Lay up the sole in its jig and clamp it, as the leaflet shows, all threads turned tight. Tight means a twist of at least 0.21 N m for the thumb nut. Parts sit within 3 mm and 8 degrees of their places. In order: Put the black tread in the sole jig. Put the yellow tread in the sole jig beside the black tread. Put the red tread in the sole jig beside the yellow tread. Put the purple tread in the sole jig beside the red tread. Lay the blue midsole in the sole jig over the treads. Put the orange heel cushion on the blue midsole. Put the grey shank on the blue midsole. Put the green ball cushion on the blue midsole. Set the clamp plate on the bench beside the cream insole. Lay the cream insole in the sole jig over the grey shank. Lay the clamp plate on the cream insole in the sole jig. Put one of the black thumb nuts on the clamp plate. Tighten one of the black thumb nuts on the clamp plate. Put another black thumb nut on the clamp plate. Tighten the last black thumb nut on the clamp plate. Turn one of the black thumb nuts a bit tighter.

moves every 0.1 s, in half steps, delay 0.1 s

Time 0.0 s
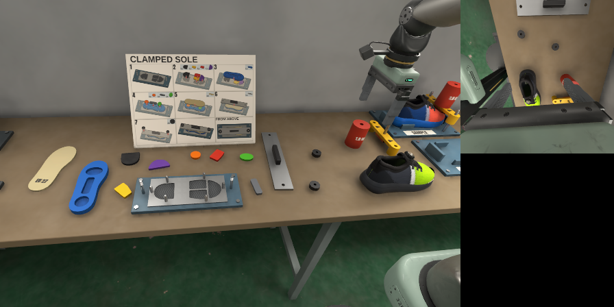C542 R606595402500600500486500599110e618502320

hold
B505500495
B517500484
B533500470
B546501458
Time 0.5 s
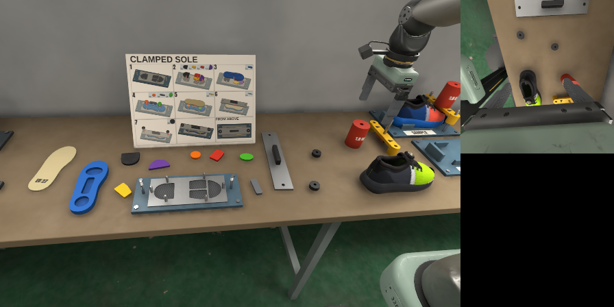C542 R605595403500600500489500599110e615502320

B551503453
B549504454
B540504462
B526504474
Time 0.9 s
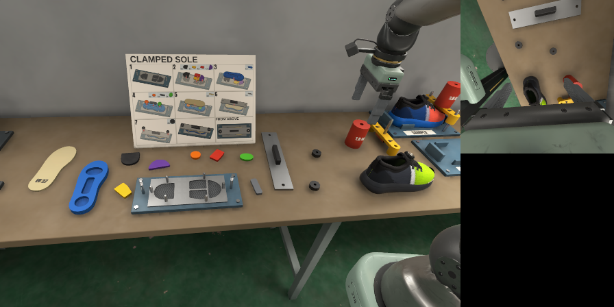C542 R597595402500600500503500600110e598502319

B511502489
hold
hold
hold
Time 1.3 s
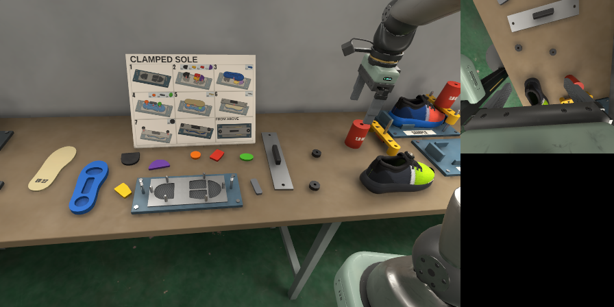C542 R596595402500600500506500600110e591502319

hold
hold
hold
R484500501500494498460
R463500501501488496460
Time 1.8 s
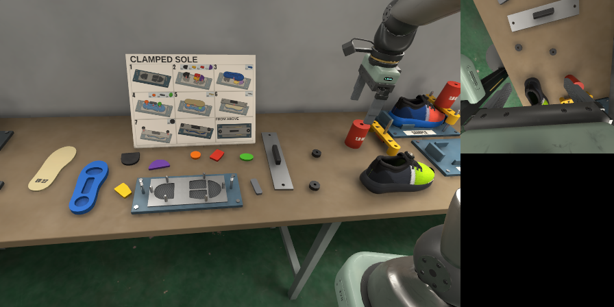C542 R596595402500600500506500600110e592502319

R431500501499478494460
R406500503500468492460
R387500503502462488460
R380500502502460488460
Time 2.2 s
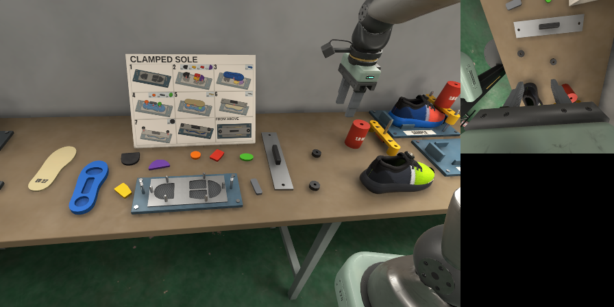C542 R582595403505600500490500599041e589502319

R378500501502458488500
R379502504504458489500
R377500503506458491500
R377500503506458491500
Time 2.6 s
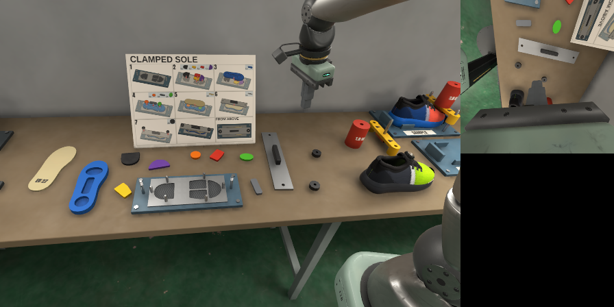C542 R556595403513599506459500591000e581504322

R380500502506460491500
R380500502508460491500
R379500504510458492500
R377500503509458494500
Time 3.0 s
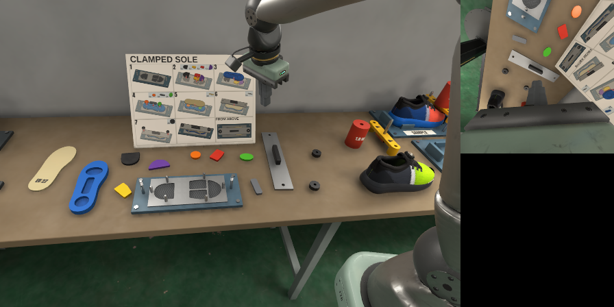C542 R529595403517597515433500574000e570507327

R379500504509460494500
R379502504511460494500
R380502502511458496500
R378504501511458496500
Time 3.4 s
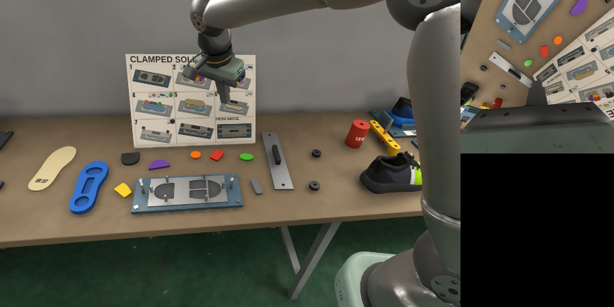C542 R502595404516595527413500550000e557514331

R379506504511458496500
R379510504513458498500
R381516504512460500500
R381522504512460500500
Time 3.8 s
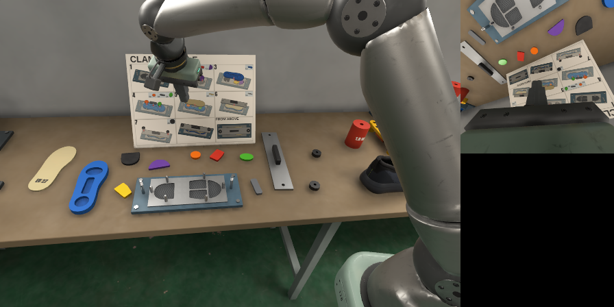C542 R475597405508592539402500520000e544523333

R381528506512460500500
R385536507512462500500
R389546506512462502500
R393558506511464504500
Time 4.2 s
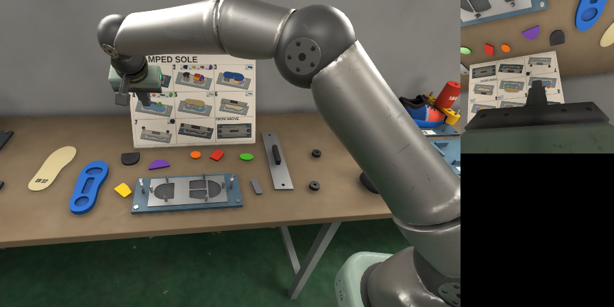C542 R449603405496588547400501490000e531537336

R403570508509468504500
R413584508507472503500
R429596509507476503500
R443606510506482503500
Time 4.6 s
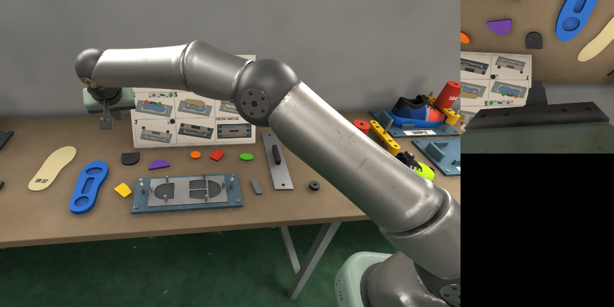C542 R428618407482585550406500466000e519556339

R464610509504488503500
R480602508
R493574507502498502500
R497550506
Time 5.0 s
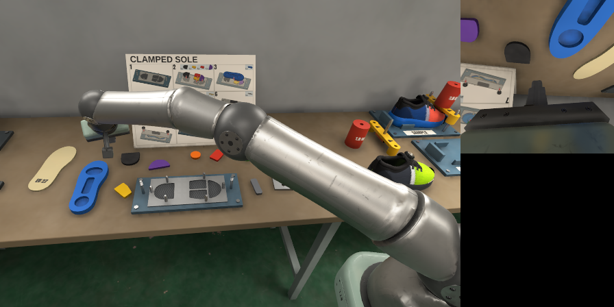C542 R419640408477583551409500458000e513575340

R500522502
hold
hold
hold
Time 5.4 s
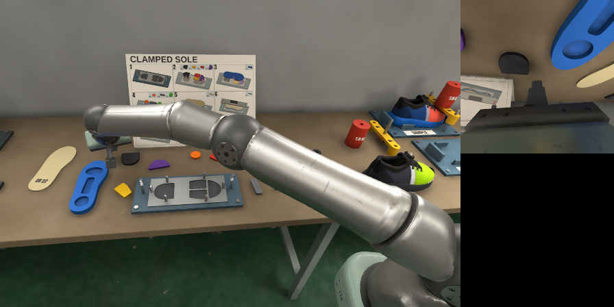C542 R418647409476582551410500457000e512579341

R500514498
R503528496
R511530496
R522520494
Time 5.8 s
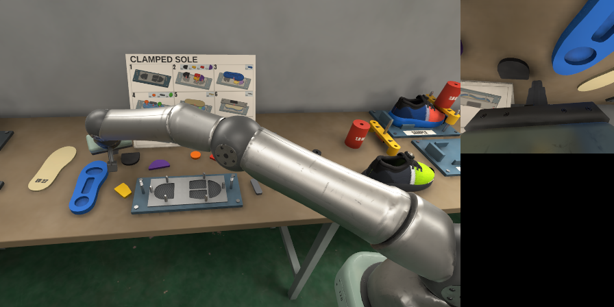C542 R419651408476583551410500457000e512580341

R532510492
R538504491
R538494493
R529486495
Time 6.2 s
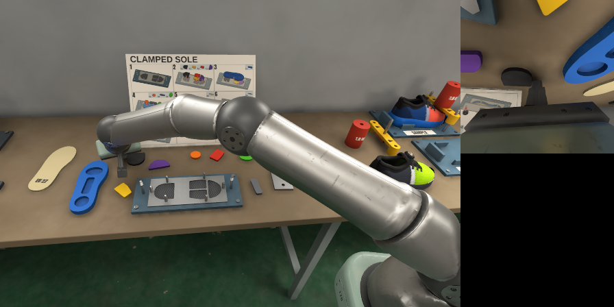C542 R426653406476582551410500457000e514570340

R515474497
R502466500
R498478502
R498492502
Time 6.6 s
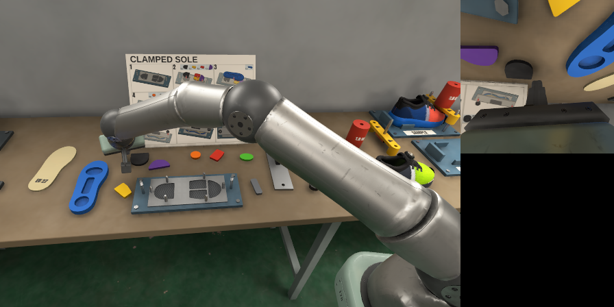C542 R429647406476582551410500457000e517562339

hold
hold
R507498503493506497540
R519496510485516493540
R531492520475528491540
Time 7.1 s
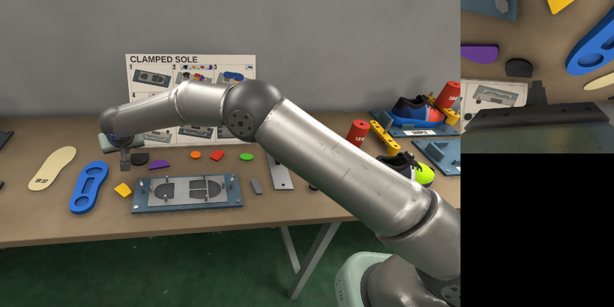C542 R429647406478584550409500459004e517562340

R539490522467534490535
R535494521471528493500
R524500513480518496500
R511502504490508498500
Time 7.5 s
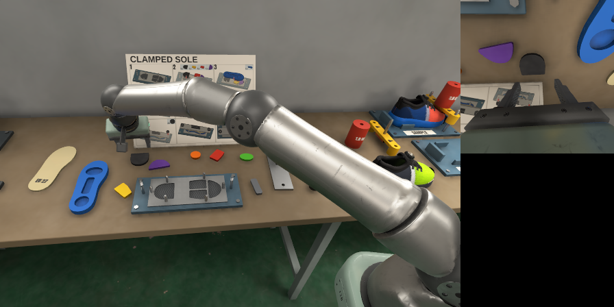C542 R436645411492593535402500479070e518571347

hold
hold
hold
R500510502500502500500
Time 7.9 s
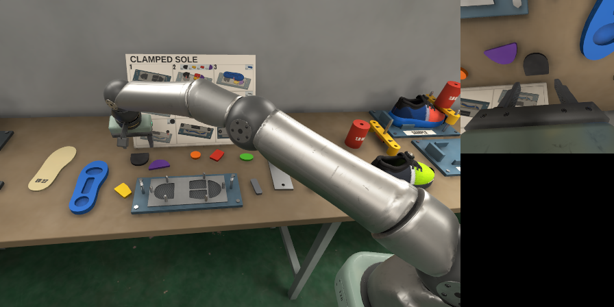C542 R438645411494595531401500483070e518574349

R498520502
R498528502
R500528502
R500526500
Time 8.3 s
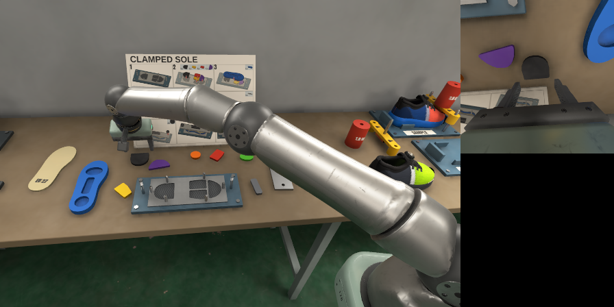C542 R437650411495595531401500484070e518577349

R500520500
R500512500
hold
hold
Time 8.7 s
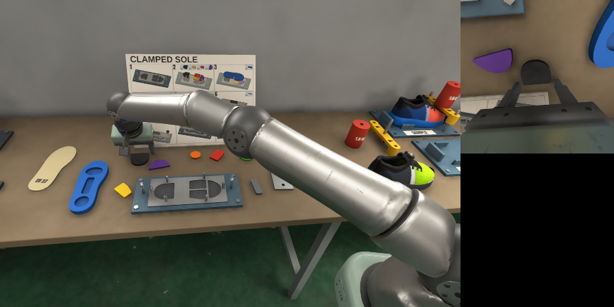C542 R438653412495595531401500484070e517579349

hold
R500498500500500500479
hold
hold
hold
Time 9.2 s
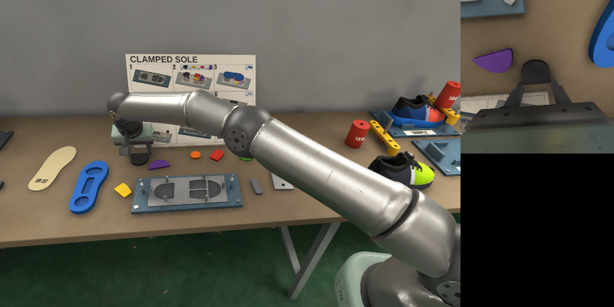C542 R438653412495595531401500484055e517579349

R500492500
R500478500
R505458493500508500500
R518438479500524498500
R531438463500542498500
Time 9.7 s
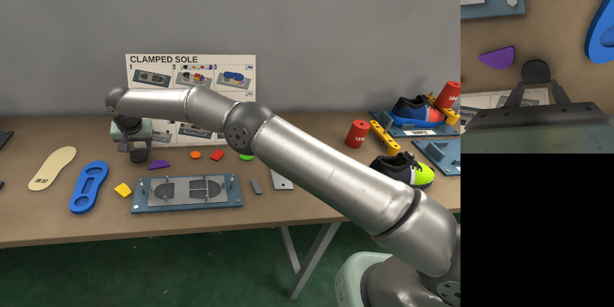C542 R438649411495595531401500486055e518576349

R546464448500560500500
R554490439500570500500
R557496437500572500500e507448475
R555500437498572498500e506462477
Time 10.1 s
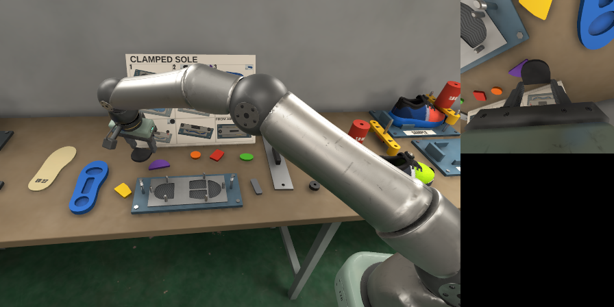C542 R447640401508595531404499527055e519559342

R555500437498572498500
R555502435498572500500
R555500435498572500500
R554500439498572500500
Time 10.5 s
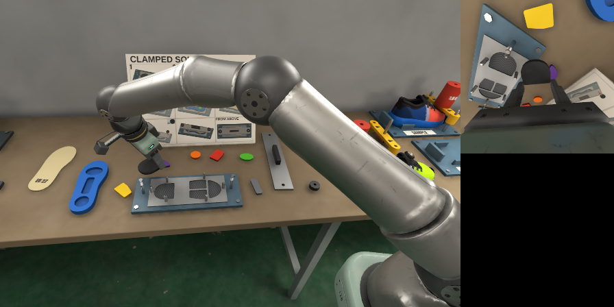C542 R459640387523595522432500573055e521550337

R552502439500570498500
R544502449500560498500
R529506463498542500500
R516506481498522500500
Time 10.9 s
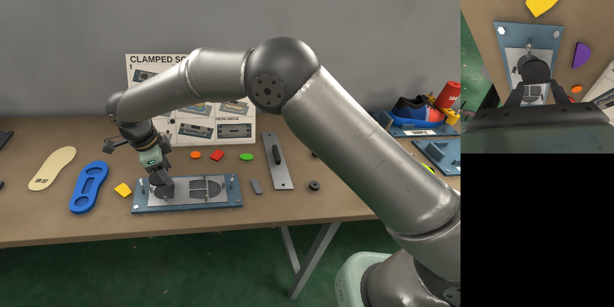C542 R471640374531595508476500597055e524543332

R507504493500508500500
hold
hold
hold
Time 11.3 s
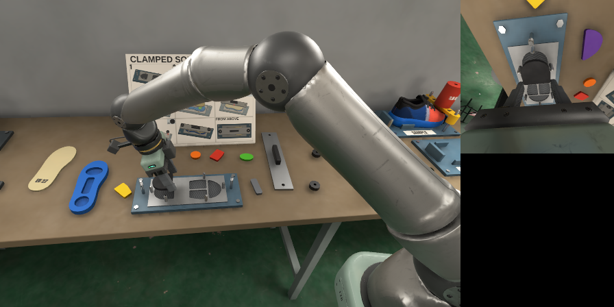C542 R473641372531595504486500599055e524541332

R498514498
R498528498
R498534498
R500534500
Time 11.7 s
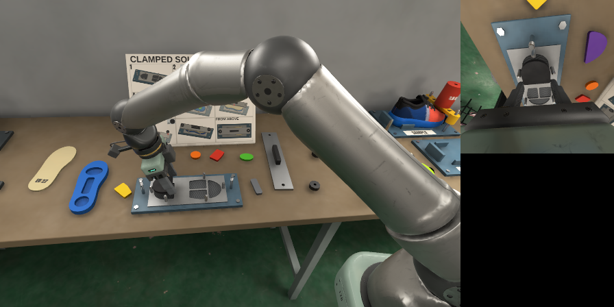C542 R473645371531595504486500599055e523543332

R500526500
R500518500
R500508500
hold
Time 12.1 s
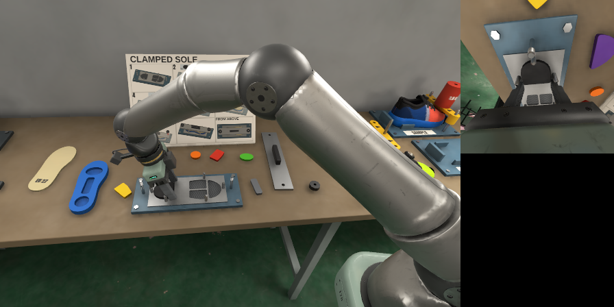C542 R473650371531595504486500599055e522546333

R500502500500502500500
hold
R500500502500500500500
hold
R500500500500500500510
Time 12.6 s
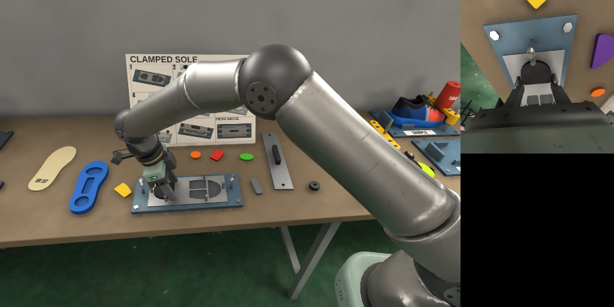C542 R473650371531595504487500599055e522546333

R500500500500500500507
hold
hold
R500498500
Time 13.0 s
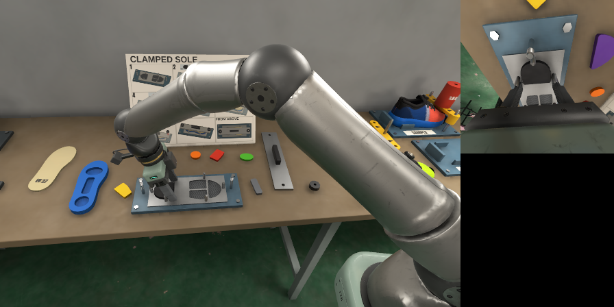C542 R473650371531595504487500599062e522546333

R500486500
R496470499500498500496
R482446499499490504500
R464434497498478510500
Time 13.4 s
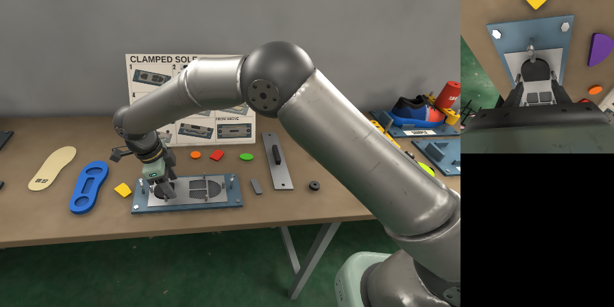C542 R472647371531595504486500599058e523544332

R433454498495458515500
R405484496492442521500
R393502496487436524500
R395504497485434524500
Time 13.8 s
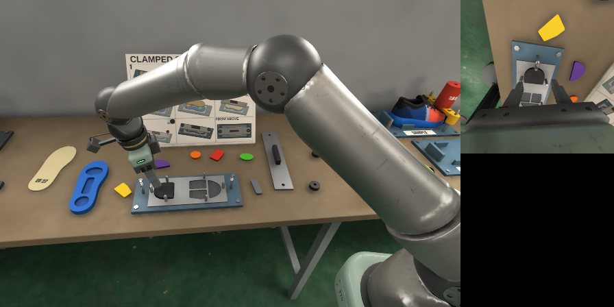C542 R458637371519598508458501591058e523543332

R405522498486440520500
R417540497487450516500
R450544497490470508500
R482536499495488503500
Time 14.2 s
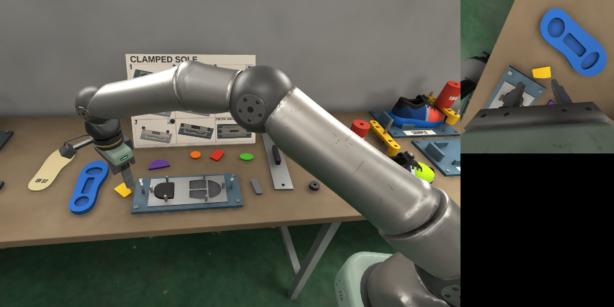C542 R438641370502600502423500563058e518557338

R496520499
hold
hold
hold
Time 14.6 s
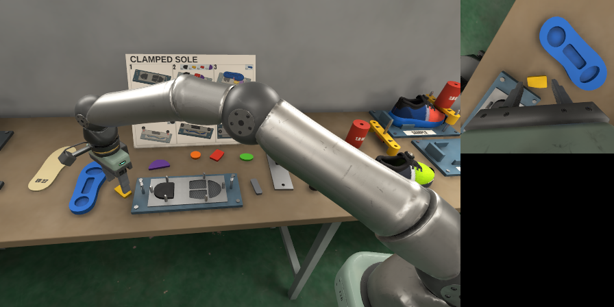C542 R435646370500600500419501559058e516562339

hold
R500510500
R500520500
R500528500
R500528498
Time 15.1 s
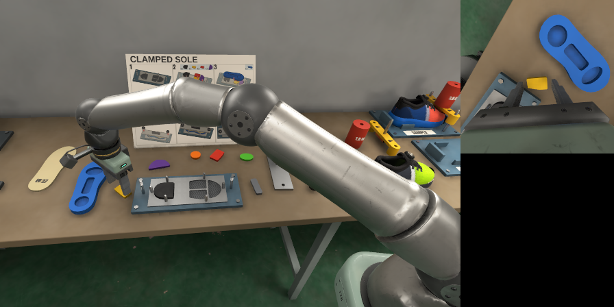C542 R435649370500600500419501559058e516563339

R500526498
R500520500
hold
hold
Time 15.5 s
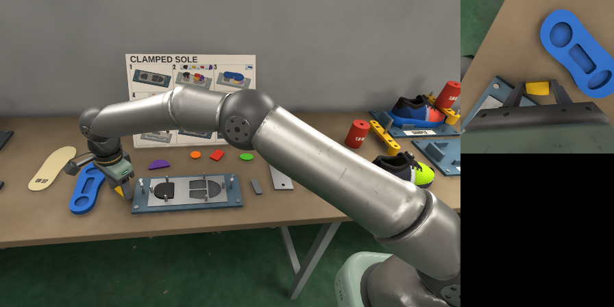C542 R435654370500600500419501559058e515566339

R500500500
hold
R502500500500500500482
R502500500
R500500500
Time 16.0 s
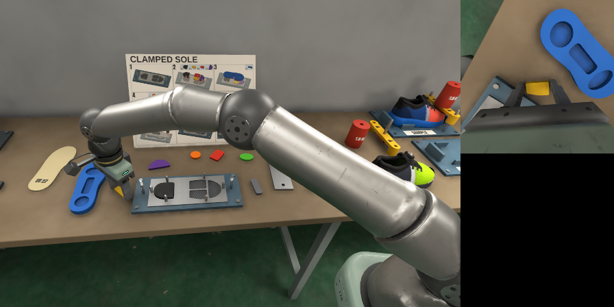C542 R435654370500600500419500559047e515566340

hold
R500498500
R500484500
R502466500500502500500
R508436500500512500500
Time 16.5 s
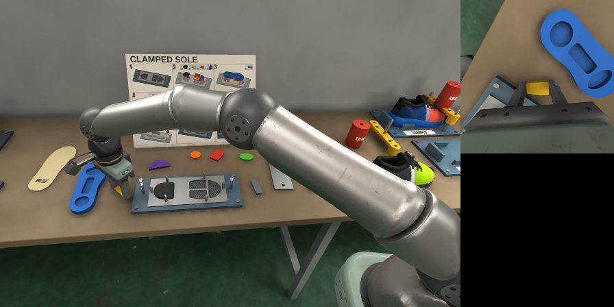C542 R435653370500600500419501559046e515565339

R518416501500524500500
R536422503500544500500
R553448502500564500500
R559474501500574500500
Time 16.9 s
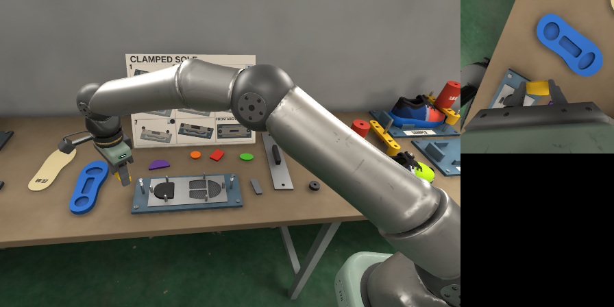C542 R440638370500600500432500574046e520553338

R559492501500574498500
R559500501500574498500
R559500501500574500500
R559500501500574500500
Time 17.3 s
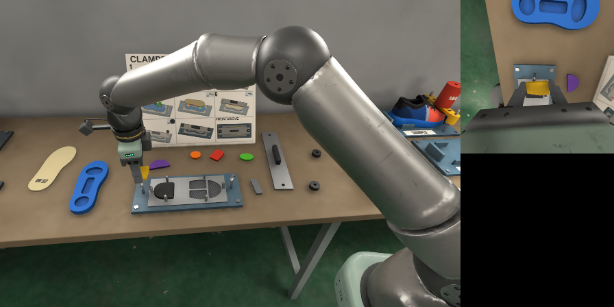C542 R453634370500600500482500598046e527539334

R558500503500574500500
R559500501500574500500
R559498501498574500500
R559500501498572500500
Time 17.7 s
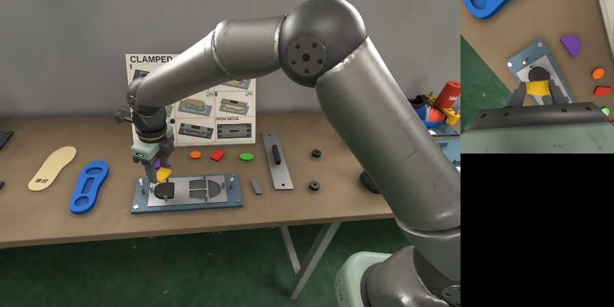C542 R466634370500600500538500592046e533530330

R558500503500574500500
R559500501500574498500
R559502501500574498500
R557512502500572500500
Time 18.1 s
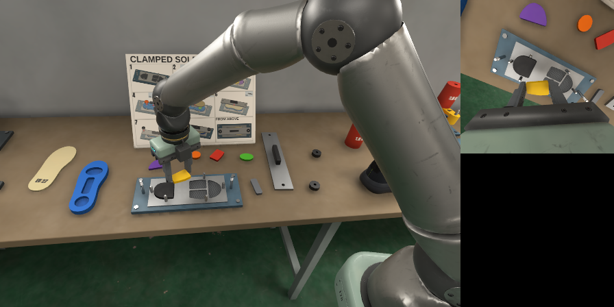C542 R479634371500600500582500558046e537524325

R553524502500564500500
R535532500500542500500
R514532501500518500500
R504520501
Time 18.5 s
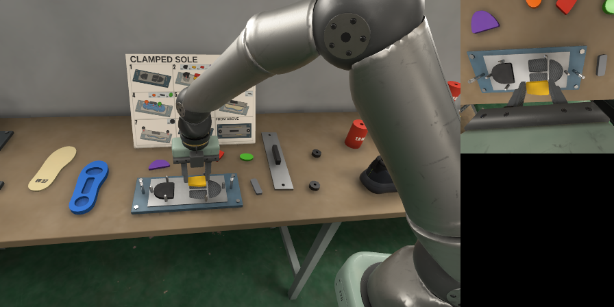C542 R489639371500600500599500516046e539522322

hold
R500500500
hold
R500502500
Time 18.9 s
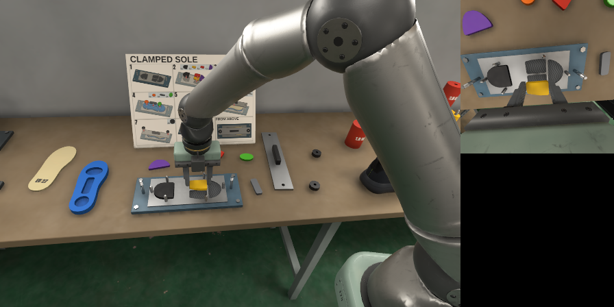C542 R490642371500600500599500514046e538523323

R498514498
R498526498
R498534500
R500534500
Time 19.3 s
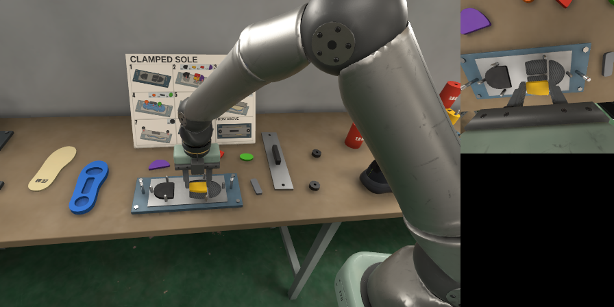C542 R490645371500600500599500514046e537524324

R500528500
R500520500
hold
R500502500
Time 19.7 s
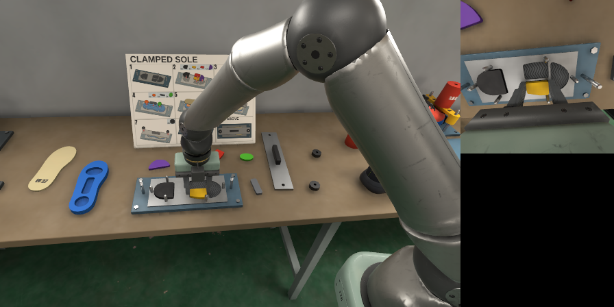C542 R490651371500600500599500514046e534527326

hold
hold
R500500500500500500510
R500500500500500500507
hold
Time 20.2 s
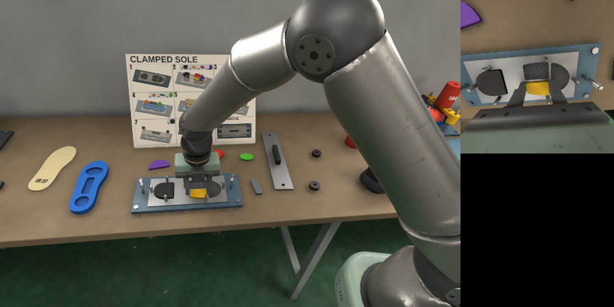C542 R490651371500600500599500514056e534527326

hold
R500492500
R500478500
R504460513500492500509
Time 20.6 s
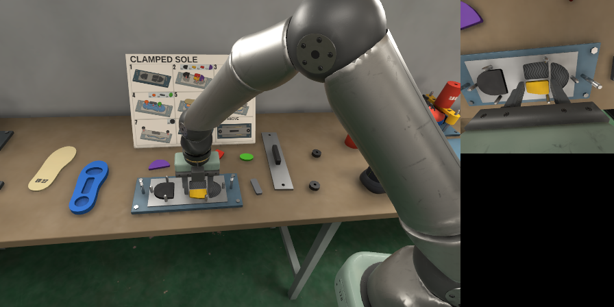C542 R490650371500600500599500514053e534527325

R510448534500478500500
R518456566500462500500
R525478596500444500500
R530496613498434498500
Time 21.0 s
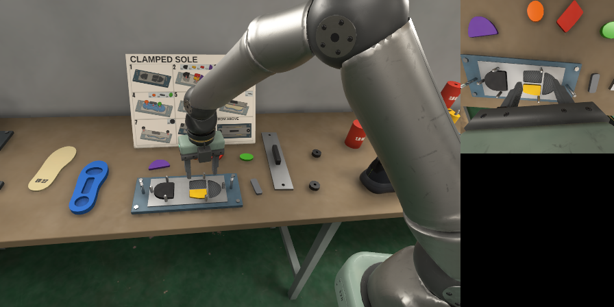C542 R492640381500600500594500535062e539524328

R531502616500430500500
R530506609500432500500
R529514605500438500500
R520522579500452500500
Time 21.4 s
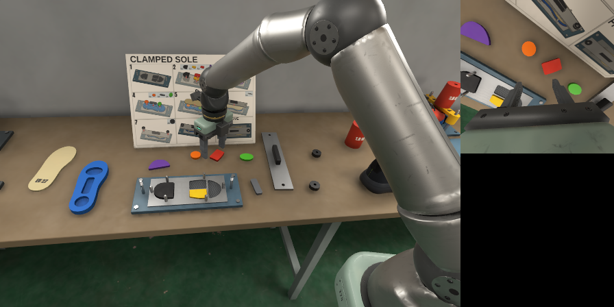C542 R499641406500600500564500577062e544530345

R511530541502474500500
R502524513502490500500
R500512502
hold
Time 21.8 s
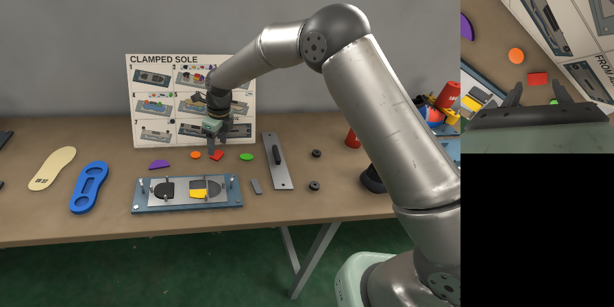C542 R501646415500600500549500587062e546537354

hold
hold
R498508500
R498520500
R500528500
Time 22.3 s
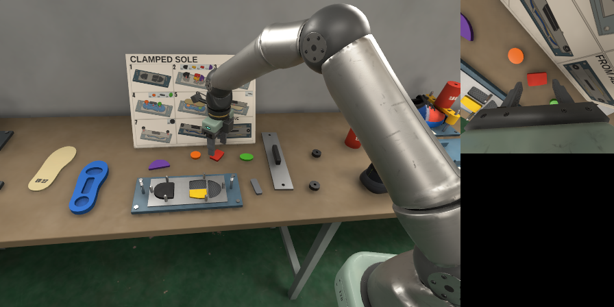C542 R501647414500600500549500587062e545537354

R500528500
R500524500
R500520500
hold
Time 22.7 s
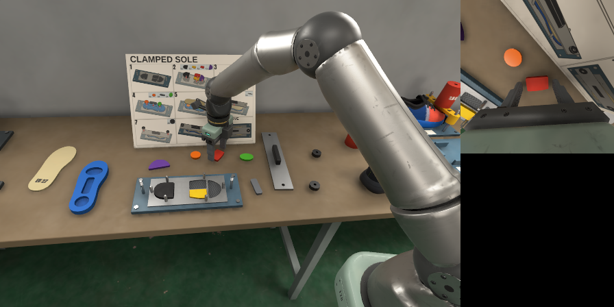C542 R501653414500600500549500587062e544540356

R500502500
hold
hold
R500500500500500500478
hold
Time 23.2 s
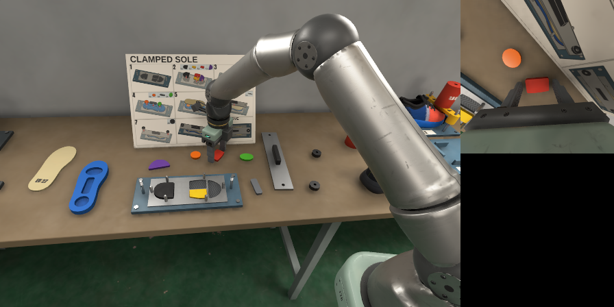C542 R501654414500600500549500587062e544541356

hold
hold
R500498500
R500484500
R500466498500498500500
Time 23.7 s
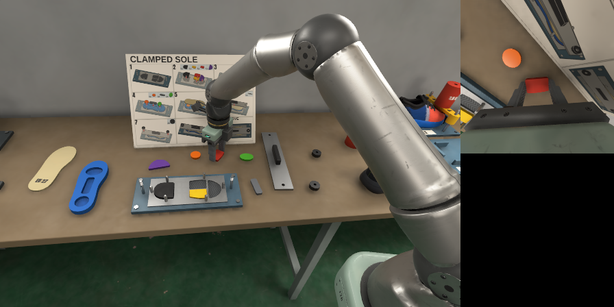C542 R501654414500600500549500587046e544541356

R496444489500482500500
R492434478500464500500
R489452470500446500500
R489480463498432500500
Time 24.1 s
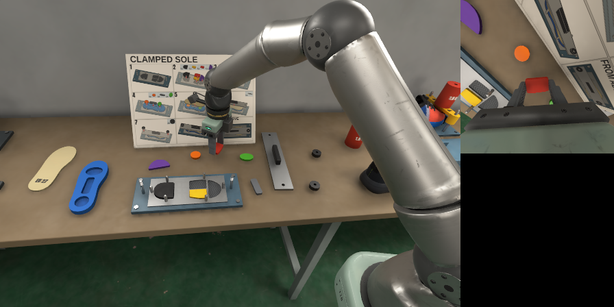C542 R500643412500600501537500593046e547534352

R487496459498428500500
R486500457500426500500
R486500457500426500500
R485500459500428500500
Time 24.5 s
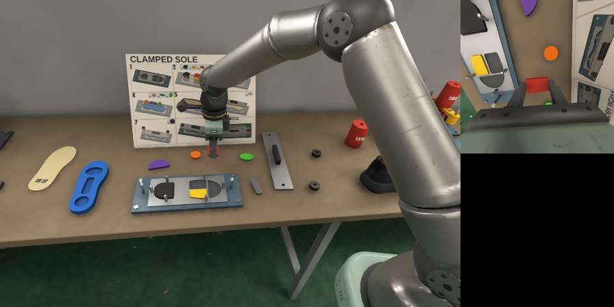C542 R497641403500600500484500599046e550530351

R485500461500426500500
R485500459500426500500
R485500459500426500500
R487500459500428500500
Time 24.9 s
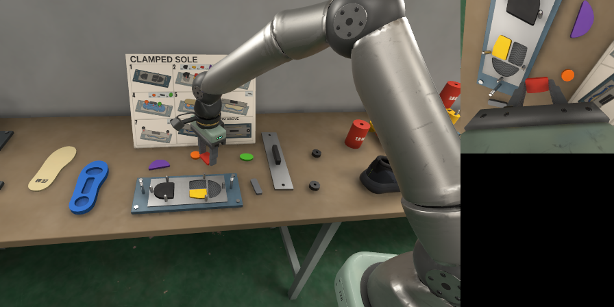C542 R494641394500600500434500575046e552528350

R487500459500428500500
R486500457500426500500
R485500459500428500500
R487502463498432500500
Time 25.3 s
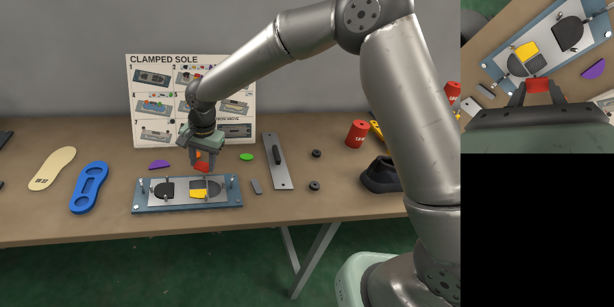C542 R491641385500600500404500528046e554527350

R491504472498448500500
R495508481500468500500
R498506491500484500500
hold
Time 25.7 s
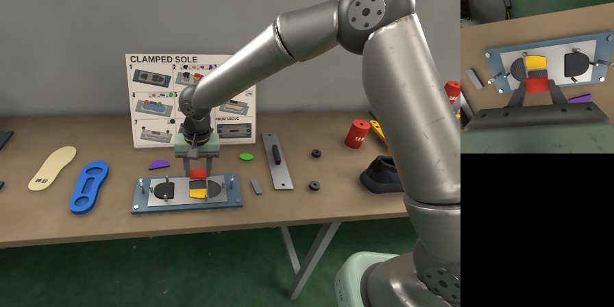C542 R489641378500600500401500489046e555527350

R500500500
hold
R500502500
R500514500
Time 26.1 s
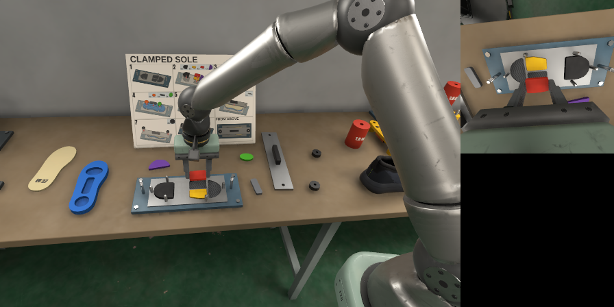C542 R489642378500600500401500486046e555527350

R498526500
R498532500
R498532500
R500528500
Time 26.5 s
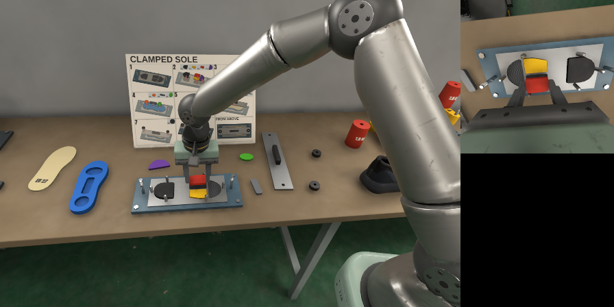C542 R489647378500600500401500486046e553530352

R500518500
R500508500
hold
hold
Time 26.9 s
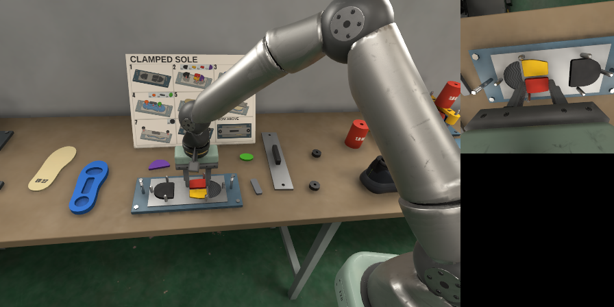C542 R489651378500600500401500486046e551532353

hold
R500500500500500500510
R500500500500500500507
hold
hold
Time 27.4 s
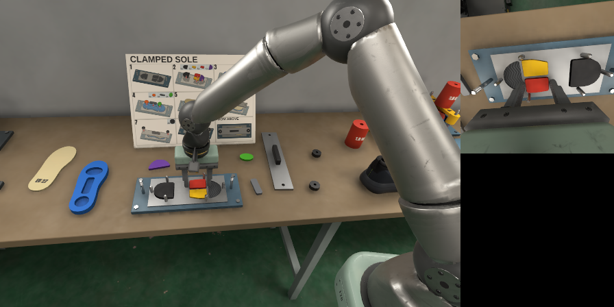C542 R489651378500600500401500486053e551532353

R500494500
R500480500
R493462505500498500527
R481446513500496500500
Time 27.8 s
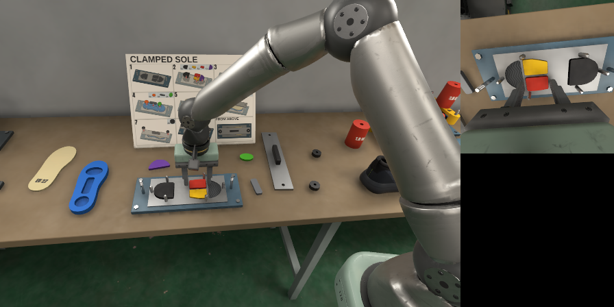C542 R488648378500600500401500486054e552531352

R456452526500492500500
R429476542500488500500
R410498554500486500500
R406502558500484500500
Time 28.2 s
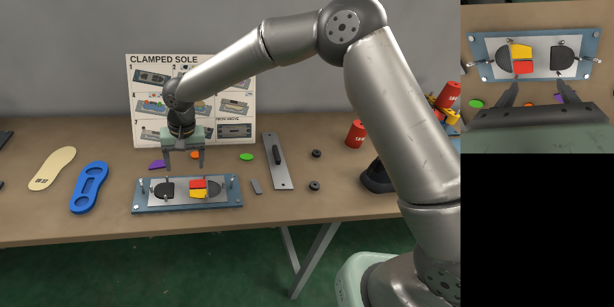C542 R477640385500600500402500479080e550533353

R411506552500486500500
R420518548502488502500
R443526534502490502500
R470530517
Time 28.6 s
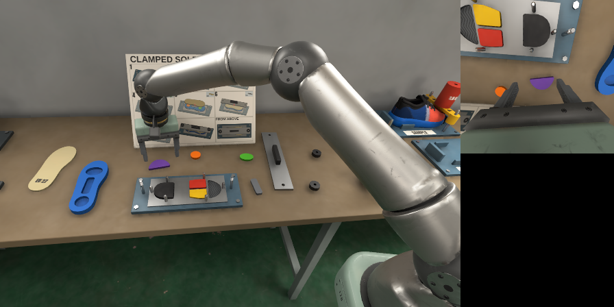C542 R458642396500600500405500469080e536552358

R491522506
R498510502
R500502502
hold
hold
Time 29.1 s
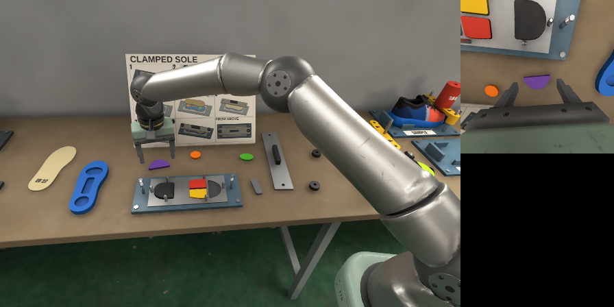C542 R456646398500600500405500468080e533559359

R502508500
R502518500
R500528502
R500530502500498500500
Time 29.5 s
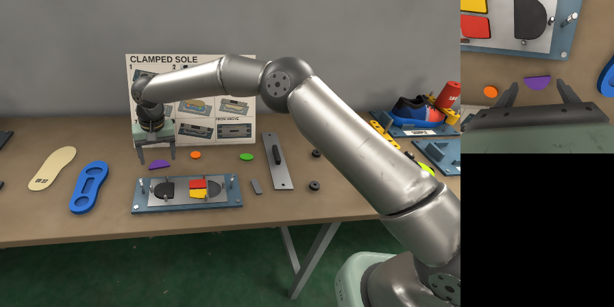C542 R456648398500600500405500468080e533560359

R500526500
R500518500
R500510500
R500504500
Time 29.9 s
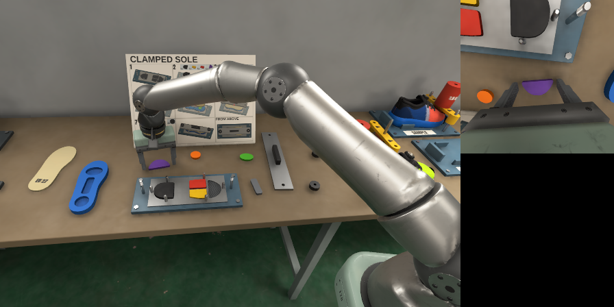C542 R456654398500600500405500467080e532563360

hold
hold
R500500500500500500478
hold
hold
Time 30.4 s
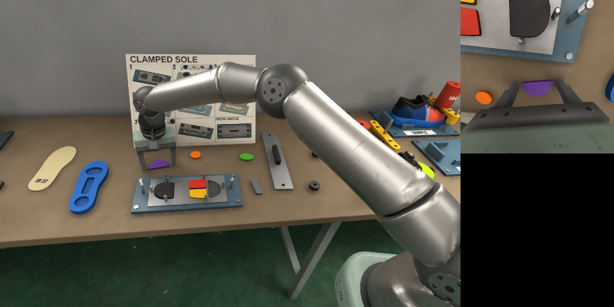C542 R456654398500600500405500467079e532563360

hold
R500492500
R500476500
R509454494500512500500
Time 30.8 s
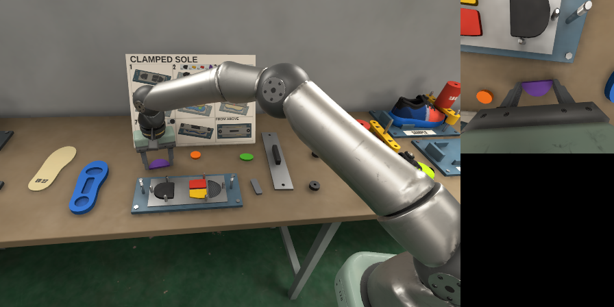C542 R456653398500600500405500467064e532563360

R525432486500530500500
R543438478500550500500
R557468468498566500500
R564492465498574498500
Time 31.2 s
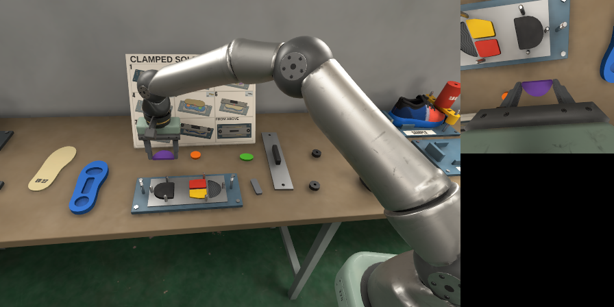C542 R463641394499600500400499495064e537550357

R565498465500578498500
R564500463500578500500
R566500464500576500500
R565498465498576500500e528450469
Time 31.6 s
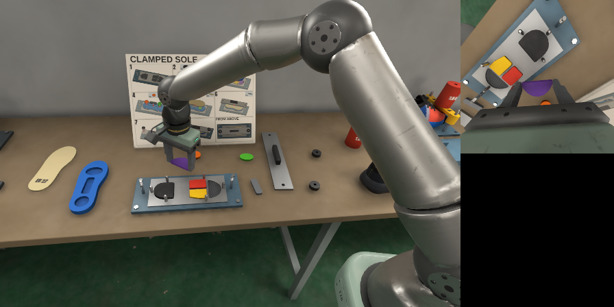C542 R477641386500600500414499551064e544535350

R564498465498578500500e527456466
R565500465500578498500e522458461
R564500463500576498500e518460459
R554502472500564500500
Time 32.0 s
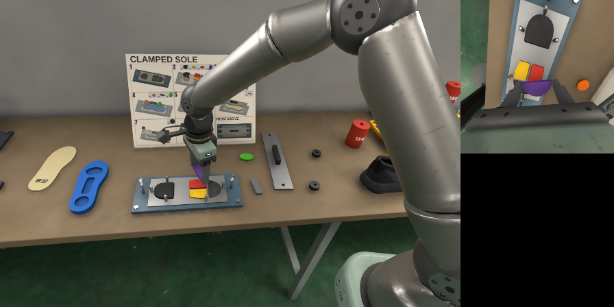C542 R492640378500600501457499590064e550525342

R538506481498546500500
R521506488498526500500
R507504495500510500500
hold
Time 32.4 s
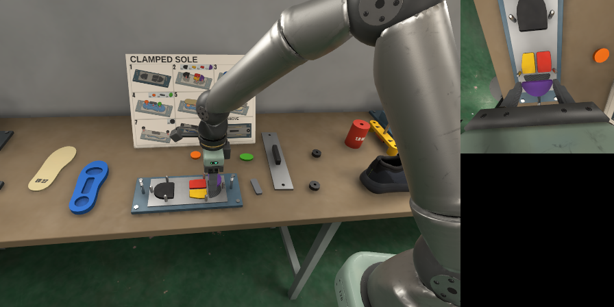C542 R499641375500600500486500599064e552520337

R500500500
hold
R500506500
R500520502
R500532502
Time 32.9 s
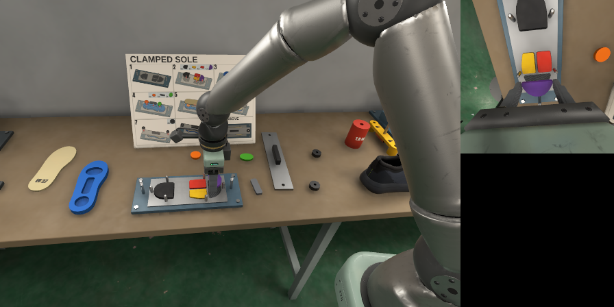C542 R499643375500600500486500599064e552520337

R498536500
R498530500
R500522500
R500512500
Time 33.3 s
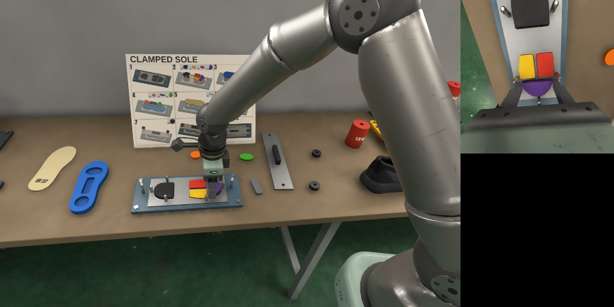C542 R499650375500600500486500599064e549523340

R500506500
hold
hold
R500500500500500500510
R500500500500500500507
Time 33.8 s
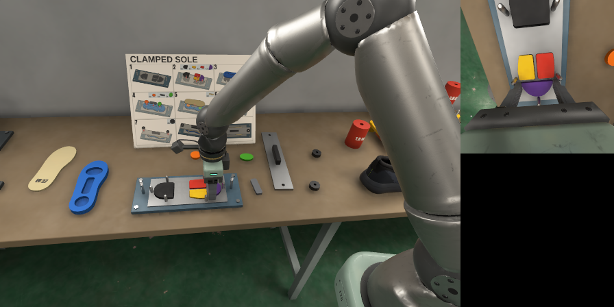C542 R499651375500600500486500599064e548524340

hold
hold
R500498500
R500486500
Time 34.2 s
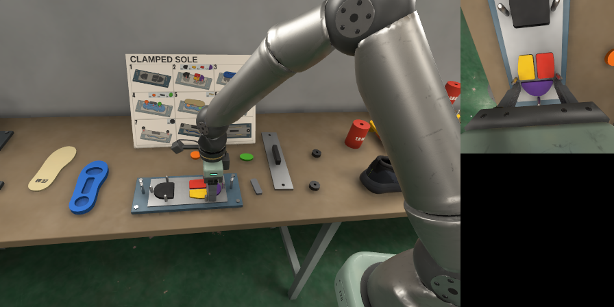C542 R499651375500600500486500599071e548524340

R500468500
R492440499500496498500
R476420498501488496503
R440436495502468490500
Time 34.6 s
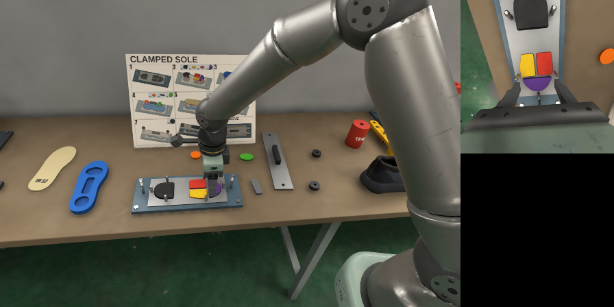C542 R498643375500600500485500599071e551521338

R406464492505450485500
R386488489508440481500
R384498488509438483500
R384502490511438484500
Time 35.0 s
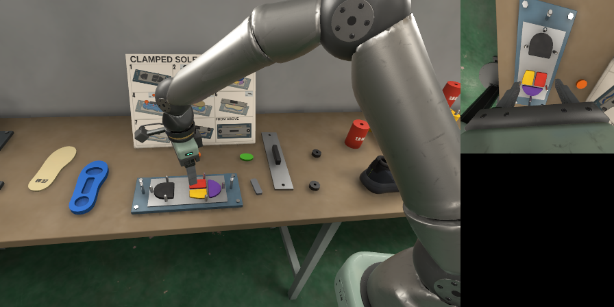C542 R483634373508600504459500591074e542526335

R384502490513438486500
R382502488514438488500
R384502490516438491500
R384500490520438493500
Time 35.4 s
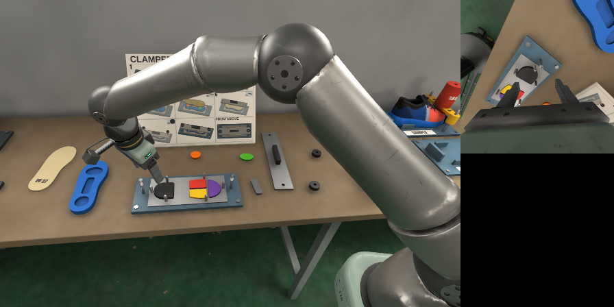C542 R455634371515597520418501557074e525541333

R384500490520438493500
R384504490519438495500
R386512491518438499500
R400530491518446501500
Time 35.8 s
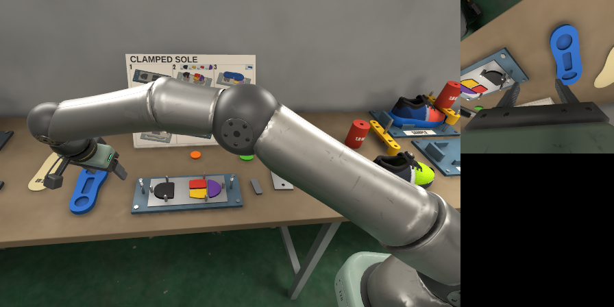C542 R429634369507592538401501514074e511560326

R420548493514458503500
R452550497507476503500
R482536501504490503500
R496518501
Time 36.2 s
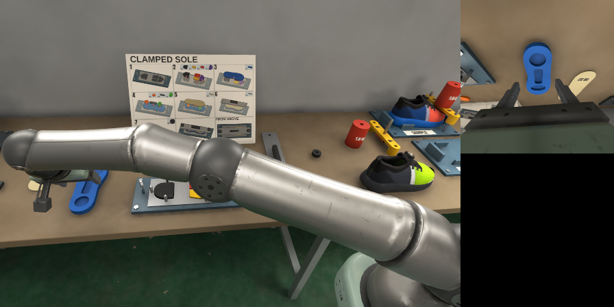C542 R413643367493588547401501483074e504578321

hold
R500500502
hold
hold
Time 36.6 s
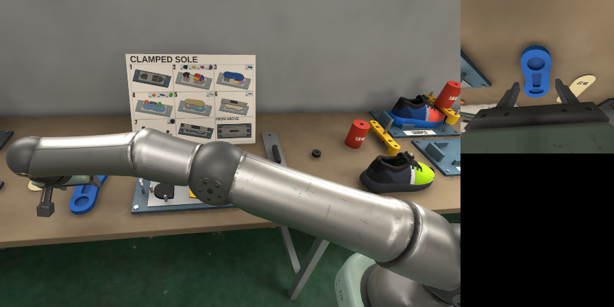C542 R412645367492588547402500482074e504579321

hold
R500510500
R500520500
R500526500
R500526500
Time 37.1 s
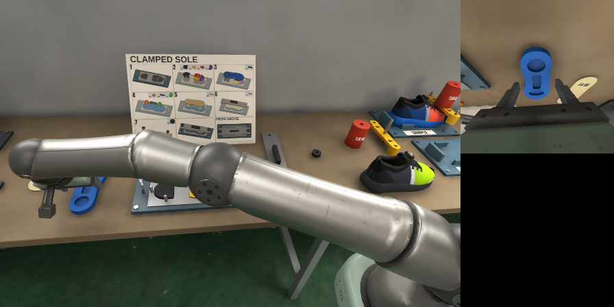C542 R412647367492588547402500482074e504580321

R500524500
R500520502
R500510502
R500504500
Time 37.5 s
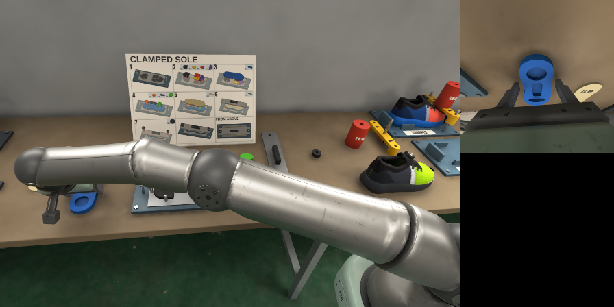C542 R412652367492588547402500482074e504583321

hold
hold
R500500500500500500474
hold
hold
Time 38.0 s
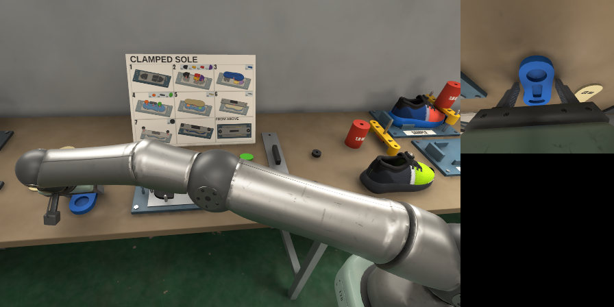C542 R412653367492588547402500482074e504583321

hold
R500496500
R500482500
R502464500500502500500
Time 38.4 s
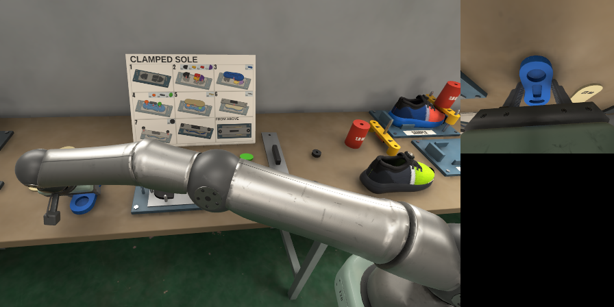C542 R412653367492588547402500482057e504583321

R516436501500512500500
R534416502500524500500
R566424506500546500500
R594452508500564500500
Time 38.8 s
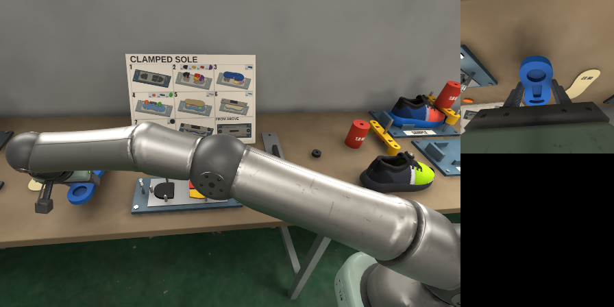C542 R416640367496588548400500491056e506573321

R608478508500574500500
R611492507500578500500
R610500508498578498500
R610502508498576498500
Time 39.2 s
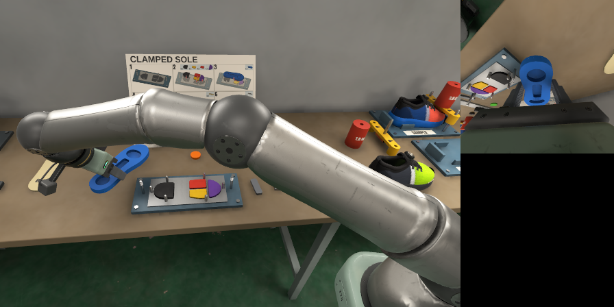C542 R438633369519588544409499542056e511558322

R612502509500578498500e531462530
R610504508500578498500
R604514507498574500500
R593524505498566500500
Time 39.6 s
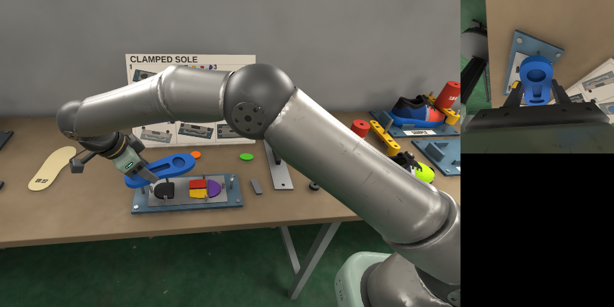C542 R462633371541588526448499585056e517549328

R560532503500542500500
R526534503500518500500
R506522499
hold
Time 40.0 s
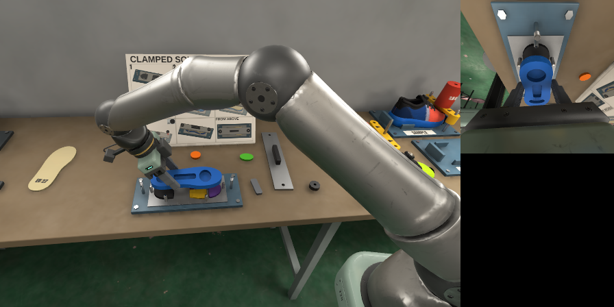C542 R475639372546588511478500598056e521546332

R500500500
hold
R500502502
R500508502
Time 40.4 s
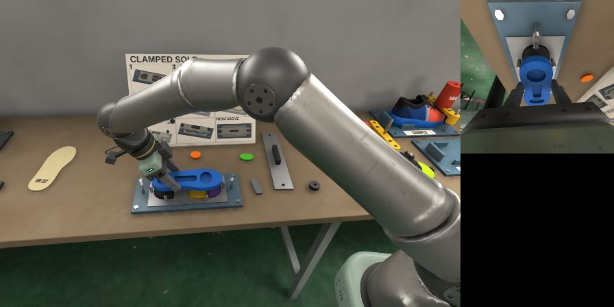C542 R475640372546588510478500598056e521547332

R498514502
R498518500
R500522500
R500520500
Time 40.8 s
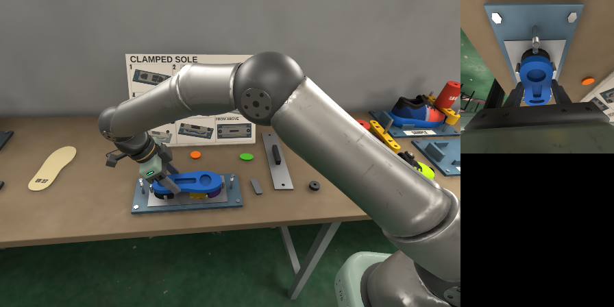C542 R475644372546588511478500598056e520548333

R500518500
R500514500
R500512500
R500508500
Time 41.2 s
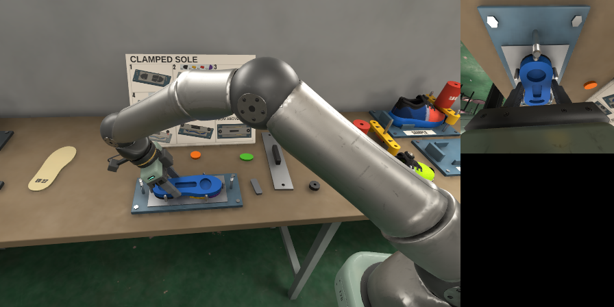C542 R475647372546588511478500598056e519550333

hold
R500502500500500500500
hold
hold
R500500500
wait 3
R500500500500500500510
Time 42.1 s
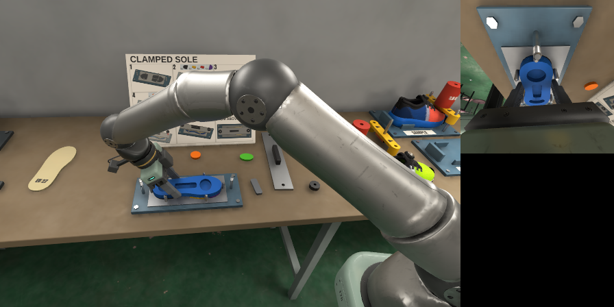C542 R475648372547588510478500598056e519551333

R500500500500500500509
hold
hold
hold
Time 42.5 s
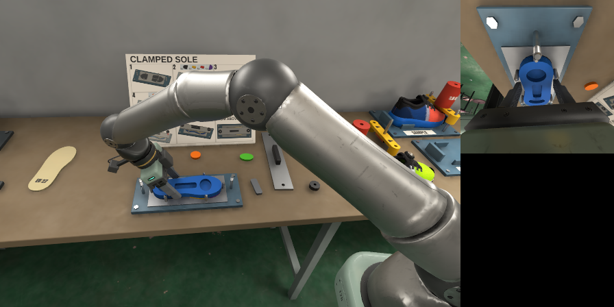C542 R475648372547588510478500598065e519551333

R500490500
R502478502500500500482
R506468523499498508500
R511464551497494518500
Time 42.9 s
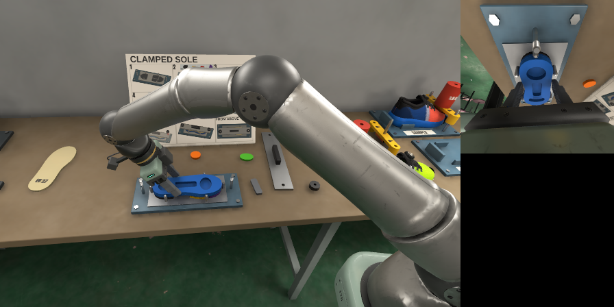C542 R475645372546588510478500598058e519550333

R518470587495490526500
R525488627496486532500
R538510656500486535500
R497506504500500500500 B500500500
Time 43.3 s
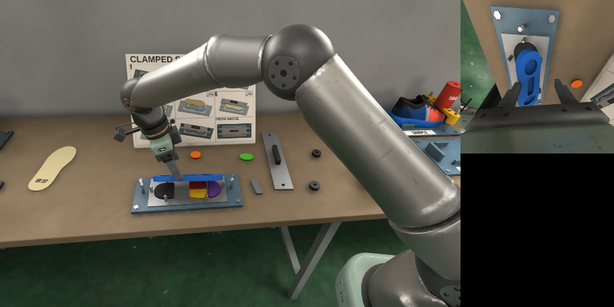C542 R475636380529596501473507596068e529541340

hold
hold
hold
R495516517510500502500
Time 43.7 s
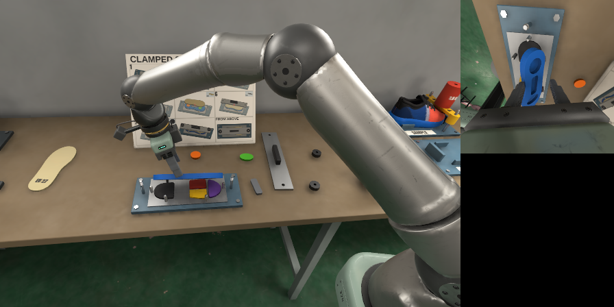C542 R475635378530595498472510596053e530541340

R495516517510500502505
R495516513
R496514511507502503500
hold
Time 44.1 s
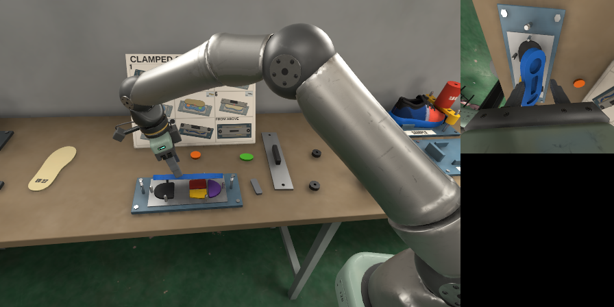C542 R475635378530595499471510595053e529541340

R498510512
hold
R498510510
R498510510
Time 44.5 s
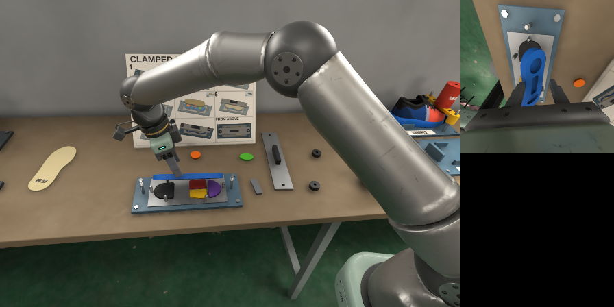C542 R475635378530595500472509596052e530540339

R499508508
R499508506
hold
hold
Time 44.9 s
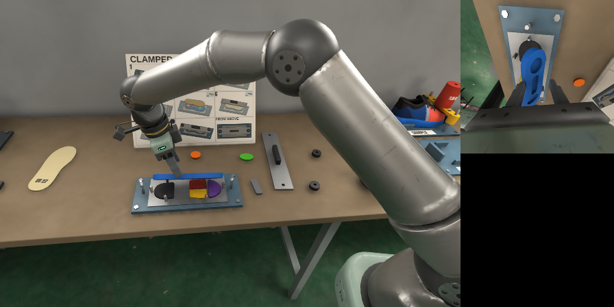C542 R475634377529596500472508596051e530539339

hold
R499510506506500501500
R499512504510500502500
R500514502510500502500
R500514502510500502500
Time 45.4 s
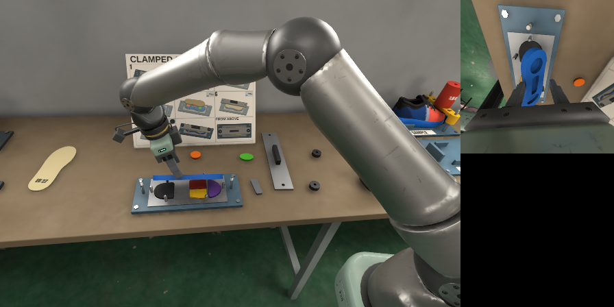C542 R476635377529596502472506596051e530539338

R500512502510502502500
R500512502512502502500
R500512502512500502500
R500512502510500502500
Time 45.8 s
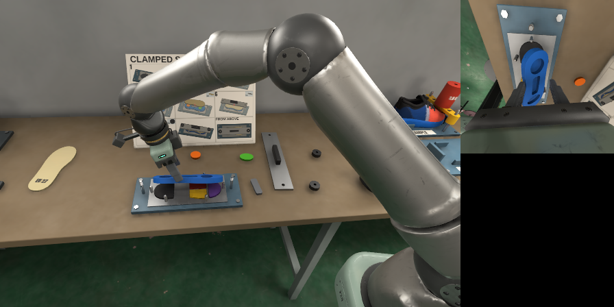C542 R476636375528596508472501596051e530537336

R500512502510500502500
R500512502510500502500
R500512502510500502500
R497512504510500502500
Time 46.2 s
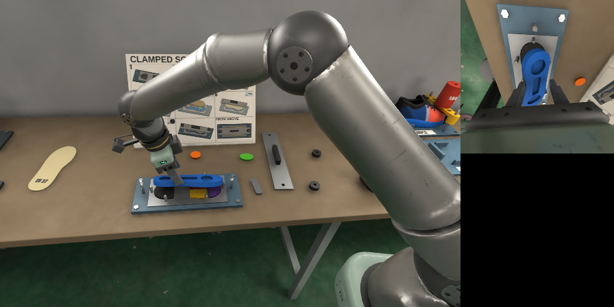C542 R476638374528595512472496596050e530536333

R497510504510500502500
R499510504510502502500
R499512504510502502500
R497512504510500502500
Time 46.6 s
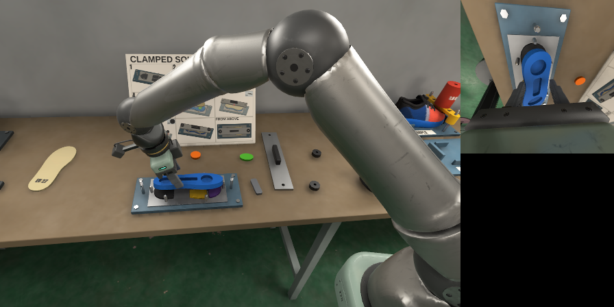C542 R476639373527595517472491596050e529535331

R497512504510500502500
R499510504510500502500
R499510504510500502500
R499510506510500502500
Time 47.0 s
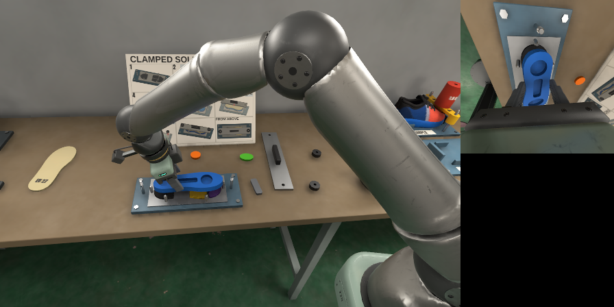C542 R476641372527594522472486595050e528535328

R499512506508500501500
R499512506508500501500
R499512506509500504500
R499510506510500502500
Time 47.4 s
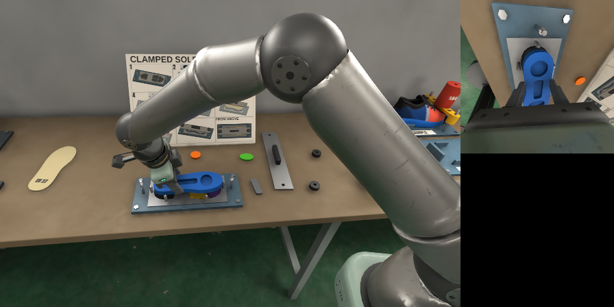C542 R476643372526593526473481594050e527535326

R499508506508500501500
hold
hold
R500500500500500500500
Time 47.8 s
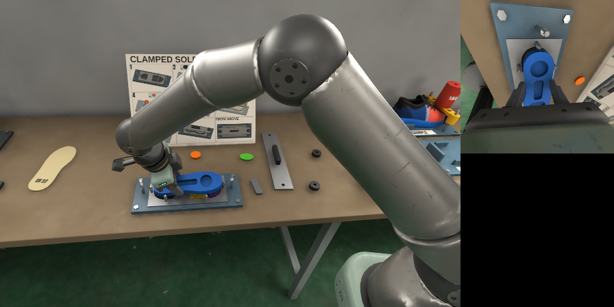C542 R476644371526592529473478594050e526535324

hold
hold
hold
R499502504
R500500500500500500500
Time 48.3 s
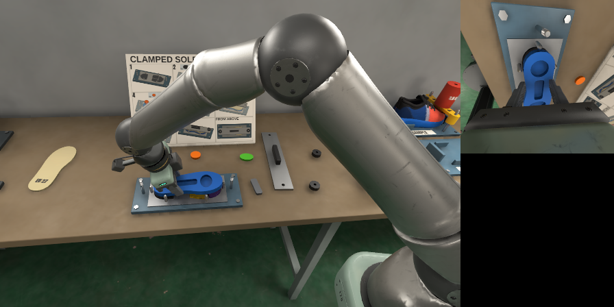C542 R476644371526592529473478594049e526534324

hold
hold
hold
R500500502500500500526
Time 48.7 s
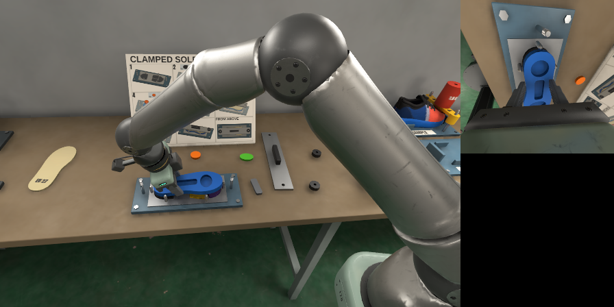C542 R476644371526592528473479594048e526534324

hold
hold
hold
R500502502498500500500
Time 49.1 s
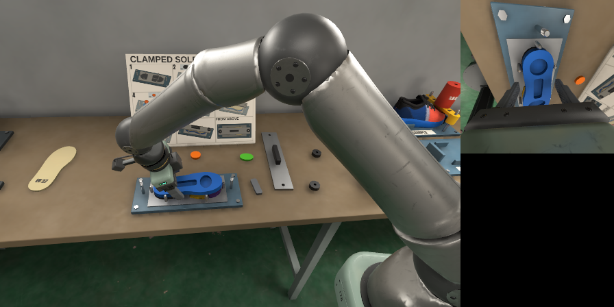C542 R476644371526592528473479594074e526534325

R497504507494502499500
R496506509488504498500
R497508506482506497500
R495506505480506496500
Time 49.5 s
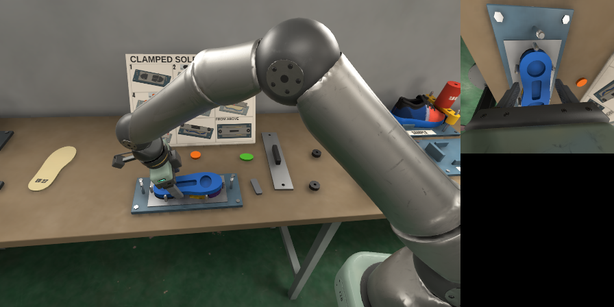C542 R476645372527594522475485596074e526536327

R495506503480506496500
R498502502486506499500
R500502500
R498500500498500500500
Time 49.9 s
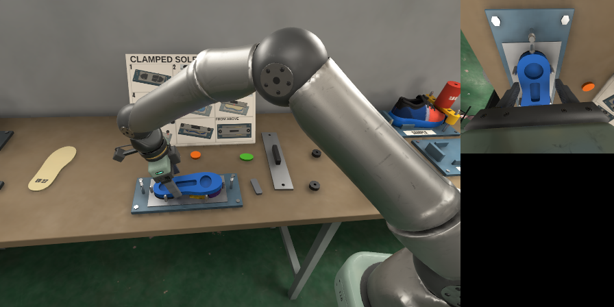C542 R475646373530595509479497598074e526541334

hold
hold
R503502496498500500500
R503506496496500499500
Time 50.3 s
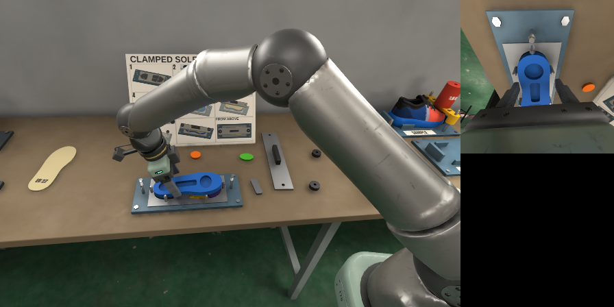C542 R475646373530595509479498598074e526541334

R501508496496500499500
R501506496496500499500
hold
hold
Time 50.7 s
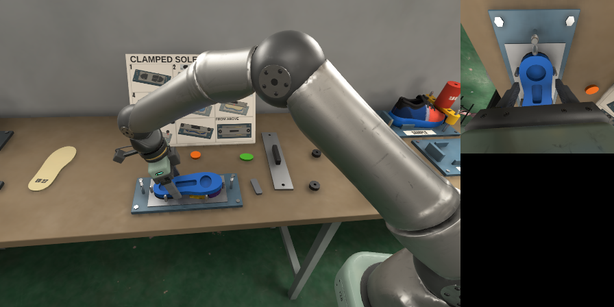C542 R475647372531595506479501598074e526542335

R500502498500500498473
hold
R500500500500500500500
hold
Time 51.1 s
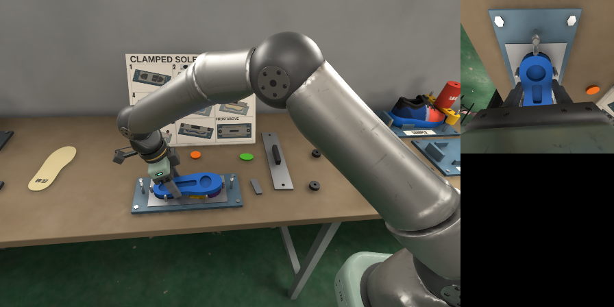C542 R475647372531595506479501598058e525542335

hold
hold
R498500500
R498502500500500502500
R498504500499500506500
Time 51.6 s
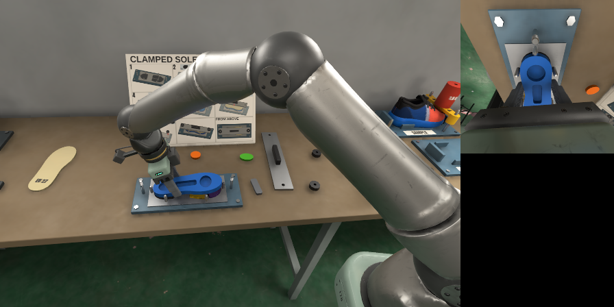C542 R475647372531595506479501598056e525542335

R500504500499500508500
R500504498500500508500
R500502498501500506500
R500502500499500506500
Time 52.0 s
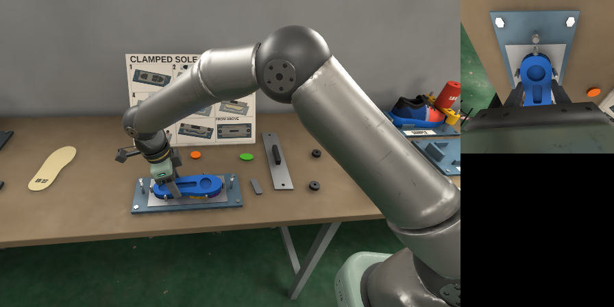C542 R475648372525597506479500598056e527541336

hold
R500502500499500504500
hold
hold
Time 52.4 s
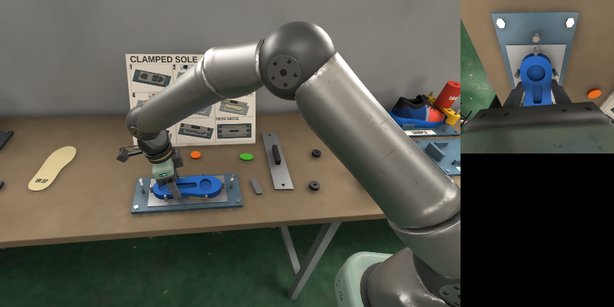C542 R475648372522597505479500598056e528539336

hold
R500500500500500500510
R500500500500500500509
hold
hold
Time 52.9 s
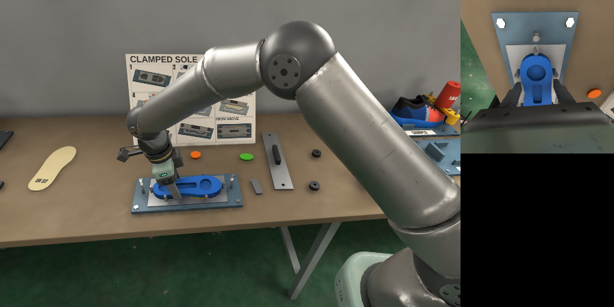C542 R475648372522597505478500598065e528539336

R500496500
R500484500
R502472509500496502500
R506462532499484506500
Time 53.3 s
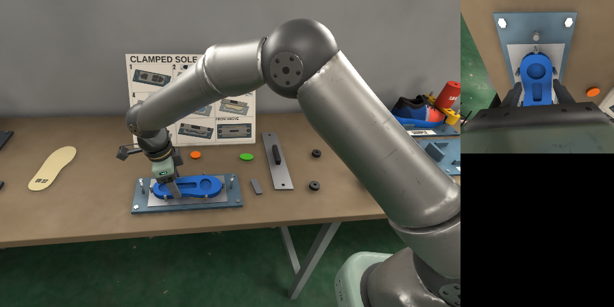C542 R475646372522597505478500598065e529539336

R513464559496472509500
R519480585494458511500
R521494604493448515483
R522500610491446515500
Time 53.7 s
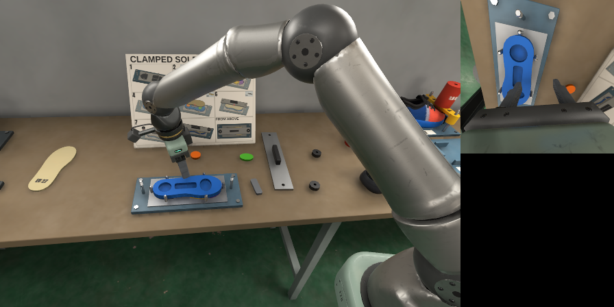C542 R478640387513599506454500589065e536535342

R522502608489448514500
R521514595490452512500
R516522578492460511500
R508528544495476505500
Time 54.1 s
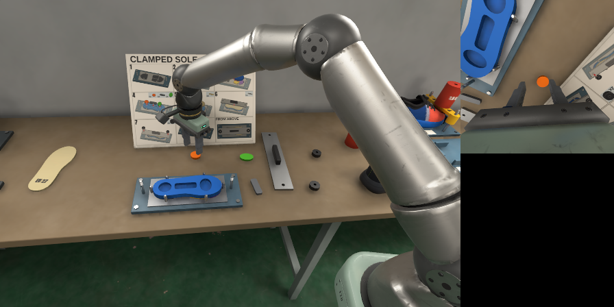C542 R483642409502600501425501566048e545541358

R503526517
R500514502
R500504500
hold
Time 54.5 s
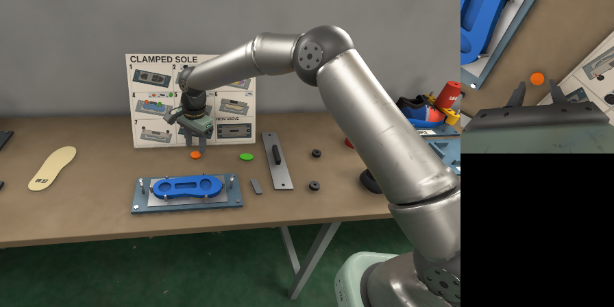C542 R483646413500600500420500560048e546547363

hold
R500510500
R500518500
R500526500
R500528498
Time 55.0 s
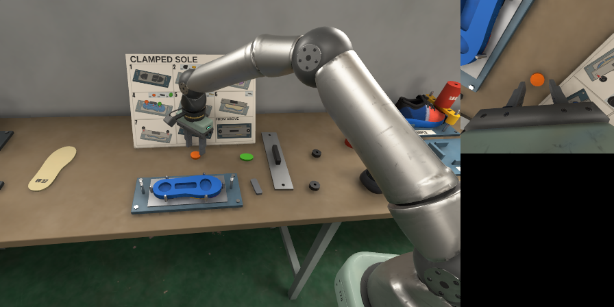C542 R483648413500600500420500561048e546548363

R500524500500498502500
R500518500
R500510500500500500500
hold
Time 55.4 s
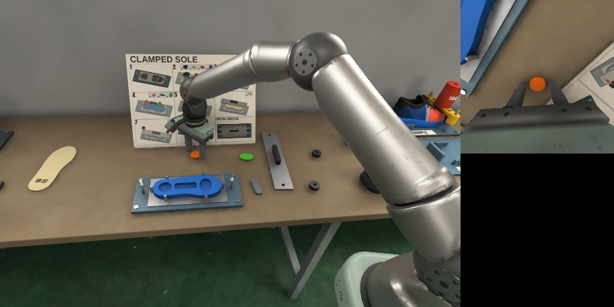C542 R483653413500600500420500560048e545550364

R500500500
hold
R500500500500500500478
hold
hold
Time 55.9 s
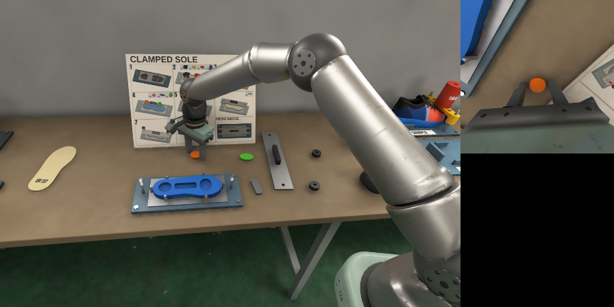C542 R483654413500600500420500560035e545550364

hold
R500498500
R500486500
R499468496
R492446480
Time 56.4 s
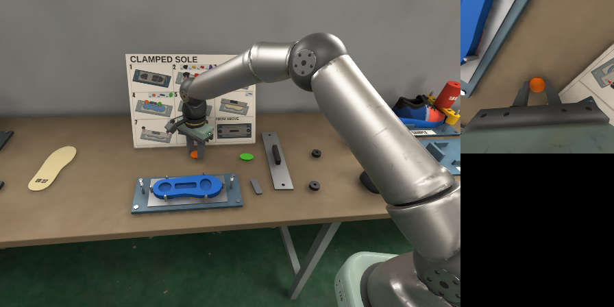C542 R483653413500600500420500560032e545550364

R483432458
R473450428
R465480404
R457496392
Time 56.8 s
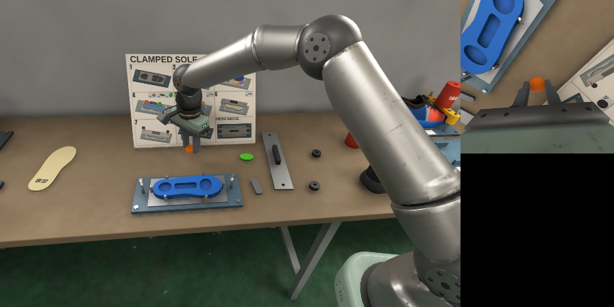C542 R480641404500600500420500560032e546541358

R457498392
R460500399
R466502408
R476504434
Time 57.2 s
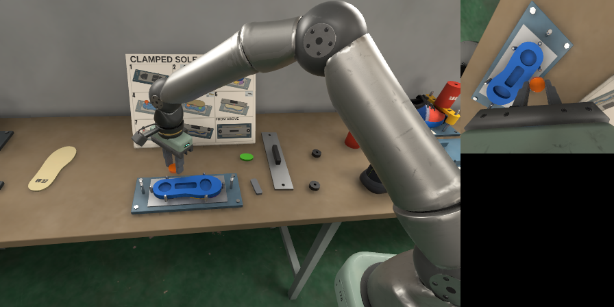C542 R471640380500600500420500560032e541535347

R485506461
R493506482
hold
hold
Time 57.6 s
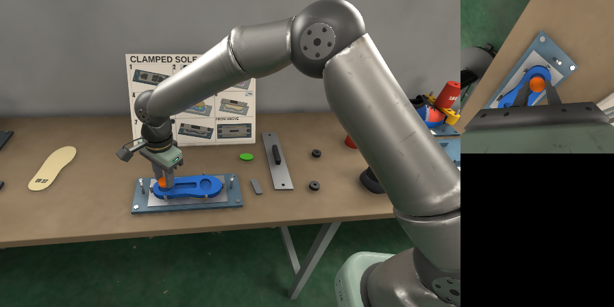C542 R467641370500600500420500560032e538534343

hold
R500510502
R500522502
R500524502
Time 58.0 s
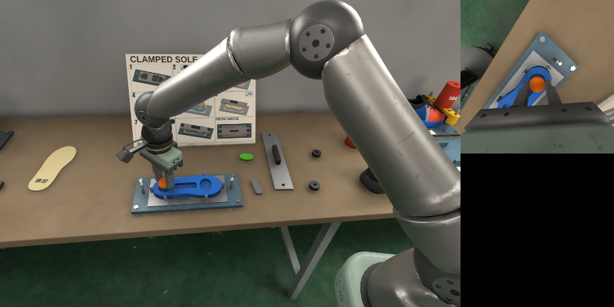C542 R467643370500600500420500560032e538534343

R500518500
R500510500
hold
R500500500
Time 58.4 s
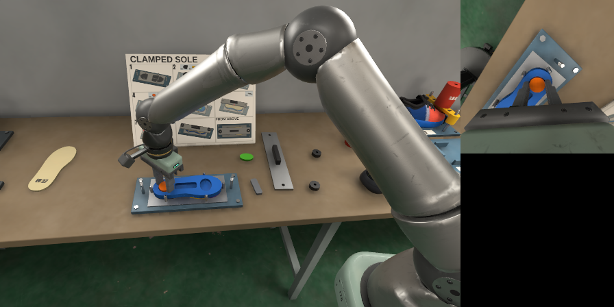C542 R467646371500600500420500560032e537536344

hold
R500500500500500500510
R500500500500500500507
hold
hold
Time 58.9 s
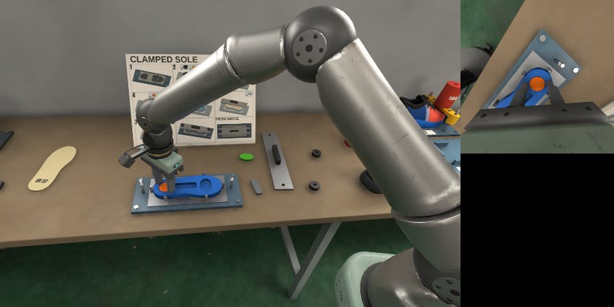C542 R467646371500600500420500560039e537536344

R498498500
R500484500
R504468501500504500500
R526456505500524500500
R548456507500546500500
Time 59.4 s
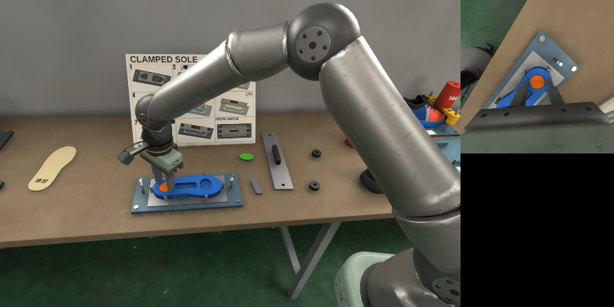C542 R467643371500600500421500561039e538534343

R565470510500562500500
R573490514500572500495
R577500514500576500500
R579500513500576500500
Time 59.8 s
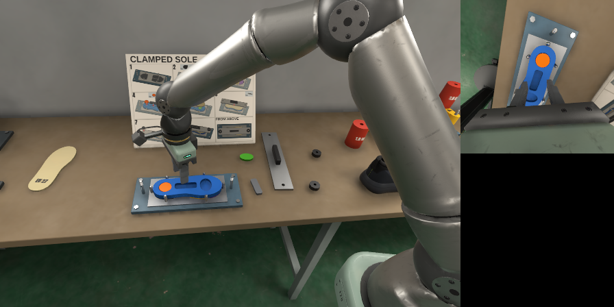C542 R480637373500600500454500589034e545525339

R579500513500574500500
R577500512498574498500
R577500512498576498500
R577500512500576500500
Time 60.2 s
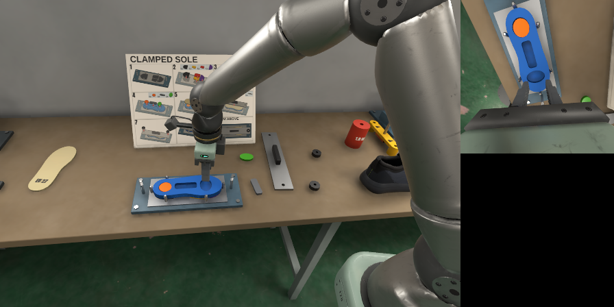C542 R497637376500600500510500599034e552518334

R577500512500574500500
R577500512500574500500
R577502514500574500500
R577506512500574500500
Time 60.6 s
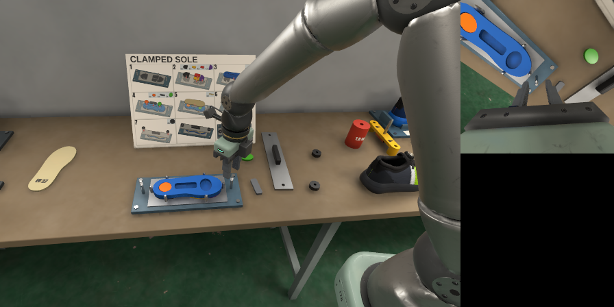C542 R512637378499600500557500582034e557514331

R573522512498572498500e515496507
R565538510500562498500e505506517
R541542508500538500500e492512519
R516536503500514500500e486514518
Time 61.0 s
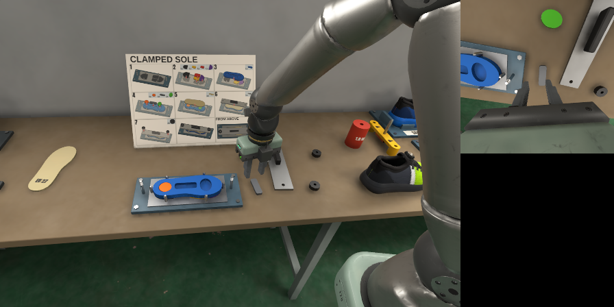C542 R530641381500600500594500535034e560513332

R504522501500504500500
R500508500
hold
hold
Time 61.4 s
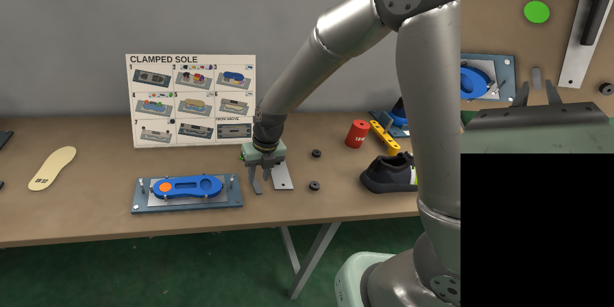C542 R532646382500600500596500528034e559515334

hold
R500508500
R498518500
R498524500
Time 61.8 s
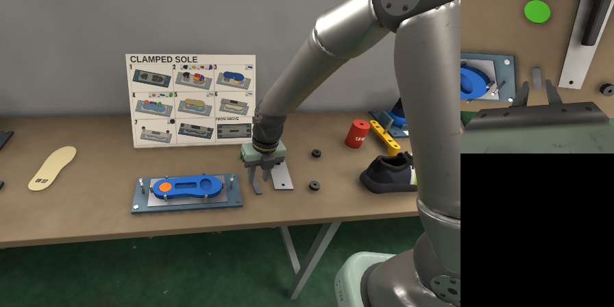C542 R532648382500600500596500528034e558515335

R500526500
R500524498
R500520498
hold
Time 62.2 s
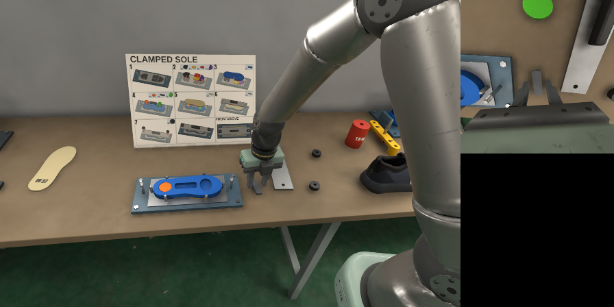C542 R532653381500600500596500528034e556518338

hold
hold
hold
R500500502500500500478
hold
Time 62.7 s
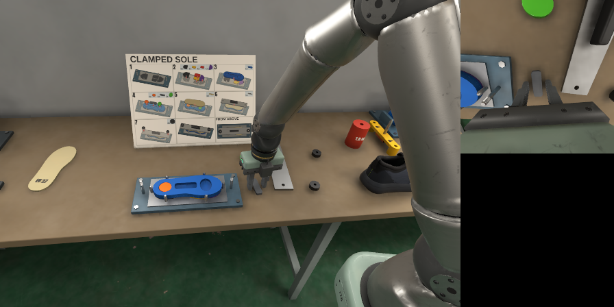C542 R532654381500600500596500528034e555519338

hold
hold
R500498500
R500486500
R498468500500498500504
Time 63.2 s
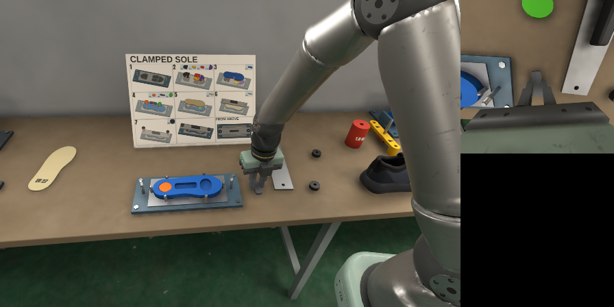C542 R532653381500600500596500528019e555519338

R489440496500490498500
R474420495500480498500
R449426490500460500500
R425446488498440500500
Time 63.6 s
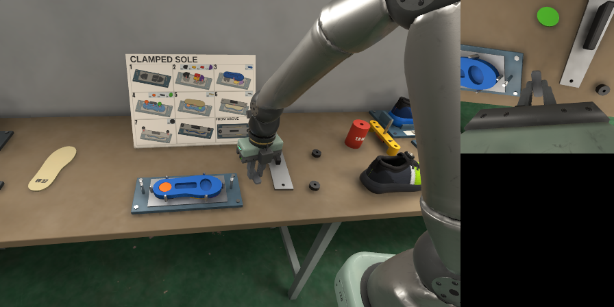C542 R528639381500600501592500539019e559513331

R413472486498432500500
R411490485500430500500
R411498485500428500500
R409500485500428500500
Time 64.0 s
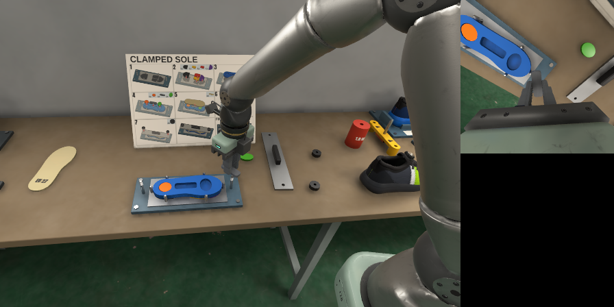C542 R509634377501600500560500580019e557514330

R409502485500430502500
R411504485500430502500
R417514486500432500500
R425526488500440500500
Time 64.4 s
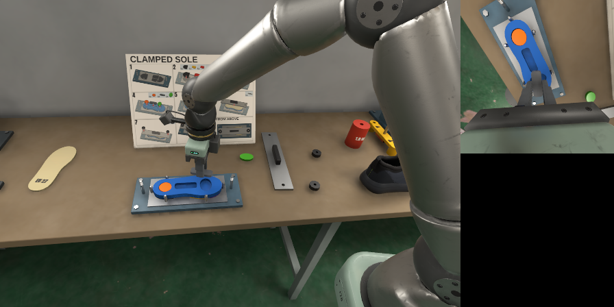C542 R490634374500600500510500599019e550519333

R453534491500462502500
R480532496500486502500
R496518499
R500506500500500500500
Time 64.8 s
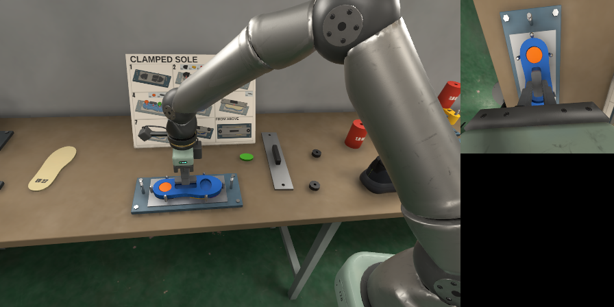C542 R481641373500600500486500599019e543526337

hold
hold
R500512500
R500524500502498500500
R500526500
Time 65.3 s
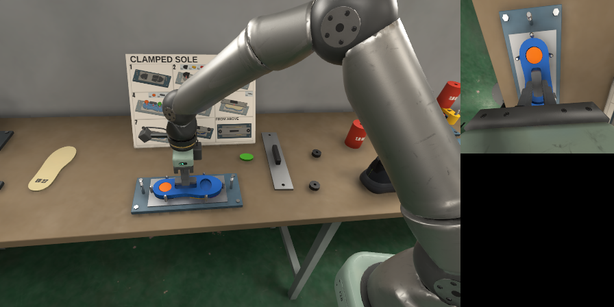C542 R481642373500600500486500599019e542527338

R500518500500500500500
R500510502
hold
R500500500
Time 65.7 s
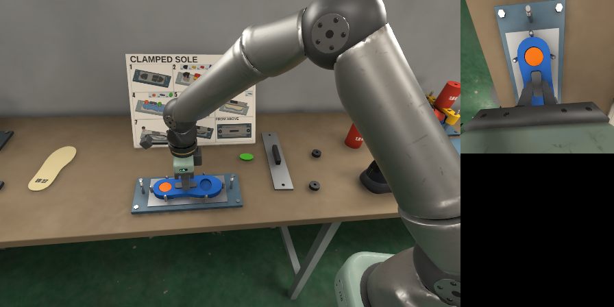C542 R481646373500600500486500599019e541529339

hold
hold
R500500500500500500510
R500500500500500500506
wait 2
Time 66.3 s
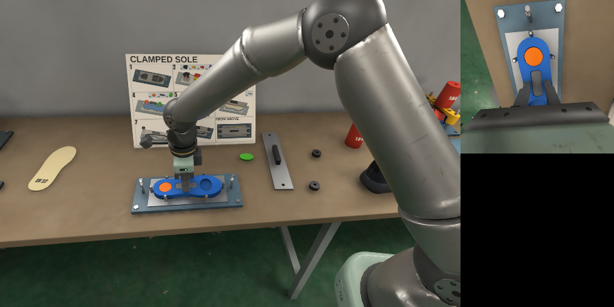C542 R481646373500600500486500599025e541529339

R500498500
R500486500
R505472505
R528468526500504500500
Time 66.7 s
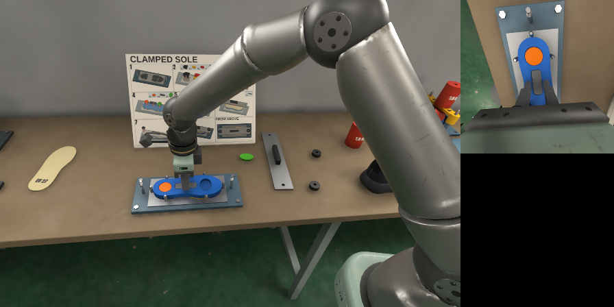C542 R481644373500600500486500599025e541528338

R556474551500510500500
R575484569500514500500
R583496577500514500520
R588500582500514500500
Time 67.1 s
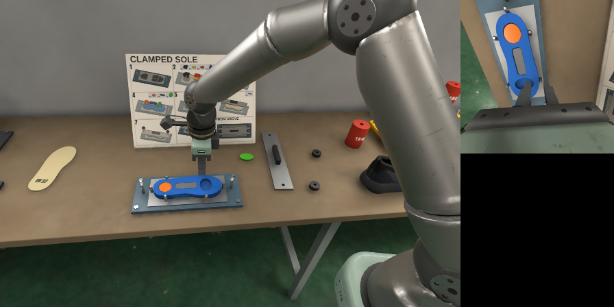C542 R494640385500600500493500600025e548524341

R588500582500514500500
R589500580500514500500
R587502579500514500500
R580512574500512500500
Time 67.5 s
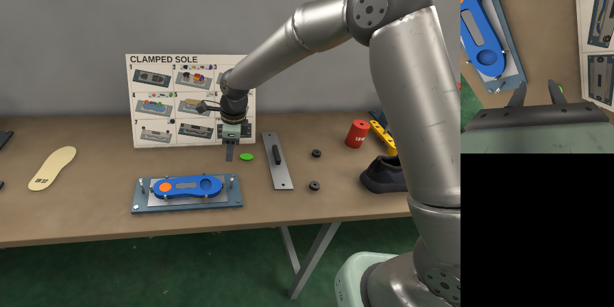C542 R513640403500600500504500600045e557524348

R569522564500510500500
R543528541500508500500
R519530518
R503520505
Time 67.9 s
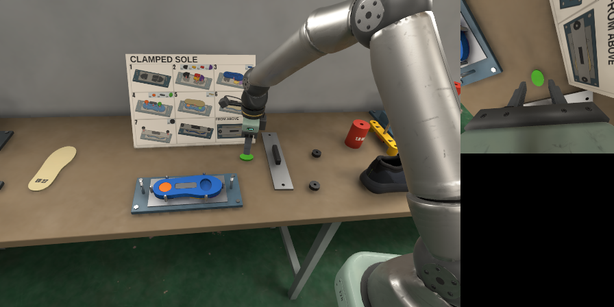C542 R526645414499600500511500599045e563527355

hold
hold
hold
R500498498500490498500
R500496498500482498500
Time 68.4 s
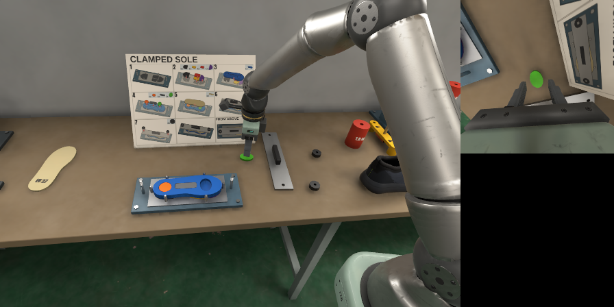C542 R526646414500600500511500599045e562528356

R500498498500478500500
R500502498500480500500
R500502498500488500500
R500502500
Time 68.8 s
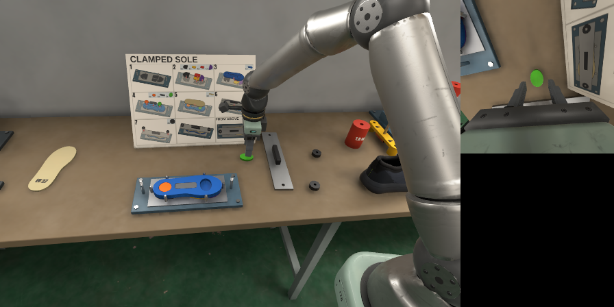C542 R526646414500600500498500600045e563528357

hold
hold
R500510500
R500518500
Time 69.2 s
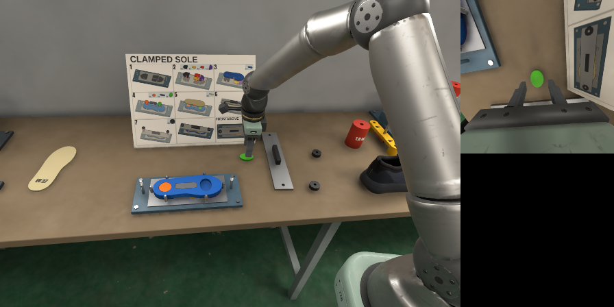C542 R526646414500600500495500600045e564528357

R500526498
R500528498
R500526500
R500520500
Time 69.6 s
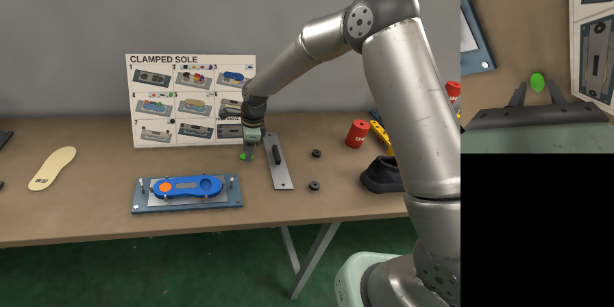C542 R526652414500600500495500600045e562530359

hold
R500502500
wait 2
R500500500500500500479
hold
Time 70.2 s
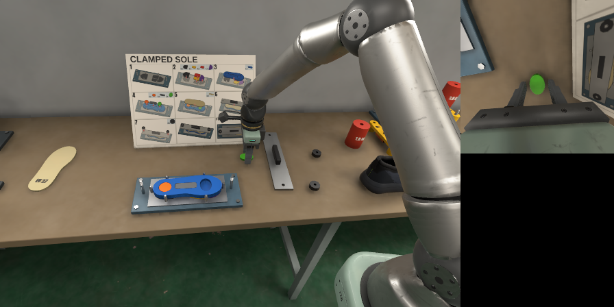C542 R526654414500600500495500600045e562532360

hold
hold
R500490500
R500474500
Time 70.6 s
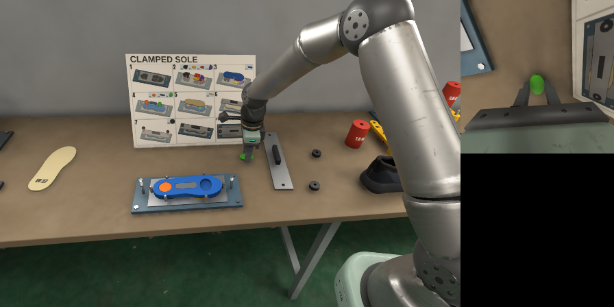C542 R526654414500600500495500600030e562532360

R492454490500512500500
R477434471500532500500
R461440450500550500500
R451468436500566500500
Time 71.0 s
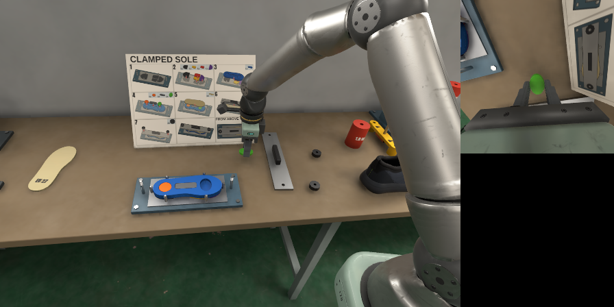C542 R524644411500600500506500600030e562526354

R444494430498576500500
R442500430498578500500
R442500428500578500500
R442500428500578500500
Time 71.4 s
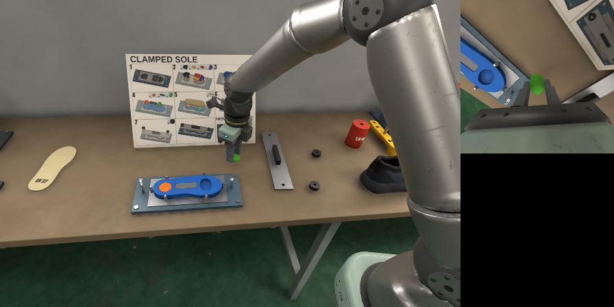C542 R512640396500600500557500582030e553522342

R444500428500578500500
R444500430500576500500e466496451
R452502440500566500500
R467506457500546500500
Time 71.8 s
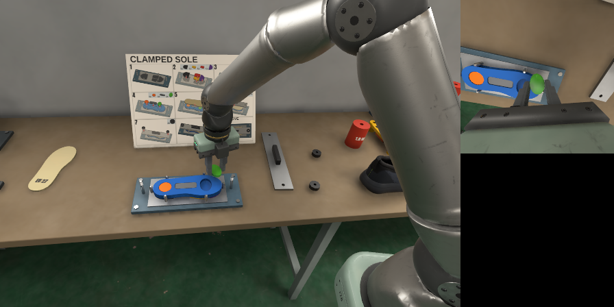C542 R500640380500600500593500537030e545521330

R482506476500526502500
R494504491500512502500
hold
hold
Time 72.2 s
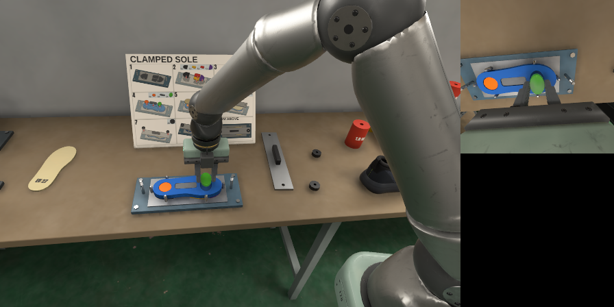C542 R495641374500600500599500514030e541521326

hold
R500512500
R498524502
R498524502
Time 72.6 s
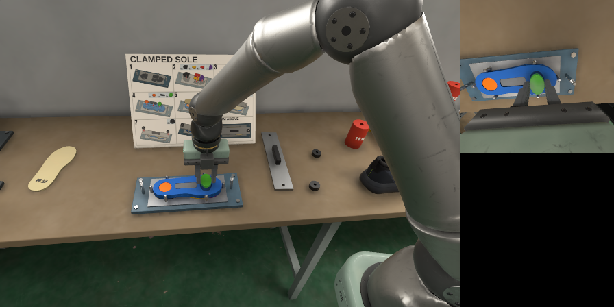C542 R495643374500600500599500514030e541522327

R500516500
R502510500
R500504500
hold
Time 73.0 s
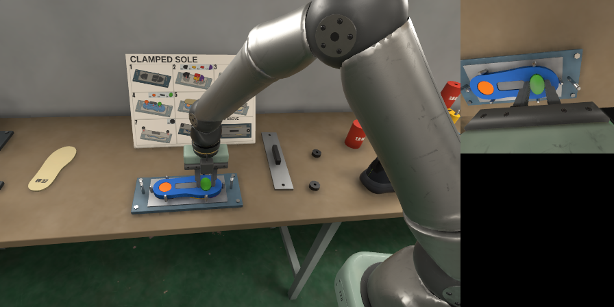C542 R495646374500600500599500514030e539524328

R500500500
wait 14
R500500500500500498510
R500500500500500498507
R500500500500500500500
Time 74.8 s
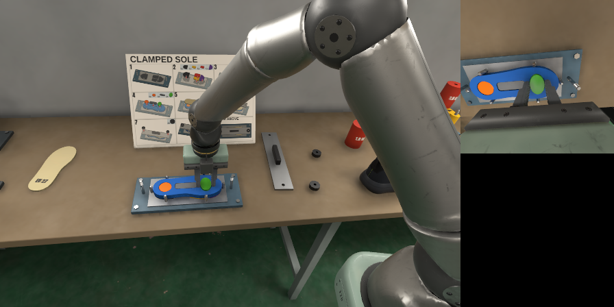C542 R495646374500600500599500514040e539524328

hold
R500492500
R500476500
R520466514
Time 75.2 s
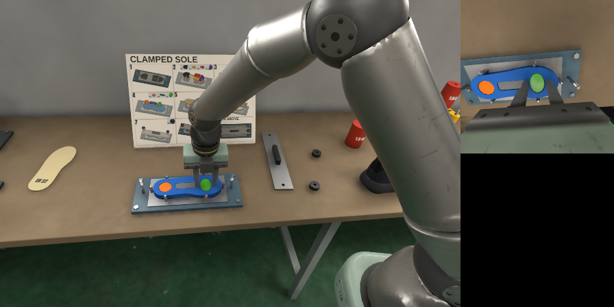C542 R495645374500600500599500514037e539524327

R554470539500502500500
R582482560
R595492569500502500500
R600500572500504500493
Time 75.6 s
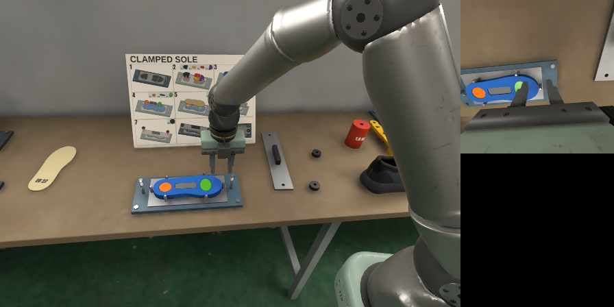C542 R508640384500600500599500513037e546520330

R602500574500504500500
R602500574500504500500
R602500574500504500500
R599500571500504500500
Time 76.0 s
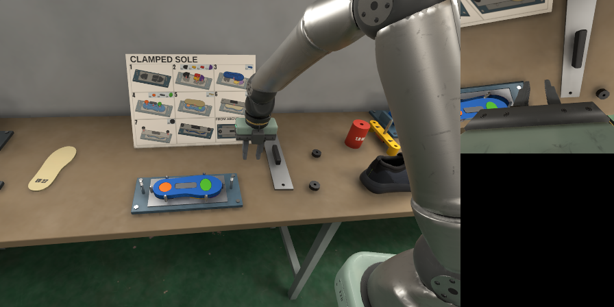C542 R530640400500600500600500510030e555519338

R595500569
R577504555500502498500
R550510536
R525510519
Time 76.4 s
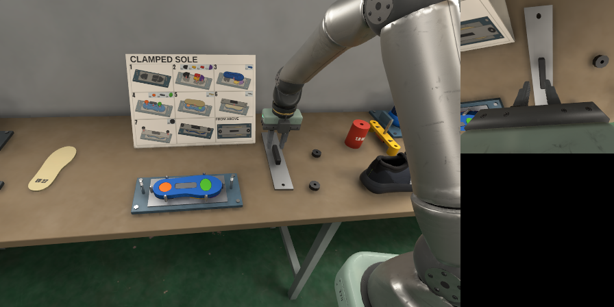C542 R549640413500600500600500508030e562521347

R509504508
hold
R500500500
hold
R500508500500502500500
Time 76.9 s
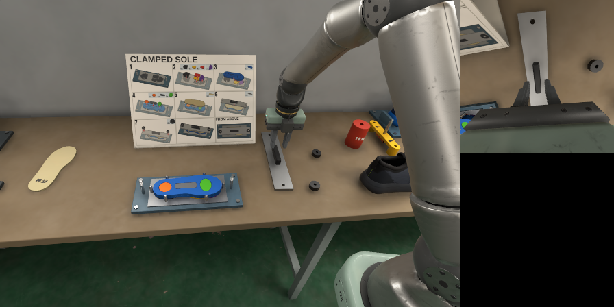C542 R551641415500600500600500508030e563522349

R500522498
R500532498
R498534498
R498534500
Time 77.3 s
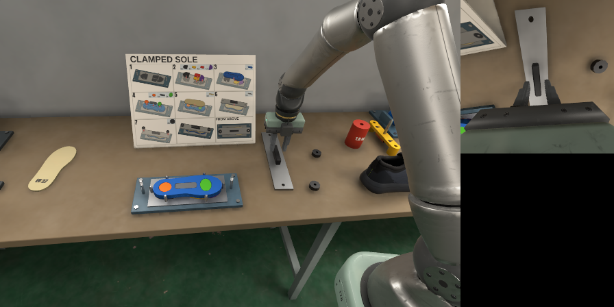C542 R551645415500600500600500507030e563523351

R500532500
R500522500
R500510500
hold
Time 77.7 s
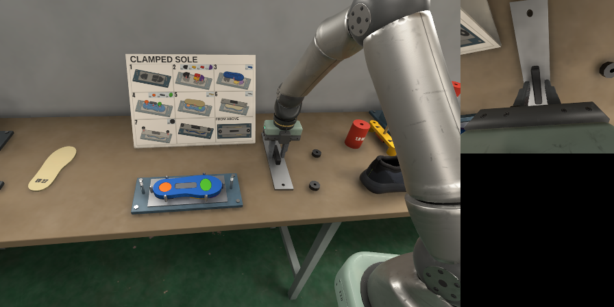C542 R551652415500600500600500507030e561527354

hold
hold
R500500500500500500477
hold
hold
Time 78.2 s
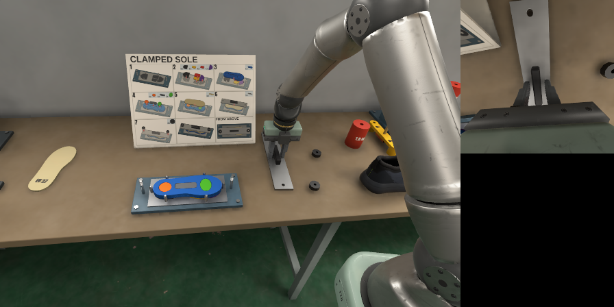C542 R551652415500600500600500507029e561527354

hold
R500490500
R500476498
R494466478500504500500
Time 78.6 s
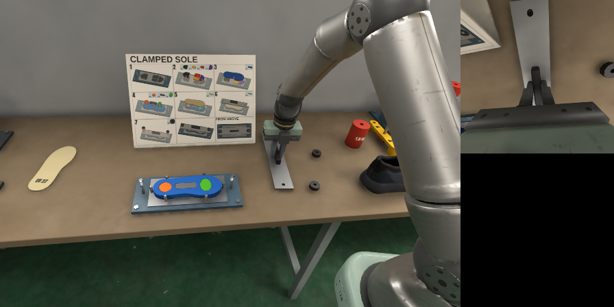C542 R551651415500600500600500507016e561527354

R482466442500512500500
R470476409500520500500
R467488392500522500500
R466496386500524500500
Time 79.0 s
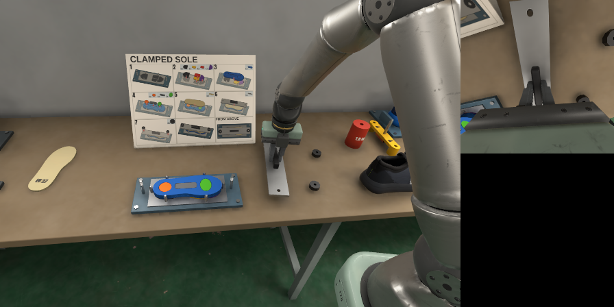C542 R546645400500600500600500496016e561519344

R465498384500524500500
R465498384500524500500
R466498386498524500500
R473508405498520500500
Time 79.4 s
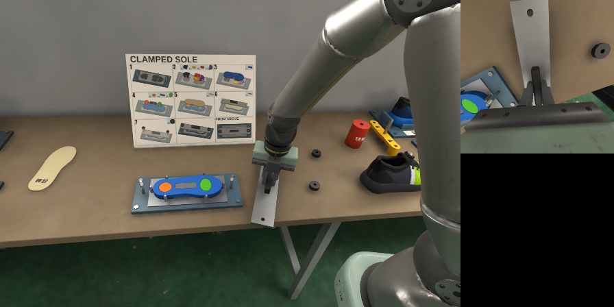C542 R539645375500600501597500477016e558513329

R481522437500512500500
R490530468500506500500
R496526487
R500516498
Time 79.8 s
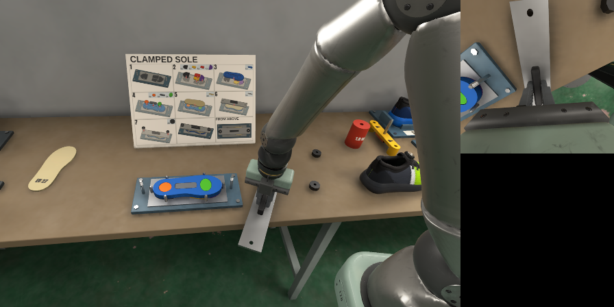C542 R535650362500600501595500469016e554512323

R502506502
hold
hold
R500498500
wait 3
R500500500500500500512
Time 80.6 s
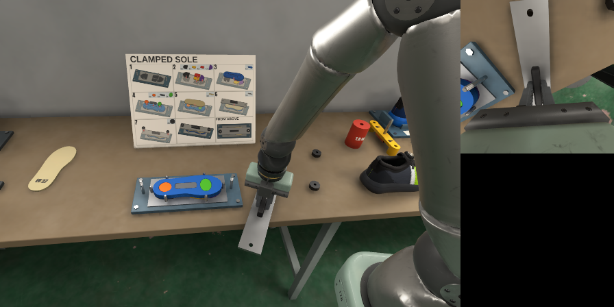C542 R535652363500600500595500469016e553513324

hold
hold
hold
R500494500
R500480500
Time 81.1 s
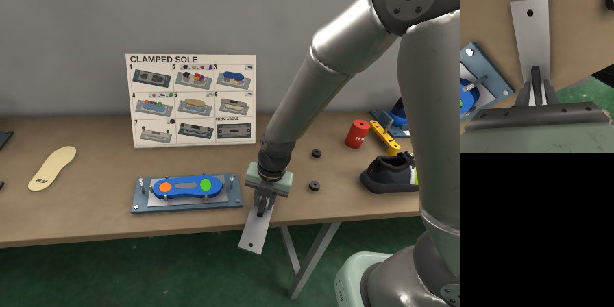C542 R535652363500600500595500469028e553513324

R497466495497494495500
R493458484493480482500
R491462472494468468500
R489480463494456454500
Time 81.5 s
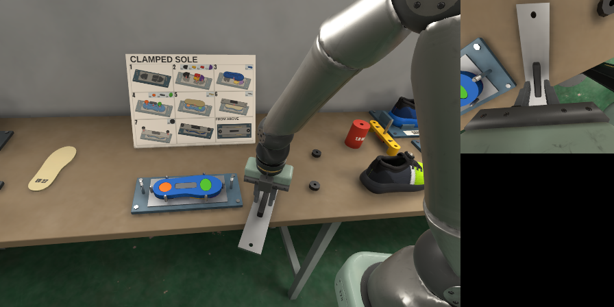C542 R535645361506600498597494476028e554511319

R487494459498450447504
R486500457502448445500
R486500455508448449500
R484502456512448449500
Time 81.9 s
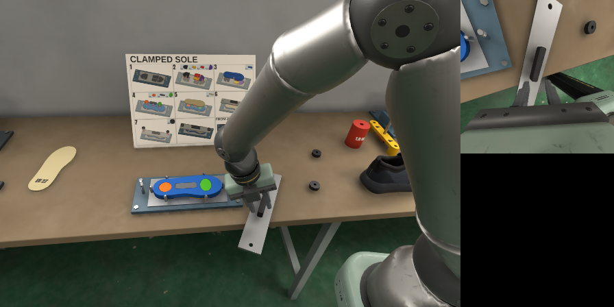C542 R532643352542591505590458510032e541516307

R486502455518448448500
R486500455523448451500
R486500455527446454500
R486500457530446457500
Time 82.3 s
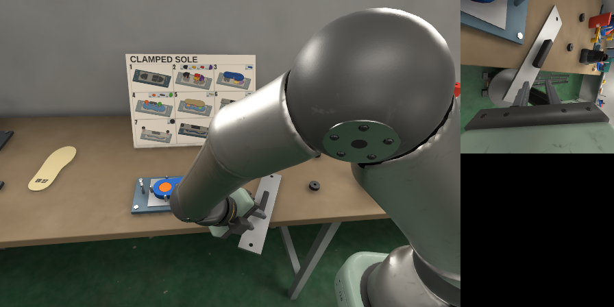C542 R529643342564567538558426533032e527527288

R486500457536448460500
R486502457539448465500
R486508455542448469500
R486518455546448474500
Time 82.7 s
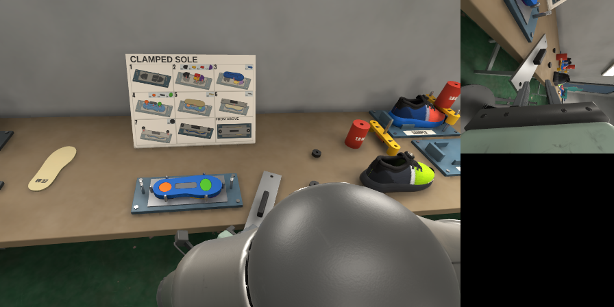C542 R526643333556532576519405526032e522543262

R488532465541456479500
R496552489525474488500
R505554515509490498500
R511532537e480536510
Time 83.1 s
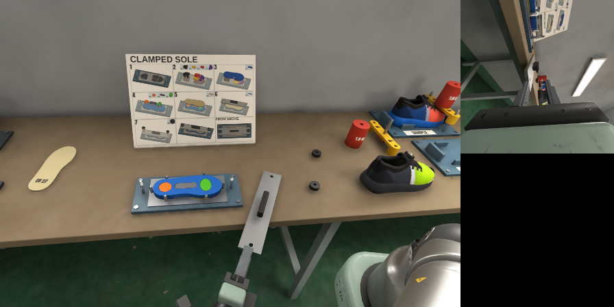C542 R523650326532501595500400501032e523566240

R517510548
R518502554
R517498550
R514498543
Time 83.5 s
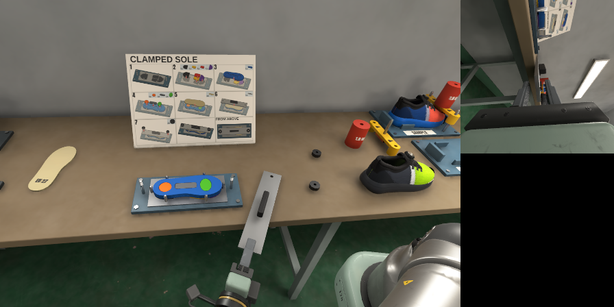C542 R527654336531500595500400500032e519573242

R511500530
hold
hold
hold
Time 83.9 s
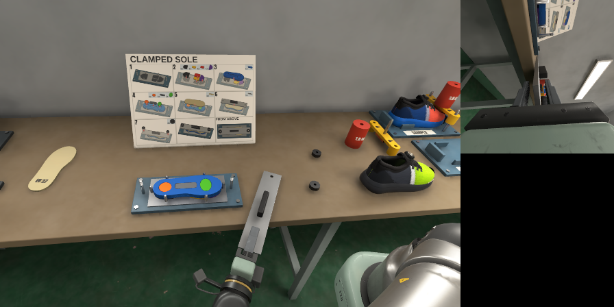C542 R529654342531500595500400500032e517574244

R500500500
R500500500500500500468
hold
hold
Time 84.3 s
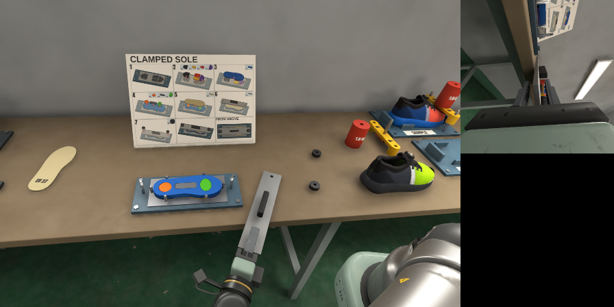C542 R529654342531500595500400500015e517574244

hold
R500500500
R500488500500500500500
R500468500
R495434503500498500500
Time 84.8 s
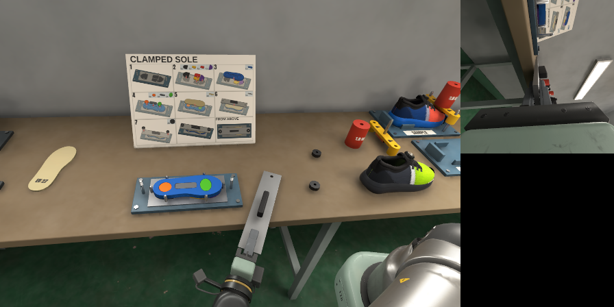C542 R529653342531501595500400501008e517573244

R489404506502496500500
R473390511500488500500
R456390520498478500500
R435404531494468501500
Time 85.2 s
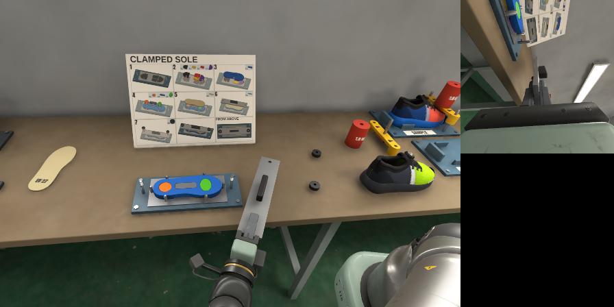C542 R525635344526504597501400503008e525554244

R416422537492460500500e545426519
R400448544492454500500e527450521
R391468549490448500500
R389484548488448498500
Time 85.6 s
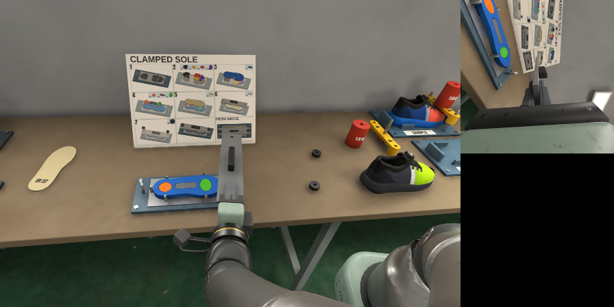C542 R508618352496512599499401512008e535537249

R391494549489448496500
R391498551489448494500
R391498549489448494500
R402498545491454494500
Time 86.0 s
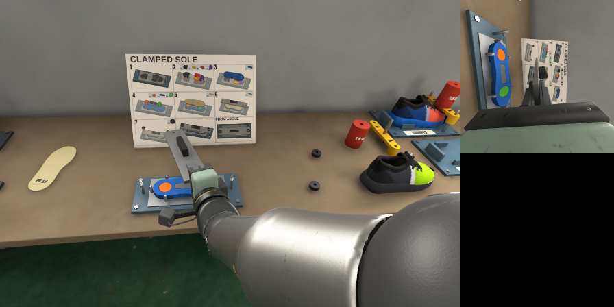C542 R484617362458524587489403521008e533531261

R416498537493462495500
R427500533493466495500
R444504526494474497500e504480607
R464502518498484500500e521472616
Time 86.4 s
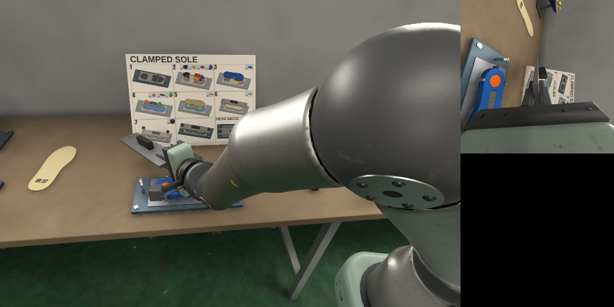C542 R465617371434534567476406524008e531524284

R473500511500488500500e533476618
R474496509500490500500e541482618
R475496512500490500500e543492618
R476496510500490500500e545500616
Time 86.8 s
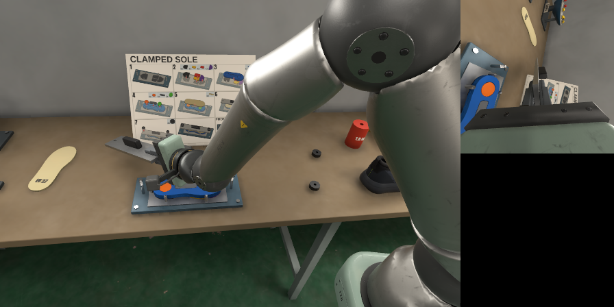C542 R459618374429537559471407524008e538519309

R476498510500490500500e546510612
R475496512500490500500e547518608
R475494512500488502500e544524602
R475494512500488502500e542530593
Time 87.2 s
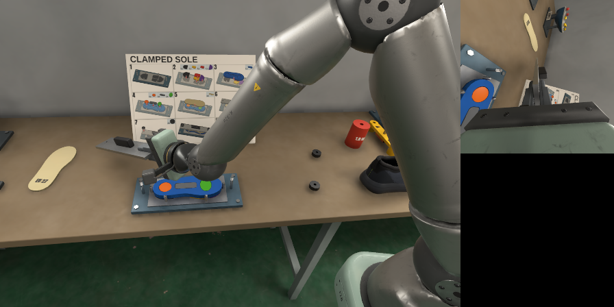C542 R454618375425540553467408522008e548520333

R464496516498484500500e547548607
R449496525496478497500e553568620
R439492533496472497500e543574606
R431492534499468496500e520570579
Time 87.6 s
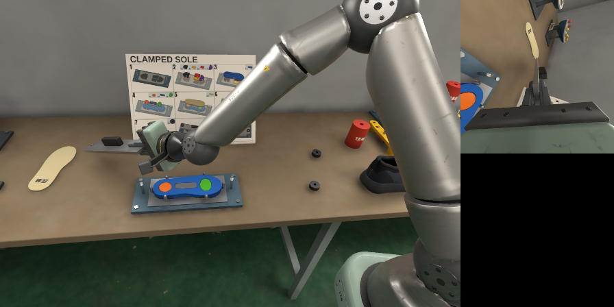C542 R446618379420543541461410520008e558529355

R413494541498460491500e491574557
R399498548496454489500e459574535
R402498547498456491500e428564505
R409496540501460494500e408558481
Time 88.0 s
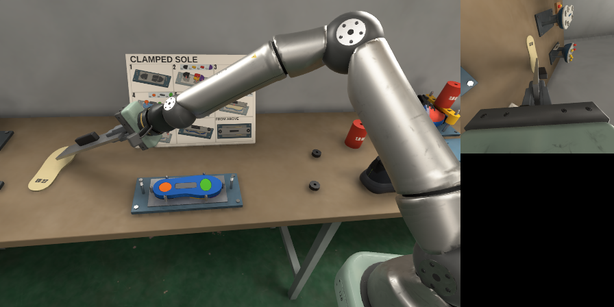C542 R428617388416552514449415509008e556543366

R429498529501468494500e413556476
R449500521502478498500e435550480
R473500511502490500500
hold
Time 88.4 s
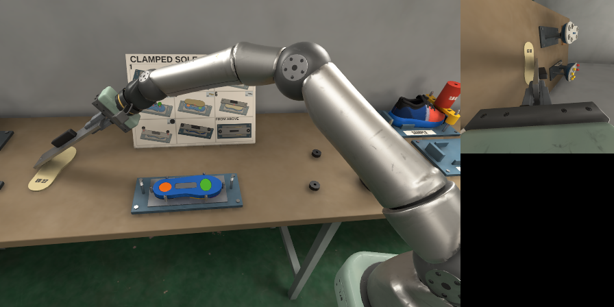C542 R413618394419557492443418495008e537555361

hold
R500496502499500504500
hold
R500498500499500504500
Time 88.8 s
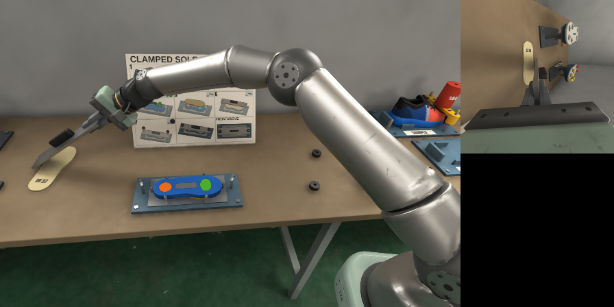C542 R411618395419558491443418494008e536556360

R498506498499498504500
R498518498497496504500e490514500
R498522498496496499500e485514493
R501514496499498496500
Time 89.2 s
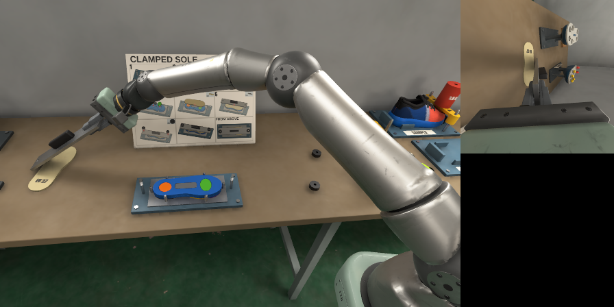C542 R411620395418557489444418494008e535558360

R507498495501500492500
R514486490503500486500e482466464
R523486486503500486500e485456461
R533492486502500490500e504458478
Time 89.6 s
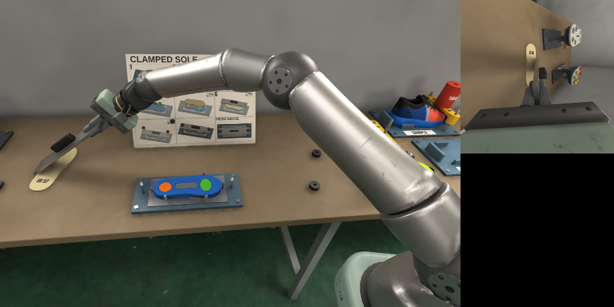C542 R412620393421560489440420494008e533555357

R537498489e519464495
R536500491e521468498
R537500489e519470497
R539502489e522472500
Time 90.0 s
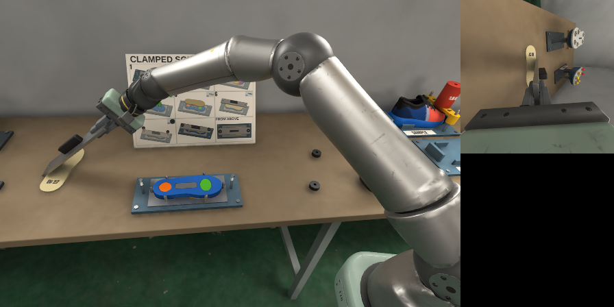C542 R419619391422562490438422493008e537547355

R537502489e524474502
R535502488e522476500
R537502489e520478500
R537502489e521478498
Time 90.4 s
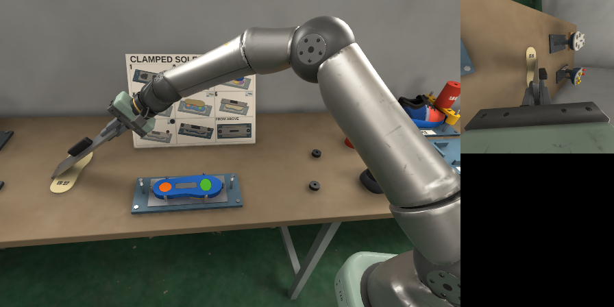C542 R427619388422562490438422493008e543541356

R537500489e519478495
R537500489e519478495
R536502491e519478495
R537502489e519480495
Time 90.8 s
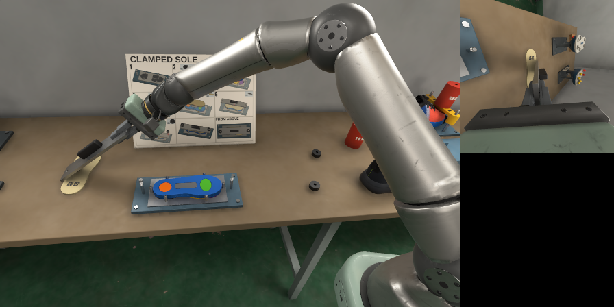C542 R434619386422562490438422493008e550537357

R537502489e521480496
R537500489e519480495
R535502488e519482495
R535502488e521484496
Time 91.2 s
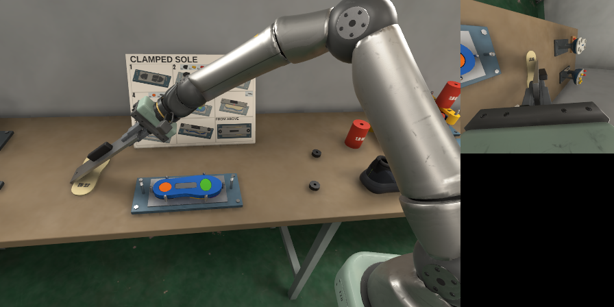C542 R442619384423562490438422493008e556533358

R539502489e520482493
R537502489e518482491
R535502488e520482493
R534502490e520484493
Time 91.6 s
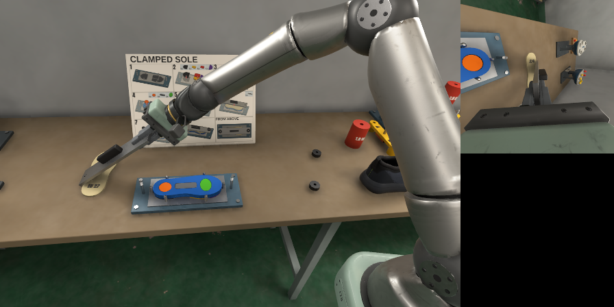C542 R449619382422562490438422493008e563530358

R530494491e515480486
R522482492e506476477
R511470494e499474471
R501464496500500500500e502480478
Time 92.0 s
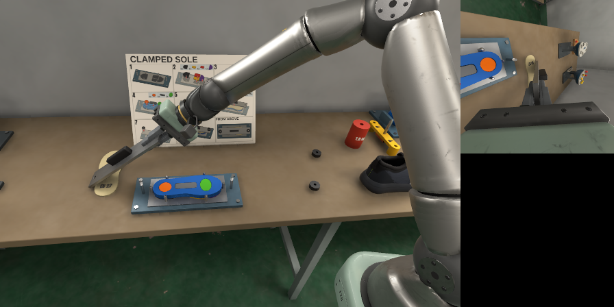C542 R456617380424564489436423493008e567526356

R497472504e504490491
R498486502e504500501
Re505504505
hold
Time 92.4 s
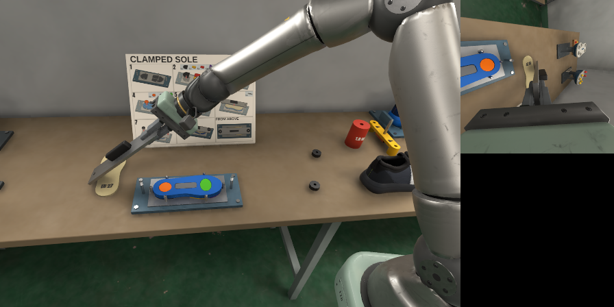C542 R456612380425565489435424493008e566523352

hold
R505488497501500506500
R516476493500500512500
R534456484496500520500e568488515
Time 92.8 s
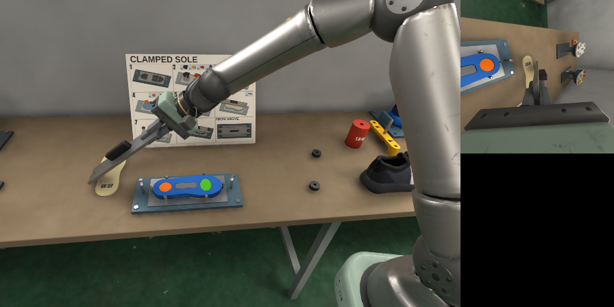C542 R456612379424564490436423493008e568523353

R551434475495500528500e599486515
R561422469496500532500e616488512
R561422469496500532500e613494507
R548438474497500526500e589498502
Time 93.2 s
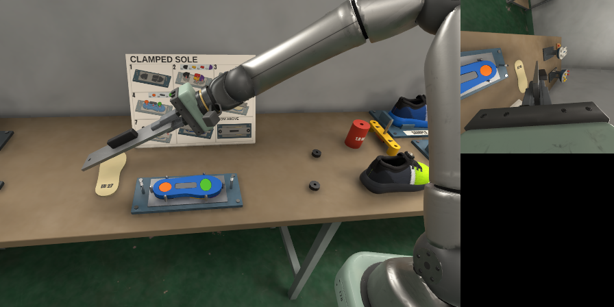C542 R466599374414549489451413496008e587520355

R534460482498498520500e558504503
R516482491498498512500e530506504
R505494497499500506500e511504504
R500496500e505502505
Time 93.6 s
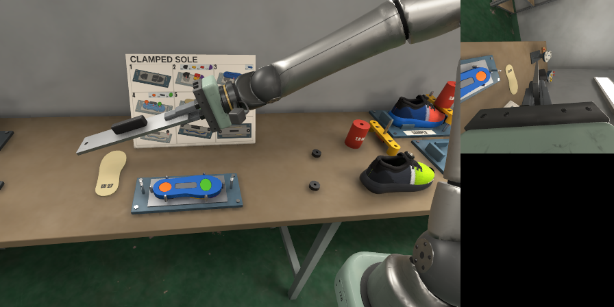C542 R474590370408537488463407497008e600519355

Re503504505
hold
R500498500
R491496492499504506500e508512514
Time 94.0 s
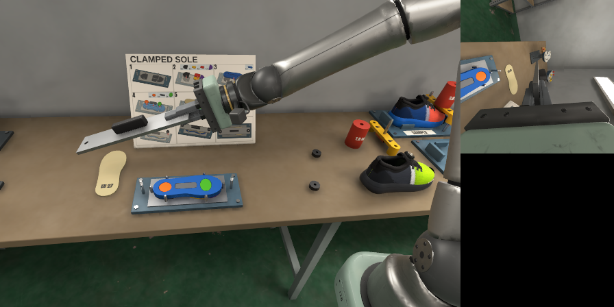C542 R474590370408536488464407497008e600519355

R479496480498512510500e505514519
R473500469498516510500e475490491
R468504464500516510500e436460451
R466502463502518511500e422456437
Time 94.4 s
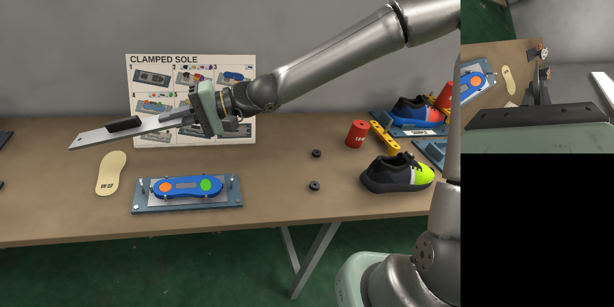C542 R470590367406532495468405501008e598519355

R466500465502522513500e428468442
R457502457501526514500e420480448
R447506447501530516500e410492457
R442512442503534519500e399508473
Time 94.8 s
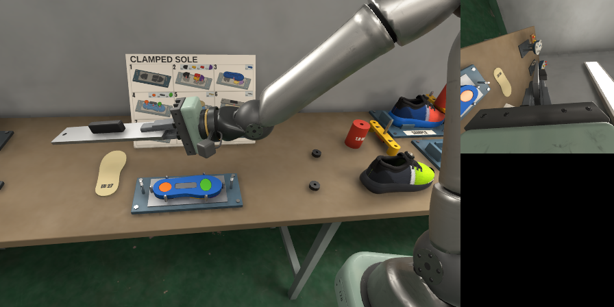C542 R462591358404524512476403504008e581512341

R440520438505536519500e390528488
R437532435507536518500e376550497
R435542433507536518500e362572499
R438564438507534516500e354594497
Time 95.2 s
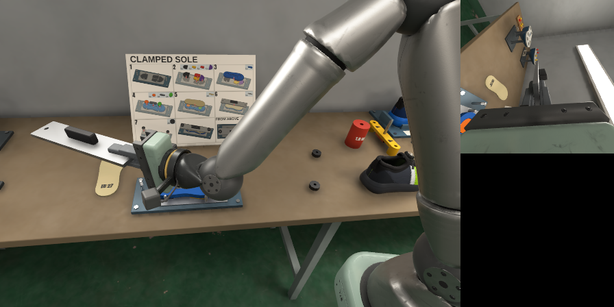C542 R449595345409512540490401505008e556517337

R446586443508530514500e356614489
R463604458506522509500e380618490
R480614476505510507500e409612495
R493618493503504505500e431604499
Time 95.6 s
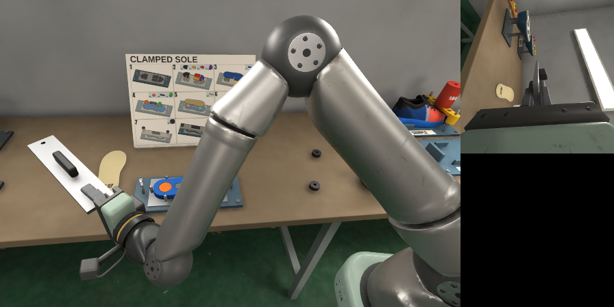C542 R438613334420502560499400501008e526540334

R497618495e446600504
R498612498e457594500
R502600500e467584500
R502574498e476564496
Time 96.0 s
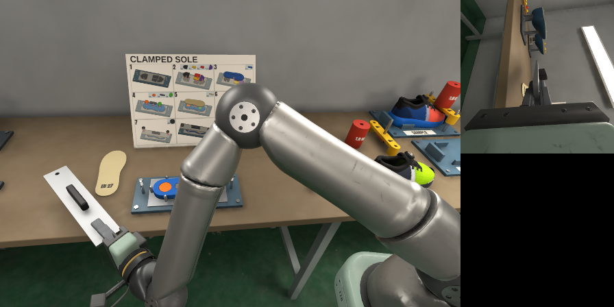C542 R437640333421500562500400501008e513563334

R500548500e486542497
R500530500
R500520500
R500512500
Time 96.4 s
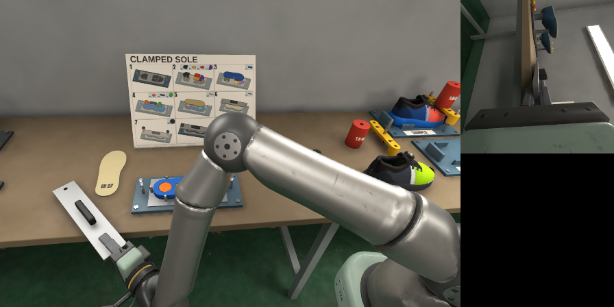C542 R437652333421500562500400501008e510574334

hold
R500500500502500500500
hold
R500502500500500500522
hold
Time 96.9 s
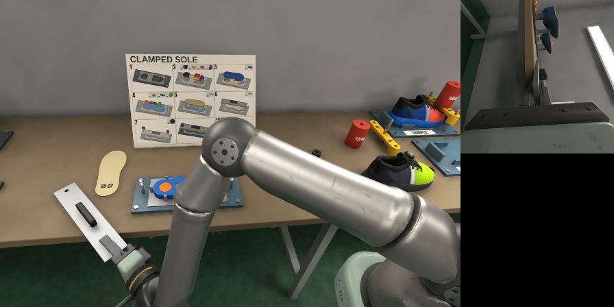C542 R437654333421500562500400500008e509576333

hold
hold
hold
R509500496
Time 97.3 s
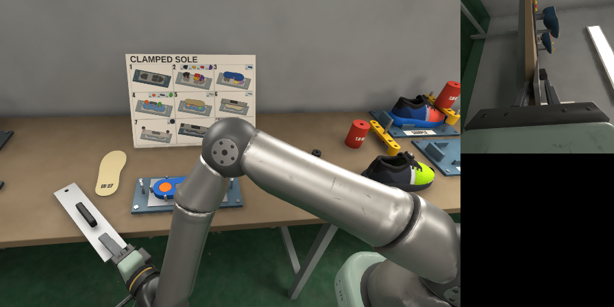C542 R437654333421500562500400500030e509576333

R519500485
R534498472
R550498461e497500493
R555490457495500493500e504484501
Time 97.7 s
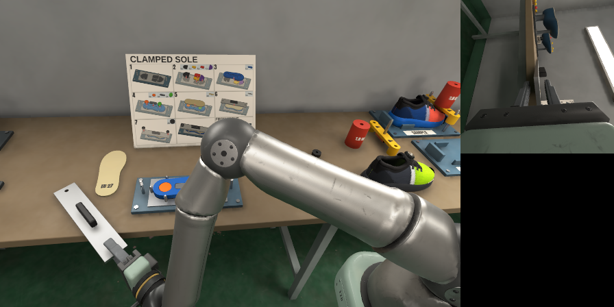C542 R443654328421500562500400500030e509575332

R550480463489500484500e515456509
R531456477477500471500e540414528
R509438494466502455500
R502426500459502448500
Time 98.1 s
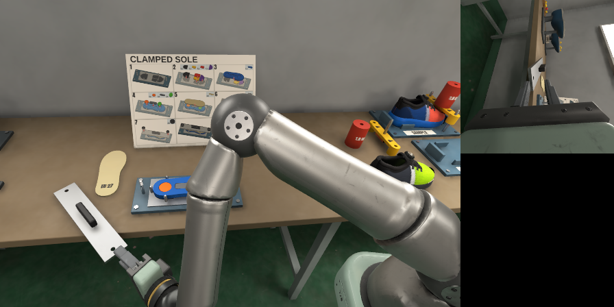C542 R451647322423521560483402513030e513565335

R500426498459500448500e604368534
R500440498467498459500
R498460498477498473500
R498480498486500485500
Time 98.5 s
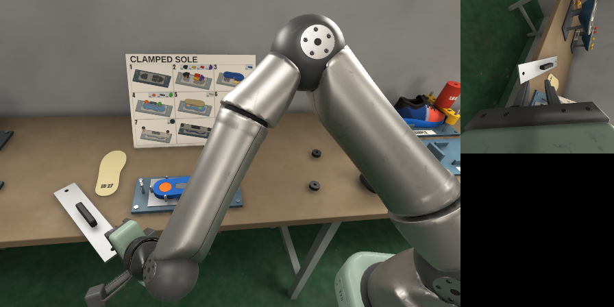C542 R452633321437560549452420537030e532538341

hold
hold
hold
R498500502
R490498500498498502500
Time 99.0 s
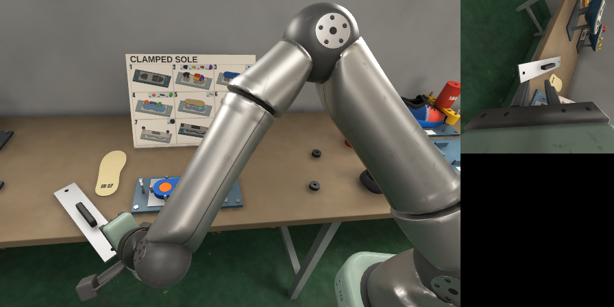C542 R451632321440564547449424540030e536535342

R476496496495494505500
R460494495494492509500e496502499
R447494492492488511500e495502495
R435490490490484512500e494502497
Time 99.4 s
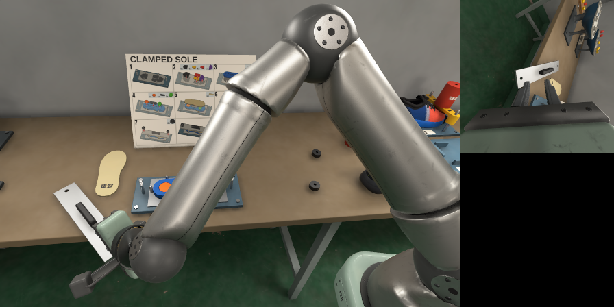C542 R446631321436564543451423540030e536535342

R427486490487480514500e494504499
R421482487487476516500e494504499
R419480487489470516500e493506497
R421478489492466513500e493506497
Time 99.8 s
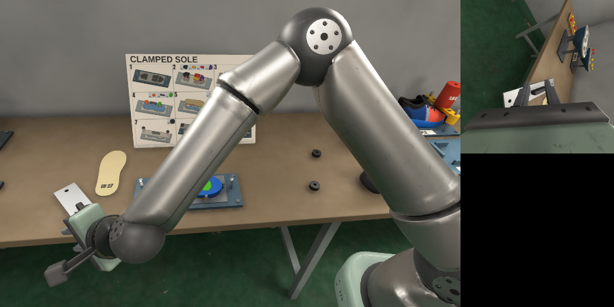C542 R431628318424560527453422540030e534536341

R425478490492464509500e491508496
R432480493495462507500e490508498
R443484498500460502500e490510498
R458490504505460495500e490510498
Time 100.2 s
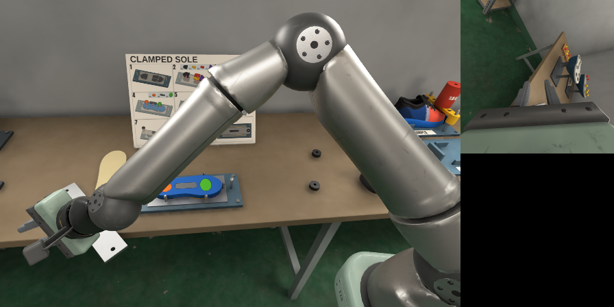C542 R414623316416554503449420531030e532538340

R473498515508460489500e491510496
R486504530514462482500
R500512543517466477500
R512514553520470471500e490510498
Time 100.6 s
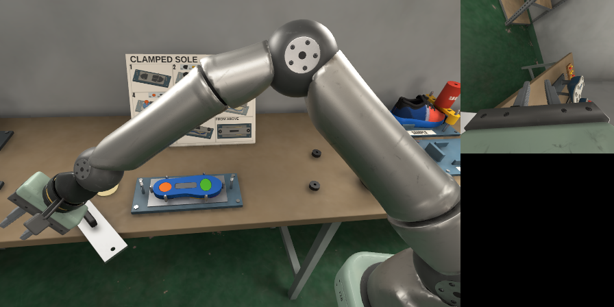C542 R407623319423562482436424509030e529539338

R526518570525474466500e490510498
R535516582527480462500e489508494
R544510592529488463500e489506492
R549502599529494463500e491506492
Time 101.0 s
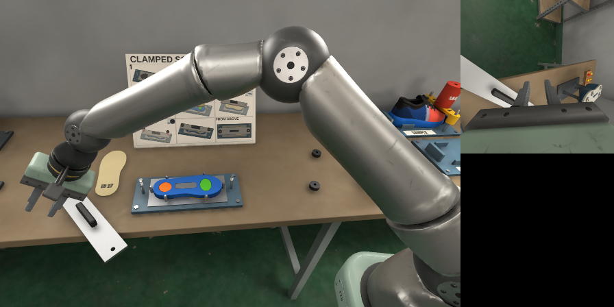C542 R412626334445581482420442482030e527542337

R553492599529498463500e491506492
R553484595529502463500e491506492
R552478589529506467500e491504492
R548474578526508472500e491502492
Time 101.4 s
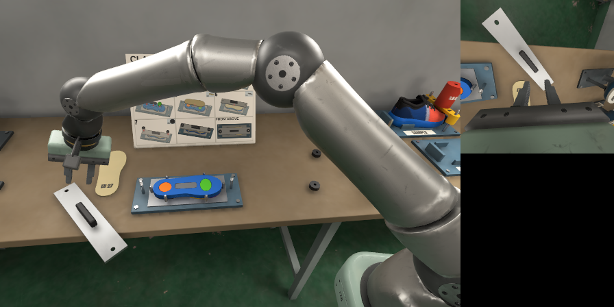C542 R423625356470595501409472471030e525543336

R542474567521510475500e493506495
R537474554518510479500e493506497
R529478542515508485500
R520484526510504490500
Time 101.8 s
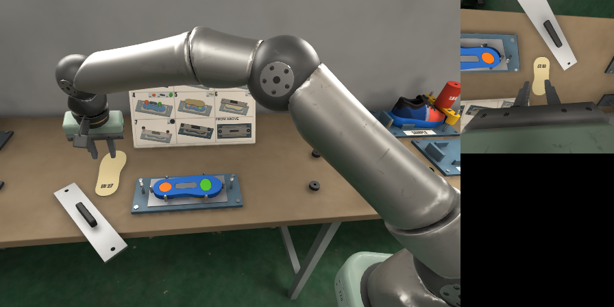C542 R433619372489598518403494475030e524544335

R510492512505502495500
hold
R500500500
hold
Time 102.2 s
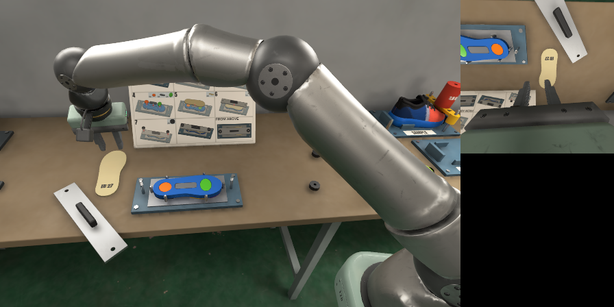C542 R436616375494597523403500477030e524543334

hold
R482504507500500500540
R464514516500500500540
R453550522498500500525
R449582525
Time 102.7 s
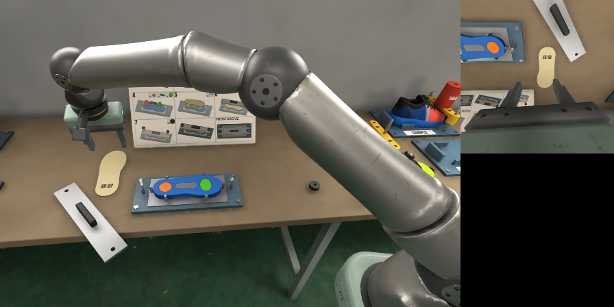C542 R432618377494597523403500477070e520549335

R457606521
R471608513
R484582509502500500500
R491554504
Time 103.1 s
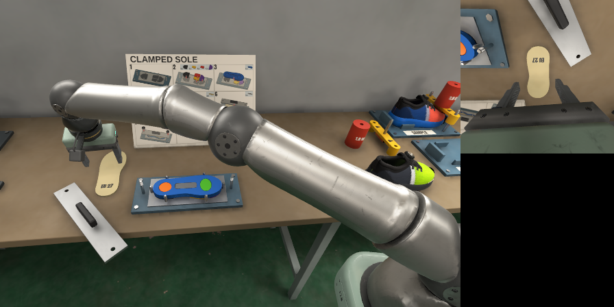C542 R423638381495597522403500477074e511574336

R498524502
R500506502
hold
hold
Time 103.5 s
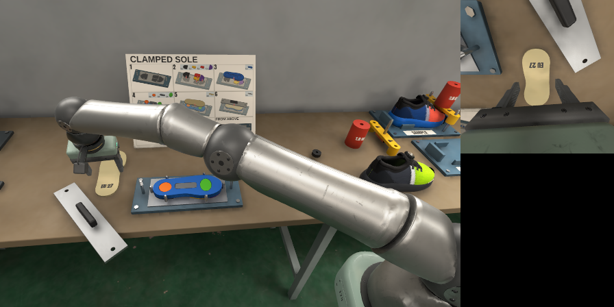C542 R422646382495597523403500477074e509581336

R500510500
R500520500
R502528502
R502528502
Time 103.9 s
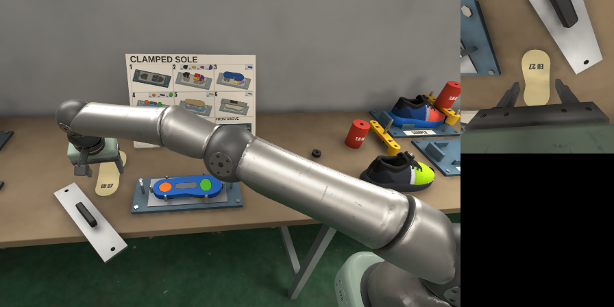C542 R422648382495597523403500477074e509582336

R500526502
R500522500
hold
R500502500
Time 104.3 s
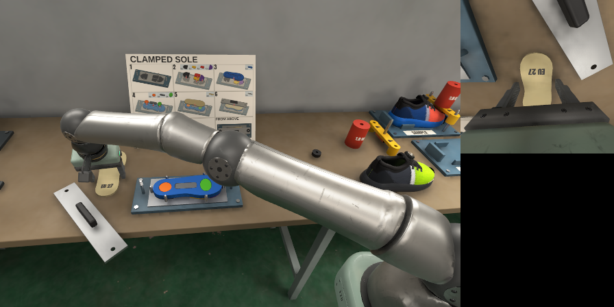C542 R422654382495597523403500477074e509584336

hold
hold
R500500500500500500474
hold
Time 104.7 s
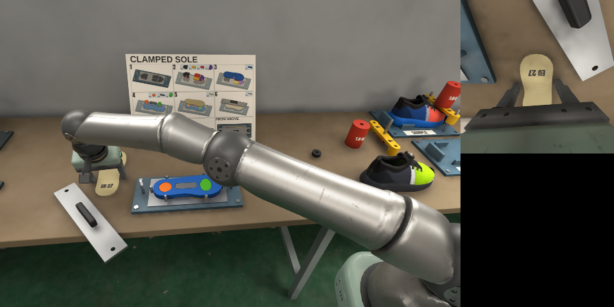C542 R422654382495597523403500477074e509585336

hold
hold
R500498500
R500484500
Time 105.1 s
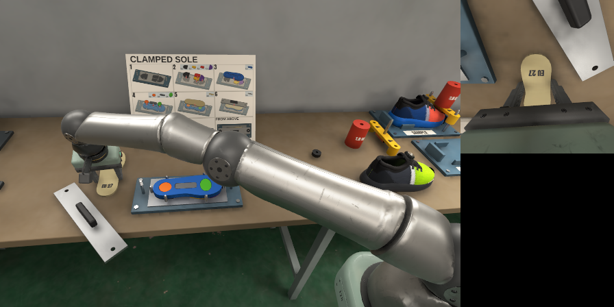C542 R422654382495597523403500477055e509585336

R502464498500502500500
R515432497500514500500
R532412494500528500500
R559424489500548500500
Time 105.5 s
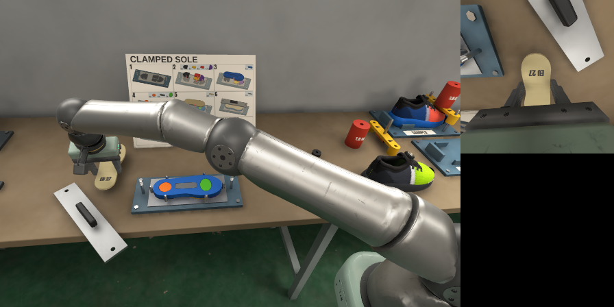C542 R424643382496597523401500484054e510578336

R580454485500566500500
R589478482500576500500
R589492482498578498500
R588500484498578498500
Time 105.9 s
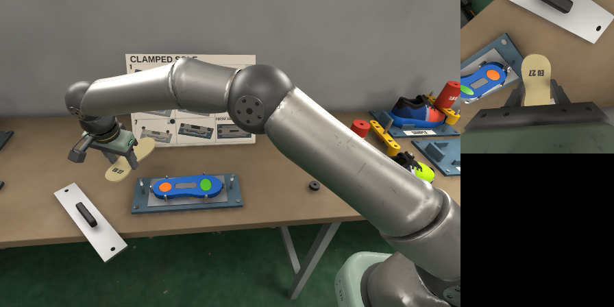C542 R442634378507597523406499533053e518554335

R588502484500578498500
R589500482500578498500
R589502482498576500500
R586512484498574500500
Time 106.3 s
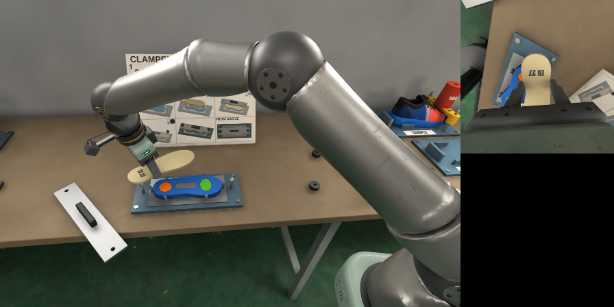C542 R461634374519597515440500580053e524541332

R578524486500568498500
R549534491500544498500
R519534495500518500500
R506522499500506500500
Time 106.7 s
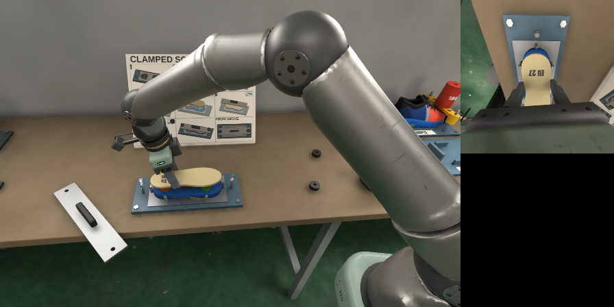C542 R475640372523597506477500597053e529535331

hold
hold
R498500500
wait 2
R498506500
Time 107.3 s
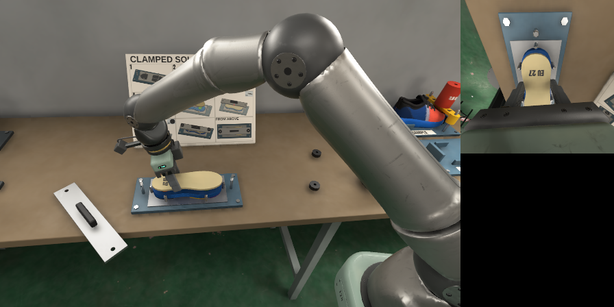C542 R475642372523597505479500598053e528536331

R496512501
R498514502500498500500
R500512500
R500512500
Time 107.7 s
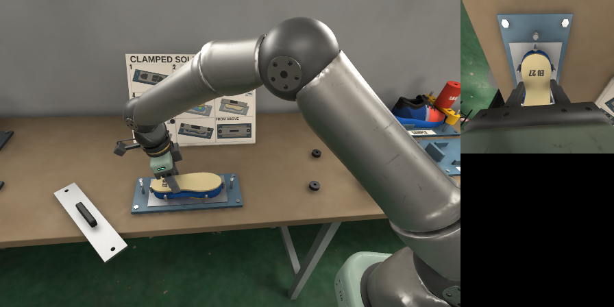C542 R475644372523597505478500598053e527537332

R500510500
R500506500
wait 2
R500498500
R500490500
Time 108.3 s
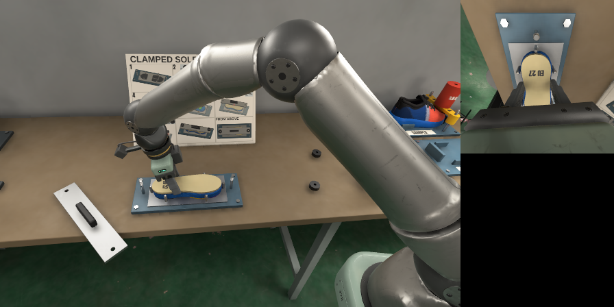C542 R475645372523597505478500597053e527538332

R500482500
R500482500
R500490500
R500496500
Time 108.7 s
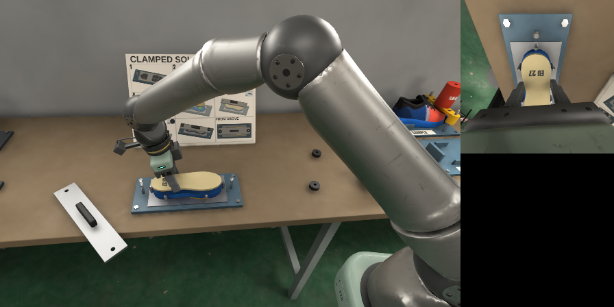C542 R475642372523597505478500597053e528536332

hold
hold
R500506500500502498500
R500510500501502496500
R500514500501500496500
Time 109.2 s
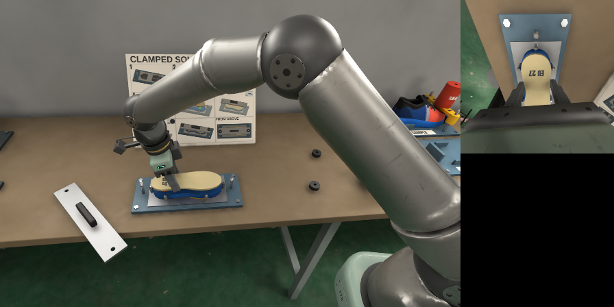C542 R475642372524597505478500598053e528537332

R500514500
R500512500
R500510500
hold
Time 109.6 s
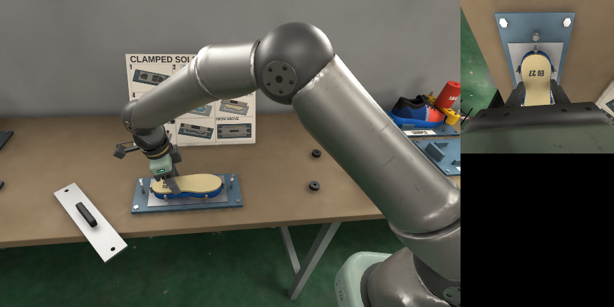C542 R475645372525597506478500598054e526539332

hold
R500500500
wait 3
R500500500500500500512
hold
hold
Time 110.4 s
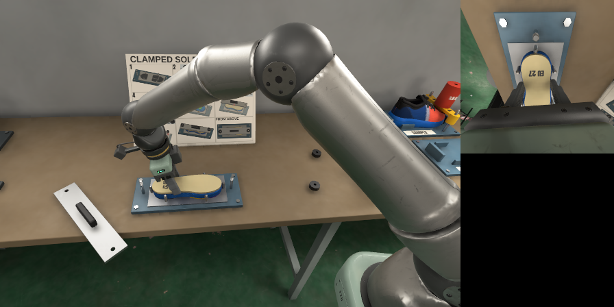C542 R475645372525597506478500598054e526539332

hold
hold
R500490500
R498476500
R478462490500512502500
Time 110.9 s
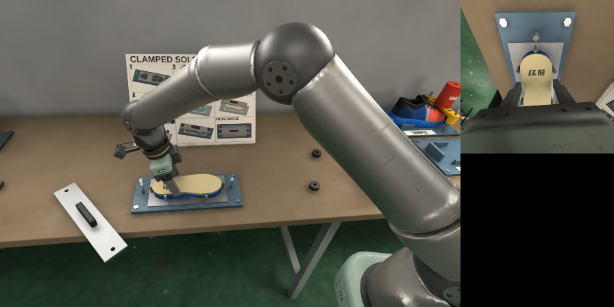C542 R475644372525597506478500598065e526538332

R450454476499526506500
R421468463498540510500
R403488455499548514465
R395500452501554516500
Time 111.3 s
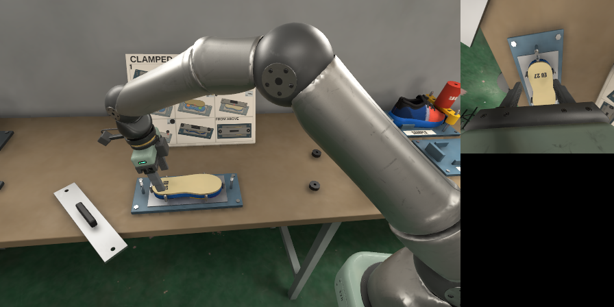C542 R465636367522598501496500600065e524539330

R393500451503554515500
R393500451505554515500
R393504451505554515500
R399506455506552513500
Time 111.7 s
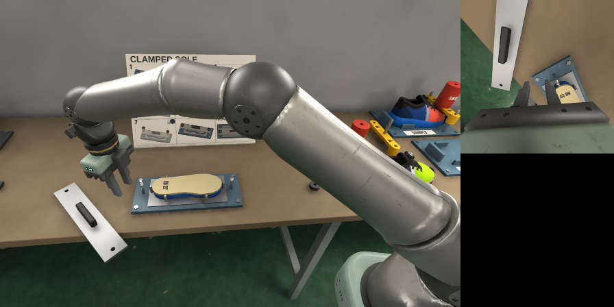C542 R441636356510599497536500593030e515550325

R408514458508546512500
R436522470506532509500
R470528486503516505500
R490522498
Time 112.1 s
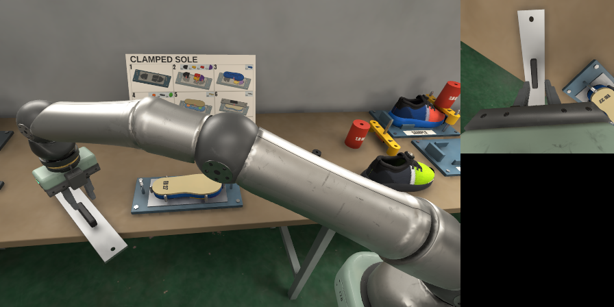C542 R423638347501600500565500576030e507566320

hold
R500500500
hold
hold
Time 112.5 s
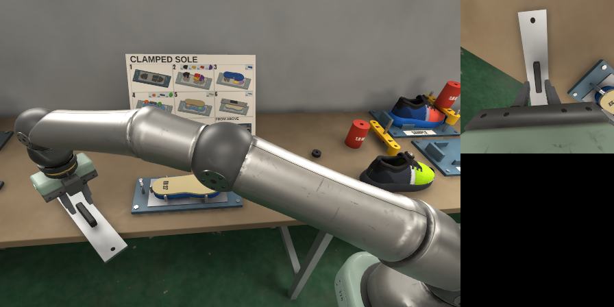C542 R421641347500600500567500575030e506569320

hold
R500514500
R502528500
R502536500
R500534500
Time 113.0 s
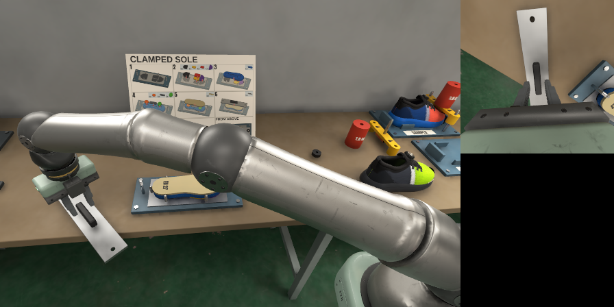C542 R422644347501600500566500575030e506570320

R500532500
R500528500
R500516500
hold
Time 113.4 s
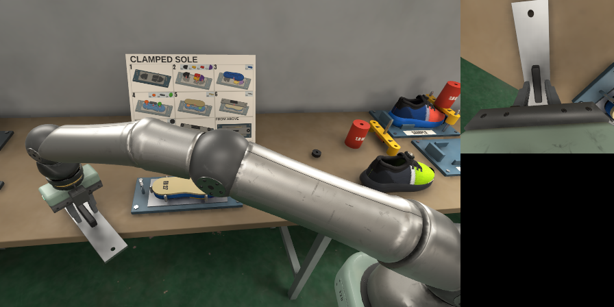C542 R422650347500600500566500575030e505572320

hold
R500500500500502502477
hold
R500500500500500500500
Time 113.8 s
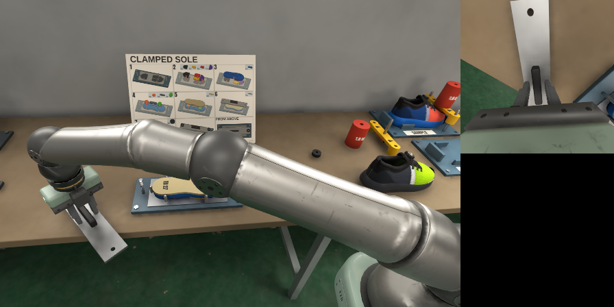C542 R422652347500600500567500574021e505572320

hold
R498498500
R500486500
R502468500
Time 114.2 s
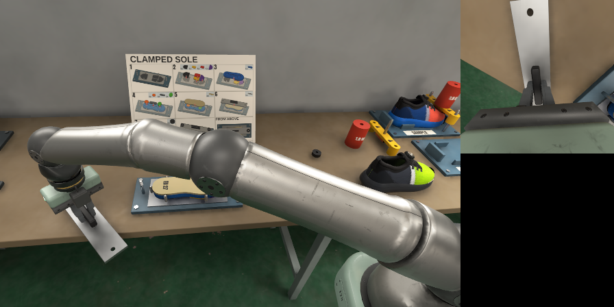C542 R421652347500600500567500574016e505572320

R511436504500496500500
R524414511500490500500
R552420524500478500500
R581444536500466500500
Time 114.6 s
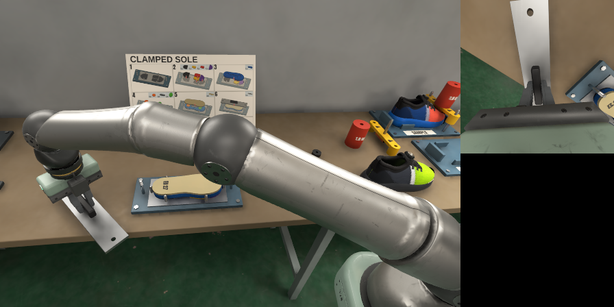C542 R424640348500600500564500577016e508563320

R600472541500460500500
R606488542500458500500
R608496543500458498500
R608498545500458498500
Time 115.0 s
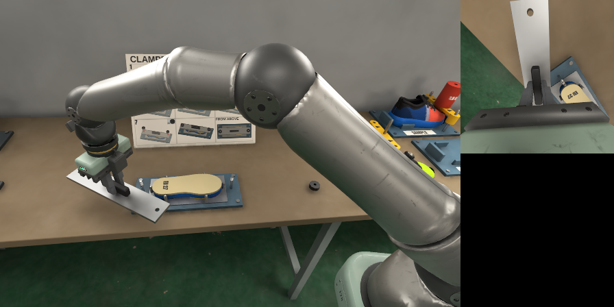C542 R444633357499600500539500592016e521540323

R608498545500458498500
R606498544498458500500
R599498539498460500500
R589498537500464498500
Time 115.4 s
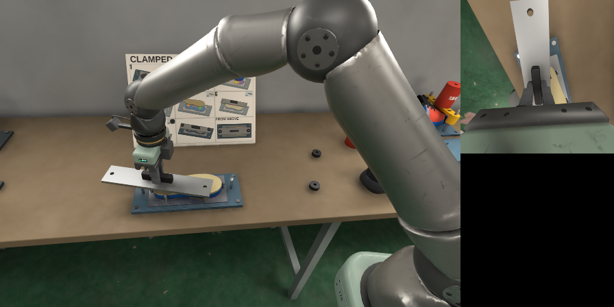C542 R465633365500600500512500599016e536527329

R564502526500474498500
R538504515500486500500
R515502505500494500500
R504498501
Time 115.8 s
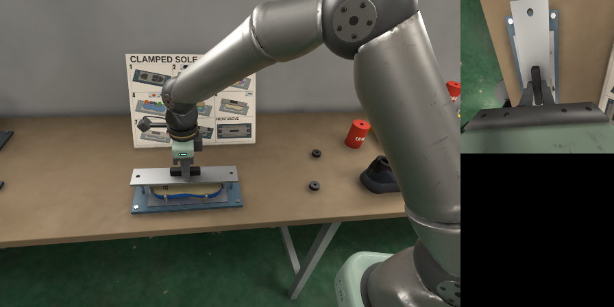C542 R482634372500600500487500599016e544522333

hold
hold
R500506500
R500514500
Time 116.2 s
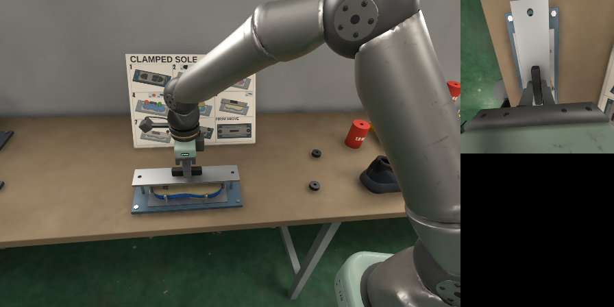C542 R483634373500600500486500599016e544522333

R500518500
R500518500
R500520500
R500518500
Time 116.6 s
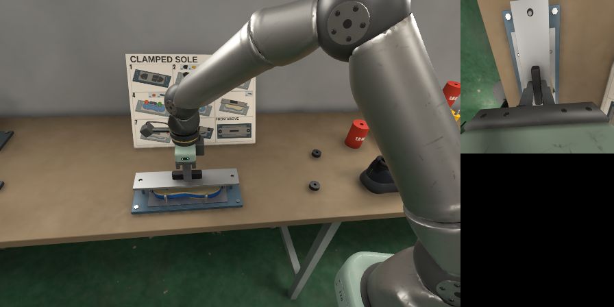C542 R483638373500600500487500599016e543524334

R500512500
R500510500
hold
hold
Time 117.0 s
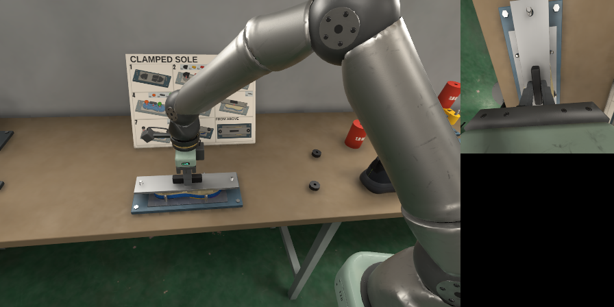C542 R483642373500600500487500599016e541526335

hold
R500502500500500500510
R500502500500500500505
hold
hold
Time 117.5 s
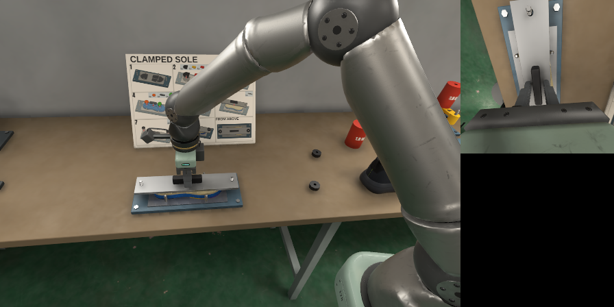C542 R483642373500600500486500599020e541526335

R500496498
R500482500
R508468501500498500500
R532460504500494500500
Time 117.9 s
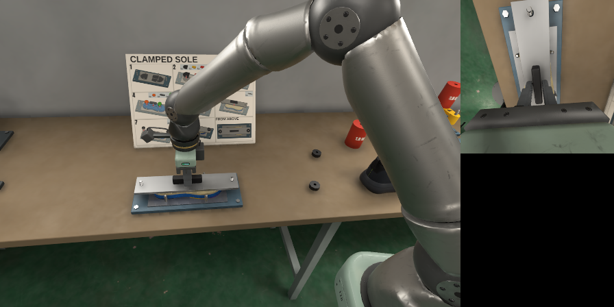C542 R483641373500600500486500599021e542525334

R562458508500490500500
R592474511500486500500
R612492513500482500524
R617500514500480500500
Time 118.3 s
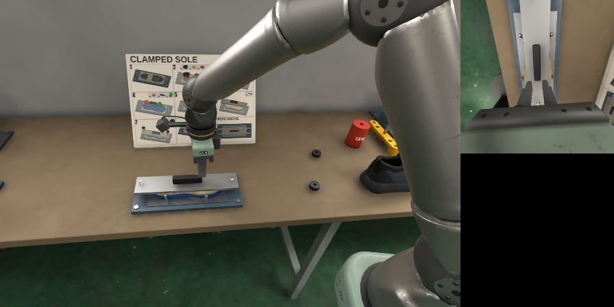C542 R495633374500600500479500598021e552517332

R619500514500480500500
R617500514500482500500
R617500514500482498500
R619500514500480498500
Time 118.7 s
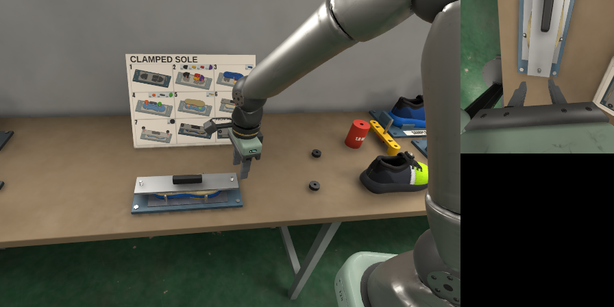C542 R521633377499600500465500594045e566510331

R619500514500480500500
R617500514498482500500
R617500514498482498500
R617504514500480498500
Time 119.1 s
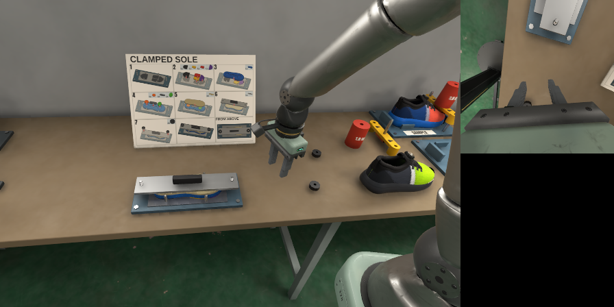C542 R547633380499600500452500588045e579506330

R614514513500482500500
R595536512500484500500
R572554509500488498500
R540550503500494498500
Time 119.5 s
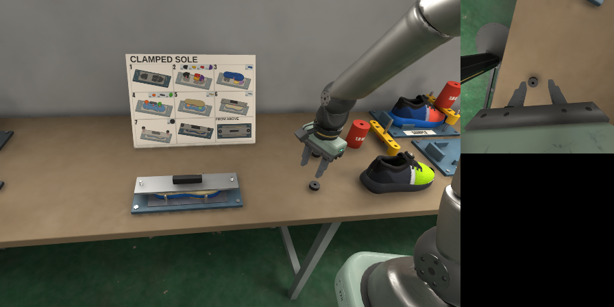C542 R571637383499600500440500580045e587506331

R514536503
R502518500
R500506500
hold
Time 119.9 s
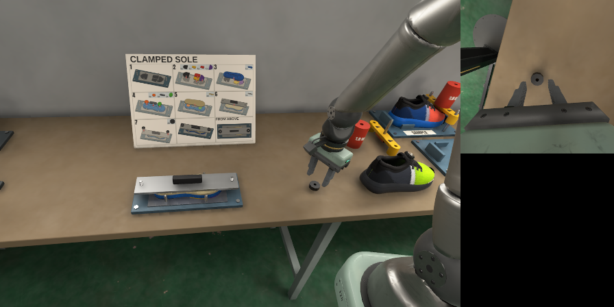C542 R577645384500600500438500579045e588509339

hold
R500510500
R500522500
R500530500
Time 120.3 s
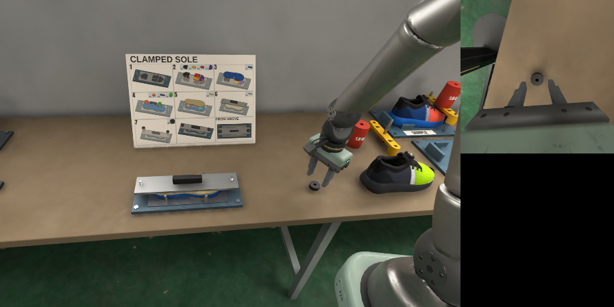C542 R577646384500600500438500579045e587509339

R500530500
R500526498
R500522500
R500512500
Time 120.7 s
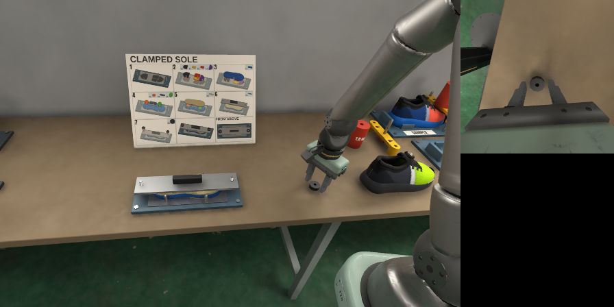C542 R577652384500600500438500579045e586513345

hold
hold
R500500500500498500474
hold
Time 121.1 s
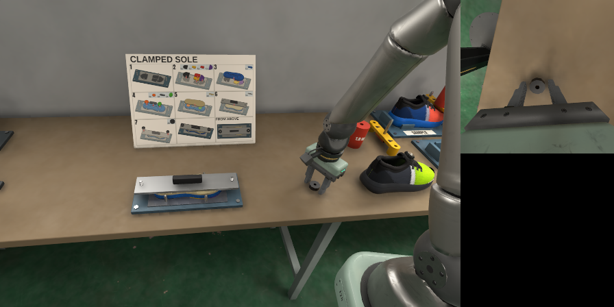C542 R577654384500600500438500579045e586513346

hold
hold
R500496500
R500482500
R496462499
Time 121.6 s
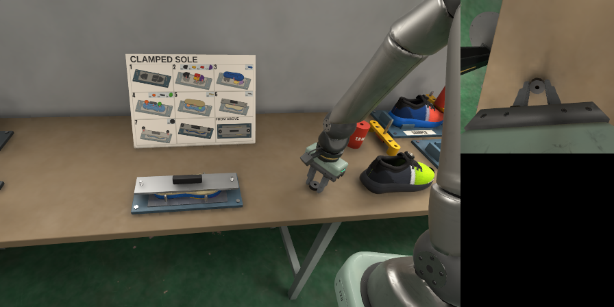C542 R577654384500600500438500578031e586513346

R480432498500492500500
R458414496500480500500
R422432492500464500500
R390460490500448500500
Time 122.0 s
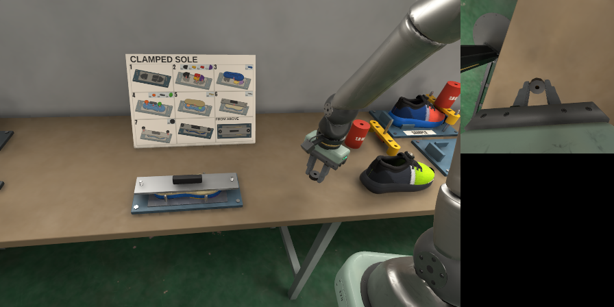C542 R572640383500600500432500574031e587507334

R376484487498442500500
R374496487500440502500
R372500486500440502500
R372500486500440502500
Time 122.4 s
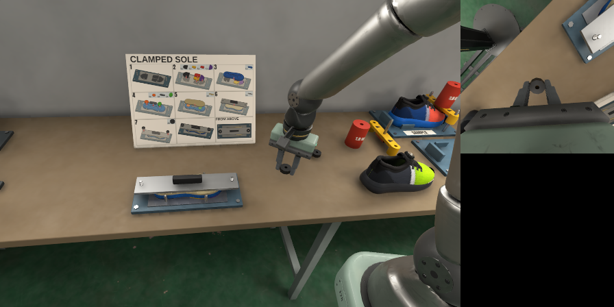C542 R547635381500600500408500539031e580507333

R376502487500442500500
R386502489500446500500
R416504490500460502500
R450506495500476502500
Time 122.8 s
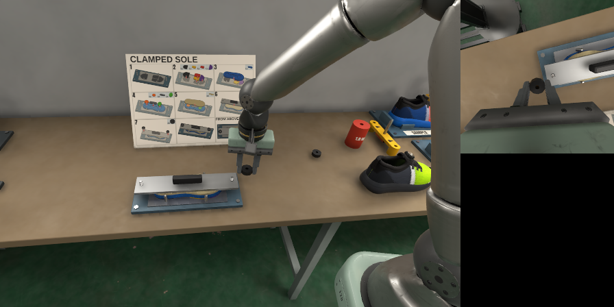C542 R520635378501600500400501496031e570512338

R478504498
hold
hold
hold
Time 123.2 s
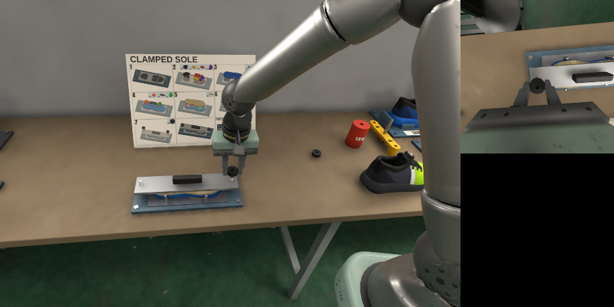C542 R513636377500600500401500486031e567514340

R502508500
R502516502
R500518502
R500516500
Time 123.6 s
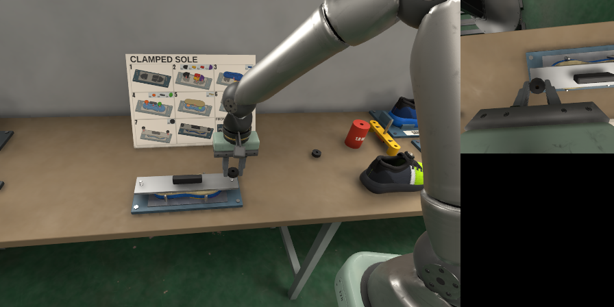C542 R513637377500600500401500486031e567515341

R500516498
R500514500
hold
hold
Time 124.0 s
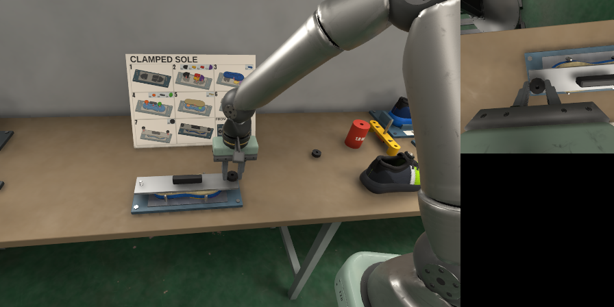C542 R513641377500600500401500486031e565516343

R500502502500544500500
R500502502500590500500
R500502502500606500500
R500502502500608500500
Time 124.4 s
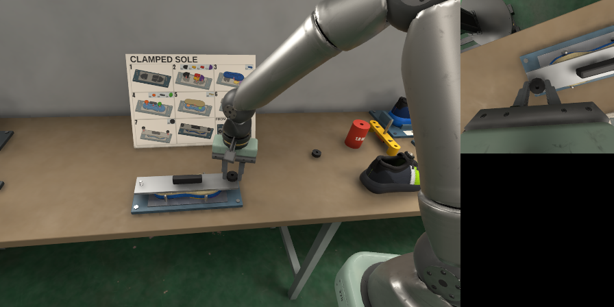C542 R513641377500600499402500518031e563516341

R500502502500608498500
R500502502500608498500
R500502502500610500500
R500502502500610500500
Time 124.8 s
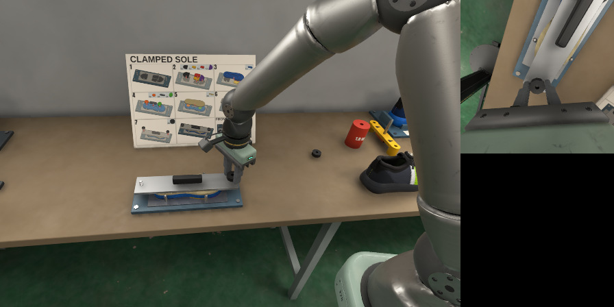C542 R513641377500600500445500583031e558516336

R500502502500608498500
R500502502500608500500
R500502502500608500500
R500502502500608500500
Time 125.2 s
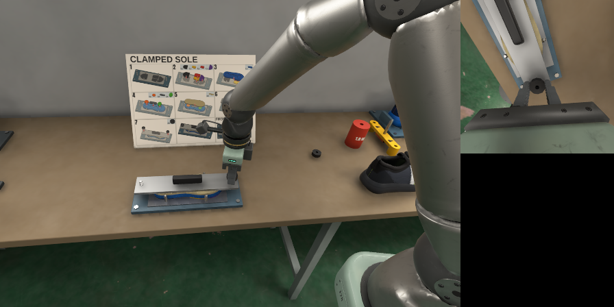C542 R513641377500600500523500597030e553516331

R500502502500608500500
R500502502500610500500
R500502502500610500500
R500502502500608500500
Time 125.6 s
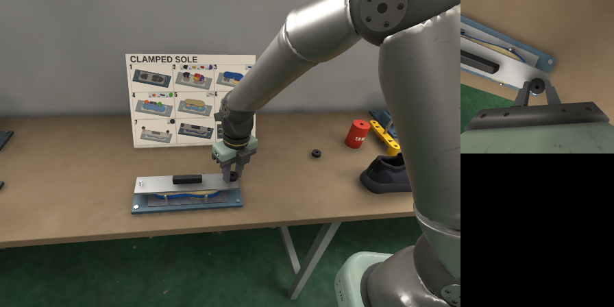C542 R513641377500600500586500550030e548516325

R500502502500608500500
R502502502500608500500
R502502502500610500500
R502502502500610500500
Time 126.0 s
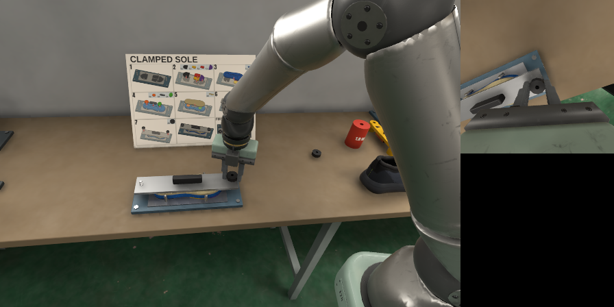C542 R513641377500600500596500472030e542518320

R502502502500608500500
R502502502500608500500
R502502502500610500500
R502502502500608498500
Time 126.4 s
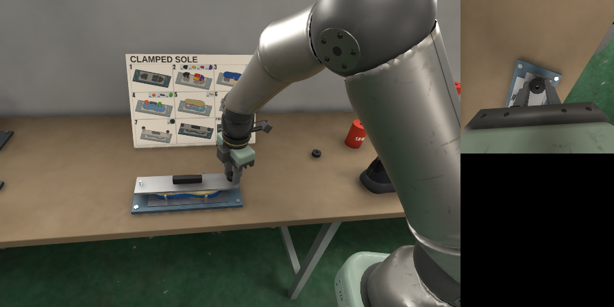C542 R513641377500600500545500411030e536521314

R502502502500608498500
R502502502500610500500
R502502502500608500500
R502502502500600500500
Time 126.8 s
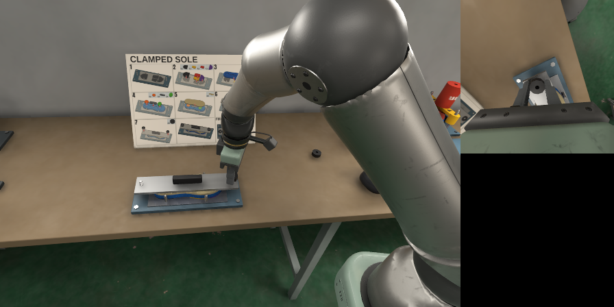C542 R513641377500600500466500406030e530526308

R502502502500564500500
R502502502500524500500
hold
hold
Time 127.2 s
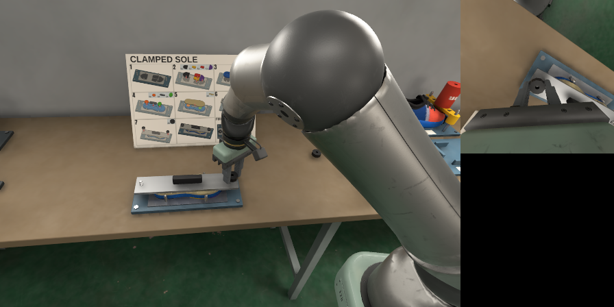C542 R513641377500600500427500432030e526529305

R500500500
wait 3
R502502500500474500510
R502502502500446500500
R502502502500420500500
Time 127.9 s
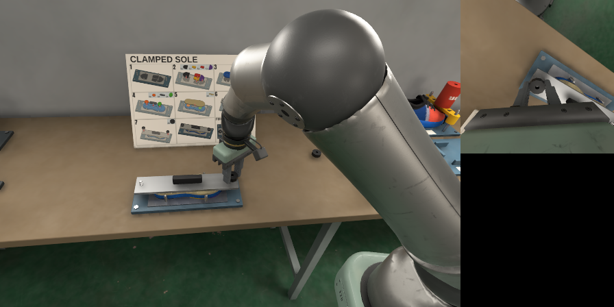C542 R513641377500600500432500427034e526529305

R498500500500400500500
R498500500500392500500
R500500500500392500500
R500500500500390500500
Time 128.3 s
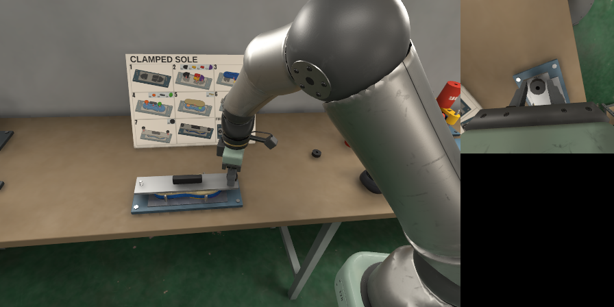C542 R513641377500600500495500400040e532524311

R500500500500390500500
R500500500500390500500
R500498500500390500500
R500500500500390500500
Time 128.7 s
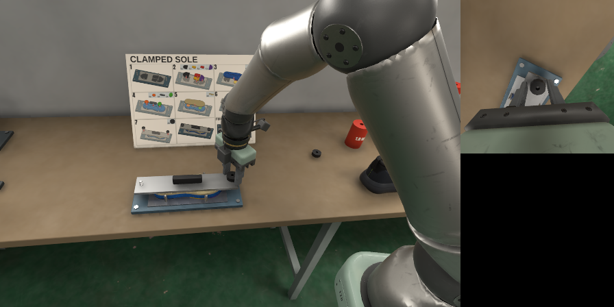C542 R513641377500600500571500430040e539520317

R500500500500392500500
R500500500500392500500
R500500500500390500500
R500500500500390500500
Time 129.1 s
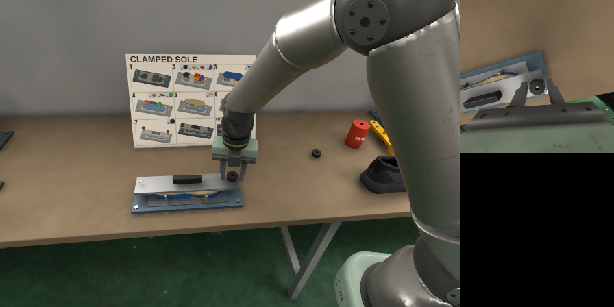C542 R513641377500600500600500505040e545517323

R500500500498390500500
R500500500500392500500
R500500500500392500500
R500500498500390500500
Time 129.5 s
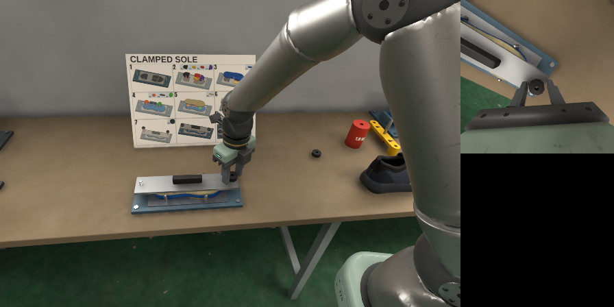C542 R513641377500600500563500577040e551516329

R500500500500390500500
R500500500500390500500
R500500500500390500500
R500500500500392500500
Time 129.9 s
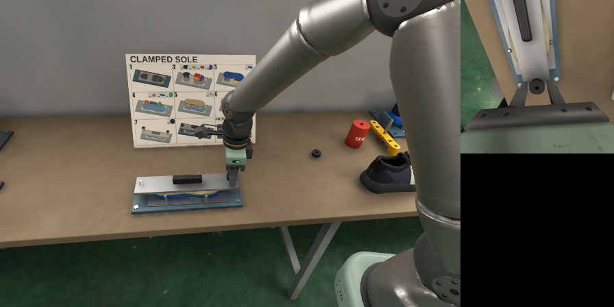C542 R513641377500600500485500599040e556516334

R500500500500392500500
R500500500500390500500
R502500500500390500500
R500500500500390500500
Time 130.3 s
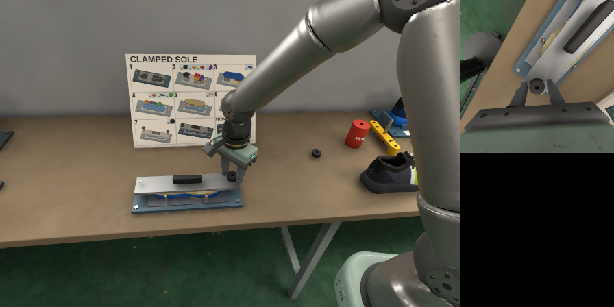C542 R513641377500600500417500555040e561516339

R500500500500398500500
R500500500500438500500
R500500500500480500500
hold
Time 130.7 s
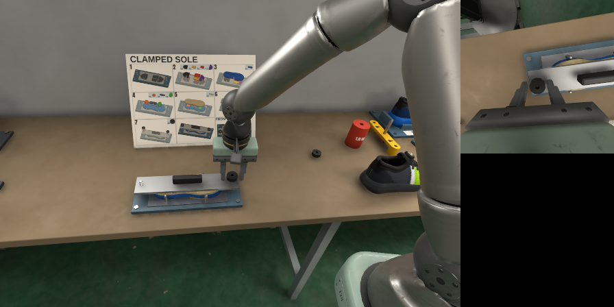C542 R513641377500600500401500490040e566517343

hold
R500500500500526500478
R500500500500554500500
R500500500500580500500
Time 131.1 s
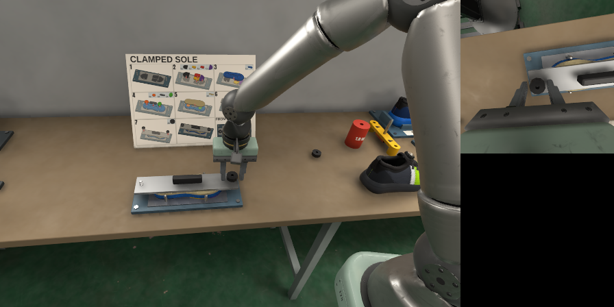C542 R513641377500600500400500496037e565517343

R500500500500600500500
R500500500500608500500
R500500500500608500500
R500500500500610500500
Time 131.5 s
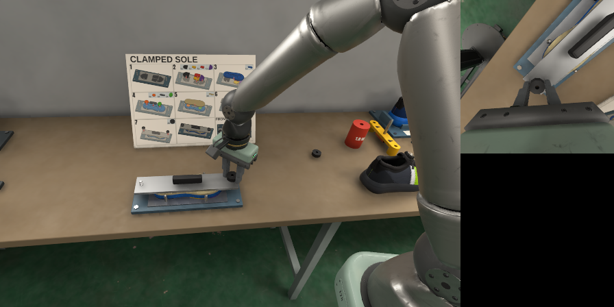C542 R513641377500600500421500561030e561516339

R500500500500610500500
R500500502500608500500
R500500502500608500500
R498500502502610500500
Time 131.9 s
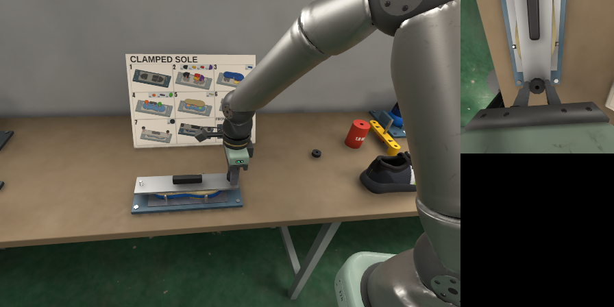C542 R513641377500600499492501600030e556516334

R500500502500610500500
R500500502500608500500
R499500504502608500500
R499500504500610500500
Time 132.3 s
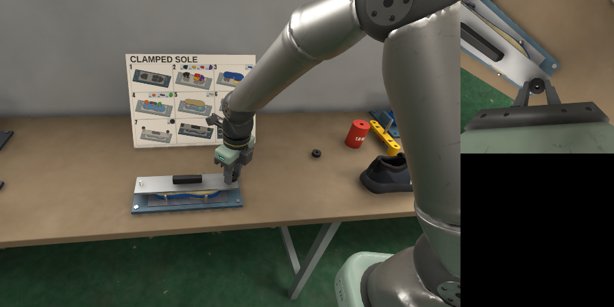C542 R513641377500600499568500573030e550516328

R499500504500610500500
R499500504500610498500
R501500504500610498500
R501500504502608498500
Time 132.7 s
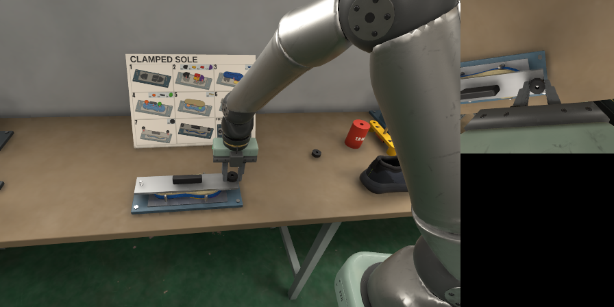C542 R513642377500600499600500499030e545518323

R501500504502608498500e465514467
R501500504500610498500
R501500504500610498500
R501500504500610498500
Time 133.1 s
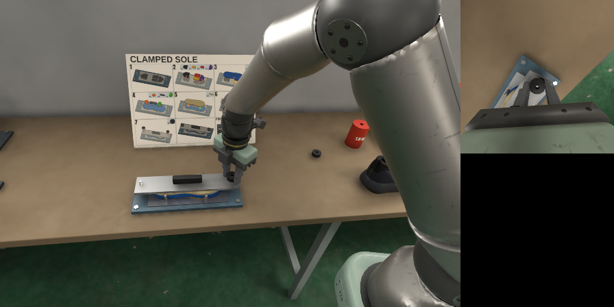C542 R513642377500600499567500425030e538520317

R504500503500610498500
R504500503500610498500
R504500503500608498500
R504500503500608498500
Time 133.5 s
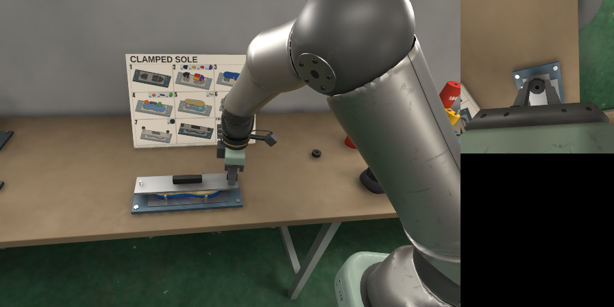C542 R513642377499600500489500401030e531524310

R502500502500602498500
R502500500500564498500
hold
hold
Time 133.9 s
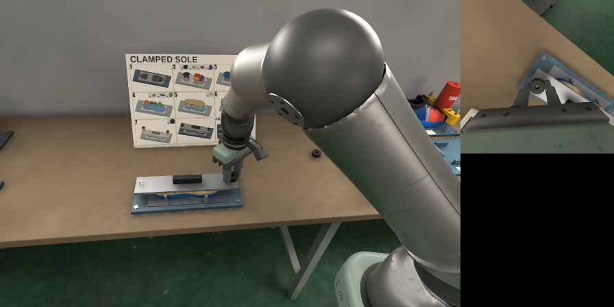C542 R513642377500600500429500429030e526529305

hold
R502500500500474500510
R502500500500446500500
R502500500500420498500
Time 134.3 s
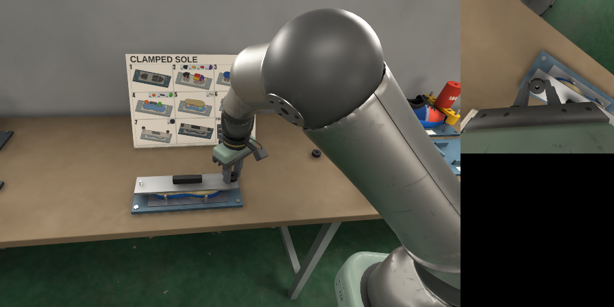C542 R513642377500600500434499425030e526529306

R502500500500400500500
R502500500500390500500
R502500500500388500500
R498500500500390500500
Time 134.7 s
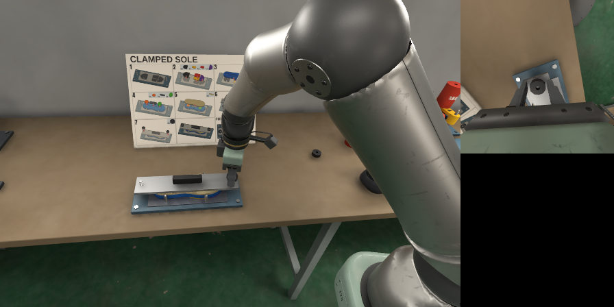C542 R513642377500600500498500400040e532524311

R500500500500390500500
R500500500500390500500
R500500500500390500500
R500500500500392500500
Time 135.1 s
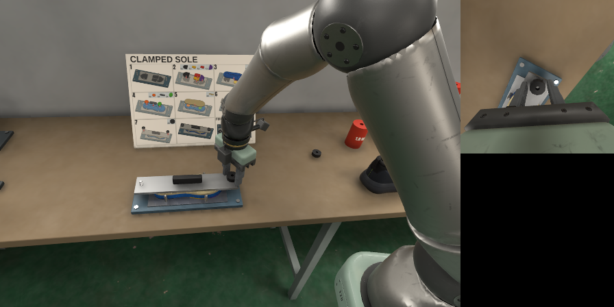C542 R513642377500600500573500432040e539520317

R500500500500392500500
R500500500498390500500
R500500500498390500500
R500500500500390500500
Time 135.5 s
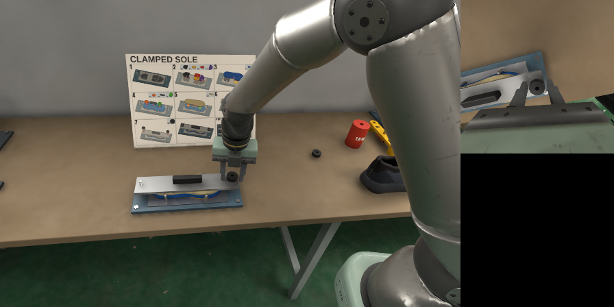C542 R513642377500600500600500508040e545518323

R500500500500390500500
R500498500500392500500
R500498500500392502500
R500500500500390500500
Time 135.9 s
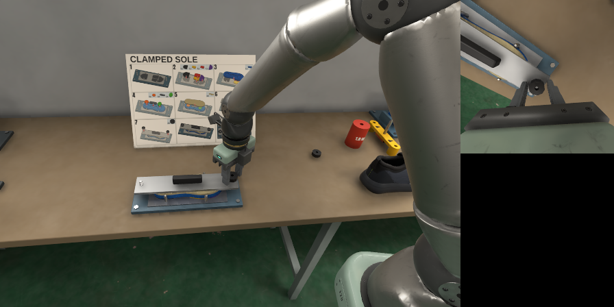C542 R513642377500600500561500579040e551516329

R500502500500390500500
R500500500500392500500
R502500500500392500500
R500500500500390500500
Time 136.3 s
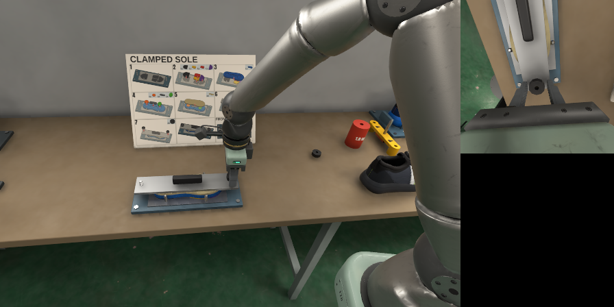C542 R513642377500600500482500598040e556516334

R500500500500390500500
R500500500500392500500
R500500500500392500500
R500500500500390500500
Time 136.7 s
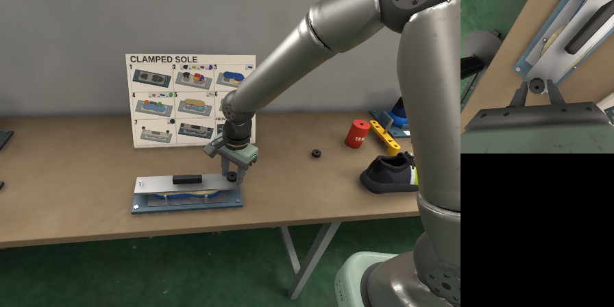C542 R513642377500600500415500553040e561516340

R500500500500398500500
R500500500500436500500
hold
hold
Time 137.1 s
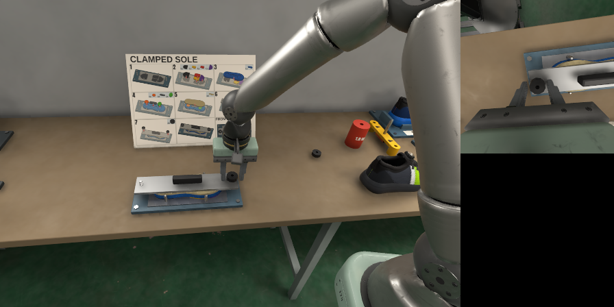C542 R513642377500600500401500487040e566517344

hold
R500500500500526500478
R500500500500554500500
R500500500500580500500
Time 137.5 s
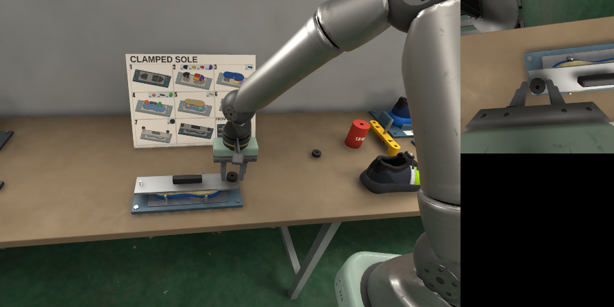C542 R513642377500600500400500493031e565517344

R500500500500600500500
R500500500500608500500
R500500500500610500500
R500500500500610500500
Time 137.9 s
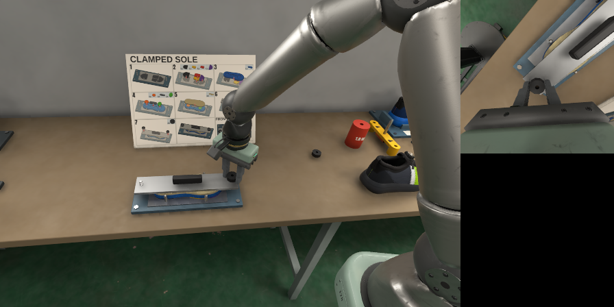C542 R513642377500600500419500559031e561516339

R500500500500610500500
R498500500500608500500
R498500502500610500500
R498500502500610500500
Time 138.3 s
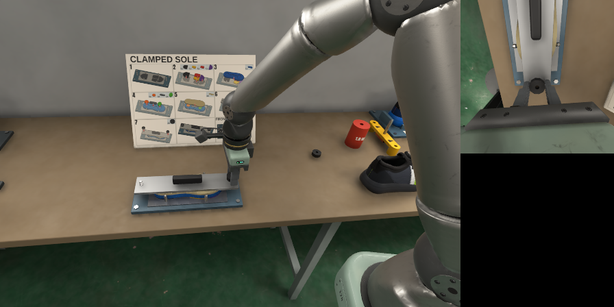C542 R513642377500600500490500599031e556516334

R498500502500610500500
R498500502500610500500
R499500504500610500500
R499500504500610500500e469508472
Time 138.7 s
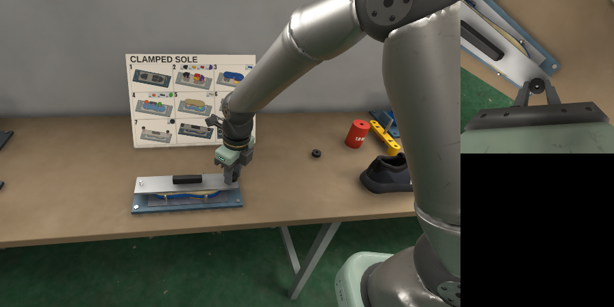C542 R513642377500600500567500574031e550516328

R499500504500608500500
R499500504500608500500
R499500504500610500500
R501500504500610498500
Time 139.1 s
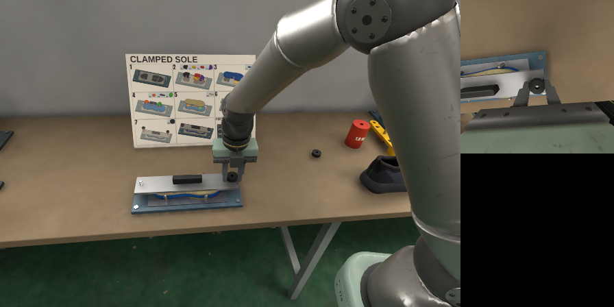C542 R513642376500600499600500501031e544518322

R501500504500610498500
R501500504500610498500
R501500504500610498500
R503500505500610498500
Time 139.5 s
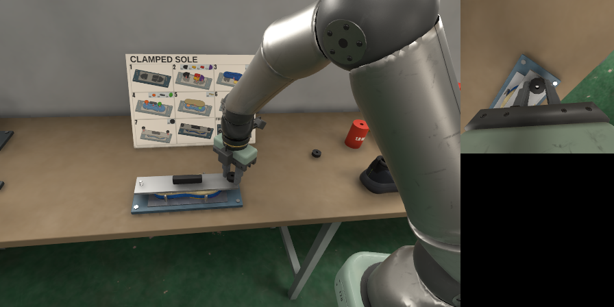C542 R513642377499600499567500426031e538520317

R504500503500610498500
R504500503500608498500
R504500503500608498500
R504500503500610498500
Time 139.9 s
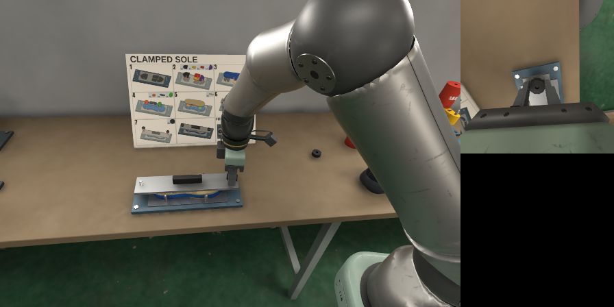C542 R513642377499600500491500400031e531524311

R504500501500604498500
R502500500500564498500
hold
R502500500
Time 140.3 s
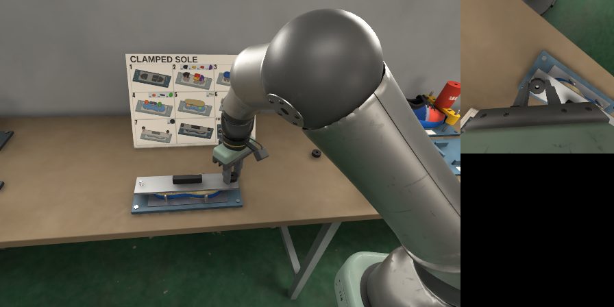C542 R513642377499600500430500429031e526529305

hold
R502500500500496500510
R502500500500476500500
R502500500500448498500
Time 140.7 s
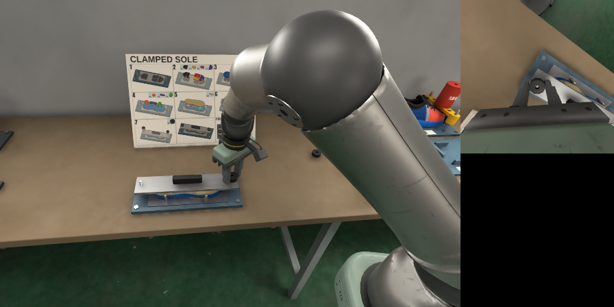C542 R513642377499600500430500429041e526529306

R500500500500420498500
R500500500500400500500
R500500500500392500500
R500500500500390500500
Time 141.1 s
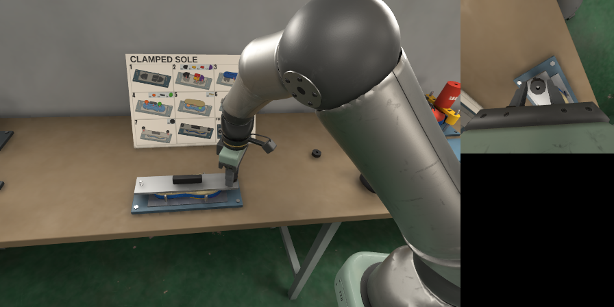C542 R513642377500600500478500402041e530525310

R500500500500390500500
R500500500500392500500
R500500498498392500500
R500500500498390500500
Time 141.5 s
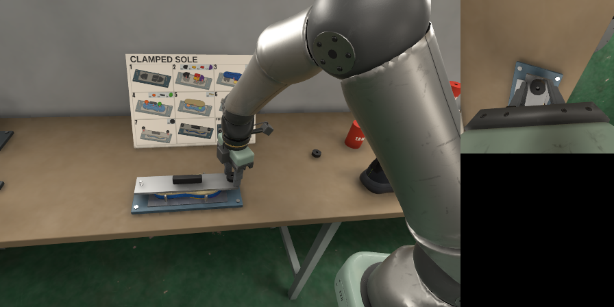C542 R513642377500600500557500418041e537521316

R500500500500390500500
R500500500500390500500
R500500500500390500500
R500500502500390502500
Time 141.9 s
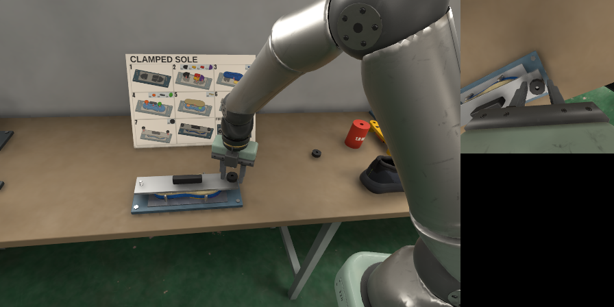C542 R513642377500600500599500488041e543518322

R500500500500390500500
R500500498500392500500
R500498500500392500500
R502498500500392500500
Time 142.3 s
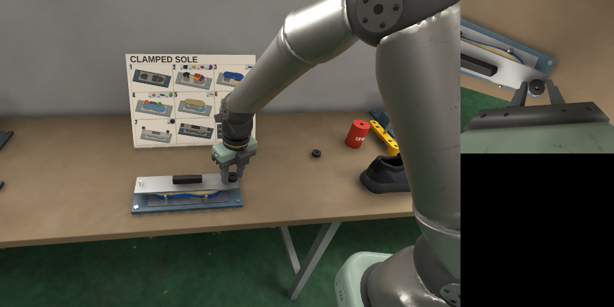C542 R513642377500600500575500566041e549517328

R500500500500390500500
R500502500500390500500
R500500500500390500500
R500500500500392500500
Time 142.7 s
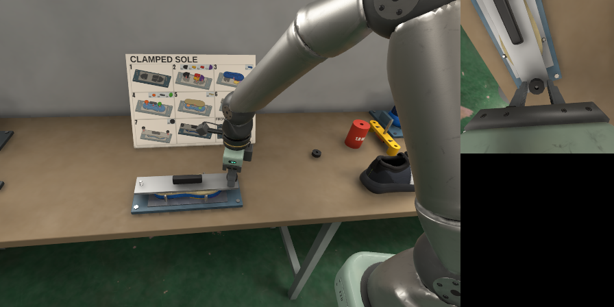C542 R513642377500600500502500600041e555516333

R500500500500392500500
R500500500500390500500
R500500500500390500500
R500500500500390500500
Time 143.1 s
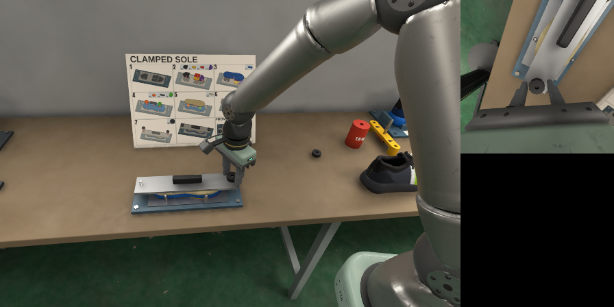C542 R513642377500600500427500569041e560516338

R500500500500390500500
R500500500500398500500
R500500500500438500500
R500500500500478500500
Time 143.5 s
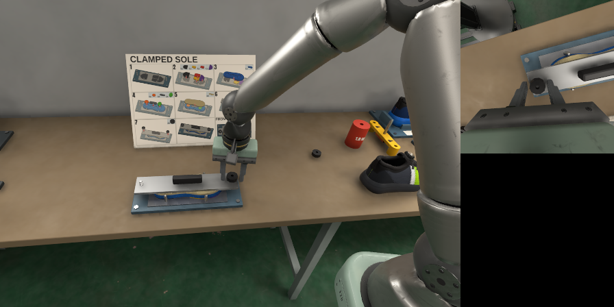C542 R513642377500600500400500494041e565517344

hold
hold
R500500500500528500478
R500500500500556500500
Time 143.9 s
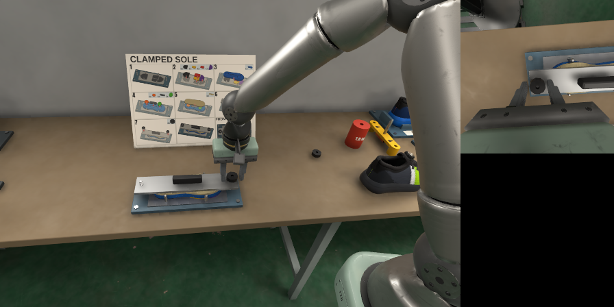C542 R513642377500600500401500484041e566517344

R500500500500582500500
R500500500500600500500
R500500500500608500500
R500500500500608500500
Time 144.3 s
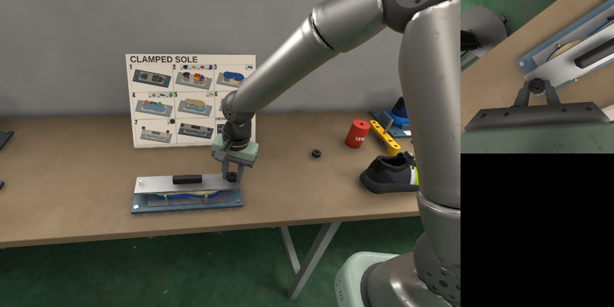C542 R513642377500600500409500541030e562517341

R500500500500610500500
R500500500500610500500
R498500500500610500500
R498500502500610500500
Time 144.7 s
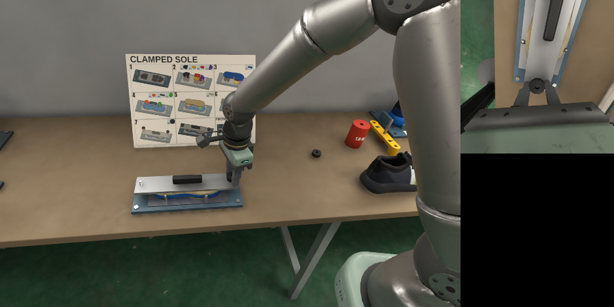C542 R513642377500600500469500595030e557516335

R498500502500610500500
R498500502500610500500
R497500504500610500500e469506472
R499500504500610500500
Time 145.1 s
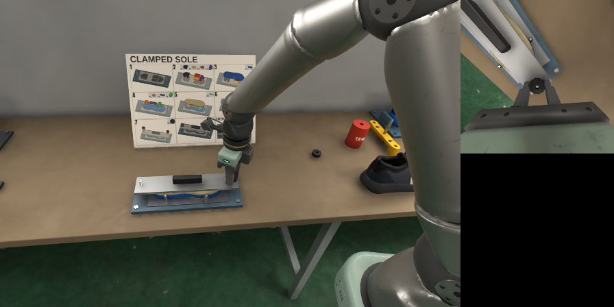C542 R513642377500600500550500587030e552516330

R499500504500608500500
R499500504500608500500
R499500504502610500500
R499500504502610498500
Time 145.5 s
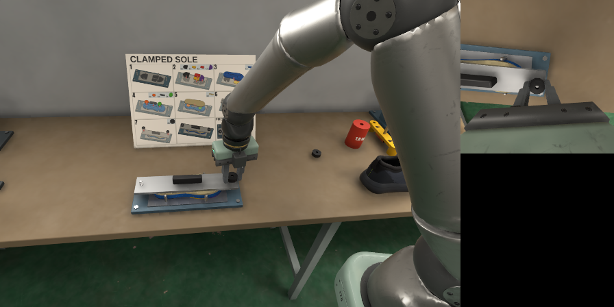C542 R513642376500600499598500522030e546518324

R501500504500610498500
R501500504500610500500
R501500504500610500500
R501500504500610498500
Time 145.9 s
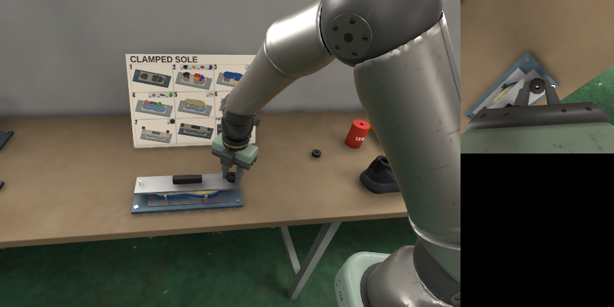C542 R513642377500600499581500442030e540520318

R503500505500610498500
R504500503500610498500
R504500503500610498500
R504500503500610498500
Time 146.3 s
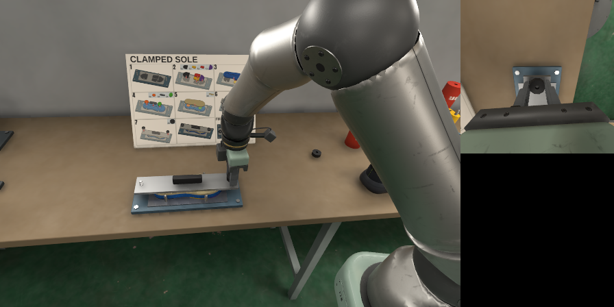C542 R513642377500600500512500401030e533524312

R504500503500610498500
R504500501500602498500
R502500500500562498500
R502500500500522498500
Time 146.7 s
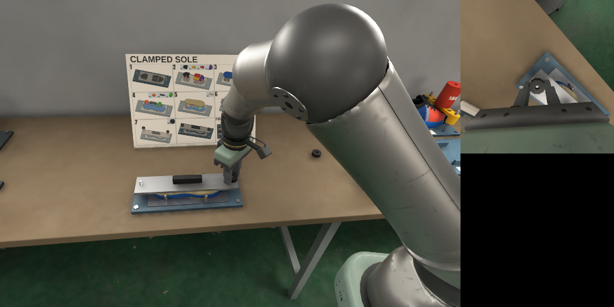C542 R513642377500600500436499423030e526529306

hold
hold
hold
hold
R502500500500500500510
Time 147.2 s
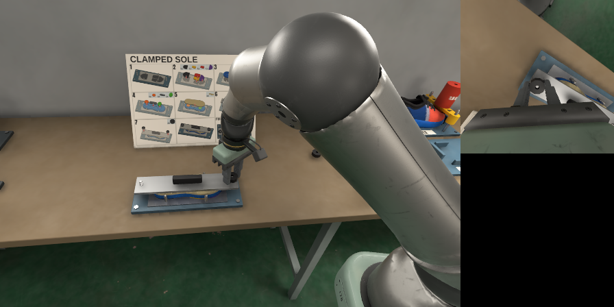C542 R513642377500600500429500430029e525530305

R502500500500500500506
hold
hold
R500492500
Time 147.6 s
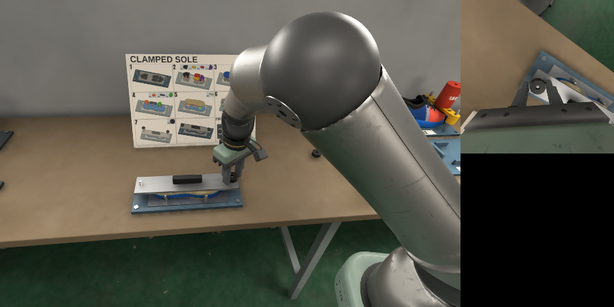C542 R513642377500600500428499430035e525530306

R500474500
R519464510500486500500
R551466530500462500500
R580476550500442500500
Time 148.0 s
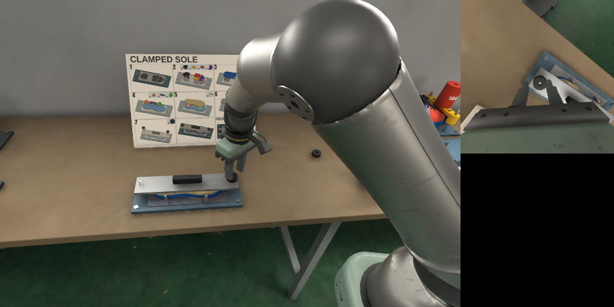C542 R516637379500600500435500424035e528527305

R593488558500428500500
R601498560500422500509
R602500562500422500500
R602500562500422500500
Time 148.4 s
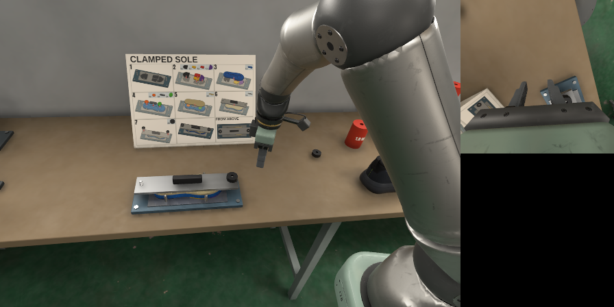C542 R537635391500600500483500401045e539520318

R602500562500420500500
R602500562500422500500
R602500562500422500500
R600500562502422500500
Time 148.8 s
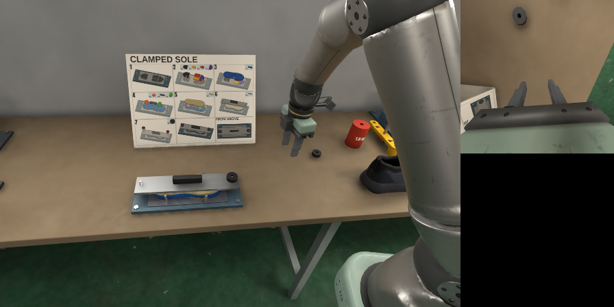C542 R559635405500600499541500409044e551518334

R603502560502420500500
R597514557500424498500
R588536553500432498500
R562548538500452500500
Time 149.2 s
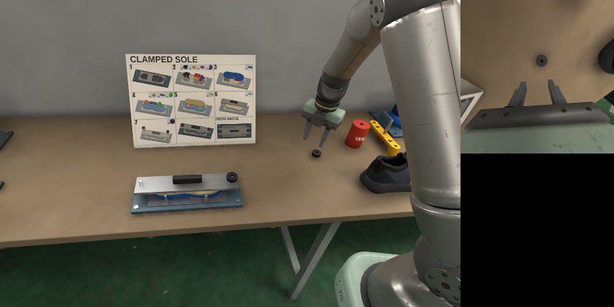C542 R581637418500600500584500446044e564520348

R531546520500476500500
R507532505
hold
hold
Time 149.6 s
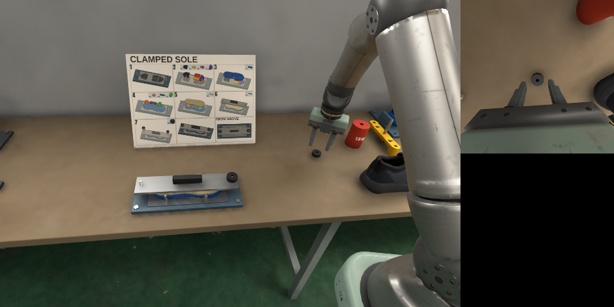C542 R587645422500600499592500461044e569526357

hold
R500500500
R500506500
R498516498
R498526498
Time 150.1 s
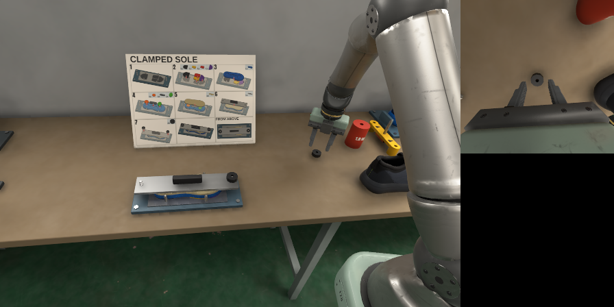C542 R587646422500600500592500461044e569526358

R500530500
R500528500
R500524500
R500518500
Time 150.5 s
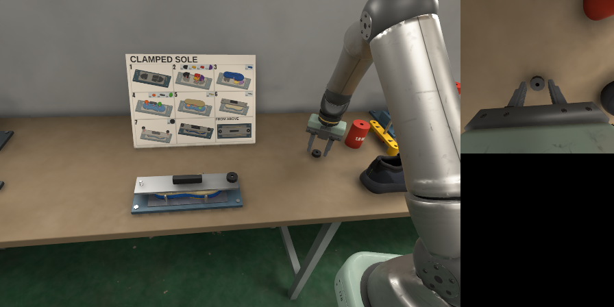C542 R587652422500600500592500461044e569529360

hold
hold
hold
R500500500500500500474
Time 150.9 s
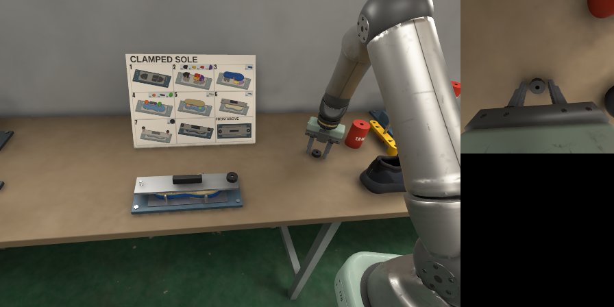C542 R587654422500600500592500461044e569530362

hold
hold
hold
R500490500
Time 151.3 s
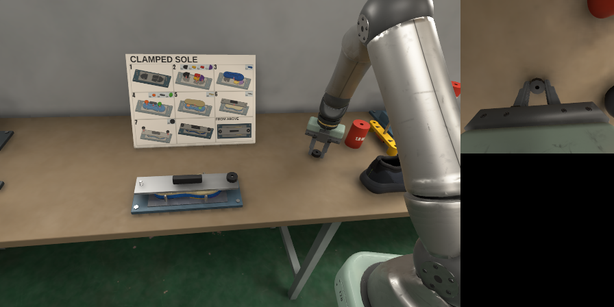C542 R587654422500600500592500461029e569530362

R500476500
R493450497500494500500
R483420493500484500500
R464412485500468500500
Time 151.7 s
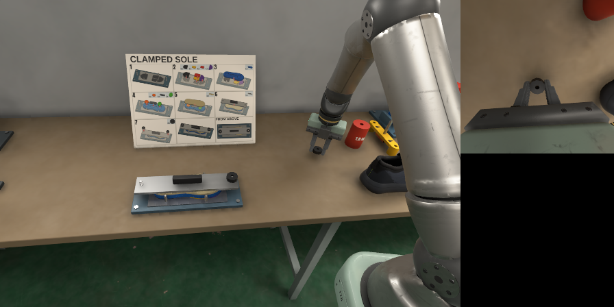C542 R586648422500600500593500463029e569527358

R437428476500446500500
R420456469500430500500
R417480466500426500500
R416494468498424500500
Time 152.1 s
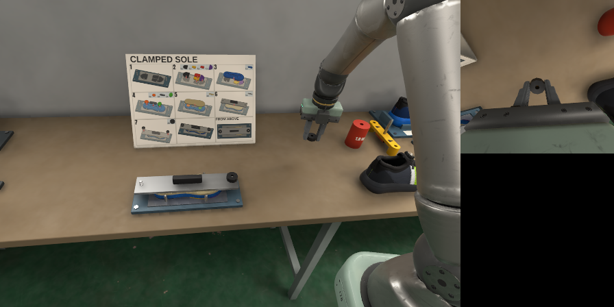C542 R574633417500600500600500499029e569517346

R414500468498424500500
R414500468500426500500
R415500466500426502500
R415500466500424502500
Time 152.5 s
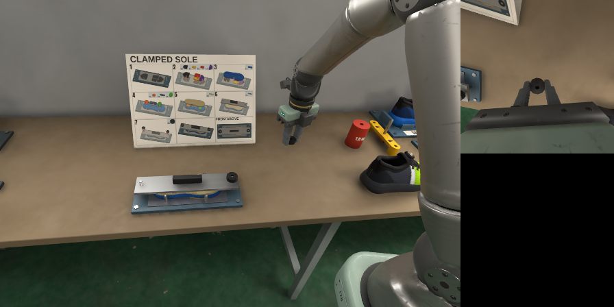C542 R556632409501600500584500554029e567515341

R414500468500424500500
R414500468500426500500
R414500468500426500500
R416500468500424502500
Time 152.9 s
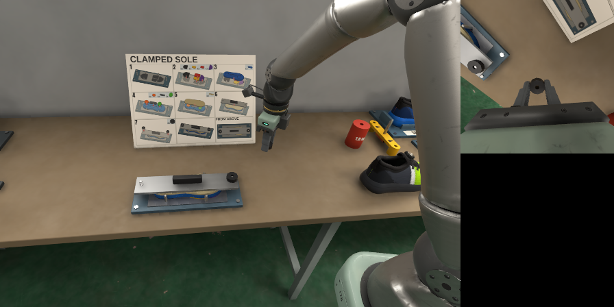C542 R537632402500600500541500591029e564515339

R415500466500424502500
R416500468500426500500
R415500466500426500500
R415502466500426500500
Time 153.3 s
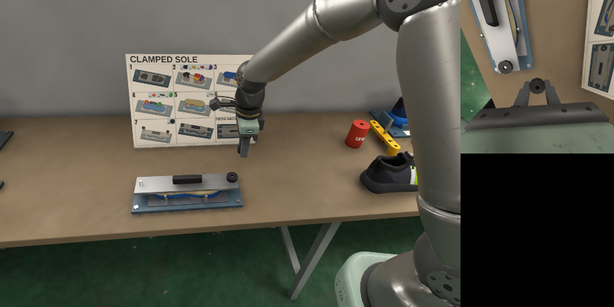C542 R518632395500600500484500599029e560516339

R416500468500424500500
R416500468500424500500
R417500466500426502500
R415500466500426502500
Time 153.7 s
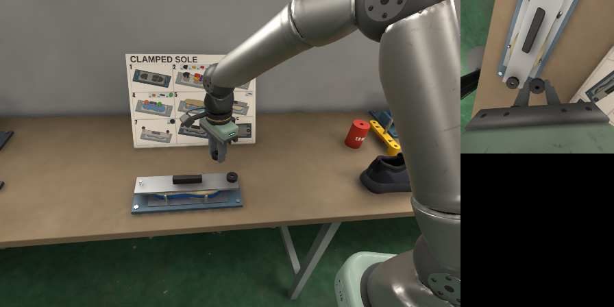C542 R500632387501600500432500574029e555520340

R414500468500424500500
R414500468500424500500
R414500468500426502500
R415500466500426502500
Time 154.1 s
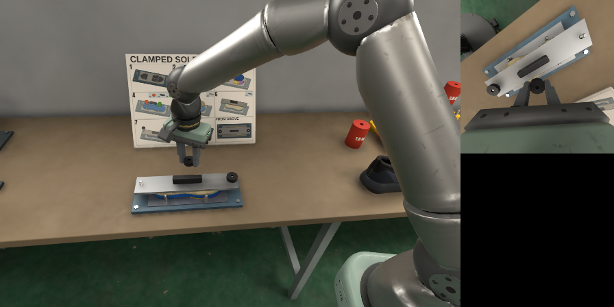C542 R481632380501600500403501524029e548526342

R415502466500424500500
R416502468500424500500
R418504468500426502500
R434512473500442502500
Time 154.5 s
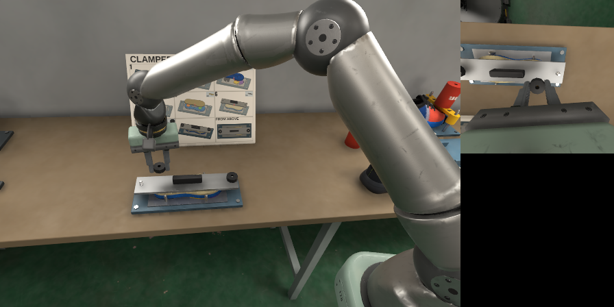C542 R462632372501600500405500467029e539535345

R459522482500464500500
R481522494502482500500
R494510499
hold
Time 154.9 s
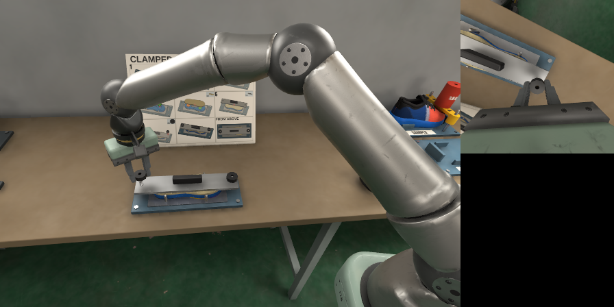C542 R452636368500600500420500440029e532542345

hold
R500500500
R500504500
R498510500
R498516500
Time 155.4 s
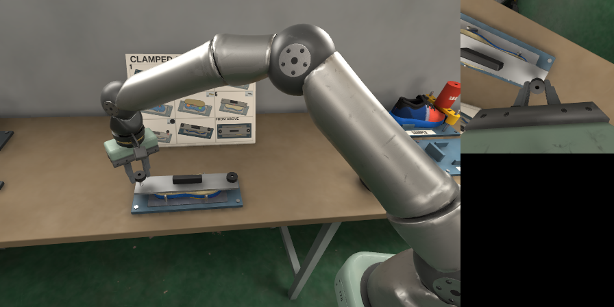C542 R452636368500600500420500440029e532543345

R500518500
R502516500
R500514500
R500510500
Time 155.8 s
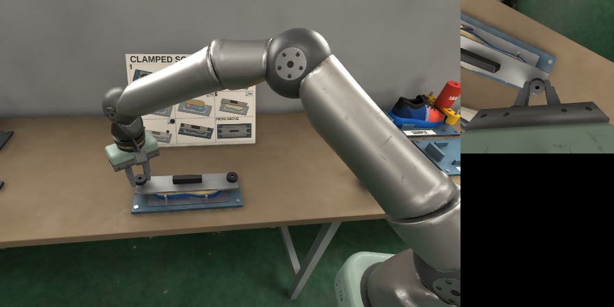C542 R452640368500600500420500440029e531544346

hold
hold
R500504500498544500500
R500504500500588500500
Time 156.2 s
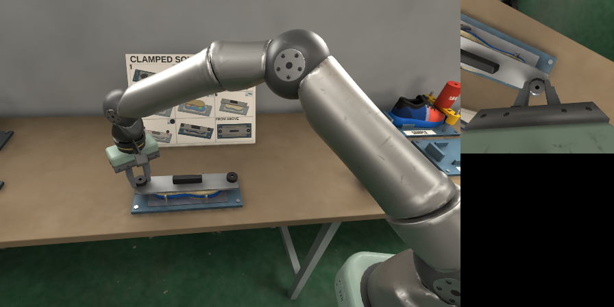C542 R452641368500600500418500443029e531544346

R500504500500602500500
R500504500500604500500
R500504500500604500500
R500504500500604500500
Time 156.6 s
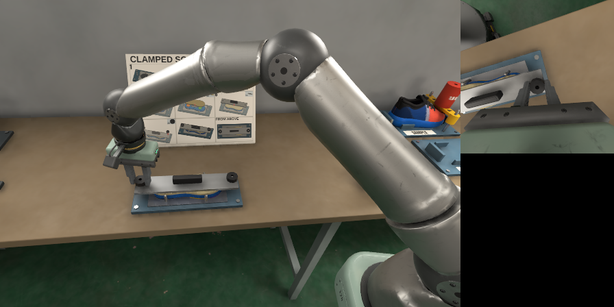C542 R452641368500600500401500516029e529543341

R500504500500606500500
R500504500500606500500
R500504500500606500500
R498504500500604500500
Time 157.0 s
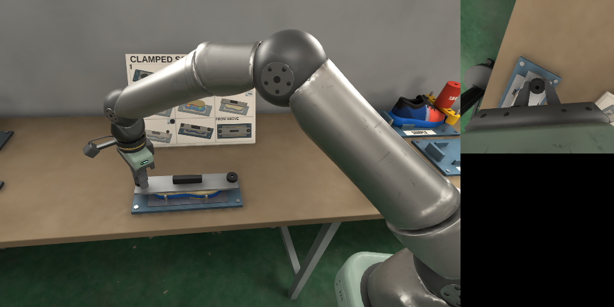C542 R452641368500600500442500581029e526542336

R498504500500604500500
R498504500500606500500
R498504502500606500500
R498504502500604500500
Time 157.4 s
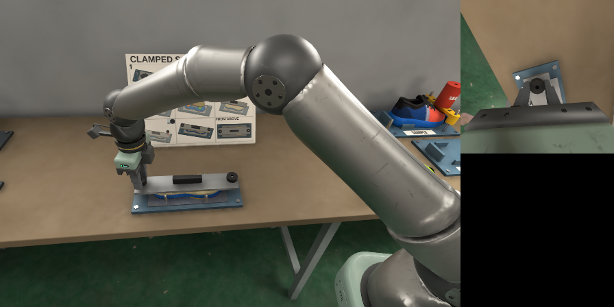C542 R452641368500600500516500599029e523542330

R500504502500606500500
R500504502500606500500
R500504502500604500500e480510468
R500504502500604500500
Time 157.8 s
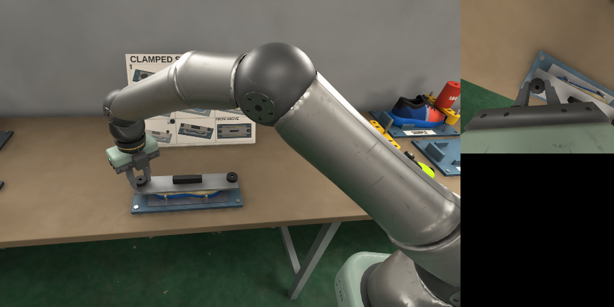C542 R452641368500600500581500559029e520542324

R500504502500606500500
R500504502500606500500
R500504502500606500500
R500504502500604498500
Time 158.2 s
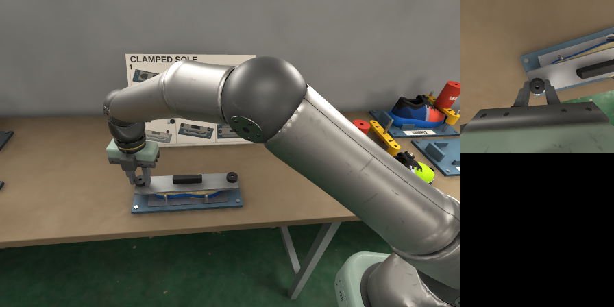C542 R452641368500600500599500484029e517544318

R500504502500606498500
R500504502502606500500
R500504502502604500500
R500504502500604500500
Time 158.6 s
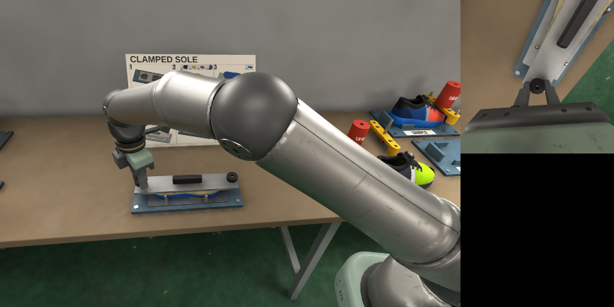C542 R452641368500600500559500419029e514547313

R500504502500606500500
R500504502500606500500
R500504500500604500500
R500504500500598498500
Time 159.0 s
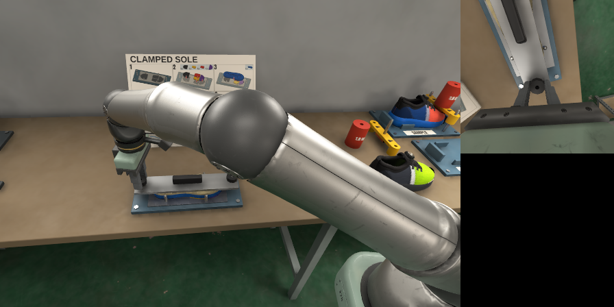C542 R452641368500600500484500401029e511550309

R500504500500562498500
R500504500500524500500
hold
hold
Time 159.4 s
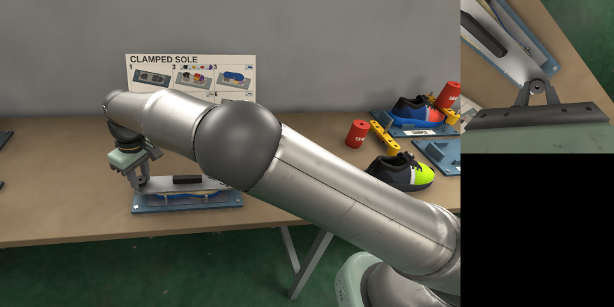C542 R452641368500600500449500414029e510552306

R500500500
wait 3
R500502500500476500511
R500504500500446500500
R500502500500422500500
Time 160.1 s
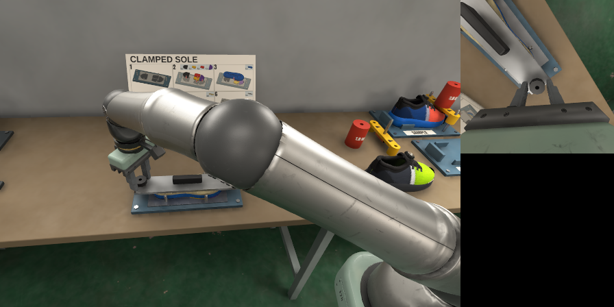C542 R452642368500600500461500408040e510552307

R500500500500404500500
R500500500500396500500
R500500502500394500500
R500498500500394500500
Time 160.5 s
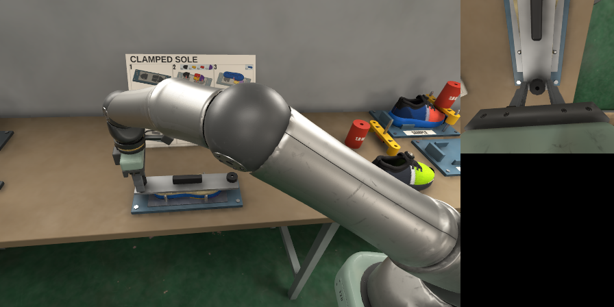C542 R452642368500600500532500405040e512549311

R500500500500394500500
R500500500500394500500
R500500500500394500500
R500500500498394500500
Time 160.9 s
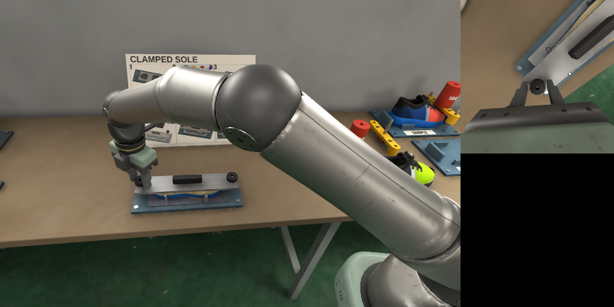C542 R452642368500600500590500457040e515546316

R500500500498394500500
R500500500500392500500
R500500500500394500500
R500500500500394500500
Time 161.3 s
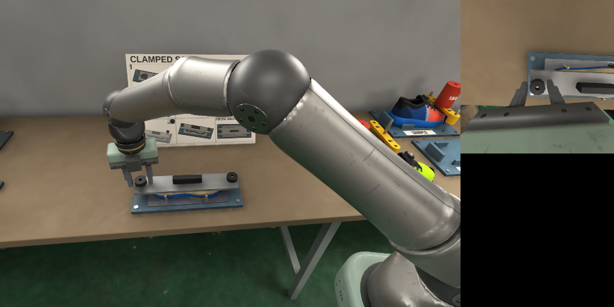C542 R452642368500600500593500536040e518544321

R500500500500394500500
R500500500500394500500
R500500500500394500500
R500500500500394500500
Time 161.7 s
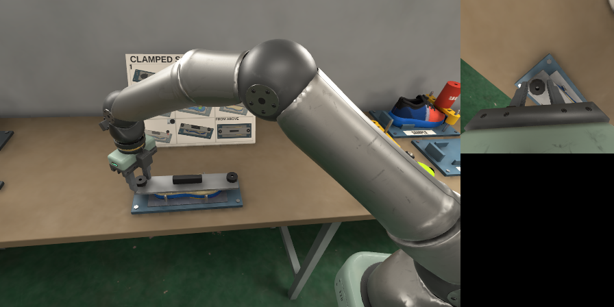C542 R452642368500600500538500592040e521542327

R500500500500394500500
R500500500500394500500
R500500500500394500500
R500500500500394500500
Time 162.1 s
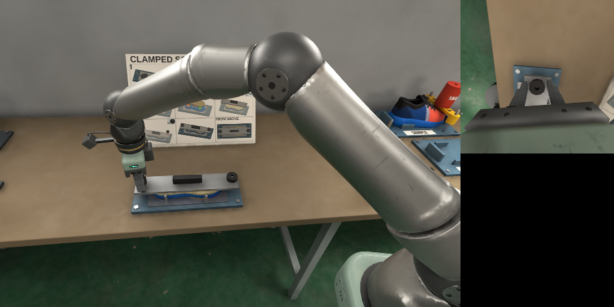C542 R451641368500600500460500592040e524542333

R500500500500394500500
R502500500500394498500
R502502500500394498500
R500500500500394500500
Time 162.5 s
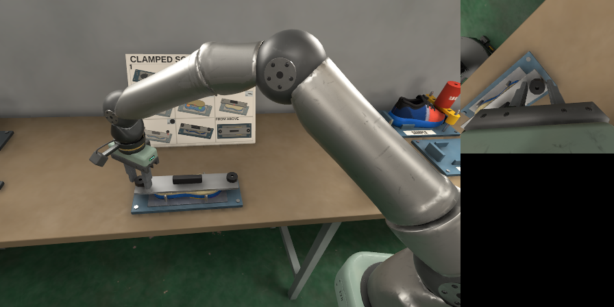C542 R452642368501600500406500534040e527543339

R500500500498394502500
R500500500498394500500
R500500500500394500500
R498500498500394500500
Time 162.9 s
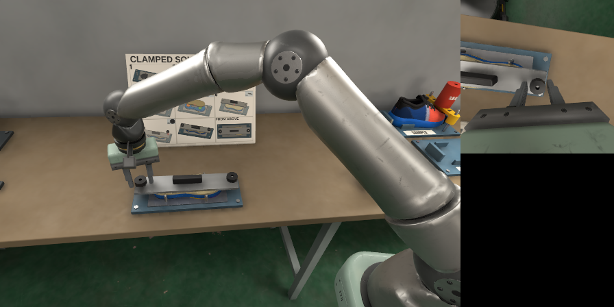C542 R452642368501600500410500456040e530544345

R500500500500402500500
R500500502500438500500
hold
hold
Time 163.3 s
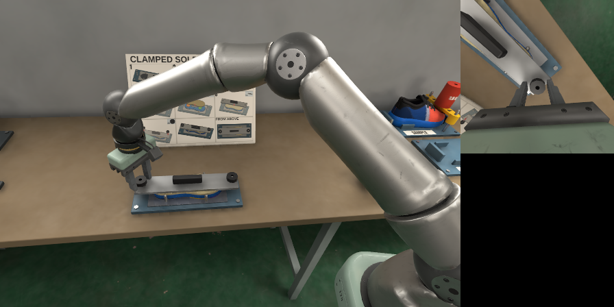C542 R452641369500600500449500414040e532546349

hold
R500500498500526500478
R500500498500552500500
R500500500500578500500
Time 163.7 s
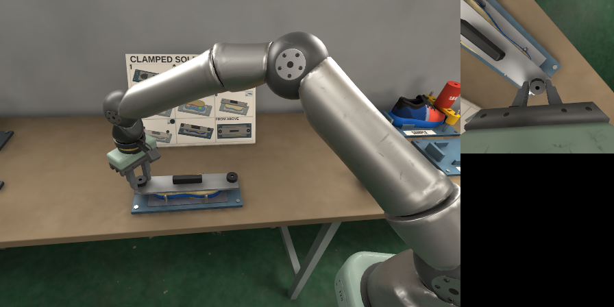C542 R452642368500600500438500421030e532546349

R500500500500596500500
R500500500500604500500
R500500500500606500500
R500500500502606500500
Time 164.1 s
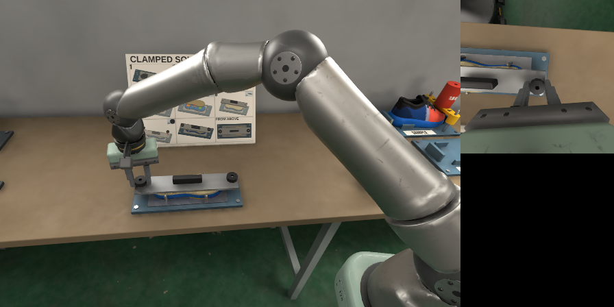C542 R452642368500600500402500482030e530544344

R500500500502606500500
R500500500500606500500
R500500500500606500500
R500500500500606500500
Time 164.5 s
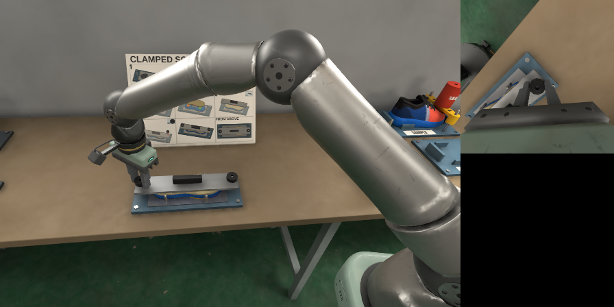C542 R452642368500600500419500558030e527543339

R500500500500606500500
R500500500500608500500
R498500500500606500500
R498500500500606500500
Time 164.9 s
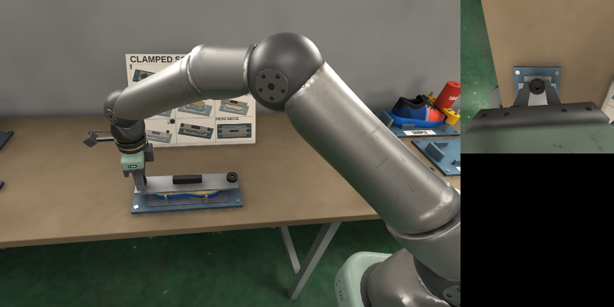C542 R452642368500600500487500599030e524542333

R498500502500606500500e482504466
R500500502500606500500
R500502502500606500500
R500502502500606498500
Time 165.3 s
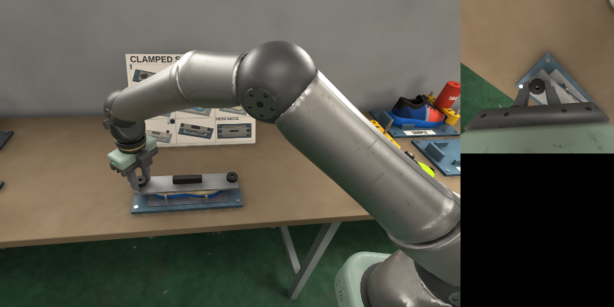C542 R452642368500600500562501578030e521542326

R500502502500606498500
R500502502502606500500
R500502502502606500500
R500502502500606500500
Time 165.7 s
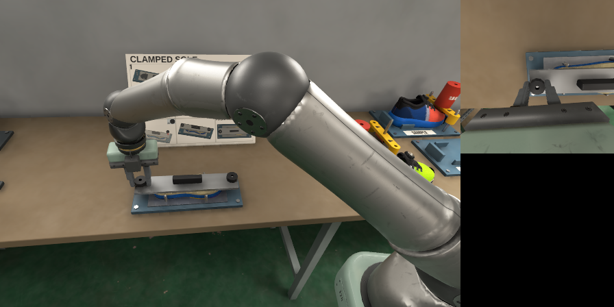C542 R452642368500600500600500510030e518544320

R500502502500606500500
R500502502500606498500
R500502502500606498500
R500500502500606500500
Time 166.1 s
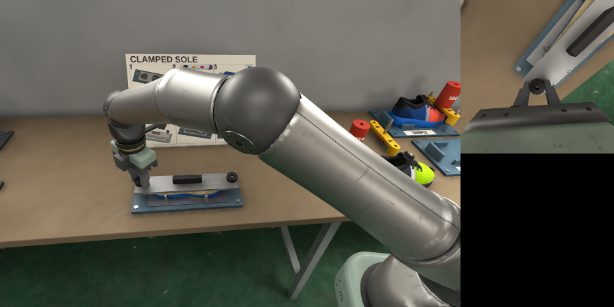C542 R452642368500600500576500435030e515546315

R500500502500606500500
R500500502500608500500
R500500502500606500500
R500502500500606500500
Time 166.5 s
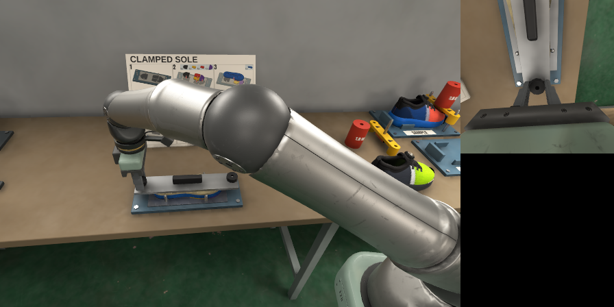C542 R452642368500600500505500400030e512549310

R500500500500600498500
R500500500500562498500
R500500500500522500500
hold
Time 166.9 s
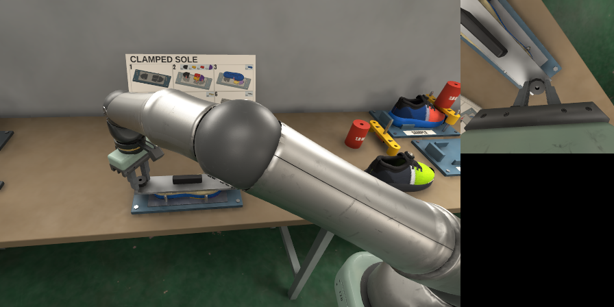C542 R452642368500600499450500414030e510552307

hold
R500500500502474500510
R500500500502446500500
R500500502500422500500
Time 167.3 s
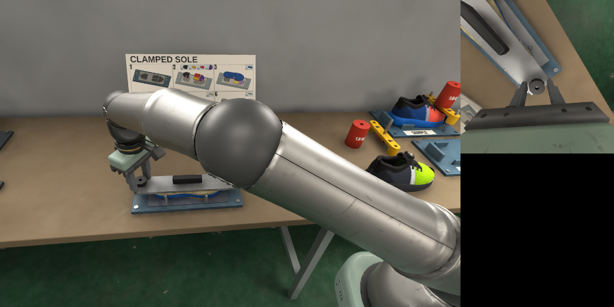C542 R452642368500600500461500408040e510552307

R500500500498404500500
R500500500500396500500
R500500500500394500500
R500500500500394500500e509488518
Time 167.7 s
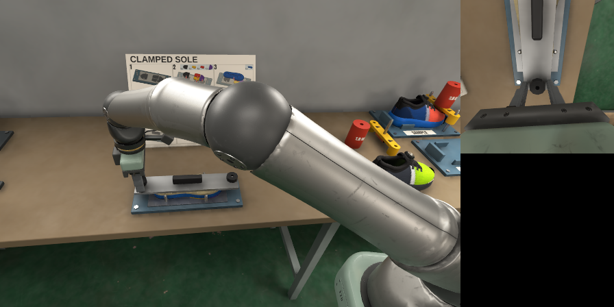C542 R452642368500600500532500405040e512549311

R500500500500394500500
R500500500500394500500
R500500500500394500500
R500500500500394500500
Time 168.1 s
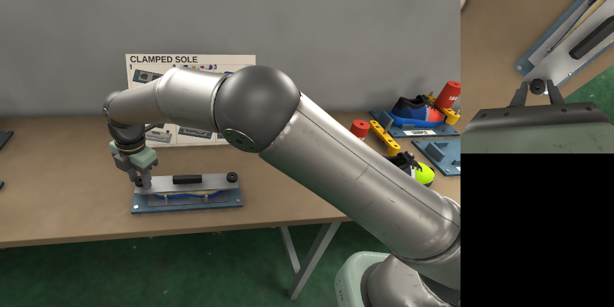C542 R452642368500600500591500458040e515546315

R500500500500394500500
R502500500498394500500
R500500500500394500500
R500500500500394500500
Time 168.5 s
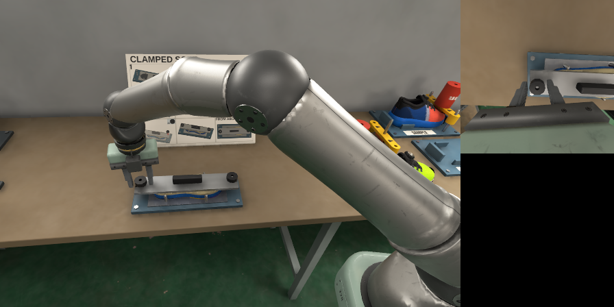C542 R452642368500600500593500536040e518544321

R500500500500394500500
R500500500500394500500
R500500500500394500500
R500500500500394500500
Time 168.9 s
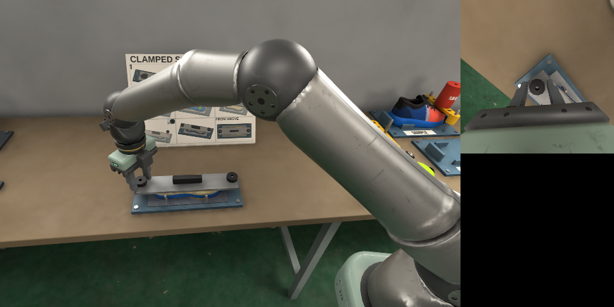C542 R452642368500600500538500593040e521542327

R500500500500394500500
R500500500500394500500
R500500500500394500500
R500500500500394500500
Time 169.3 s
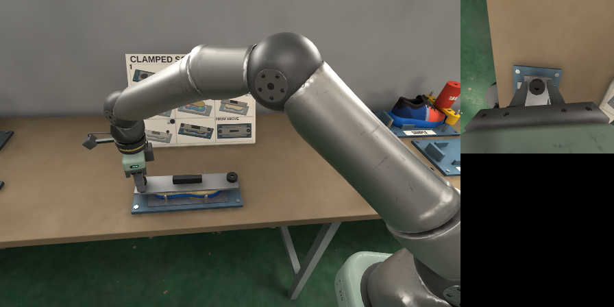C542 R452642368500600500459500591040e524542333

R500500500500394500500
R500500500500394500500
R500500500500394500500
R500500500500394500500
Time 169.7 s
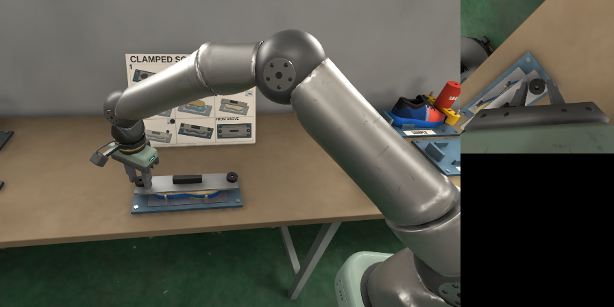C542 R452642368500600500406500534040e527543339

R500500500500394500500
R500500500500394500500
R500502500500394500500
R500502500500394500500
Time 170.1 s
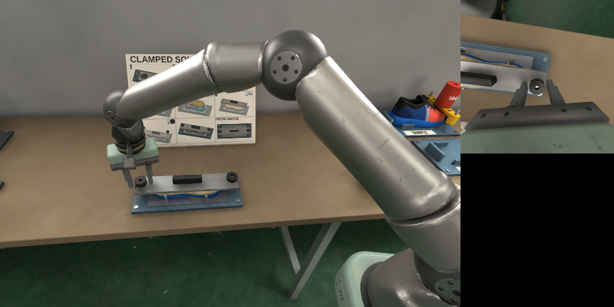C542 R452642368500600500411500455040e530544345

R500500500500402500500
R500500500500440500500
R500500500500478500500
hold
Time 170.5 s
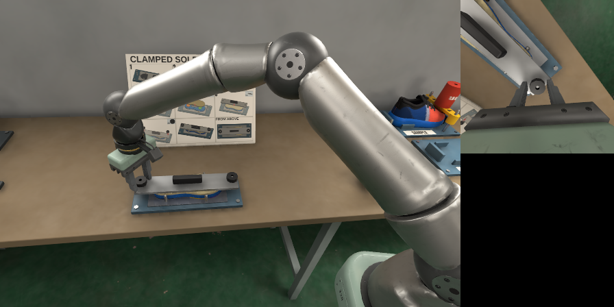C542 R452642368500600500449500414040e532546349

hold
R502500500500526500478
R500500500500554500500
R500500500500578500500
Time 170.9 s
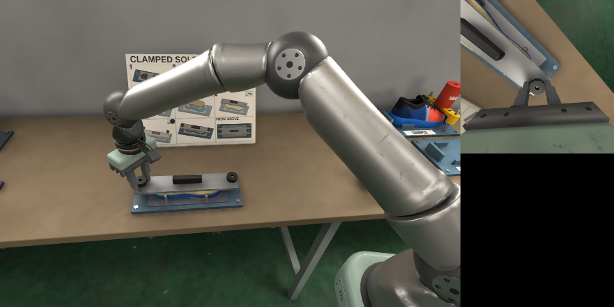C542 R452642368500600500439500421030e532546349

R500500500500598500500
R500500500500606500500
R500500500500606500500
R500500500500606500500
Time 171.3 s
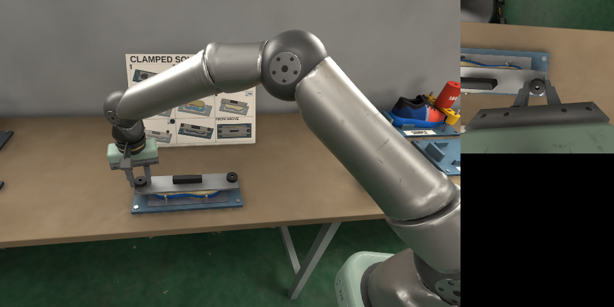C542 R452642368500600500402500482030e529544344

R500500500500606500500
R500500500500606500500
R500500500500606500500
R498500500500606500500
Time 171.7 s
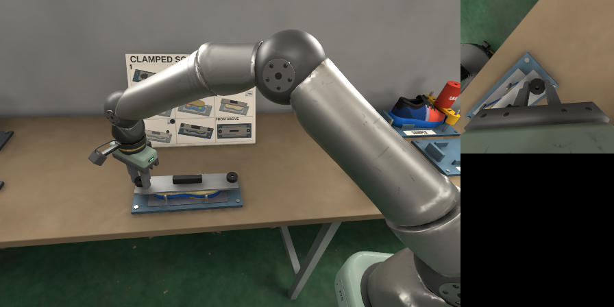C542 R452642368500600500419500558030e527543338

R498500500500606498500
R498500500500606498500
R498500500500606500500
R498500500502606500500
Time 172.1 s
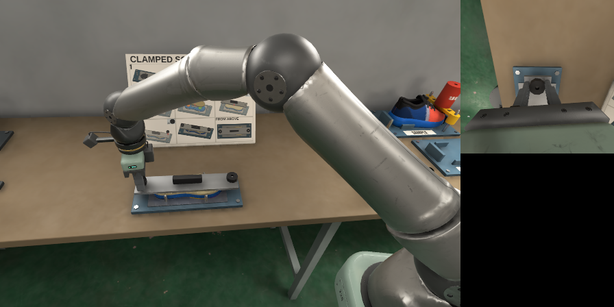C542 R452642368500600500486500599030e524542333

R498500502502606500500
R498500502500606500500
R498500502500606500500
R498500502502606500500
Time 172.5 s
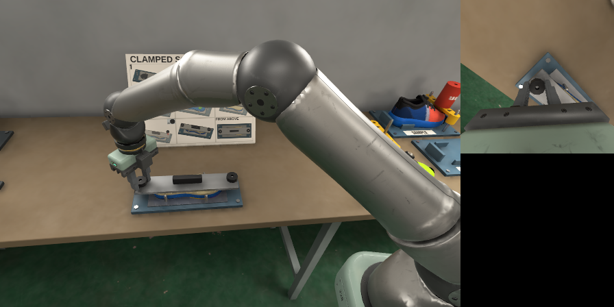C542 R452642368500600499562500579030e521543327

R498500502502606500500
R500500502500608500500
R500500502500606500500
R500500502500606498500
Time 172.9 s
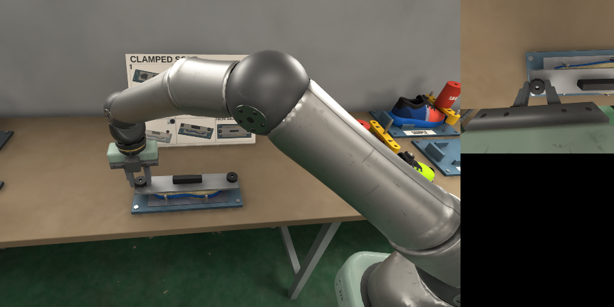C542 R452642368500600499600500509030e518544321

R500500502500606498500e482516468
R500500502500606498500
R500500502502606498500
R500500502500608500500
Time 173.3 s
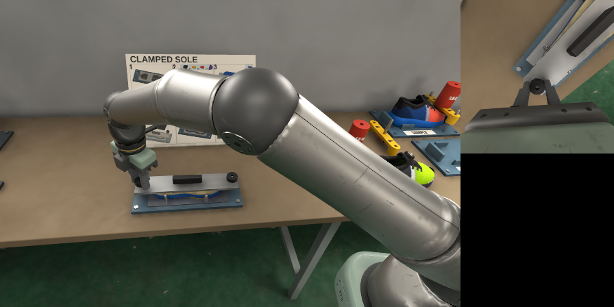C542 R452642368500600500576500435030e514546315

R500500502500608500500
R500500502500606500500
R500500502500606498500
R500500500500606498500
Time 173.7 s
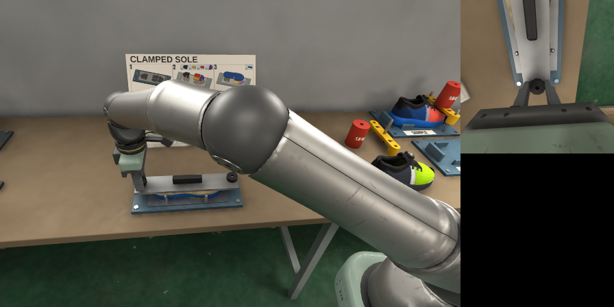C542 R452642368500600500505500400030e512549310

R500500500502598500500
R500500500502562500500
hold
hold
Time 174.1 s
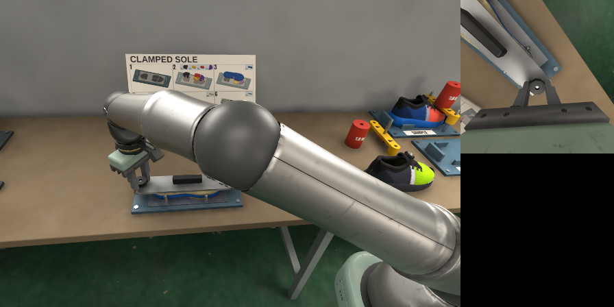C542 R452642368500600500449500414030e510552306

hold
R500500500500476500510
R500500500500448500500
R500500500500422498500
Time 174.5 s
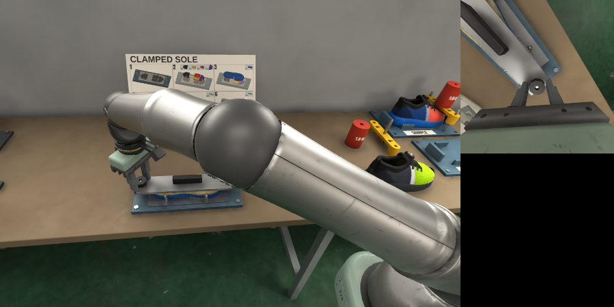C542 R451642368500600500461500408040e510552307

R500500500500402498500
R500500500500396500500
R502500500500394502500
R502500500500394500500
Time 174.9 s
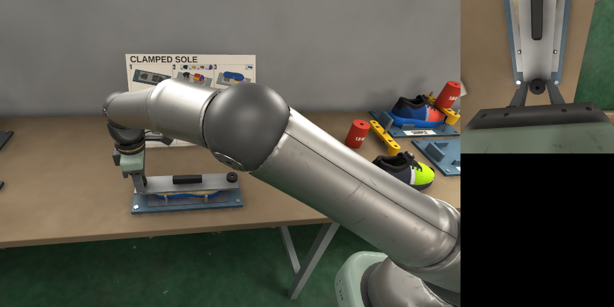C542 R451642368500600500532500405040e512549311

R500500500500394500500
R500500500500394500500
R500498500500394500500e510492520
R500500500500394500500
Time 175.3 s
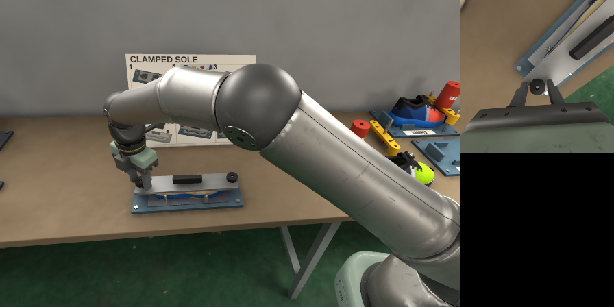C542 R452642368500600500591500458040e515546316

R500500500500394500500
R500500500500394500500
R500500500500394500500
R500500500500394498500
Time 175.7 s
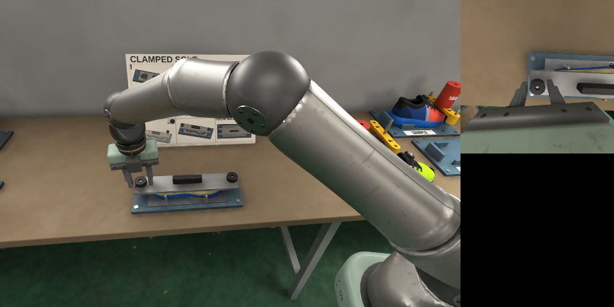C542 R452642368500600500593500536040e518544321

R500500500500394498500
R500500500498394500500
R500500500498394500500
R500500500500394500500
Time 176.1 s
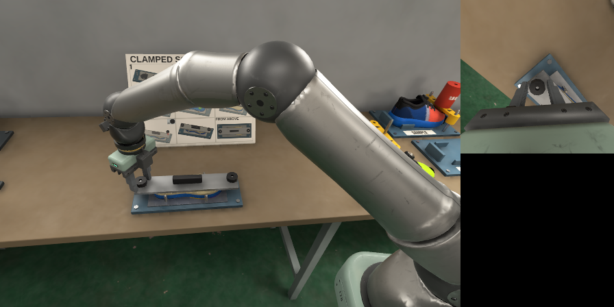C542 R452642368500600500538500592040e521543327

R500500500500394500500
R502500500500394500500
R500500500500394500500
R500500500500394500500
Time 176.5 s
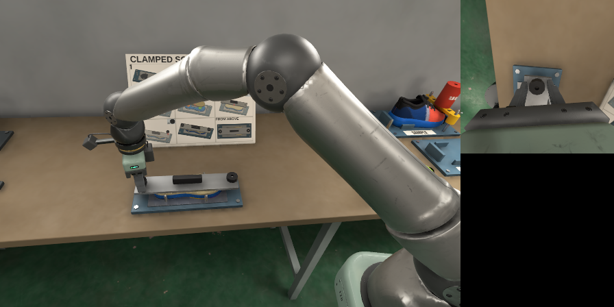C542 R452642368500600500459500591040e524542333

R500500500500394500500
R500500500500394500500
R500500500500394500500
R500500500500394500500
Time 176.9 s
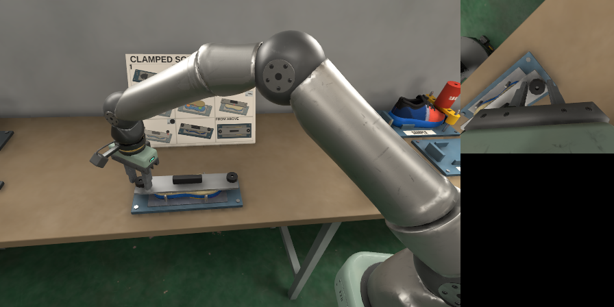C542 R452642368500600500406500534040e527543339

R500500500500394500500
R500502500498394500500
R500502500498394500500
R500500500500394500500
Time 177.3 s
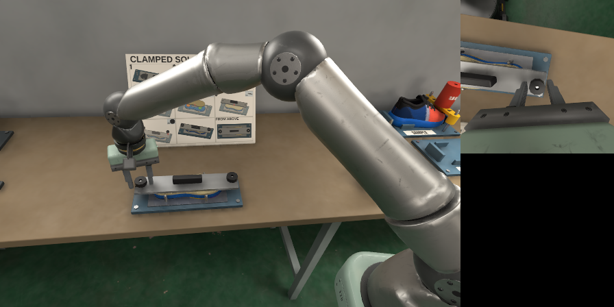C542 R452642368500600500411500455040e530545344

R500498500500402500500
R500500500500440500500
R500502500500478500500
hold
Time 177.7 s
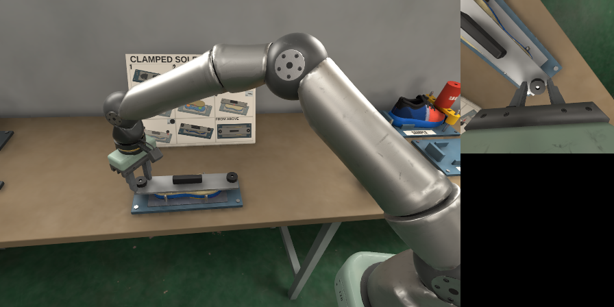C542 R452642368500600500449500414040e532547349

R500500500
R500500500500506500478
R500500500500526500500
R500500500500550500500
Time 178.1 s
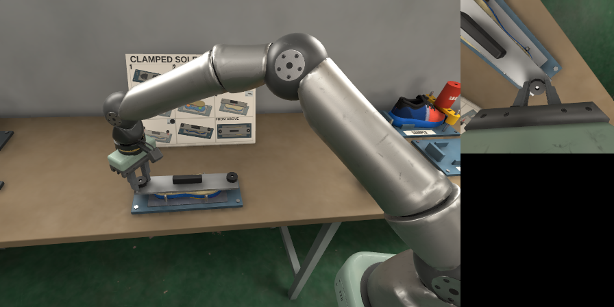C542 R452642368500600500446500416031e532547349

R500500500500578500500
R500500500500596500500
R500500500500604500500
R500500500500606500500
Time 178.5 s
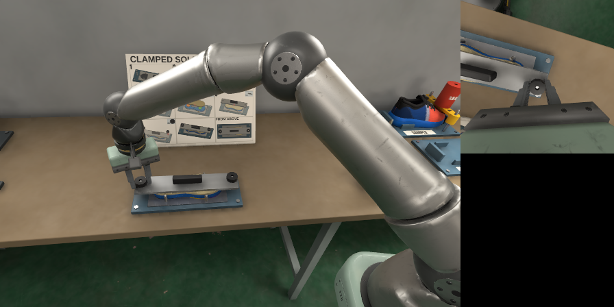C542 R452642368500600500407500462031e530545345

R500500500502606500500
R500500500502606500500
R500500500500606500500
R500500500500608500500
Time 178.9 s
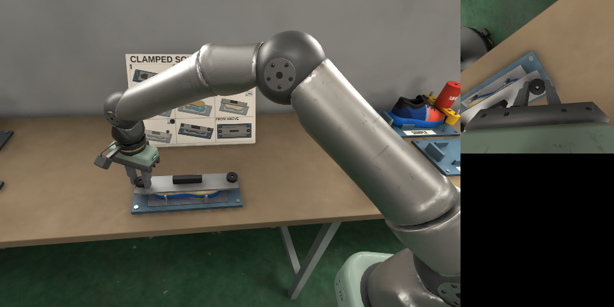C542 R452642368500600500409500541031e527543340

R500500500500608500500
R500500500500606500500
R500500500500606500500
R500500500500606500500
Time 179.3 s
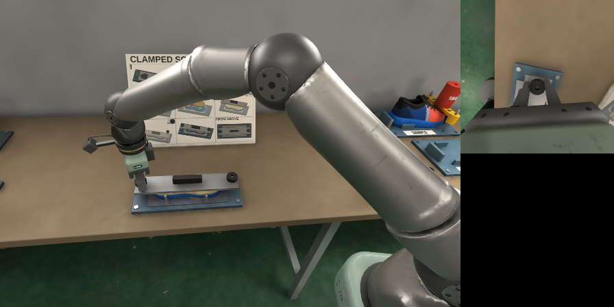C542 R452643368500600500467500594031e524542334

R500500500500606498500
R500500500500606498500
R500500502500608500500
R500500502502606500500
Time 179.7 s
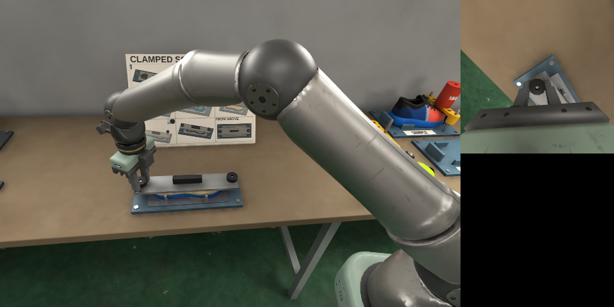C542 R452643368500600500545500589031e521543328

R500500502500606500500
R500500502500606500500
R500500502500606498500
R500500502500606498500
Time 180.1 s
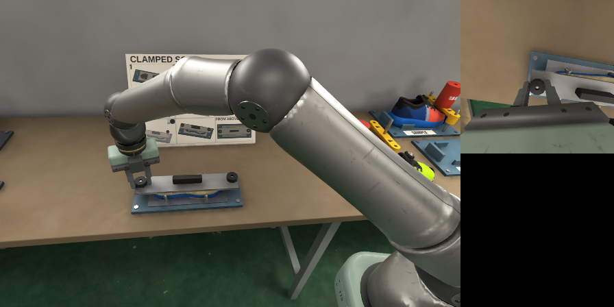C542 R452643368500600499596500529031e519544323

R500500502502606498500
R500500502502608498500
R500500502500606500500e484514468
R500500502500606500500
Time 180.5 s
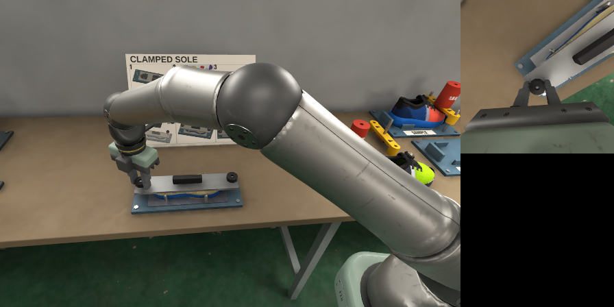C542 R452643368500600500587500450031e515546317

R500500502500606498500
R500500502500606498500
R500500502500606500500
R500500502500606500500
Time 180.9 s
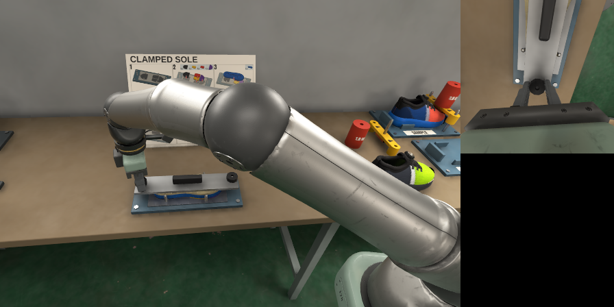C542 R452643368500600500525500403031e512549311

R500500500500606500500
R500500500500600500500
R500500500500564498500
hold
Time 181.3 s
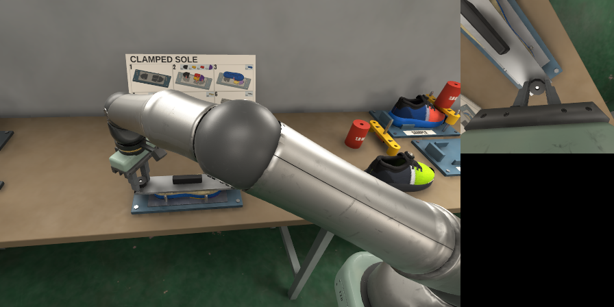C542 R452643368500600500453500412031e510552307

hold
hold
R500500500502476500510
R500500500502448500500
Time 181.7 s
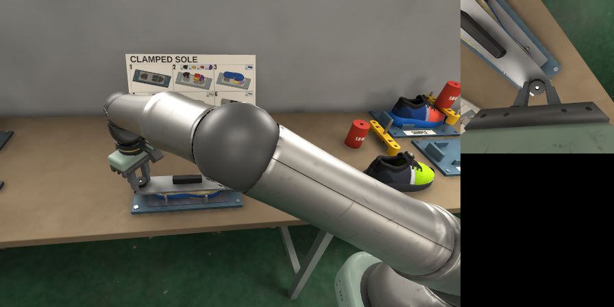C542 R452643368500600500451500413031e510553306

R500500500500422500500
R500500502500404498500
R500500500500396500500
R500500500500396500500
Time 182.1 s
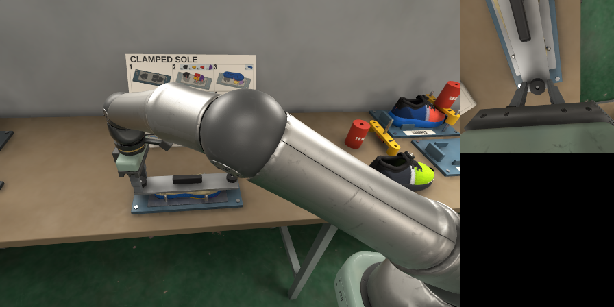C542 R451643368500600500512500401041e511550309

R502500500500396500500
R500500500500394500500
R500500500498394500500
R500498500500396500500
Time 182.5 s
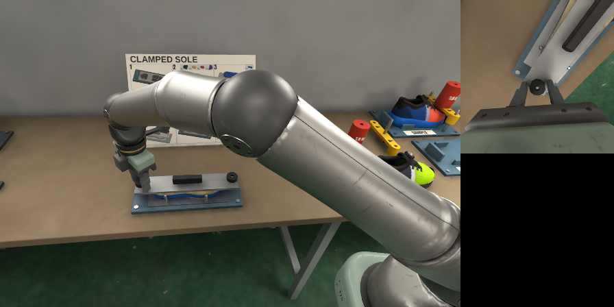C542 R452643368500600500579500439041e514547314

R500500500500394500500
R500500500500394500500
R500500500500396500500e509494518
R500500500500396500500
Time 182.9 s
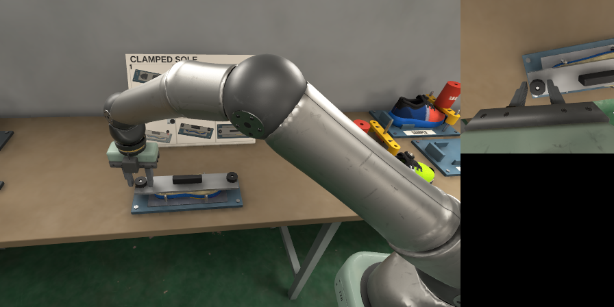C542 R452643369500600500599500515041e517544320

R500500500500394500500
R502500500500394500500
R500500498500396500500
R500500500500396500500
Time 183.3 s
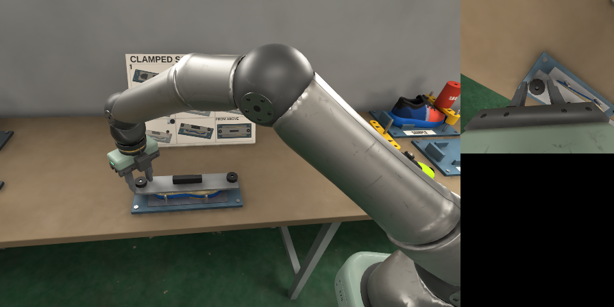C542 R452643368500600500558500581041e520543325

R500500502500394500500
R500500500500394500500
R500500500500396500500
R500500500500394500500
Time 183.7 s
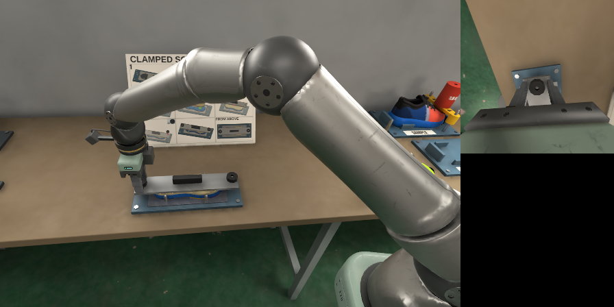C542 R452643368500600500482500598041e523543331

R500500500500394500500
R500500500500396500500
R500500500500396500500
R500500500500402500500
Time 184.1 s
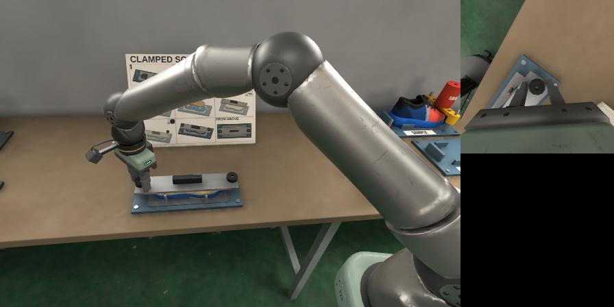C542 R452643368500600500417500556041e526543337

R500500500500440500500
R500500500500480500500
hold
R500500500500500500500
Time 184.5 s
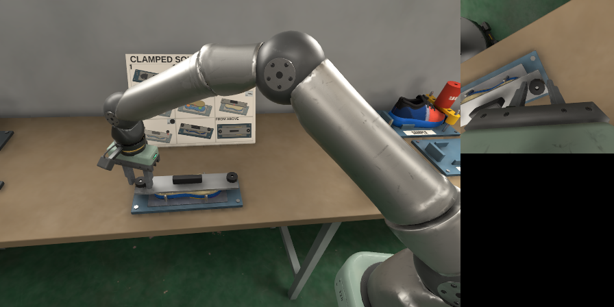C542 R452643368500600500402500522041e527544340

hold
R500500500500504500478
R500500500500526500500
R500500500500550500500
R500500500500576500500
R500500500500592500500
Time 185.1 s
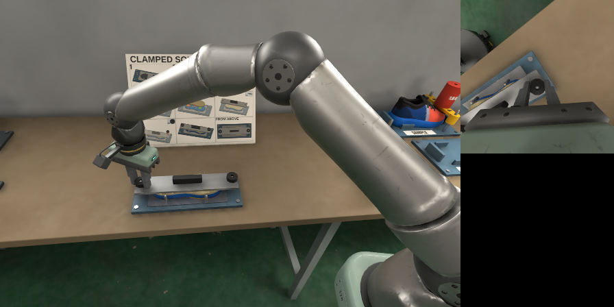C542 R452643368500600500408500540029e527543339

R500500500502576500500
R500500500502550500500
R500500500500538500500
R500500500500536500500
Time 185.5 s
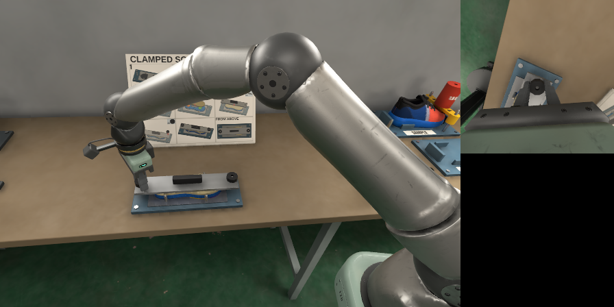C542 R452643368500600500442500581029e525543335

R500500500500536500500
R500500500500536500500
R500500500500538500500
R500500500500538500500
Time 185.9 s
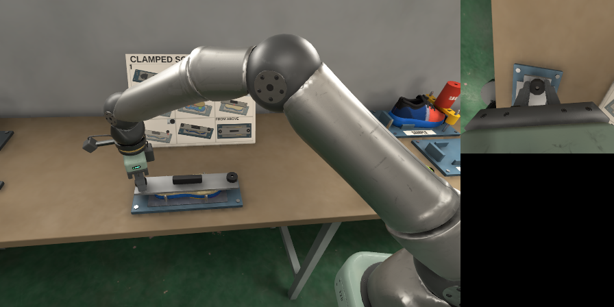C542 R452643368500600500465500594029e524543333

R500500500500536500500
R500500500500538500500
R500500500500496500500
hold
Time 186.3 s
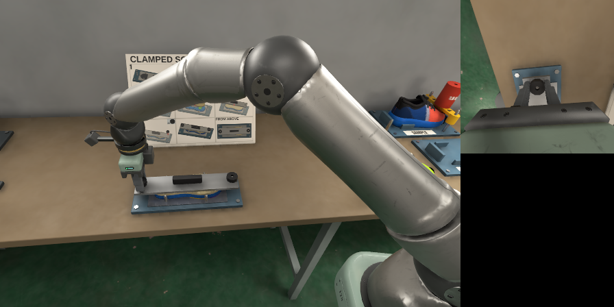C542 R452643368500600500491500600029e523543331

hold
hold
hold
R500500500500516500500
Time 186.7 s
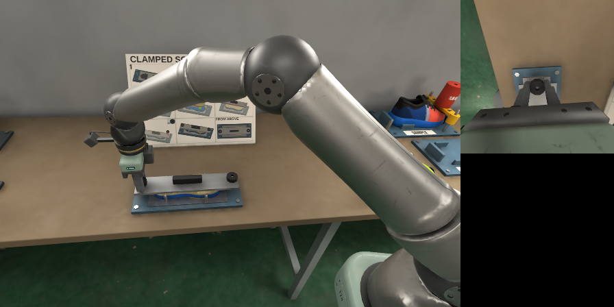C542 R452643368500600500483500599029e523543332

R500500500500536500500
R500500500500546500500
R500500500500544500500
R500500500500528500500
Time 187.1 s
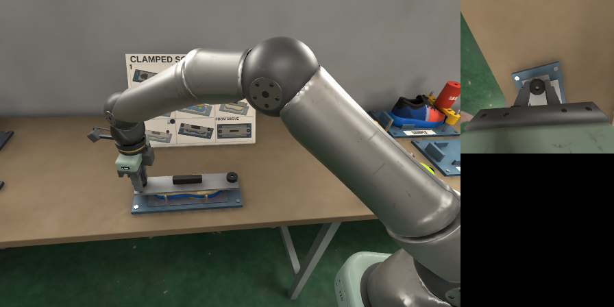C542 R452643368500600500507500600029e522543330

R500500500500512500500
R500500500500506500500
hold
R500500500500506500500
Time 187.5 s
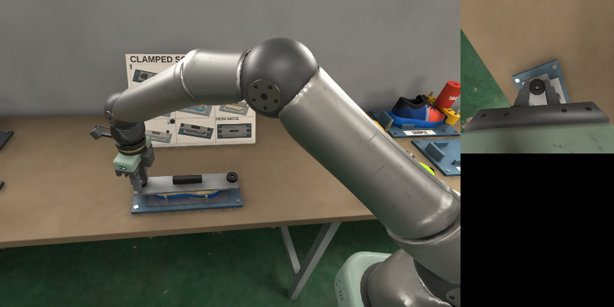C542 R452643368500600500515500599029e522543329

R500500500500524500500
R500500500500540500500
R500500500500532500500
hold
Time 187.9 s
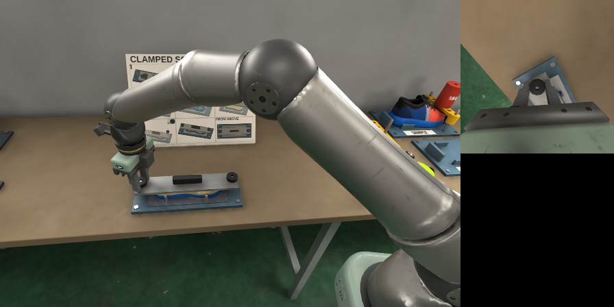C542 R452643368500600500531500595031e521543328

hold
R500500500500502500510
R500500500500502500505
hold
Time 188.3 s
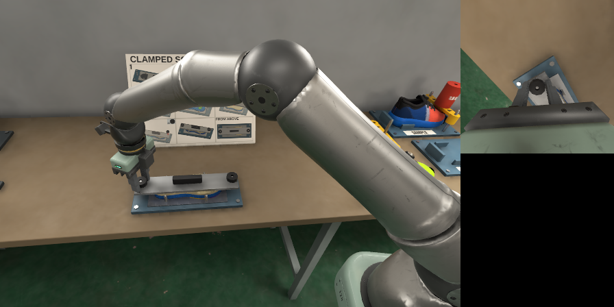C542 R452643368500600500534500594041e521543328

hold
R500498500
R500484500
R506468501
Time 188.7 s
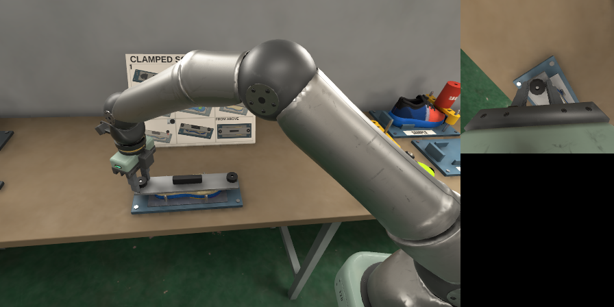C542 R452642368500600500534500594036e521543328

R536462505500494500500
R567464511500488500500
R597476514500484500500
R613492515500482500506
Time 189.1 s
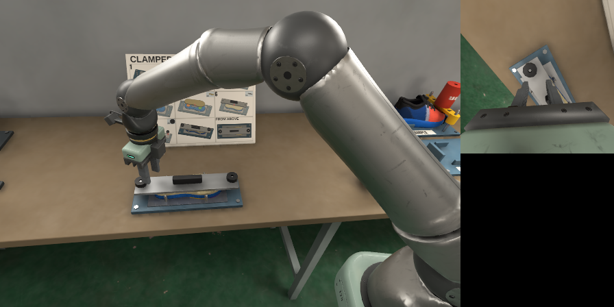C542 R462635370499600500529500596036e527534327

R619500516500480498500
R619500516500480498500
R621500517500480500500
R621500519498480500500
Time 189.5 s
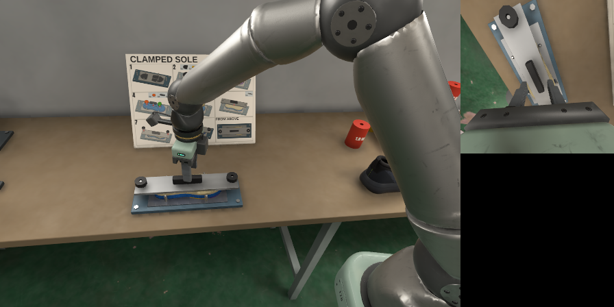C542 R488634373500600500514500599042e542522328

R611500515498480498500
R599504513500484498500
R566516508500490500500
R529528506
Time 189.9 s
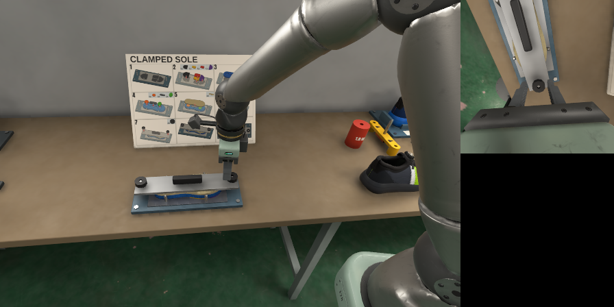C542 R511635377500600500501500600042e556514329

R507532503500498498500
R502528500
R500518500
hold
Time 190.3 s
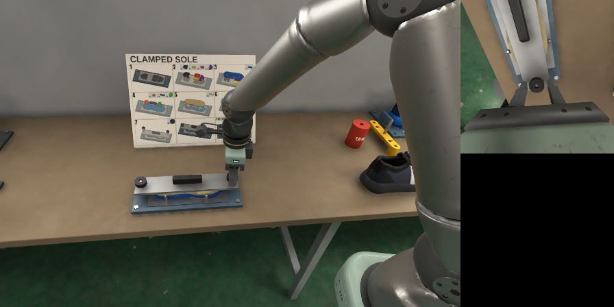C542 R513641377500600500499500600042e555516332

hold
hold
R500500500500524500477
R500500500500550500500
R500500500500576500500
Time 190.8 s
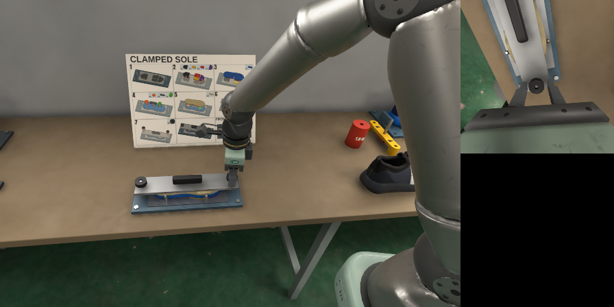C542 R513642377500600500506500600035e554516332

R500500502500594500500
R500500502500602500500
R499500504502604500500
R499500504502604500500
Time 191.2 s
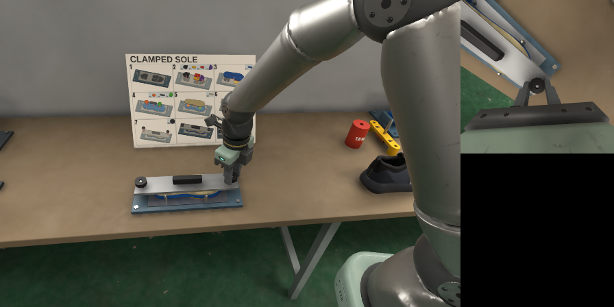C542 R513642377500600500565500576030e550516328

R499500504502600500500
R501500504500576500500
R501500504500550500500
R501500504502540500500
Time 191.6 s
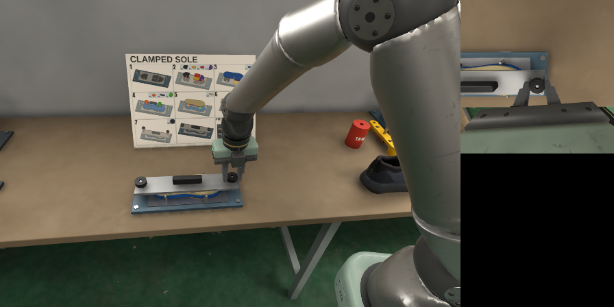C542 R513642377500600499598500518030e545517324

R501500504502538500500
R501500504502536500500
R501500504500536500500
R500500500500498500500
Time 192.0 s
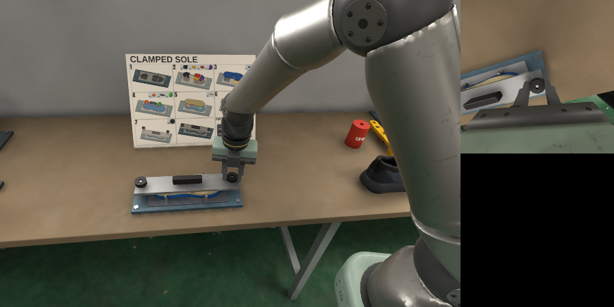C542 R513642377500600500600500491030e544518322

hold
hold
hold
hold
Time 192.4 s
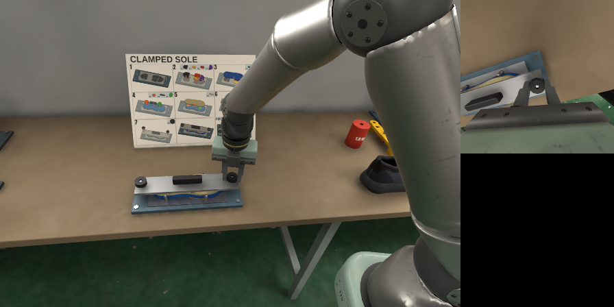C542 R513642377500600500600500491030e544518322

R500500500500518500500
R500500500500536500500
R500500500500546500500
R500500500500544500500
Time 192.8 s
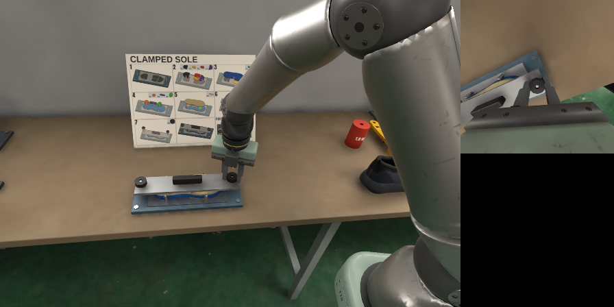C542 R513642377500600500597500475030e543518321

R500500500500528500500
hold
hold
R500500500500520500500
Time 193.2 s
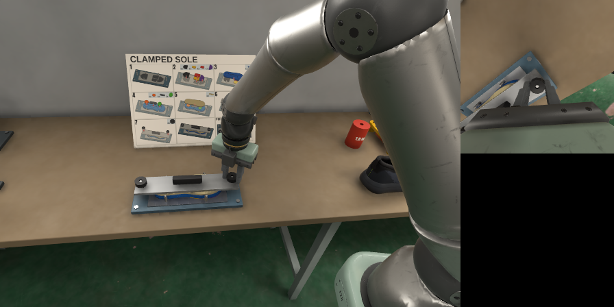C542 R513642377500600500592500460030e541519320

R500500500500536500500
R500500500500540500500
R500500500500542500500
R500500500500542500500
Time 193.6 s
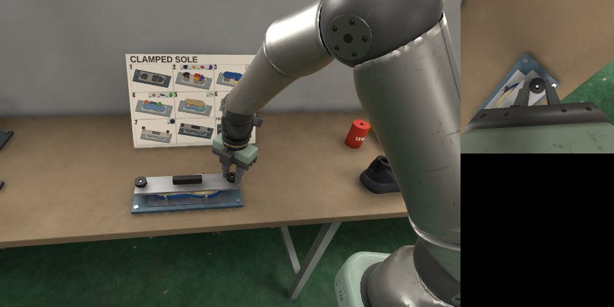C542 R513642377500600500580500440031e540519318

R502500500500538500500
R500500500500524500500
R502500500500510500500
hold
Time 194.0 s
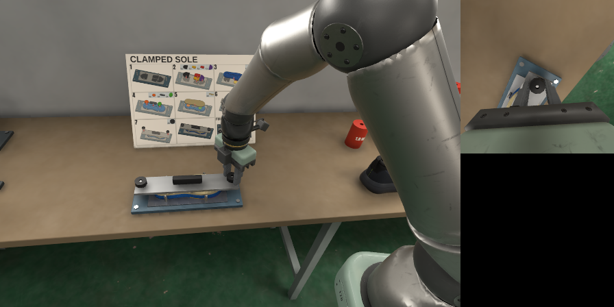C542 R513642377500600500566500425031e538520317

hold
R500500500500502500510
R500500500500502500505
hold
hold
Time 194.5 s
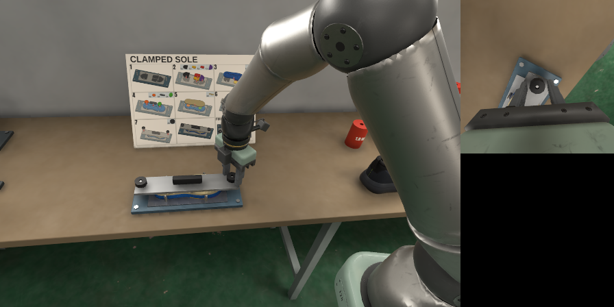C542 R513642377500600500565500424036e538520316

R500492500
R500476500
R505450495
R512422488
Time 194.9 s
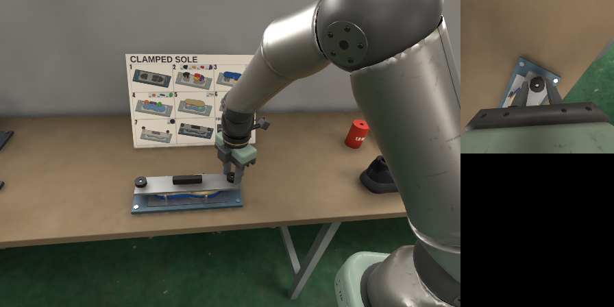C542 R513639377500600500565500424036e539519316

R530418469
R555434445
R572460430498500500540
R577484427498500500540
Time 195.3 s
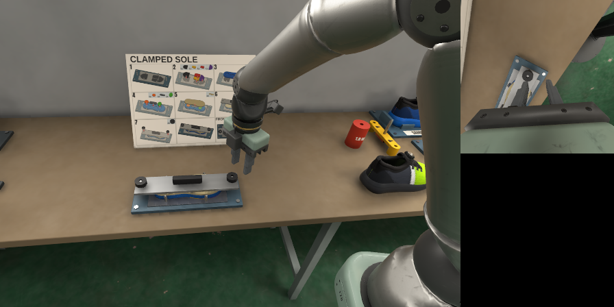C542 R520624370499600500565500424036e553509307

R565500437500500498537
R543508457
R522508478
hold
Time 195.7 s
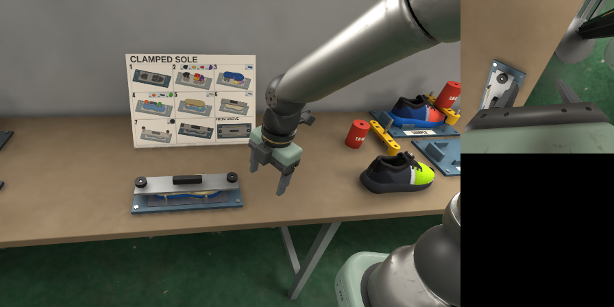C542 R533622357499600500565501424079e571502302

hold
R500500500
hold
hold
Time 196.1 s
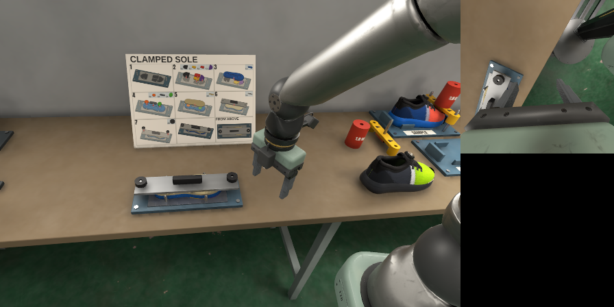C542 R535623356500600500565500424079e572502302

hold
hold
hold
hold
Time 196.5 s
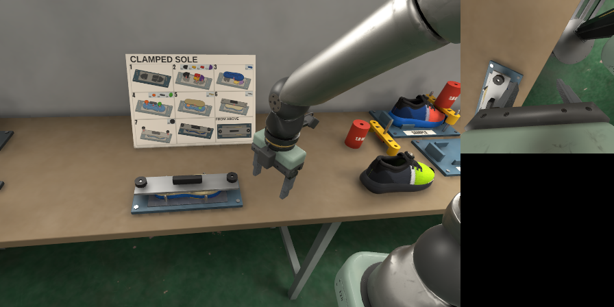C542 R535623356500600500565500424079e572502302

hold
hold
hold
hold
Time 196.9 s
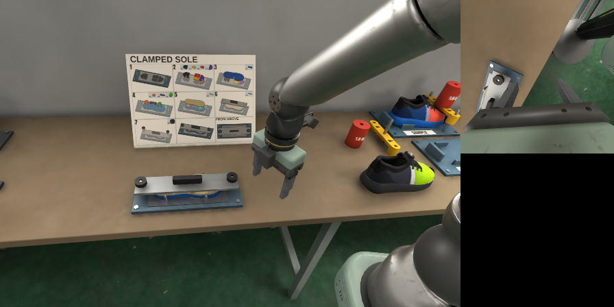C542 R535623356500600500565500424079e572502302

done
